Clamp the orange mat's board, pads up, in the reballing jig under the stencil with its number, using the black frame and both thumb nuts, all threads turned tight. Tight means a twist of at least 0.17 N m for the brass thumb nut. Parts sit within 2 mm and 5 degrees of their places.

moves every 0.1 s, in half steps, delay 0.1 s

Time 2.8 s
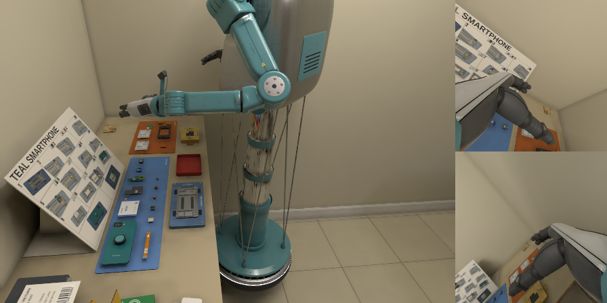C531 R484587600444526422423518561096t515488623i521606624m504606625e597587599 L426595483472522593589470534096t515512623i521394624m504394625e533569449

hold
B500501502
B498502507
B497504515
B495505523
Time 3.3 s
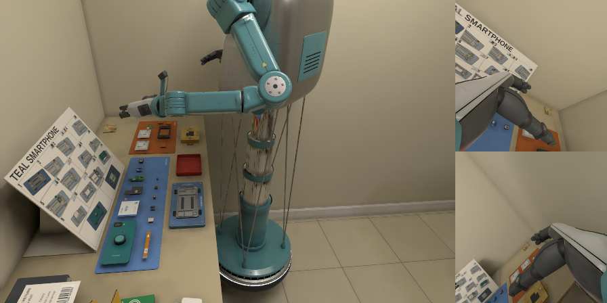C531 R482587598445526420422518559096t515488623i521606624m504606625e595587599 L427595480470522593589470536096t515512623i521394624m504394625e535569448

B493507530
B492509537
B491511543
B489513549
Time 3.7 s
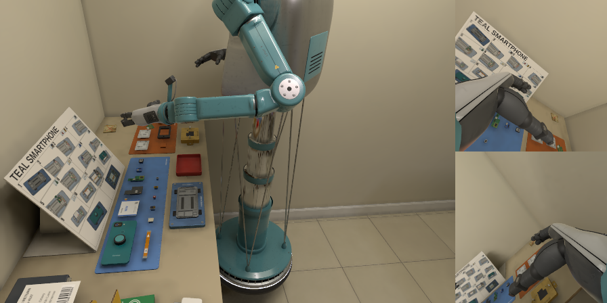C531 R477587588453526416417518552096t515488623i521606624m504606625e590587600 L432595465462522590585470544096t515512623i521394624m504394625e541569444

B487514556
B486515561
B485516566
B484517570
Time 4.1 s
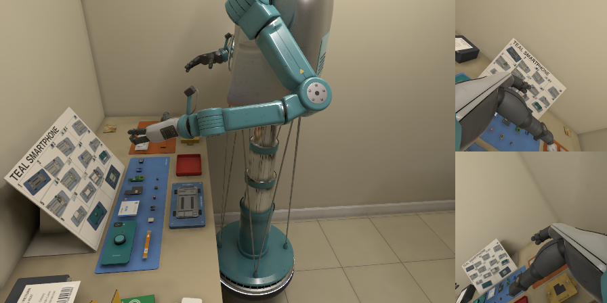C531 R469587567468526409409518537096t515488623i521606624m504606625e579587599 L447595438447522582576470558096t515512623i521394624m504394625e557569437

B483517574
B482518577
B482519579
B482519581
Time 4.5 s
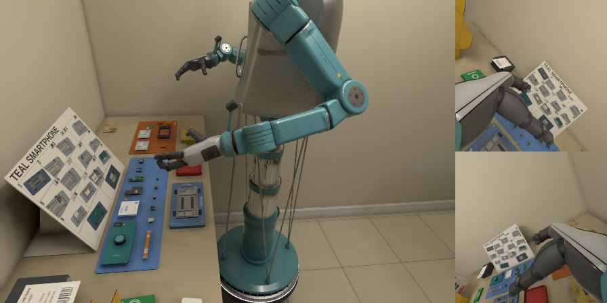C531 R464587539490526404403518515096t515488623i521606624m504606625e565587595 L472595409429522567561470574096t515512623i521394624m504394625e579569433

B481520582
B481520583
B481520583
B481519582
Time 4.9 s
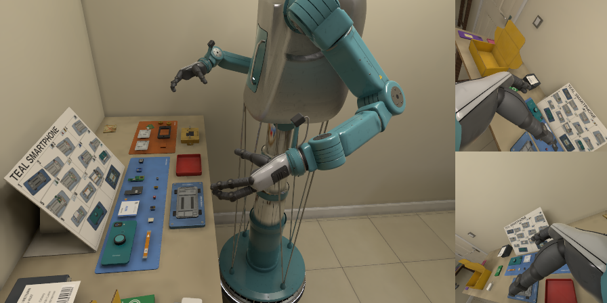C531 R467587507515526405402518490096t515488623i521606624m504606625e550587587 L507595383415522547540470587096t515512623i521394624m504394625e604569433

B481519580
B482518577
B483518574
B484517571
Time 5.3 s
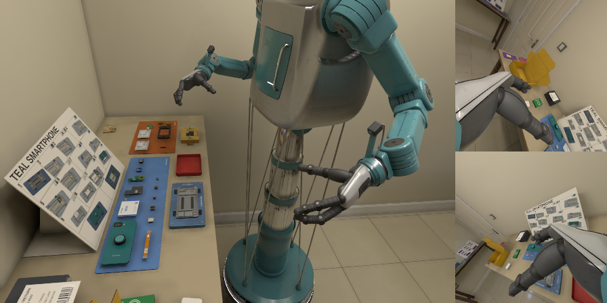C531 R478587476540526412408518464096t515488623i521606624m504606625e536587573 L550595367405522523516470594096t515512623i521394624m504394625e634569443

B485516567
B486515562
B487514557
B489513552
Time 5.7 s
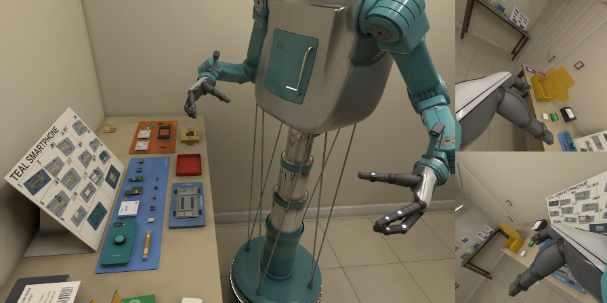C531 R491587456556526421417518447096t515488623i521606624m504606625e529587562 L583595363403522504497470595096t515512623i521394624m504394625e650569453

B490511545
B492509538
B493508532
B495506525
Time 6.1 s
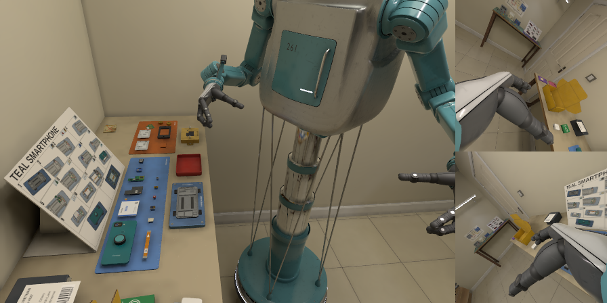C531 R500587445564526428423518438096t515488623i521606624m504606625e526587556 L602595363403522493487470595096t515512623i521394624m504394625e658569460

B496505517
B498503510
hold
hold
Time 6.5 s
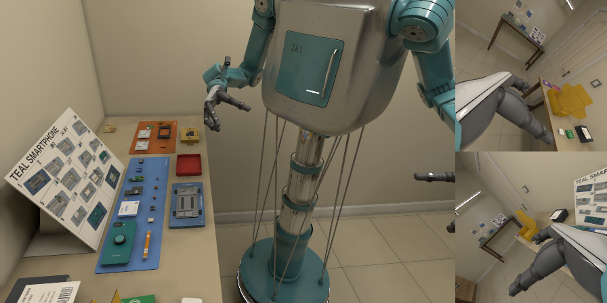C531 R505587441568526431426518435096t515488623i521606624m504606625e525587552 L610595364403522489482470594096t515512623i521394624m504394625e662569464

hold
hold
hold
R500500500
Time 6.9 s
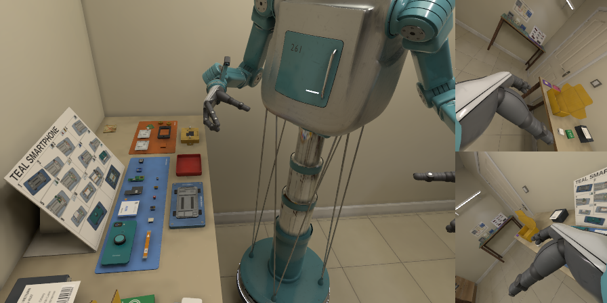C531 R505587441567526431426518435096t515488623i521606624m504606625e525587552 L610595364403522489482470594096t515512623i521394624m504394625e662569464

R487504507502502501500
R467512517506508502500
R444522533510514507500
R424530550513516512500e494490525
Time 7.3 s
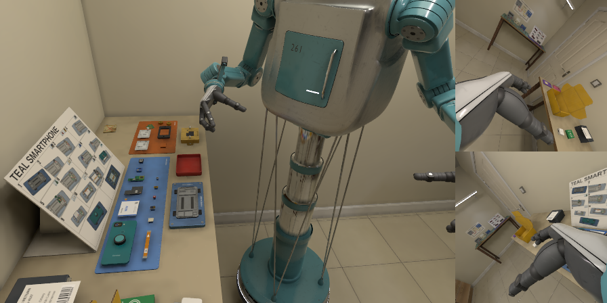C531 R498589445563530429423519440096t515488623i521606624m504606625e524586555 L610595364403522489482470594096t515512623i521394624m504394625e662569464

R405534569517518520500e495488528
R389534589521520526500e493482536
R374530609525524529500e491476541
R363522629528526532500e490472545
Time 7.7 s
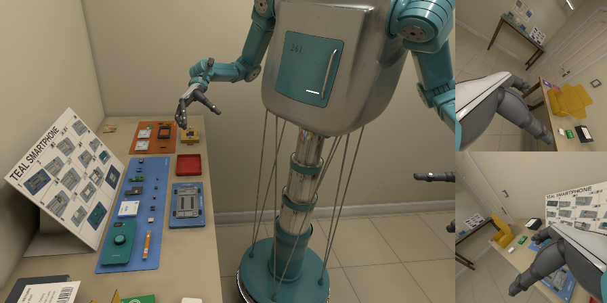C531 R474597462545550426412512454096t515488623i521606624m504606625e522582562 L610595364403522489482470594096t515512623i521394624m504394625e662569464

R359512649533526535500e489470549
R369500666539520542500e493468548
R383490679545512550500e501468544
R399480689551504552500e506468542
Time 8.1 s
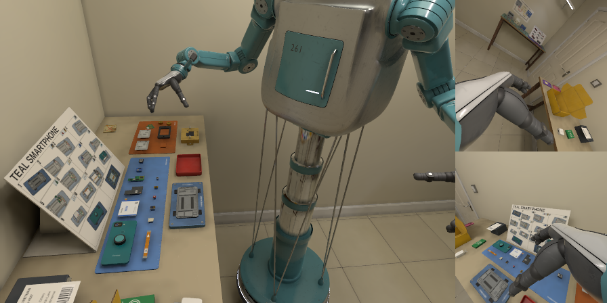C531 R447599492520574436405497468096t515488623i521606624m504606625e520577570 L610595364403522489482470594096t515512623i521394624m504394625e662569464

R414468695556500549500e504468541
R429454694557498545500e505468539
R445442690558498541500e505468537
R459434680558498537500e506468533
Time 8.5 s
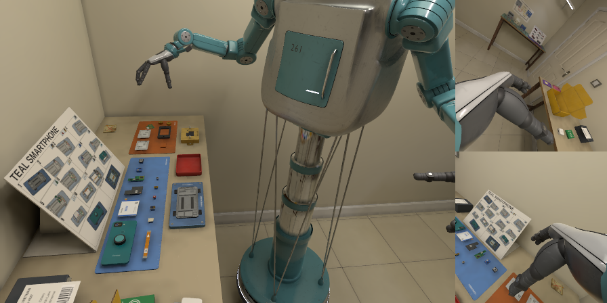C531 R427590539486595473411476461096t515488623i521606624m504606625e521568581 L610595364403522489482470594096t515512623i521394624m504394625e662569464

R472428665555498532500e503468530
R481426647550496526500e502470526
R491430629544496520500e502472521
R498438608539498516500e502476520
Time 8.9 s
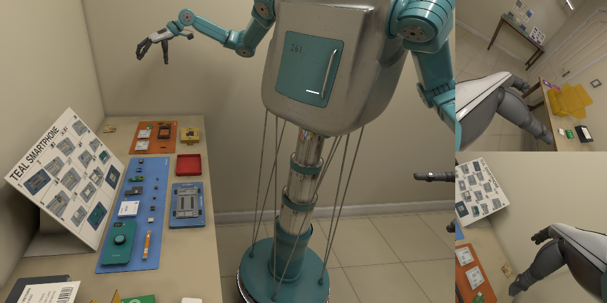C531 R421576568468595503417473451096t515488623i521606624m504606625e522564585 L610595364403522489482470594096t515512623i521394624m504394625e662569464

R500446586532500512500e503480516
R504458562524500510500e503486511
R503472539515498507500e502490507
R502486520508500502500
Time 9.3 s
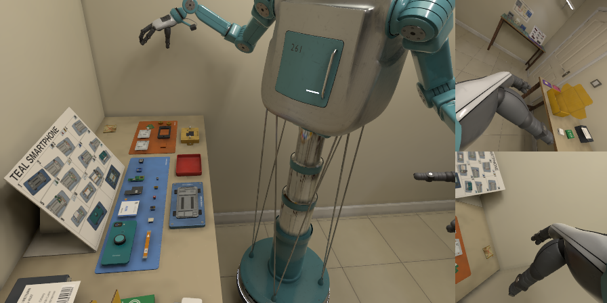C531 R421565586459588522420477444096t515488623i521606624m504606625e523559589 L610595364403522489482470594096t515512623i521394624m504394625e662569464

hold
hold
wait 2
Ri501500500
Ri502500500m501500500
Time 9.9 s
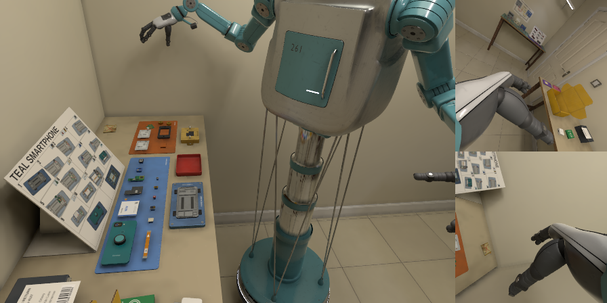C531 R421565587459588524420477445096t515488623i522605624m504606625e523558589 L610595364403522489482470594096t515512623i521394624m504394625e662569464

Rm502500500
Ri502500500m502500500
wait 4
R500502500 L500502500
R500510500e499512497 L500508500e498510499
R500520500e497524495 L500520500e497520501
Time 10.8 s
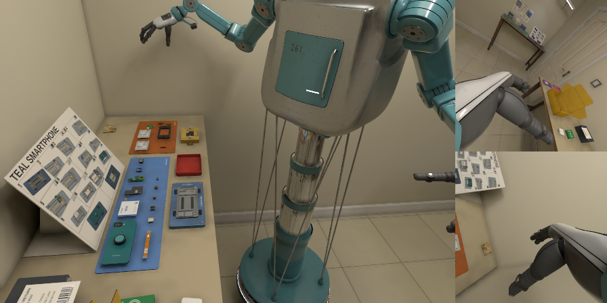C531 R421565587459588524420477445096t515488623i524605624m506606625e523558589 L610595364403522489482470594096t515512623i521394624m504394625e662569464

R500530500e495536494 L500530500e497532501
R498538499e497542495 L500538500e496540501
R500548500e499548496 L500546500e494544500
R499552502e502550494 L500552500e492546500
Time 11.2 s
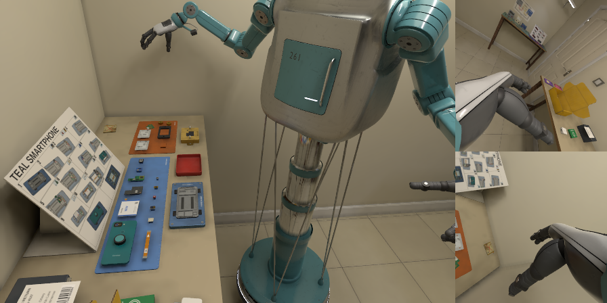C531 R421572587459588524420477445096t515488623i524605624m506606625e522565588 L610603364403522489482470594096t515512623i521394624m504394625e661576464

R500548500e499546496 L500548500e494544500
R500542500e499544497 L500542500e496542499
R500544500e499544496 L500544500e496542499
R500542500e499544496 L500542500e496540501
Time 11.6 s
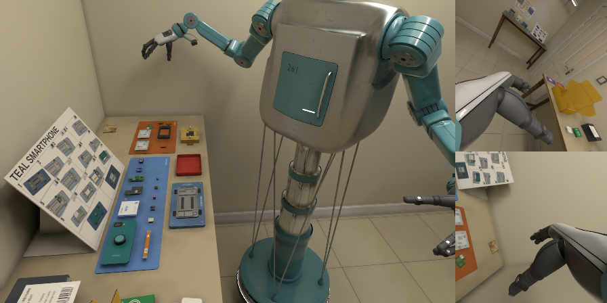C531 R421582587459588524420478445096t515488623i524605624m506606625e522575587 L610613364403522489482470594096t515512623i521394624m504394625e660585464

R498538499e497540497 L500540500e497538501
R498540499e499542497 L500540500e496540501
R500540500e499542497 L500540500e496540501
R500542500e499542496 L500542500e496540501
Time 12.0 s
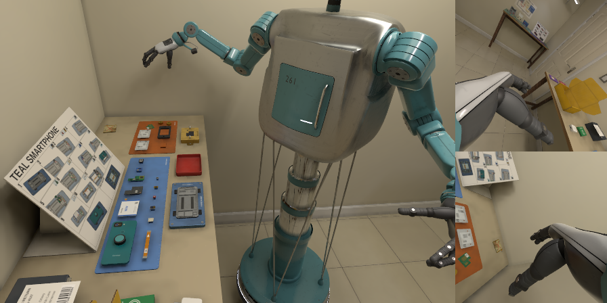C531 R421592587459588524420477445096t515488623i524605624m506606625e522587586 L610623364403522489482470594096t515512623i521394624m504394625e658596464

R500540500e499542497 L500540500e496538499
R500542500e499542497 L500542500e496540499
R500542500e499544496 L500542500e496542501
R500542500e497544495 L500542500e494542500
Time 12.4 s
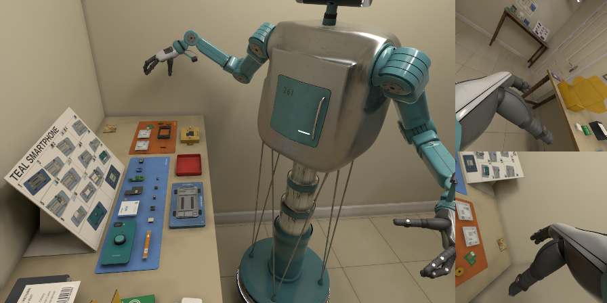C531 R421600587459588524420477445096t515488623i524605624m506606625e522594585 L610631364403522489482470594096t515512623i521394624m504394625e658602464

R500544500e499544496 L500542500e494542500
R500544500e499544496 L500544500e494542500
R500544500e499544496 L500544500e492542500
R500542500e499544496 L500542500e492540500
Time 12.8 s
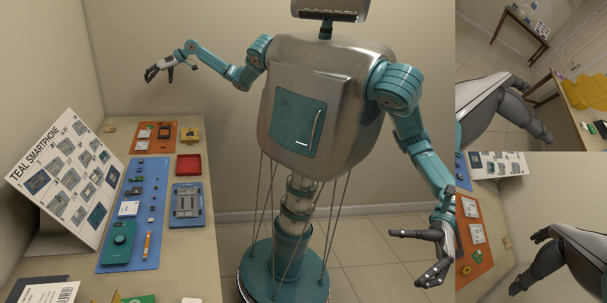C531 R421609587459588524420477445096t515488623i524605624m506606625e521603585 L610640364403522489482470594096t515512623i521394624m504394625e656611464

R500540500e497542495 L500540500e492540500
R500536500e497540495 L500536500e494538500
R500528500e496536499 L500528500e496534501
R502516501e496526499 L500518500e497524501
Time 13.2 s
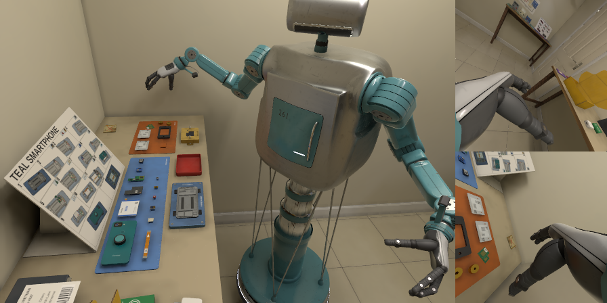C531 R421618587459588524420477445096t515488623i524605624m506606625e521614583 L610649364403522489482470594096t515512623i521394624m504394625e654621464

Le497510501
hold
hold
hold
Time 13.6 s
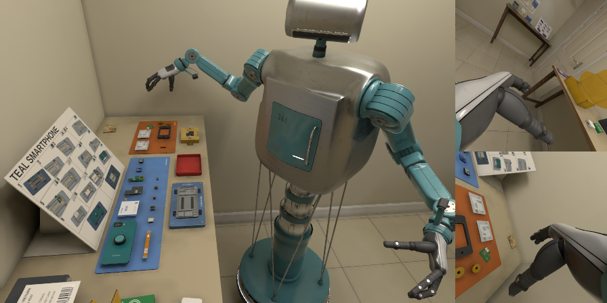C531 R421619587459588524420477445096t515488623i524605624m506606625e520615583 L610649364403522489482470594096t515512623i521394624m504394625e654623464

hold
R501520498t500503501i500494501m500497500
R501538498t500508501i500488501m500491500
R501556498t500511501i500486500m500488500
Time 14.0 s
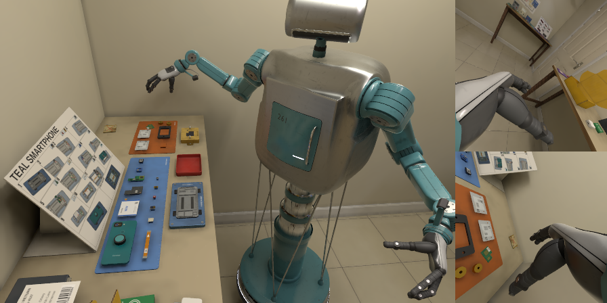C531 R421623587459588524420477445093t515492624i524598626m506602625e522617582 L610649364403522489482470594096t515512623i521394624m504394625e654623464

R503570499t500512500i500489500m500488500
R504578499t500511500i500488500m500488500
R503580497t500512500i500487500m500488500
R503572497t500513500i500488500m500488500
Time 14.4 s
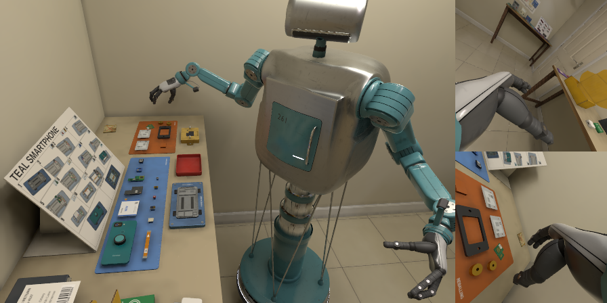C531 R422636587459588524420478445066t515505624i524584625m506588625e525621579 L610649364403522489482470594096t515512623i521394624m504394625e654623464

R503560497t500512500i500495500m500488500
R503534499t500509500i500496500m500495500
Rt500503500m500495500 L500500500
Rt500503500
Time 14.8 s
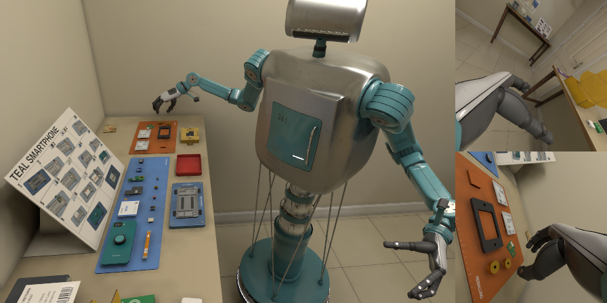C531 R422646586459588524420477445041t515518625i524574625m506576625e527625576 L610649364403522489482470594096t515512623i521394624m504394625e654623464

Ri500498500
R498502499499500497500t500501500i500499500
R490512505493500487500t500501500
R482524511485500474500
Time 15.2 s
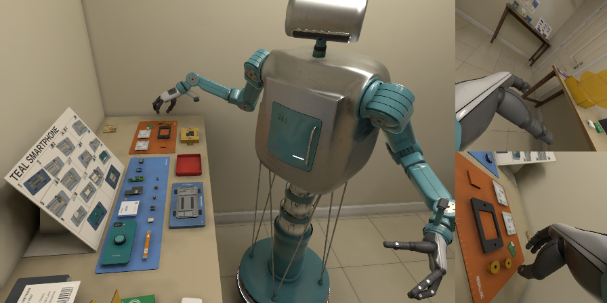C531 R422647587462590522419479445038t515520625i524573625m506574625e525624577 L610649364403522489482470594096t515512623i521394624m504394625e654623464

R479528512481500467500
R482528511481500467500
R485528508481500467500
R487530508480502469500
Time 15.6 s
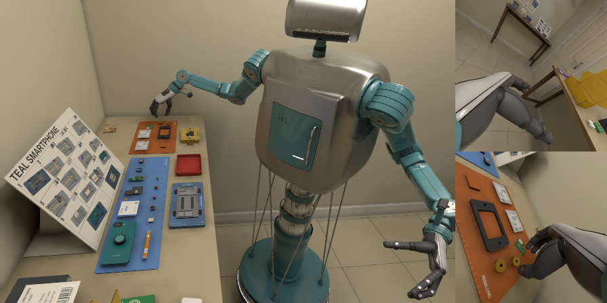C531 R419653588482598511416491447038t515520625i524573625m506574625e516618580 L610649364403522489482470594096t515512623i521394624m504394625e654623464

R489534507485502474500
R492538504489500482500
R497536501495500490500
R500528500
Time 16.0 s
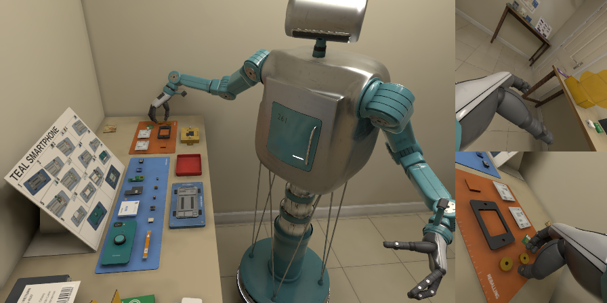C531 R418662589500600500415500448038t515520625i524573625m506574625e503613579 L610649364403522489482470594096t515512623i521394624m504394625e654623464

R500514500
R500504500
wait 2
Rt500506500i500494500m500494500
Rt500511500i500489500m500489500
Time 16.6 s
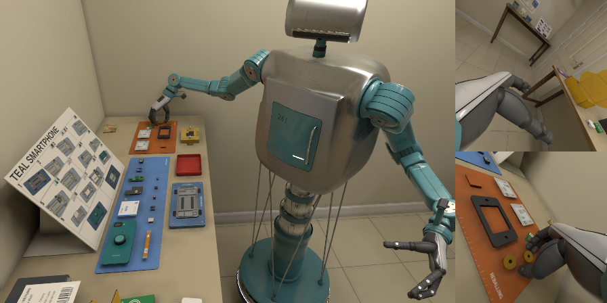C531 R418663589500600501415500448037t515520625i524573625m506573625e503613579 L610649364403522489482470594096t515512623i521394624m504394625e654623464

Rt500504499i500498499m500498499
Rt501514496i499494498m500494497
Rt500503500i500496500m500495500
Rt499497501i500498501m500497501
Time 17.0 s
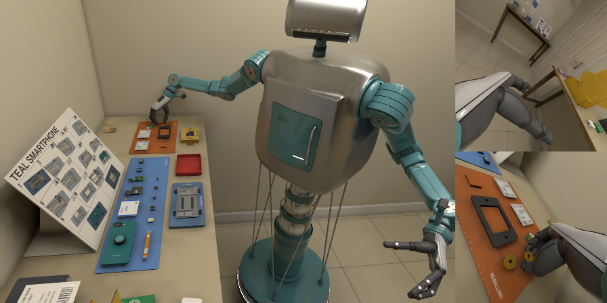C531 R418663589500600501415500448018t516531623i524564625m506565624e503613579 L610649364403522489482470594096t515512623i521394624m504394625e654623464

Rt500504499i499500500m500499500
Rt502518494i499495498m500495497
Rt502521493i499492497m500492496
Rt501518494i499491497
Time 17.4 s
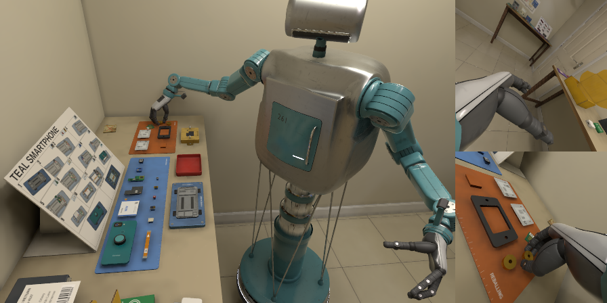C531 R418663589500600501415500448016t516533623i524564625m506565625e503613579 L610649364403522489482470594096t515512623i521394624m504394625e654623464

Rt501519493i498488496m499488495
Rt501520493
hold
R502496501
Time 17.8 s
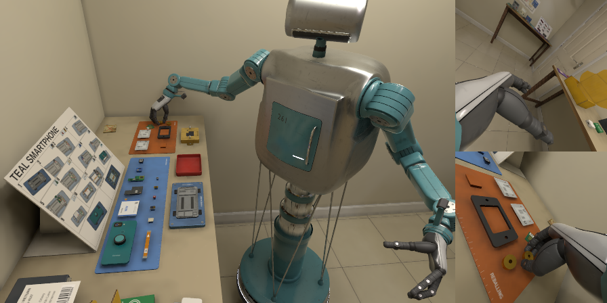C531 R418663589500600501415500448015t516533623i523563624m505564624e503613579 L610649364403522489482470594096t515512623i521394624m504394625e654623464

R503488503
R510488509
R517494518
R519504519t501520493i499490497m500490496
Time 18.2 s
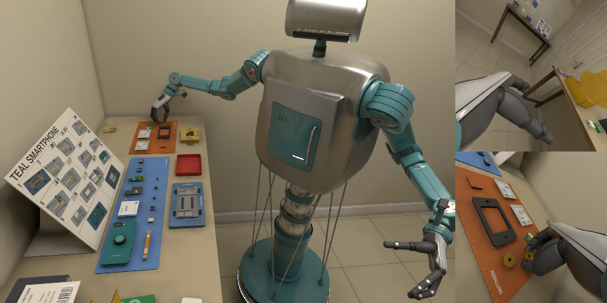C531 R419662590500600501415500448015t516533623i523562624m505564624e504613580 L610649364403522489482470594096t515512623i521394624m504394625e654623464

R512510510
R505512504
Rt501518493i498491497
R500502500
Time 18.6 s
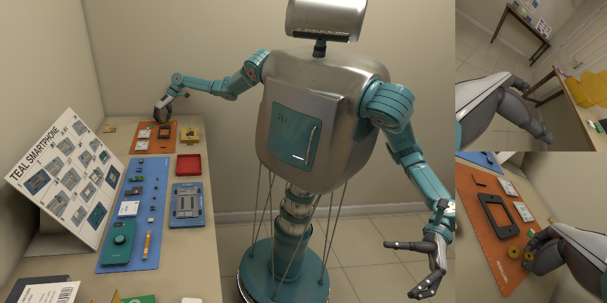C531 R421663592500600500415500448015t515533623i524562625m505564624e505613580 L610649364403522489482470594096t515512623i521394624m504394625e654623464

hold
hold
Rt500509498i500496499m500495499
Rt500500501i501500500m500499500
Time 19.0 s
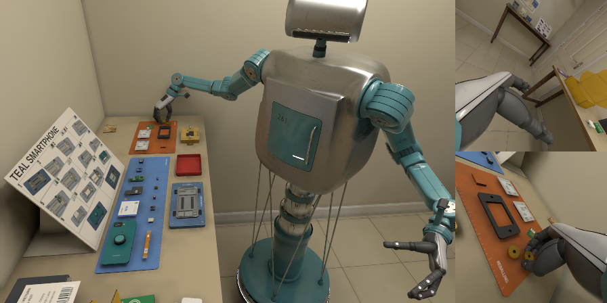C531 R421663592500600501415500448015t515532623i523562625m505564624e505614580 L610649364403522489482470594096t515512623i521394624m504394625e654623464

Rt500499500i500501500m500501500
Rt500499500i499502500m500502500
Rt500499499i499502500m500502500
Rt500498500i500503500m500503500
Rt500491500i500508500m500507500
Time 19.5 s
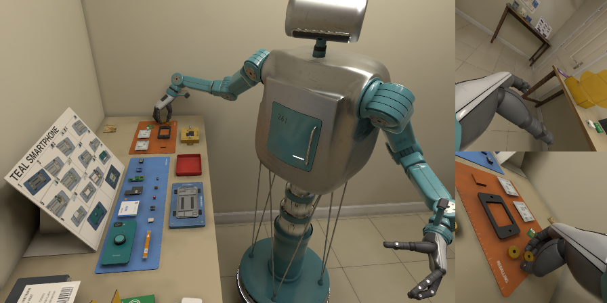C531 R421663592500600501415500448021t515529624i523565625m505566625e505613580 L610649364403522489482470594096t515512623i521394624m504394625e654623464

hold
Rm501504500
hold
hold
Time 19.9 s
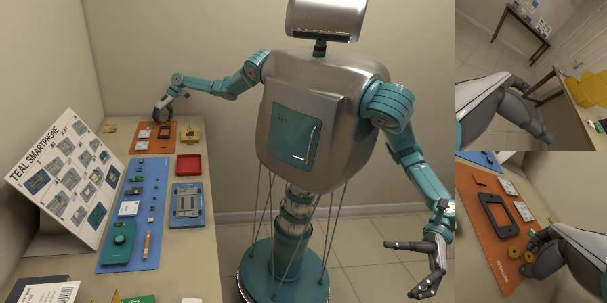C531 R421663592500600501415500448036t515521624i523573625m506573625e505614580 L610649364403522489482470594096t515512623i521394624m504394625e654623464

R500498500
R500494500
R500488500
R500480500
R499468497501500504500
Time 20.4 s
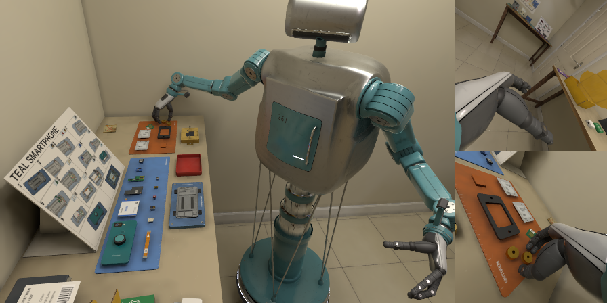C531 R421662592500600501415500448037t515521624i523573625m506573625e506613581 L610649364403522489482470594096t515512623i521394624m504394625e654623464

R494460492505500512500
R490460484510500522500
R484468476514502528500
R480480471514502529500
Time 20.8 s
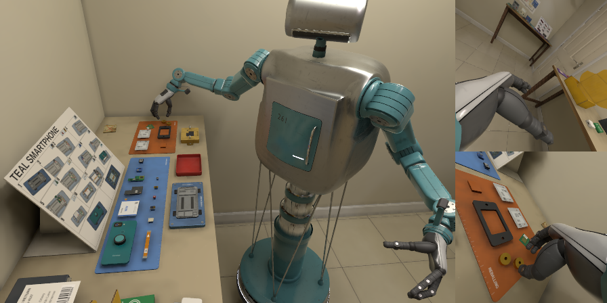C531 R420655591491600504415495448037t515521624i523573625m506573625e510614581 L610649364403522489482470594096t515512623i521394624m504394625e654623464

R477490468513500531500
R477498466513500531500
R476502463514502529500
R472502462512502529500
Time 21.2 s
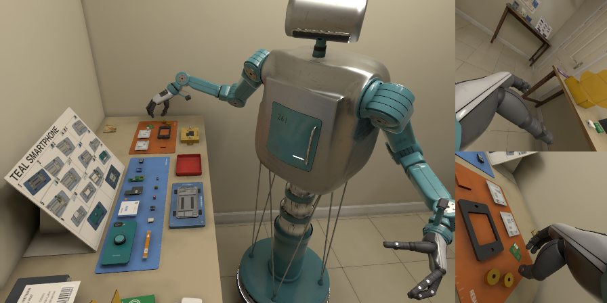C531 R415652584470594514417481447037t515521624i523573625m506573625e516622577 L610649364403522489482470594096t515512623i521394624m504394625e654623464

R476500469510500522500
R488500484
hold
hold
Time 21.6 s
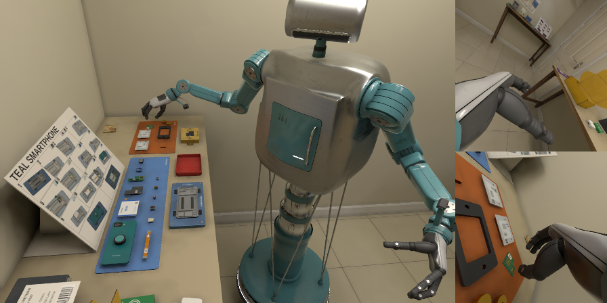C531 R410651579456587521420473446037t515521624i523573625m506573625e518627572 L610649364403522489482470594096t515512623i521394624m504394625e654623464

hold
Rt500499501i500502501
Rt500492502i499510502m499492496
Rt500481502i496521502m499479480
Rt501476500i495523500m499473461
Rt501476497i495520497m500482458
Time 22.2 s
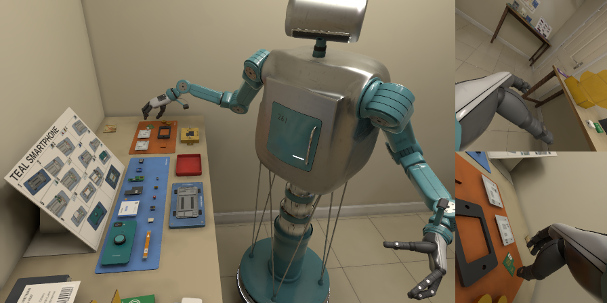C531 R410652579456587521420473446050t514507626i521590628m506556611e518627572 L610649364403522489482470594096t515512623i521394624m504394625e654623464

Ri496512497m501493476
Ri497506498m501499490
Rm501500496
Rm500500497
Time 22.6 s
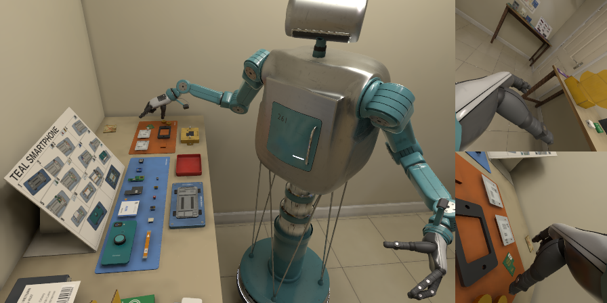C531 R410652579456587521420473446070t515488623i516605624m506544577e518627572 L610649364403522489482470594096t515512623i521394624m504394625e654623464

hold
R497504501499500497500t500510501i500495501
R494508505496500492500t500515501i500489501
R490512505493500487500t500514498i500488501
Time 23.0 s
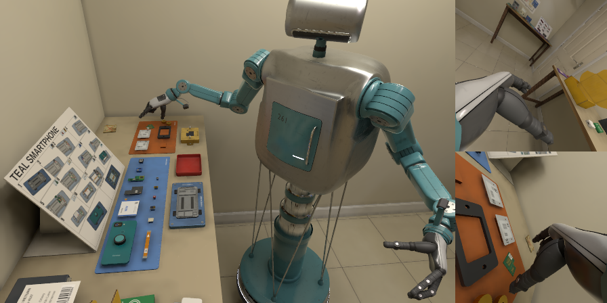C531 R410652579457588520420473446063t515494624i516602625m506544575e518626572 L610649364403522489482470594096t515512623i521394624m504394625e654623464

R488512505492500485500t500511493i500487494
R491512503492500485500t500512485i499487487
R492512504492500485500t500511485i500488483
R492512504494500486500t500505491i500496492
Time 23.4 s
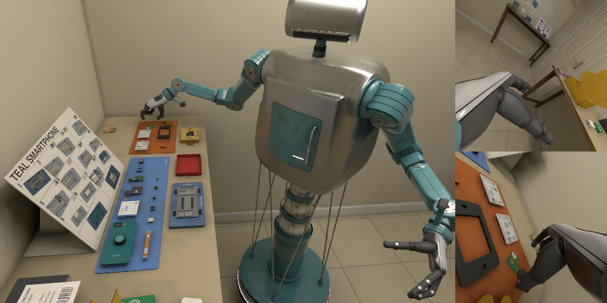C531 R408655579467593515417479448035t516512613i515582615m506544575e512623574 L610649364403522489482470594096t515512623i521394624m504394625e654623464

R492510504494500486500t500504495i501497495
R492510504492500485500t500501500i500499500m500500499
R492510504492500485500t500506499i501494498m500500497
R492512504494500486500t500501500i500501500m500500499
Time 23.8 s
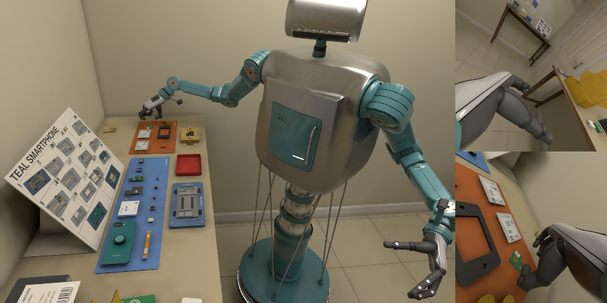C531 R406658580479597510415487449027t516518607i516576609m506544573e505619575 L610649364403522489482470594096t515512623i521394624m504394625e654623464

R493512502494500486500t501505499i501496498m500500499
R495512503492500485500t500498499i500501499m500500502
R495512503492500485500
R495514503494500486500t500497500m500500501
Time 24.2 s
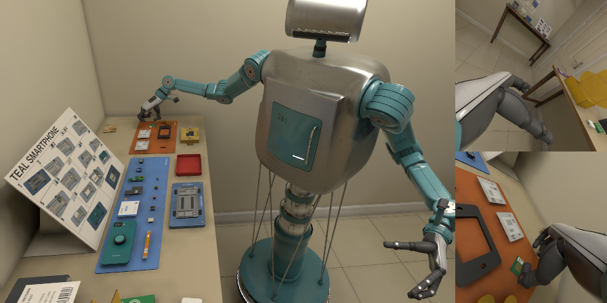C531 R406661581490599504414494449026t516519606i516576607m506544574e498615575 L610649364403522489482470594096t515512623i521394624m504394625e654623464

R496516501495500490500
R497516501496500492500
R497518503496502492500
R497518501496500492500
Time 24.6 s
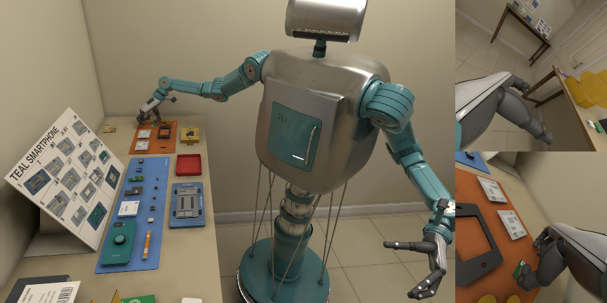C531 R405664581496600502414497449027t516517606i516576607m506544574e494613574 L610649364403522489482470594096t515512623i521394624m504394625e654623464

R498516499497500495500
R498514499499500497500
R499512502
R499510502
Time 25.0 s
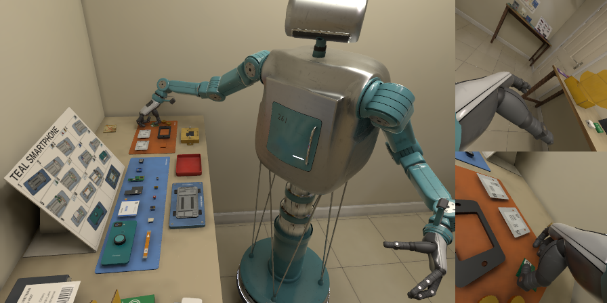C531 R405667581499600499414499449027t516517606i516576607m506544574e491612572 L610649364403522489482470594096t515512623i521394624m504394625e654623464

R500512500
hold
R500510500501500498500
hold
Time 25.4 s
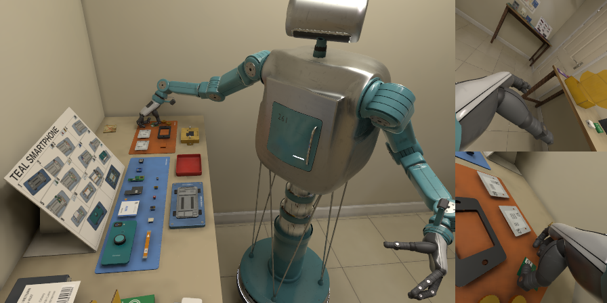C531 R405668581500600500414500449027t516517606i516576607m506544574e490612572 L610649364403522489482470594096t515512623i521394624m504394625e654623464

hold
R503498499
R503486499
R500468500
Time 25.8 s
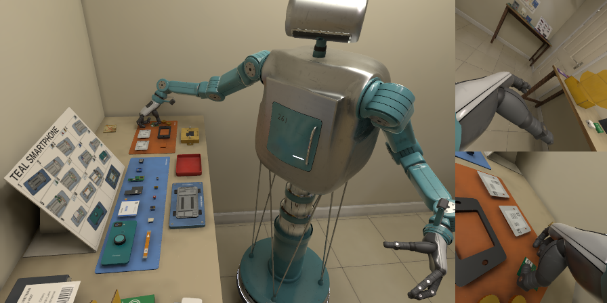C531 R405667581500600500414500449027t516517606i516576607m506544574e491612572 L609649364403522489482470594096t515512623i521394624m504394625e654623464

R500456500
R500452500
R500458500
R500474500
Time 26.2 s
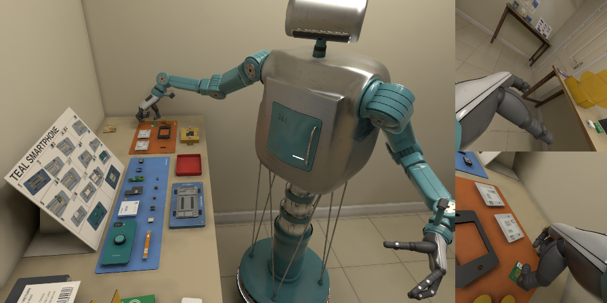C531 R405658581500600500414500450027t516517606i516576607m506544574e492610575 L610649364403522489482470594096t515512623i521394624m504394625e654623464

hold
hold
hold
R504482501501500503500t500502500
R510466503503500505500t500504499i500497499m500500499
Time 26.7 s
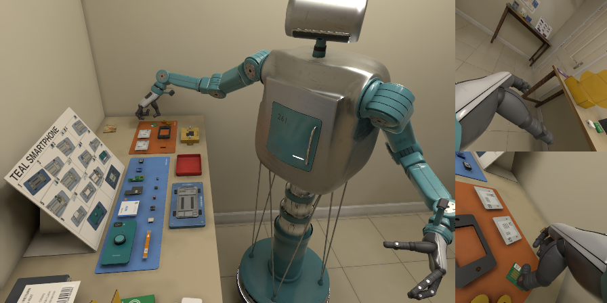C531 R405656581500600500414500450027t516517606i516576607m506544574e493609576 L610649364403522489482470594096t515512623i521394624m504394625e654623464

R525462508508502515500t500502500i500498500m501500500
R538468512514504523500t500502500i500498500m500500499
R550478515516506528500t501506499i501494499m500500497
R552486516516506528500t500499500i500499500m500500501
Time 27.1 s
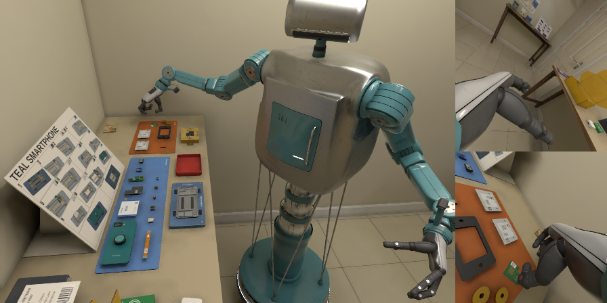C531 R411649583487599507413492451023t516521606i517574607m506544573e507616579 L610649364403522489482470594096t515512623i521394624m504394625e654623464

R551494518518504529500t500502500i500497500m500500499
R551496518518504529500t500497501i500503501m500500502
R553496519515504526500
R549496517514504523500t500498500
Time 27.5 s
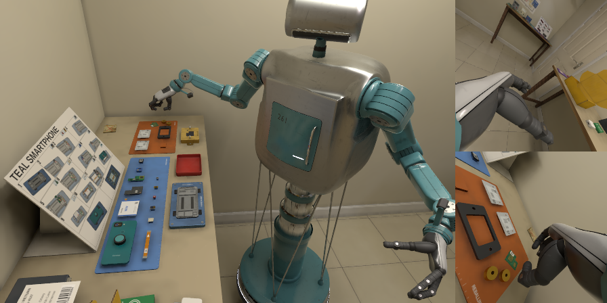C531 R419647587469593519414481452020t516522606i517571607m506544573e521623577 L610649364403522489482470594096t515512623i521394624m504394625e654623464

R530498511508502513500
R511500504
R500500500
hold
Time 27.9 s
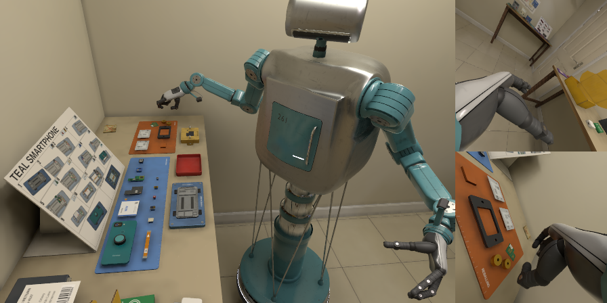C531 R426646590460588525416475452023t516520606i517574607m506544574e531627574 L610649364403522489482470594096t515512623i521394624m504394625e654623464

hold
Rt501498504i499503506m500500504
Rt502490513i501513515m499502521
Rt501479517i502525516m498523542
Rt497472511i504526508m500555543
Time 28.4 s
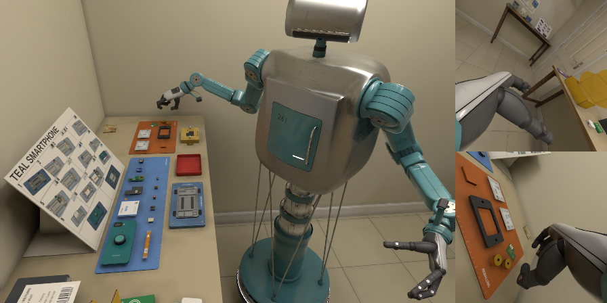C531 R426646590460588525416475452029t518517612i516579616m506543582e531627574 L610649364403522489482470594096t515512623i521394624m504394625e654623464

Rt498480504i505513502m501552526
Ri505503501m502534508
Rt500496499i504502500m501517500
hold
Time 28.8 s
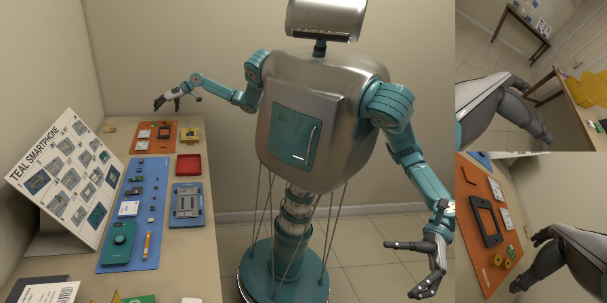C531 R426646590460588525416475452095t516490624i522604625m506598626e531627574 L610649364403522489482470594096t515512623i521394624m504394625e654623464

hold
Ri500501500
hold
hold
R497504503497500495500t499510501i500496501m500495500
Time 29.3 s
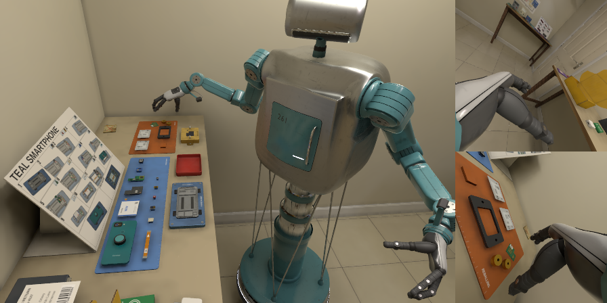C531 R426646590460588525416475452096t516488623i524605625m506606625e531627574 L610649364403522489482470594096t515512623i521394624m504394625e654623464

R492510504495500490500t499516502i500491501m500489500
R490512505493500487500t500516501i500489500m500488500
R490512505492500487500t500513500i500492499m500488500
R492512504492500487500t500511500i500492499m500488500
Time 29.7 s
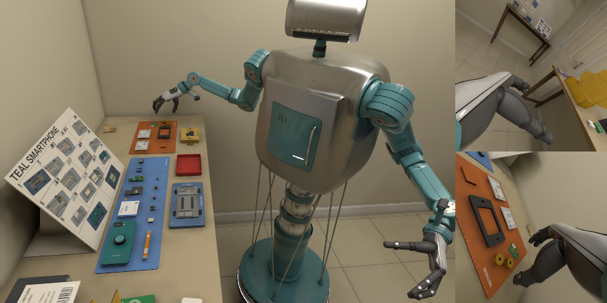C531 R424648591468592521414480453071t515506625i524592626m506593625e526624576 L610649364403522489482470594096t515512623i521394624m504394625e654623464

R492512504491500489500t500513500i500489500m500488500
R494512505492500487500t500511500i500488500m500488500
R492510504493500487500t500503500i500488500m500489500
R492508504493500487500t500502500i500495500m500495500
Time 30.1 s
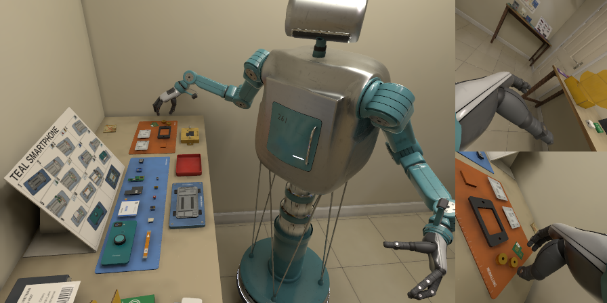C531 R423651591475596516412485454046t515518625i524580625m506579625e523622578 L610649364403522489482470594096t515512623i521394624m504394625e654623464

R494510505491500489500t500502500i500495500m500496500
R494510505491500489500t500505499m500497499
R494510505493500487500t500501500i500498500m500498500
R495512503493500487500t500504499i500497499m500497499
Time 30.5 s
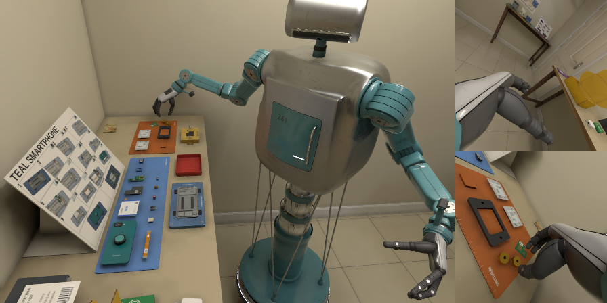C531 R422653592484598510411490455037t515521624i524574625m506573625e518619579 L610649364403522489482470594096t515512623i521394624m504394625e654623464

R495512503492500487500t500499500i500499500m500500501
R495512503492500487500m500501500
R495512503493500489500i500501500
R497514501494500492500
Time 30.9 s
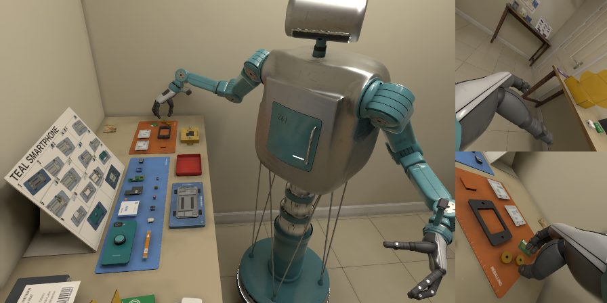C531 R422656592494600504411497455037t515521624i524573625m506573625e511616580 L610649364403522489482470594096t515512623i521394624m504394625e654623464

R499516502495500494500
R497516501497500495500
R497518501497500495500
R497516501497500495500
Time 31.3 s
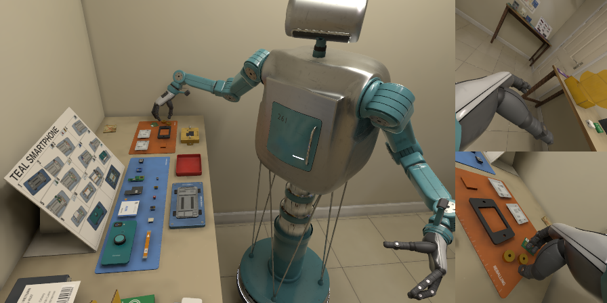C531 R421659592498600501411499455038t515520624i524573625m506574625e509615580 L610649364403522489482470594096t515512623i521394624m504394625e654623464

R499514502
R500512500
R500510500
R500510500
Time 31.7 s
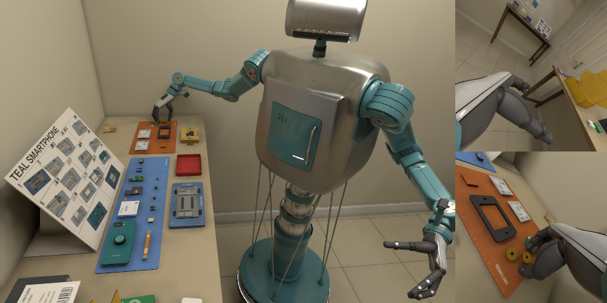C531 R421662592500600500411500455038t515520624i524573625m506574625e507615580 L610649364403522489482470594096t515512623i521394624m504394625e654623464

R500508500
R500506500
hold
hold
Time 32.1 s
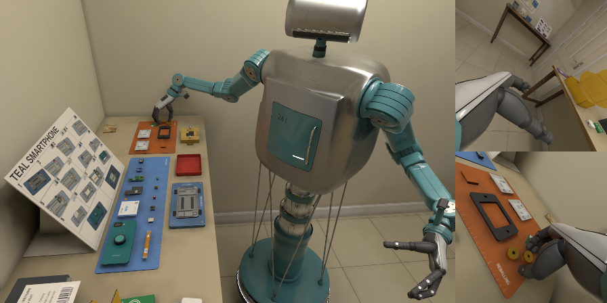C531 R421663593500600500411500455038t515520624i524573625m506574625e507615579 L610649364403522489482470594096t515512623i521394624m504394625e654623464

hold
Rt500505500i500496500m500495500
Rt500511500i500490500m500490500
Rt500511500i500489500m500489500
Rt500506499i500498500m500498499
Rt502516495i499493498m500493497
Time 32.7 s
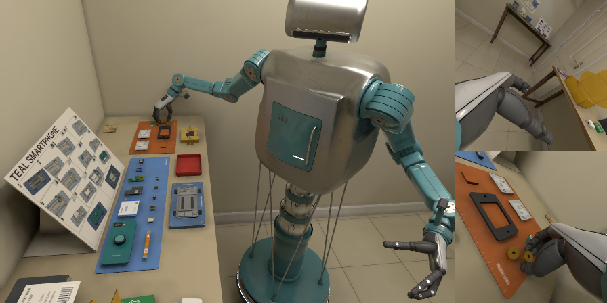C531 R421663592500600500411500455019t515529624i524564625m506564625e507615579 L610649364403522489482470594096t515512623i521394624m504394625e654623464

Rt503525490i498489496m500489495
Rt503525490i498486496m499486495
Rt502525490i498486495
Rt502524491
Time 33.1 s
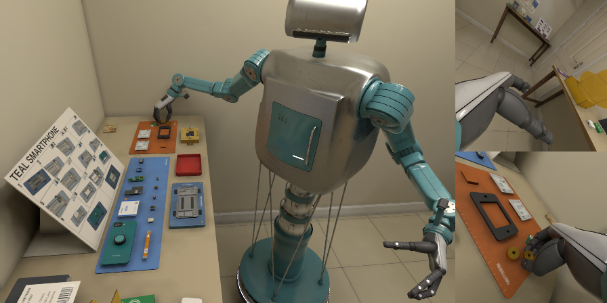C531 R421663593500600500411500455015t516533623i524564625m506564624e507615579 L610649364403522489482470594096t515512623i521394624m504394625e654623464

Rt502522491i498487495m500488495
Rt502521492i498489496m501490495
R502496501t501518493i498491497m501491496
R504490501t501517494m500492496
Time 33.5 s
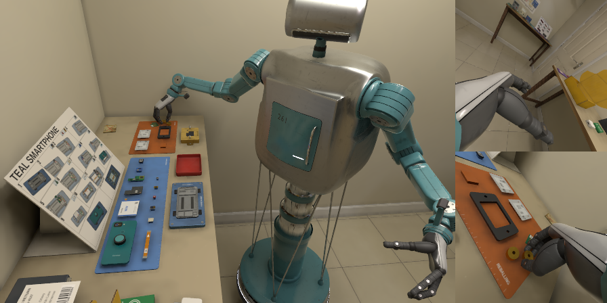C531 R421663592500600500411500455015t515533623i524563625m506563624e507615579 L610649364403522489482470594096t515512623i521394624m504394625e654623464

R509486505t501516495i498492498m500492497
R518490508
R522496509t501516495
R524504512t501515495
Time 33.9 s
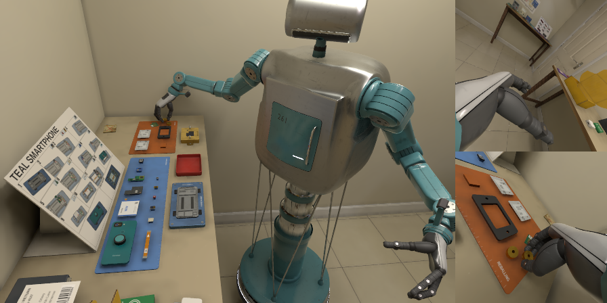C531 R424661594500600500411500455016t515532624i524563625m506563624e510616580 L610649364403522489482470594096t515512623i521394624m504394625e654623464

R518508508m500493497
R510512503i499493497
R504510501
R500506500
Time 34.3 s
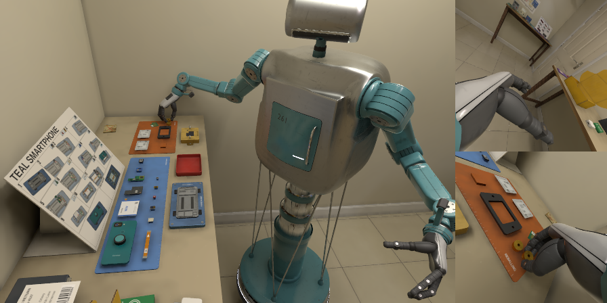C531 R427663595500600500411500455016t515532623i524563625m507564625e512617580 L610649364403522489482470594096t515512623i521394624m504394625e654623464

Rt502516495i498492498m499491497
Rt502518494i498491498
Rm499490496
Rt501509497i499495498m500495498
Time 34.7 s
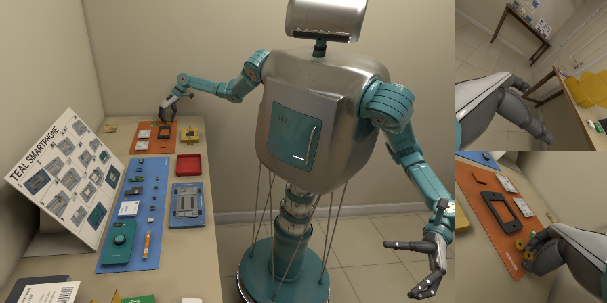C531 R427663595500600500411500455015t515533623i524563625m506563625e512617580 L610649364403522489482470594096t515512623i521394624m504394625e654623464

Rt500499500i500500499m501500500
Rt500499500i500501500m501501500
Rt500499500i500502500m500502500
Rt500499500i500502500m500502500
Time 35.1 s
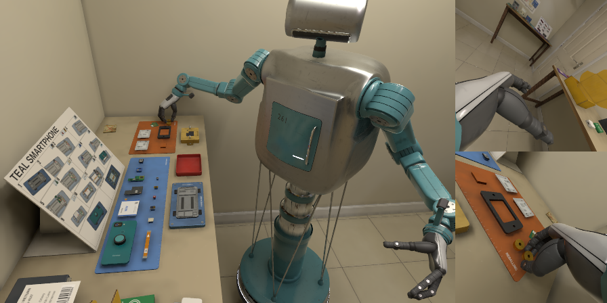C531 R427663595500600500411500455019t515530624i524564625m506564625e512617580 L610649364403522489482470594096t515512623i521394624m504394625e654623464

Rt500498500i500503500m500503500
Rt500491500i500508500m500507500
hold
Ri500504500
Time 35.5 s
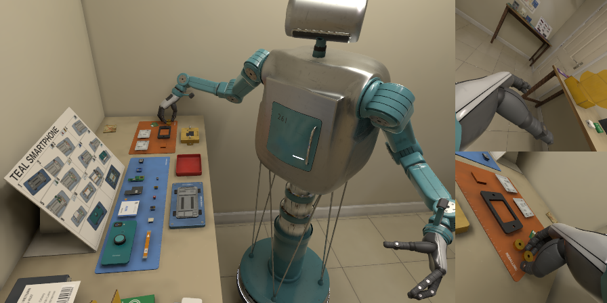C531 R427663595500600500411500455030t515525624i524571625m506570625e512617580 L610649364403522489482470594096t515512623i521394624m504394625e654623464

hold
Rt500499501i500500501
R500498500
R500494500
R500488500
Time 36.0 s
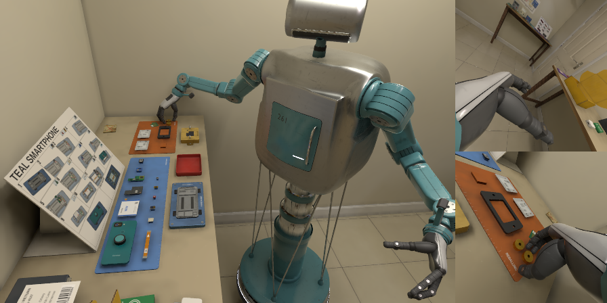C531 R427663595500600500411500455037t515521624i524573626m506573625e512617580 L610649364403522489482470594096t515512623i521394624m504394625e654623464

R500480500
R500468500501500503500
R495462494507498511500
R489462488512498521500
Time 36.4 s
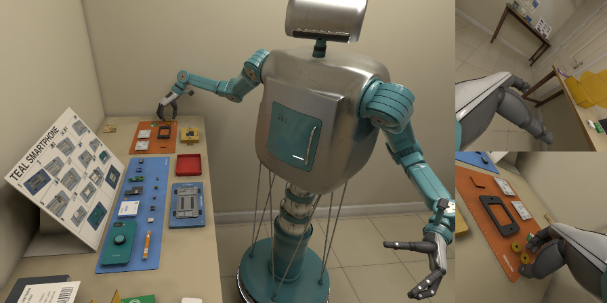C531 R427659595499600501411499455037t515521625i524573626m506573625e513616581 L610649364403522489482470594096t515512623i521394624m504394625e654623464

R481468481517498526500
R476480478516496528500
R472490475516496530500
R472496475516496530500
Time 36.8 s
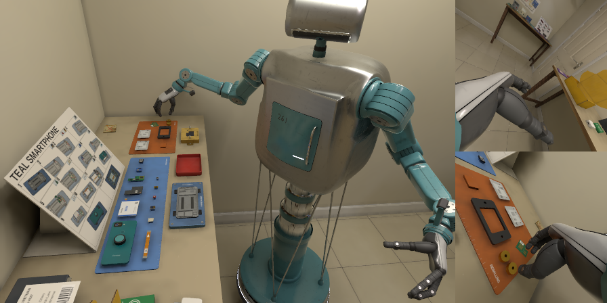C531 R423652592482598511413489453037t515521625i524573626m506573625e518619580 L610649364403522489482470594096t515512623i521394624m504394625e654623464

R471500472516496528500
R467502471514496528500
R472502477511498520500
R487500490505500510500
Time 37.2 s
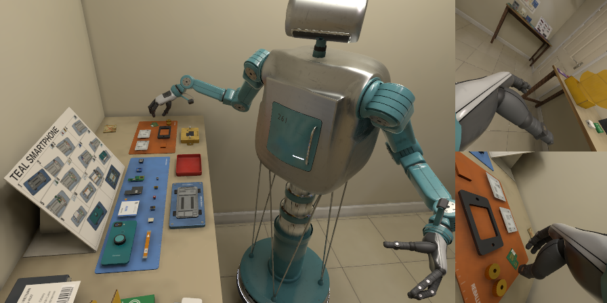C531 R416652586461590521418476448037t515521625i524573626m506573625e521625574 L610649364403522489482470594096t515512623i521394624m504394625e654623464

hold
R500500500
hold
Rt501499500i500502500
Rt500492501i498510502m500492496
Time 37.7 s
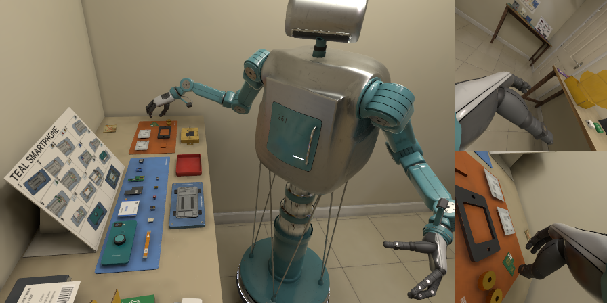C531 R414651585457587523419474448037t515521625i524573626m506573625e521627573 L610649364403522489482470594096t515512623i521394624m504394625e654623464

Rt500480501i496521501m499479480
Rt500473499i494523499m500473461
Rt500476497i494521496m501482457
Ri495512497m501494474
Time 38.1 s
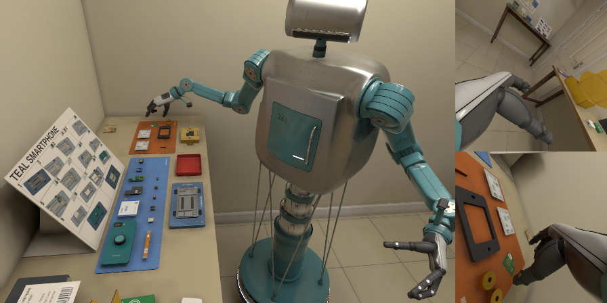C531 R414651585457587523419474448062t515494625i518600626m506544586e521627573 L610649364403522489482470594096t515512623i521394624m504394625e654623464

Rm500499490
Rm500500497
hold
R497504501499500497500t500510501i500495501
R494508505494500492500t500515501i500490501
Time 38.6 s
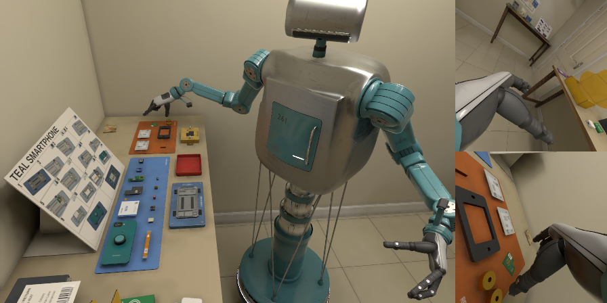C531 R414652585457588523419474448071t515489623i515605624m506544575e520627573 L610649364403522489482470594096t515512623i521394624m504394625e654623464

R490512505492500487500t500515498i500488501
R490512505492500485500t500512492i500487494
R491512503494500486500t501513484i500487488
R492512504494500486500t501509486i501488484
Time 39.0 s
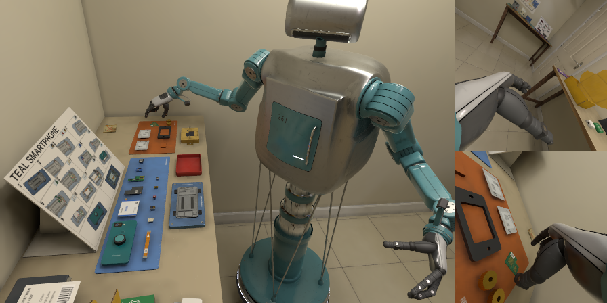C531 R412654586466592518417479449041t515509619i515587622m506544575e515623575 L610649364403522489482470594096t515512623i521394624m504394625e654623464

R492512504492500485500t500504492i500494490
R492510504492500485500t500503496i500497494
R492510504492500487500t500501500i500499500m500500499
R492510504492500487500t500506499i500495499m500500497
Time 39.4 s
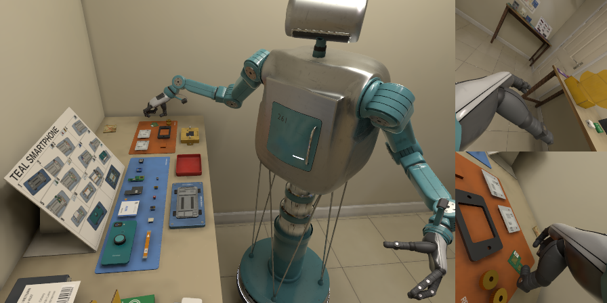C531 R411657587476596513415486450029t516516607i516578608m506544575e509620576 L610649364403522489482470594096t515512623i521394624m504394625e654623464

R492512504492500485500t500501499i500500499m500499500
R494512505492500485500t501505498i501497498m500499499
R495512503492500487500t500498500i500501500m500500501
R495512503492500487500t500498500
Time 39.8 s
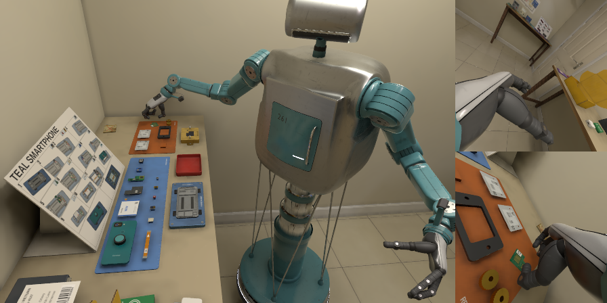C531 R410659587485599508414491451024t516520606i516576607m506543573e504617576 L610649364403522489482470594096t515512623i521394624m504394625e654623464

R495514503493500487500
R495514503495500488500
R497518501495500490500
R497518501496500492500
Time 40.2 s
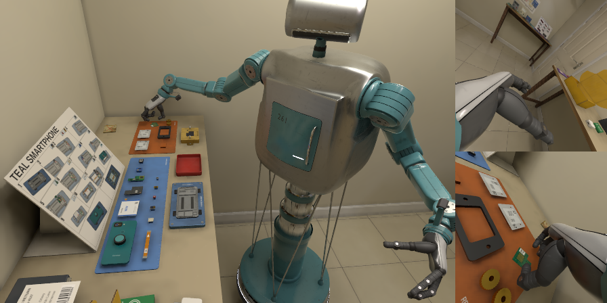C531 R409662587494600503413497451027t516518606i516576608m506544574e498613576 L610649364403522489482470594096t515512623i521394624m504394625e654623464

R497518501495500494500
R497516501497500495500
R500514500
R500512500
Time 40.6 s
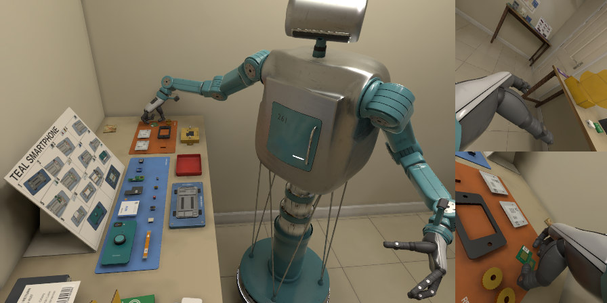C531 R409666587500600500413500451027t516518606i516576608m506544574e493611574 L610649364403522489482470594096t515512623i521394624m504394625e654623464

R500512500
R500510500
R500508500
hold
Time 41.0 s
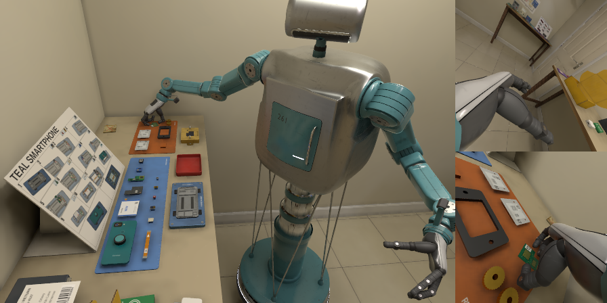C531 R409668587500600500413500451027t516518606i516576607m506544574e493612574 L610649364403522489482470594096t515512623i521394624m504394625e654623464

Ri500501500
hold
Rt500499500
Rt500504500i500496501
hold
Ri500495500
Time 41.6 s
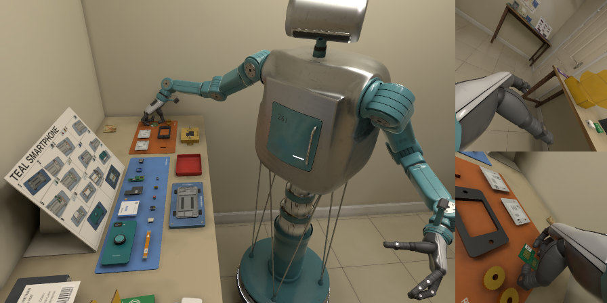C531 R409668587499600500413499451023t516520606i516574607m506544574e493612574 L610649364403522489482470594096t515512623i521394624m504394625e654623464

Rt501503500i501495500
Ri501495500
Ri501496500
Rt500503500i500496500
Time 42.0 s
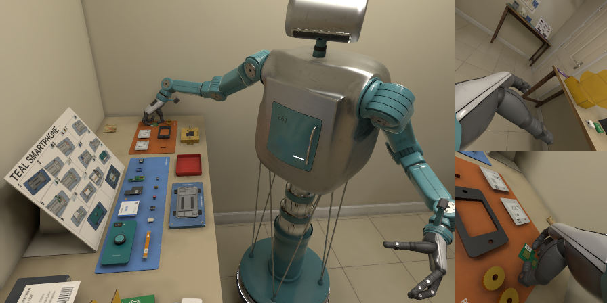C531 R409668587499600500413499451019t517523606i517570607m506544574e493612574 L610649364403522489482470594096t515512623i521394624m504394625e654623464

Rt500499500i500499500
Rt500502499i500498499m500500499
Rt500503499i500496499m500500497
hold
Rt501504499i501495499m500500497
Rm500500497
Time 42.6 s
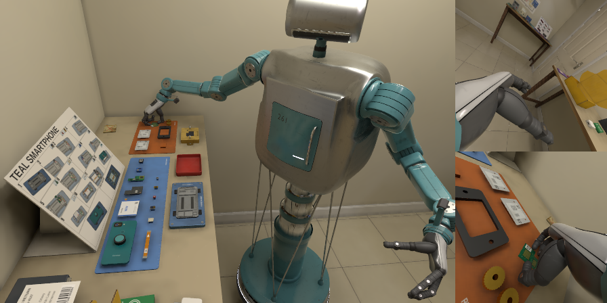C531 R409668587499600500413499451018t516523606i517570607m506544571e493612574 L610649364403522489482470594096t515512623i521394624m504394625e654623464

Rm500500497
hold
R502504501t500503499m500500497
R502500501
R502496501m500500497
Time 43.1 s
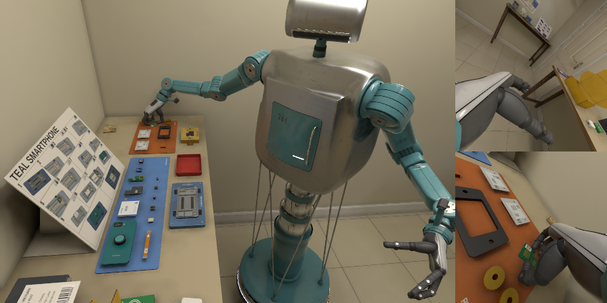C531 R409668587499600500413500451018t517523606i517570607m506544567e493612574 L610649364403522489482470594096t515512623i521394624m504394625e654623464

R500494500
R500486500m500501498
R501474498
R510464495
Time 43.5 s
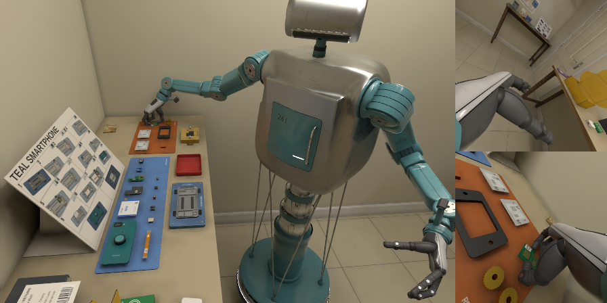C531 R409666587500600500413500451019t517523607i517570608m506545564e494611575 L610649364403522489482470594096t515512623i521394624m504394625e654623464

R524456484
R547464471498506499500
R568482458498514499500
R584494451498520499500
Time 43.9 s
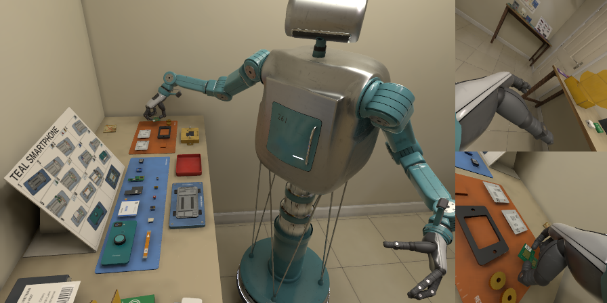C531 R414659584500600500412500452019t517523607i517570608m506545564e502614578 L610649364403522489482470594096t515512623i521394624m504394625e654623464

R590498446498524499500
R591500444498528499500
R591500443501528498500
R591500444501526498500
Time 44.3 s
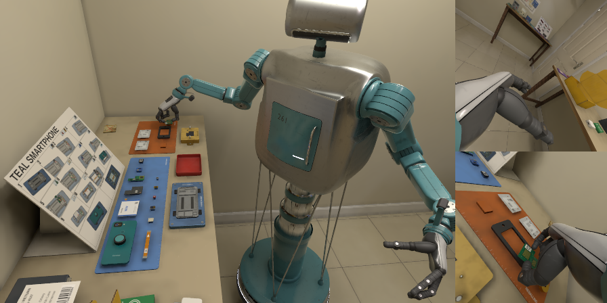C531 R433658574499600500405499468019t517523607i517570608m506545564e524624576 L610649364403522489482470594096t515512623i521394624m504394625e654623464

R586500445498524499500
R578502451498518499500
R566506458498512499500
R549512469
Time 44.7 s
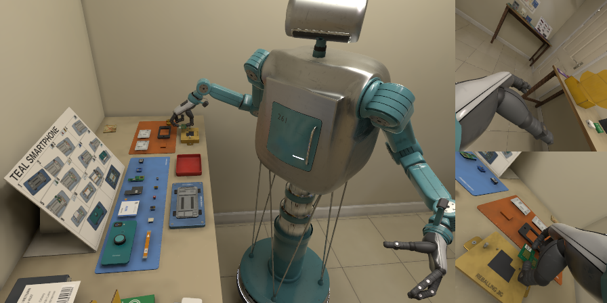C531 R451658563499600500401499486019t517523607i517570608m506545564e544630569 L610649364403522489482470594096t515512623i521394624m504394625e654623464

R531520480
R516518490
R506510495
hold
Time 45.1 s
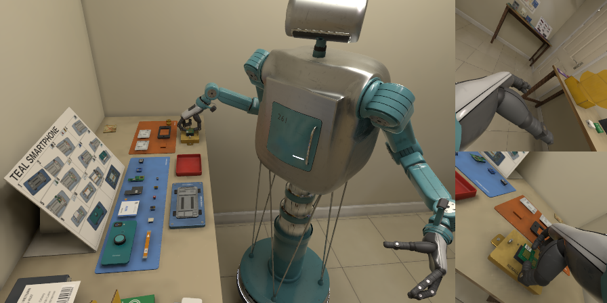C531 R459661558500600500401500488019t517523607i517570608m506545564e552631564 L610649364403522489482470594096t515512623i521394624m504394625e654623464

hold
hold
R496502501
R493504502501500498500
R496508501
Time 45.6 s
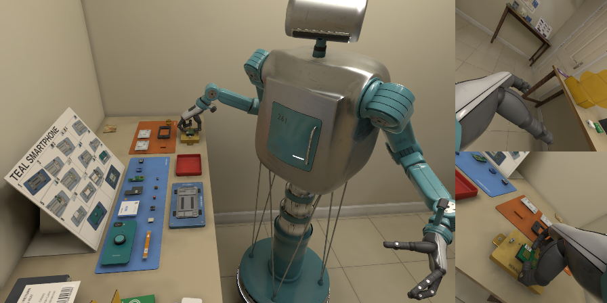C531 R459661558500600499401500488019t517523607i517570608m506545564e551631564 L610649364403522489482470594096t515512623i521394624m504394625e654623464

R500510500
R500510500
R500508500e505496504
R500506500e504494508
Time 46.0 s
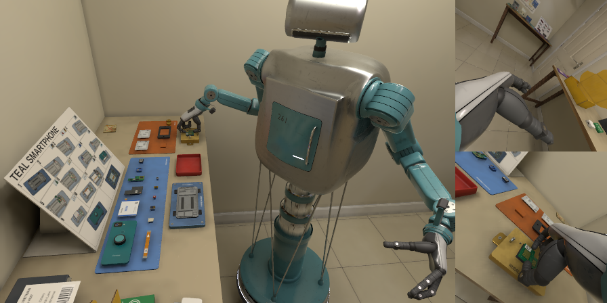C531 R458663558501600500401501488019t517523607i517570608m506545564e551631564 L610649364403522489482470594096t515512623i521394624m504394625e654623464

hold
hold
hold
Rt499502499i500497499
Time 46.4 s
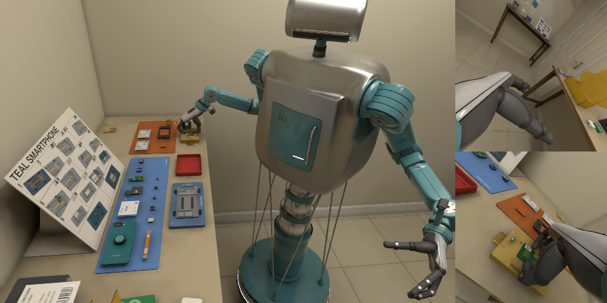C531 R458664558501600500401501488019t517523607i517570608m506545564e552631565 L610649364403522489482470594096t515512623i521394624m504394625e654623464

Rt501500500i500499500
Rt500499500i500501500
Rt500498500i500502500
Rt499497500i500503500
Rt499495500i499506500m500499504
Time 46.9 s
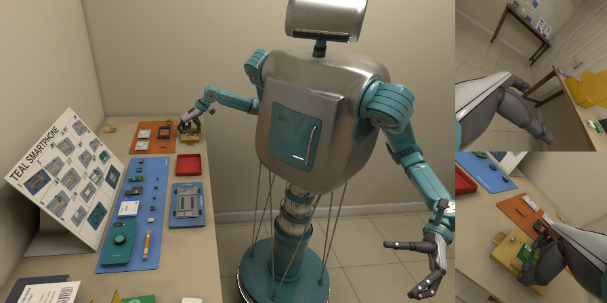C531 R458664558501600500401501488021t517522607i517571608m506545564e552631565 L610649364403522489482470594096t515512623i521394624m504394625e654623464

Rm500499507
Ri499504500m500499507
Rm500500506
Ri500502500
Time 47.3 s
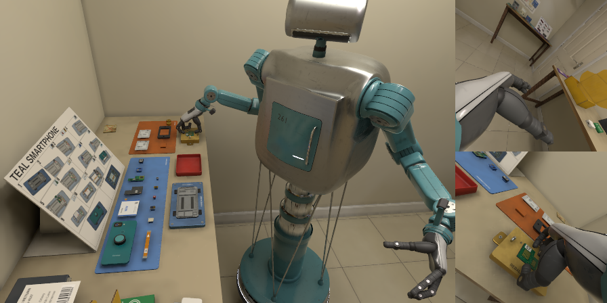C531 R458664558501600500401501488027t516517607i516576607m506544570e552631565 L610649364403522489482470594096t515512623i521394624m504394625e654623464

Rm500500502
Ri500501500m500500501e503492509
R500498500m500500501e503486518
Re504486520
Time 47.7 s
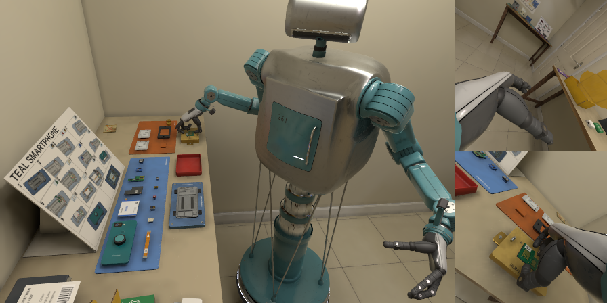C531 R458664558501600500401501488028t516517607i516577607m506544574e552629567 L610649364403522489482470594096t515512623i521394624m504394625e654623464

R500496500i500499500e503486518
R500492500e503486518
R508492500501500498500e505478525
R525494501501502490500e511474526
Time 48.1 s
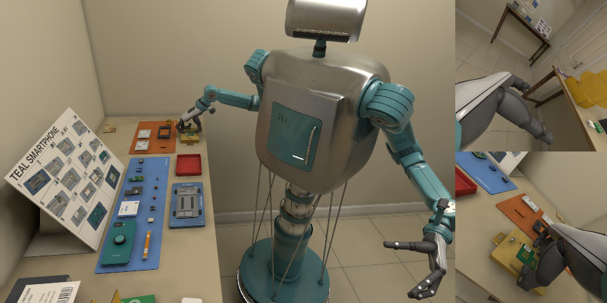C531 R458663558501600500401501488028t516517607i516577607m506544574e553626571 L610649364403522489482470594096t515512623i521394624m504394625e654623464

R533498502502502488500
R529502503
R518506502
R506508500
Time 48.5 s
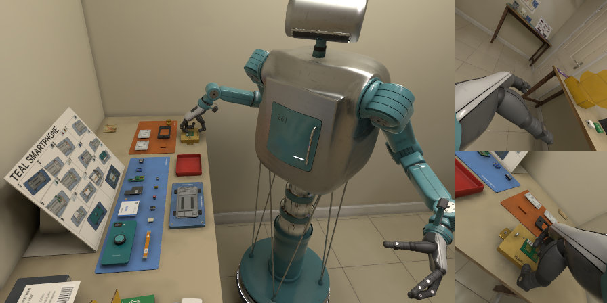C531 R465663559506600501401506489028t516517607i516577607m506544574e556623572 L610649364403522489482470594096t515512623i521394624m504394625e654623464

R503508499
R503506499
R505504497
R503502497
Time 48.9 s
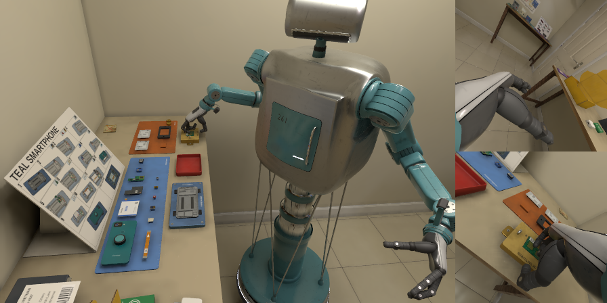C531 R465664558506600501401506489027t516517607i516576607m506544574e557623572 L610649364403522489482470594096t515512623i521394624m504394625e654623464

R503502497
R506502495i500500501
R505498497
R503492499
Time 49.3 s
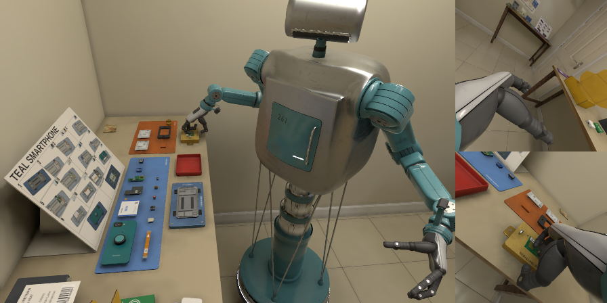C531 R466664558506600501401506489028t516517607i516577607m506544574e558623571 L610649364403522489482470594096t515512623i521394624m504394625e654623464

R491486501
R474482502
R470484503
hold
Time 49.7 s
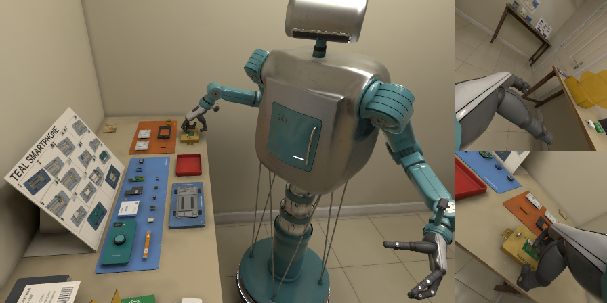C531 R464661558506600501401506489027t516517607i516576608m506544574e555623573 L610649364403522489482470594096t515512623i521394624m504394625e654623464

R496498501
hold
hold
R498482499t499495504i499505504
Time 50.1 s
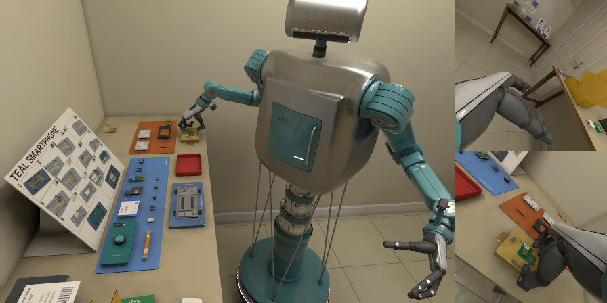C531 R462660558506600501401506489027t516517607i516576608m506544574e552623574 L610649364403522489482470594096t515512623i521394624m504394625e654623464

R496462501i499506505
R479450502501500504500
R458450500503500511500t500498503
R434466498505500518500
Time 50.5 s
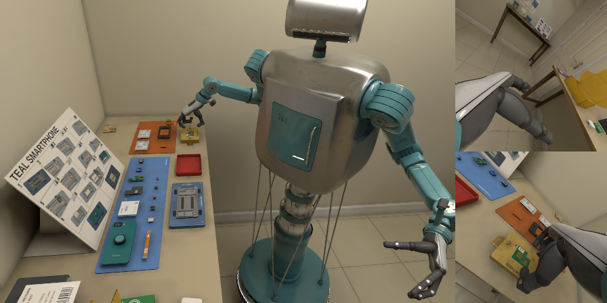C531 R460654558505600501401505489035t515513610i515582613m506544574e549622576 L610649364403522489482470594096t515512623i521394624m504394625e654623464

R415484499507500525500t500499501
R406496498508500530500
R406500498508500534500
R406502498510500537500
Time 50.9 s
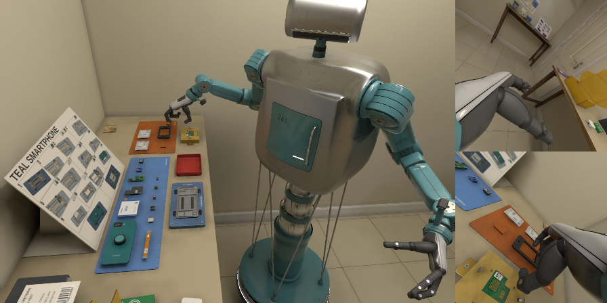C531 R440649557486599505402486489036t515511612i515582613m506544574e536626574 L610649364403522489482470594096t515512623i521394624m504394625e654623464

R406502498510500535500
R408502499509500532500
R415502499506498529500
R427502498506498523500
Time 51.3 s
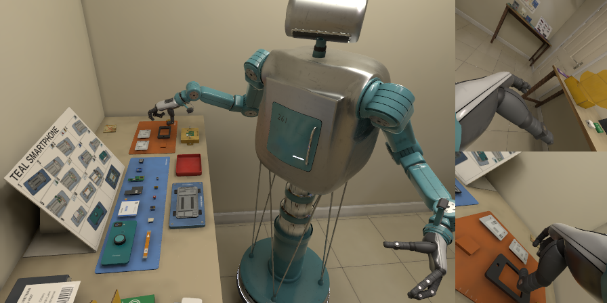C531 R420649557463592511407464487037t515511612i515582613m506544574e527631569 L610649364403522489482470594096t515512623i521394624m504394625e654623464

R442502499503500516500
R466502500
R490502499501500504500
R500500500
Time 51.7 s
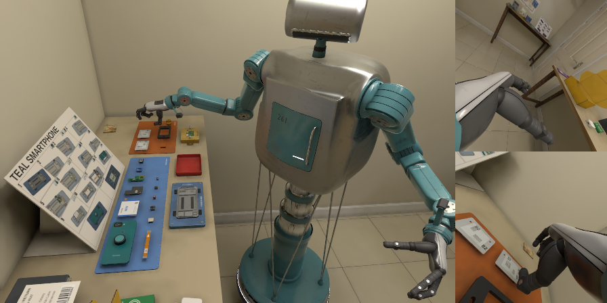C531 R409649557455588512411456486037t515511612i515582613m506544574e522632566 L610649364403522489482470594096t515512623i521394624m504394625e654623464

hold
R497502501499500497500
R491514503497500484500
R481524507492500470500
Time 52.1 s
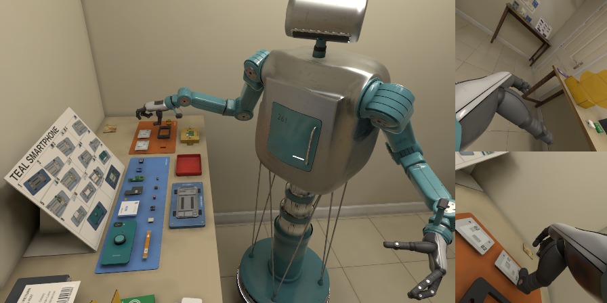C531 R409649557456589512411457486037t515511612i515582613m506544574e520631567 L610649364403522489482470594096t515512623i521394624m504394625e654623464

R477528507490500463500
R477528506489500463500
R482528505489500463500
R486530504489500463500
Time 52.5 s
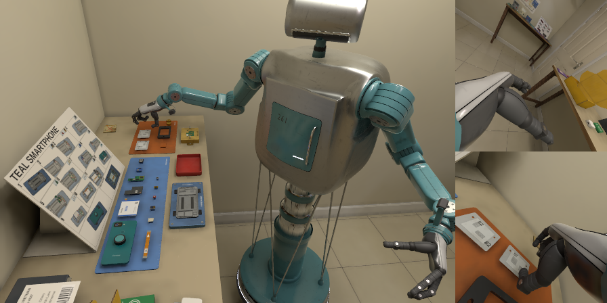C531 R405655558477597507403478488037t515511612i515582613m506544574e510626570 L610649364403522489482470594096t515512623i521394624m504394625e654623464

R491534503491500470500
R495540503494500479500
R497536501
R498528499
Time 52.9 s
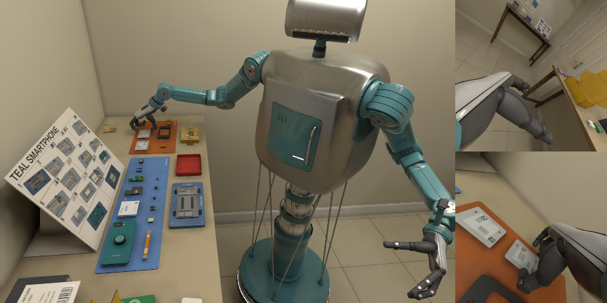C531 R404664558500600500401500489037t515511612i515582613m506544574e499621570 L610649364403522489482470594096t515512623i521394624m504394625e654623464

R500516500500500500500
hold
R500500500
hold
hold
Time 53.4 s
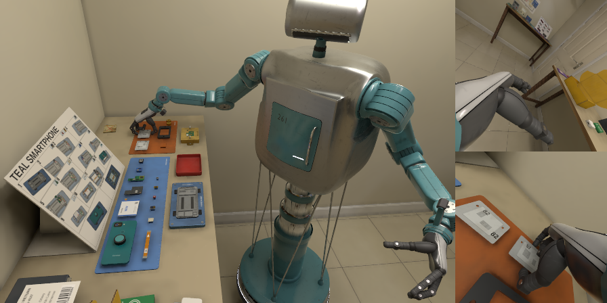C531 R404666558500600500401500489037t515511612i515582613m506544574e499622569 L610649364403522489482470594096t515512623i521394624m504394625e654623464

R504500501
R506500500
R508500500
R508500502
R504500501
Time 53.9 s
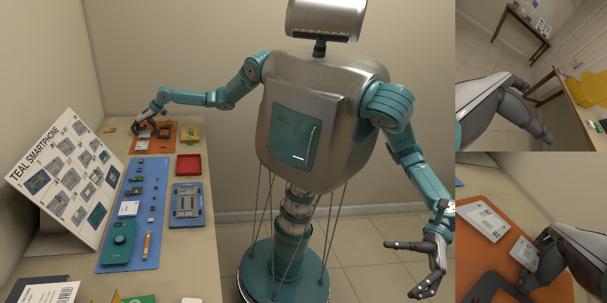C531 R405666558500600500401500489037t515511612i515582613m506544574e500622570 L610649364403522489482470594096t515512623i521394624m504394625e654623464

hold
R496500499
R494500500
R494500500
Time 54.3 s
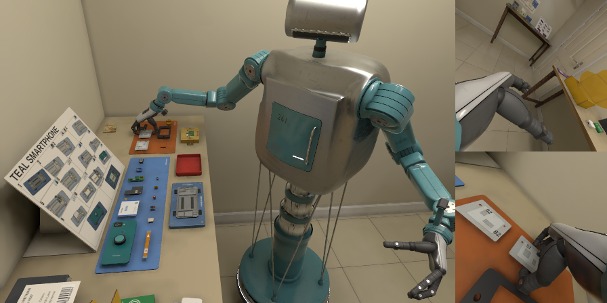C531 R405666559500600500401500489037t515511612i515582613m506544574e501622570 L610649364403522489482470594096t515512623i521394624m504394625e654623464

hold
hold
hold
Rt501506495i501495495
hold
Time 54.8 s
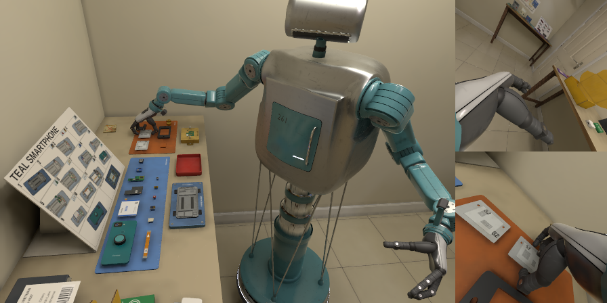C531 R405666559500600500401500489036t515511612i515582613m506544574e500622570 L610649364403522489482470594096t515512623i521394624m504394625e654623464

Ri501495496
Rt499501502i500498501
Ri500498502m500500498
Rt499503500i500496499m500500497
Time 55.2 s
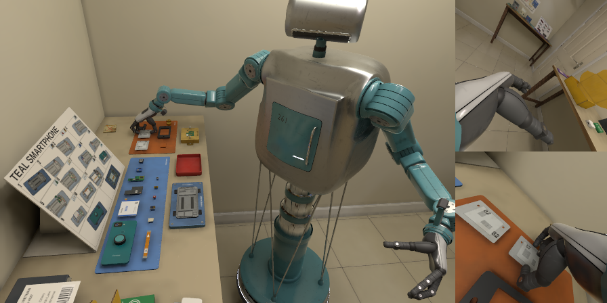C531 R405666559500600500401500489030t516516608i516578609m506544574e500622570 L610649364403522489482470594096t515512623i521394624m504394625e654623464

Rt500503498
Rm500500498
hold
hold
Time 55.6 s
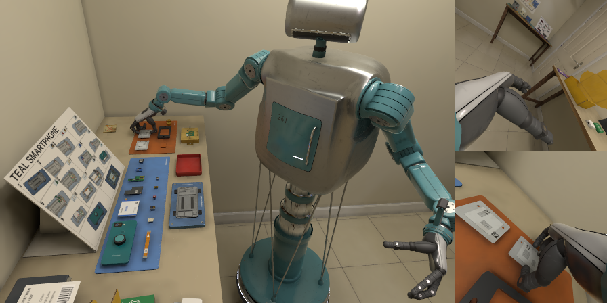C531 R405666559500600500401500489030t516516608i516578609m506544571e500622570 L610649364403522489482470594096t515512623i521394624m504394625e654623464

R500498500t501504500m500500499
R500496500i501495498m500500498
R500494500t501505499m500500497
R500490500t500506499i501494498m500500497
R502480501m500500497
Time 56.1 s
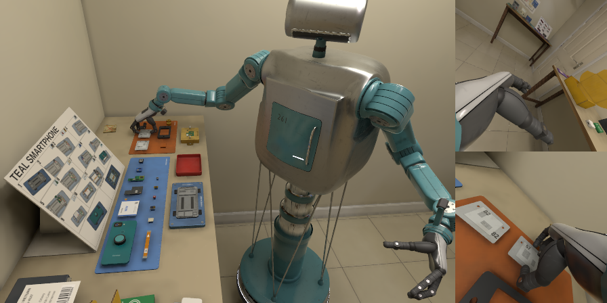C531 R405666559500600500401500489030t516515608i516577608m506544569e500622570 L610649364403522489482470594096t515512623i521394624m504394625e654623464

R504470499m500500497
R520464498i500495499m500500497
R540464498t499505499m500501498
R565476499i500496499m500501498
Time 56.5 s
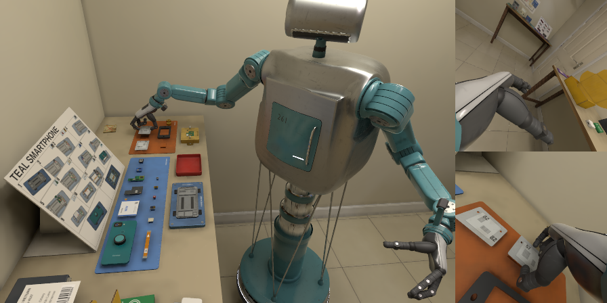C531 R406660558500600500401500489030t516515608i516577608m506544565e501621571 L610649364403522489482470594096t515512623i521394624m504394625e654623464

R584490499i501496499
R595498498
R601500498
R604500497
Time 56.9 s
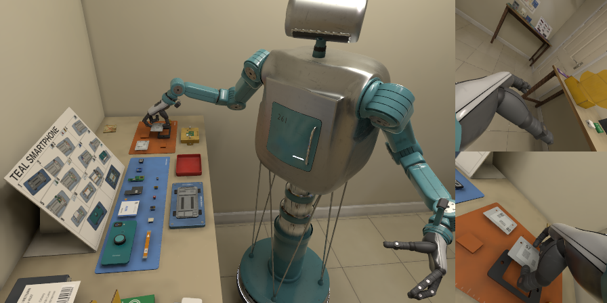C531 R425657558499600500401499489030t516516608i516578608m506545563e521625575 L610649364403522489482470594096t515512623i521394624m504394625e654623464

R602500496i500496499
R597502497
R593504498
R580506498
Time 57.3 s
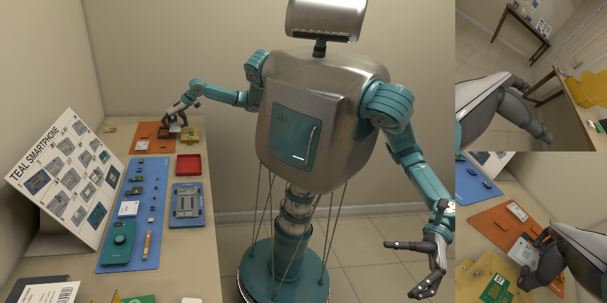C531 R447656558499600500401499489030t516516608i516578608m506545563e542626574 L610649364403522489482470594096t515512623i521394624m504394625e654623464

R563510499
R540520498
R521524498
R508516500
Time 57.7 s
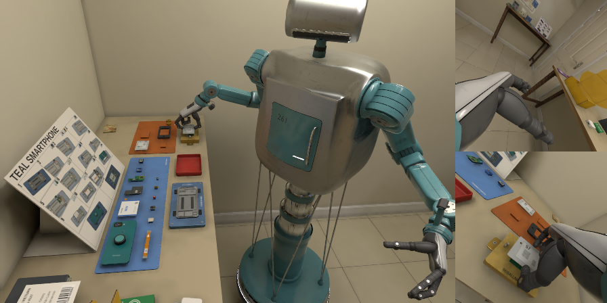C531 R458659558499600500401499489030t516516608i516578608m506545563e552625572 L610649364403522489482470594096t515512623i521394624m504394625e654623464

R502506501
hold
hold
R498502499
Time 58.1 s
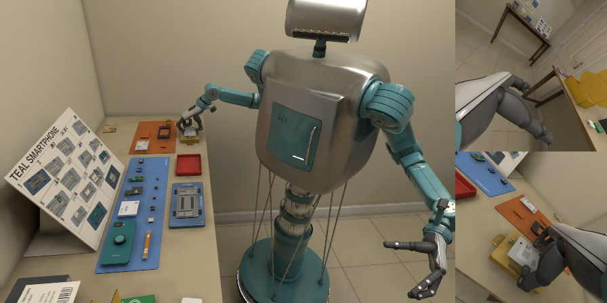C531 R459661558500600500401500489030t516516608i516578608m506545563e553625571 L610649364403522489482470594096t515512623i521394624m504394625e654623464

R497504501
R500508500
R500512500
R500514500
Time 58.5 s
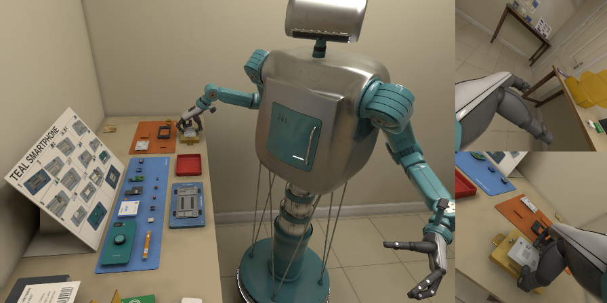C531 R459662558500600500401500489030t516516608i516578608m506545563e553625571 L610649364403522489482470594096t515512623i521394624m504394625e654623464

R500512500
hold
hold
Rt501503500i500497499
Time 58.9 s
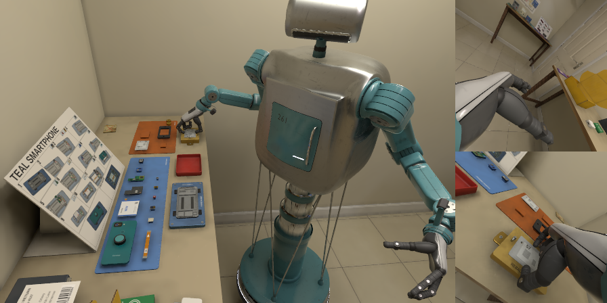C531 R459664558500600500401500489030t515516608i516578608m506545563e553626570 L610649364403522489482470594096t515512623i521394624m504394625e654623464

Rt500501500i500499500
R500500500t500499501i500500501
Rt500498502i500501502
Rt499497503i499502504
Rt499497504i499503504
hold
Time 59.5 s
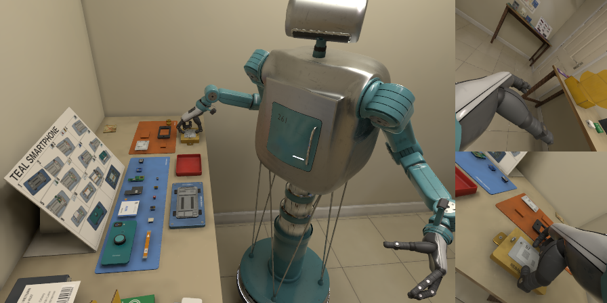C531 R459663558499600500401499489031t515515610i515578611m506545563e553626570 L610649364403522489482470594096t515512623i521394624m504394625e654623464

Rt499497503i500504503
Ri500504502
Rt499496502i500504502
R501506503i500504502
R501504503t499495502i500504502
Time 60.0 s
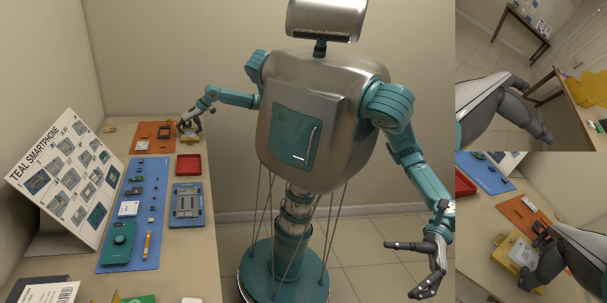C531 R459662558499600500401499489032t514515612i515580613m506545563e553626570 L610650364403522489482470594096t515512623i521394624m504394625e654623464

R501500503t499495501i500504501
R500494500
R500482500i499502500
R500468500t501501499i499499499m500499503
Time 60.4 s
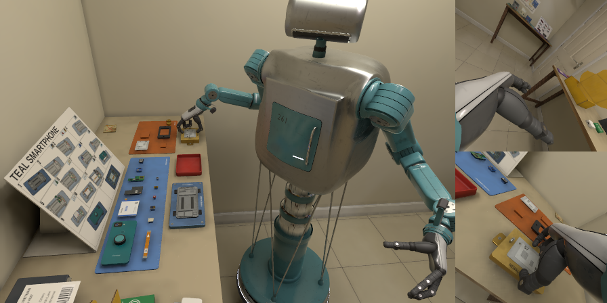C531 R459661558500600500401500489039t513510613i515584614m506545563e553625571 L610649364403522489482470594096t515512623i521394624m504394625e654623464

R500460500t502502499i500498499m500499506
R500472500m500500506
Rm500500506
Rm500500505
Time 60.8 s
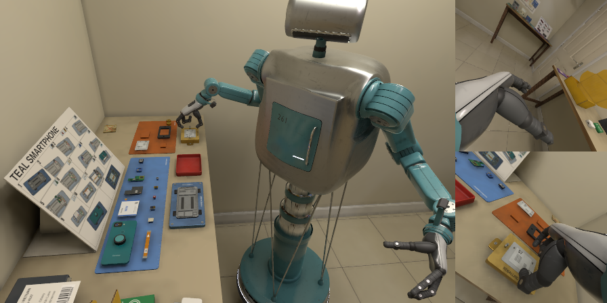C531 R459655558500600500401500489036t515512613i515582613m506544568e552624573 L610649364403522489482470594096t515512623i521394624m504394625e654623464

Rm500500504
R498498499t500497503i500503504
R494484500t500494509i500506509
R487468502501500503500m500500501
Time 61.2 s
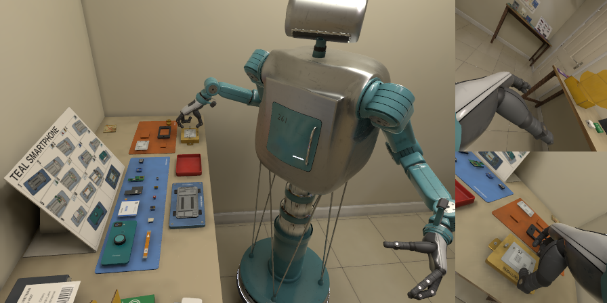C531 R459655558500600500401500489037t515511613i515583615m506544573e552623573 L610649364403522489482470594096t515512623i521394624m504394625e654623464

R470464503507500513500
R452470506510500522500t500500501
R444482506512500529500
R444490506513500531500t500499500
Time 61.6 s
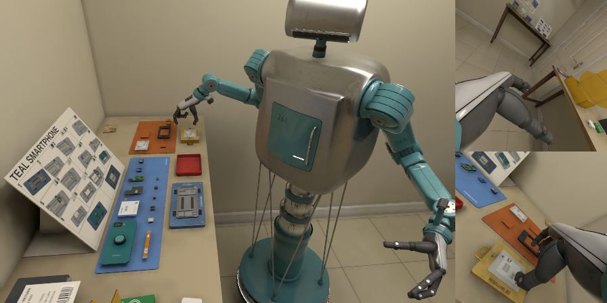C531 R451648559489599505401490488044t515506621i515588622m506544574e546625574 L610649364403522489482470594096t515512623i521394624m504394625e654623464

R444494506513500533500t499499500
R444494506513500533500
R443494507510500528500t500499500
R450496507508500521500
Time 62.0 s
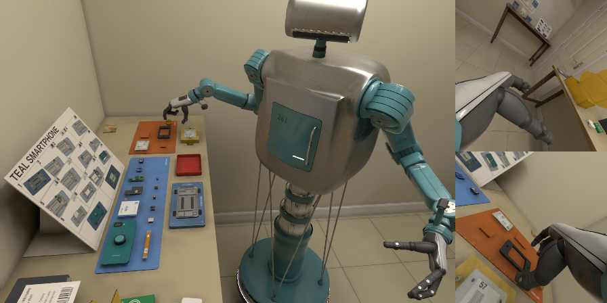C531 R439646560469594512405470487045t515506621i515588622m506544574e545629570 L610649364403522489482470594096t515512623i521394624m504394625e654623464

R470498503507500513500t501500500
R489498501503500505500
R500498500
hold
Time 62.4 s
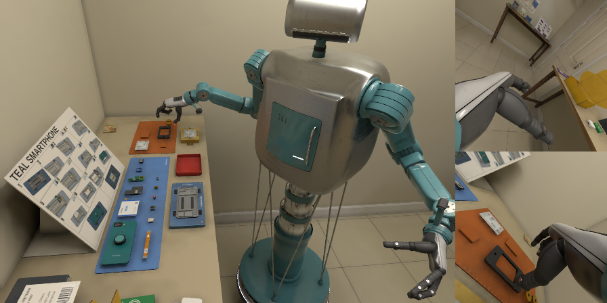C531 R432645561459590516409461485045t515505621i515588622m506544574e542631567 L610649364403522489482470594096t515512623i521394624m504394625e654623464

hold
hold
Rt498499501i500501501m500500501
Rt500496501i502505502m499500511
Rt501491502i505508503m499510532
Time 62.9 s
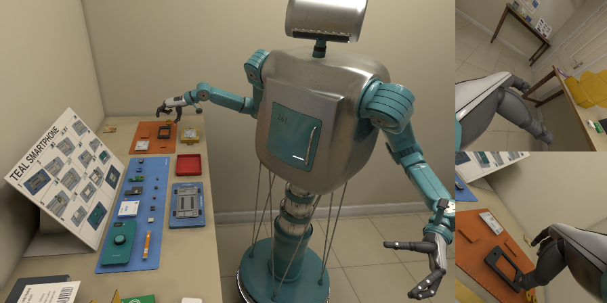C531 R432645561459590516409461486048t514504622i516590624m506543578e542631567 L610649364403522489482470594096t515512623i521394624m504394625e654623464

Rt502486501i506513501m499539546
Rt503487500i506512500m501559536
Rt499492499i504507499m501543516
Rm501524501
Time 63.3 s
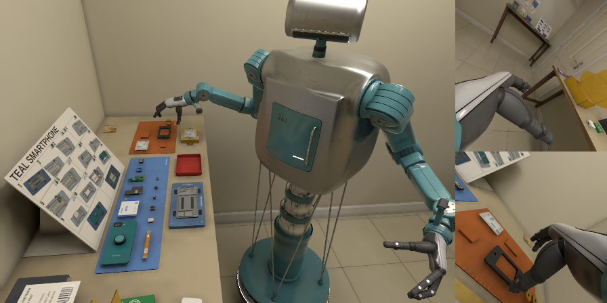C531 R432645561459590516409461486096t517489623i523605624m506596626e542631567 L610649364403522489482470594096t515512623i521394624m504394625e654623464

Rm501511499
hold
hold
Rm500501500
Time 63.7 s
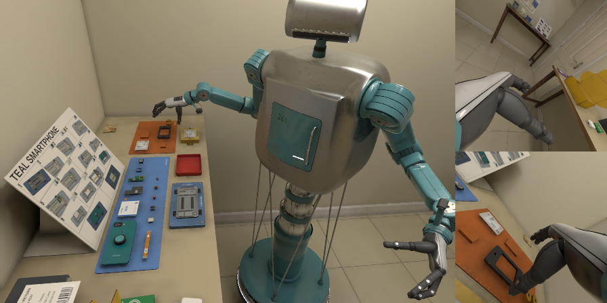C531 R432645561459590516409461486096t515488623i524606624m507606625e542631567 L610649364403522489482470594096t515512623i521394624m504394625e654623464

hold
Rt500502501i500499501m500499500
R495506503497500495500t500512502i500490501m500493500
R488514505494500486500t500517501i500485501m500488500
R484520505492500479500t500514501m500487500
R484522505491500476500t500504500i500497500m500489500
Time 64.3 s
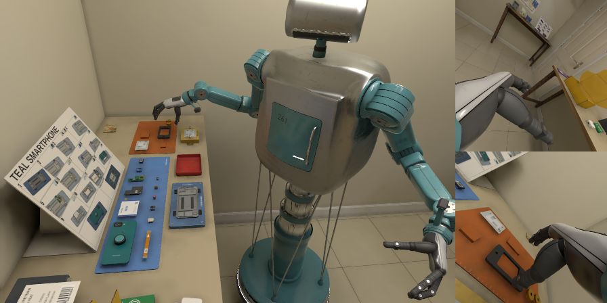C531 R431647562465593513407467487078t515502624i524593626m507597625e539630569 L610649364403522489482470594096t515512623i521394624m504394625e654623464

R486520506491500476500t500502500i500497500m500495500
R486520506489500476500t500503500i500498500m500500501
R488520505489500474500t500509500i500496500m500499500
R489522503491500476500t500501500i501500500
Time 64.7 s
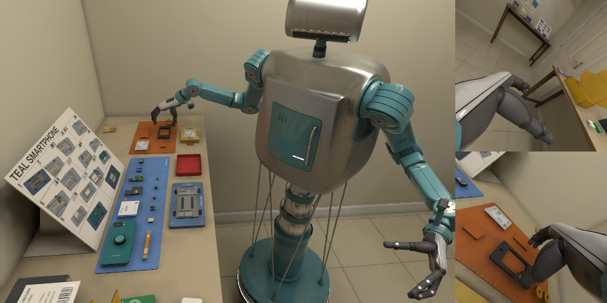C531 R428652562483598506402484488069t515506625i524589625m507591626e530627574 L610649364403522489482470594096t515512623i521394624m504394625e654623464

R491524503492500479500t500505500i500497500m500495499
R495528503493500483500t500496500i500500499m500499500
R497528503495500488500i499500500
R497528501496500492500i500501500
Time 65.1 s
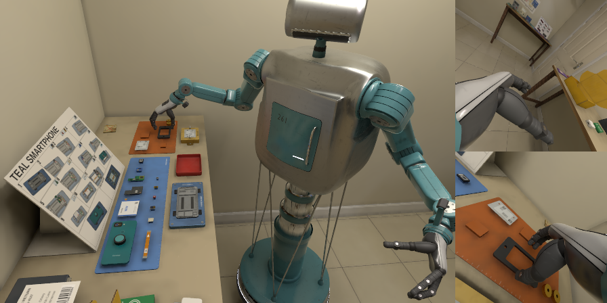C531 R427659563498600501401498489065t515507625i524588625m507588625e522625576 L610649364403522489482470594096t515512623i521394624m504394625e654623464

R498524499
R500520500
R500512500
hold
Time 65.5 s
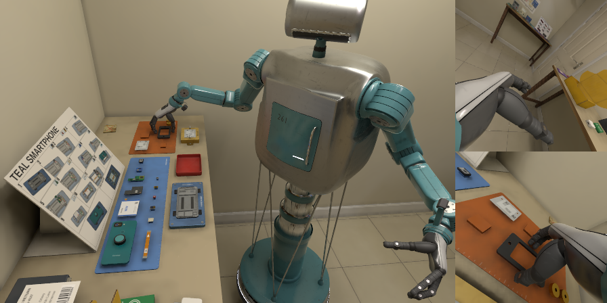C531 R427663563500600500401500489067t515506625i524588625m507588625e521625575 L610649364403522489482470594096t515512623i521394624m504394625e654623464

hold
Ri500499500m500499500
Rt500504500i500495500m500495500
Ri500495500
Ri500495500m500495500
Rt500504500i500495500m500495500
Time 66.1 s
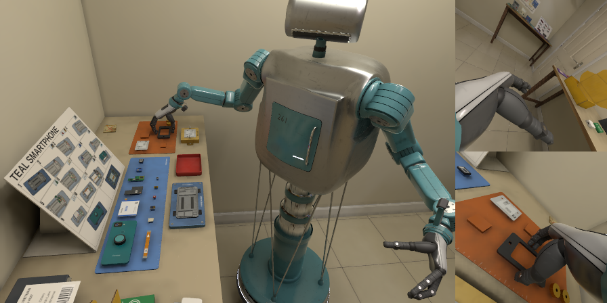C531 R427663563500600500401500489061t515508625i524584625m507584625e521625575 L610649364403522489482470594096t515512623i521394624m504394625e654623464

Rt500504500i500495500m500495500
Rt500499500i500495500m500495500
Rt500504500i500499500m500499500
Rt501511499i500497500m500497499
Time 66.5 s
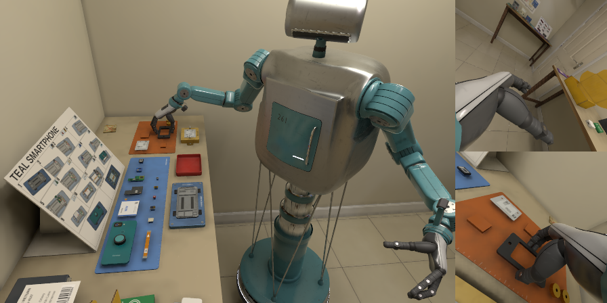C531 R427663563500600500401500489055t515509625i524580625m507580625e521625575 L610649364403522489482470594096t515512623i521394624m504394625e654623464

Rt501518498i499495499m500495498
Ri499493499m500494498
Rt501517498i499490499m500491498
hold
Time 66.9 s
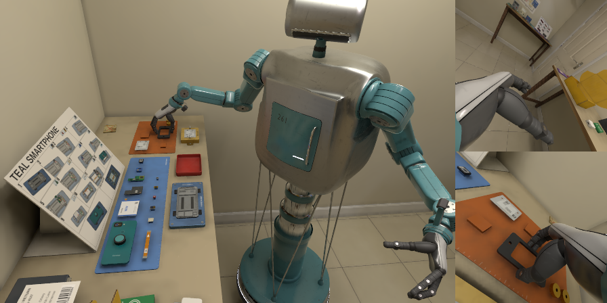C531 R427663563500600500401500489053t515512624i524580625m507580625e521625575 L610649364403522489482470594096t515512623i521394624m504394625e654623464

hold
R500496500m499491499
R500492500
R500480500
R504470501
R515460498
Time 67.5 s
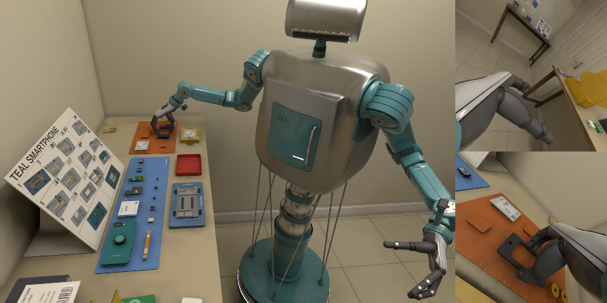C531 R427660563500600500401500489053t515512624i524580625m506580625e521624576 L610649364403522489482470594096t515512623i521394624m504394625e654623464

R531456493
R558468489
R579484487
R589494484e579512487
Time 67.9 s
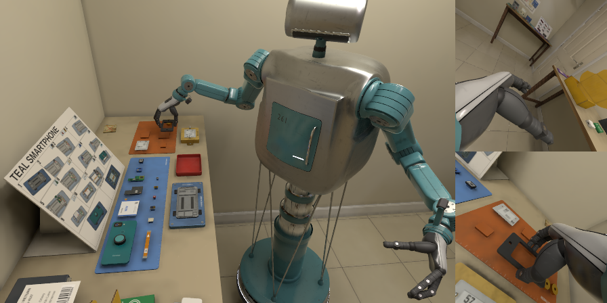C531 R434653562499600500401499489053t515512624i524580625m506580625e526624577 L610649364403522489482470594096t515512623i521394624m504394625e654623464

R587498483
R576502486
R564506489
R545512491
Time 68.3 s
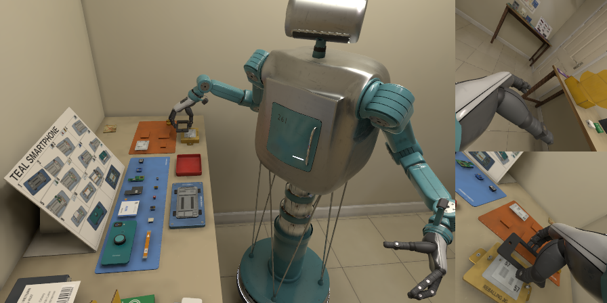C531 R453652559499600500401499489053t515512624i524579625m506580625e547625573 L610649364403522489482470594096t515512623i521394624m504394625e654623464

R527516494
R511512497
hold
hold
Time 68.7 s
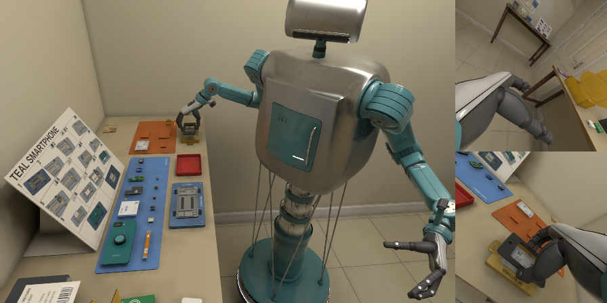C531 R458655558499600500401499489053t515512624i524579625m506580625e551626572 L610649364403522489482470594096t515512623i521394624m504394625e654623464

hold
R500502500
R500504500500498500500
R500508500
R500514500
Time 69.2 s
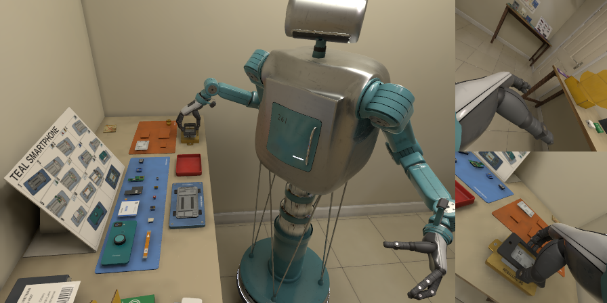C531 R458656558500600500401500488053t515512624i524579625m506580625e551626572 L610649364403522489482470594096t515512623i521394624m504394625e654623464

R498518499t500517498
R500516500
R500514500
R500510500
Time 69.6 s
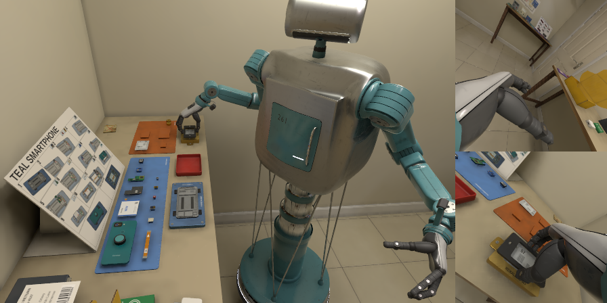C531 R458659558500600500401500488052t515512624i524579625m506580625e552626570 L610649364403522489482470594096t515512623i521394624m504394625e654623464

R500506500
hold
hold
Rt500509499i500496499m500496499
R500504500t500501500i500501500m500500501
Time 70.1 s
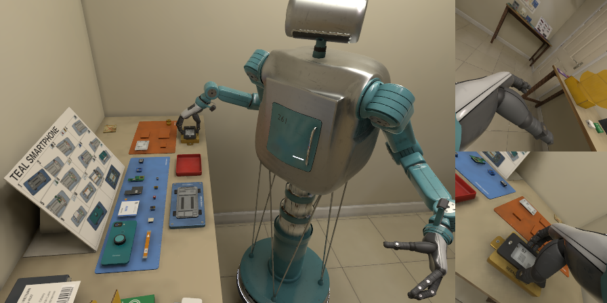C531 R458659558499600500401499488053t515511624i524579625m506579625e552626570 L610649364403522489482470594096t515512623i521394624m504394625e654623464

R502502501t500499500m500501500
R502500501t500499500i500502500m500502500
R500498500t500499500i500502500m500503500
R500492500t500498500i500503500m500503500
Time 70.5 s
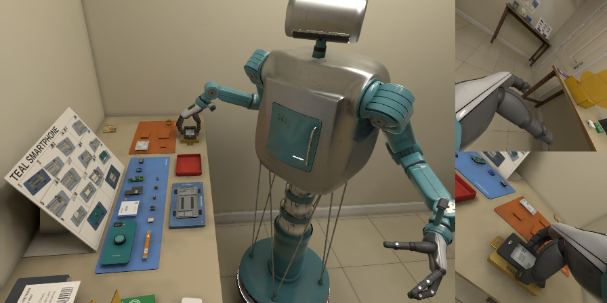C531 R458659558500600500401500488057t515509624i524581625m506581625e552626570 L610649364403522489482470594096t515512623i521394624m504394625e654623464

R500476500t500494500i500507500m500507500
R497464503502500501500t500496500i500506500
R485456516505500506500
R472454529508500513500
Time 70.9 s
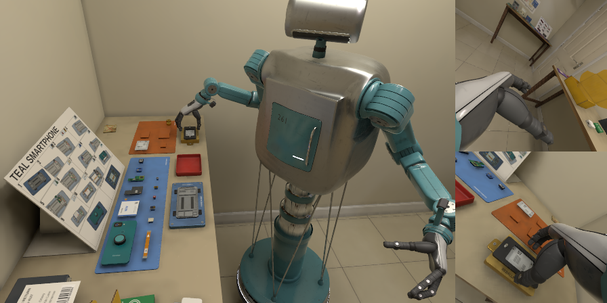C531 R458654558499600501401499488068t515505624i524588625m506588625e551625572 L610649364403522489482470594096t515512623i521394624m504394625e654623464

R462466543513500519500t501500500
R454482553516500524500
R449492557519500527500
R449494557518502529500
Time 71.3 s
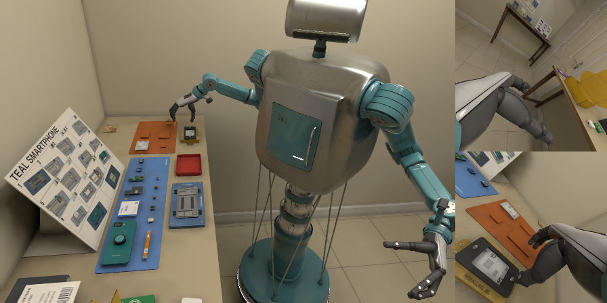C531 R447648570482598512402483487068t515505624i524588625m506588625e548625574 L610649364403522489482470594096t515512623i521394624m504394625e654623464

R452494554518502529500t500501500
R454496555517500526500
R457498550512500521500
R465498539510500516500
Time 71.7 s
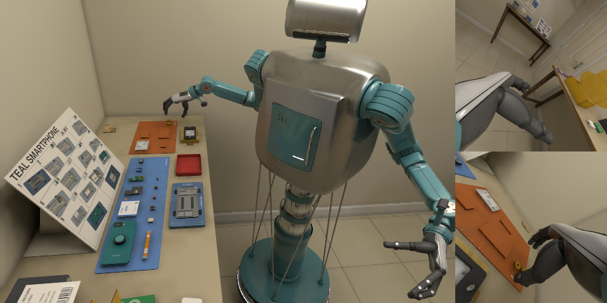C531 R437646580466592521406469485068t515505624i524588625m506588625e546626573 L610649364403522489482470594096t515512623i521394624m504394625e654623464

R479498521
R494498506
hold
hold
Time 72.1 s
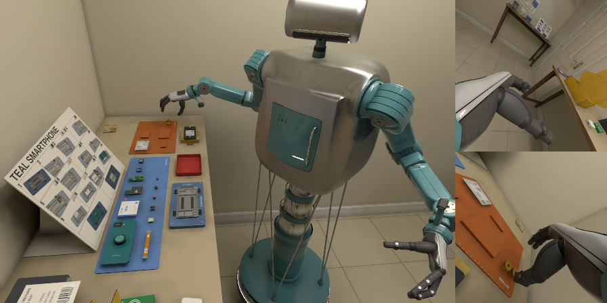C531 R433646584461589524408464484068t515505624i524588625m506588625e544626574 L610649364403522489482470594096t515512623i521394624m504394625e654623464

R494510505494500492500t500503500i500497500m500497500
R487516507490500484500t500509500i500491500m500492500
R485518508489500482500t500512500i500488500m500488500
R487518508488502479500t500512500i500489500m500489500
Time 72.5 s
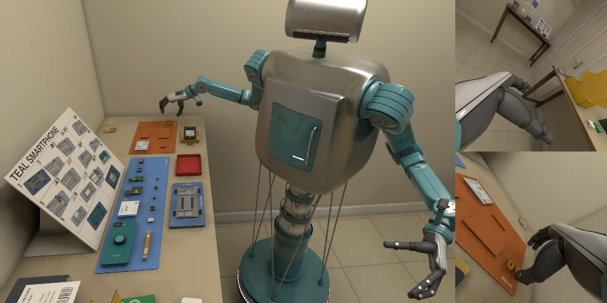C531 R431649585470593519405472486052t516513624i524580625m506581625e539624577 L610649364403522489482470594096t515512623i521394624m504394625e654623464

R489518507488502479500t500507500i500497500m500497500
R490518505487500481500t499499500i500499500m500499500
R490518505487500481500t499501500i500498500m500498500
R492518506488500479500t500509499i500494500m500494499
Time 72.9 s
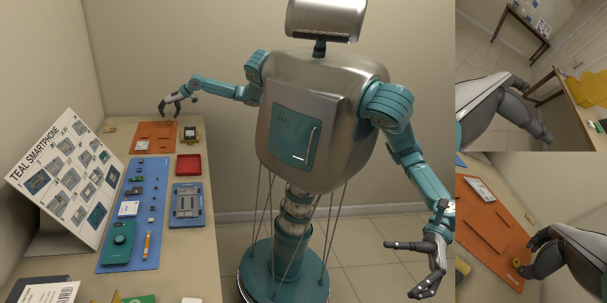C531 R430652586482598511402483488043t515518624i524576625m506576625e533621580 L610649364403522489482470594096t515512623i521394624m504394625e654623464

R492518506487500481500t500501500i500498500m500498500
R492520504488500484500t501505499i500497499m500497499
R495524503492500487500t500497500i500502500m500501500
R497526503493500489500
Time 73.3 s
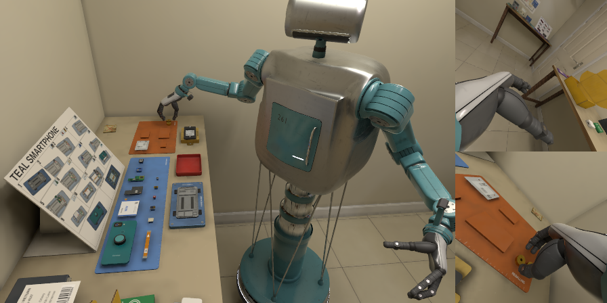C531 R429657587495600503401496489033t515523624i524571625m506572625e526618583 L610649364403522489482470594096t515512623i521394624m504394625e654623464

R499524502495500494500
R499522502497500497500
R500520500
R498514499
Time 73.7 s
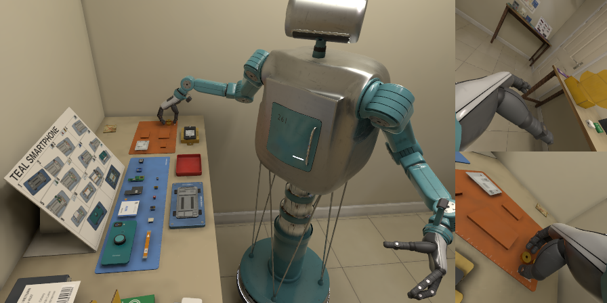C531 R429662587500600500401500489037t515520624i524573625m506573625e523618582 L610649364403522489482470594096t515512623i521394624m504394625e654623464

R500508500
hold
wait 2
Rt500505500i500495500m500495500
Rt500511500i500489500m500490500
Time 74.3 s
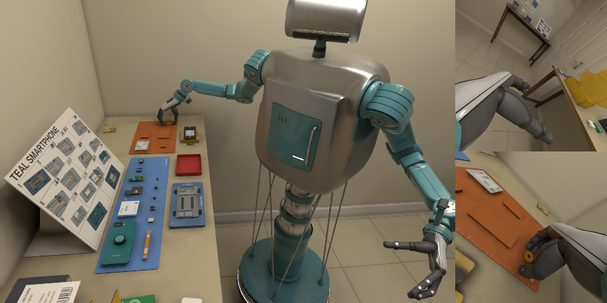C531 R429663587500600500401500489037t515521624i524573625m506573625e523618582 L610649364403522489482470594096t515512623i521394624m504394625e654623464

Rt500508500i500491500m500492500
Rt501507499i500497499m500498499
Rt502517495i499492497m500493497
Rt503527490i498487496m500488495
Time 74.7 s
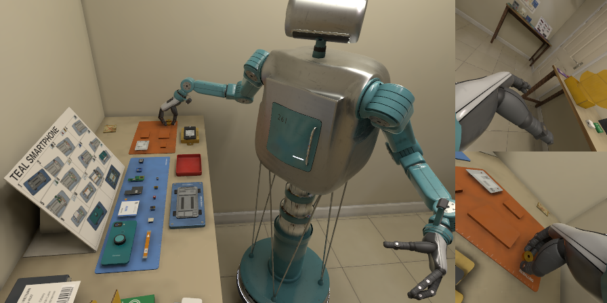C531 R429663587500600500401500489020t515529624i524565625m506565625e523618582 L610649364403522489482470594096t515512623i521394624m504394625e654623464

Rt502526490i498486496m499487495
Ri498485495
Rt501519493i498488496m500491497
Rt501515495i498490497m500493498
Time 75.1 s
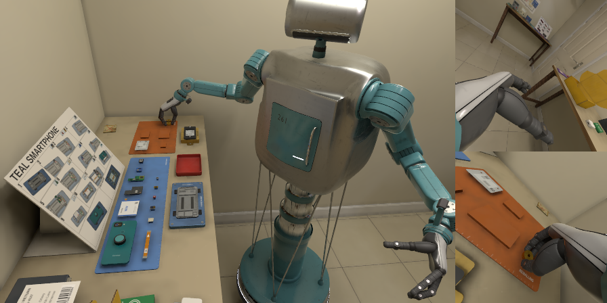C531 R429663587500600500401500489015t515533623i524564625m505563624e523618582 L610649364403522489482470594096t515512623i521394624m504394625e654623464

Rt501514495i498491497m500494498
R500498500t501512496i499492498m500494498
R500496500
R500486500t501512497m500495498
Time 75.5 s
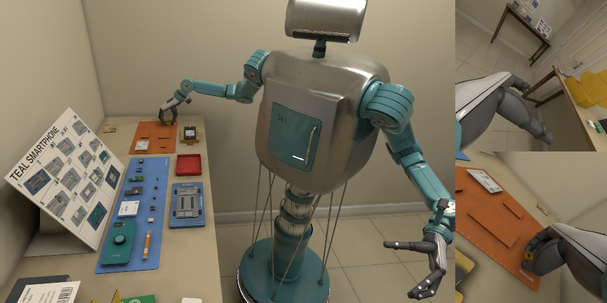C531 R429663587500600500401500489016t515532623i523564625m506563624e523618582 L610649364403522489482470594096t515512623i521394624m504394625e654623464

R500474500
R503464497500482500500
R508458494501448498500
R515460492501422498500t501511496i499493498
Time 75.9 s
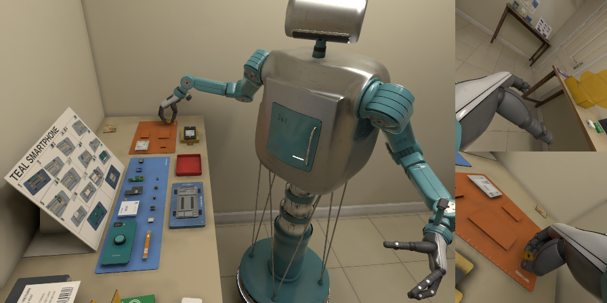C531 R429658587500600500401500484016t515532624i524564625m506563624e523616583 L610649364403522489482470594096t515512623i521394624m504394625e654623464

R521470488500410500500t501512496
R526482483498406499500t501514496i499492498m500494498
R529488482498406499500t502516495i498491497m500493497
R527494481500406500500t502518494i498490497m500492497
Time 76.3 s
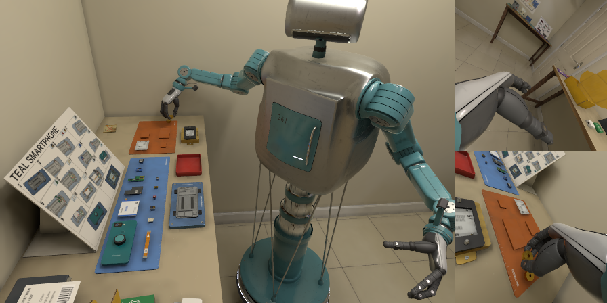C531 R434652584500600500435500424016t515532624i524564625m506563624e514607587 L610649364403522489482470594096t515512623i521394624m504394625e654623464

R526498483500406500500i498489497m500491497
R526500483498406499500
R526500483499406497500
R528500484501406498500e449458497
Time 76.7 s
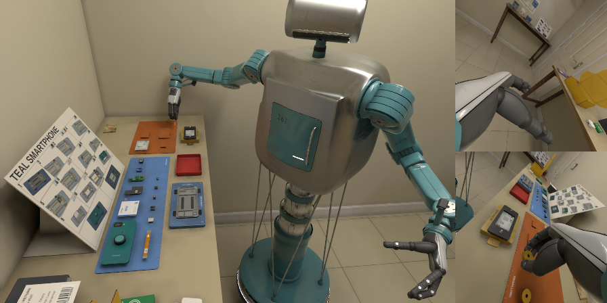C531 R440651580499600499498499400016t515532624i524563625m507562625e503601586 L610649364403522489482470594096t515512623i521394624m504394625e654623464

R528500484501406498500t501516495i499490497m499492497e454444500
R528500484501406498500e461448498
R526500483500408500500t501515495i499491497m499493497e468462496
R529500482500408500500e478476497
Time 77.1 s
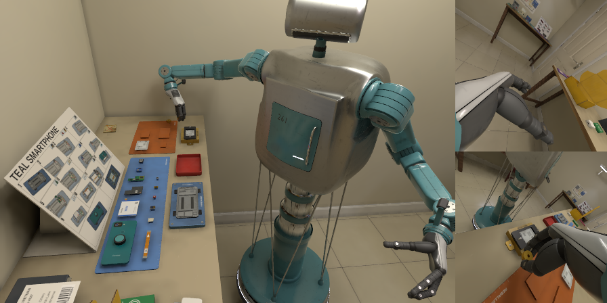C531 R446651577500600500562500422016t515532624i524563625m506562625e495591586 L610649364403522489482470594096t515512623i521394624m504394625e654623464

R531500482500408500500t501514496m500494498e492484500
R533500481500408500500i498492498e497484503
R534502479500408500500e503488505
R531508480501422498500
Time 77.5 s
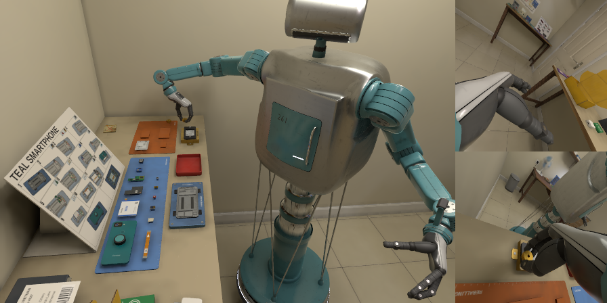C531 R451651574499600500595501470016t515531624i524563625m506562625e494588586 L610649364403522489482470594096t515512623i521394624m504394625e654623464

R526516485501450498500t501513496
R516516490498476499500
R508510496t501512496i499492497
Rt501510497i499494498m500496498
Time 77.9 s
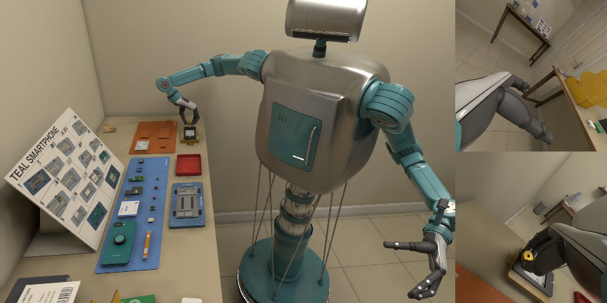C531 R457654570500600500599500511016t515531624i524563626m506562625e495588587 L610649364403522489482470594096t515512623i521394624m504394625e654623464

Rt501508498i499495498m500497498
Rt501509498
Rt501510497i499494498m500496498
R498502499t501512497m500495499
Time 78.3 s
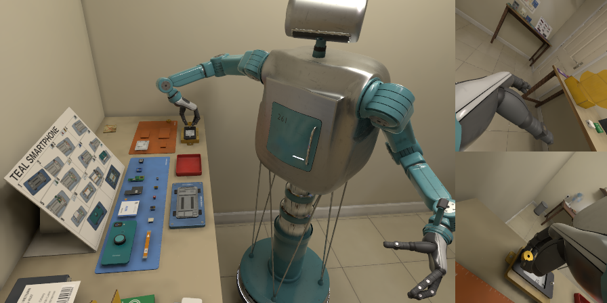C531 R457655570500600500599500511017t515531624i524563625m506563624e495588587 L610649364403522489482470594096t515512623i521394624m504394625e654623464

R498504499i499493498
R498508499t501513496m500495498
R500510500t501512497
R500510500t501511497
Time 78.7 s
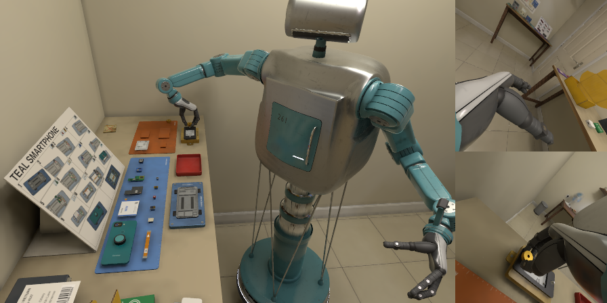C531 R457656570500600500599500511016t515531624i524563625m506562625e494588587 L610649364403522489482470594096t515512623i521394624m504394625e654623464

R500506500i499494498
hold
Rt501513496i499493498m500494498
R500502500t501515495i499492498
Rt501516495i499491498m500493497
R500502500502524501500t501516495
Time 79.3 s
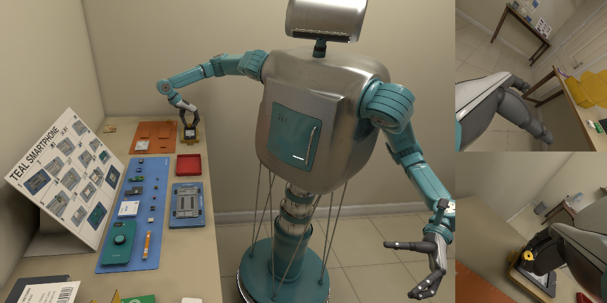C531 R457657570500600500599500511016t515531624i524563625m506562624e494588587 L610649364403522489482470594096t515512623i521394624m504394625e654623464

R499502502502566501500
R499502502500600500500t502515495e529528507
R499502502498612499500
R500502500500612500500
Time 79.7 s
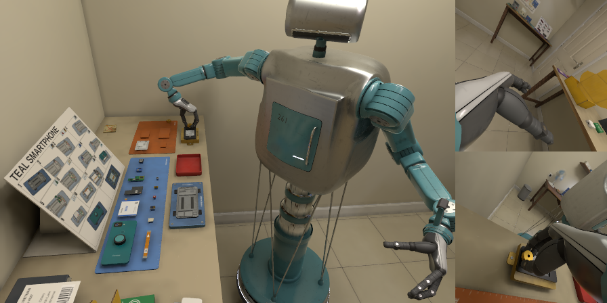C531 R457657570500600501595500470016t514532624i524563625m507563624e497591588 L610649364403522489482470594096t515512623i521394624m504394625e654623464

R500502500500612500500t502514496i498492498e569538513
R500502500500614500500m499494498
R499502502499614502500
R499504502499614502500t502514496i499493498
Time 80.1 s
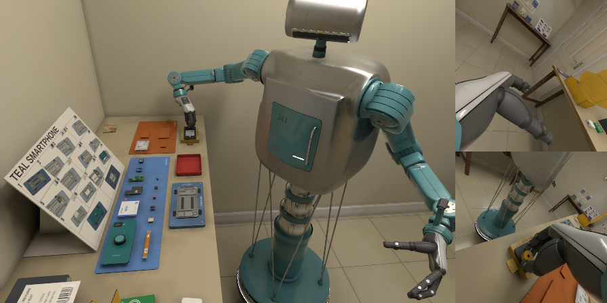C531 R457657570500600501544500410016t515531624i524563625m506562624e511599590 L610649364403522489482470594096t515512623i521394624m504394625e654623464

R499504502499614502500
R500502500500614500500e604528488
R500504500500612500500
R499504502499612502500t502513496m500495498
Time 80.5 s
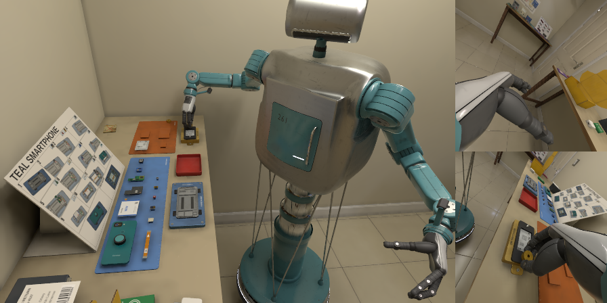C531 R457657570501600501464501407016t515531624i524563625m506562624e532607589 L610649364403522489482470594096t515512623i521394624m504394625e654623464

R500504500499614502500
R500504500499614502500e568540456
R500504500499612502500
R500502500499612502500e520576429
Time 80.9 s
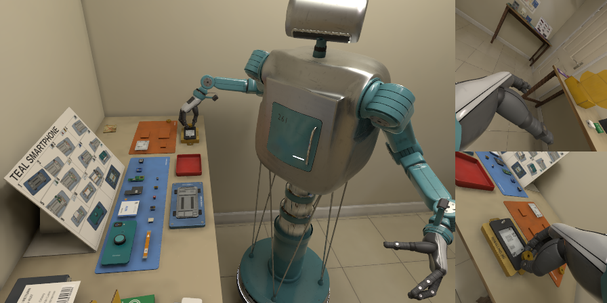C531 R457657570501600501404501472016t515531624i524563625m506562624e551616581 L610650364403522489482470594096t515512623i521394624m504394625e654623464

R500504500499614502500
R498504499500614500500
R498502499500614500500
R498502499502614501500t502515496
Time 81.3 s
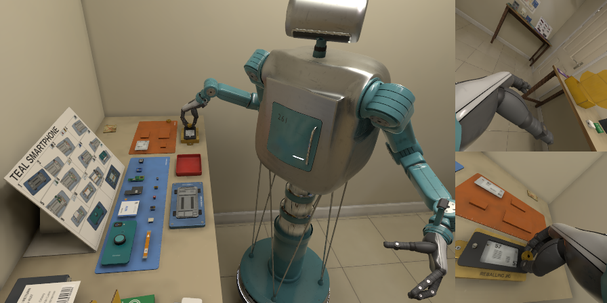C531 R458657570500600500409501542016t515531624i524563625m506562624e549629568 L610650364403522489482470594096t515512623i521394624m504394625e654623464

R498502499502614501500
R498502499502590501500
R498502499501546498500
hold
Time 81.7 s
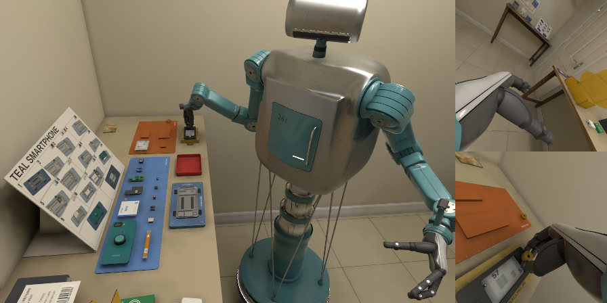C531 R457657570499600500466500594016t514531624i524562625m506562624e531641552 L610649364403522489482470594096t515512623i521394624m504394625e654623464

Rt503514496i499494498
hold
R500502500500498500500t502507498i499497499m500498499
R500500500500496500500t499500500i500500501m500499500
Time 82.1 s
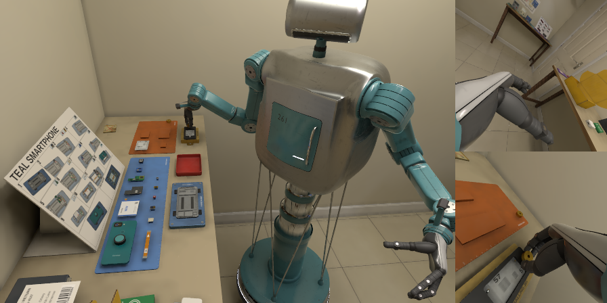C531 R457657570500600500468500595016t514531624i524563625m506562624e531641552 L610649364403522489482470594096t515512623i521394624m504394625e654623464

R498500499500484500500t500499500i500501500m500501500
R498498499500462500500t500498500i500501500m500501500
R500498500500434500500t500498500i500502500m500502500e560474544
R502500501500406500500t500498500i500503500m500503500
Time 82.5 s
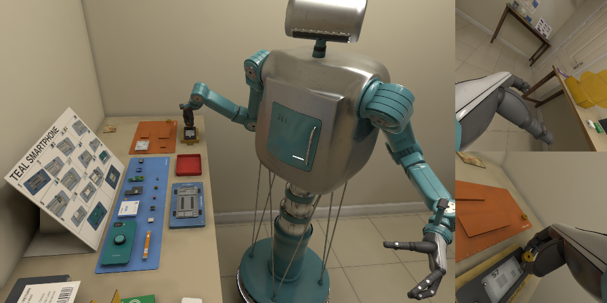C531 R457657570501600500443500582021t514528624i524565626m506564625e538638557 L610649364403522489482470594096t515512623i521394624m504394625e654623464

R502500501500390500500t500496500i500505500m500506500
R502500501499384502500t501496500
R499498502497382501500
R501498504497382501500m500501501
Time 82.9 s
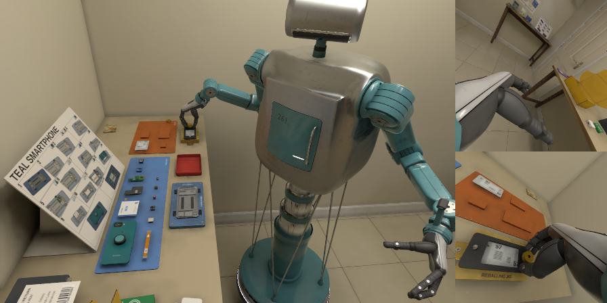C531 R458657570501600501401501514030t515524624i524569626m506570625e552623574 L610649364403522489482470594096t515512623i521394624m504394625e654623464

R499498504497384501500e488412578
R499500504497384501500e459438558
R497500503498382499500e433476534
R497498501500382500500
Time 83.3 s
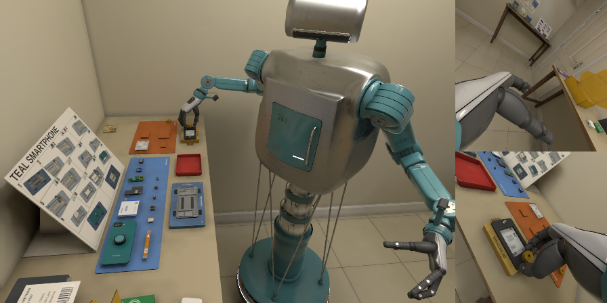C531 R458657571501600501418501443031t515524624i524570626m506570626e548610585 L610649364403522489482470594096t515512623i521394624m504394625e654623464

R496498499498382499500
R498500499498382499500
R498500499498382499500
R498500499501382498500
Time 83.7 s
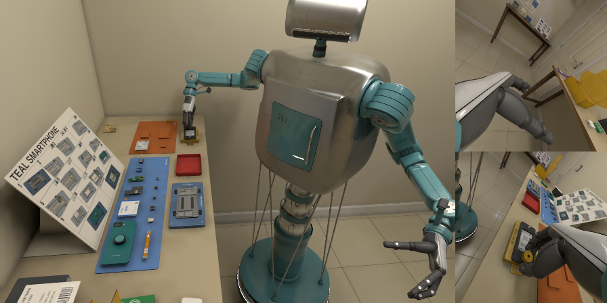C531 R457657571500600500490500401031t515524624i524570626m506570626e529606590 L610649364403522489482470594096t515512623i521394624m504394625e654623464

R498498499503382499500e395452501
R497498501503382499500
R498498499501382498500
R498498499500384500500e431458487
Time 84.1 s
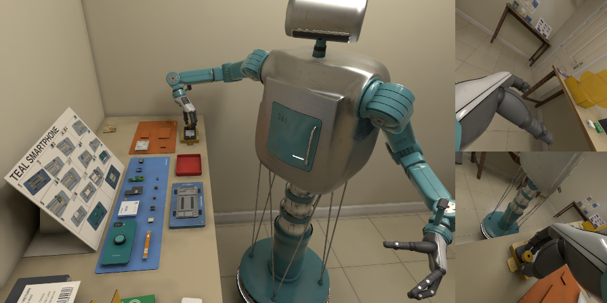C531 R457657571500600500569500428031t515524624i524570626m506570626e507597590 L610649364403522489482470594096t515512623i521394624m504394625e654623464

R500500500500384500500
R500500500500382500500
R500500500501408498500
R501500498501456498500
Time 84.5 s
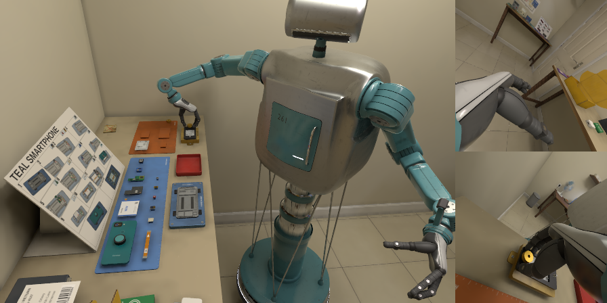C531 R457657570500600500600500510031t515524624i524570626m506570626e494588587 L610649364403522489482470594096t515512623i521394624m504394625e654623464

R500500500500490500500
Re497490501
R500500500
hold
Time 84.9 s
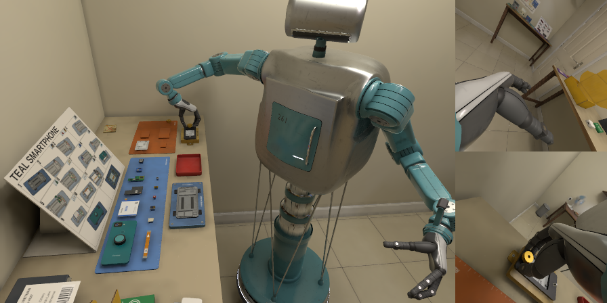C531 R457657570500600500599500515031t515524624i524570626m506570626e493586587 L610649364403522489482470594096t515512623i521394624m504394625e654623464

R499500497500500500500
R500500500
Rt500505500i500494500m500495500
hold
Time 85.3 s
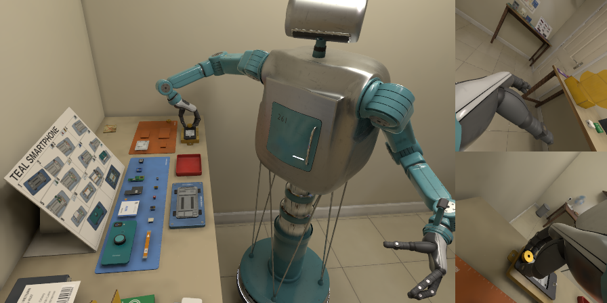C531 R457657570500600500599500515028t515525624i524568626m506569626e493586587 L610649364403522489482470594096t515512623i521394624m504394625e654623464

Ri500493499m500494499
Rt500504500m500495499
Rt500504500i500499500m500499500
Rt500503499i499498499m500498499
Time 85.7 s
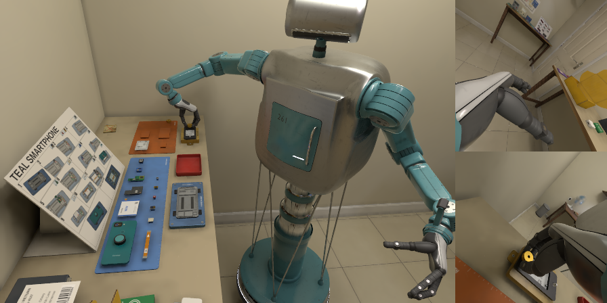C531 R457657570500600500599500515019t515529624i524563625m506564625e493586587 L610649364403522489482470594096t515512623i521394624m504394625e654623464

Rt501512496i499493498m500494497
Rt502519493i498489496m500489495
R498500499500524500500m500490496
R500498500500570500500t501512497i499492498m500493498
R500498500499602502500t500511497
R500500500499612502500m499492497
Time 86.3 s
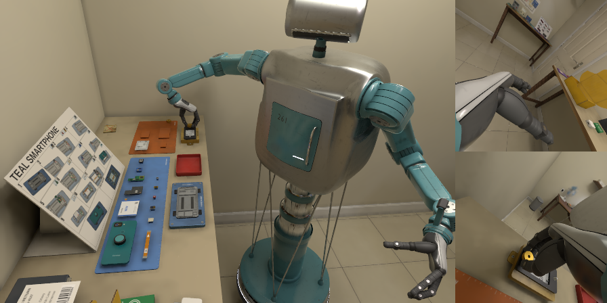C531 R457657570500600500598500482016t515532624i524562625m507564625e497590588 L610649364403522489482470594096t515512623i521394624m504394625e654623464

R500500500500614500500t501513496m499491497e557536513
R500500500500614500500
R500500500500614500500
R500500500500614500500t501512496m500492497
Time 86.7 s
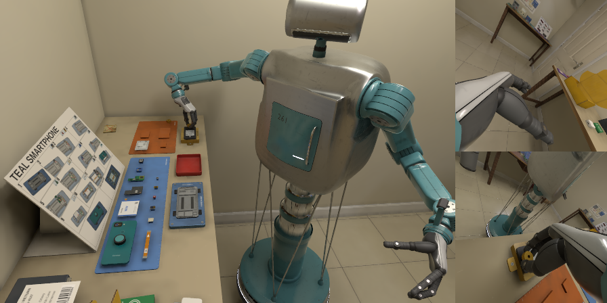C531 R457657571500600500552500415016t515532624i525561625m506564625e512599591 L610649364403522489482470594096t515512623i521394624m504394625e654623464

R500500500500614500500i498493498m500493497e600536502
R500500500500614500500t501511497
R500500500500612500500i498494498e603546478
R500500500500614500500
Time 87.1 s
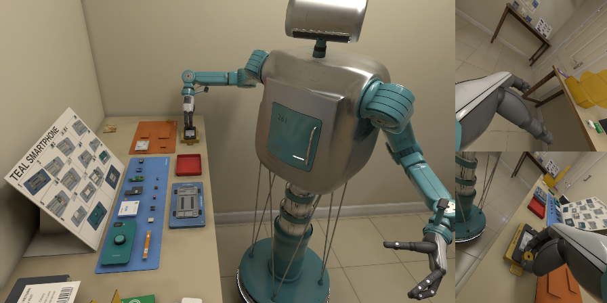C531 R457657570501600500482500402016t515531624i524561625m507563625e528605591 L610649364403522489482470594096t515512623i521394624m504394625e654623464

R500502500502614501500e592542462
R500502500502614501500
R500500500499614502500e562546448
R500500500499614502500
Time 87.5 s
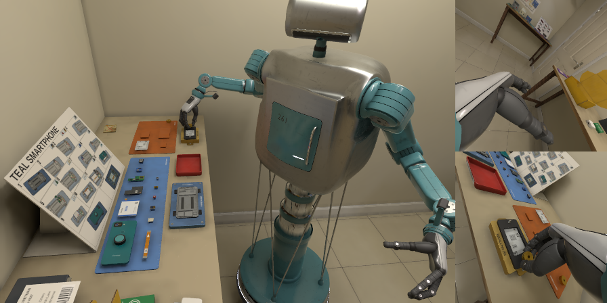C531 R458657570501600501410501457016t516531624i524562625m507563625e550616581 L610649364403522489482470594096t515512623i521394624m504394625e654623464

R500502500500614500500
R500502500500614500500
R499500502502614501500
R499500502502612501500e433576414
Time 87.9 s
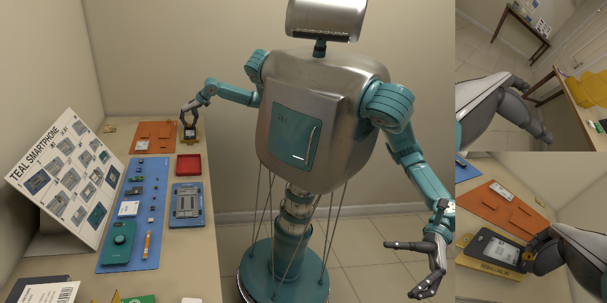C531 R457657570500600500404500527016t515531624i524561625m506563625e551627570 L610649364403522489482470594096t515512623i521394624m504394625e654623464

R499500502500610500500
R500500500501612498500
R500500500501594498500
R500500500503550499500
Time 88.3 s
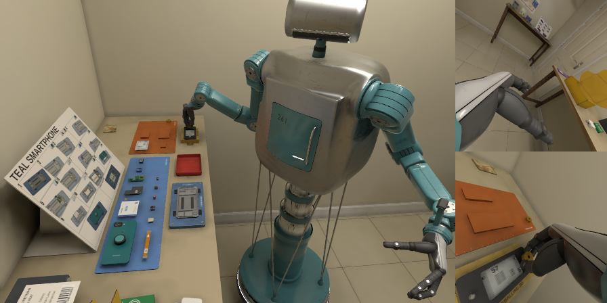C531 R457657570499600499463500593016t515531624i524561625m506563625e530642549 L610649364403522489482470594096t515512623i521394624m504394625e654623464

hold
R500500500501500498500
hold
Rt500507498i500496499m500496499
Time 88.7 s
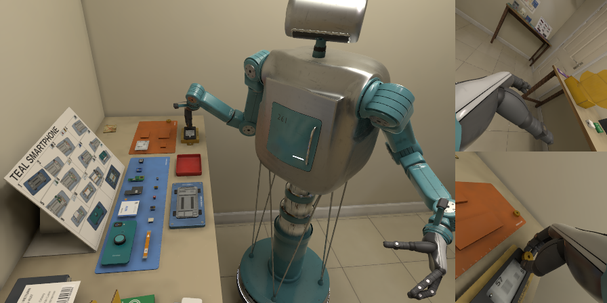C531 R457657570499600500476500597016t515531624i524561625m506563625e528642548 L610649364403522489482470594096t515512623i521394624m504394625e654623464

R502500501501494498500t500501500i500499500m500499500
R502500501501482498500t500499500i500501500m500501500
R500500500500462500500t500498500i499502500m500501500
R502500501500436500500t500498500i499502500m500502500e560480544
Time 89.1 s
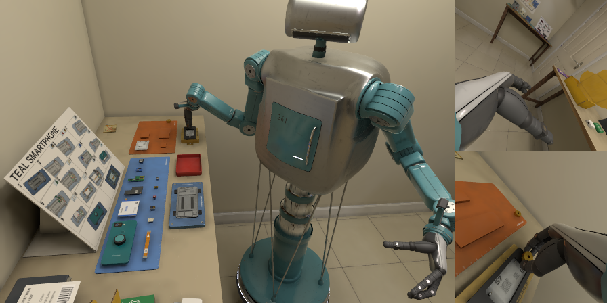C531 R457657570500600500471500596018t515530624i524563626m507564625e530642549 L610649364403522489482470594096t515512623i521394624m504394625e654623464

R501500503500408500500t500497500i500502500m500503500
R501500503500388500500t500495500i500506500m500505500
R502500501498380499500t500496500m500503500
R502500501498380499500i500503500
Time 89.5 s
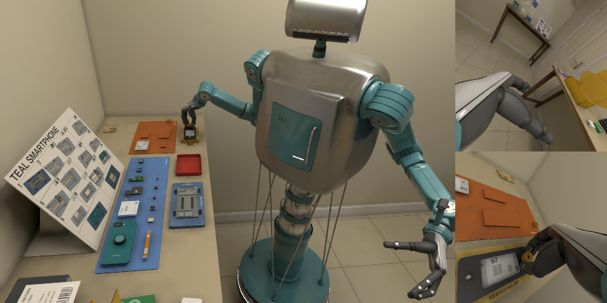C531 R457657570501600501421500561026t515526624i524567626m507568625e544635561 L610649364403522489482470594096t515512623i521394624m504394625e654623464

R499498502497380501500
R499498504497380501500
R499498504497382501500e471422573
R499498504497382501500
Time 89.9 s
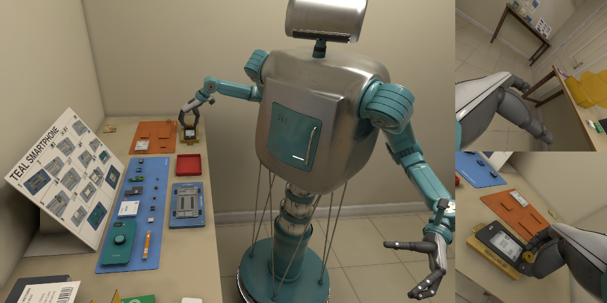C531 R458657570502600501402502478030t515524624i524570626m507569625e551617580 L610649364403522489482470594096t515512623i521394624m504394625e654623464

R497498503497380501500
R495500503497380501500
R497500501497380501500
R498498499500380500500
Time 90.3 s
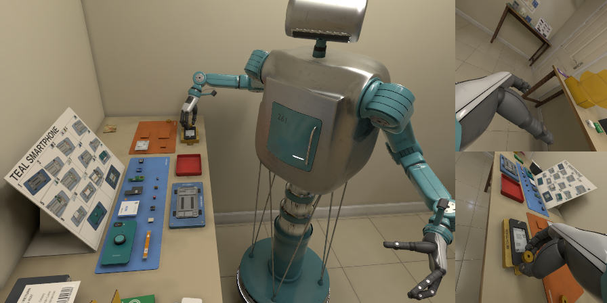C531 R457657571500600500454500411030t515524624i524570626m507569625e536607589 L610649364403522489482470594096t515512623i521394624m504394625e654623464

R498498499500380500500
R497500501503380499500
R497500501503382499500
R498500499503382499500
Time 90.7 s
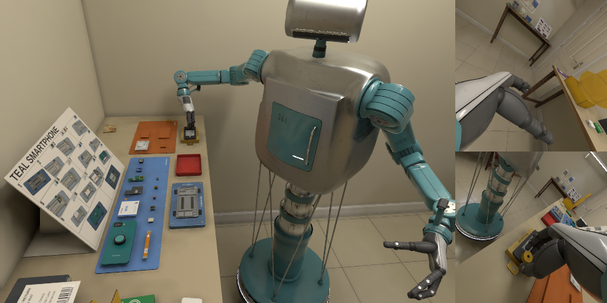C531 R457657570499600499539500408030t515524624i524570626m507569625e513600591 L610649364403522489482470594096t515512623i521394624m504394625e654623464

R498500499500380500500e424454487
R498500499500380500500
R500500500502382501500
R501498498502404501500
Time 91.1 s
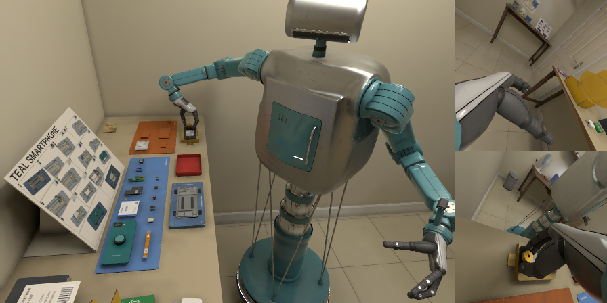C531 R457657570500600500598500482030t515524624i524570626m507569625e496589587 L610649364403522489482470594096t515512623i521394624m504394625e654623464

R501498498501450498500
R500500500
R499502502500500500500
hold
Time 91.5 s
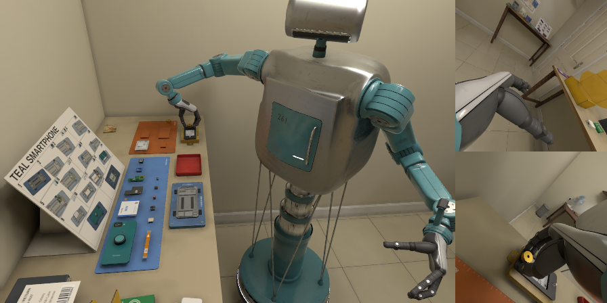C531 R457657570500600500599500515030t515524624i524570626m507569625e494588587 L610649364403522489482470594096t515512623i521394624m504394625e654623464

hold
Rt500505500i500494500m500495500
hold
Ri500494500m500495500
Rt500504500i500496500m500499500
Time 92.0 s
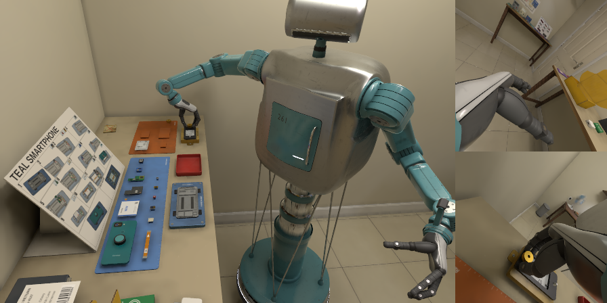C531 R457657570500600500599500514023t515528624i524565626m507566626e494588587 L610649364403522489482470594096t515512623i521394624m504394625e654623464

hold
Ri500497499m500497499
Rt500508498i499494498m500493498
Rt501514495i499491497m499490496
R498500499500520500500t501514495
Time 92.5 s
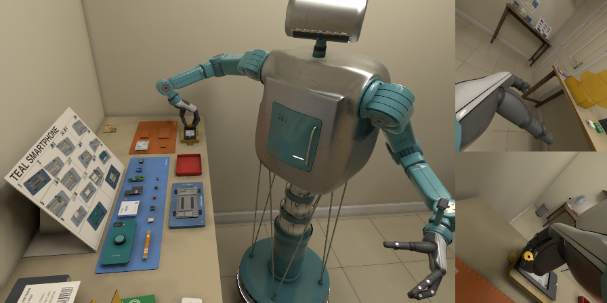C531 R457657570500600500599500514017t515531624i524562625m507564626e494588587 L610649364403522489482470594096t515512623i521394624m504394625e654623464

R498500499500564500500t501514495i498491497m499490496e511510504
R500500500499600502500t501509498i499494499m500493498
R500498500499612502500t501510497i498493498
R500500500500614500500t501511497i499492498m500492497
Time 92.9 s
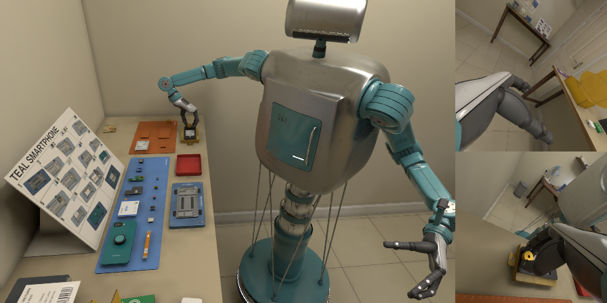C531 R457657570500600500589501455016t516531624i524561626m506564626e500593588 L610649364403522489482470594096t515512623i521394624m504394625e654623464

R500500500498614499500t501512497e567536513
R500500500500614500500t501511497
R500500500500614500500i498494498
R500500500500614500500t500510497m500493498
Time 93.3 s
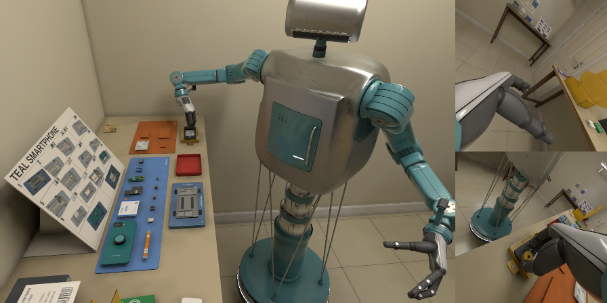C531 R457657570500600500536500407016t516531624i525561626m506563625e511599590 L610649364403522489482470594096t515512623i521394624m504394625e654623464

R500500500500614500500t500509498m500494498e604534495
R500500500500614500500t500508498i499495498
R499502502499614502500
R499502502499614502500t500508498m499495498
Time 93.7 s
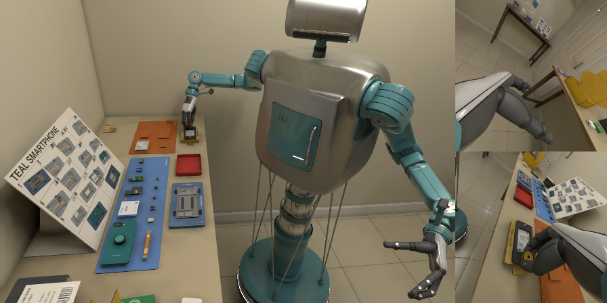C531 R457657570500600500445500416016t516531624i524561625m507563626e538608588 L610649364403522489482470594096t515512623i521394624m504394625e654623464

R500500500500614500500i499495499
R500502500500614500500t500509498e564536457
R500502500500612500500
R500500500500614500500e516578429
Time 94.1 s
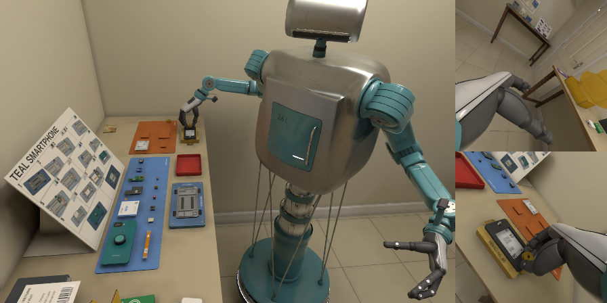C531 R457657570500600500401500484016t515531624i524561626m506563625e552616580 L610649364403522489482470594096t515512623i521394624m504394625e654622464

R500502500500614500500
R500502500500616500500t501507498
R500500500502616501500t501506498
R500500500502616501500i499496499m500496499
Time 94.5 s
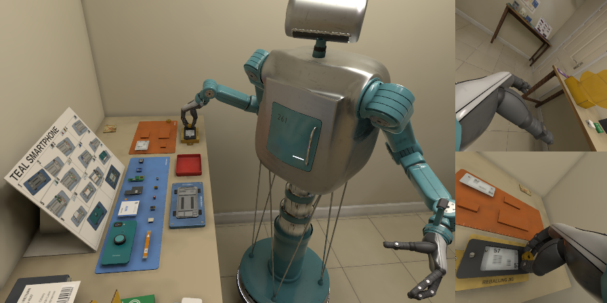C531 R457657570500600499416500554016t515531624i524561626m506564625e549630567 L610649364403522489482470594096t515512623i521394624m504394625e654623464

R498502499501614498500
R500500500501592498500t501508498m500495498
R500500500501550498500i499495498
hold
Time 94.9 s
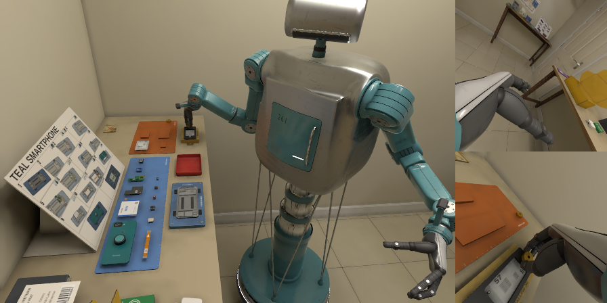C531 R457657570499600500473500596016t515531624i524561626m506564626e531641552 L609649364403522489482470594096t515512623i521394624m504394625e654623464

Rt501507498
Ri499496499
R501500498501498498500t501504499i499498499m500497499
R501500498501496498500t500501500i500499500m500499500
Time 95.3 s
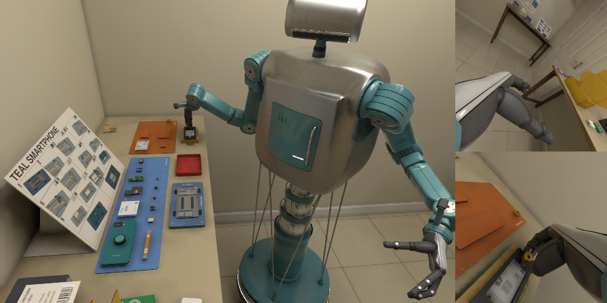C531 R457657570499600500475500597016t515530624i524561625m506563625e529641550 L610649364403522489482470594096t515512623i521394624m504394625e654623464

R500500500500484500500t500499500i500501500m500501500
R502500501500464500500t500498500i500501500m500501500
R502500501500438500500t500498500i500502500m500502500e560478542
R502500501500408500500t500497500i500502500m500503500
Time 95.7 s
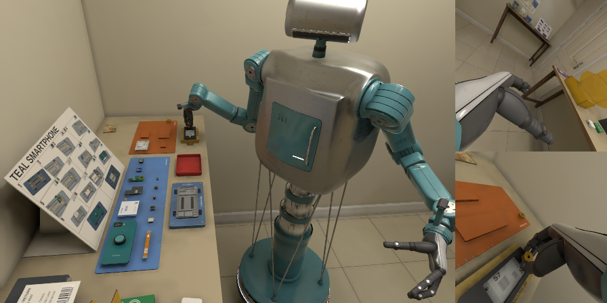C531 R457657570500600500457500591020t515529624i524563626m506565626e532641553 L610649364403522489482470594096t515512623i521394624m504394625e654623464

R502500501500388500500t500495500i500507500m500505500
R502500501498380499500
R501498503497380501500t500498500
R501498503497380501500
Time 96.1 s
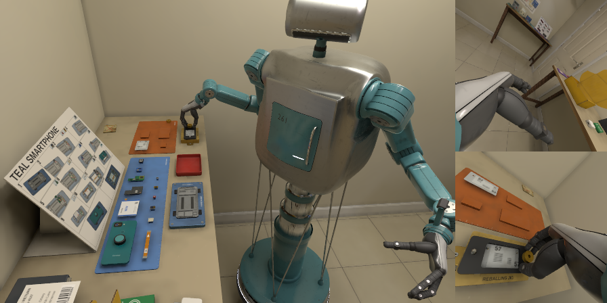C531 R458657570501600501405501532030t515524624i524569626m506570626e549629568 L610649364403522489482470594096t515512623i521394624m504394625e654623464

R499498504497382501500e499406584
R499498504497386501500
R497498503499386502500e445462542
R497498503499384502500e421490524
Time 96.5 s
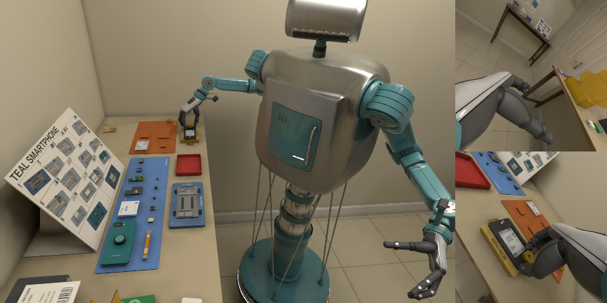C531 R458657570501600501414501450031t515524624i524570626m506570626e549610585 L610649364403522489482470594096t515512623i521394624m504394625e654623464

R496498501497380501500
R496500501498380499500
R497500501500380500500
R498498499501380498500
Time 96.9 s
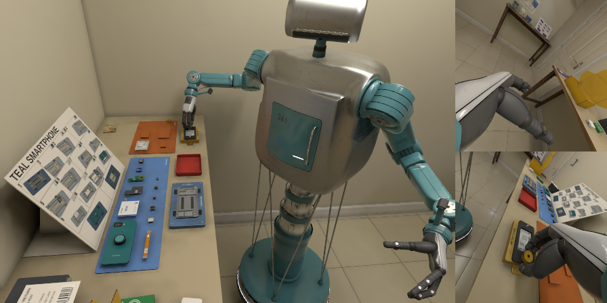C531 R457657571499600500483500402031t515524624i524570626m506570626e531606590 L610649364403522489482470594096t515512623i521394624m504394625e654623464

R498498499501380498500e390450503
R497500501503380499500
R499500502503382499500e411450491
R498498499503382499500
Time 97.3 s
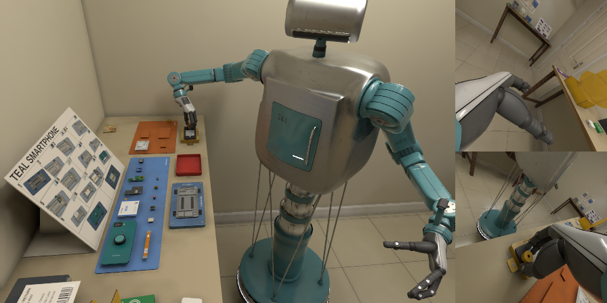C531 R457657571499600500565500424031t515524624i524570626m506570626e509597590 L610649364403522489482470594096t515512623i521394624m504394625e654623464

R499498497500382500500
R499500497500380500500e454462488
R500500500500398500500
R500500500501444498500
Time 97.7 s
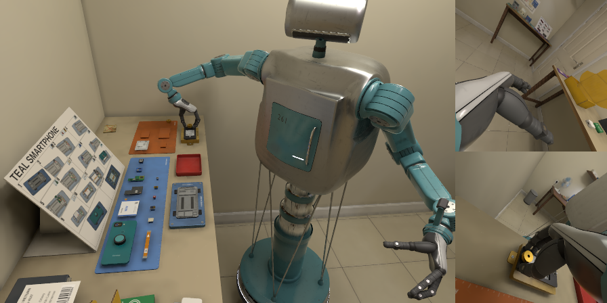C531 R457657570500600500600500508031t515524624i524570626m506570626e494587587 L610649364403522489482470594096t515512623i521394624m504394625e654623464

hold
hold
hold
Rt500504500i499494499m500494499
Rt500505500
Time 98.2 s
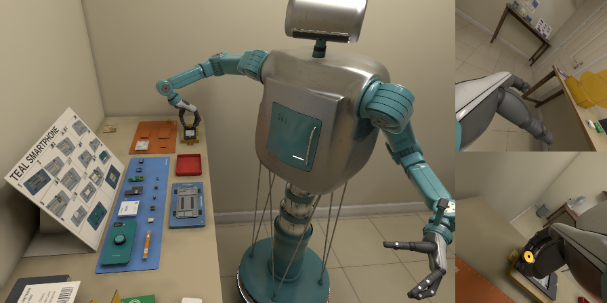C531 R457657570500600500599500515031t515524624i524570626m506570626e493587587 L610649364403522489482470594096t515512623i521394624m504394625e654623464

Ri500495500m500494500
Rt500504500i500497500m500495500
Rt500503500i500496500m500501500
Rt500501500i500499500m500498499
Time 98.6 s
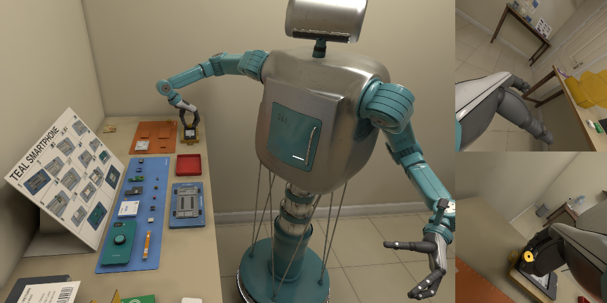C531 R457657570500600500599500515019t515529624i524564625m506564626e494587587 L610649364403522489482470594096t515512623i521394624m504394625e654623464

Rt501508498i499496499m500494498
Rt501513496i499494498m500491497
R500500500499516502500t501513496i499493498
R500500500499560502500t501512496
R500500500500598500500t501510497i499494498e525522508
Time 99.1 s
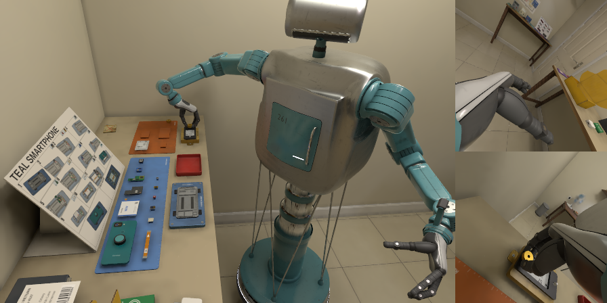C531 R457657570500600500599500510016t515532624i524563625m506563625e494587587 L610649364403522489482470594096t515512623i521394624m504394625e654623464

R500500500500612500500t501511497
R500500500500614500500t501512496m500492497
R500500500498614499500t501514496i498493498
R499500502498612499500t501515495e581540510
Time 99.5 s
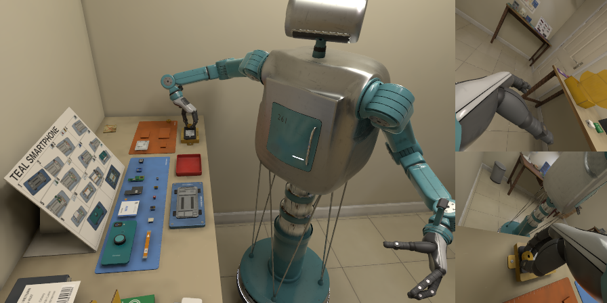C531 R457657570500600500579500438016t515531624i524563625m506563625e503594589 L610649364403522489482470594096t515512623i521394624m504394625e654623464

R500500500500612500500
R500500500502614501500t501512496e603532505
R500500500500614500500t501509497i499495498m500494497
R500500500500614500500t501511497i499494498m500493497e606552476
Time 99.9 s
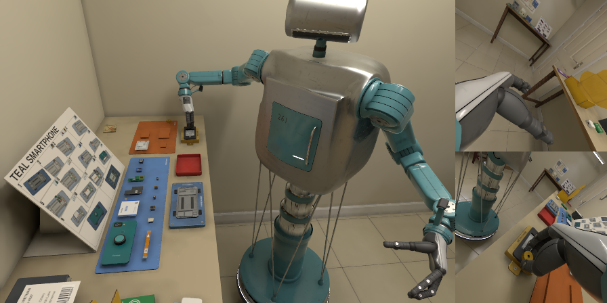C531 R457657571500600500507500400016t516532624i524563625m506563625e521602591 L610649364403522489482470594096t515512623i521394624m504394625e654623464

R500500500500614500500t501513496i499493498
R503500499499614502500t501516495i499492498m499492497
R501500498499614502500e583534461
R501500498498614499500
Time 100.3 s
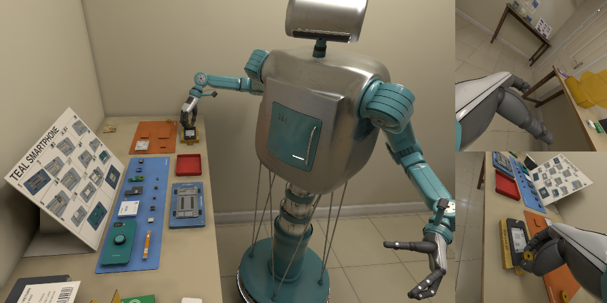C531 R457657570500600501431501428016t516532624i524563625m506563625e543611586 L610649364403522489482470594096t515512623i521394624m504394625e654623464

R501500498497614501500t501515495e542558440
R499500497499614502500
R498500499500614500500
R498500499498614499500t501514496i498493498e462568434
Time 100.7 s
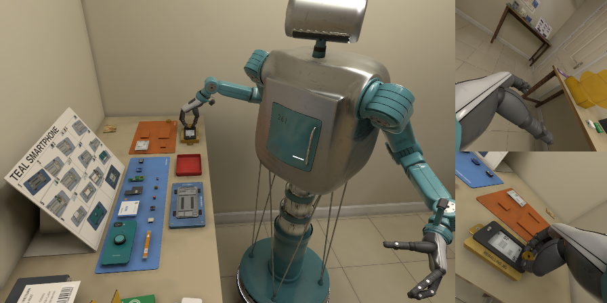C531 R458657570500600500400500503015t515532624i524562625m506563625e552623574 L610649364403522489482470594096t515512623i521394624m504394625e654623464

R498500499500616500500e439560441
R498500499501616498500
R498500499501614498500
R498500499501598498500t502513496i499494498m500493498
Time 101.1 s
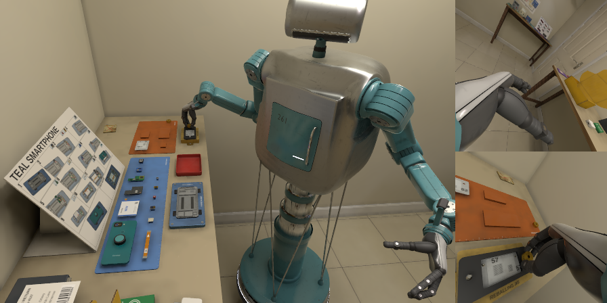C531 R457657570499600499444500583016t515531624i524562625m506562625e536639556 L610649364403522489482470594096t515512623i521394624m504394625e654623464

R500500500501554498500m500494498
R500500500501518498500t502512496
Rt502510497i499496499
Rt502507498i499497499m500496498
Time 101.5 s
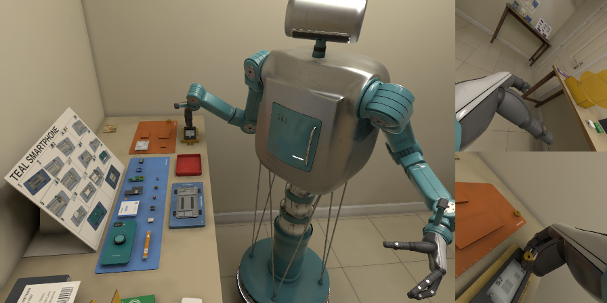C531 R457657570498600500475500597016t515531624i524562625m506563625e530641551 L610649364403522489482470594096t515512623i521394624m504394625e654623464

R500500500501498498500t501504499i500498499m500497499
R500500500501494498500t500501500i500499500m500499500
R500500500499486497500t499500500i500501500m500501500
R500500500498466499500t500499500i500501500m500502500e532488525
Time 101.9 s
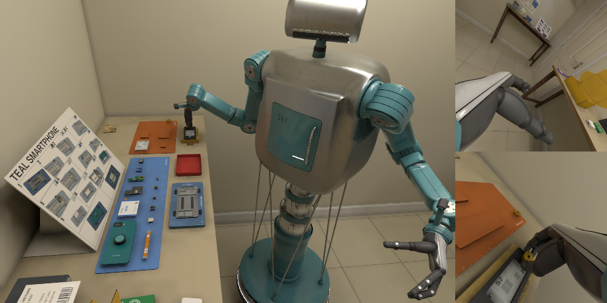C531 R457657570499600500474499597018t515530624i524563625m506563626e530641552 L610649364403522489482470594096t515512623i521394624m504394625e654623464

R502500501500440500500t500498500i500502500m500502500
R502500501500412500500t500498500i500503500m500503500
R502500501500390500500t500495500i500505500m500505500e591442572
R502500501500382500500
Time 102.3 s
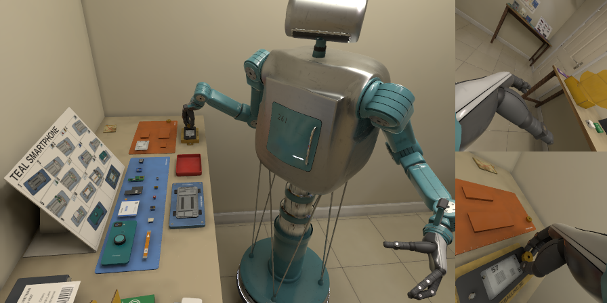C531 R457657570500600500437500578022t515528624i524565625m506566626e540637559 L610649364403522489482470594096t515512623i521394624m504394625e654623464

R502500501499380502500m501502500
R501500503497380501500i500501500
R501498504497382501500e503400585
R499498504497386501500
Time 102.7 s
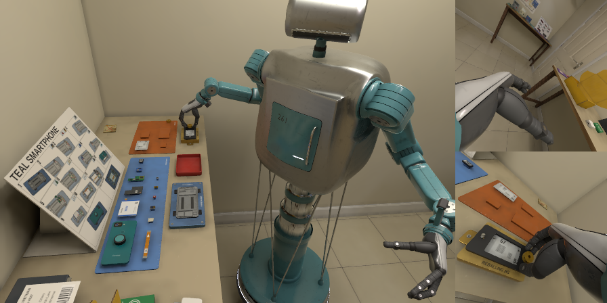C531 R458657570501600501400501501030t515524624i524569625m506570626e552618578 L610649364403522489482470594096t515512623i521394624m504394625e654623464

R499500504497386501500e445460542
R499500504500384500500e422492522
R497498501497382501500
R496498501498380499500
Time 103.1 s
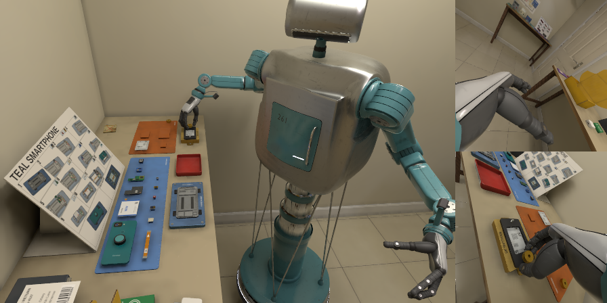C531 R458657571500600501432501426030t515524624i524569625m507570626e542608588 L610649364403522489482470594096t515512623i521394624m504394625e654623464

R497500501500380500500
R498500499501380498500
R498500499501380498500
R498498499503380499500e396448497
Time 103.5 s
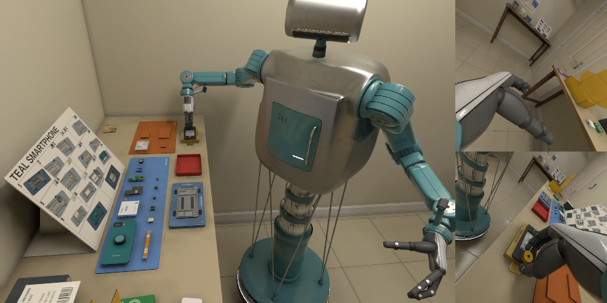C531 R457657570499600499524500403030t515524624i524569625m507570626e514600591 L610649364403522489482470594096t515512623i521394624m504394625e654623464

R500498500503380499500
R500500500503380499500e421452486
R498500499500382500500
R500500500500382500500
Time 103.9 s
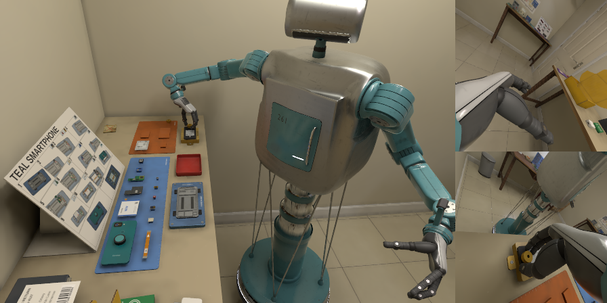C531 R457657570499600500585500447030t515524624i524569625m507570626e501592589 L610649364403522489482470594096t515512623i521394624m504394625e654623464

R500498500500396500500e467468492
R500498500500440500500
R500500500500480500500
hold
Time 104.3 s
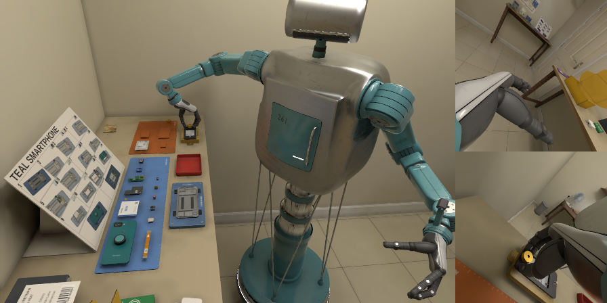C531 R457657570500600499599500515030t515524624i524569625m507570626e494586587 L610649364403522489482470594096t515512623i521394624m504394625e654623464

hold
Rt501503500i500497500m500495499
Rt501504500i500496500
Rt500504500i500496500m500495500
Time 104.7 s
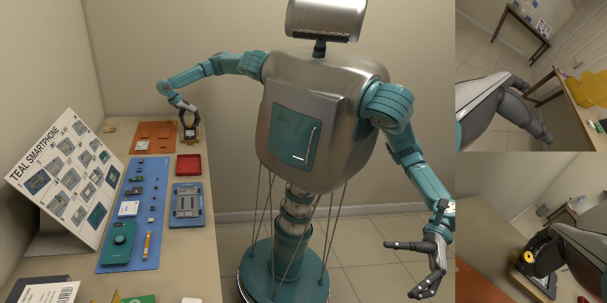C531 R457657570500600500599500515025t515526624i524567625m507566625e494586587 L610649364403522489482470594096t515512623i521394624m504394625e654623464

Rt500504500i500496500m500496500
Ri500496500m500501500
Rt500503500
Rt500504499i499498499m500496499
Rt501513496i498493498m499491498
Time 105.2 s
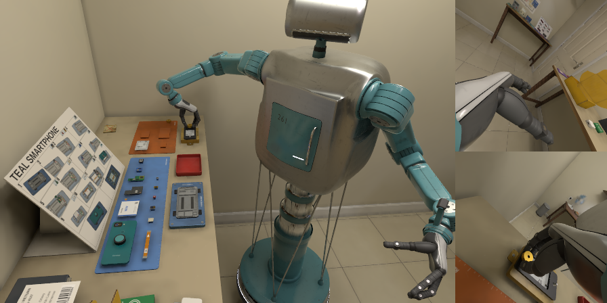C531 R457657570500600500599500515020t515530624i524564626m507566625e494586587 L610649364403522489482470594096t515512623i521394624m504394625e654623464

R500500500500514500500
R500500500500556500500t502514496i499492498m500493497
R500500500500594500500t502513496
R500500500500610500500e541532511
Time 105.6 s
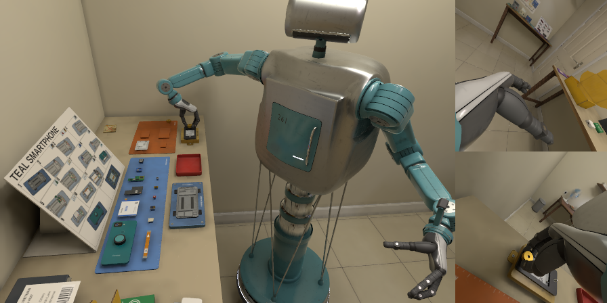C531 R457657570500600500600500497017t515531624i524563625m506563625e495588587 L610649364403522489482470594096t515512623i521394624m504394625e654623464

R500500500500614500500t502514495m499493497
R500500500500614500500t502515495i498492497m499492497
R500500500500614500500t502517495i498490497m499491497e581536515
R500500500500614500500
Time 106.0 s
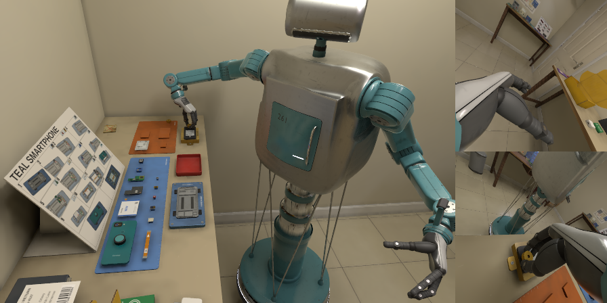C531 R457657570500600500566500425016t515531623i524563625m506563625e506596590 L610649364403522489482470594096t515512623i521394624m504394625e654623464

R502500501500614500500t501515496i499491498m500493498
R502500501500614500500t500512497i499492498m500494498e605556487
R502502501500612500500t500513496
R500502500500614500500t501513496m500493497
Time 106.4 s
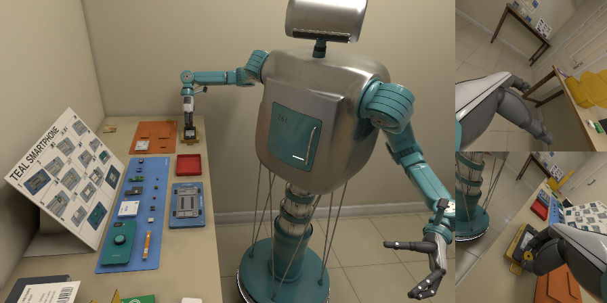C531 R457657571500600501488501401016t515531624i524563626m506562625e526604591 L610649364403522489482470594096t515512623i521394624m504394625e654623464

R500502500500614500500t501512497i498493498m500494498
R500502500499614502500t501511497e585532464
R501502498499614502500t501510497i499494498m500495498
R501502498500614500500e545556443
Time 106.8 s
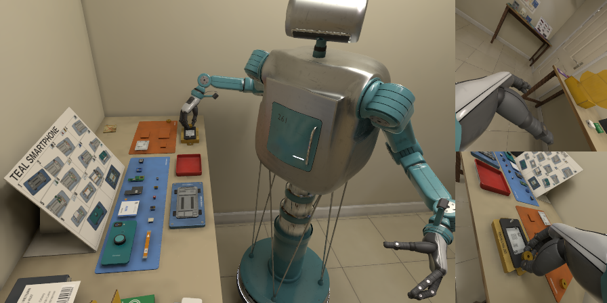C531 R458657570500600501413501451017t515531624i524563626m506562625e550614583 L610650364403522489482470594096t515512623i521394624m504394625e654623464

R500502500498614499500t501509497
R500502500498614499500t502510497
R501502498500614500500t502511497
R500502500502616501500t502513496i498493498m499493497e440574425
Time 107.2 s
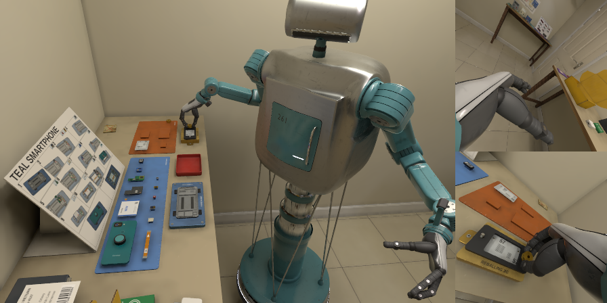C531 R457657570500600500402500521017t514531624i524563625m507563625e551625572 L610649364403522489482470594096t515512623i521394624m504394625e654623464

R498502499501616498500t502514496
R498500499501616498500
R498500499501600498500
R501500498501558498500t502515496i499492498e440520456
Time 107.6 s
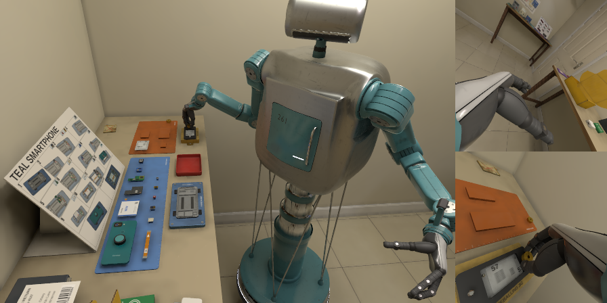C531 R457657570499600500460500591016t514531624i523563625m506562625e532641552 L610649364403522489482470594096t515512623i521394624m504394625e654623464

R501500498501520498500
Rt503514496
hold
Rt501508498i499495499m500496499
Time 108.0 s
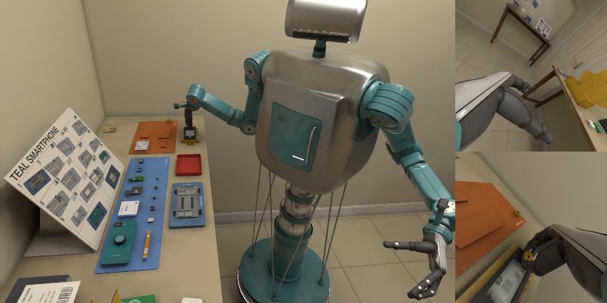C531 R457657570499600500475500597016t515531624i524563626m506562625e529642549 L610649364403522489482470594096t515512623i521394624m504394625e654623464

R500500500501496498500t500502500i500499500m500499500
R500500500501490498500t500499500i500501500m500501500
R500498500498476499500t500499500i500501500m500501500
R500496500498462499500t500498500i500502500m500502500
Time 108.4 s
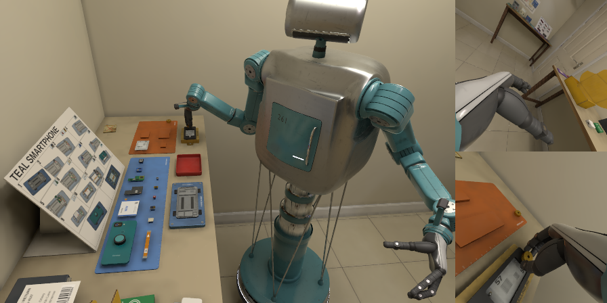C531 R457657570500600500470500595019t515529624i524564626m506564626e531641551 L610649364403522489482470594096t515512623i521394624m504394625e654623464

R500492500500444500500t500498500i500502500m500503500
R497484501500438500500t500494500i500507500m500507500
R494470505500460500500t500492500i500508499m500509499e519478539
R483462514506478502500m500506499
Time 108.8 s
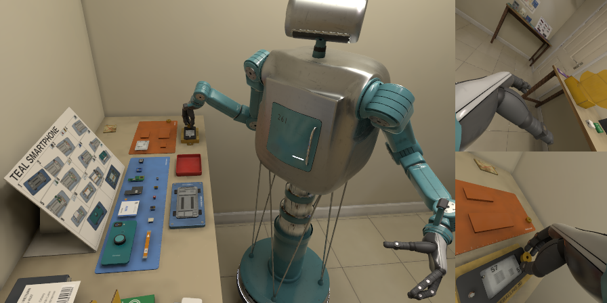C531 R457655570501600500440500580026t515527624i524568626m506568626e538639556 L610649364403522489482470594096t515512623i521394624m504394625e654623464

R466466529516466503500m500502500
R451476541526446504500
R445484548533432508500
R443492549536424513500
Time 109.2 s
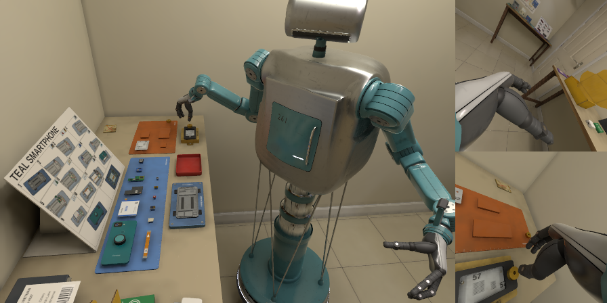C531 R449648577496599513417489554038t515521624i524574625m506573625e538630569 L610649364403522489482470594096t515512623i521394624m504394625e654623464

R444494552536422520500
R446496552530426524500
R452496548522438524500
R462496541513456519500
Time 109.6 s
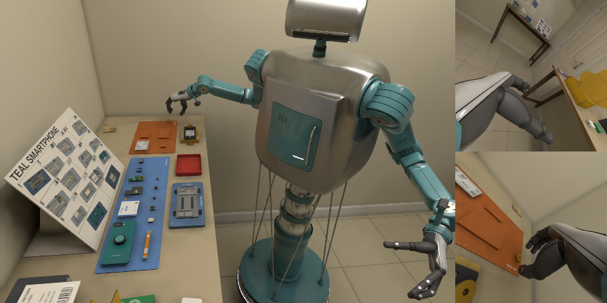C531 R436647588471592528404470499038t515520624i524574625m506573625e544617581 L610649364403522489482470594096t515512623i521394624m504394625e654623464

R480496525507478511500
hold
hold
R500502500
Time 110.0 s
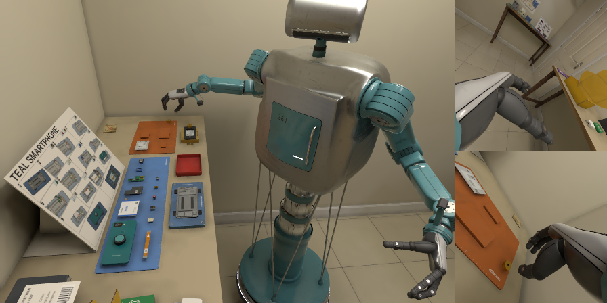C531 R432646592462588527408465484038t515520624i524574625m506573625e544612585 L610649364403522489482470594096t515512623i521394624m504394625e654623464

R497506503497500497500
R489516509490500484500
R481526513483500474500e450472526
R481528513478500470500e441476521
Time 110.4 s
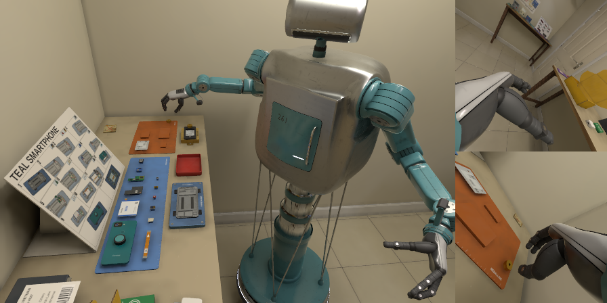C531 R430648593468592523405471485038t515520624i524574625m506573625e539609588 L610649364403522489482470594096t515512623i521394624m504394625e654623464

R482526511476502469500e440476517
R486528510477500468500
R489532507478500470500
R492538506484500478500
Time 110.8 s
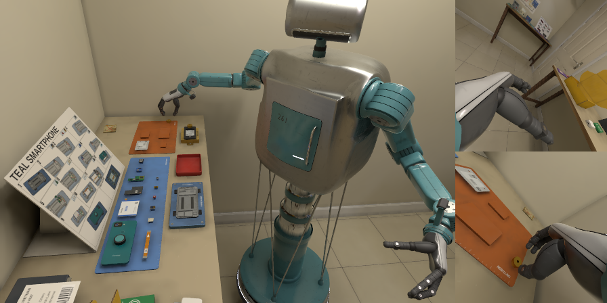C531 R428655595491599506401492488038t515520624i524574625m506573625e526604591 L610649364403522489482470594096t515512623i521394624m504394625e654623464

R495540503490500486500
R497534501
R498524499
hold
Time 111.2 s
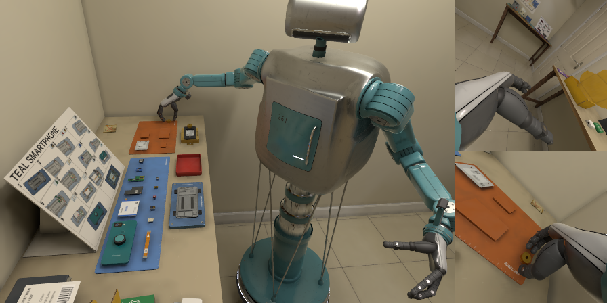C531 R427662595500600500401500489038t515520624i524574625m506573625e521604590 L610649364403522489482470594096t515512623i521394624m504394625e654623464

R502504501
hold
hold
Rt501504500i500497500m500496500
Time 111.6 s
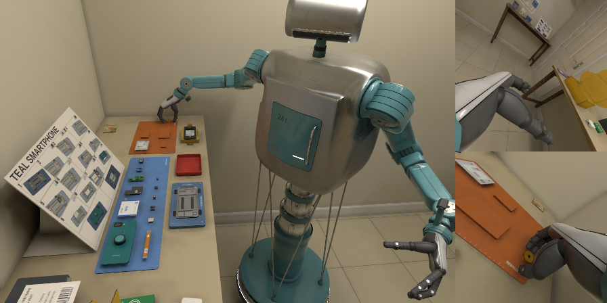C531 R427663595499600500401499489038t515521624i524574625m506573625e521605590 L610649364403522489482470594096t515512623i521394624m504394625e654623464

Rt501510500i500491500m500491500
Rt500511500i500489500m501489500
Rt500504500i500496500m501495500
Rt500504500i500496500m500496500
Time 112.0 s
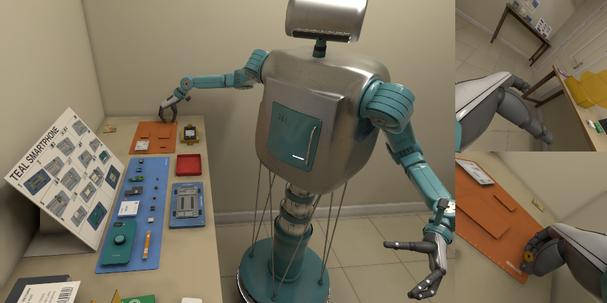C531 R427663595499600500401499489020t515529624i524565625m507564626e521605590 L610649364403522489482470594096t515512623i521394624m504394625e654623464

Rt500505498i499498499m499497498
Rt501515495i498493498m499492496
Rt502522492i498491497m499490495
Ri499490497
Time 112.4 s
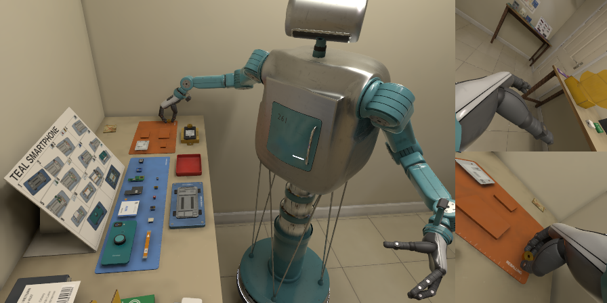C531 R427663595499600500401499489016t515532623i523564625m506562624e521605590 L610649364403522489482470594096t515512623i521394624m504394625e654623464

Ri499489497m500490496
hold
hold
R500496500t501518494i498490497m500491497
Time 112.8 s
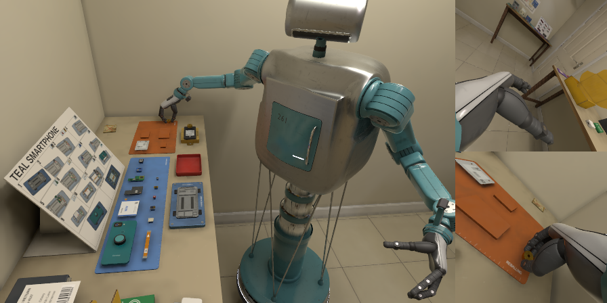C531 R427663595499600500401499489015t516532623i524563625m506562624e521605590 L610649364403522489482470594096t515512623i521394624m504394625e654623464

R500492500t501517494i498491497
R500480500m500492497
R501468498500498500500t501516495i498492497
R505456489500486500500t501515495m500493497
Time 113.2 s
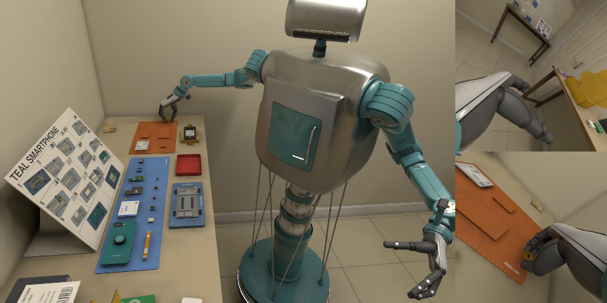C531 R427659595499600500401499488016t515532624i524563625m506562625e522604591 L610649364403522489482470594096t515512623i521394624m504394625e654623464

R513450477499468497500t500514496i499492498e505492504
R525460460499442497500e501506498
R535478448500420500500
R537492442500410500500
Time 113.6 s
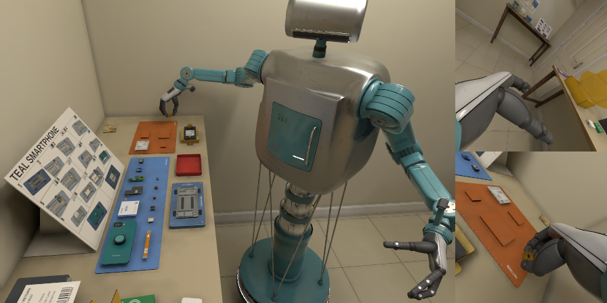C531 R431652588500600500409500459016t515531624i524563625m506562625e522603591 L610650364403522489482470594096t515512623i521394624m504394625e654623464

R534496444500406500500i499494498
R533500447498406499500t501513496m500494498
R530500451498406499500
R530502451500406500500
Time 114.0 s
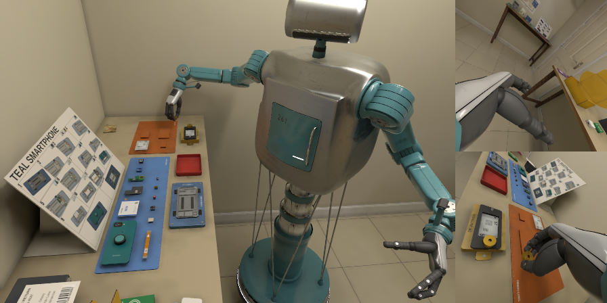C531 R439651577499600500455500411016t515531624i524563625m506562625e518603591 L610649364403522489482470594096t515512623i521394624m504394625e654623464

R530502451501408498500t501512496
R532500451501408498500e449476495
R532498451501408498500e448460498
R532500451501408498500t501513496e451462495
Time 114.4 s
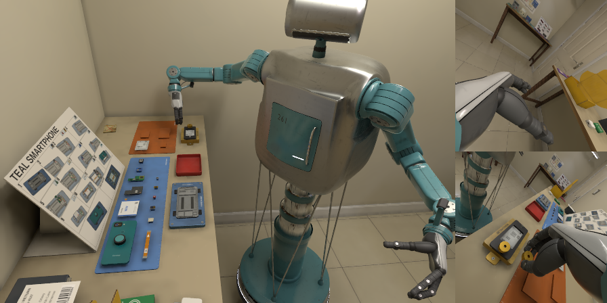C531 R445651567499600500521500402016t515531624i524563625m507562625e508599589 L610649364403522489482470594096t515512623i521394624m504394625e654623464

R533502449499408497500e450468491
R534500446498408499500t501514496m499493497
R537500442500410500500
R537500442500418500500
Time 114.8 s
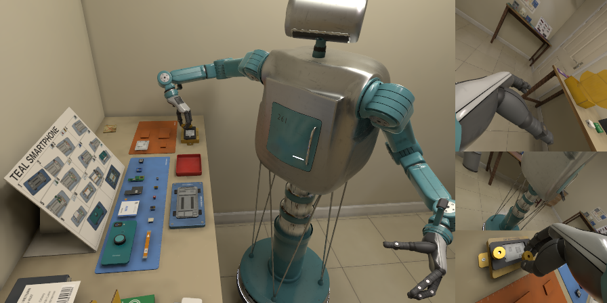C531 R454651554499600500583501444016t515531624i524563625m506562625e496591587 L610649364403522489482470594096t515512623i521394624m504394625e654623464

R533504447500434500500i498493498
R525512462500460500500
R516518476e487486496
R507514490e492492498
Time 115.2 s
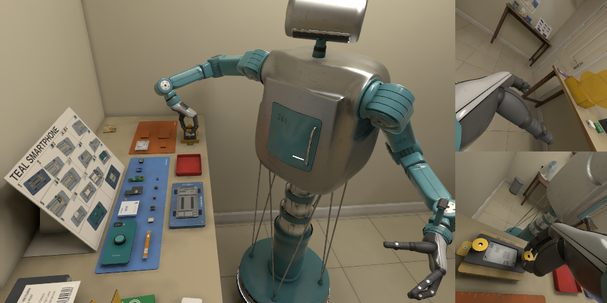C531 R459653546499600500596501473016t515531624i523563625m506562625e492588585 L610649364403522489482470594096t515512623i521394624m504394625e654623464

hold
R500500500498500499500
hold
hold
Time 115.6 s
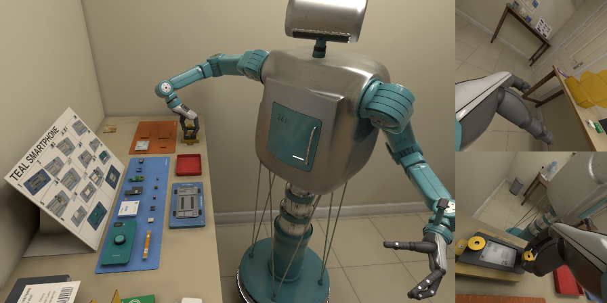C531 R460654545500600500596500473016t515531624i523563625m506562625e491587585 L610649364403522489482470594096t515512623i521394624m504394625e654623464

R498500499
R498502499
R498506499
R500510500501500498500
R500510500
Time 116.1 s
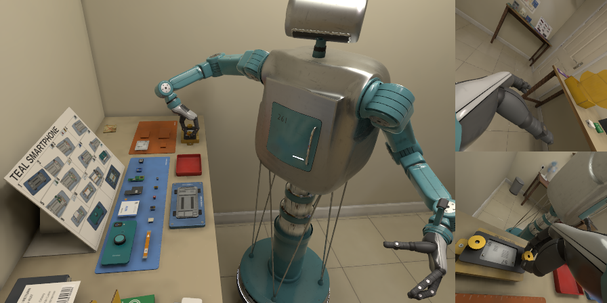C531 R460655545500600500596500473016t515531624i523563625m506562625e491587585 L610649364403522489482470594096t515512623i521394624m504394625e654623464

R500510500
hold
hold
R500502500499548502500
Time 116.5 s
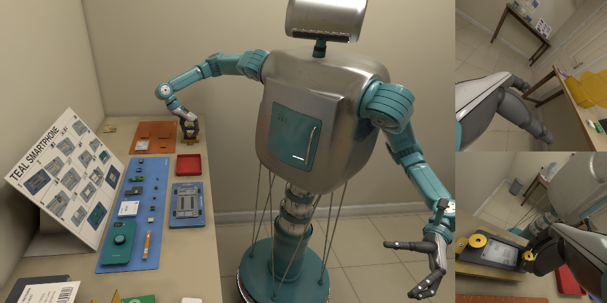C531 R460657545501600500596499473016t515531624i523563625m506562625e490587584 L610649364403522489482470594096t515512623i521394624m504394625e654623464

R500502500500596500500
R500502500500618500500e596556528
R500502500500618500500
R500502500500618500500
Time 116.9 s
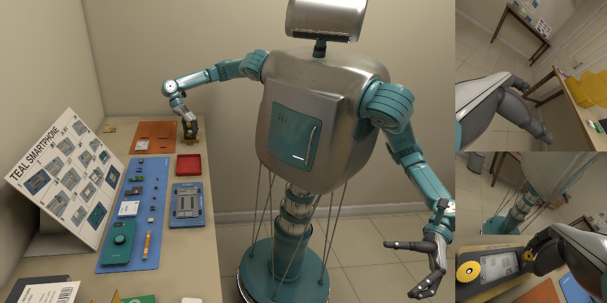C531 R460657546500600500560500420016t515531624i523563625m506562625e508598590 L610649364403522489482470594096t515512623i521394624m504394625e654623464

R500502500500620500500e619554501
R500502500500620500500
R500502500500620500500
R500502500500618500500e608534477
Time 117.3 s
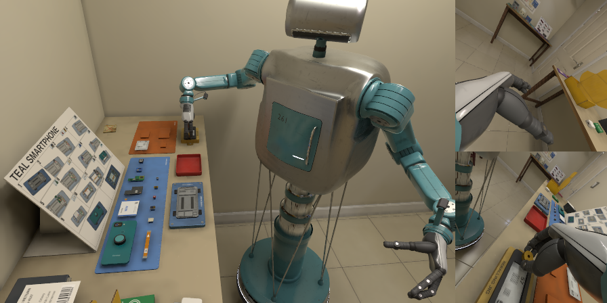C531 R460657546501600500489500401016t515531624i523563625m506562625e526605590 L610649364403522489482470594096t515512623i521394624m504394625e654623464

R500502500499618502500
R501502498499618502500e582556446
R501502498500620500500
R501502498500620500500e534594406
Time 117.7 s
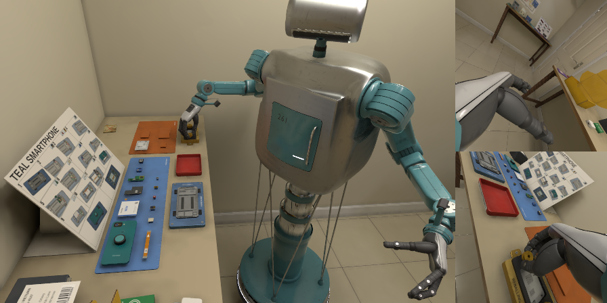C531 R460657545501600500418501443016t514531624i523563625m506562625e546614584 L610649364403522489482470594096t515512623i521394624m504394625e654623464

R499502497502620501500e505594403
R499502497500620500500e471572424
R498502499500620500500e442560436
R498502499502620501500
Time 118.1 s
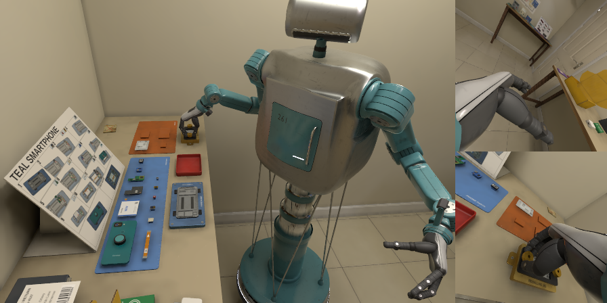C531 R460657545501600500403501526016t514531624i523563625m506562625e548631566 L610649364403522489482470594096t515512623i521394624m504394625e654623464

R498500499502612501500
R499500497500572500500e443532440
hold
hold
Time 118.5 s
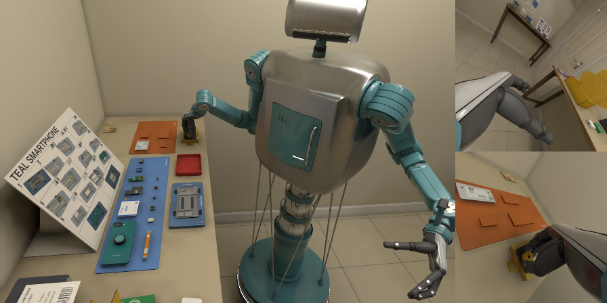C531 R460657545500600500445500583016t513531624i523562625m506562625e534642550 L610649364403522489482470594096t515512623i521394624m504394625e654623464

hold
hold
hold
R500500500501498498500t502507498i500497499m500497499
R500498500501492498500t499500500i500499500m500499500
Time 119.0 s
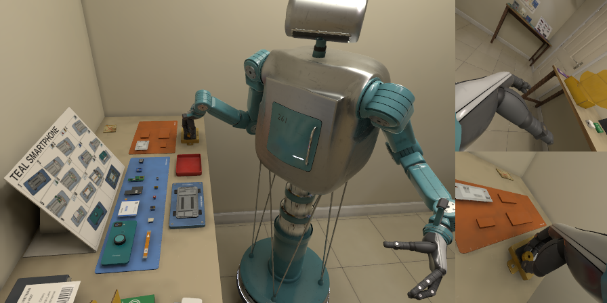C531 R460657545500600500446500584016t513531624i523563625m506562625e533642550 L610649364403522489482470594096t515512623i521394624m504394625e654623464

R500498500500474500500t500499500i500501500m500501500
R500498500500450500500t500499500i500502500m500502500
R502498501500422500500t500498500i500502500m500502500
R502498501500402500500t500498500i500503500m500503500e570434593
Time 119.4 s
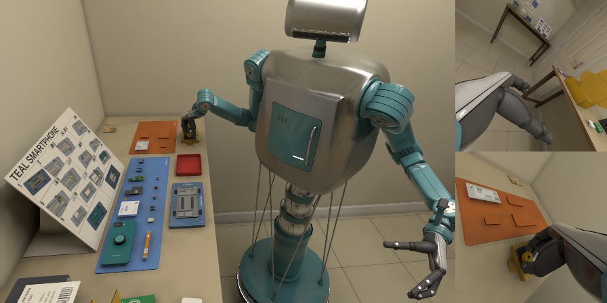C531 R460657545501600500431500572020t513529624i524564625m506564625e537639555 L610649364403522489482470594096t515512623i521394624m504394625e654623464

R501500503497392501500t501496500i500504500m500506500
R501500503497388501500m501505500
R501498503497388501500i500502500m501503500
R499498502497390501500t501498500i500501500
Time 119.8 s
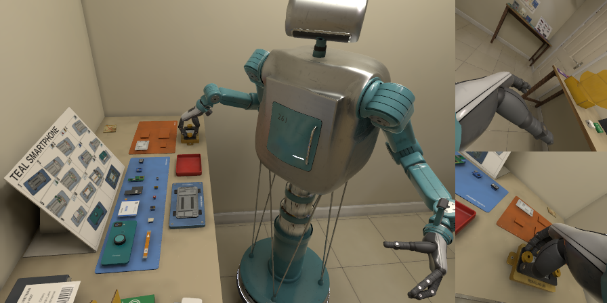C531 R461657545501600501400501494029t514525624i524569625m506570625e549616581 L610649364403522489482470594096t515512623i521394624m504394625e654623464

R499500502497394501500e459392577
R497500503498398499500e447428550
R495498503500398500500e441490515
R495498503497394501500e434536490
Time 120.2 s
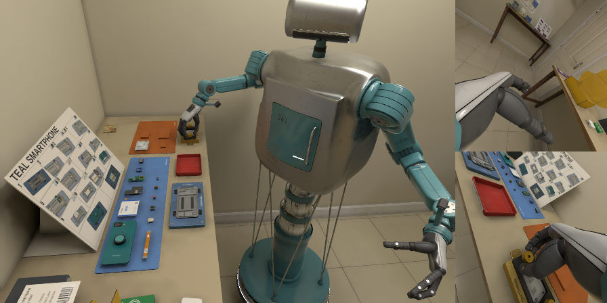C531 R460656546501600501432501426031t515524624i524569625m507570625e538602592 L610649364403522489482470594096t515512623i521394624m504394625e654623464

R498500499498392499500e415528490
R498500499500390500500
R500500500500388500500
R499500502501388498500
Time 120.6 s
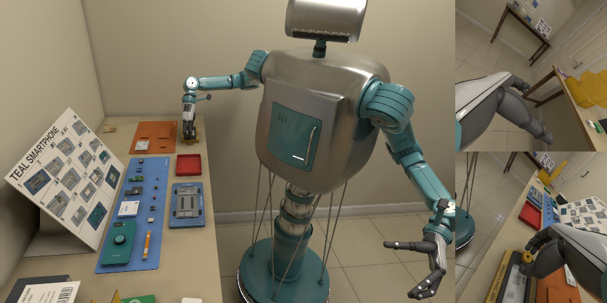C531 R460656546499600500505500400031t515524624i524569625m507570625e519603590 L610649364403522489482470594096t515512623i521394624m504394625e654623464

R497500501501388498500
R498500499500388500500e392444485
R498500499500388500500
R500500500502390501500e410438474
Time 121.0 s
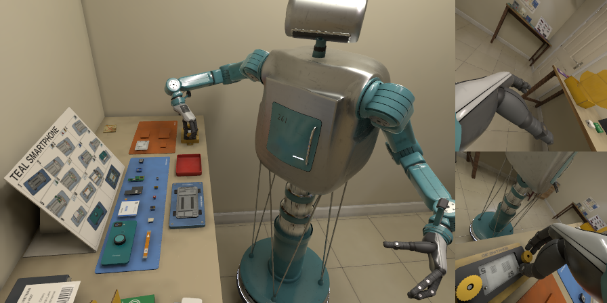C531 R460656545500600499570499429031t515524624i524569625m507570625e502596588 L610649364403522489482470594096t515512623i521394624m504394625e654623464

R498498499500422500500
R500498500500466500500
hold
hold
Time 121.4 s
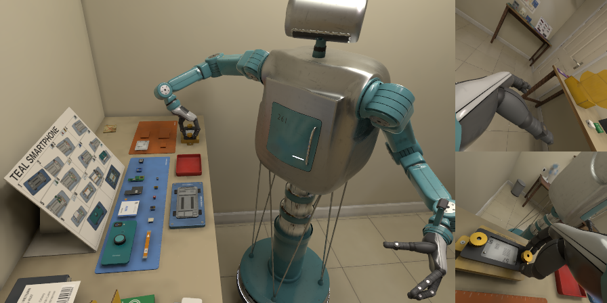C531 R459656545500600500597500477031t515524624i524569625m507570625e490587584 L610649364403522489482470594096t515512623i521394624m504394625e654623464

Rm500499500
Rt500504500i500496500m500495500
Rm500495500
Rt500504500i500496500m500495500
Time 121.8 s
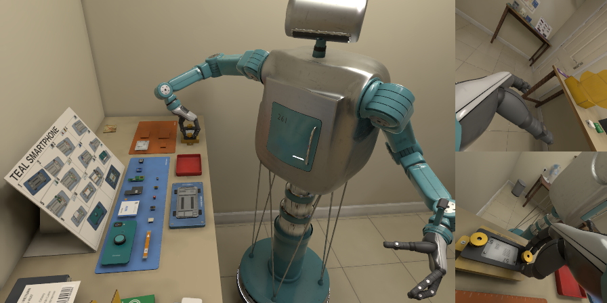C531 R460656545500600500597500476026t515525624i524567625m507567625e490587584 L610649364403522489482470594096t515512623i521394624m504394625e654623464

Rt500503500i500496500m500495500
Rt500503500i500496500m500499500
Rt500503500i500501500
Rt501500500i500499500m500498499
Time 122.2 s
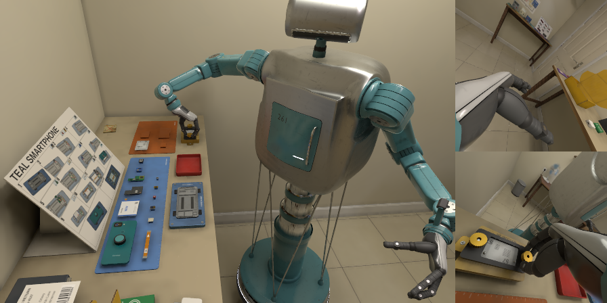C531 R460656545500600500597500476020t515529624i524564626m507564626e490588584 L610649364403522489482470594096t515512623i521394624m504394625e654623464

Rt501509497i499494498m499493497
Rt502518495i498489497m499489496
R500500500500502500500t502521493i498488496m499487495
R500500500500534500500m500489496
R500500500500580500500e558538522
R499500502500608500500t502518494i499490497m500490496
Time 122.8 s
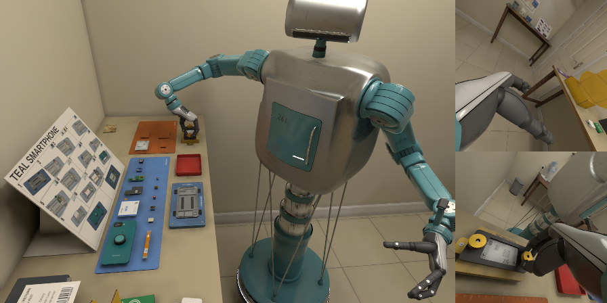C531 R460656545500600500595500467016t515531624i523563625m506562625e492589585 L610649364403522489482470594096t515512623i521394624m504394625e654623464

R501500503500616500500t501515496i499491498m500492497
R502502501500618500500t501516495m499491496e609546519
R502502501500618500500t501514496m499492497
R502502501500616500500t502513496i499493498e617552495
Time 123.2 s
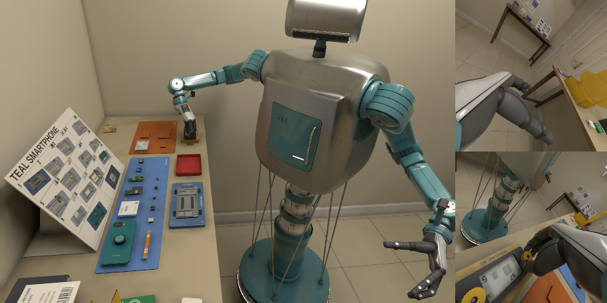C531 R460656546500600500540500408016t515531624i524563625m507562625e512600590 L610649364403522489482470594096t515512623i521394624m504394625e654623464

R500502500500616500500t502512497i499494498m500493498
R500502500500618500500t502511497m500494498e612542476
R502502501500618500500t501510497
R503502499500616500500i499495498e586548453
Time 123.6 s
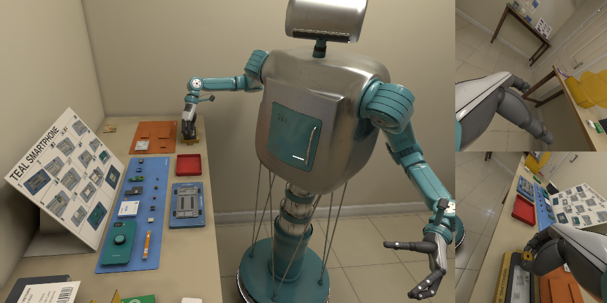C531 R460656546500600500457501410017t515531624i524563625m506562626e535609588 L610649364403522489482470594096t515512623i521394624m504394625e654623464

R503502499500616500500t501509497
R501502498500616500500t501510497i499494498e544586413
R501502498500618500500t501512496i498493498m500493497e515590404
R501502496500618500500t501514496i498492498m500492497e484576417
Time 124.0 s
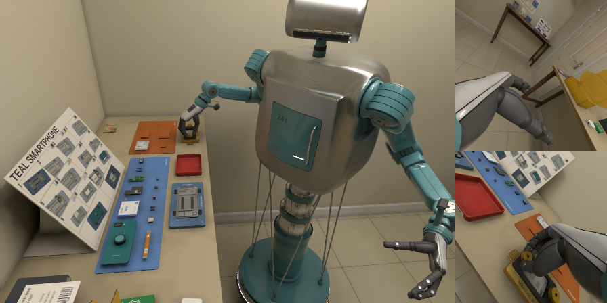C531 R460656546500600500401500484017t515531624i524563625m506563625e550627570 L610649364403522489482470594096t515512623i521394624m504394625e654623464

R499502497502618501500e452558439
R499502497503618499500
R498500499501616498500t502514496e413562410
R499500497501584498500t502514496i499493498
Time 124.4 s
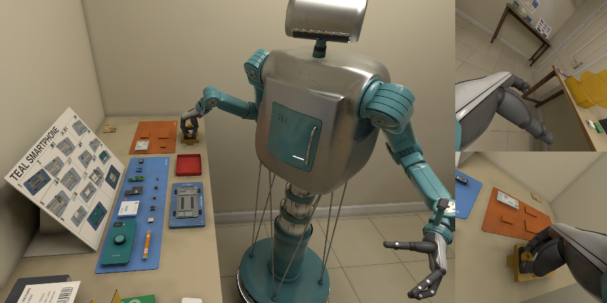C531 R460656545500600500424500565016t515530624i524562625m507562625e538640554 L610649364403522489482470594096t515512623i521394624m504394625e654623464

R499500497503536499500t502513496i499494498m499493497
hold
R501500498501500498500m500493497
Rm500494497
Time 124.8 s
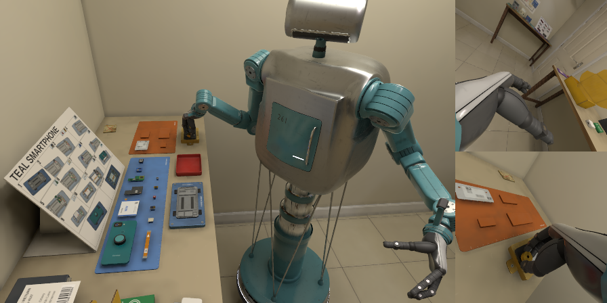C531 R460656545500600500444500583017t515530624i524562625m506562625e534642550 L610649364403522489482470594096t515512623i521394624m504394625e654623464

Rt501508498i499496499m500496498
R500500500500496500500t501503499i500498499m500498499
R500502500500494500500t500499500i500499500m500499500
R500502500500478500500t500499500i500501500m500501500
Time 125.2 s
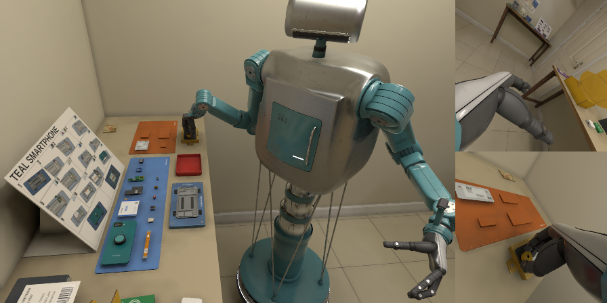C531 R460656545500600500443500582018t515530624i524563625m506563625e535642550 L610649364403522489482470594096t515512623i521394624m504394625e654623464

R500500500500458500500t500499500i500502500
R500500500500430500500t500498500i500502500m500502500
R499500502500406500500t500496500i500504500m500504500e562438591
R501500503498394499500t500496500i500504500m500507500
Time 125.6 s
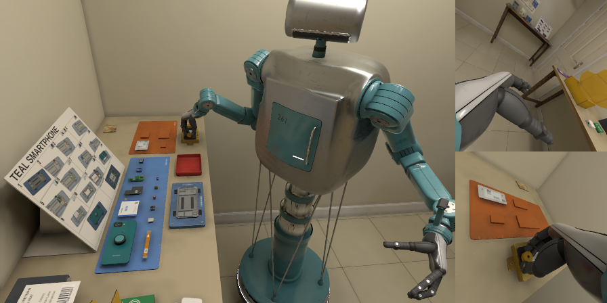C531 R460657545500600501416500555022t515528624i524566625m506565626e544634563 L610649364403522489482470594096t515512623i521394624m504394625e654623464

R502500501498390499500m500505500
R500500500497390501500m500502500
R499500502497390501500
R499498504497392501500
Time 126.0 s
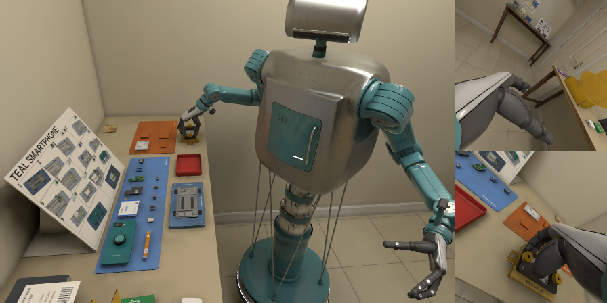C531 R461657545501600501401501487030t515525624i524569625m506570626e549619579 L610649364403522489482470594096t515512623i521394624m504394625e654623464

R497498503497398501500e447410561
R497500503498398499500e440474523
R497500503500394500500e433534492
R498500499498390499500e418534489
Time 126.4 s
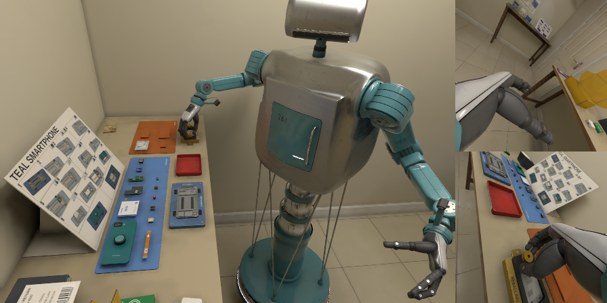C531 R460657546501600501445501416030t515525624i524569625m506570625e536605591 L610649364403522489482470594096t515512623i521394624m504394625e654623464

R498500499498388499500
R498500499500388500500
R498500499500390500500
R498498499501390498500
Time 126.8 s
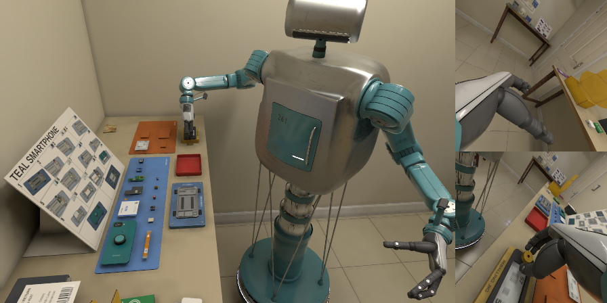C531 R460657546500600500523500403030t515525624i524569625m506570625e515602590 L610649364403522489482470594096t515512623i521394624m504394625e654623464

R497498501503390499500e393448486
R497500501502390501500e397438481
R500500500500390500500
R500500500500416500500
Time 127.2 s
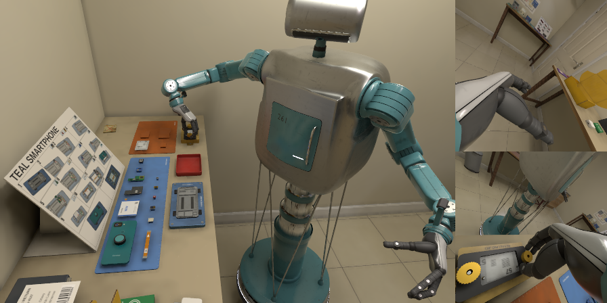C531 R460657546500600500581500441030t515525624i524569625m506570625e498594587 L610649364403522489482470594096t515512623i521394624m504394625e654623464

R500498500500458500500
R500500500
hold
hold
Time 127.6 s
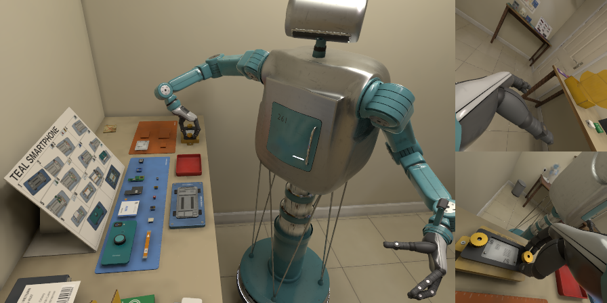C531 R460657546500600500597500476030t515525624i524569625m506570625e490588584 L610649364403522489482470594096t515512623i521394624m504394625e654623464

Rt500504501i500495500m500495500
hold
Rt500504500i500495500m500495500
Rt500503500
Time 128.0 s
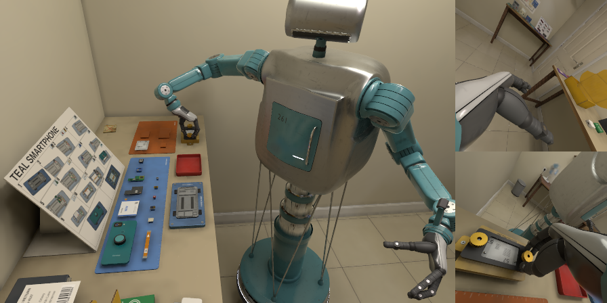C531 R460657545500600500597500476023t515528625i524565625m506566626e490588584 L610649364403522489482470594096t515512623i521394624m504394625e654623464

Rt501507498i499497499m500497499
Rt502515496i499493498m500493497
Rt502521492i498489496m499490495
Rt502519493
R500498500500526500500t501519493m500490496e515510507
R500498500500570500500t501516495i499491497m500492497
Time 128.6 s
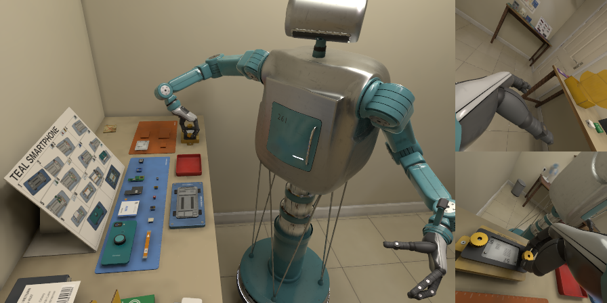C531 R460657546500600500597500476016t516532623i524563625m506563625e490588584 L610649364403522489482470594096t515512623i521394624m504394625e654623464

R500500500500604500500t501514496i499492498e582548528
R501500498500616500500t501512496i499493498m500493497
R501500498500618500500t501514495i499492498m500492497
R500500500500618500500t501516495e613540514
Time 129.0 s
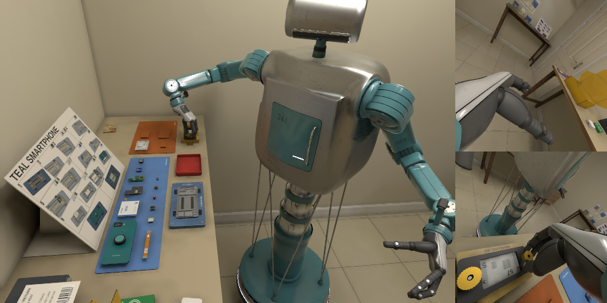C531 R460657546501600500553500415016t515531624i524563625m506563625e510600590 L610649364403522489482470594096t515512623i521394624m504394625e654623464

R500500500499616502500t501518494i498491497m499491497e617544501
R500500500500616500500e618554484
R501500498500618500500
R499500497500618500500i498492498e600538468
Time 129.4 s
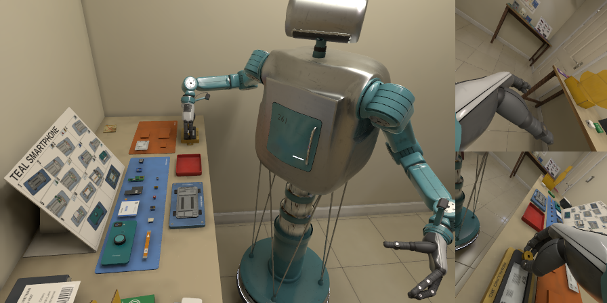C531 R460657546500600500481500402016t515532624i524562625m506563625e529607590 L610649364403522489482470594096t515512623i521394624m504394625e654623464

R498500499500616500500
R498500499500616500500e569562440
R498500499499618502500t501516495m500492497
R498500499500618500500
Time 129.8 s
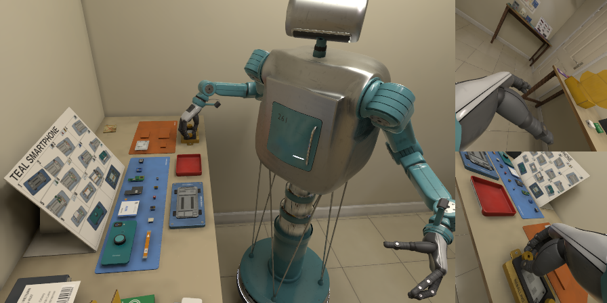C531 R460657545501600500409501459016t515531624i523562625m506563625e550621576 L610650364403522489482470594096t515512623i521394624m504394625e654623464

R498502499500618500500t501516495i499494498m500493497e489572421
R498502499503618499500t502515496e458558439
R497500501503618499500
R497500501503618499500t503514496e416566407
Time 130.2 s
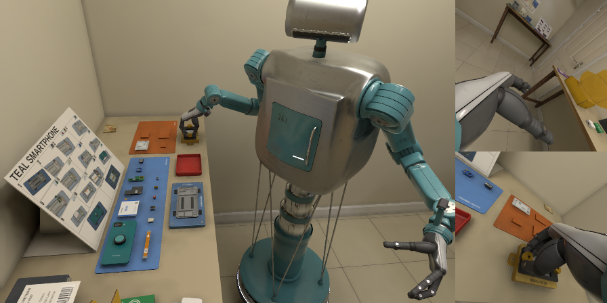C531 R460657545500600500410500543016t514531624i523562625m506563625e544636559 L610649364403522489482470594096t515512623i521394624m504394625e654622464

R500500500501592498500i499495499m500494498
R500500500501546498500i499496499
Rt503514496
R500500500503502499500t503513496
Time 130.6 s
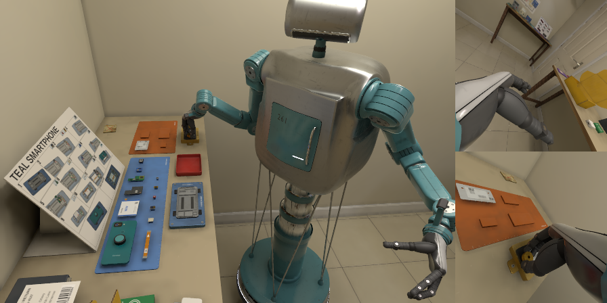C531 R460657545499600499443500582016t514531624i523562625m507563625e535642549 L609649364403522489482470594096t515512623i521394624m504394625e654623464

Rt502508498i500498499m499496499
hold
hold
R499500502501496498500t501504499i500498500m500498499
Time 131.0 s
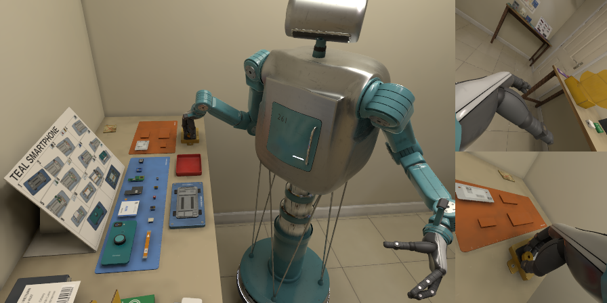C531 R460657545499600500444500583017t514531624i524562625m506564626e535642549 L610649364403522489482470594096t515512623i521394624m504394625e654623464

R499500502501490498500t500501500i499500500m501500500
R500500500500472500500t500499500i500501500m501501500
R502500501500450500500t500499500i500502500m500502500
R501500503500424500500t500499500i500502500m500503500e556456576
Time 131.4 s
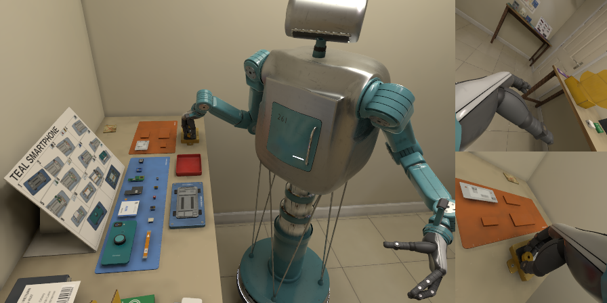C531 R460657545500600500436500577020t514529624i523563625m507564626e536641551 L610649364403522489482470594096t515512623i521394624m504394625e654623464

R501500503498402499500t500498500i500503500m500503500
R501500503498392499500t500495500i500505500m500504500
R502500501498390499500
R502500501498388499500t501498500
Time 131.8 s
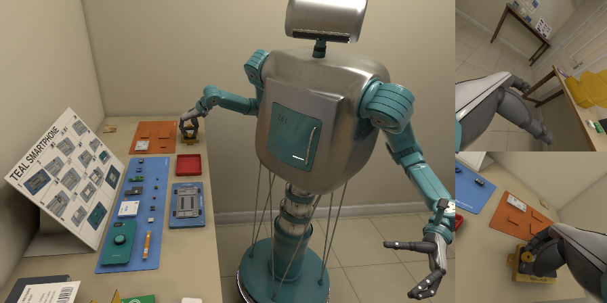C531 R460657545501600501401501512028t514525624i524568625m506569626e549623575 L610649364403522489482470594096t515512623i521394624m504394625e654623464

R499500502497388501500
R499500504497390501500
R499500504498392499500e437418556
R497500503498392499500e433490515
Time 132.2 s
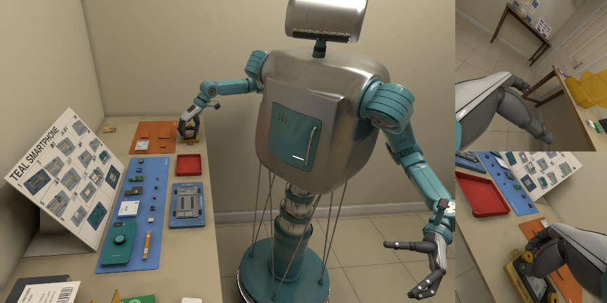C531 R460657546501600501423501437030t515524624i524569625m506570626e541601592 L610649364403522489482470594096t515512623i521394624m504394625e654623464

R496498501497390501500e427542486
R498498499498388499500e412530487
R498500499498388499500
R498500499501388498500
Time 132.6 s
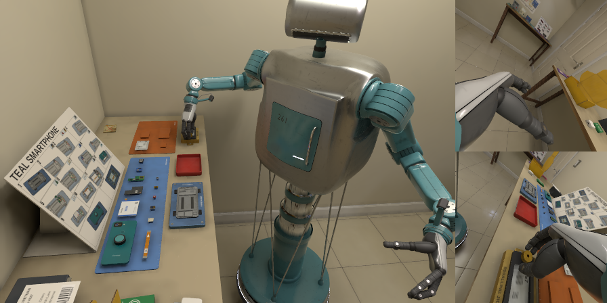C531 R460657546500600500492500400030t515524624i524569625m506570626e523605590 L610649364403522489482470594096t515512623i521394624m504394625e654623464

R498500499501390498500
R498500499501390498500e392454489
R498500499500390500500e395438486
R500500500502390501500
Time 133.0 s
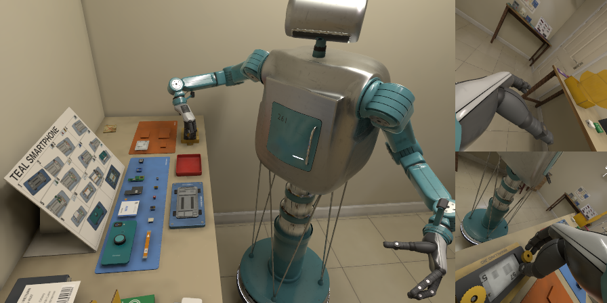C531 R459657546500600500567500426030t515524624i524569625m506570626e501595588 L610649364403522489482470594096t515512623i521394624m504394625e654623464

R500500500502398501500
R498498499500436500500
R500498500500476500500
hold
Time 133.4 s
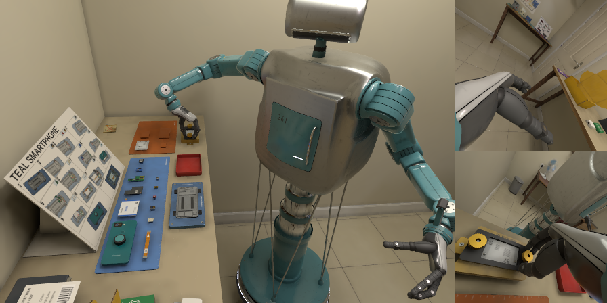C531 R459657545500600500597500474030t515524624i524569625m506570626e490589584 L610649364403522489482470594096t515512623i521394624m504394625e654623464

hold
Rt500504500i500497500m500497500
Rt500506500i500495500m500494500
Rt500506500i500495500
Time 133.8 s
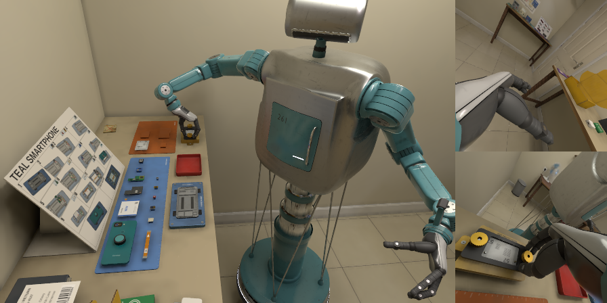C531 R460657546500600500597500476029t515525624i524569625m506569626e490588584 L610649364403522489482470594096t515512623i521394624m504394625e654623464

Rt500505500i500495500m500495500
Rt500502499i500499499m500498499
Rt501510496i499496498m500495497
R497502501500508500500t502517494i499492497m499491496
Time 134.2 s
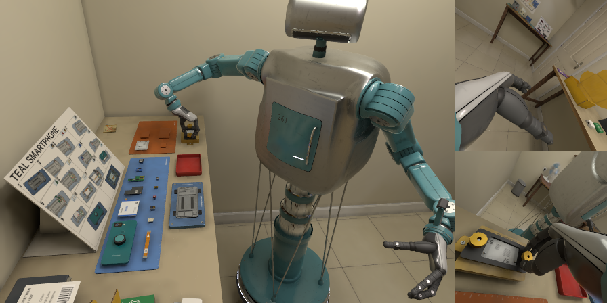C531 R460657545500600500597500476019t515530624i524564625m506565626e490588584 L610649364403522489482470594096t515512623i521394624m504394625e654623464

R500500500500548500500t502519494i499491498m499490496
R500500500500594500500t502521492i498489497m499488495e570546524
R502500501500616500500
R502500501500620500500i498489496m500488495e604550522
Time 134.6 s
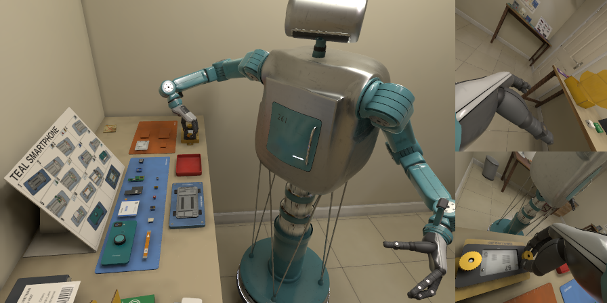C531 R460657546500600500569500428015t516533623i523563625m506564625e503596588 L610649364403522489482470594096t515512623i521394624m504394625e654623464

R500500500500620500500t501520493i499489497
R500500500500620500500t501519493i499490497m500489496e617536509
R500500500500620500500e620548491
R500500500500620500500t501517494i498492497m500490496e618554476
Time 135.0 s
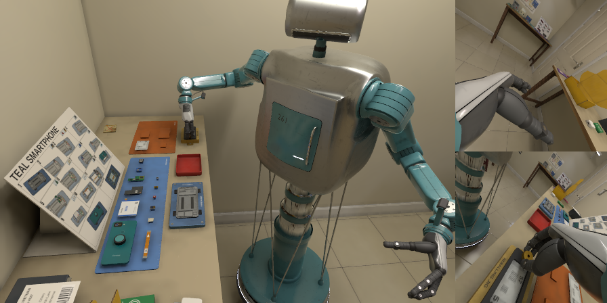C531 R460657546500600501499501400015t516533623i524563625m506564625e520603591 L610649364403522489482470594096t515512623i521394624m504394625e654623464

R501502498500620500500t501515495i498492498m500491497
R501502498500620500500i498493498e594542460
R501500498500620500500t500515496m499492497
R501502498500620500500t500514496e556578421
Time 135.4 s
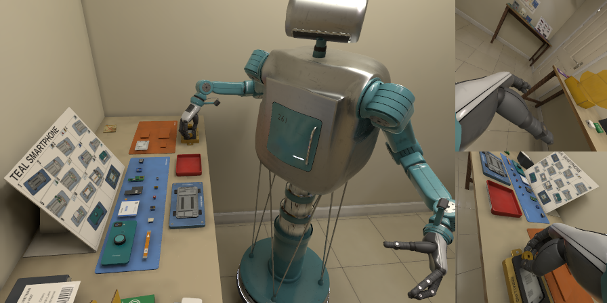C531 R460657546501600500422501437016t516532624i524563625m507564625e543613585 L610649364403522489482470594096t515512623i521394624m504394625e654623464

R498502499500618500500i499494498
R498502499500618500500t502513496e498578413
R498502499502618501500i499495498m500493497e467558437
R498502499502620501500e438556437
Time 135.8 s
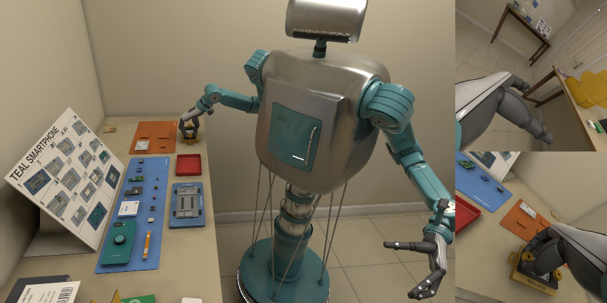C531 R460657545500600499404500529016t514532624i524562625m506564625e548632565 L610649364403522489482470594096t515512623i521394624m504394625e654623464

R497500501501616498500e420556429
R497500501501608498500t502514496i499495499
R498500499503578499500m500492497e436540415
R500500500503538499500t502515495
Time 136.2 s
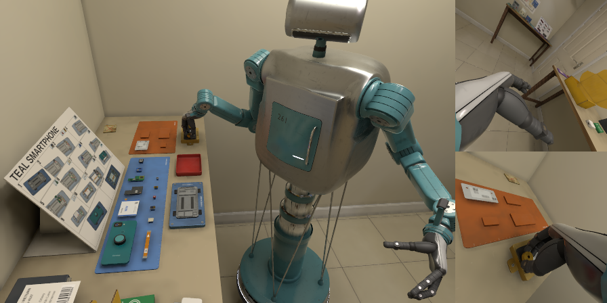C531 R460657545499600499449500586016t514532624i523562625m506564625e534642547 L610649364403522489482470594096t515512623i521394624m504394625e654623464

hold
Rt502513496
Rt502512496m500493497
R500500500501498498500t501506499i500497500m500496499
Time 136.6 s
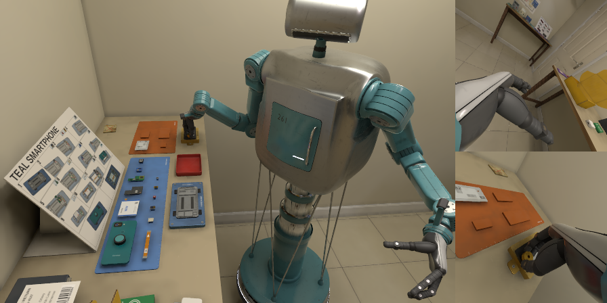C531 R460657545499600500453500588016t515532624i523562625m506564625e533643545 L610649364403522489482470594096t515512623i521394624m504394625e654623464

R500500500501494498500t500501500i500501500m499500500
R500500500500480500500t500499500m500501500
R499502502500460500500t500499500i500502500m500502500
R499502502500434500500t500498500i500502500m500502500e551466572
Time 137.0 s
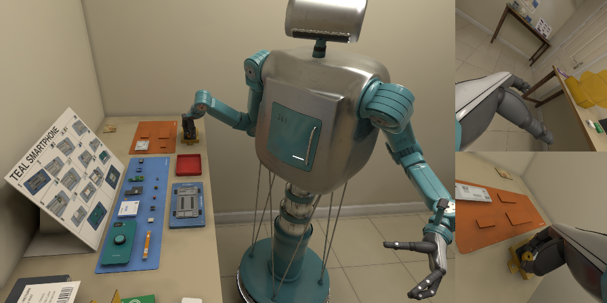C531 R460657545500600500444500583019t515530624i524564625m506565626e534643547 L610649364403522489482470594096t515512623i521394624m504394625e654623464

R501500503500406500500t500497500i500504500m500503500
R503500503500390500500t500495500i500504500m500504500
R501500503498386499500t500495500i500503500
R500500500498386499500t500497500i500502500m500501500
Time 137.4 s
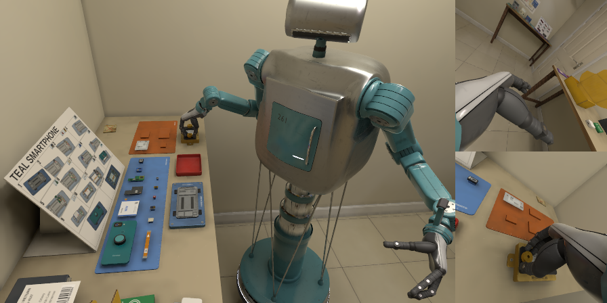C531 R460657545501600501402501518029t515525624i524568625m506570626e548627571 L610649364403522489482470594096t515512623i521394624m504394625e654623464

R499500502497386501500
R501500503497388501500
R499498504497390501500
R497498503498394499500e436440543
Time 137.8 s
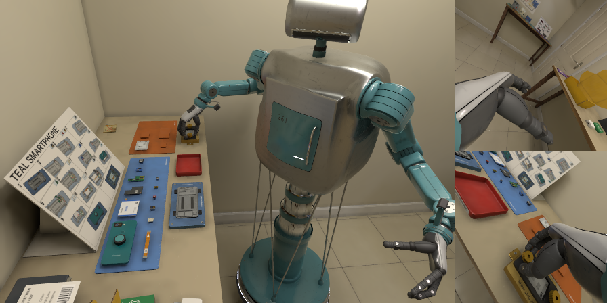C531 R461657546501600501420501440031t515524624i524569625m506570626e543603591 L610649364403522489482470594096t515512623i521394624m504394625e654623464

R495500503498396499500e438512504
R496500499497396501500e431550480
R498498499498390499500e412528487
R500500500498386499500
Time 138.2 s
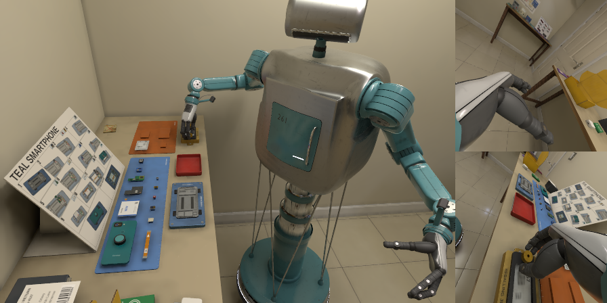C531 R460657546500600500474500404031t515524624i524569625m506570626e533606590 L610649364403522489482470594096t515512623i521394624m504394625e654623464

R497500501501386498500
R498500499501386498500
R498498499500386500500e390446491
R498498499500388500500
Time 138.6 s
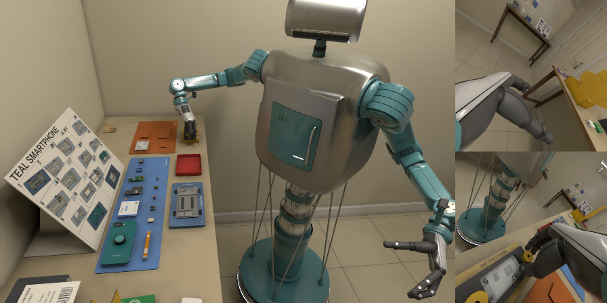C531 R460657545500600499563500422031t515524624i524569625m506570626e505599588 L610649364403522489482470594096t515512623i521394624m504394625e654623464

R498500499502388501500e404434478
R497500501502404501500
R500500500501446498500
hold
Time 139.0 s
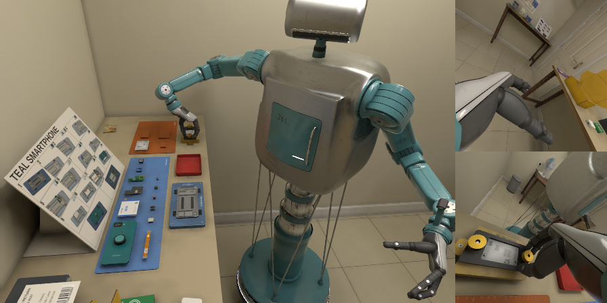C531 R459657545500600500597500476031t515524624i524569625m506570626e490588584 L610649364403522489482470594096t515512623i521394624m504394625e654623464

hold
hold
R500500500t500505500i500496500m500495500
Rt500506500i500495500m500494500
Ri500495500m500494500
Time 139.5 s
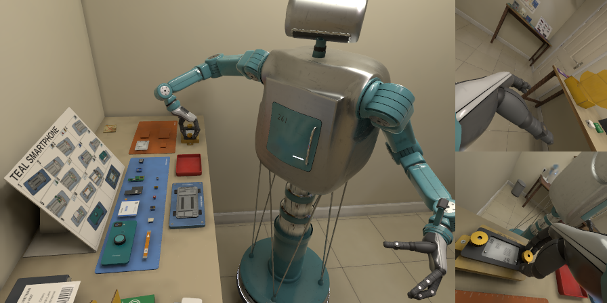C531 R459657545501600500597499476029t515525624i524568625m506568626e489588584 L610649364403522489482470594096t515512623i521394624m504394625e654623464

Rt500505500i500495500m500499499
Rt501504499i500498499m500497498
Rt501511496i499495498m500493497
Rt501513496i499494498m500492497
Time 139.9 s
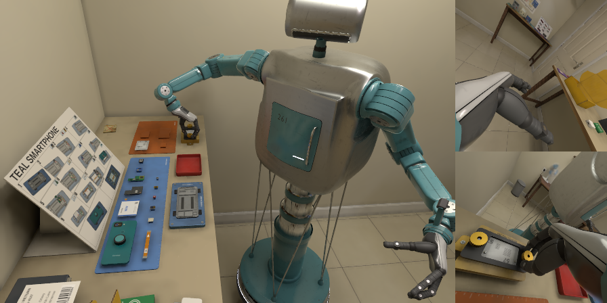C531 R460657545501600500597499476018t515531624i524564625m506565625e490588584 L610649364403522489482470594096t515512623i521394624m504394625e654623464

hold
R500498500500518500500t501513496i499493498m500492497
R499500502499564502500i499492498m500491497
R499500502499602502500
R501500503500618500500t501513496e599550527
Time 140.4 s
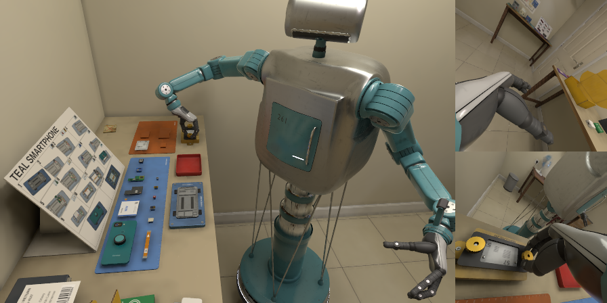C531 R460657545500600500590500457016t515532624i524563625m507564625e494592586 L610649364403522489482470594096t515512623i521394624m504394625e654623464

R501500503500620500500t502515495i498492497m499490496
R501500503500620500500t502517494i498491497m499489496
R502500501500620500500
R502500501500620500500
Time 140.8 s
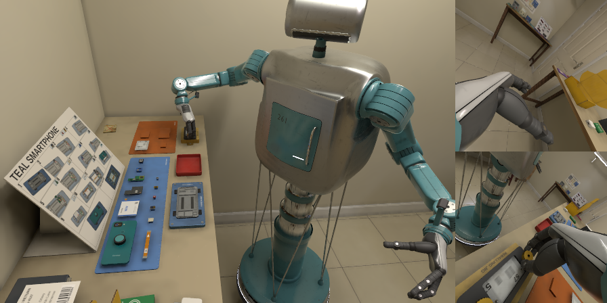C531 R460657546500600500525500403016t515532623i524563625m506564625e516602590 L610649364403522489482470594096t515512623i521394624m504394625e654623464

R502500501500620500500m500490496e615548473
R502500501500620500500e607554458
R502500501500620500500t502515495
R501500498500620500500e571564434
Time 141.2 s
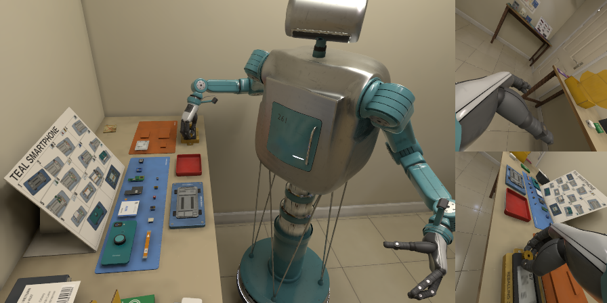C531 R460657546501600500433500426015t515533623i524563625m506564625e545614583 L610649364403522489482470594096t515512623i521394624m504394625e654623464

R501500498500620500500
R501500498502618501500e520582408
R501500498502616501500e490562432
R499500497500618500500e457550451
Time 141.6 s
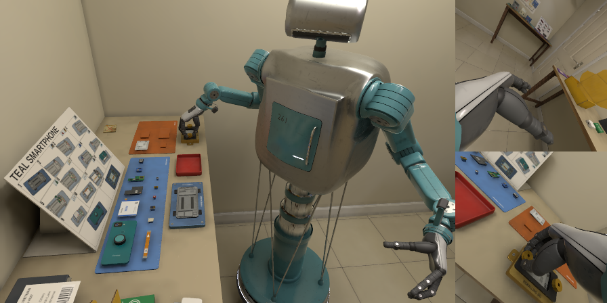C531 R461657545501600500400501504016t516532623i524563625m506564625e550630567 L610649364403522489482470594096t515512623i521394624m504394625e654623464

R498500499500620500500e431556441
R498500499502620501500t501514496i498492498m499491497
R498500499502606501500
R498500499501562498500t501516495i499493498m500492497
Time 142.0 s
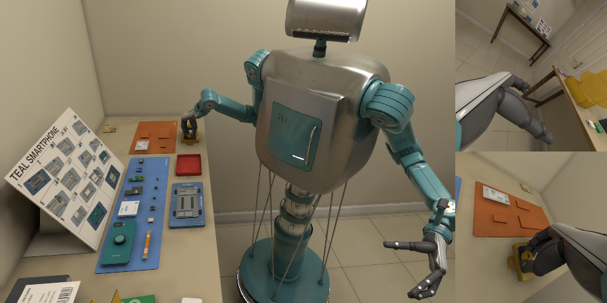C531 R460657545499600500438500578016t515532624i524563625m506563625e535641550 L610649364403522489482470594096t515512623i521394624m504394625e654623464

R500500500501520498500t501515495i499494498
Rt501514496m500493497
Rt501513496
Rt501509497i499496499m500495498
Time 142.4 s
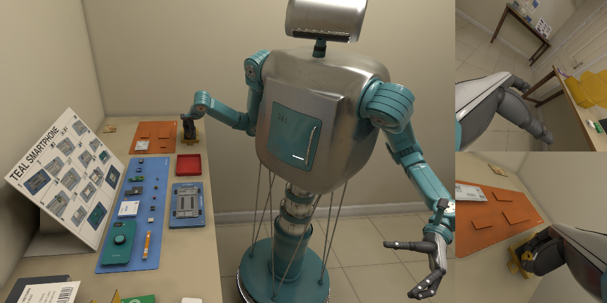C531 R460657545500600500453500588016t515531624i524562625m506563625e533642547 L610649364403522489482470594096t515512623i521394624m504394625e654623464

R500500500500496500500t500502500i500499500m500499500
R500498500500488500500t500499500i500501500m500501500
R500498500500470500500t500499500i500502500m500501500
R499500502500444500500t500499500i500502500m500502500e540474559
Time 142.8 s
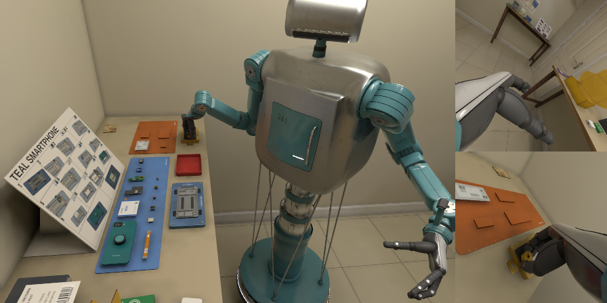C531 R460657545500600500444500583020t515529624i524564625m506565626e535641550 L610649364403522489482470594096t515512623i521394624m504394625e654623464

R499500502500416500500t500498500i500503500m500502500
R501500503500396500500t500495500i500504500m500505500e570428604
R501500503500388500500t500495500i500504500
R502498501498386499500t500497500
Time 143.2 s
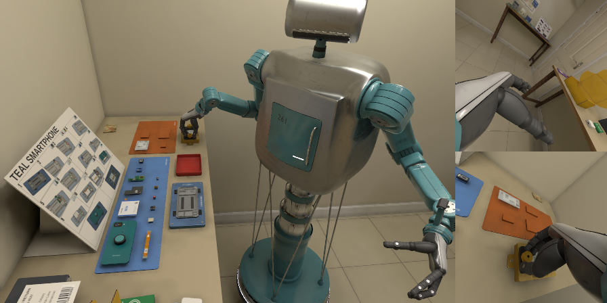C531 R460657546501600501404500527029t515525624i524568625m506569626e547628570 L610649364403522489482470594096t515512623i521394624m504394625e654623464

R500498500497386501500
R499498502497388501500
R499500504497392501500e455376582
R497500503498396499500e437410556
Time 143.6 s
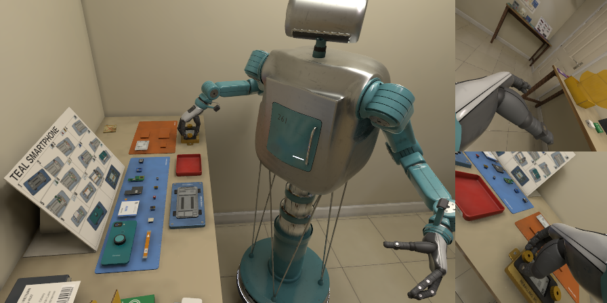C531 R461657546501600501410501457030t515524624i524569625m506570626e547609586 L610649364403522489482470594096t515512623i521394624m504394625e654623464

R495498503497400501500e442476519
R496498501497400501500e442536490
R498498499498396499500e428548482
R498500499500390500500
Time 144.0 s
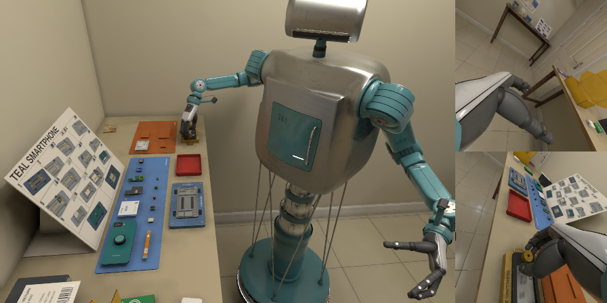C531 R460657546500600500472500404030t515524624i524569625m506570625e531604591 L610649364403522489482470594096t515512623i521394624m504394625e654623464

R498500499500386500500
R498500499501386498500
R498500499503386499500
R497500501502386501500e392448485
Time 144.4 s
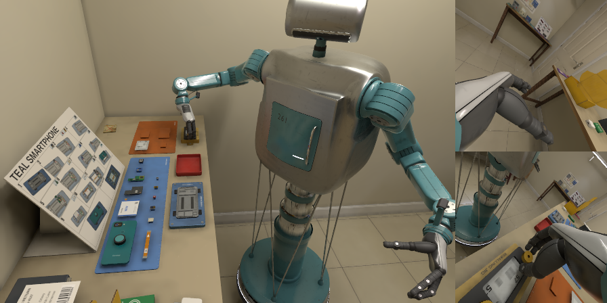C531 R460657546500600500543500410030t515524624i524569625m506570625e514601590 L610649364403522489482470594096t515512623i521394624m504394625e654623464

R497498501500386500500
R498500499500388500500e406438473
R498498499500422500500
R502500501501466498500
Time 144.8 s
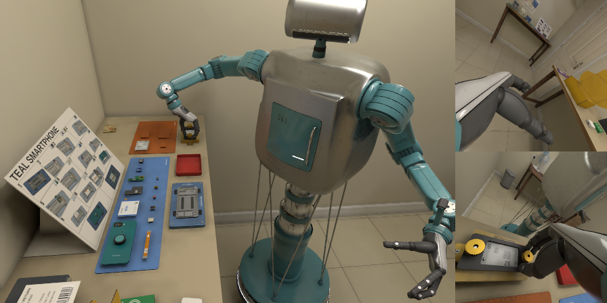C531 R459657546500600500596500473030t515524624i524569625m506570625e490588585 L610649364403522489482470594096t515512623i521394624m504394625e654623464

R502500501
hold
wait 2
Rt500504500i500496500m500496500
Rt500505500i500495500m500495500
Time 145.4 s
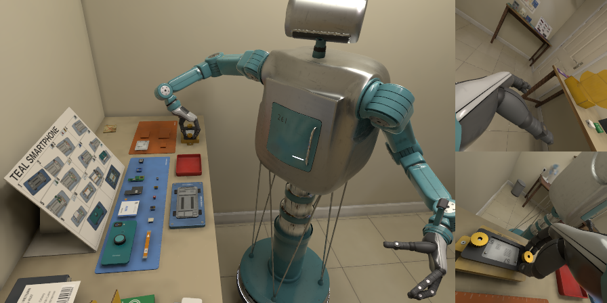C531 R460657546501600500597499476030t515524624i524569625m506570625e489587584 L610649364403522489482470594096t515512623i521394624m504394625e654623464

Rt500505500i500495500m500495500
Rt500504500i500495500m500495500
Rt500502500i500499500m500499499
Rt501506498i499497499m500496498
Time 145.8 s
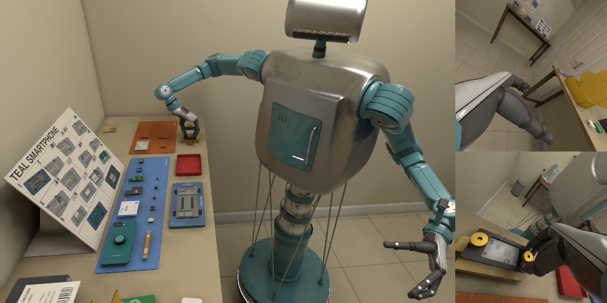C531 R460657546501600500597499476019t515530624i524563625m506565626e490587584 L610649364403522489482470594096t515512623i521394624m504394625e654623464

Rt501514496i499494498m500492497
Rt502519493i498491497m500490496
R500500500500514500500t501514496i499493498m500492497
R500500500499556502500t501512496
R501500498499596502500t500511497e576550526
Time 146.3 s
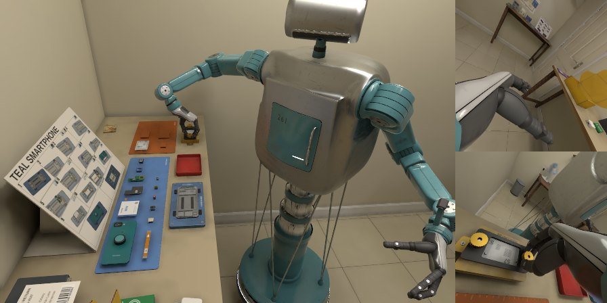C531 R460657546501600500596499472016t516532624i523562625m507564625e490588584 L610649364403522489482470594096t515512623i521394624m504394625e654623464

R502500501500614500500t500513496m499491497
R502500501500618500500t501515496i499493498
R501500498500618500500t501516495i499492498m499490497e610538517
R501500498500616500500e617550501
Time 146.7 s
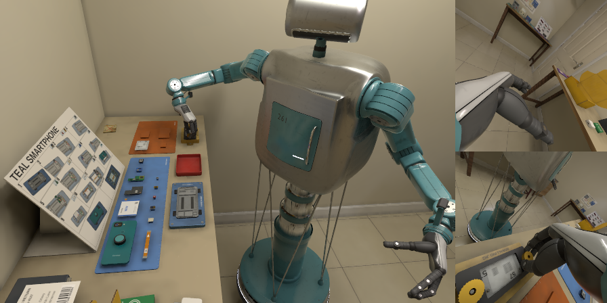C531 R460657546500600500540500408016t516532624i524562625m506564625e515600591 L610649364403522489482470594096t515512623i521394624m504394625e654623464

R501500498500616500500t501515495i498494498m500492497
R501502498500618500500t501513496i498495498e613546479
R501502498500618500500t500512496m500493497
R501502498498616499500t500511497i499495499
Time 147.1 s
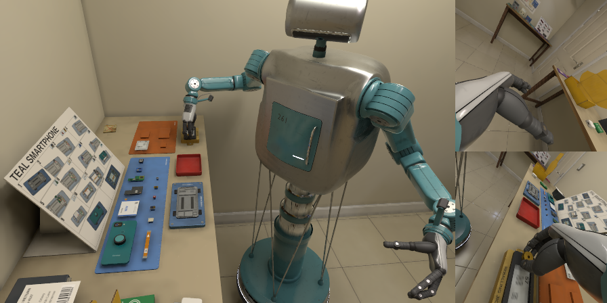C531 R460657545500600501456501410016t516531624i523562625m506563625e539610588 L610649364403522489482470594096t515512623i521394624m504394625e654623464

R501502498497616501500m500494498e576556444
R501502498499618502500t500512496
R498502499500618500500
R498502499501618498500t501511497i500496499e497584409
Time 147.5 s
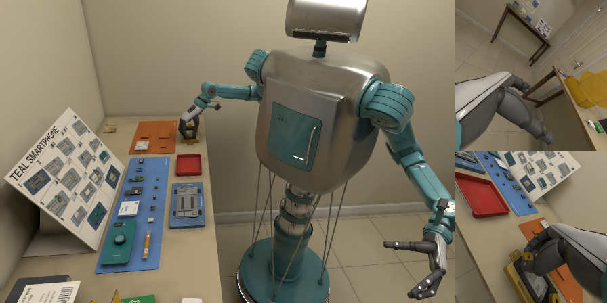C531 R460657545499600500404499474016t514531624i523561625m506564626e551624573 L610649364403522489482470594096t515512623i521394624m504394625e654623464

R498502499501618498500e465566430
R498502499500618500500e439560435
R498502499500618500500e416558432
R498500499501604498500t502510497e413546435
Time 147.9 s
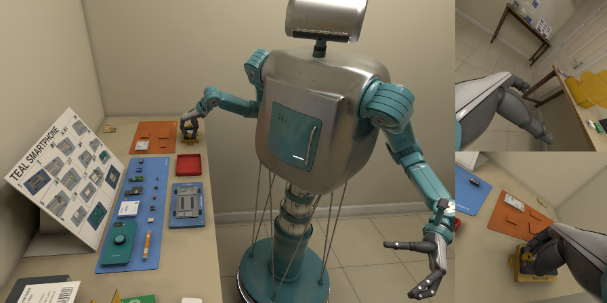C531 R460657545499600500412499547016t514531624i524561625m506564626e545635562 L610649364403522489482470594096t515512623i521394624m504394625e654623464

R498500499501562498500
Ri499498499
hold
Rt503510497
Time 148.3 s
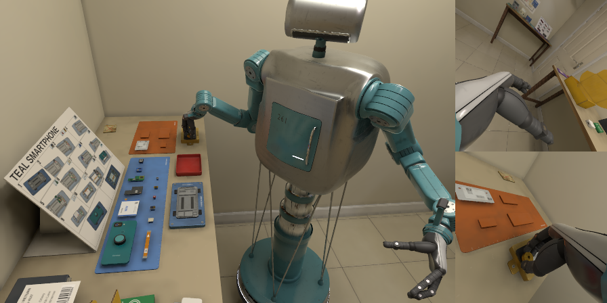C531 R460657545498600500444499583016t514531624i524561625m506564626e534641552 L610649364403522489482470594096t515512623i521394624m504394625e654623464

Rt501507498m500496498
R500500500501496498500t500501500i500499500m500499500
R502500501501488498500t500499500i500501500m500501500
R502500501501468498500t500499500i500501500m500501500
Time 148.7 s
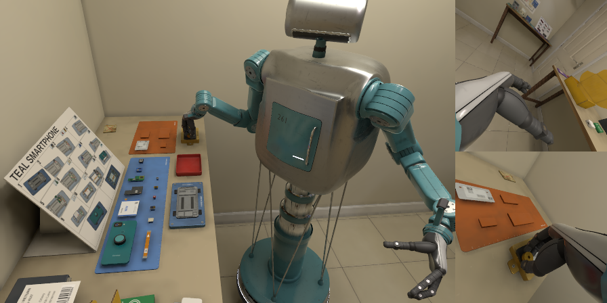C531 R460657545499600500443500582017t514531624i524562625m506564626e534641552 L610649364403522489482470594096t515512623i521394624m504394625e654623464

R502500501500444500500t500498500i500502500m500502500
R501500503500418500500t499497500i500502500m500503500e561444580
R501500503500400500500t500494500i500506500m500505500
R501500503500392500500t500494500
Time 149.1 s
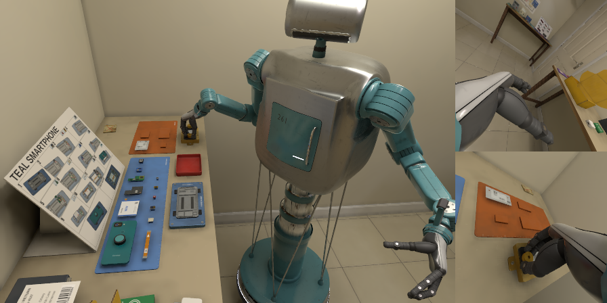C531 R460657545500600501416500555022t515528624i524564625m506567626e542634563 L610649364403522489482470594096t515512623i521394624m504394625e654623464

R501500503498388499500t501497500
R501500503498388499500m500500499
R501500503497392501500t500501500i500501500
R499500502497400501500
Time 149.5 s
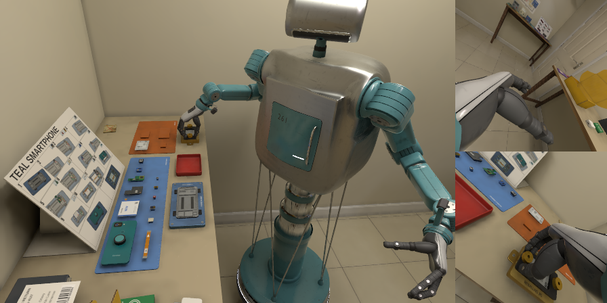C531 R461657545501600501405501468031t515523624i524569625m506570625e546605589 L610649364403522489482470594096t515512623i521394624m504394625e654623464

R497498503498406499500e444436539
R495500503500404500500e447512502
R497500501498398499500e445558481
R498498499498394499500e424544483
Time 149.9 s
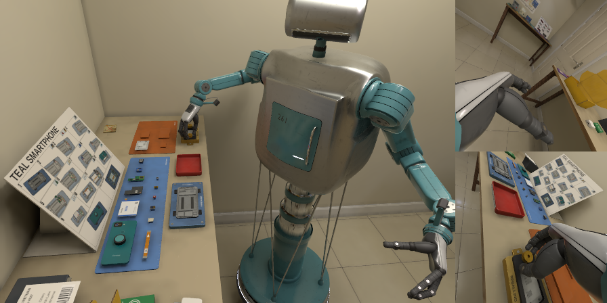C531 R460657546500600501449501414031t515524624i524570625m506570625e534603592 L610649364403522489482470594096t515512623i521394624m504394625e654623464

R498498499500390500500
R498500499500388500500
R498500499501388498500
R497500501503390499500
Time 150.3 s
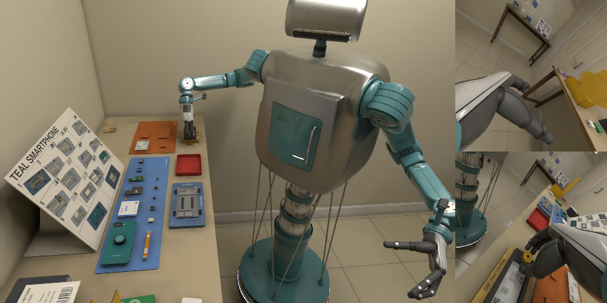C531 R460657545499600499527500404031t515524624i524570625m506570625e513601590 L610649364403522489482470594096t515512623i521394624m504394625e654623464

R499500502502390501500e398450485
R500500500500390500500e402438480
R498500499500392500500
R498498499500424500500
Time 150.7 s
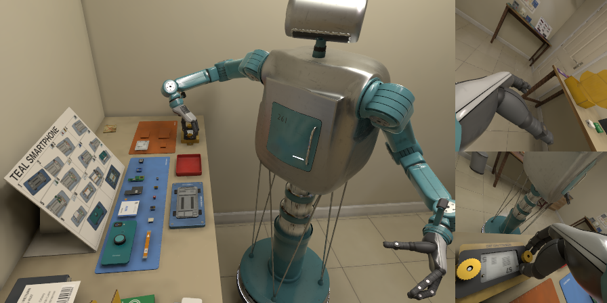C531 R460657546500600500583500445031t515524624i524570625m506570625e497592587 L610649364403522489482470594096t515512623i521394624m504394625e654623464

R500500500502466501500
hold
R500500500500500500500
hold
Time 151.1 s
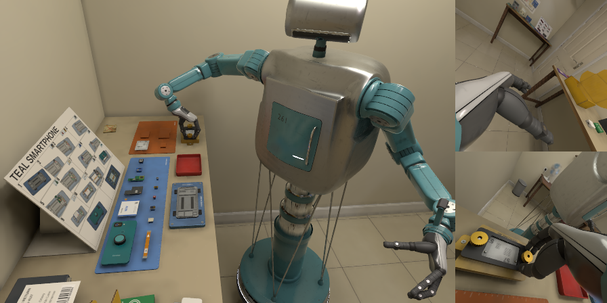C531 R460657546500600500597501477031t515524624i524570625m506570625e489587584 L610649364403522489482470594096t515512623i521394624m504394625e654623464

Ri500499500
Rt500506500i500494500m500494500
Rt500511500i500489500m500489500
Rt501505499i500498499m500498499
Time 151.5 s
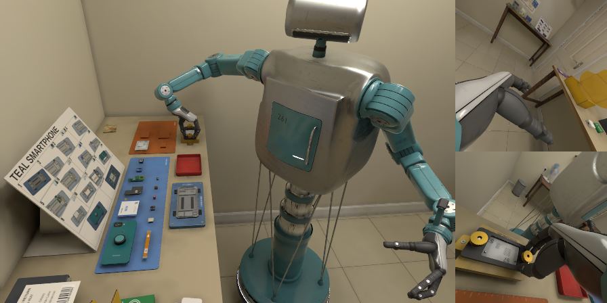C531 R459657545500600500597500476024t515527624i524566625m506567625e489587584 L610649364403522489482470594096t515512623i521394624m504394625e654623464

Rt501512496i499495498m500495497
Rt502522491i498490496m499491495
R500500500500502500500t503525490i498487496m499488495
R500500500500536500500e524512512
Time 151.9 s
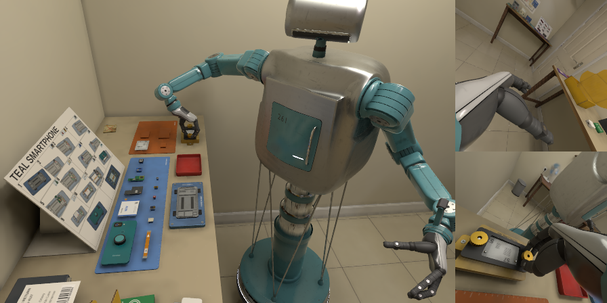C531 R459657545500600500597500476016t515533623i524564625m506564624e489587584 L610649364403522489482470594096t515512623i521394624m504394625e654623464

R502500501500582500500t503524490i498486495m500487495
R502500501500612500500t503525490i497485495
R502500501500620500500e605554526
R502500501500620500500
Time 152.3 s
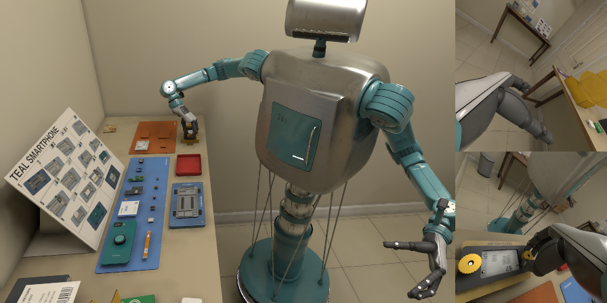C531 R460657546500600500566500425014t515533623i524563625m506562624e506597590 L610649364403522489482470594096t515512623i521394624m504394625e654623464

R502500501500620500500e619550508
R503500499500620500500e622556492
R503500499500620500500
R501500498500620500500
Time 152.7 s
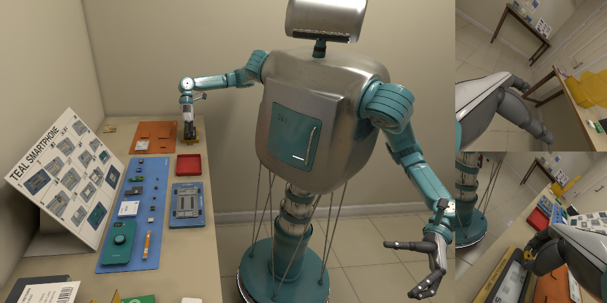C531 R460657546500600501494501400014t515533623i524563625m506562624e525605590 L610649364403522489482470594096t515512623i521394624m504394625e654623464

R501502498499620502500e598536468
R501500498497620501500e586556447
R501500498497620501500
R499502497500620500500e537590407
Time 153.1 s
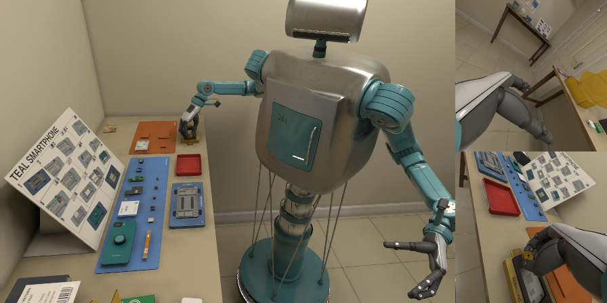C531 R461657546500600500414500450014t514533623i524563625m506563624e549618580 L610649364403522489482470594096t515512623i521394624m504394625e654623464

R498502499500618500500e506588408
R498500499500588500500e489554442
R497500501500542500500
R499500504
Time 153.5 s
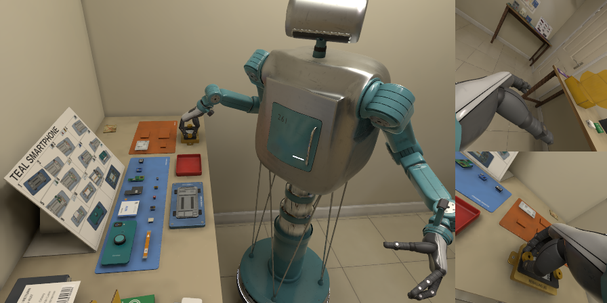C531 R460657545500600500401500515014t510533623i524561624m506563624e550629567 L610650364403522489482470594096t515512623i521394624m504394625e654623464

Rt510527489i498489496
hold
R499500502501524498500e484512491
R499500502501560498500e462530474
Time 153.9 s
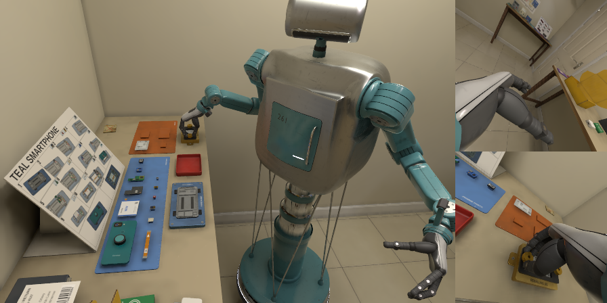C531 R460657545499600499402500521014t510533623i524561624m506563624e549631566 L610649364403522489482470594096t515512623i521394624m504394625e654623464

R499500502503562499500
R499500502503534499500t511526489
hold
R501500503500502500500t513527489i497488496
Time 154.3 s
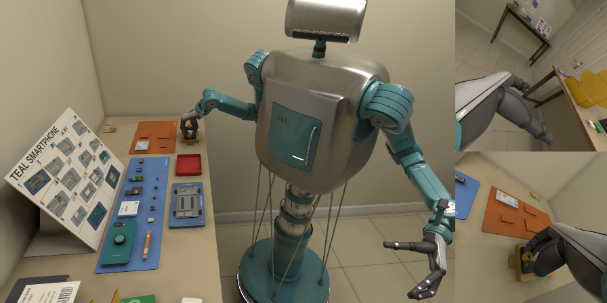C531 R460657545500600500414500551014t509533623i525561624m506563624e544635561 L610649364403522489482470594096t515512623i521394624m504394625e654623464

hold
hold
R499500504501524498500t514527489i497487495
R499500502501562498500e450528459
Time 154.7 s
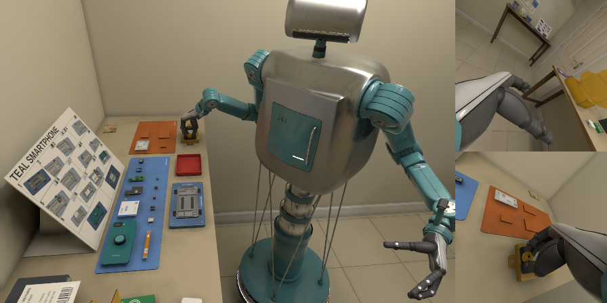C531 R460657545499600500415500553014t510533623i525562625m506563624e543637559 L610649364403522489482470594096t515512623i521394624m504394625e654623464

R498500499500564500500
R499500497500534500500t515527489
R497500497500510500500
Rm500491496
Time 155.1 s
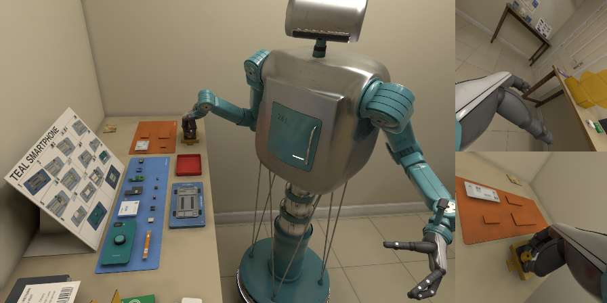C531 R461657545500600500437500578012t509534623i525562625m506561624e537640553 L610649364403522489482470594096t515512623i521394624m504394625e654623464

Rt514524491
R496500499500498500500t508512497i498493498m500496499
R496500499500496500500t501500500i500501500m499500500
R497498497500486500500t500499500m500501500
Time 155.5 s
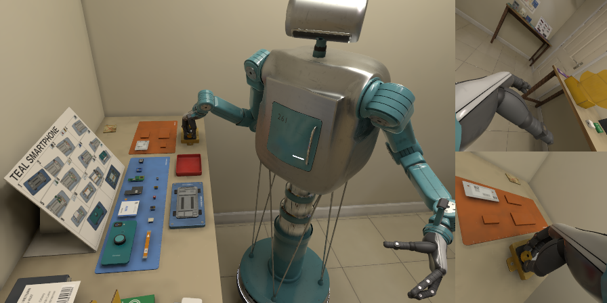C531 R461657545500600500437500577013t509533623i525562625m506561624e537640553 L610649364403522489482470594096t515512623i521394624m504394625e654623464

R497498497500470500500t501499500i500502500m500502500e515484532
R497494497498452499500t501499500i500502500m500502500
R499488497498436499500t501498500i500503500m500503500
R499482502500422500500t504493500i500505500m501507500
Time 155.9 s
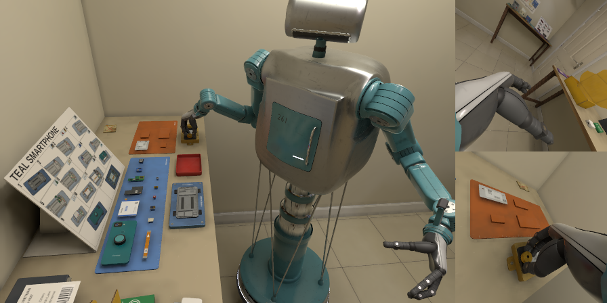C531 R460657545500600500423500563018t508531623i525564625m506564624e540637559 L610649364403522489482470594096t515512623i521394624m504394625e654623464

R500476508500412500500t506492500i499504500
R498478518500402500500t505495501m501503501
R499488525498394499500m500500501
R499494529498392499500
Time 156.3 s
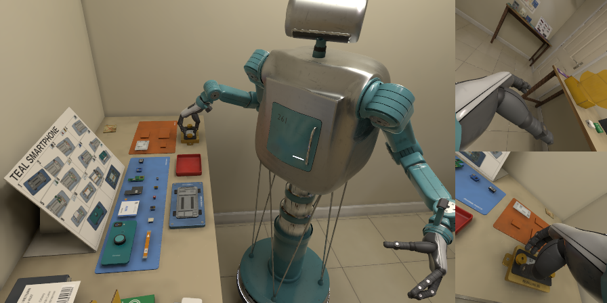C531 R460652548501600501400501495031t514523624i524569625m507570625e548616581 L610649364403522489482470594096t515512623i521394624m504394625e654623464

R497498530497394501500
R495498530497396501500e460444540
R494498527497400501500e447516502
R495498524497398501500e428542488
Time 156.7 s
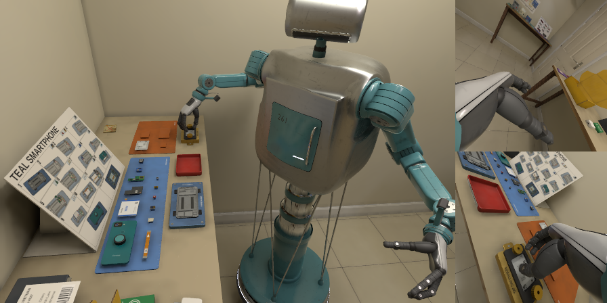C531 R460652553501600501425501434031t514523624i524569625m506570625e544602591 L610649364403522489482470594096t515512623i521394624m504394625e654623464

R497500524500392500500e410512501
R496500526501390498500
R496502526503388499500
R498500527503388499500
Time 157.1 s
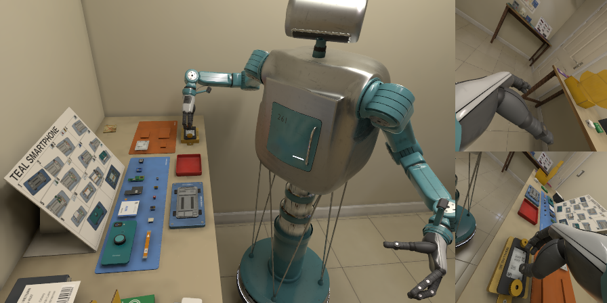C531 R458652558499600500492500400031t514524624i524569625m506570625e527605590 L610649364403522489482470594096t515512623i521394624m504394625e654623464

R498500527503388499500e401446501
R497500529503388499500e409440497
R497500530503390499500e421448490
R497504530503390499500e435460486
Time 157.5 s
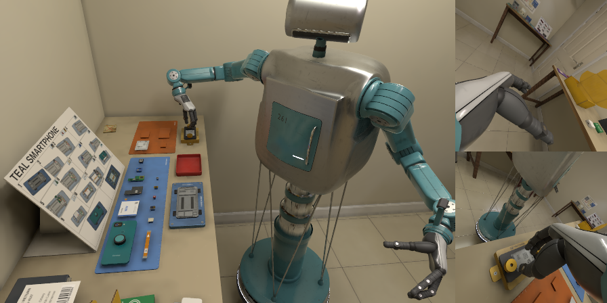C531 R458652564499600500568500426031t514524624i524569625m506570625e506595590 L610649364403522489482470594096t515512623i521394624m504394625e654623464

R497510529503390499500e448464486
R499518525503402499500e463468491
R500526515500434500500e477484493
R500526506500464500500e489500495
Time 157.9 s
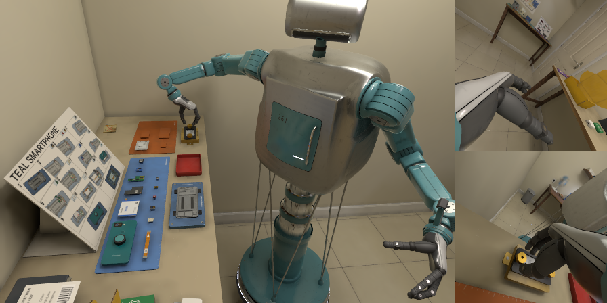C531 R457654570500600500600500501031t514524624i524569625m506570625e494587587 L610650364403522489482470594096t515512623i521394624m504394625e654623464

R499514502e497504497
hold
R500500500500500500500
hold
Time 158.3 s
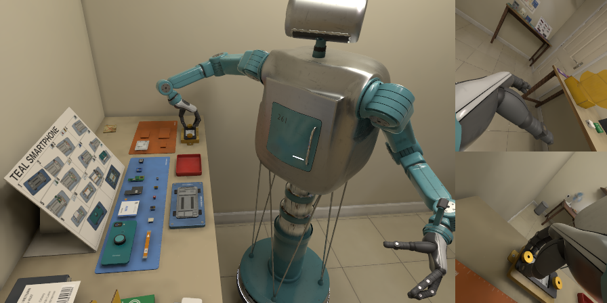C531 R457657570500600500599500511031t514524624i524569625m506570625e494587587 L610649364403522489482470594096t515512623i521394624m504394625e654623464

hold
Rt501505500i499496500m500496500
Rt501510500i499491500m500490500
Rt501502500i499500500m500499500
Rt501511497i499496499m500495498
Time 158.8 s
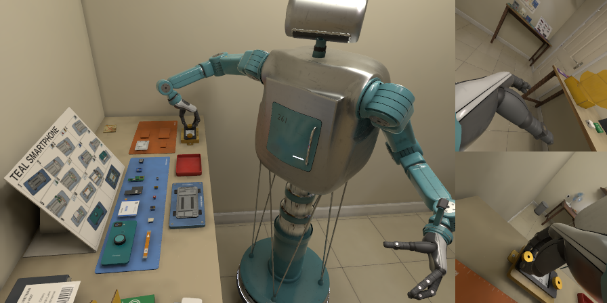C531 R457657570500600500599500511020t515529624i523564625m506564626e494587587 L610649364403522489482470594096t515512623i521394624m504394625e654623464

Rt502521493i499491497m500491495
Rt503529488i499486495m499486494
R500500500500516500500
R500500500500558500500t501522492i498490497m499489496
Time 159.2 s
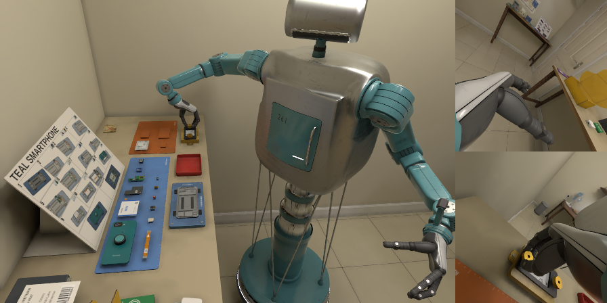C531 R457657570500600500600500510015t516532623i524563624m506563624e494587587 L610649364403522489482470594096t515512623i521394624m504394625e654623464

R502500501500594500500t501519493i498491497m500490496
R503500499500608500500i498491498
R501500498500608500500e555534513
R501500498499608502500t502521492i499491497m499489496
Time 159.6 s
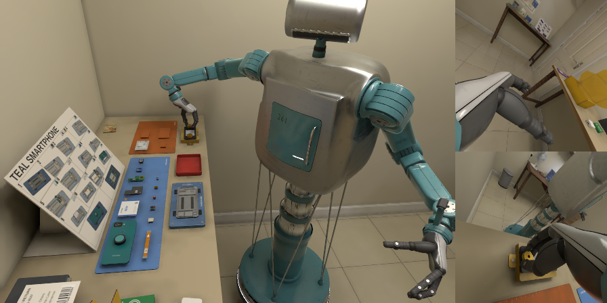C531 R457657571500600500579500438016t515532623i523563625m506564625e502594589 L610649364403522489482470594096t515512623i521394624m504394625e654623464

R501500498499610502500t503524490i499489496m499488495
R501500498500610500500t503527489i498488496m499486494e587536508
R499500497500610500500
R499500497499610502500
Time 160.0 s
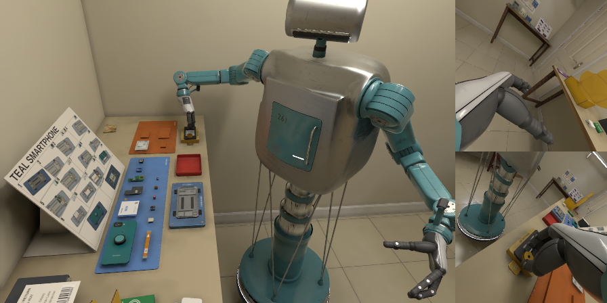C531 R458657571501600501510500401015t515532624i523562625m506563624e520602591 L610649364403522489482470594096t515512623i521394624m504394625e654622464

R498500499499608502500t503525490i498490496m500489495
R498500499499608502500t503528489i498489496m500487495e598544474
R498500499500610500500e593546464
R498500499500610500500
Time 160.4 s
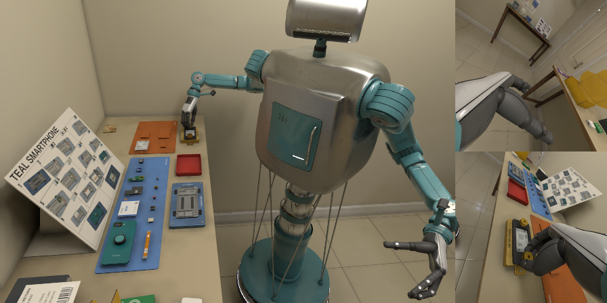C531 R458657570500600500444500417015t515532624i523562624m506563625e536608588 L610650364403522489482470594096t515512623i521394624m504394625e654623464

R498502499500610500500e568538456
R498502499501610503500t503524490i499490496m499488494
R498502499501610503500t505527489i499489496m499486494e527566433
R497502501500610500500
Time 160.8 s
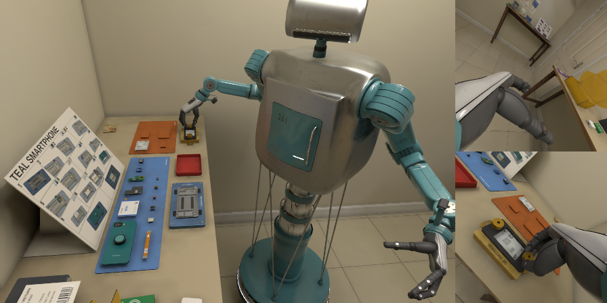C531 R458657570500600500401500483015t513532623i523561624m506564625e551617579 L610650364403522489482470594096t515512623i521394624m504394625e654623464

R497500503500594500500e482558442
R499500504500554500500t508527489m499485493
R499500504
Rt511527489m500485493
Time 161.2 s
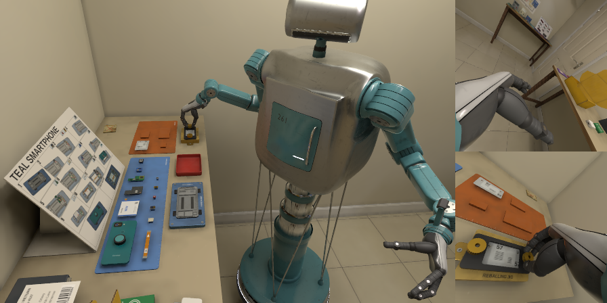C531 R458657569499600499406499535013t510533623i524560624m505564625e551629568 L610649364403522489482470594096t515512623i521394624m504394625e654623464

hold
R499500504503516499500
R499500504501552498500t513527489i497491497e470528476
R499500504501568498500e459524483
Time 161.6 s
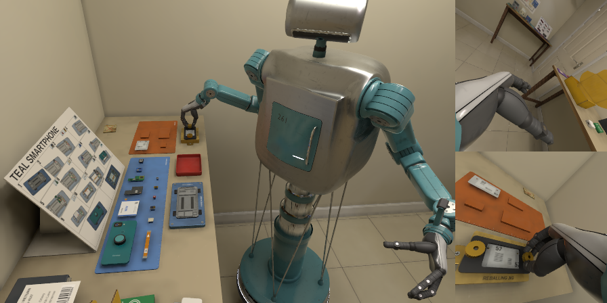C531 R457657570499600499413500550013t510533623i525560624m506563625e548631565 L610649364403522489482470594096t515512623i521394624m504394625e654623464

R499500504501544498500
hold
Rt514527489
R501500504
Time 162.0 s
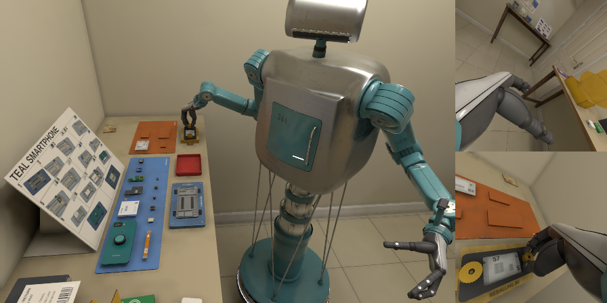C531 R457657569499600499424500565013t510533623i524559624m506564625e545633564 L610649364403522489482470594096t515512623i521394624m504394625e654623464

Rt509517494i498495498m500491496
R501500504503498499500t501503500i500499500m500498500
R501500504503488499500t500499500i500501500m500501500
R503500503501468498500t500499500i500502500m500501500
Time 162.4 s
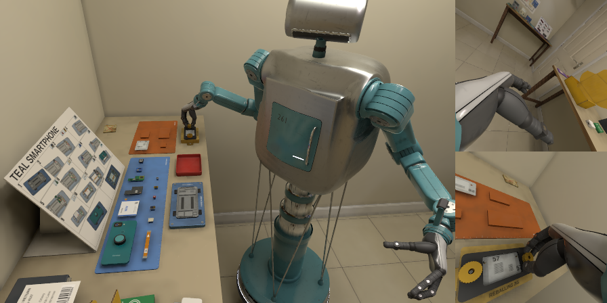C531 R457657570499600500423499564016t510531624i524560624m506564625e545633564 L610649364403522489482470594096t515512623i521394624m504394625e654623464

R503502503501442496500t500499500i500502500m500502500
R503502503501416496500t500499500i500502500m500503500
R501502503501398498500t502494500i500507501m500506500
R501502503500390500500t504493500i499508501m500504500
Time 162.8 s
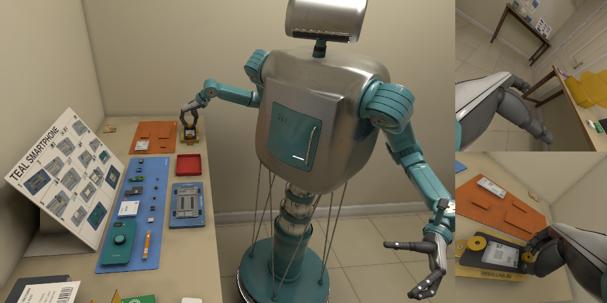C531 R457657570500600500402500521022t510528624i525563624m506567625e551625572 L610649364403522489482470594096t515512623i521394624m504394625e654623464

R501500503498390499500t504496500i499505501m500501500
R501500504498392499500e461440553
R499500504500406500500e451498516
R498500499499444502500
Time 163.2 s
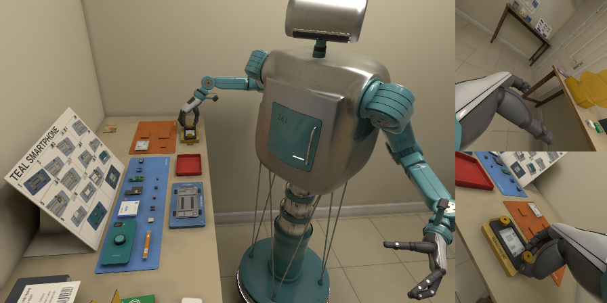C531 R457657571500600500415500447031t514523624i524569626m506570625e549607587 L610649364403522489482470594096t515512623i521394624m504394625e654623464

hold
hold
hold
R500500500
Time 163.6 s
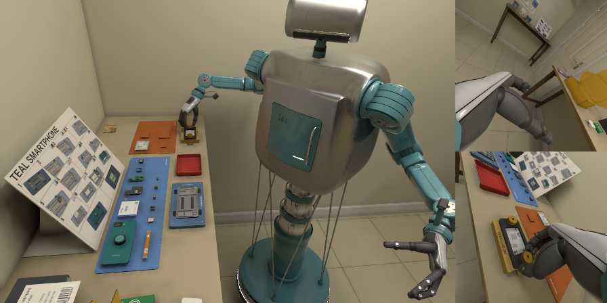C531 R457657570499600500425500434031t514523624i524569626m506569625e545609587 L610649364403522489482470594096t515512623i521394624m504394625e654623464

Ri500498500m500499500
Rt501506500i500493500m500494500
Rt501511500m500489500
Rt501511501i500494500m500495500
Rt500498500i500494500m500495500
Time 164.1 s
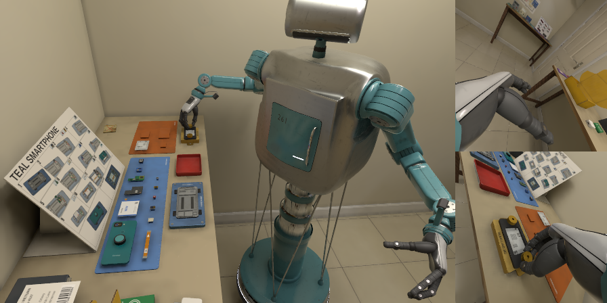C531 R457657570499600500425500434018t515529625i524563626m506563626e545609587 L610649364403522489482470594096t515512623i521394624m504394625e654623464

Rt501507497i499495498m500496498
Rt502518493i498491496m500491495
R502502501500526500500t503527490i498488495m499489494e513530477
R502500501500562500500t502520493i499491497m500491496e532548458
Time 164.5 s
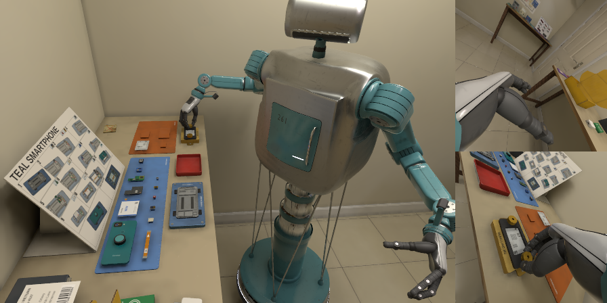C531 R457657570500600500420500439016t515530624i524561625m506562625e546611585 L610649364403522489482470594096t515512623i521394624m504394625e654623464

R500500500500584500500
R500500500500588500500t504519493i498491497m500489495e528548450
R499498502500566500500t507522492i498490497m498486494
Rt509525491i497489496m498484493
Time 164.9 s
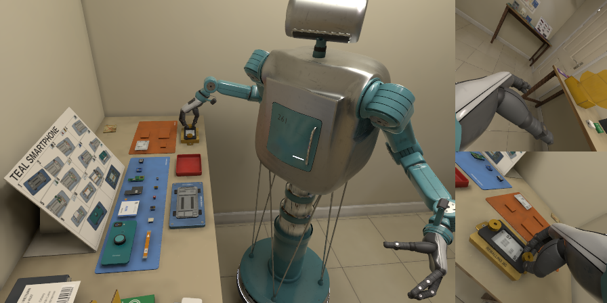C531 R458657570500600500401500487014t510532623i524559625m507564625e552619578 L610650364403522489482470594096t515512623i521394624m504394625e654623464

R499498504502508501500t511526490i497489496m499483493
Rt512526490
Rm499484493
Rt512522492i497491496m499486493
Rt506511497i499496498m500494497
Rt500499500i500501500m501500500
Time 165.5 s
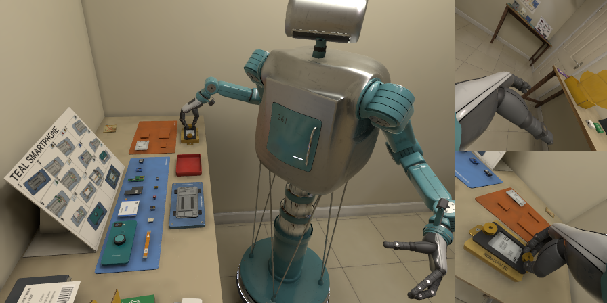C531 R458657570500600500400500494014t509532623i524559624m506563625e552622575 L610649364403522489482470594096t515512623i521394624m504394625e654623464

Rm500501500
Rt500498500i500502500m500501500
Rt501498500i500502500m500502500
Rt501497500i499503500m500504500
Rt503491501i500511500m500509500
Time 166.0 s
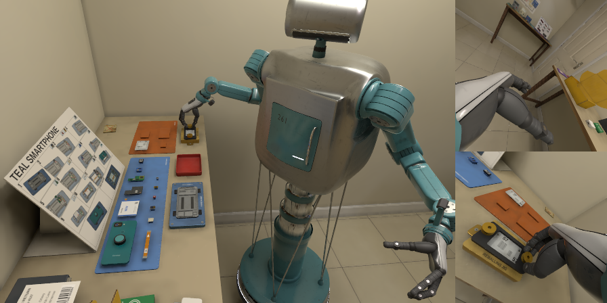C531 R457657570500600500400500495020t509529623i525563625m507566626e552622575 L610649364403522489482470594096t515512623i521394624m504394625e654623464

Rt504486501i500517500m500513500
Rt504483501i499519500m500515500
Rt503483500i499517500m500516499
Rt502489500i499510500
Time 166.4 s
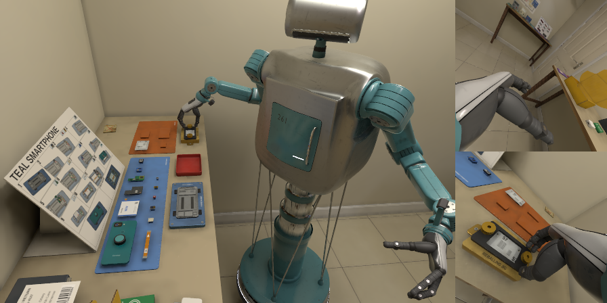C531 R457657570500600501400500495048t513516624i525579625m507579626e552622575 L610649364403522489482470594096t515512623i521394624m504394625e654623464

Rm500505500
hold
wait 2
R500498500
R500494500
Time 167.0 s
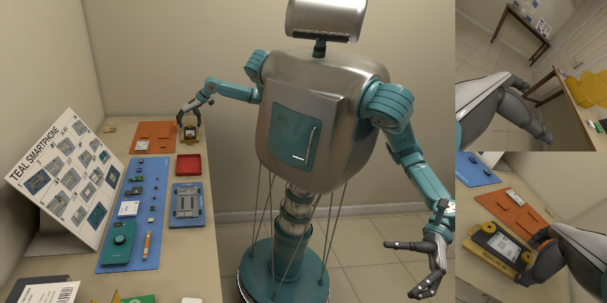C531 R457657570500600501400500495069t515504624i524589625m507589625e552622575 L610649364403522489482470594096t515512623i521394624m504394625e654623464

R500488500
R500476500
R500462500503498505500
R500444492508496515500
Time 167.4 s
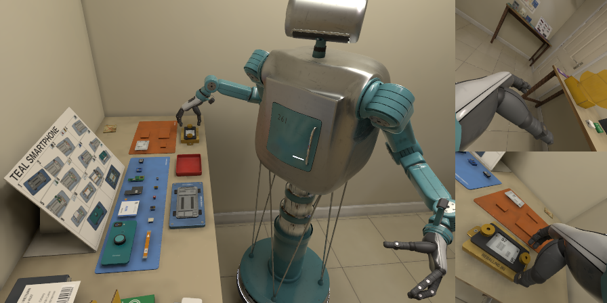C531 R457654570500600501400500495069t515504624i524589625m507589625e552621576 L610649364403522489482470594096t515512623i521394624m504394625e654623464

R503428484516494524500
R503426476517494526500
R501436471516494524500
R499458477510496516500
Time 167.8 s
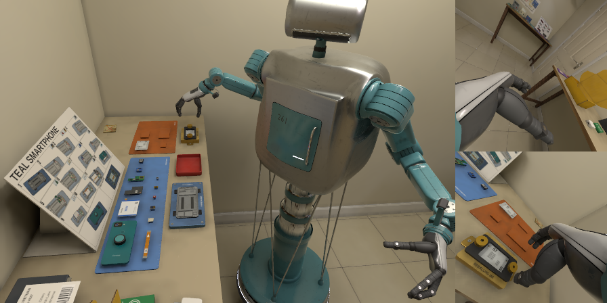C531 R457640567485598509402486490069t515504624i524589625m507589625e556620576 L610649364403522489482470594096t515512623i521394624m504394625e654623464

hold
hold
hold
hold
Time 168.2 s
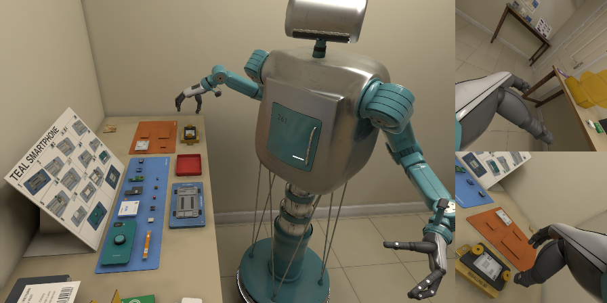C531 R457635565478597513403479488069t515504624i524589625m507589625e556620575 L610649364403522489482470594096t515512623i521394624m504394625e654623464

hold
R500500500
hold
hold
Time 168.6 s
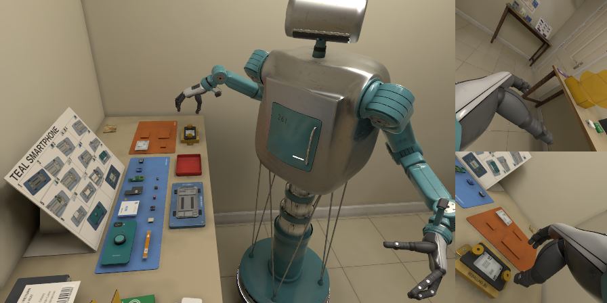C531 R457635565478597513403480488069t515504624i524589625m507589625e556620575 L610649364403522489482470594096t515512623i521394624m504394625e654623464

hold
hold
hold
hold
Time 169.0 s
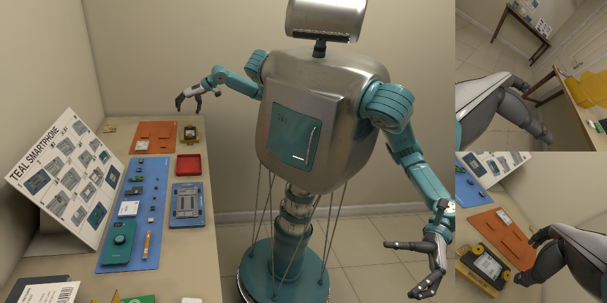C531 R457635565478597513403480488069t515504624i524589625m507589625e556620575 L610649364403522489482470594096t515512623i521394624m504394625e654623464

done
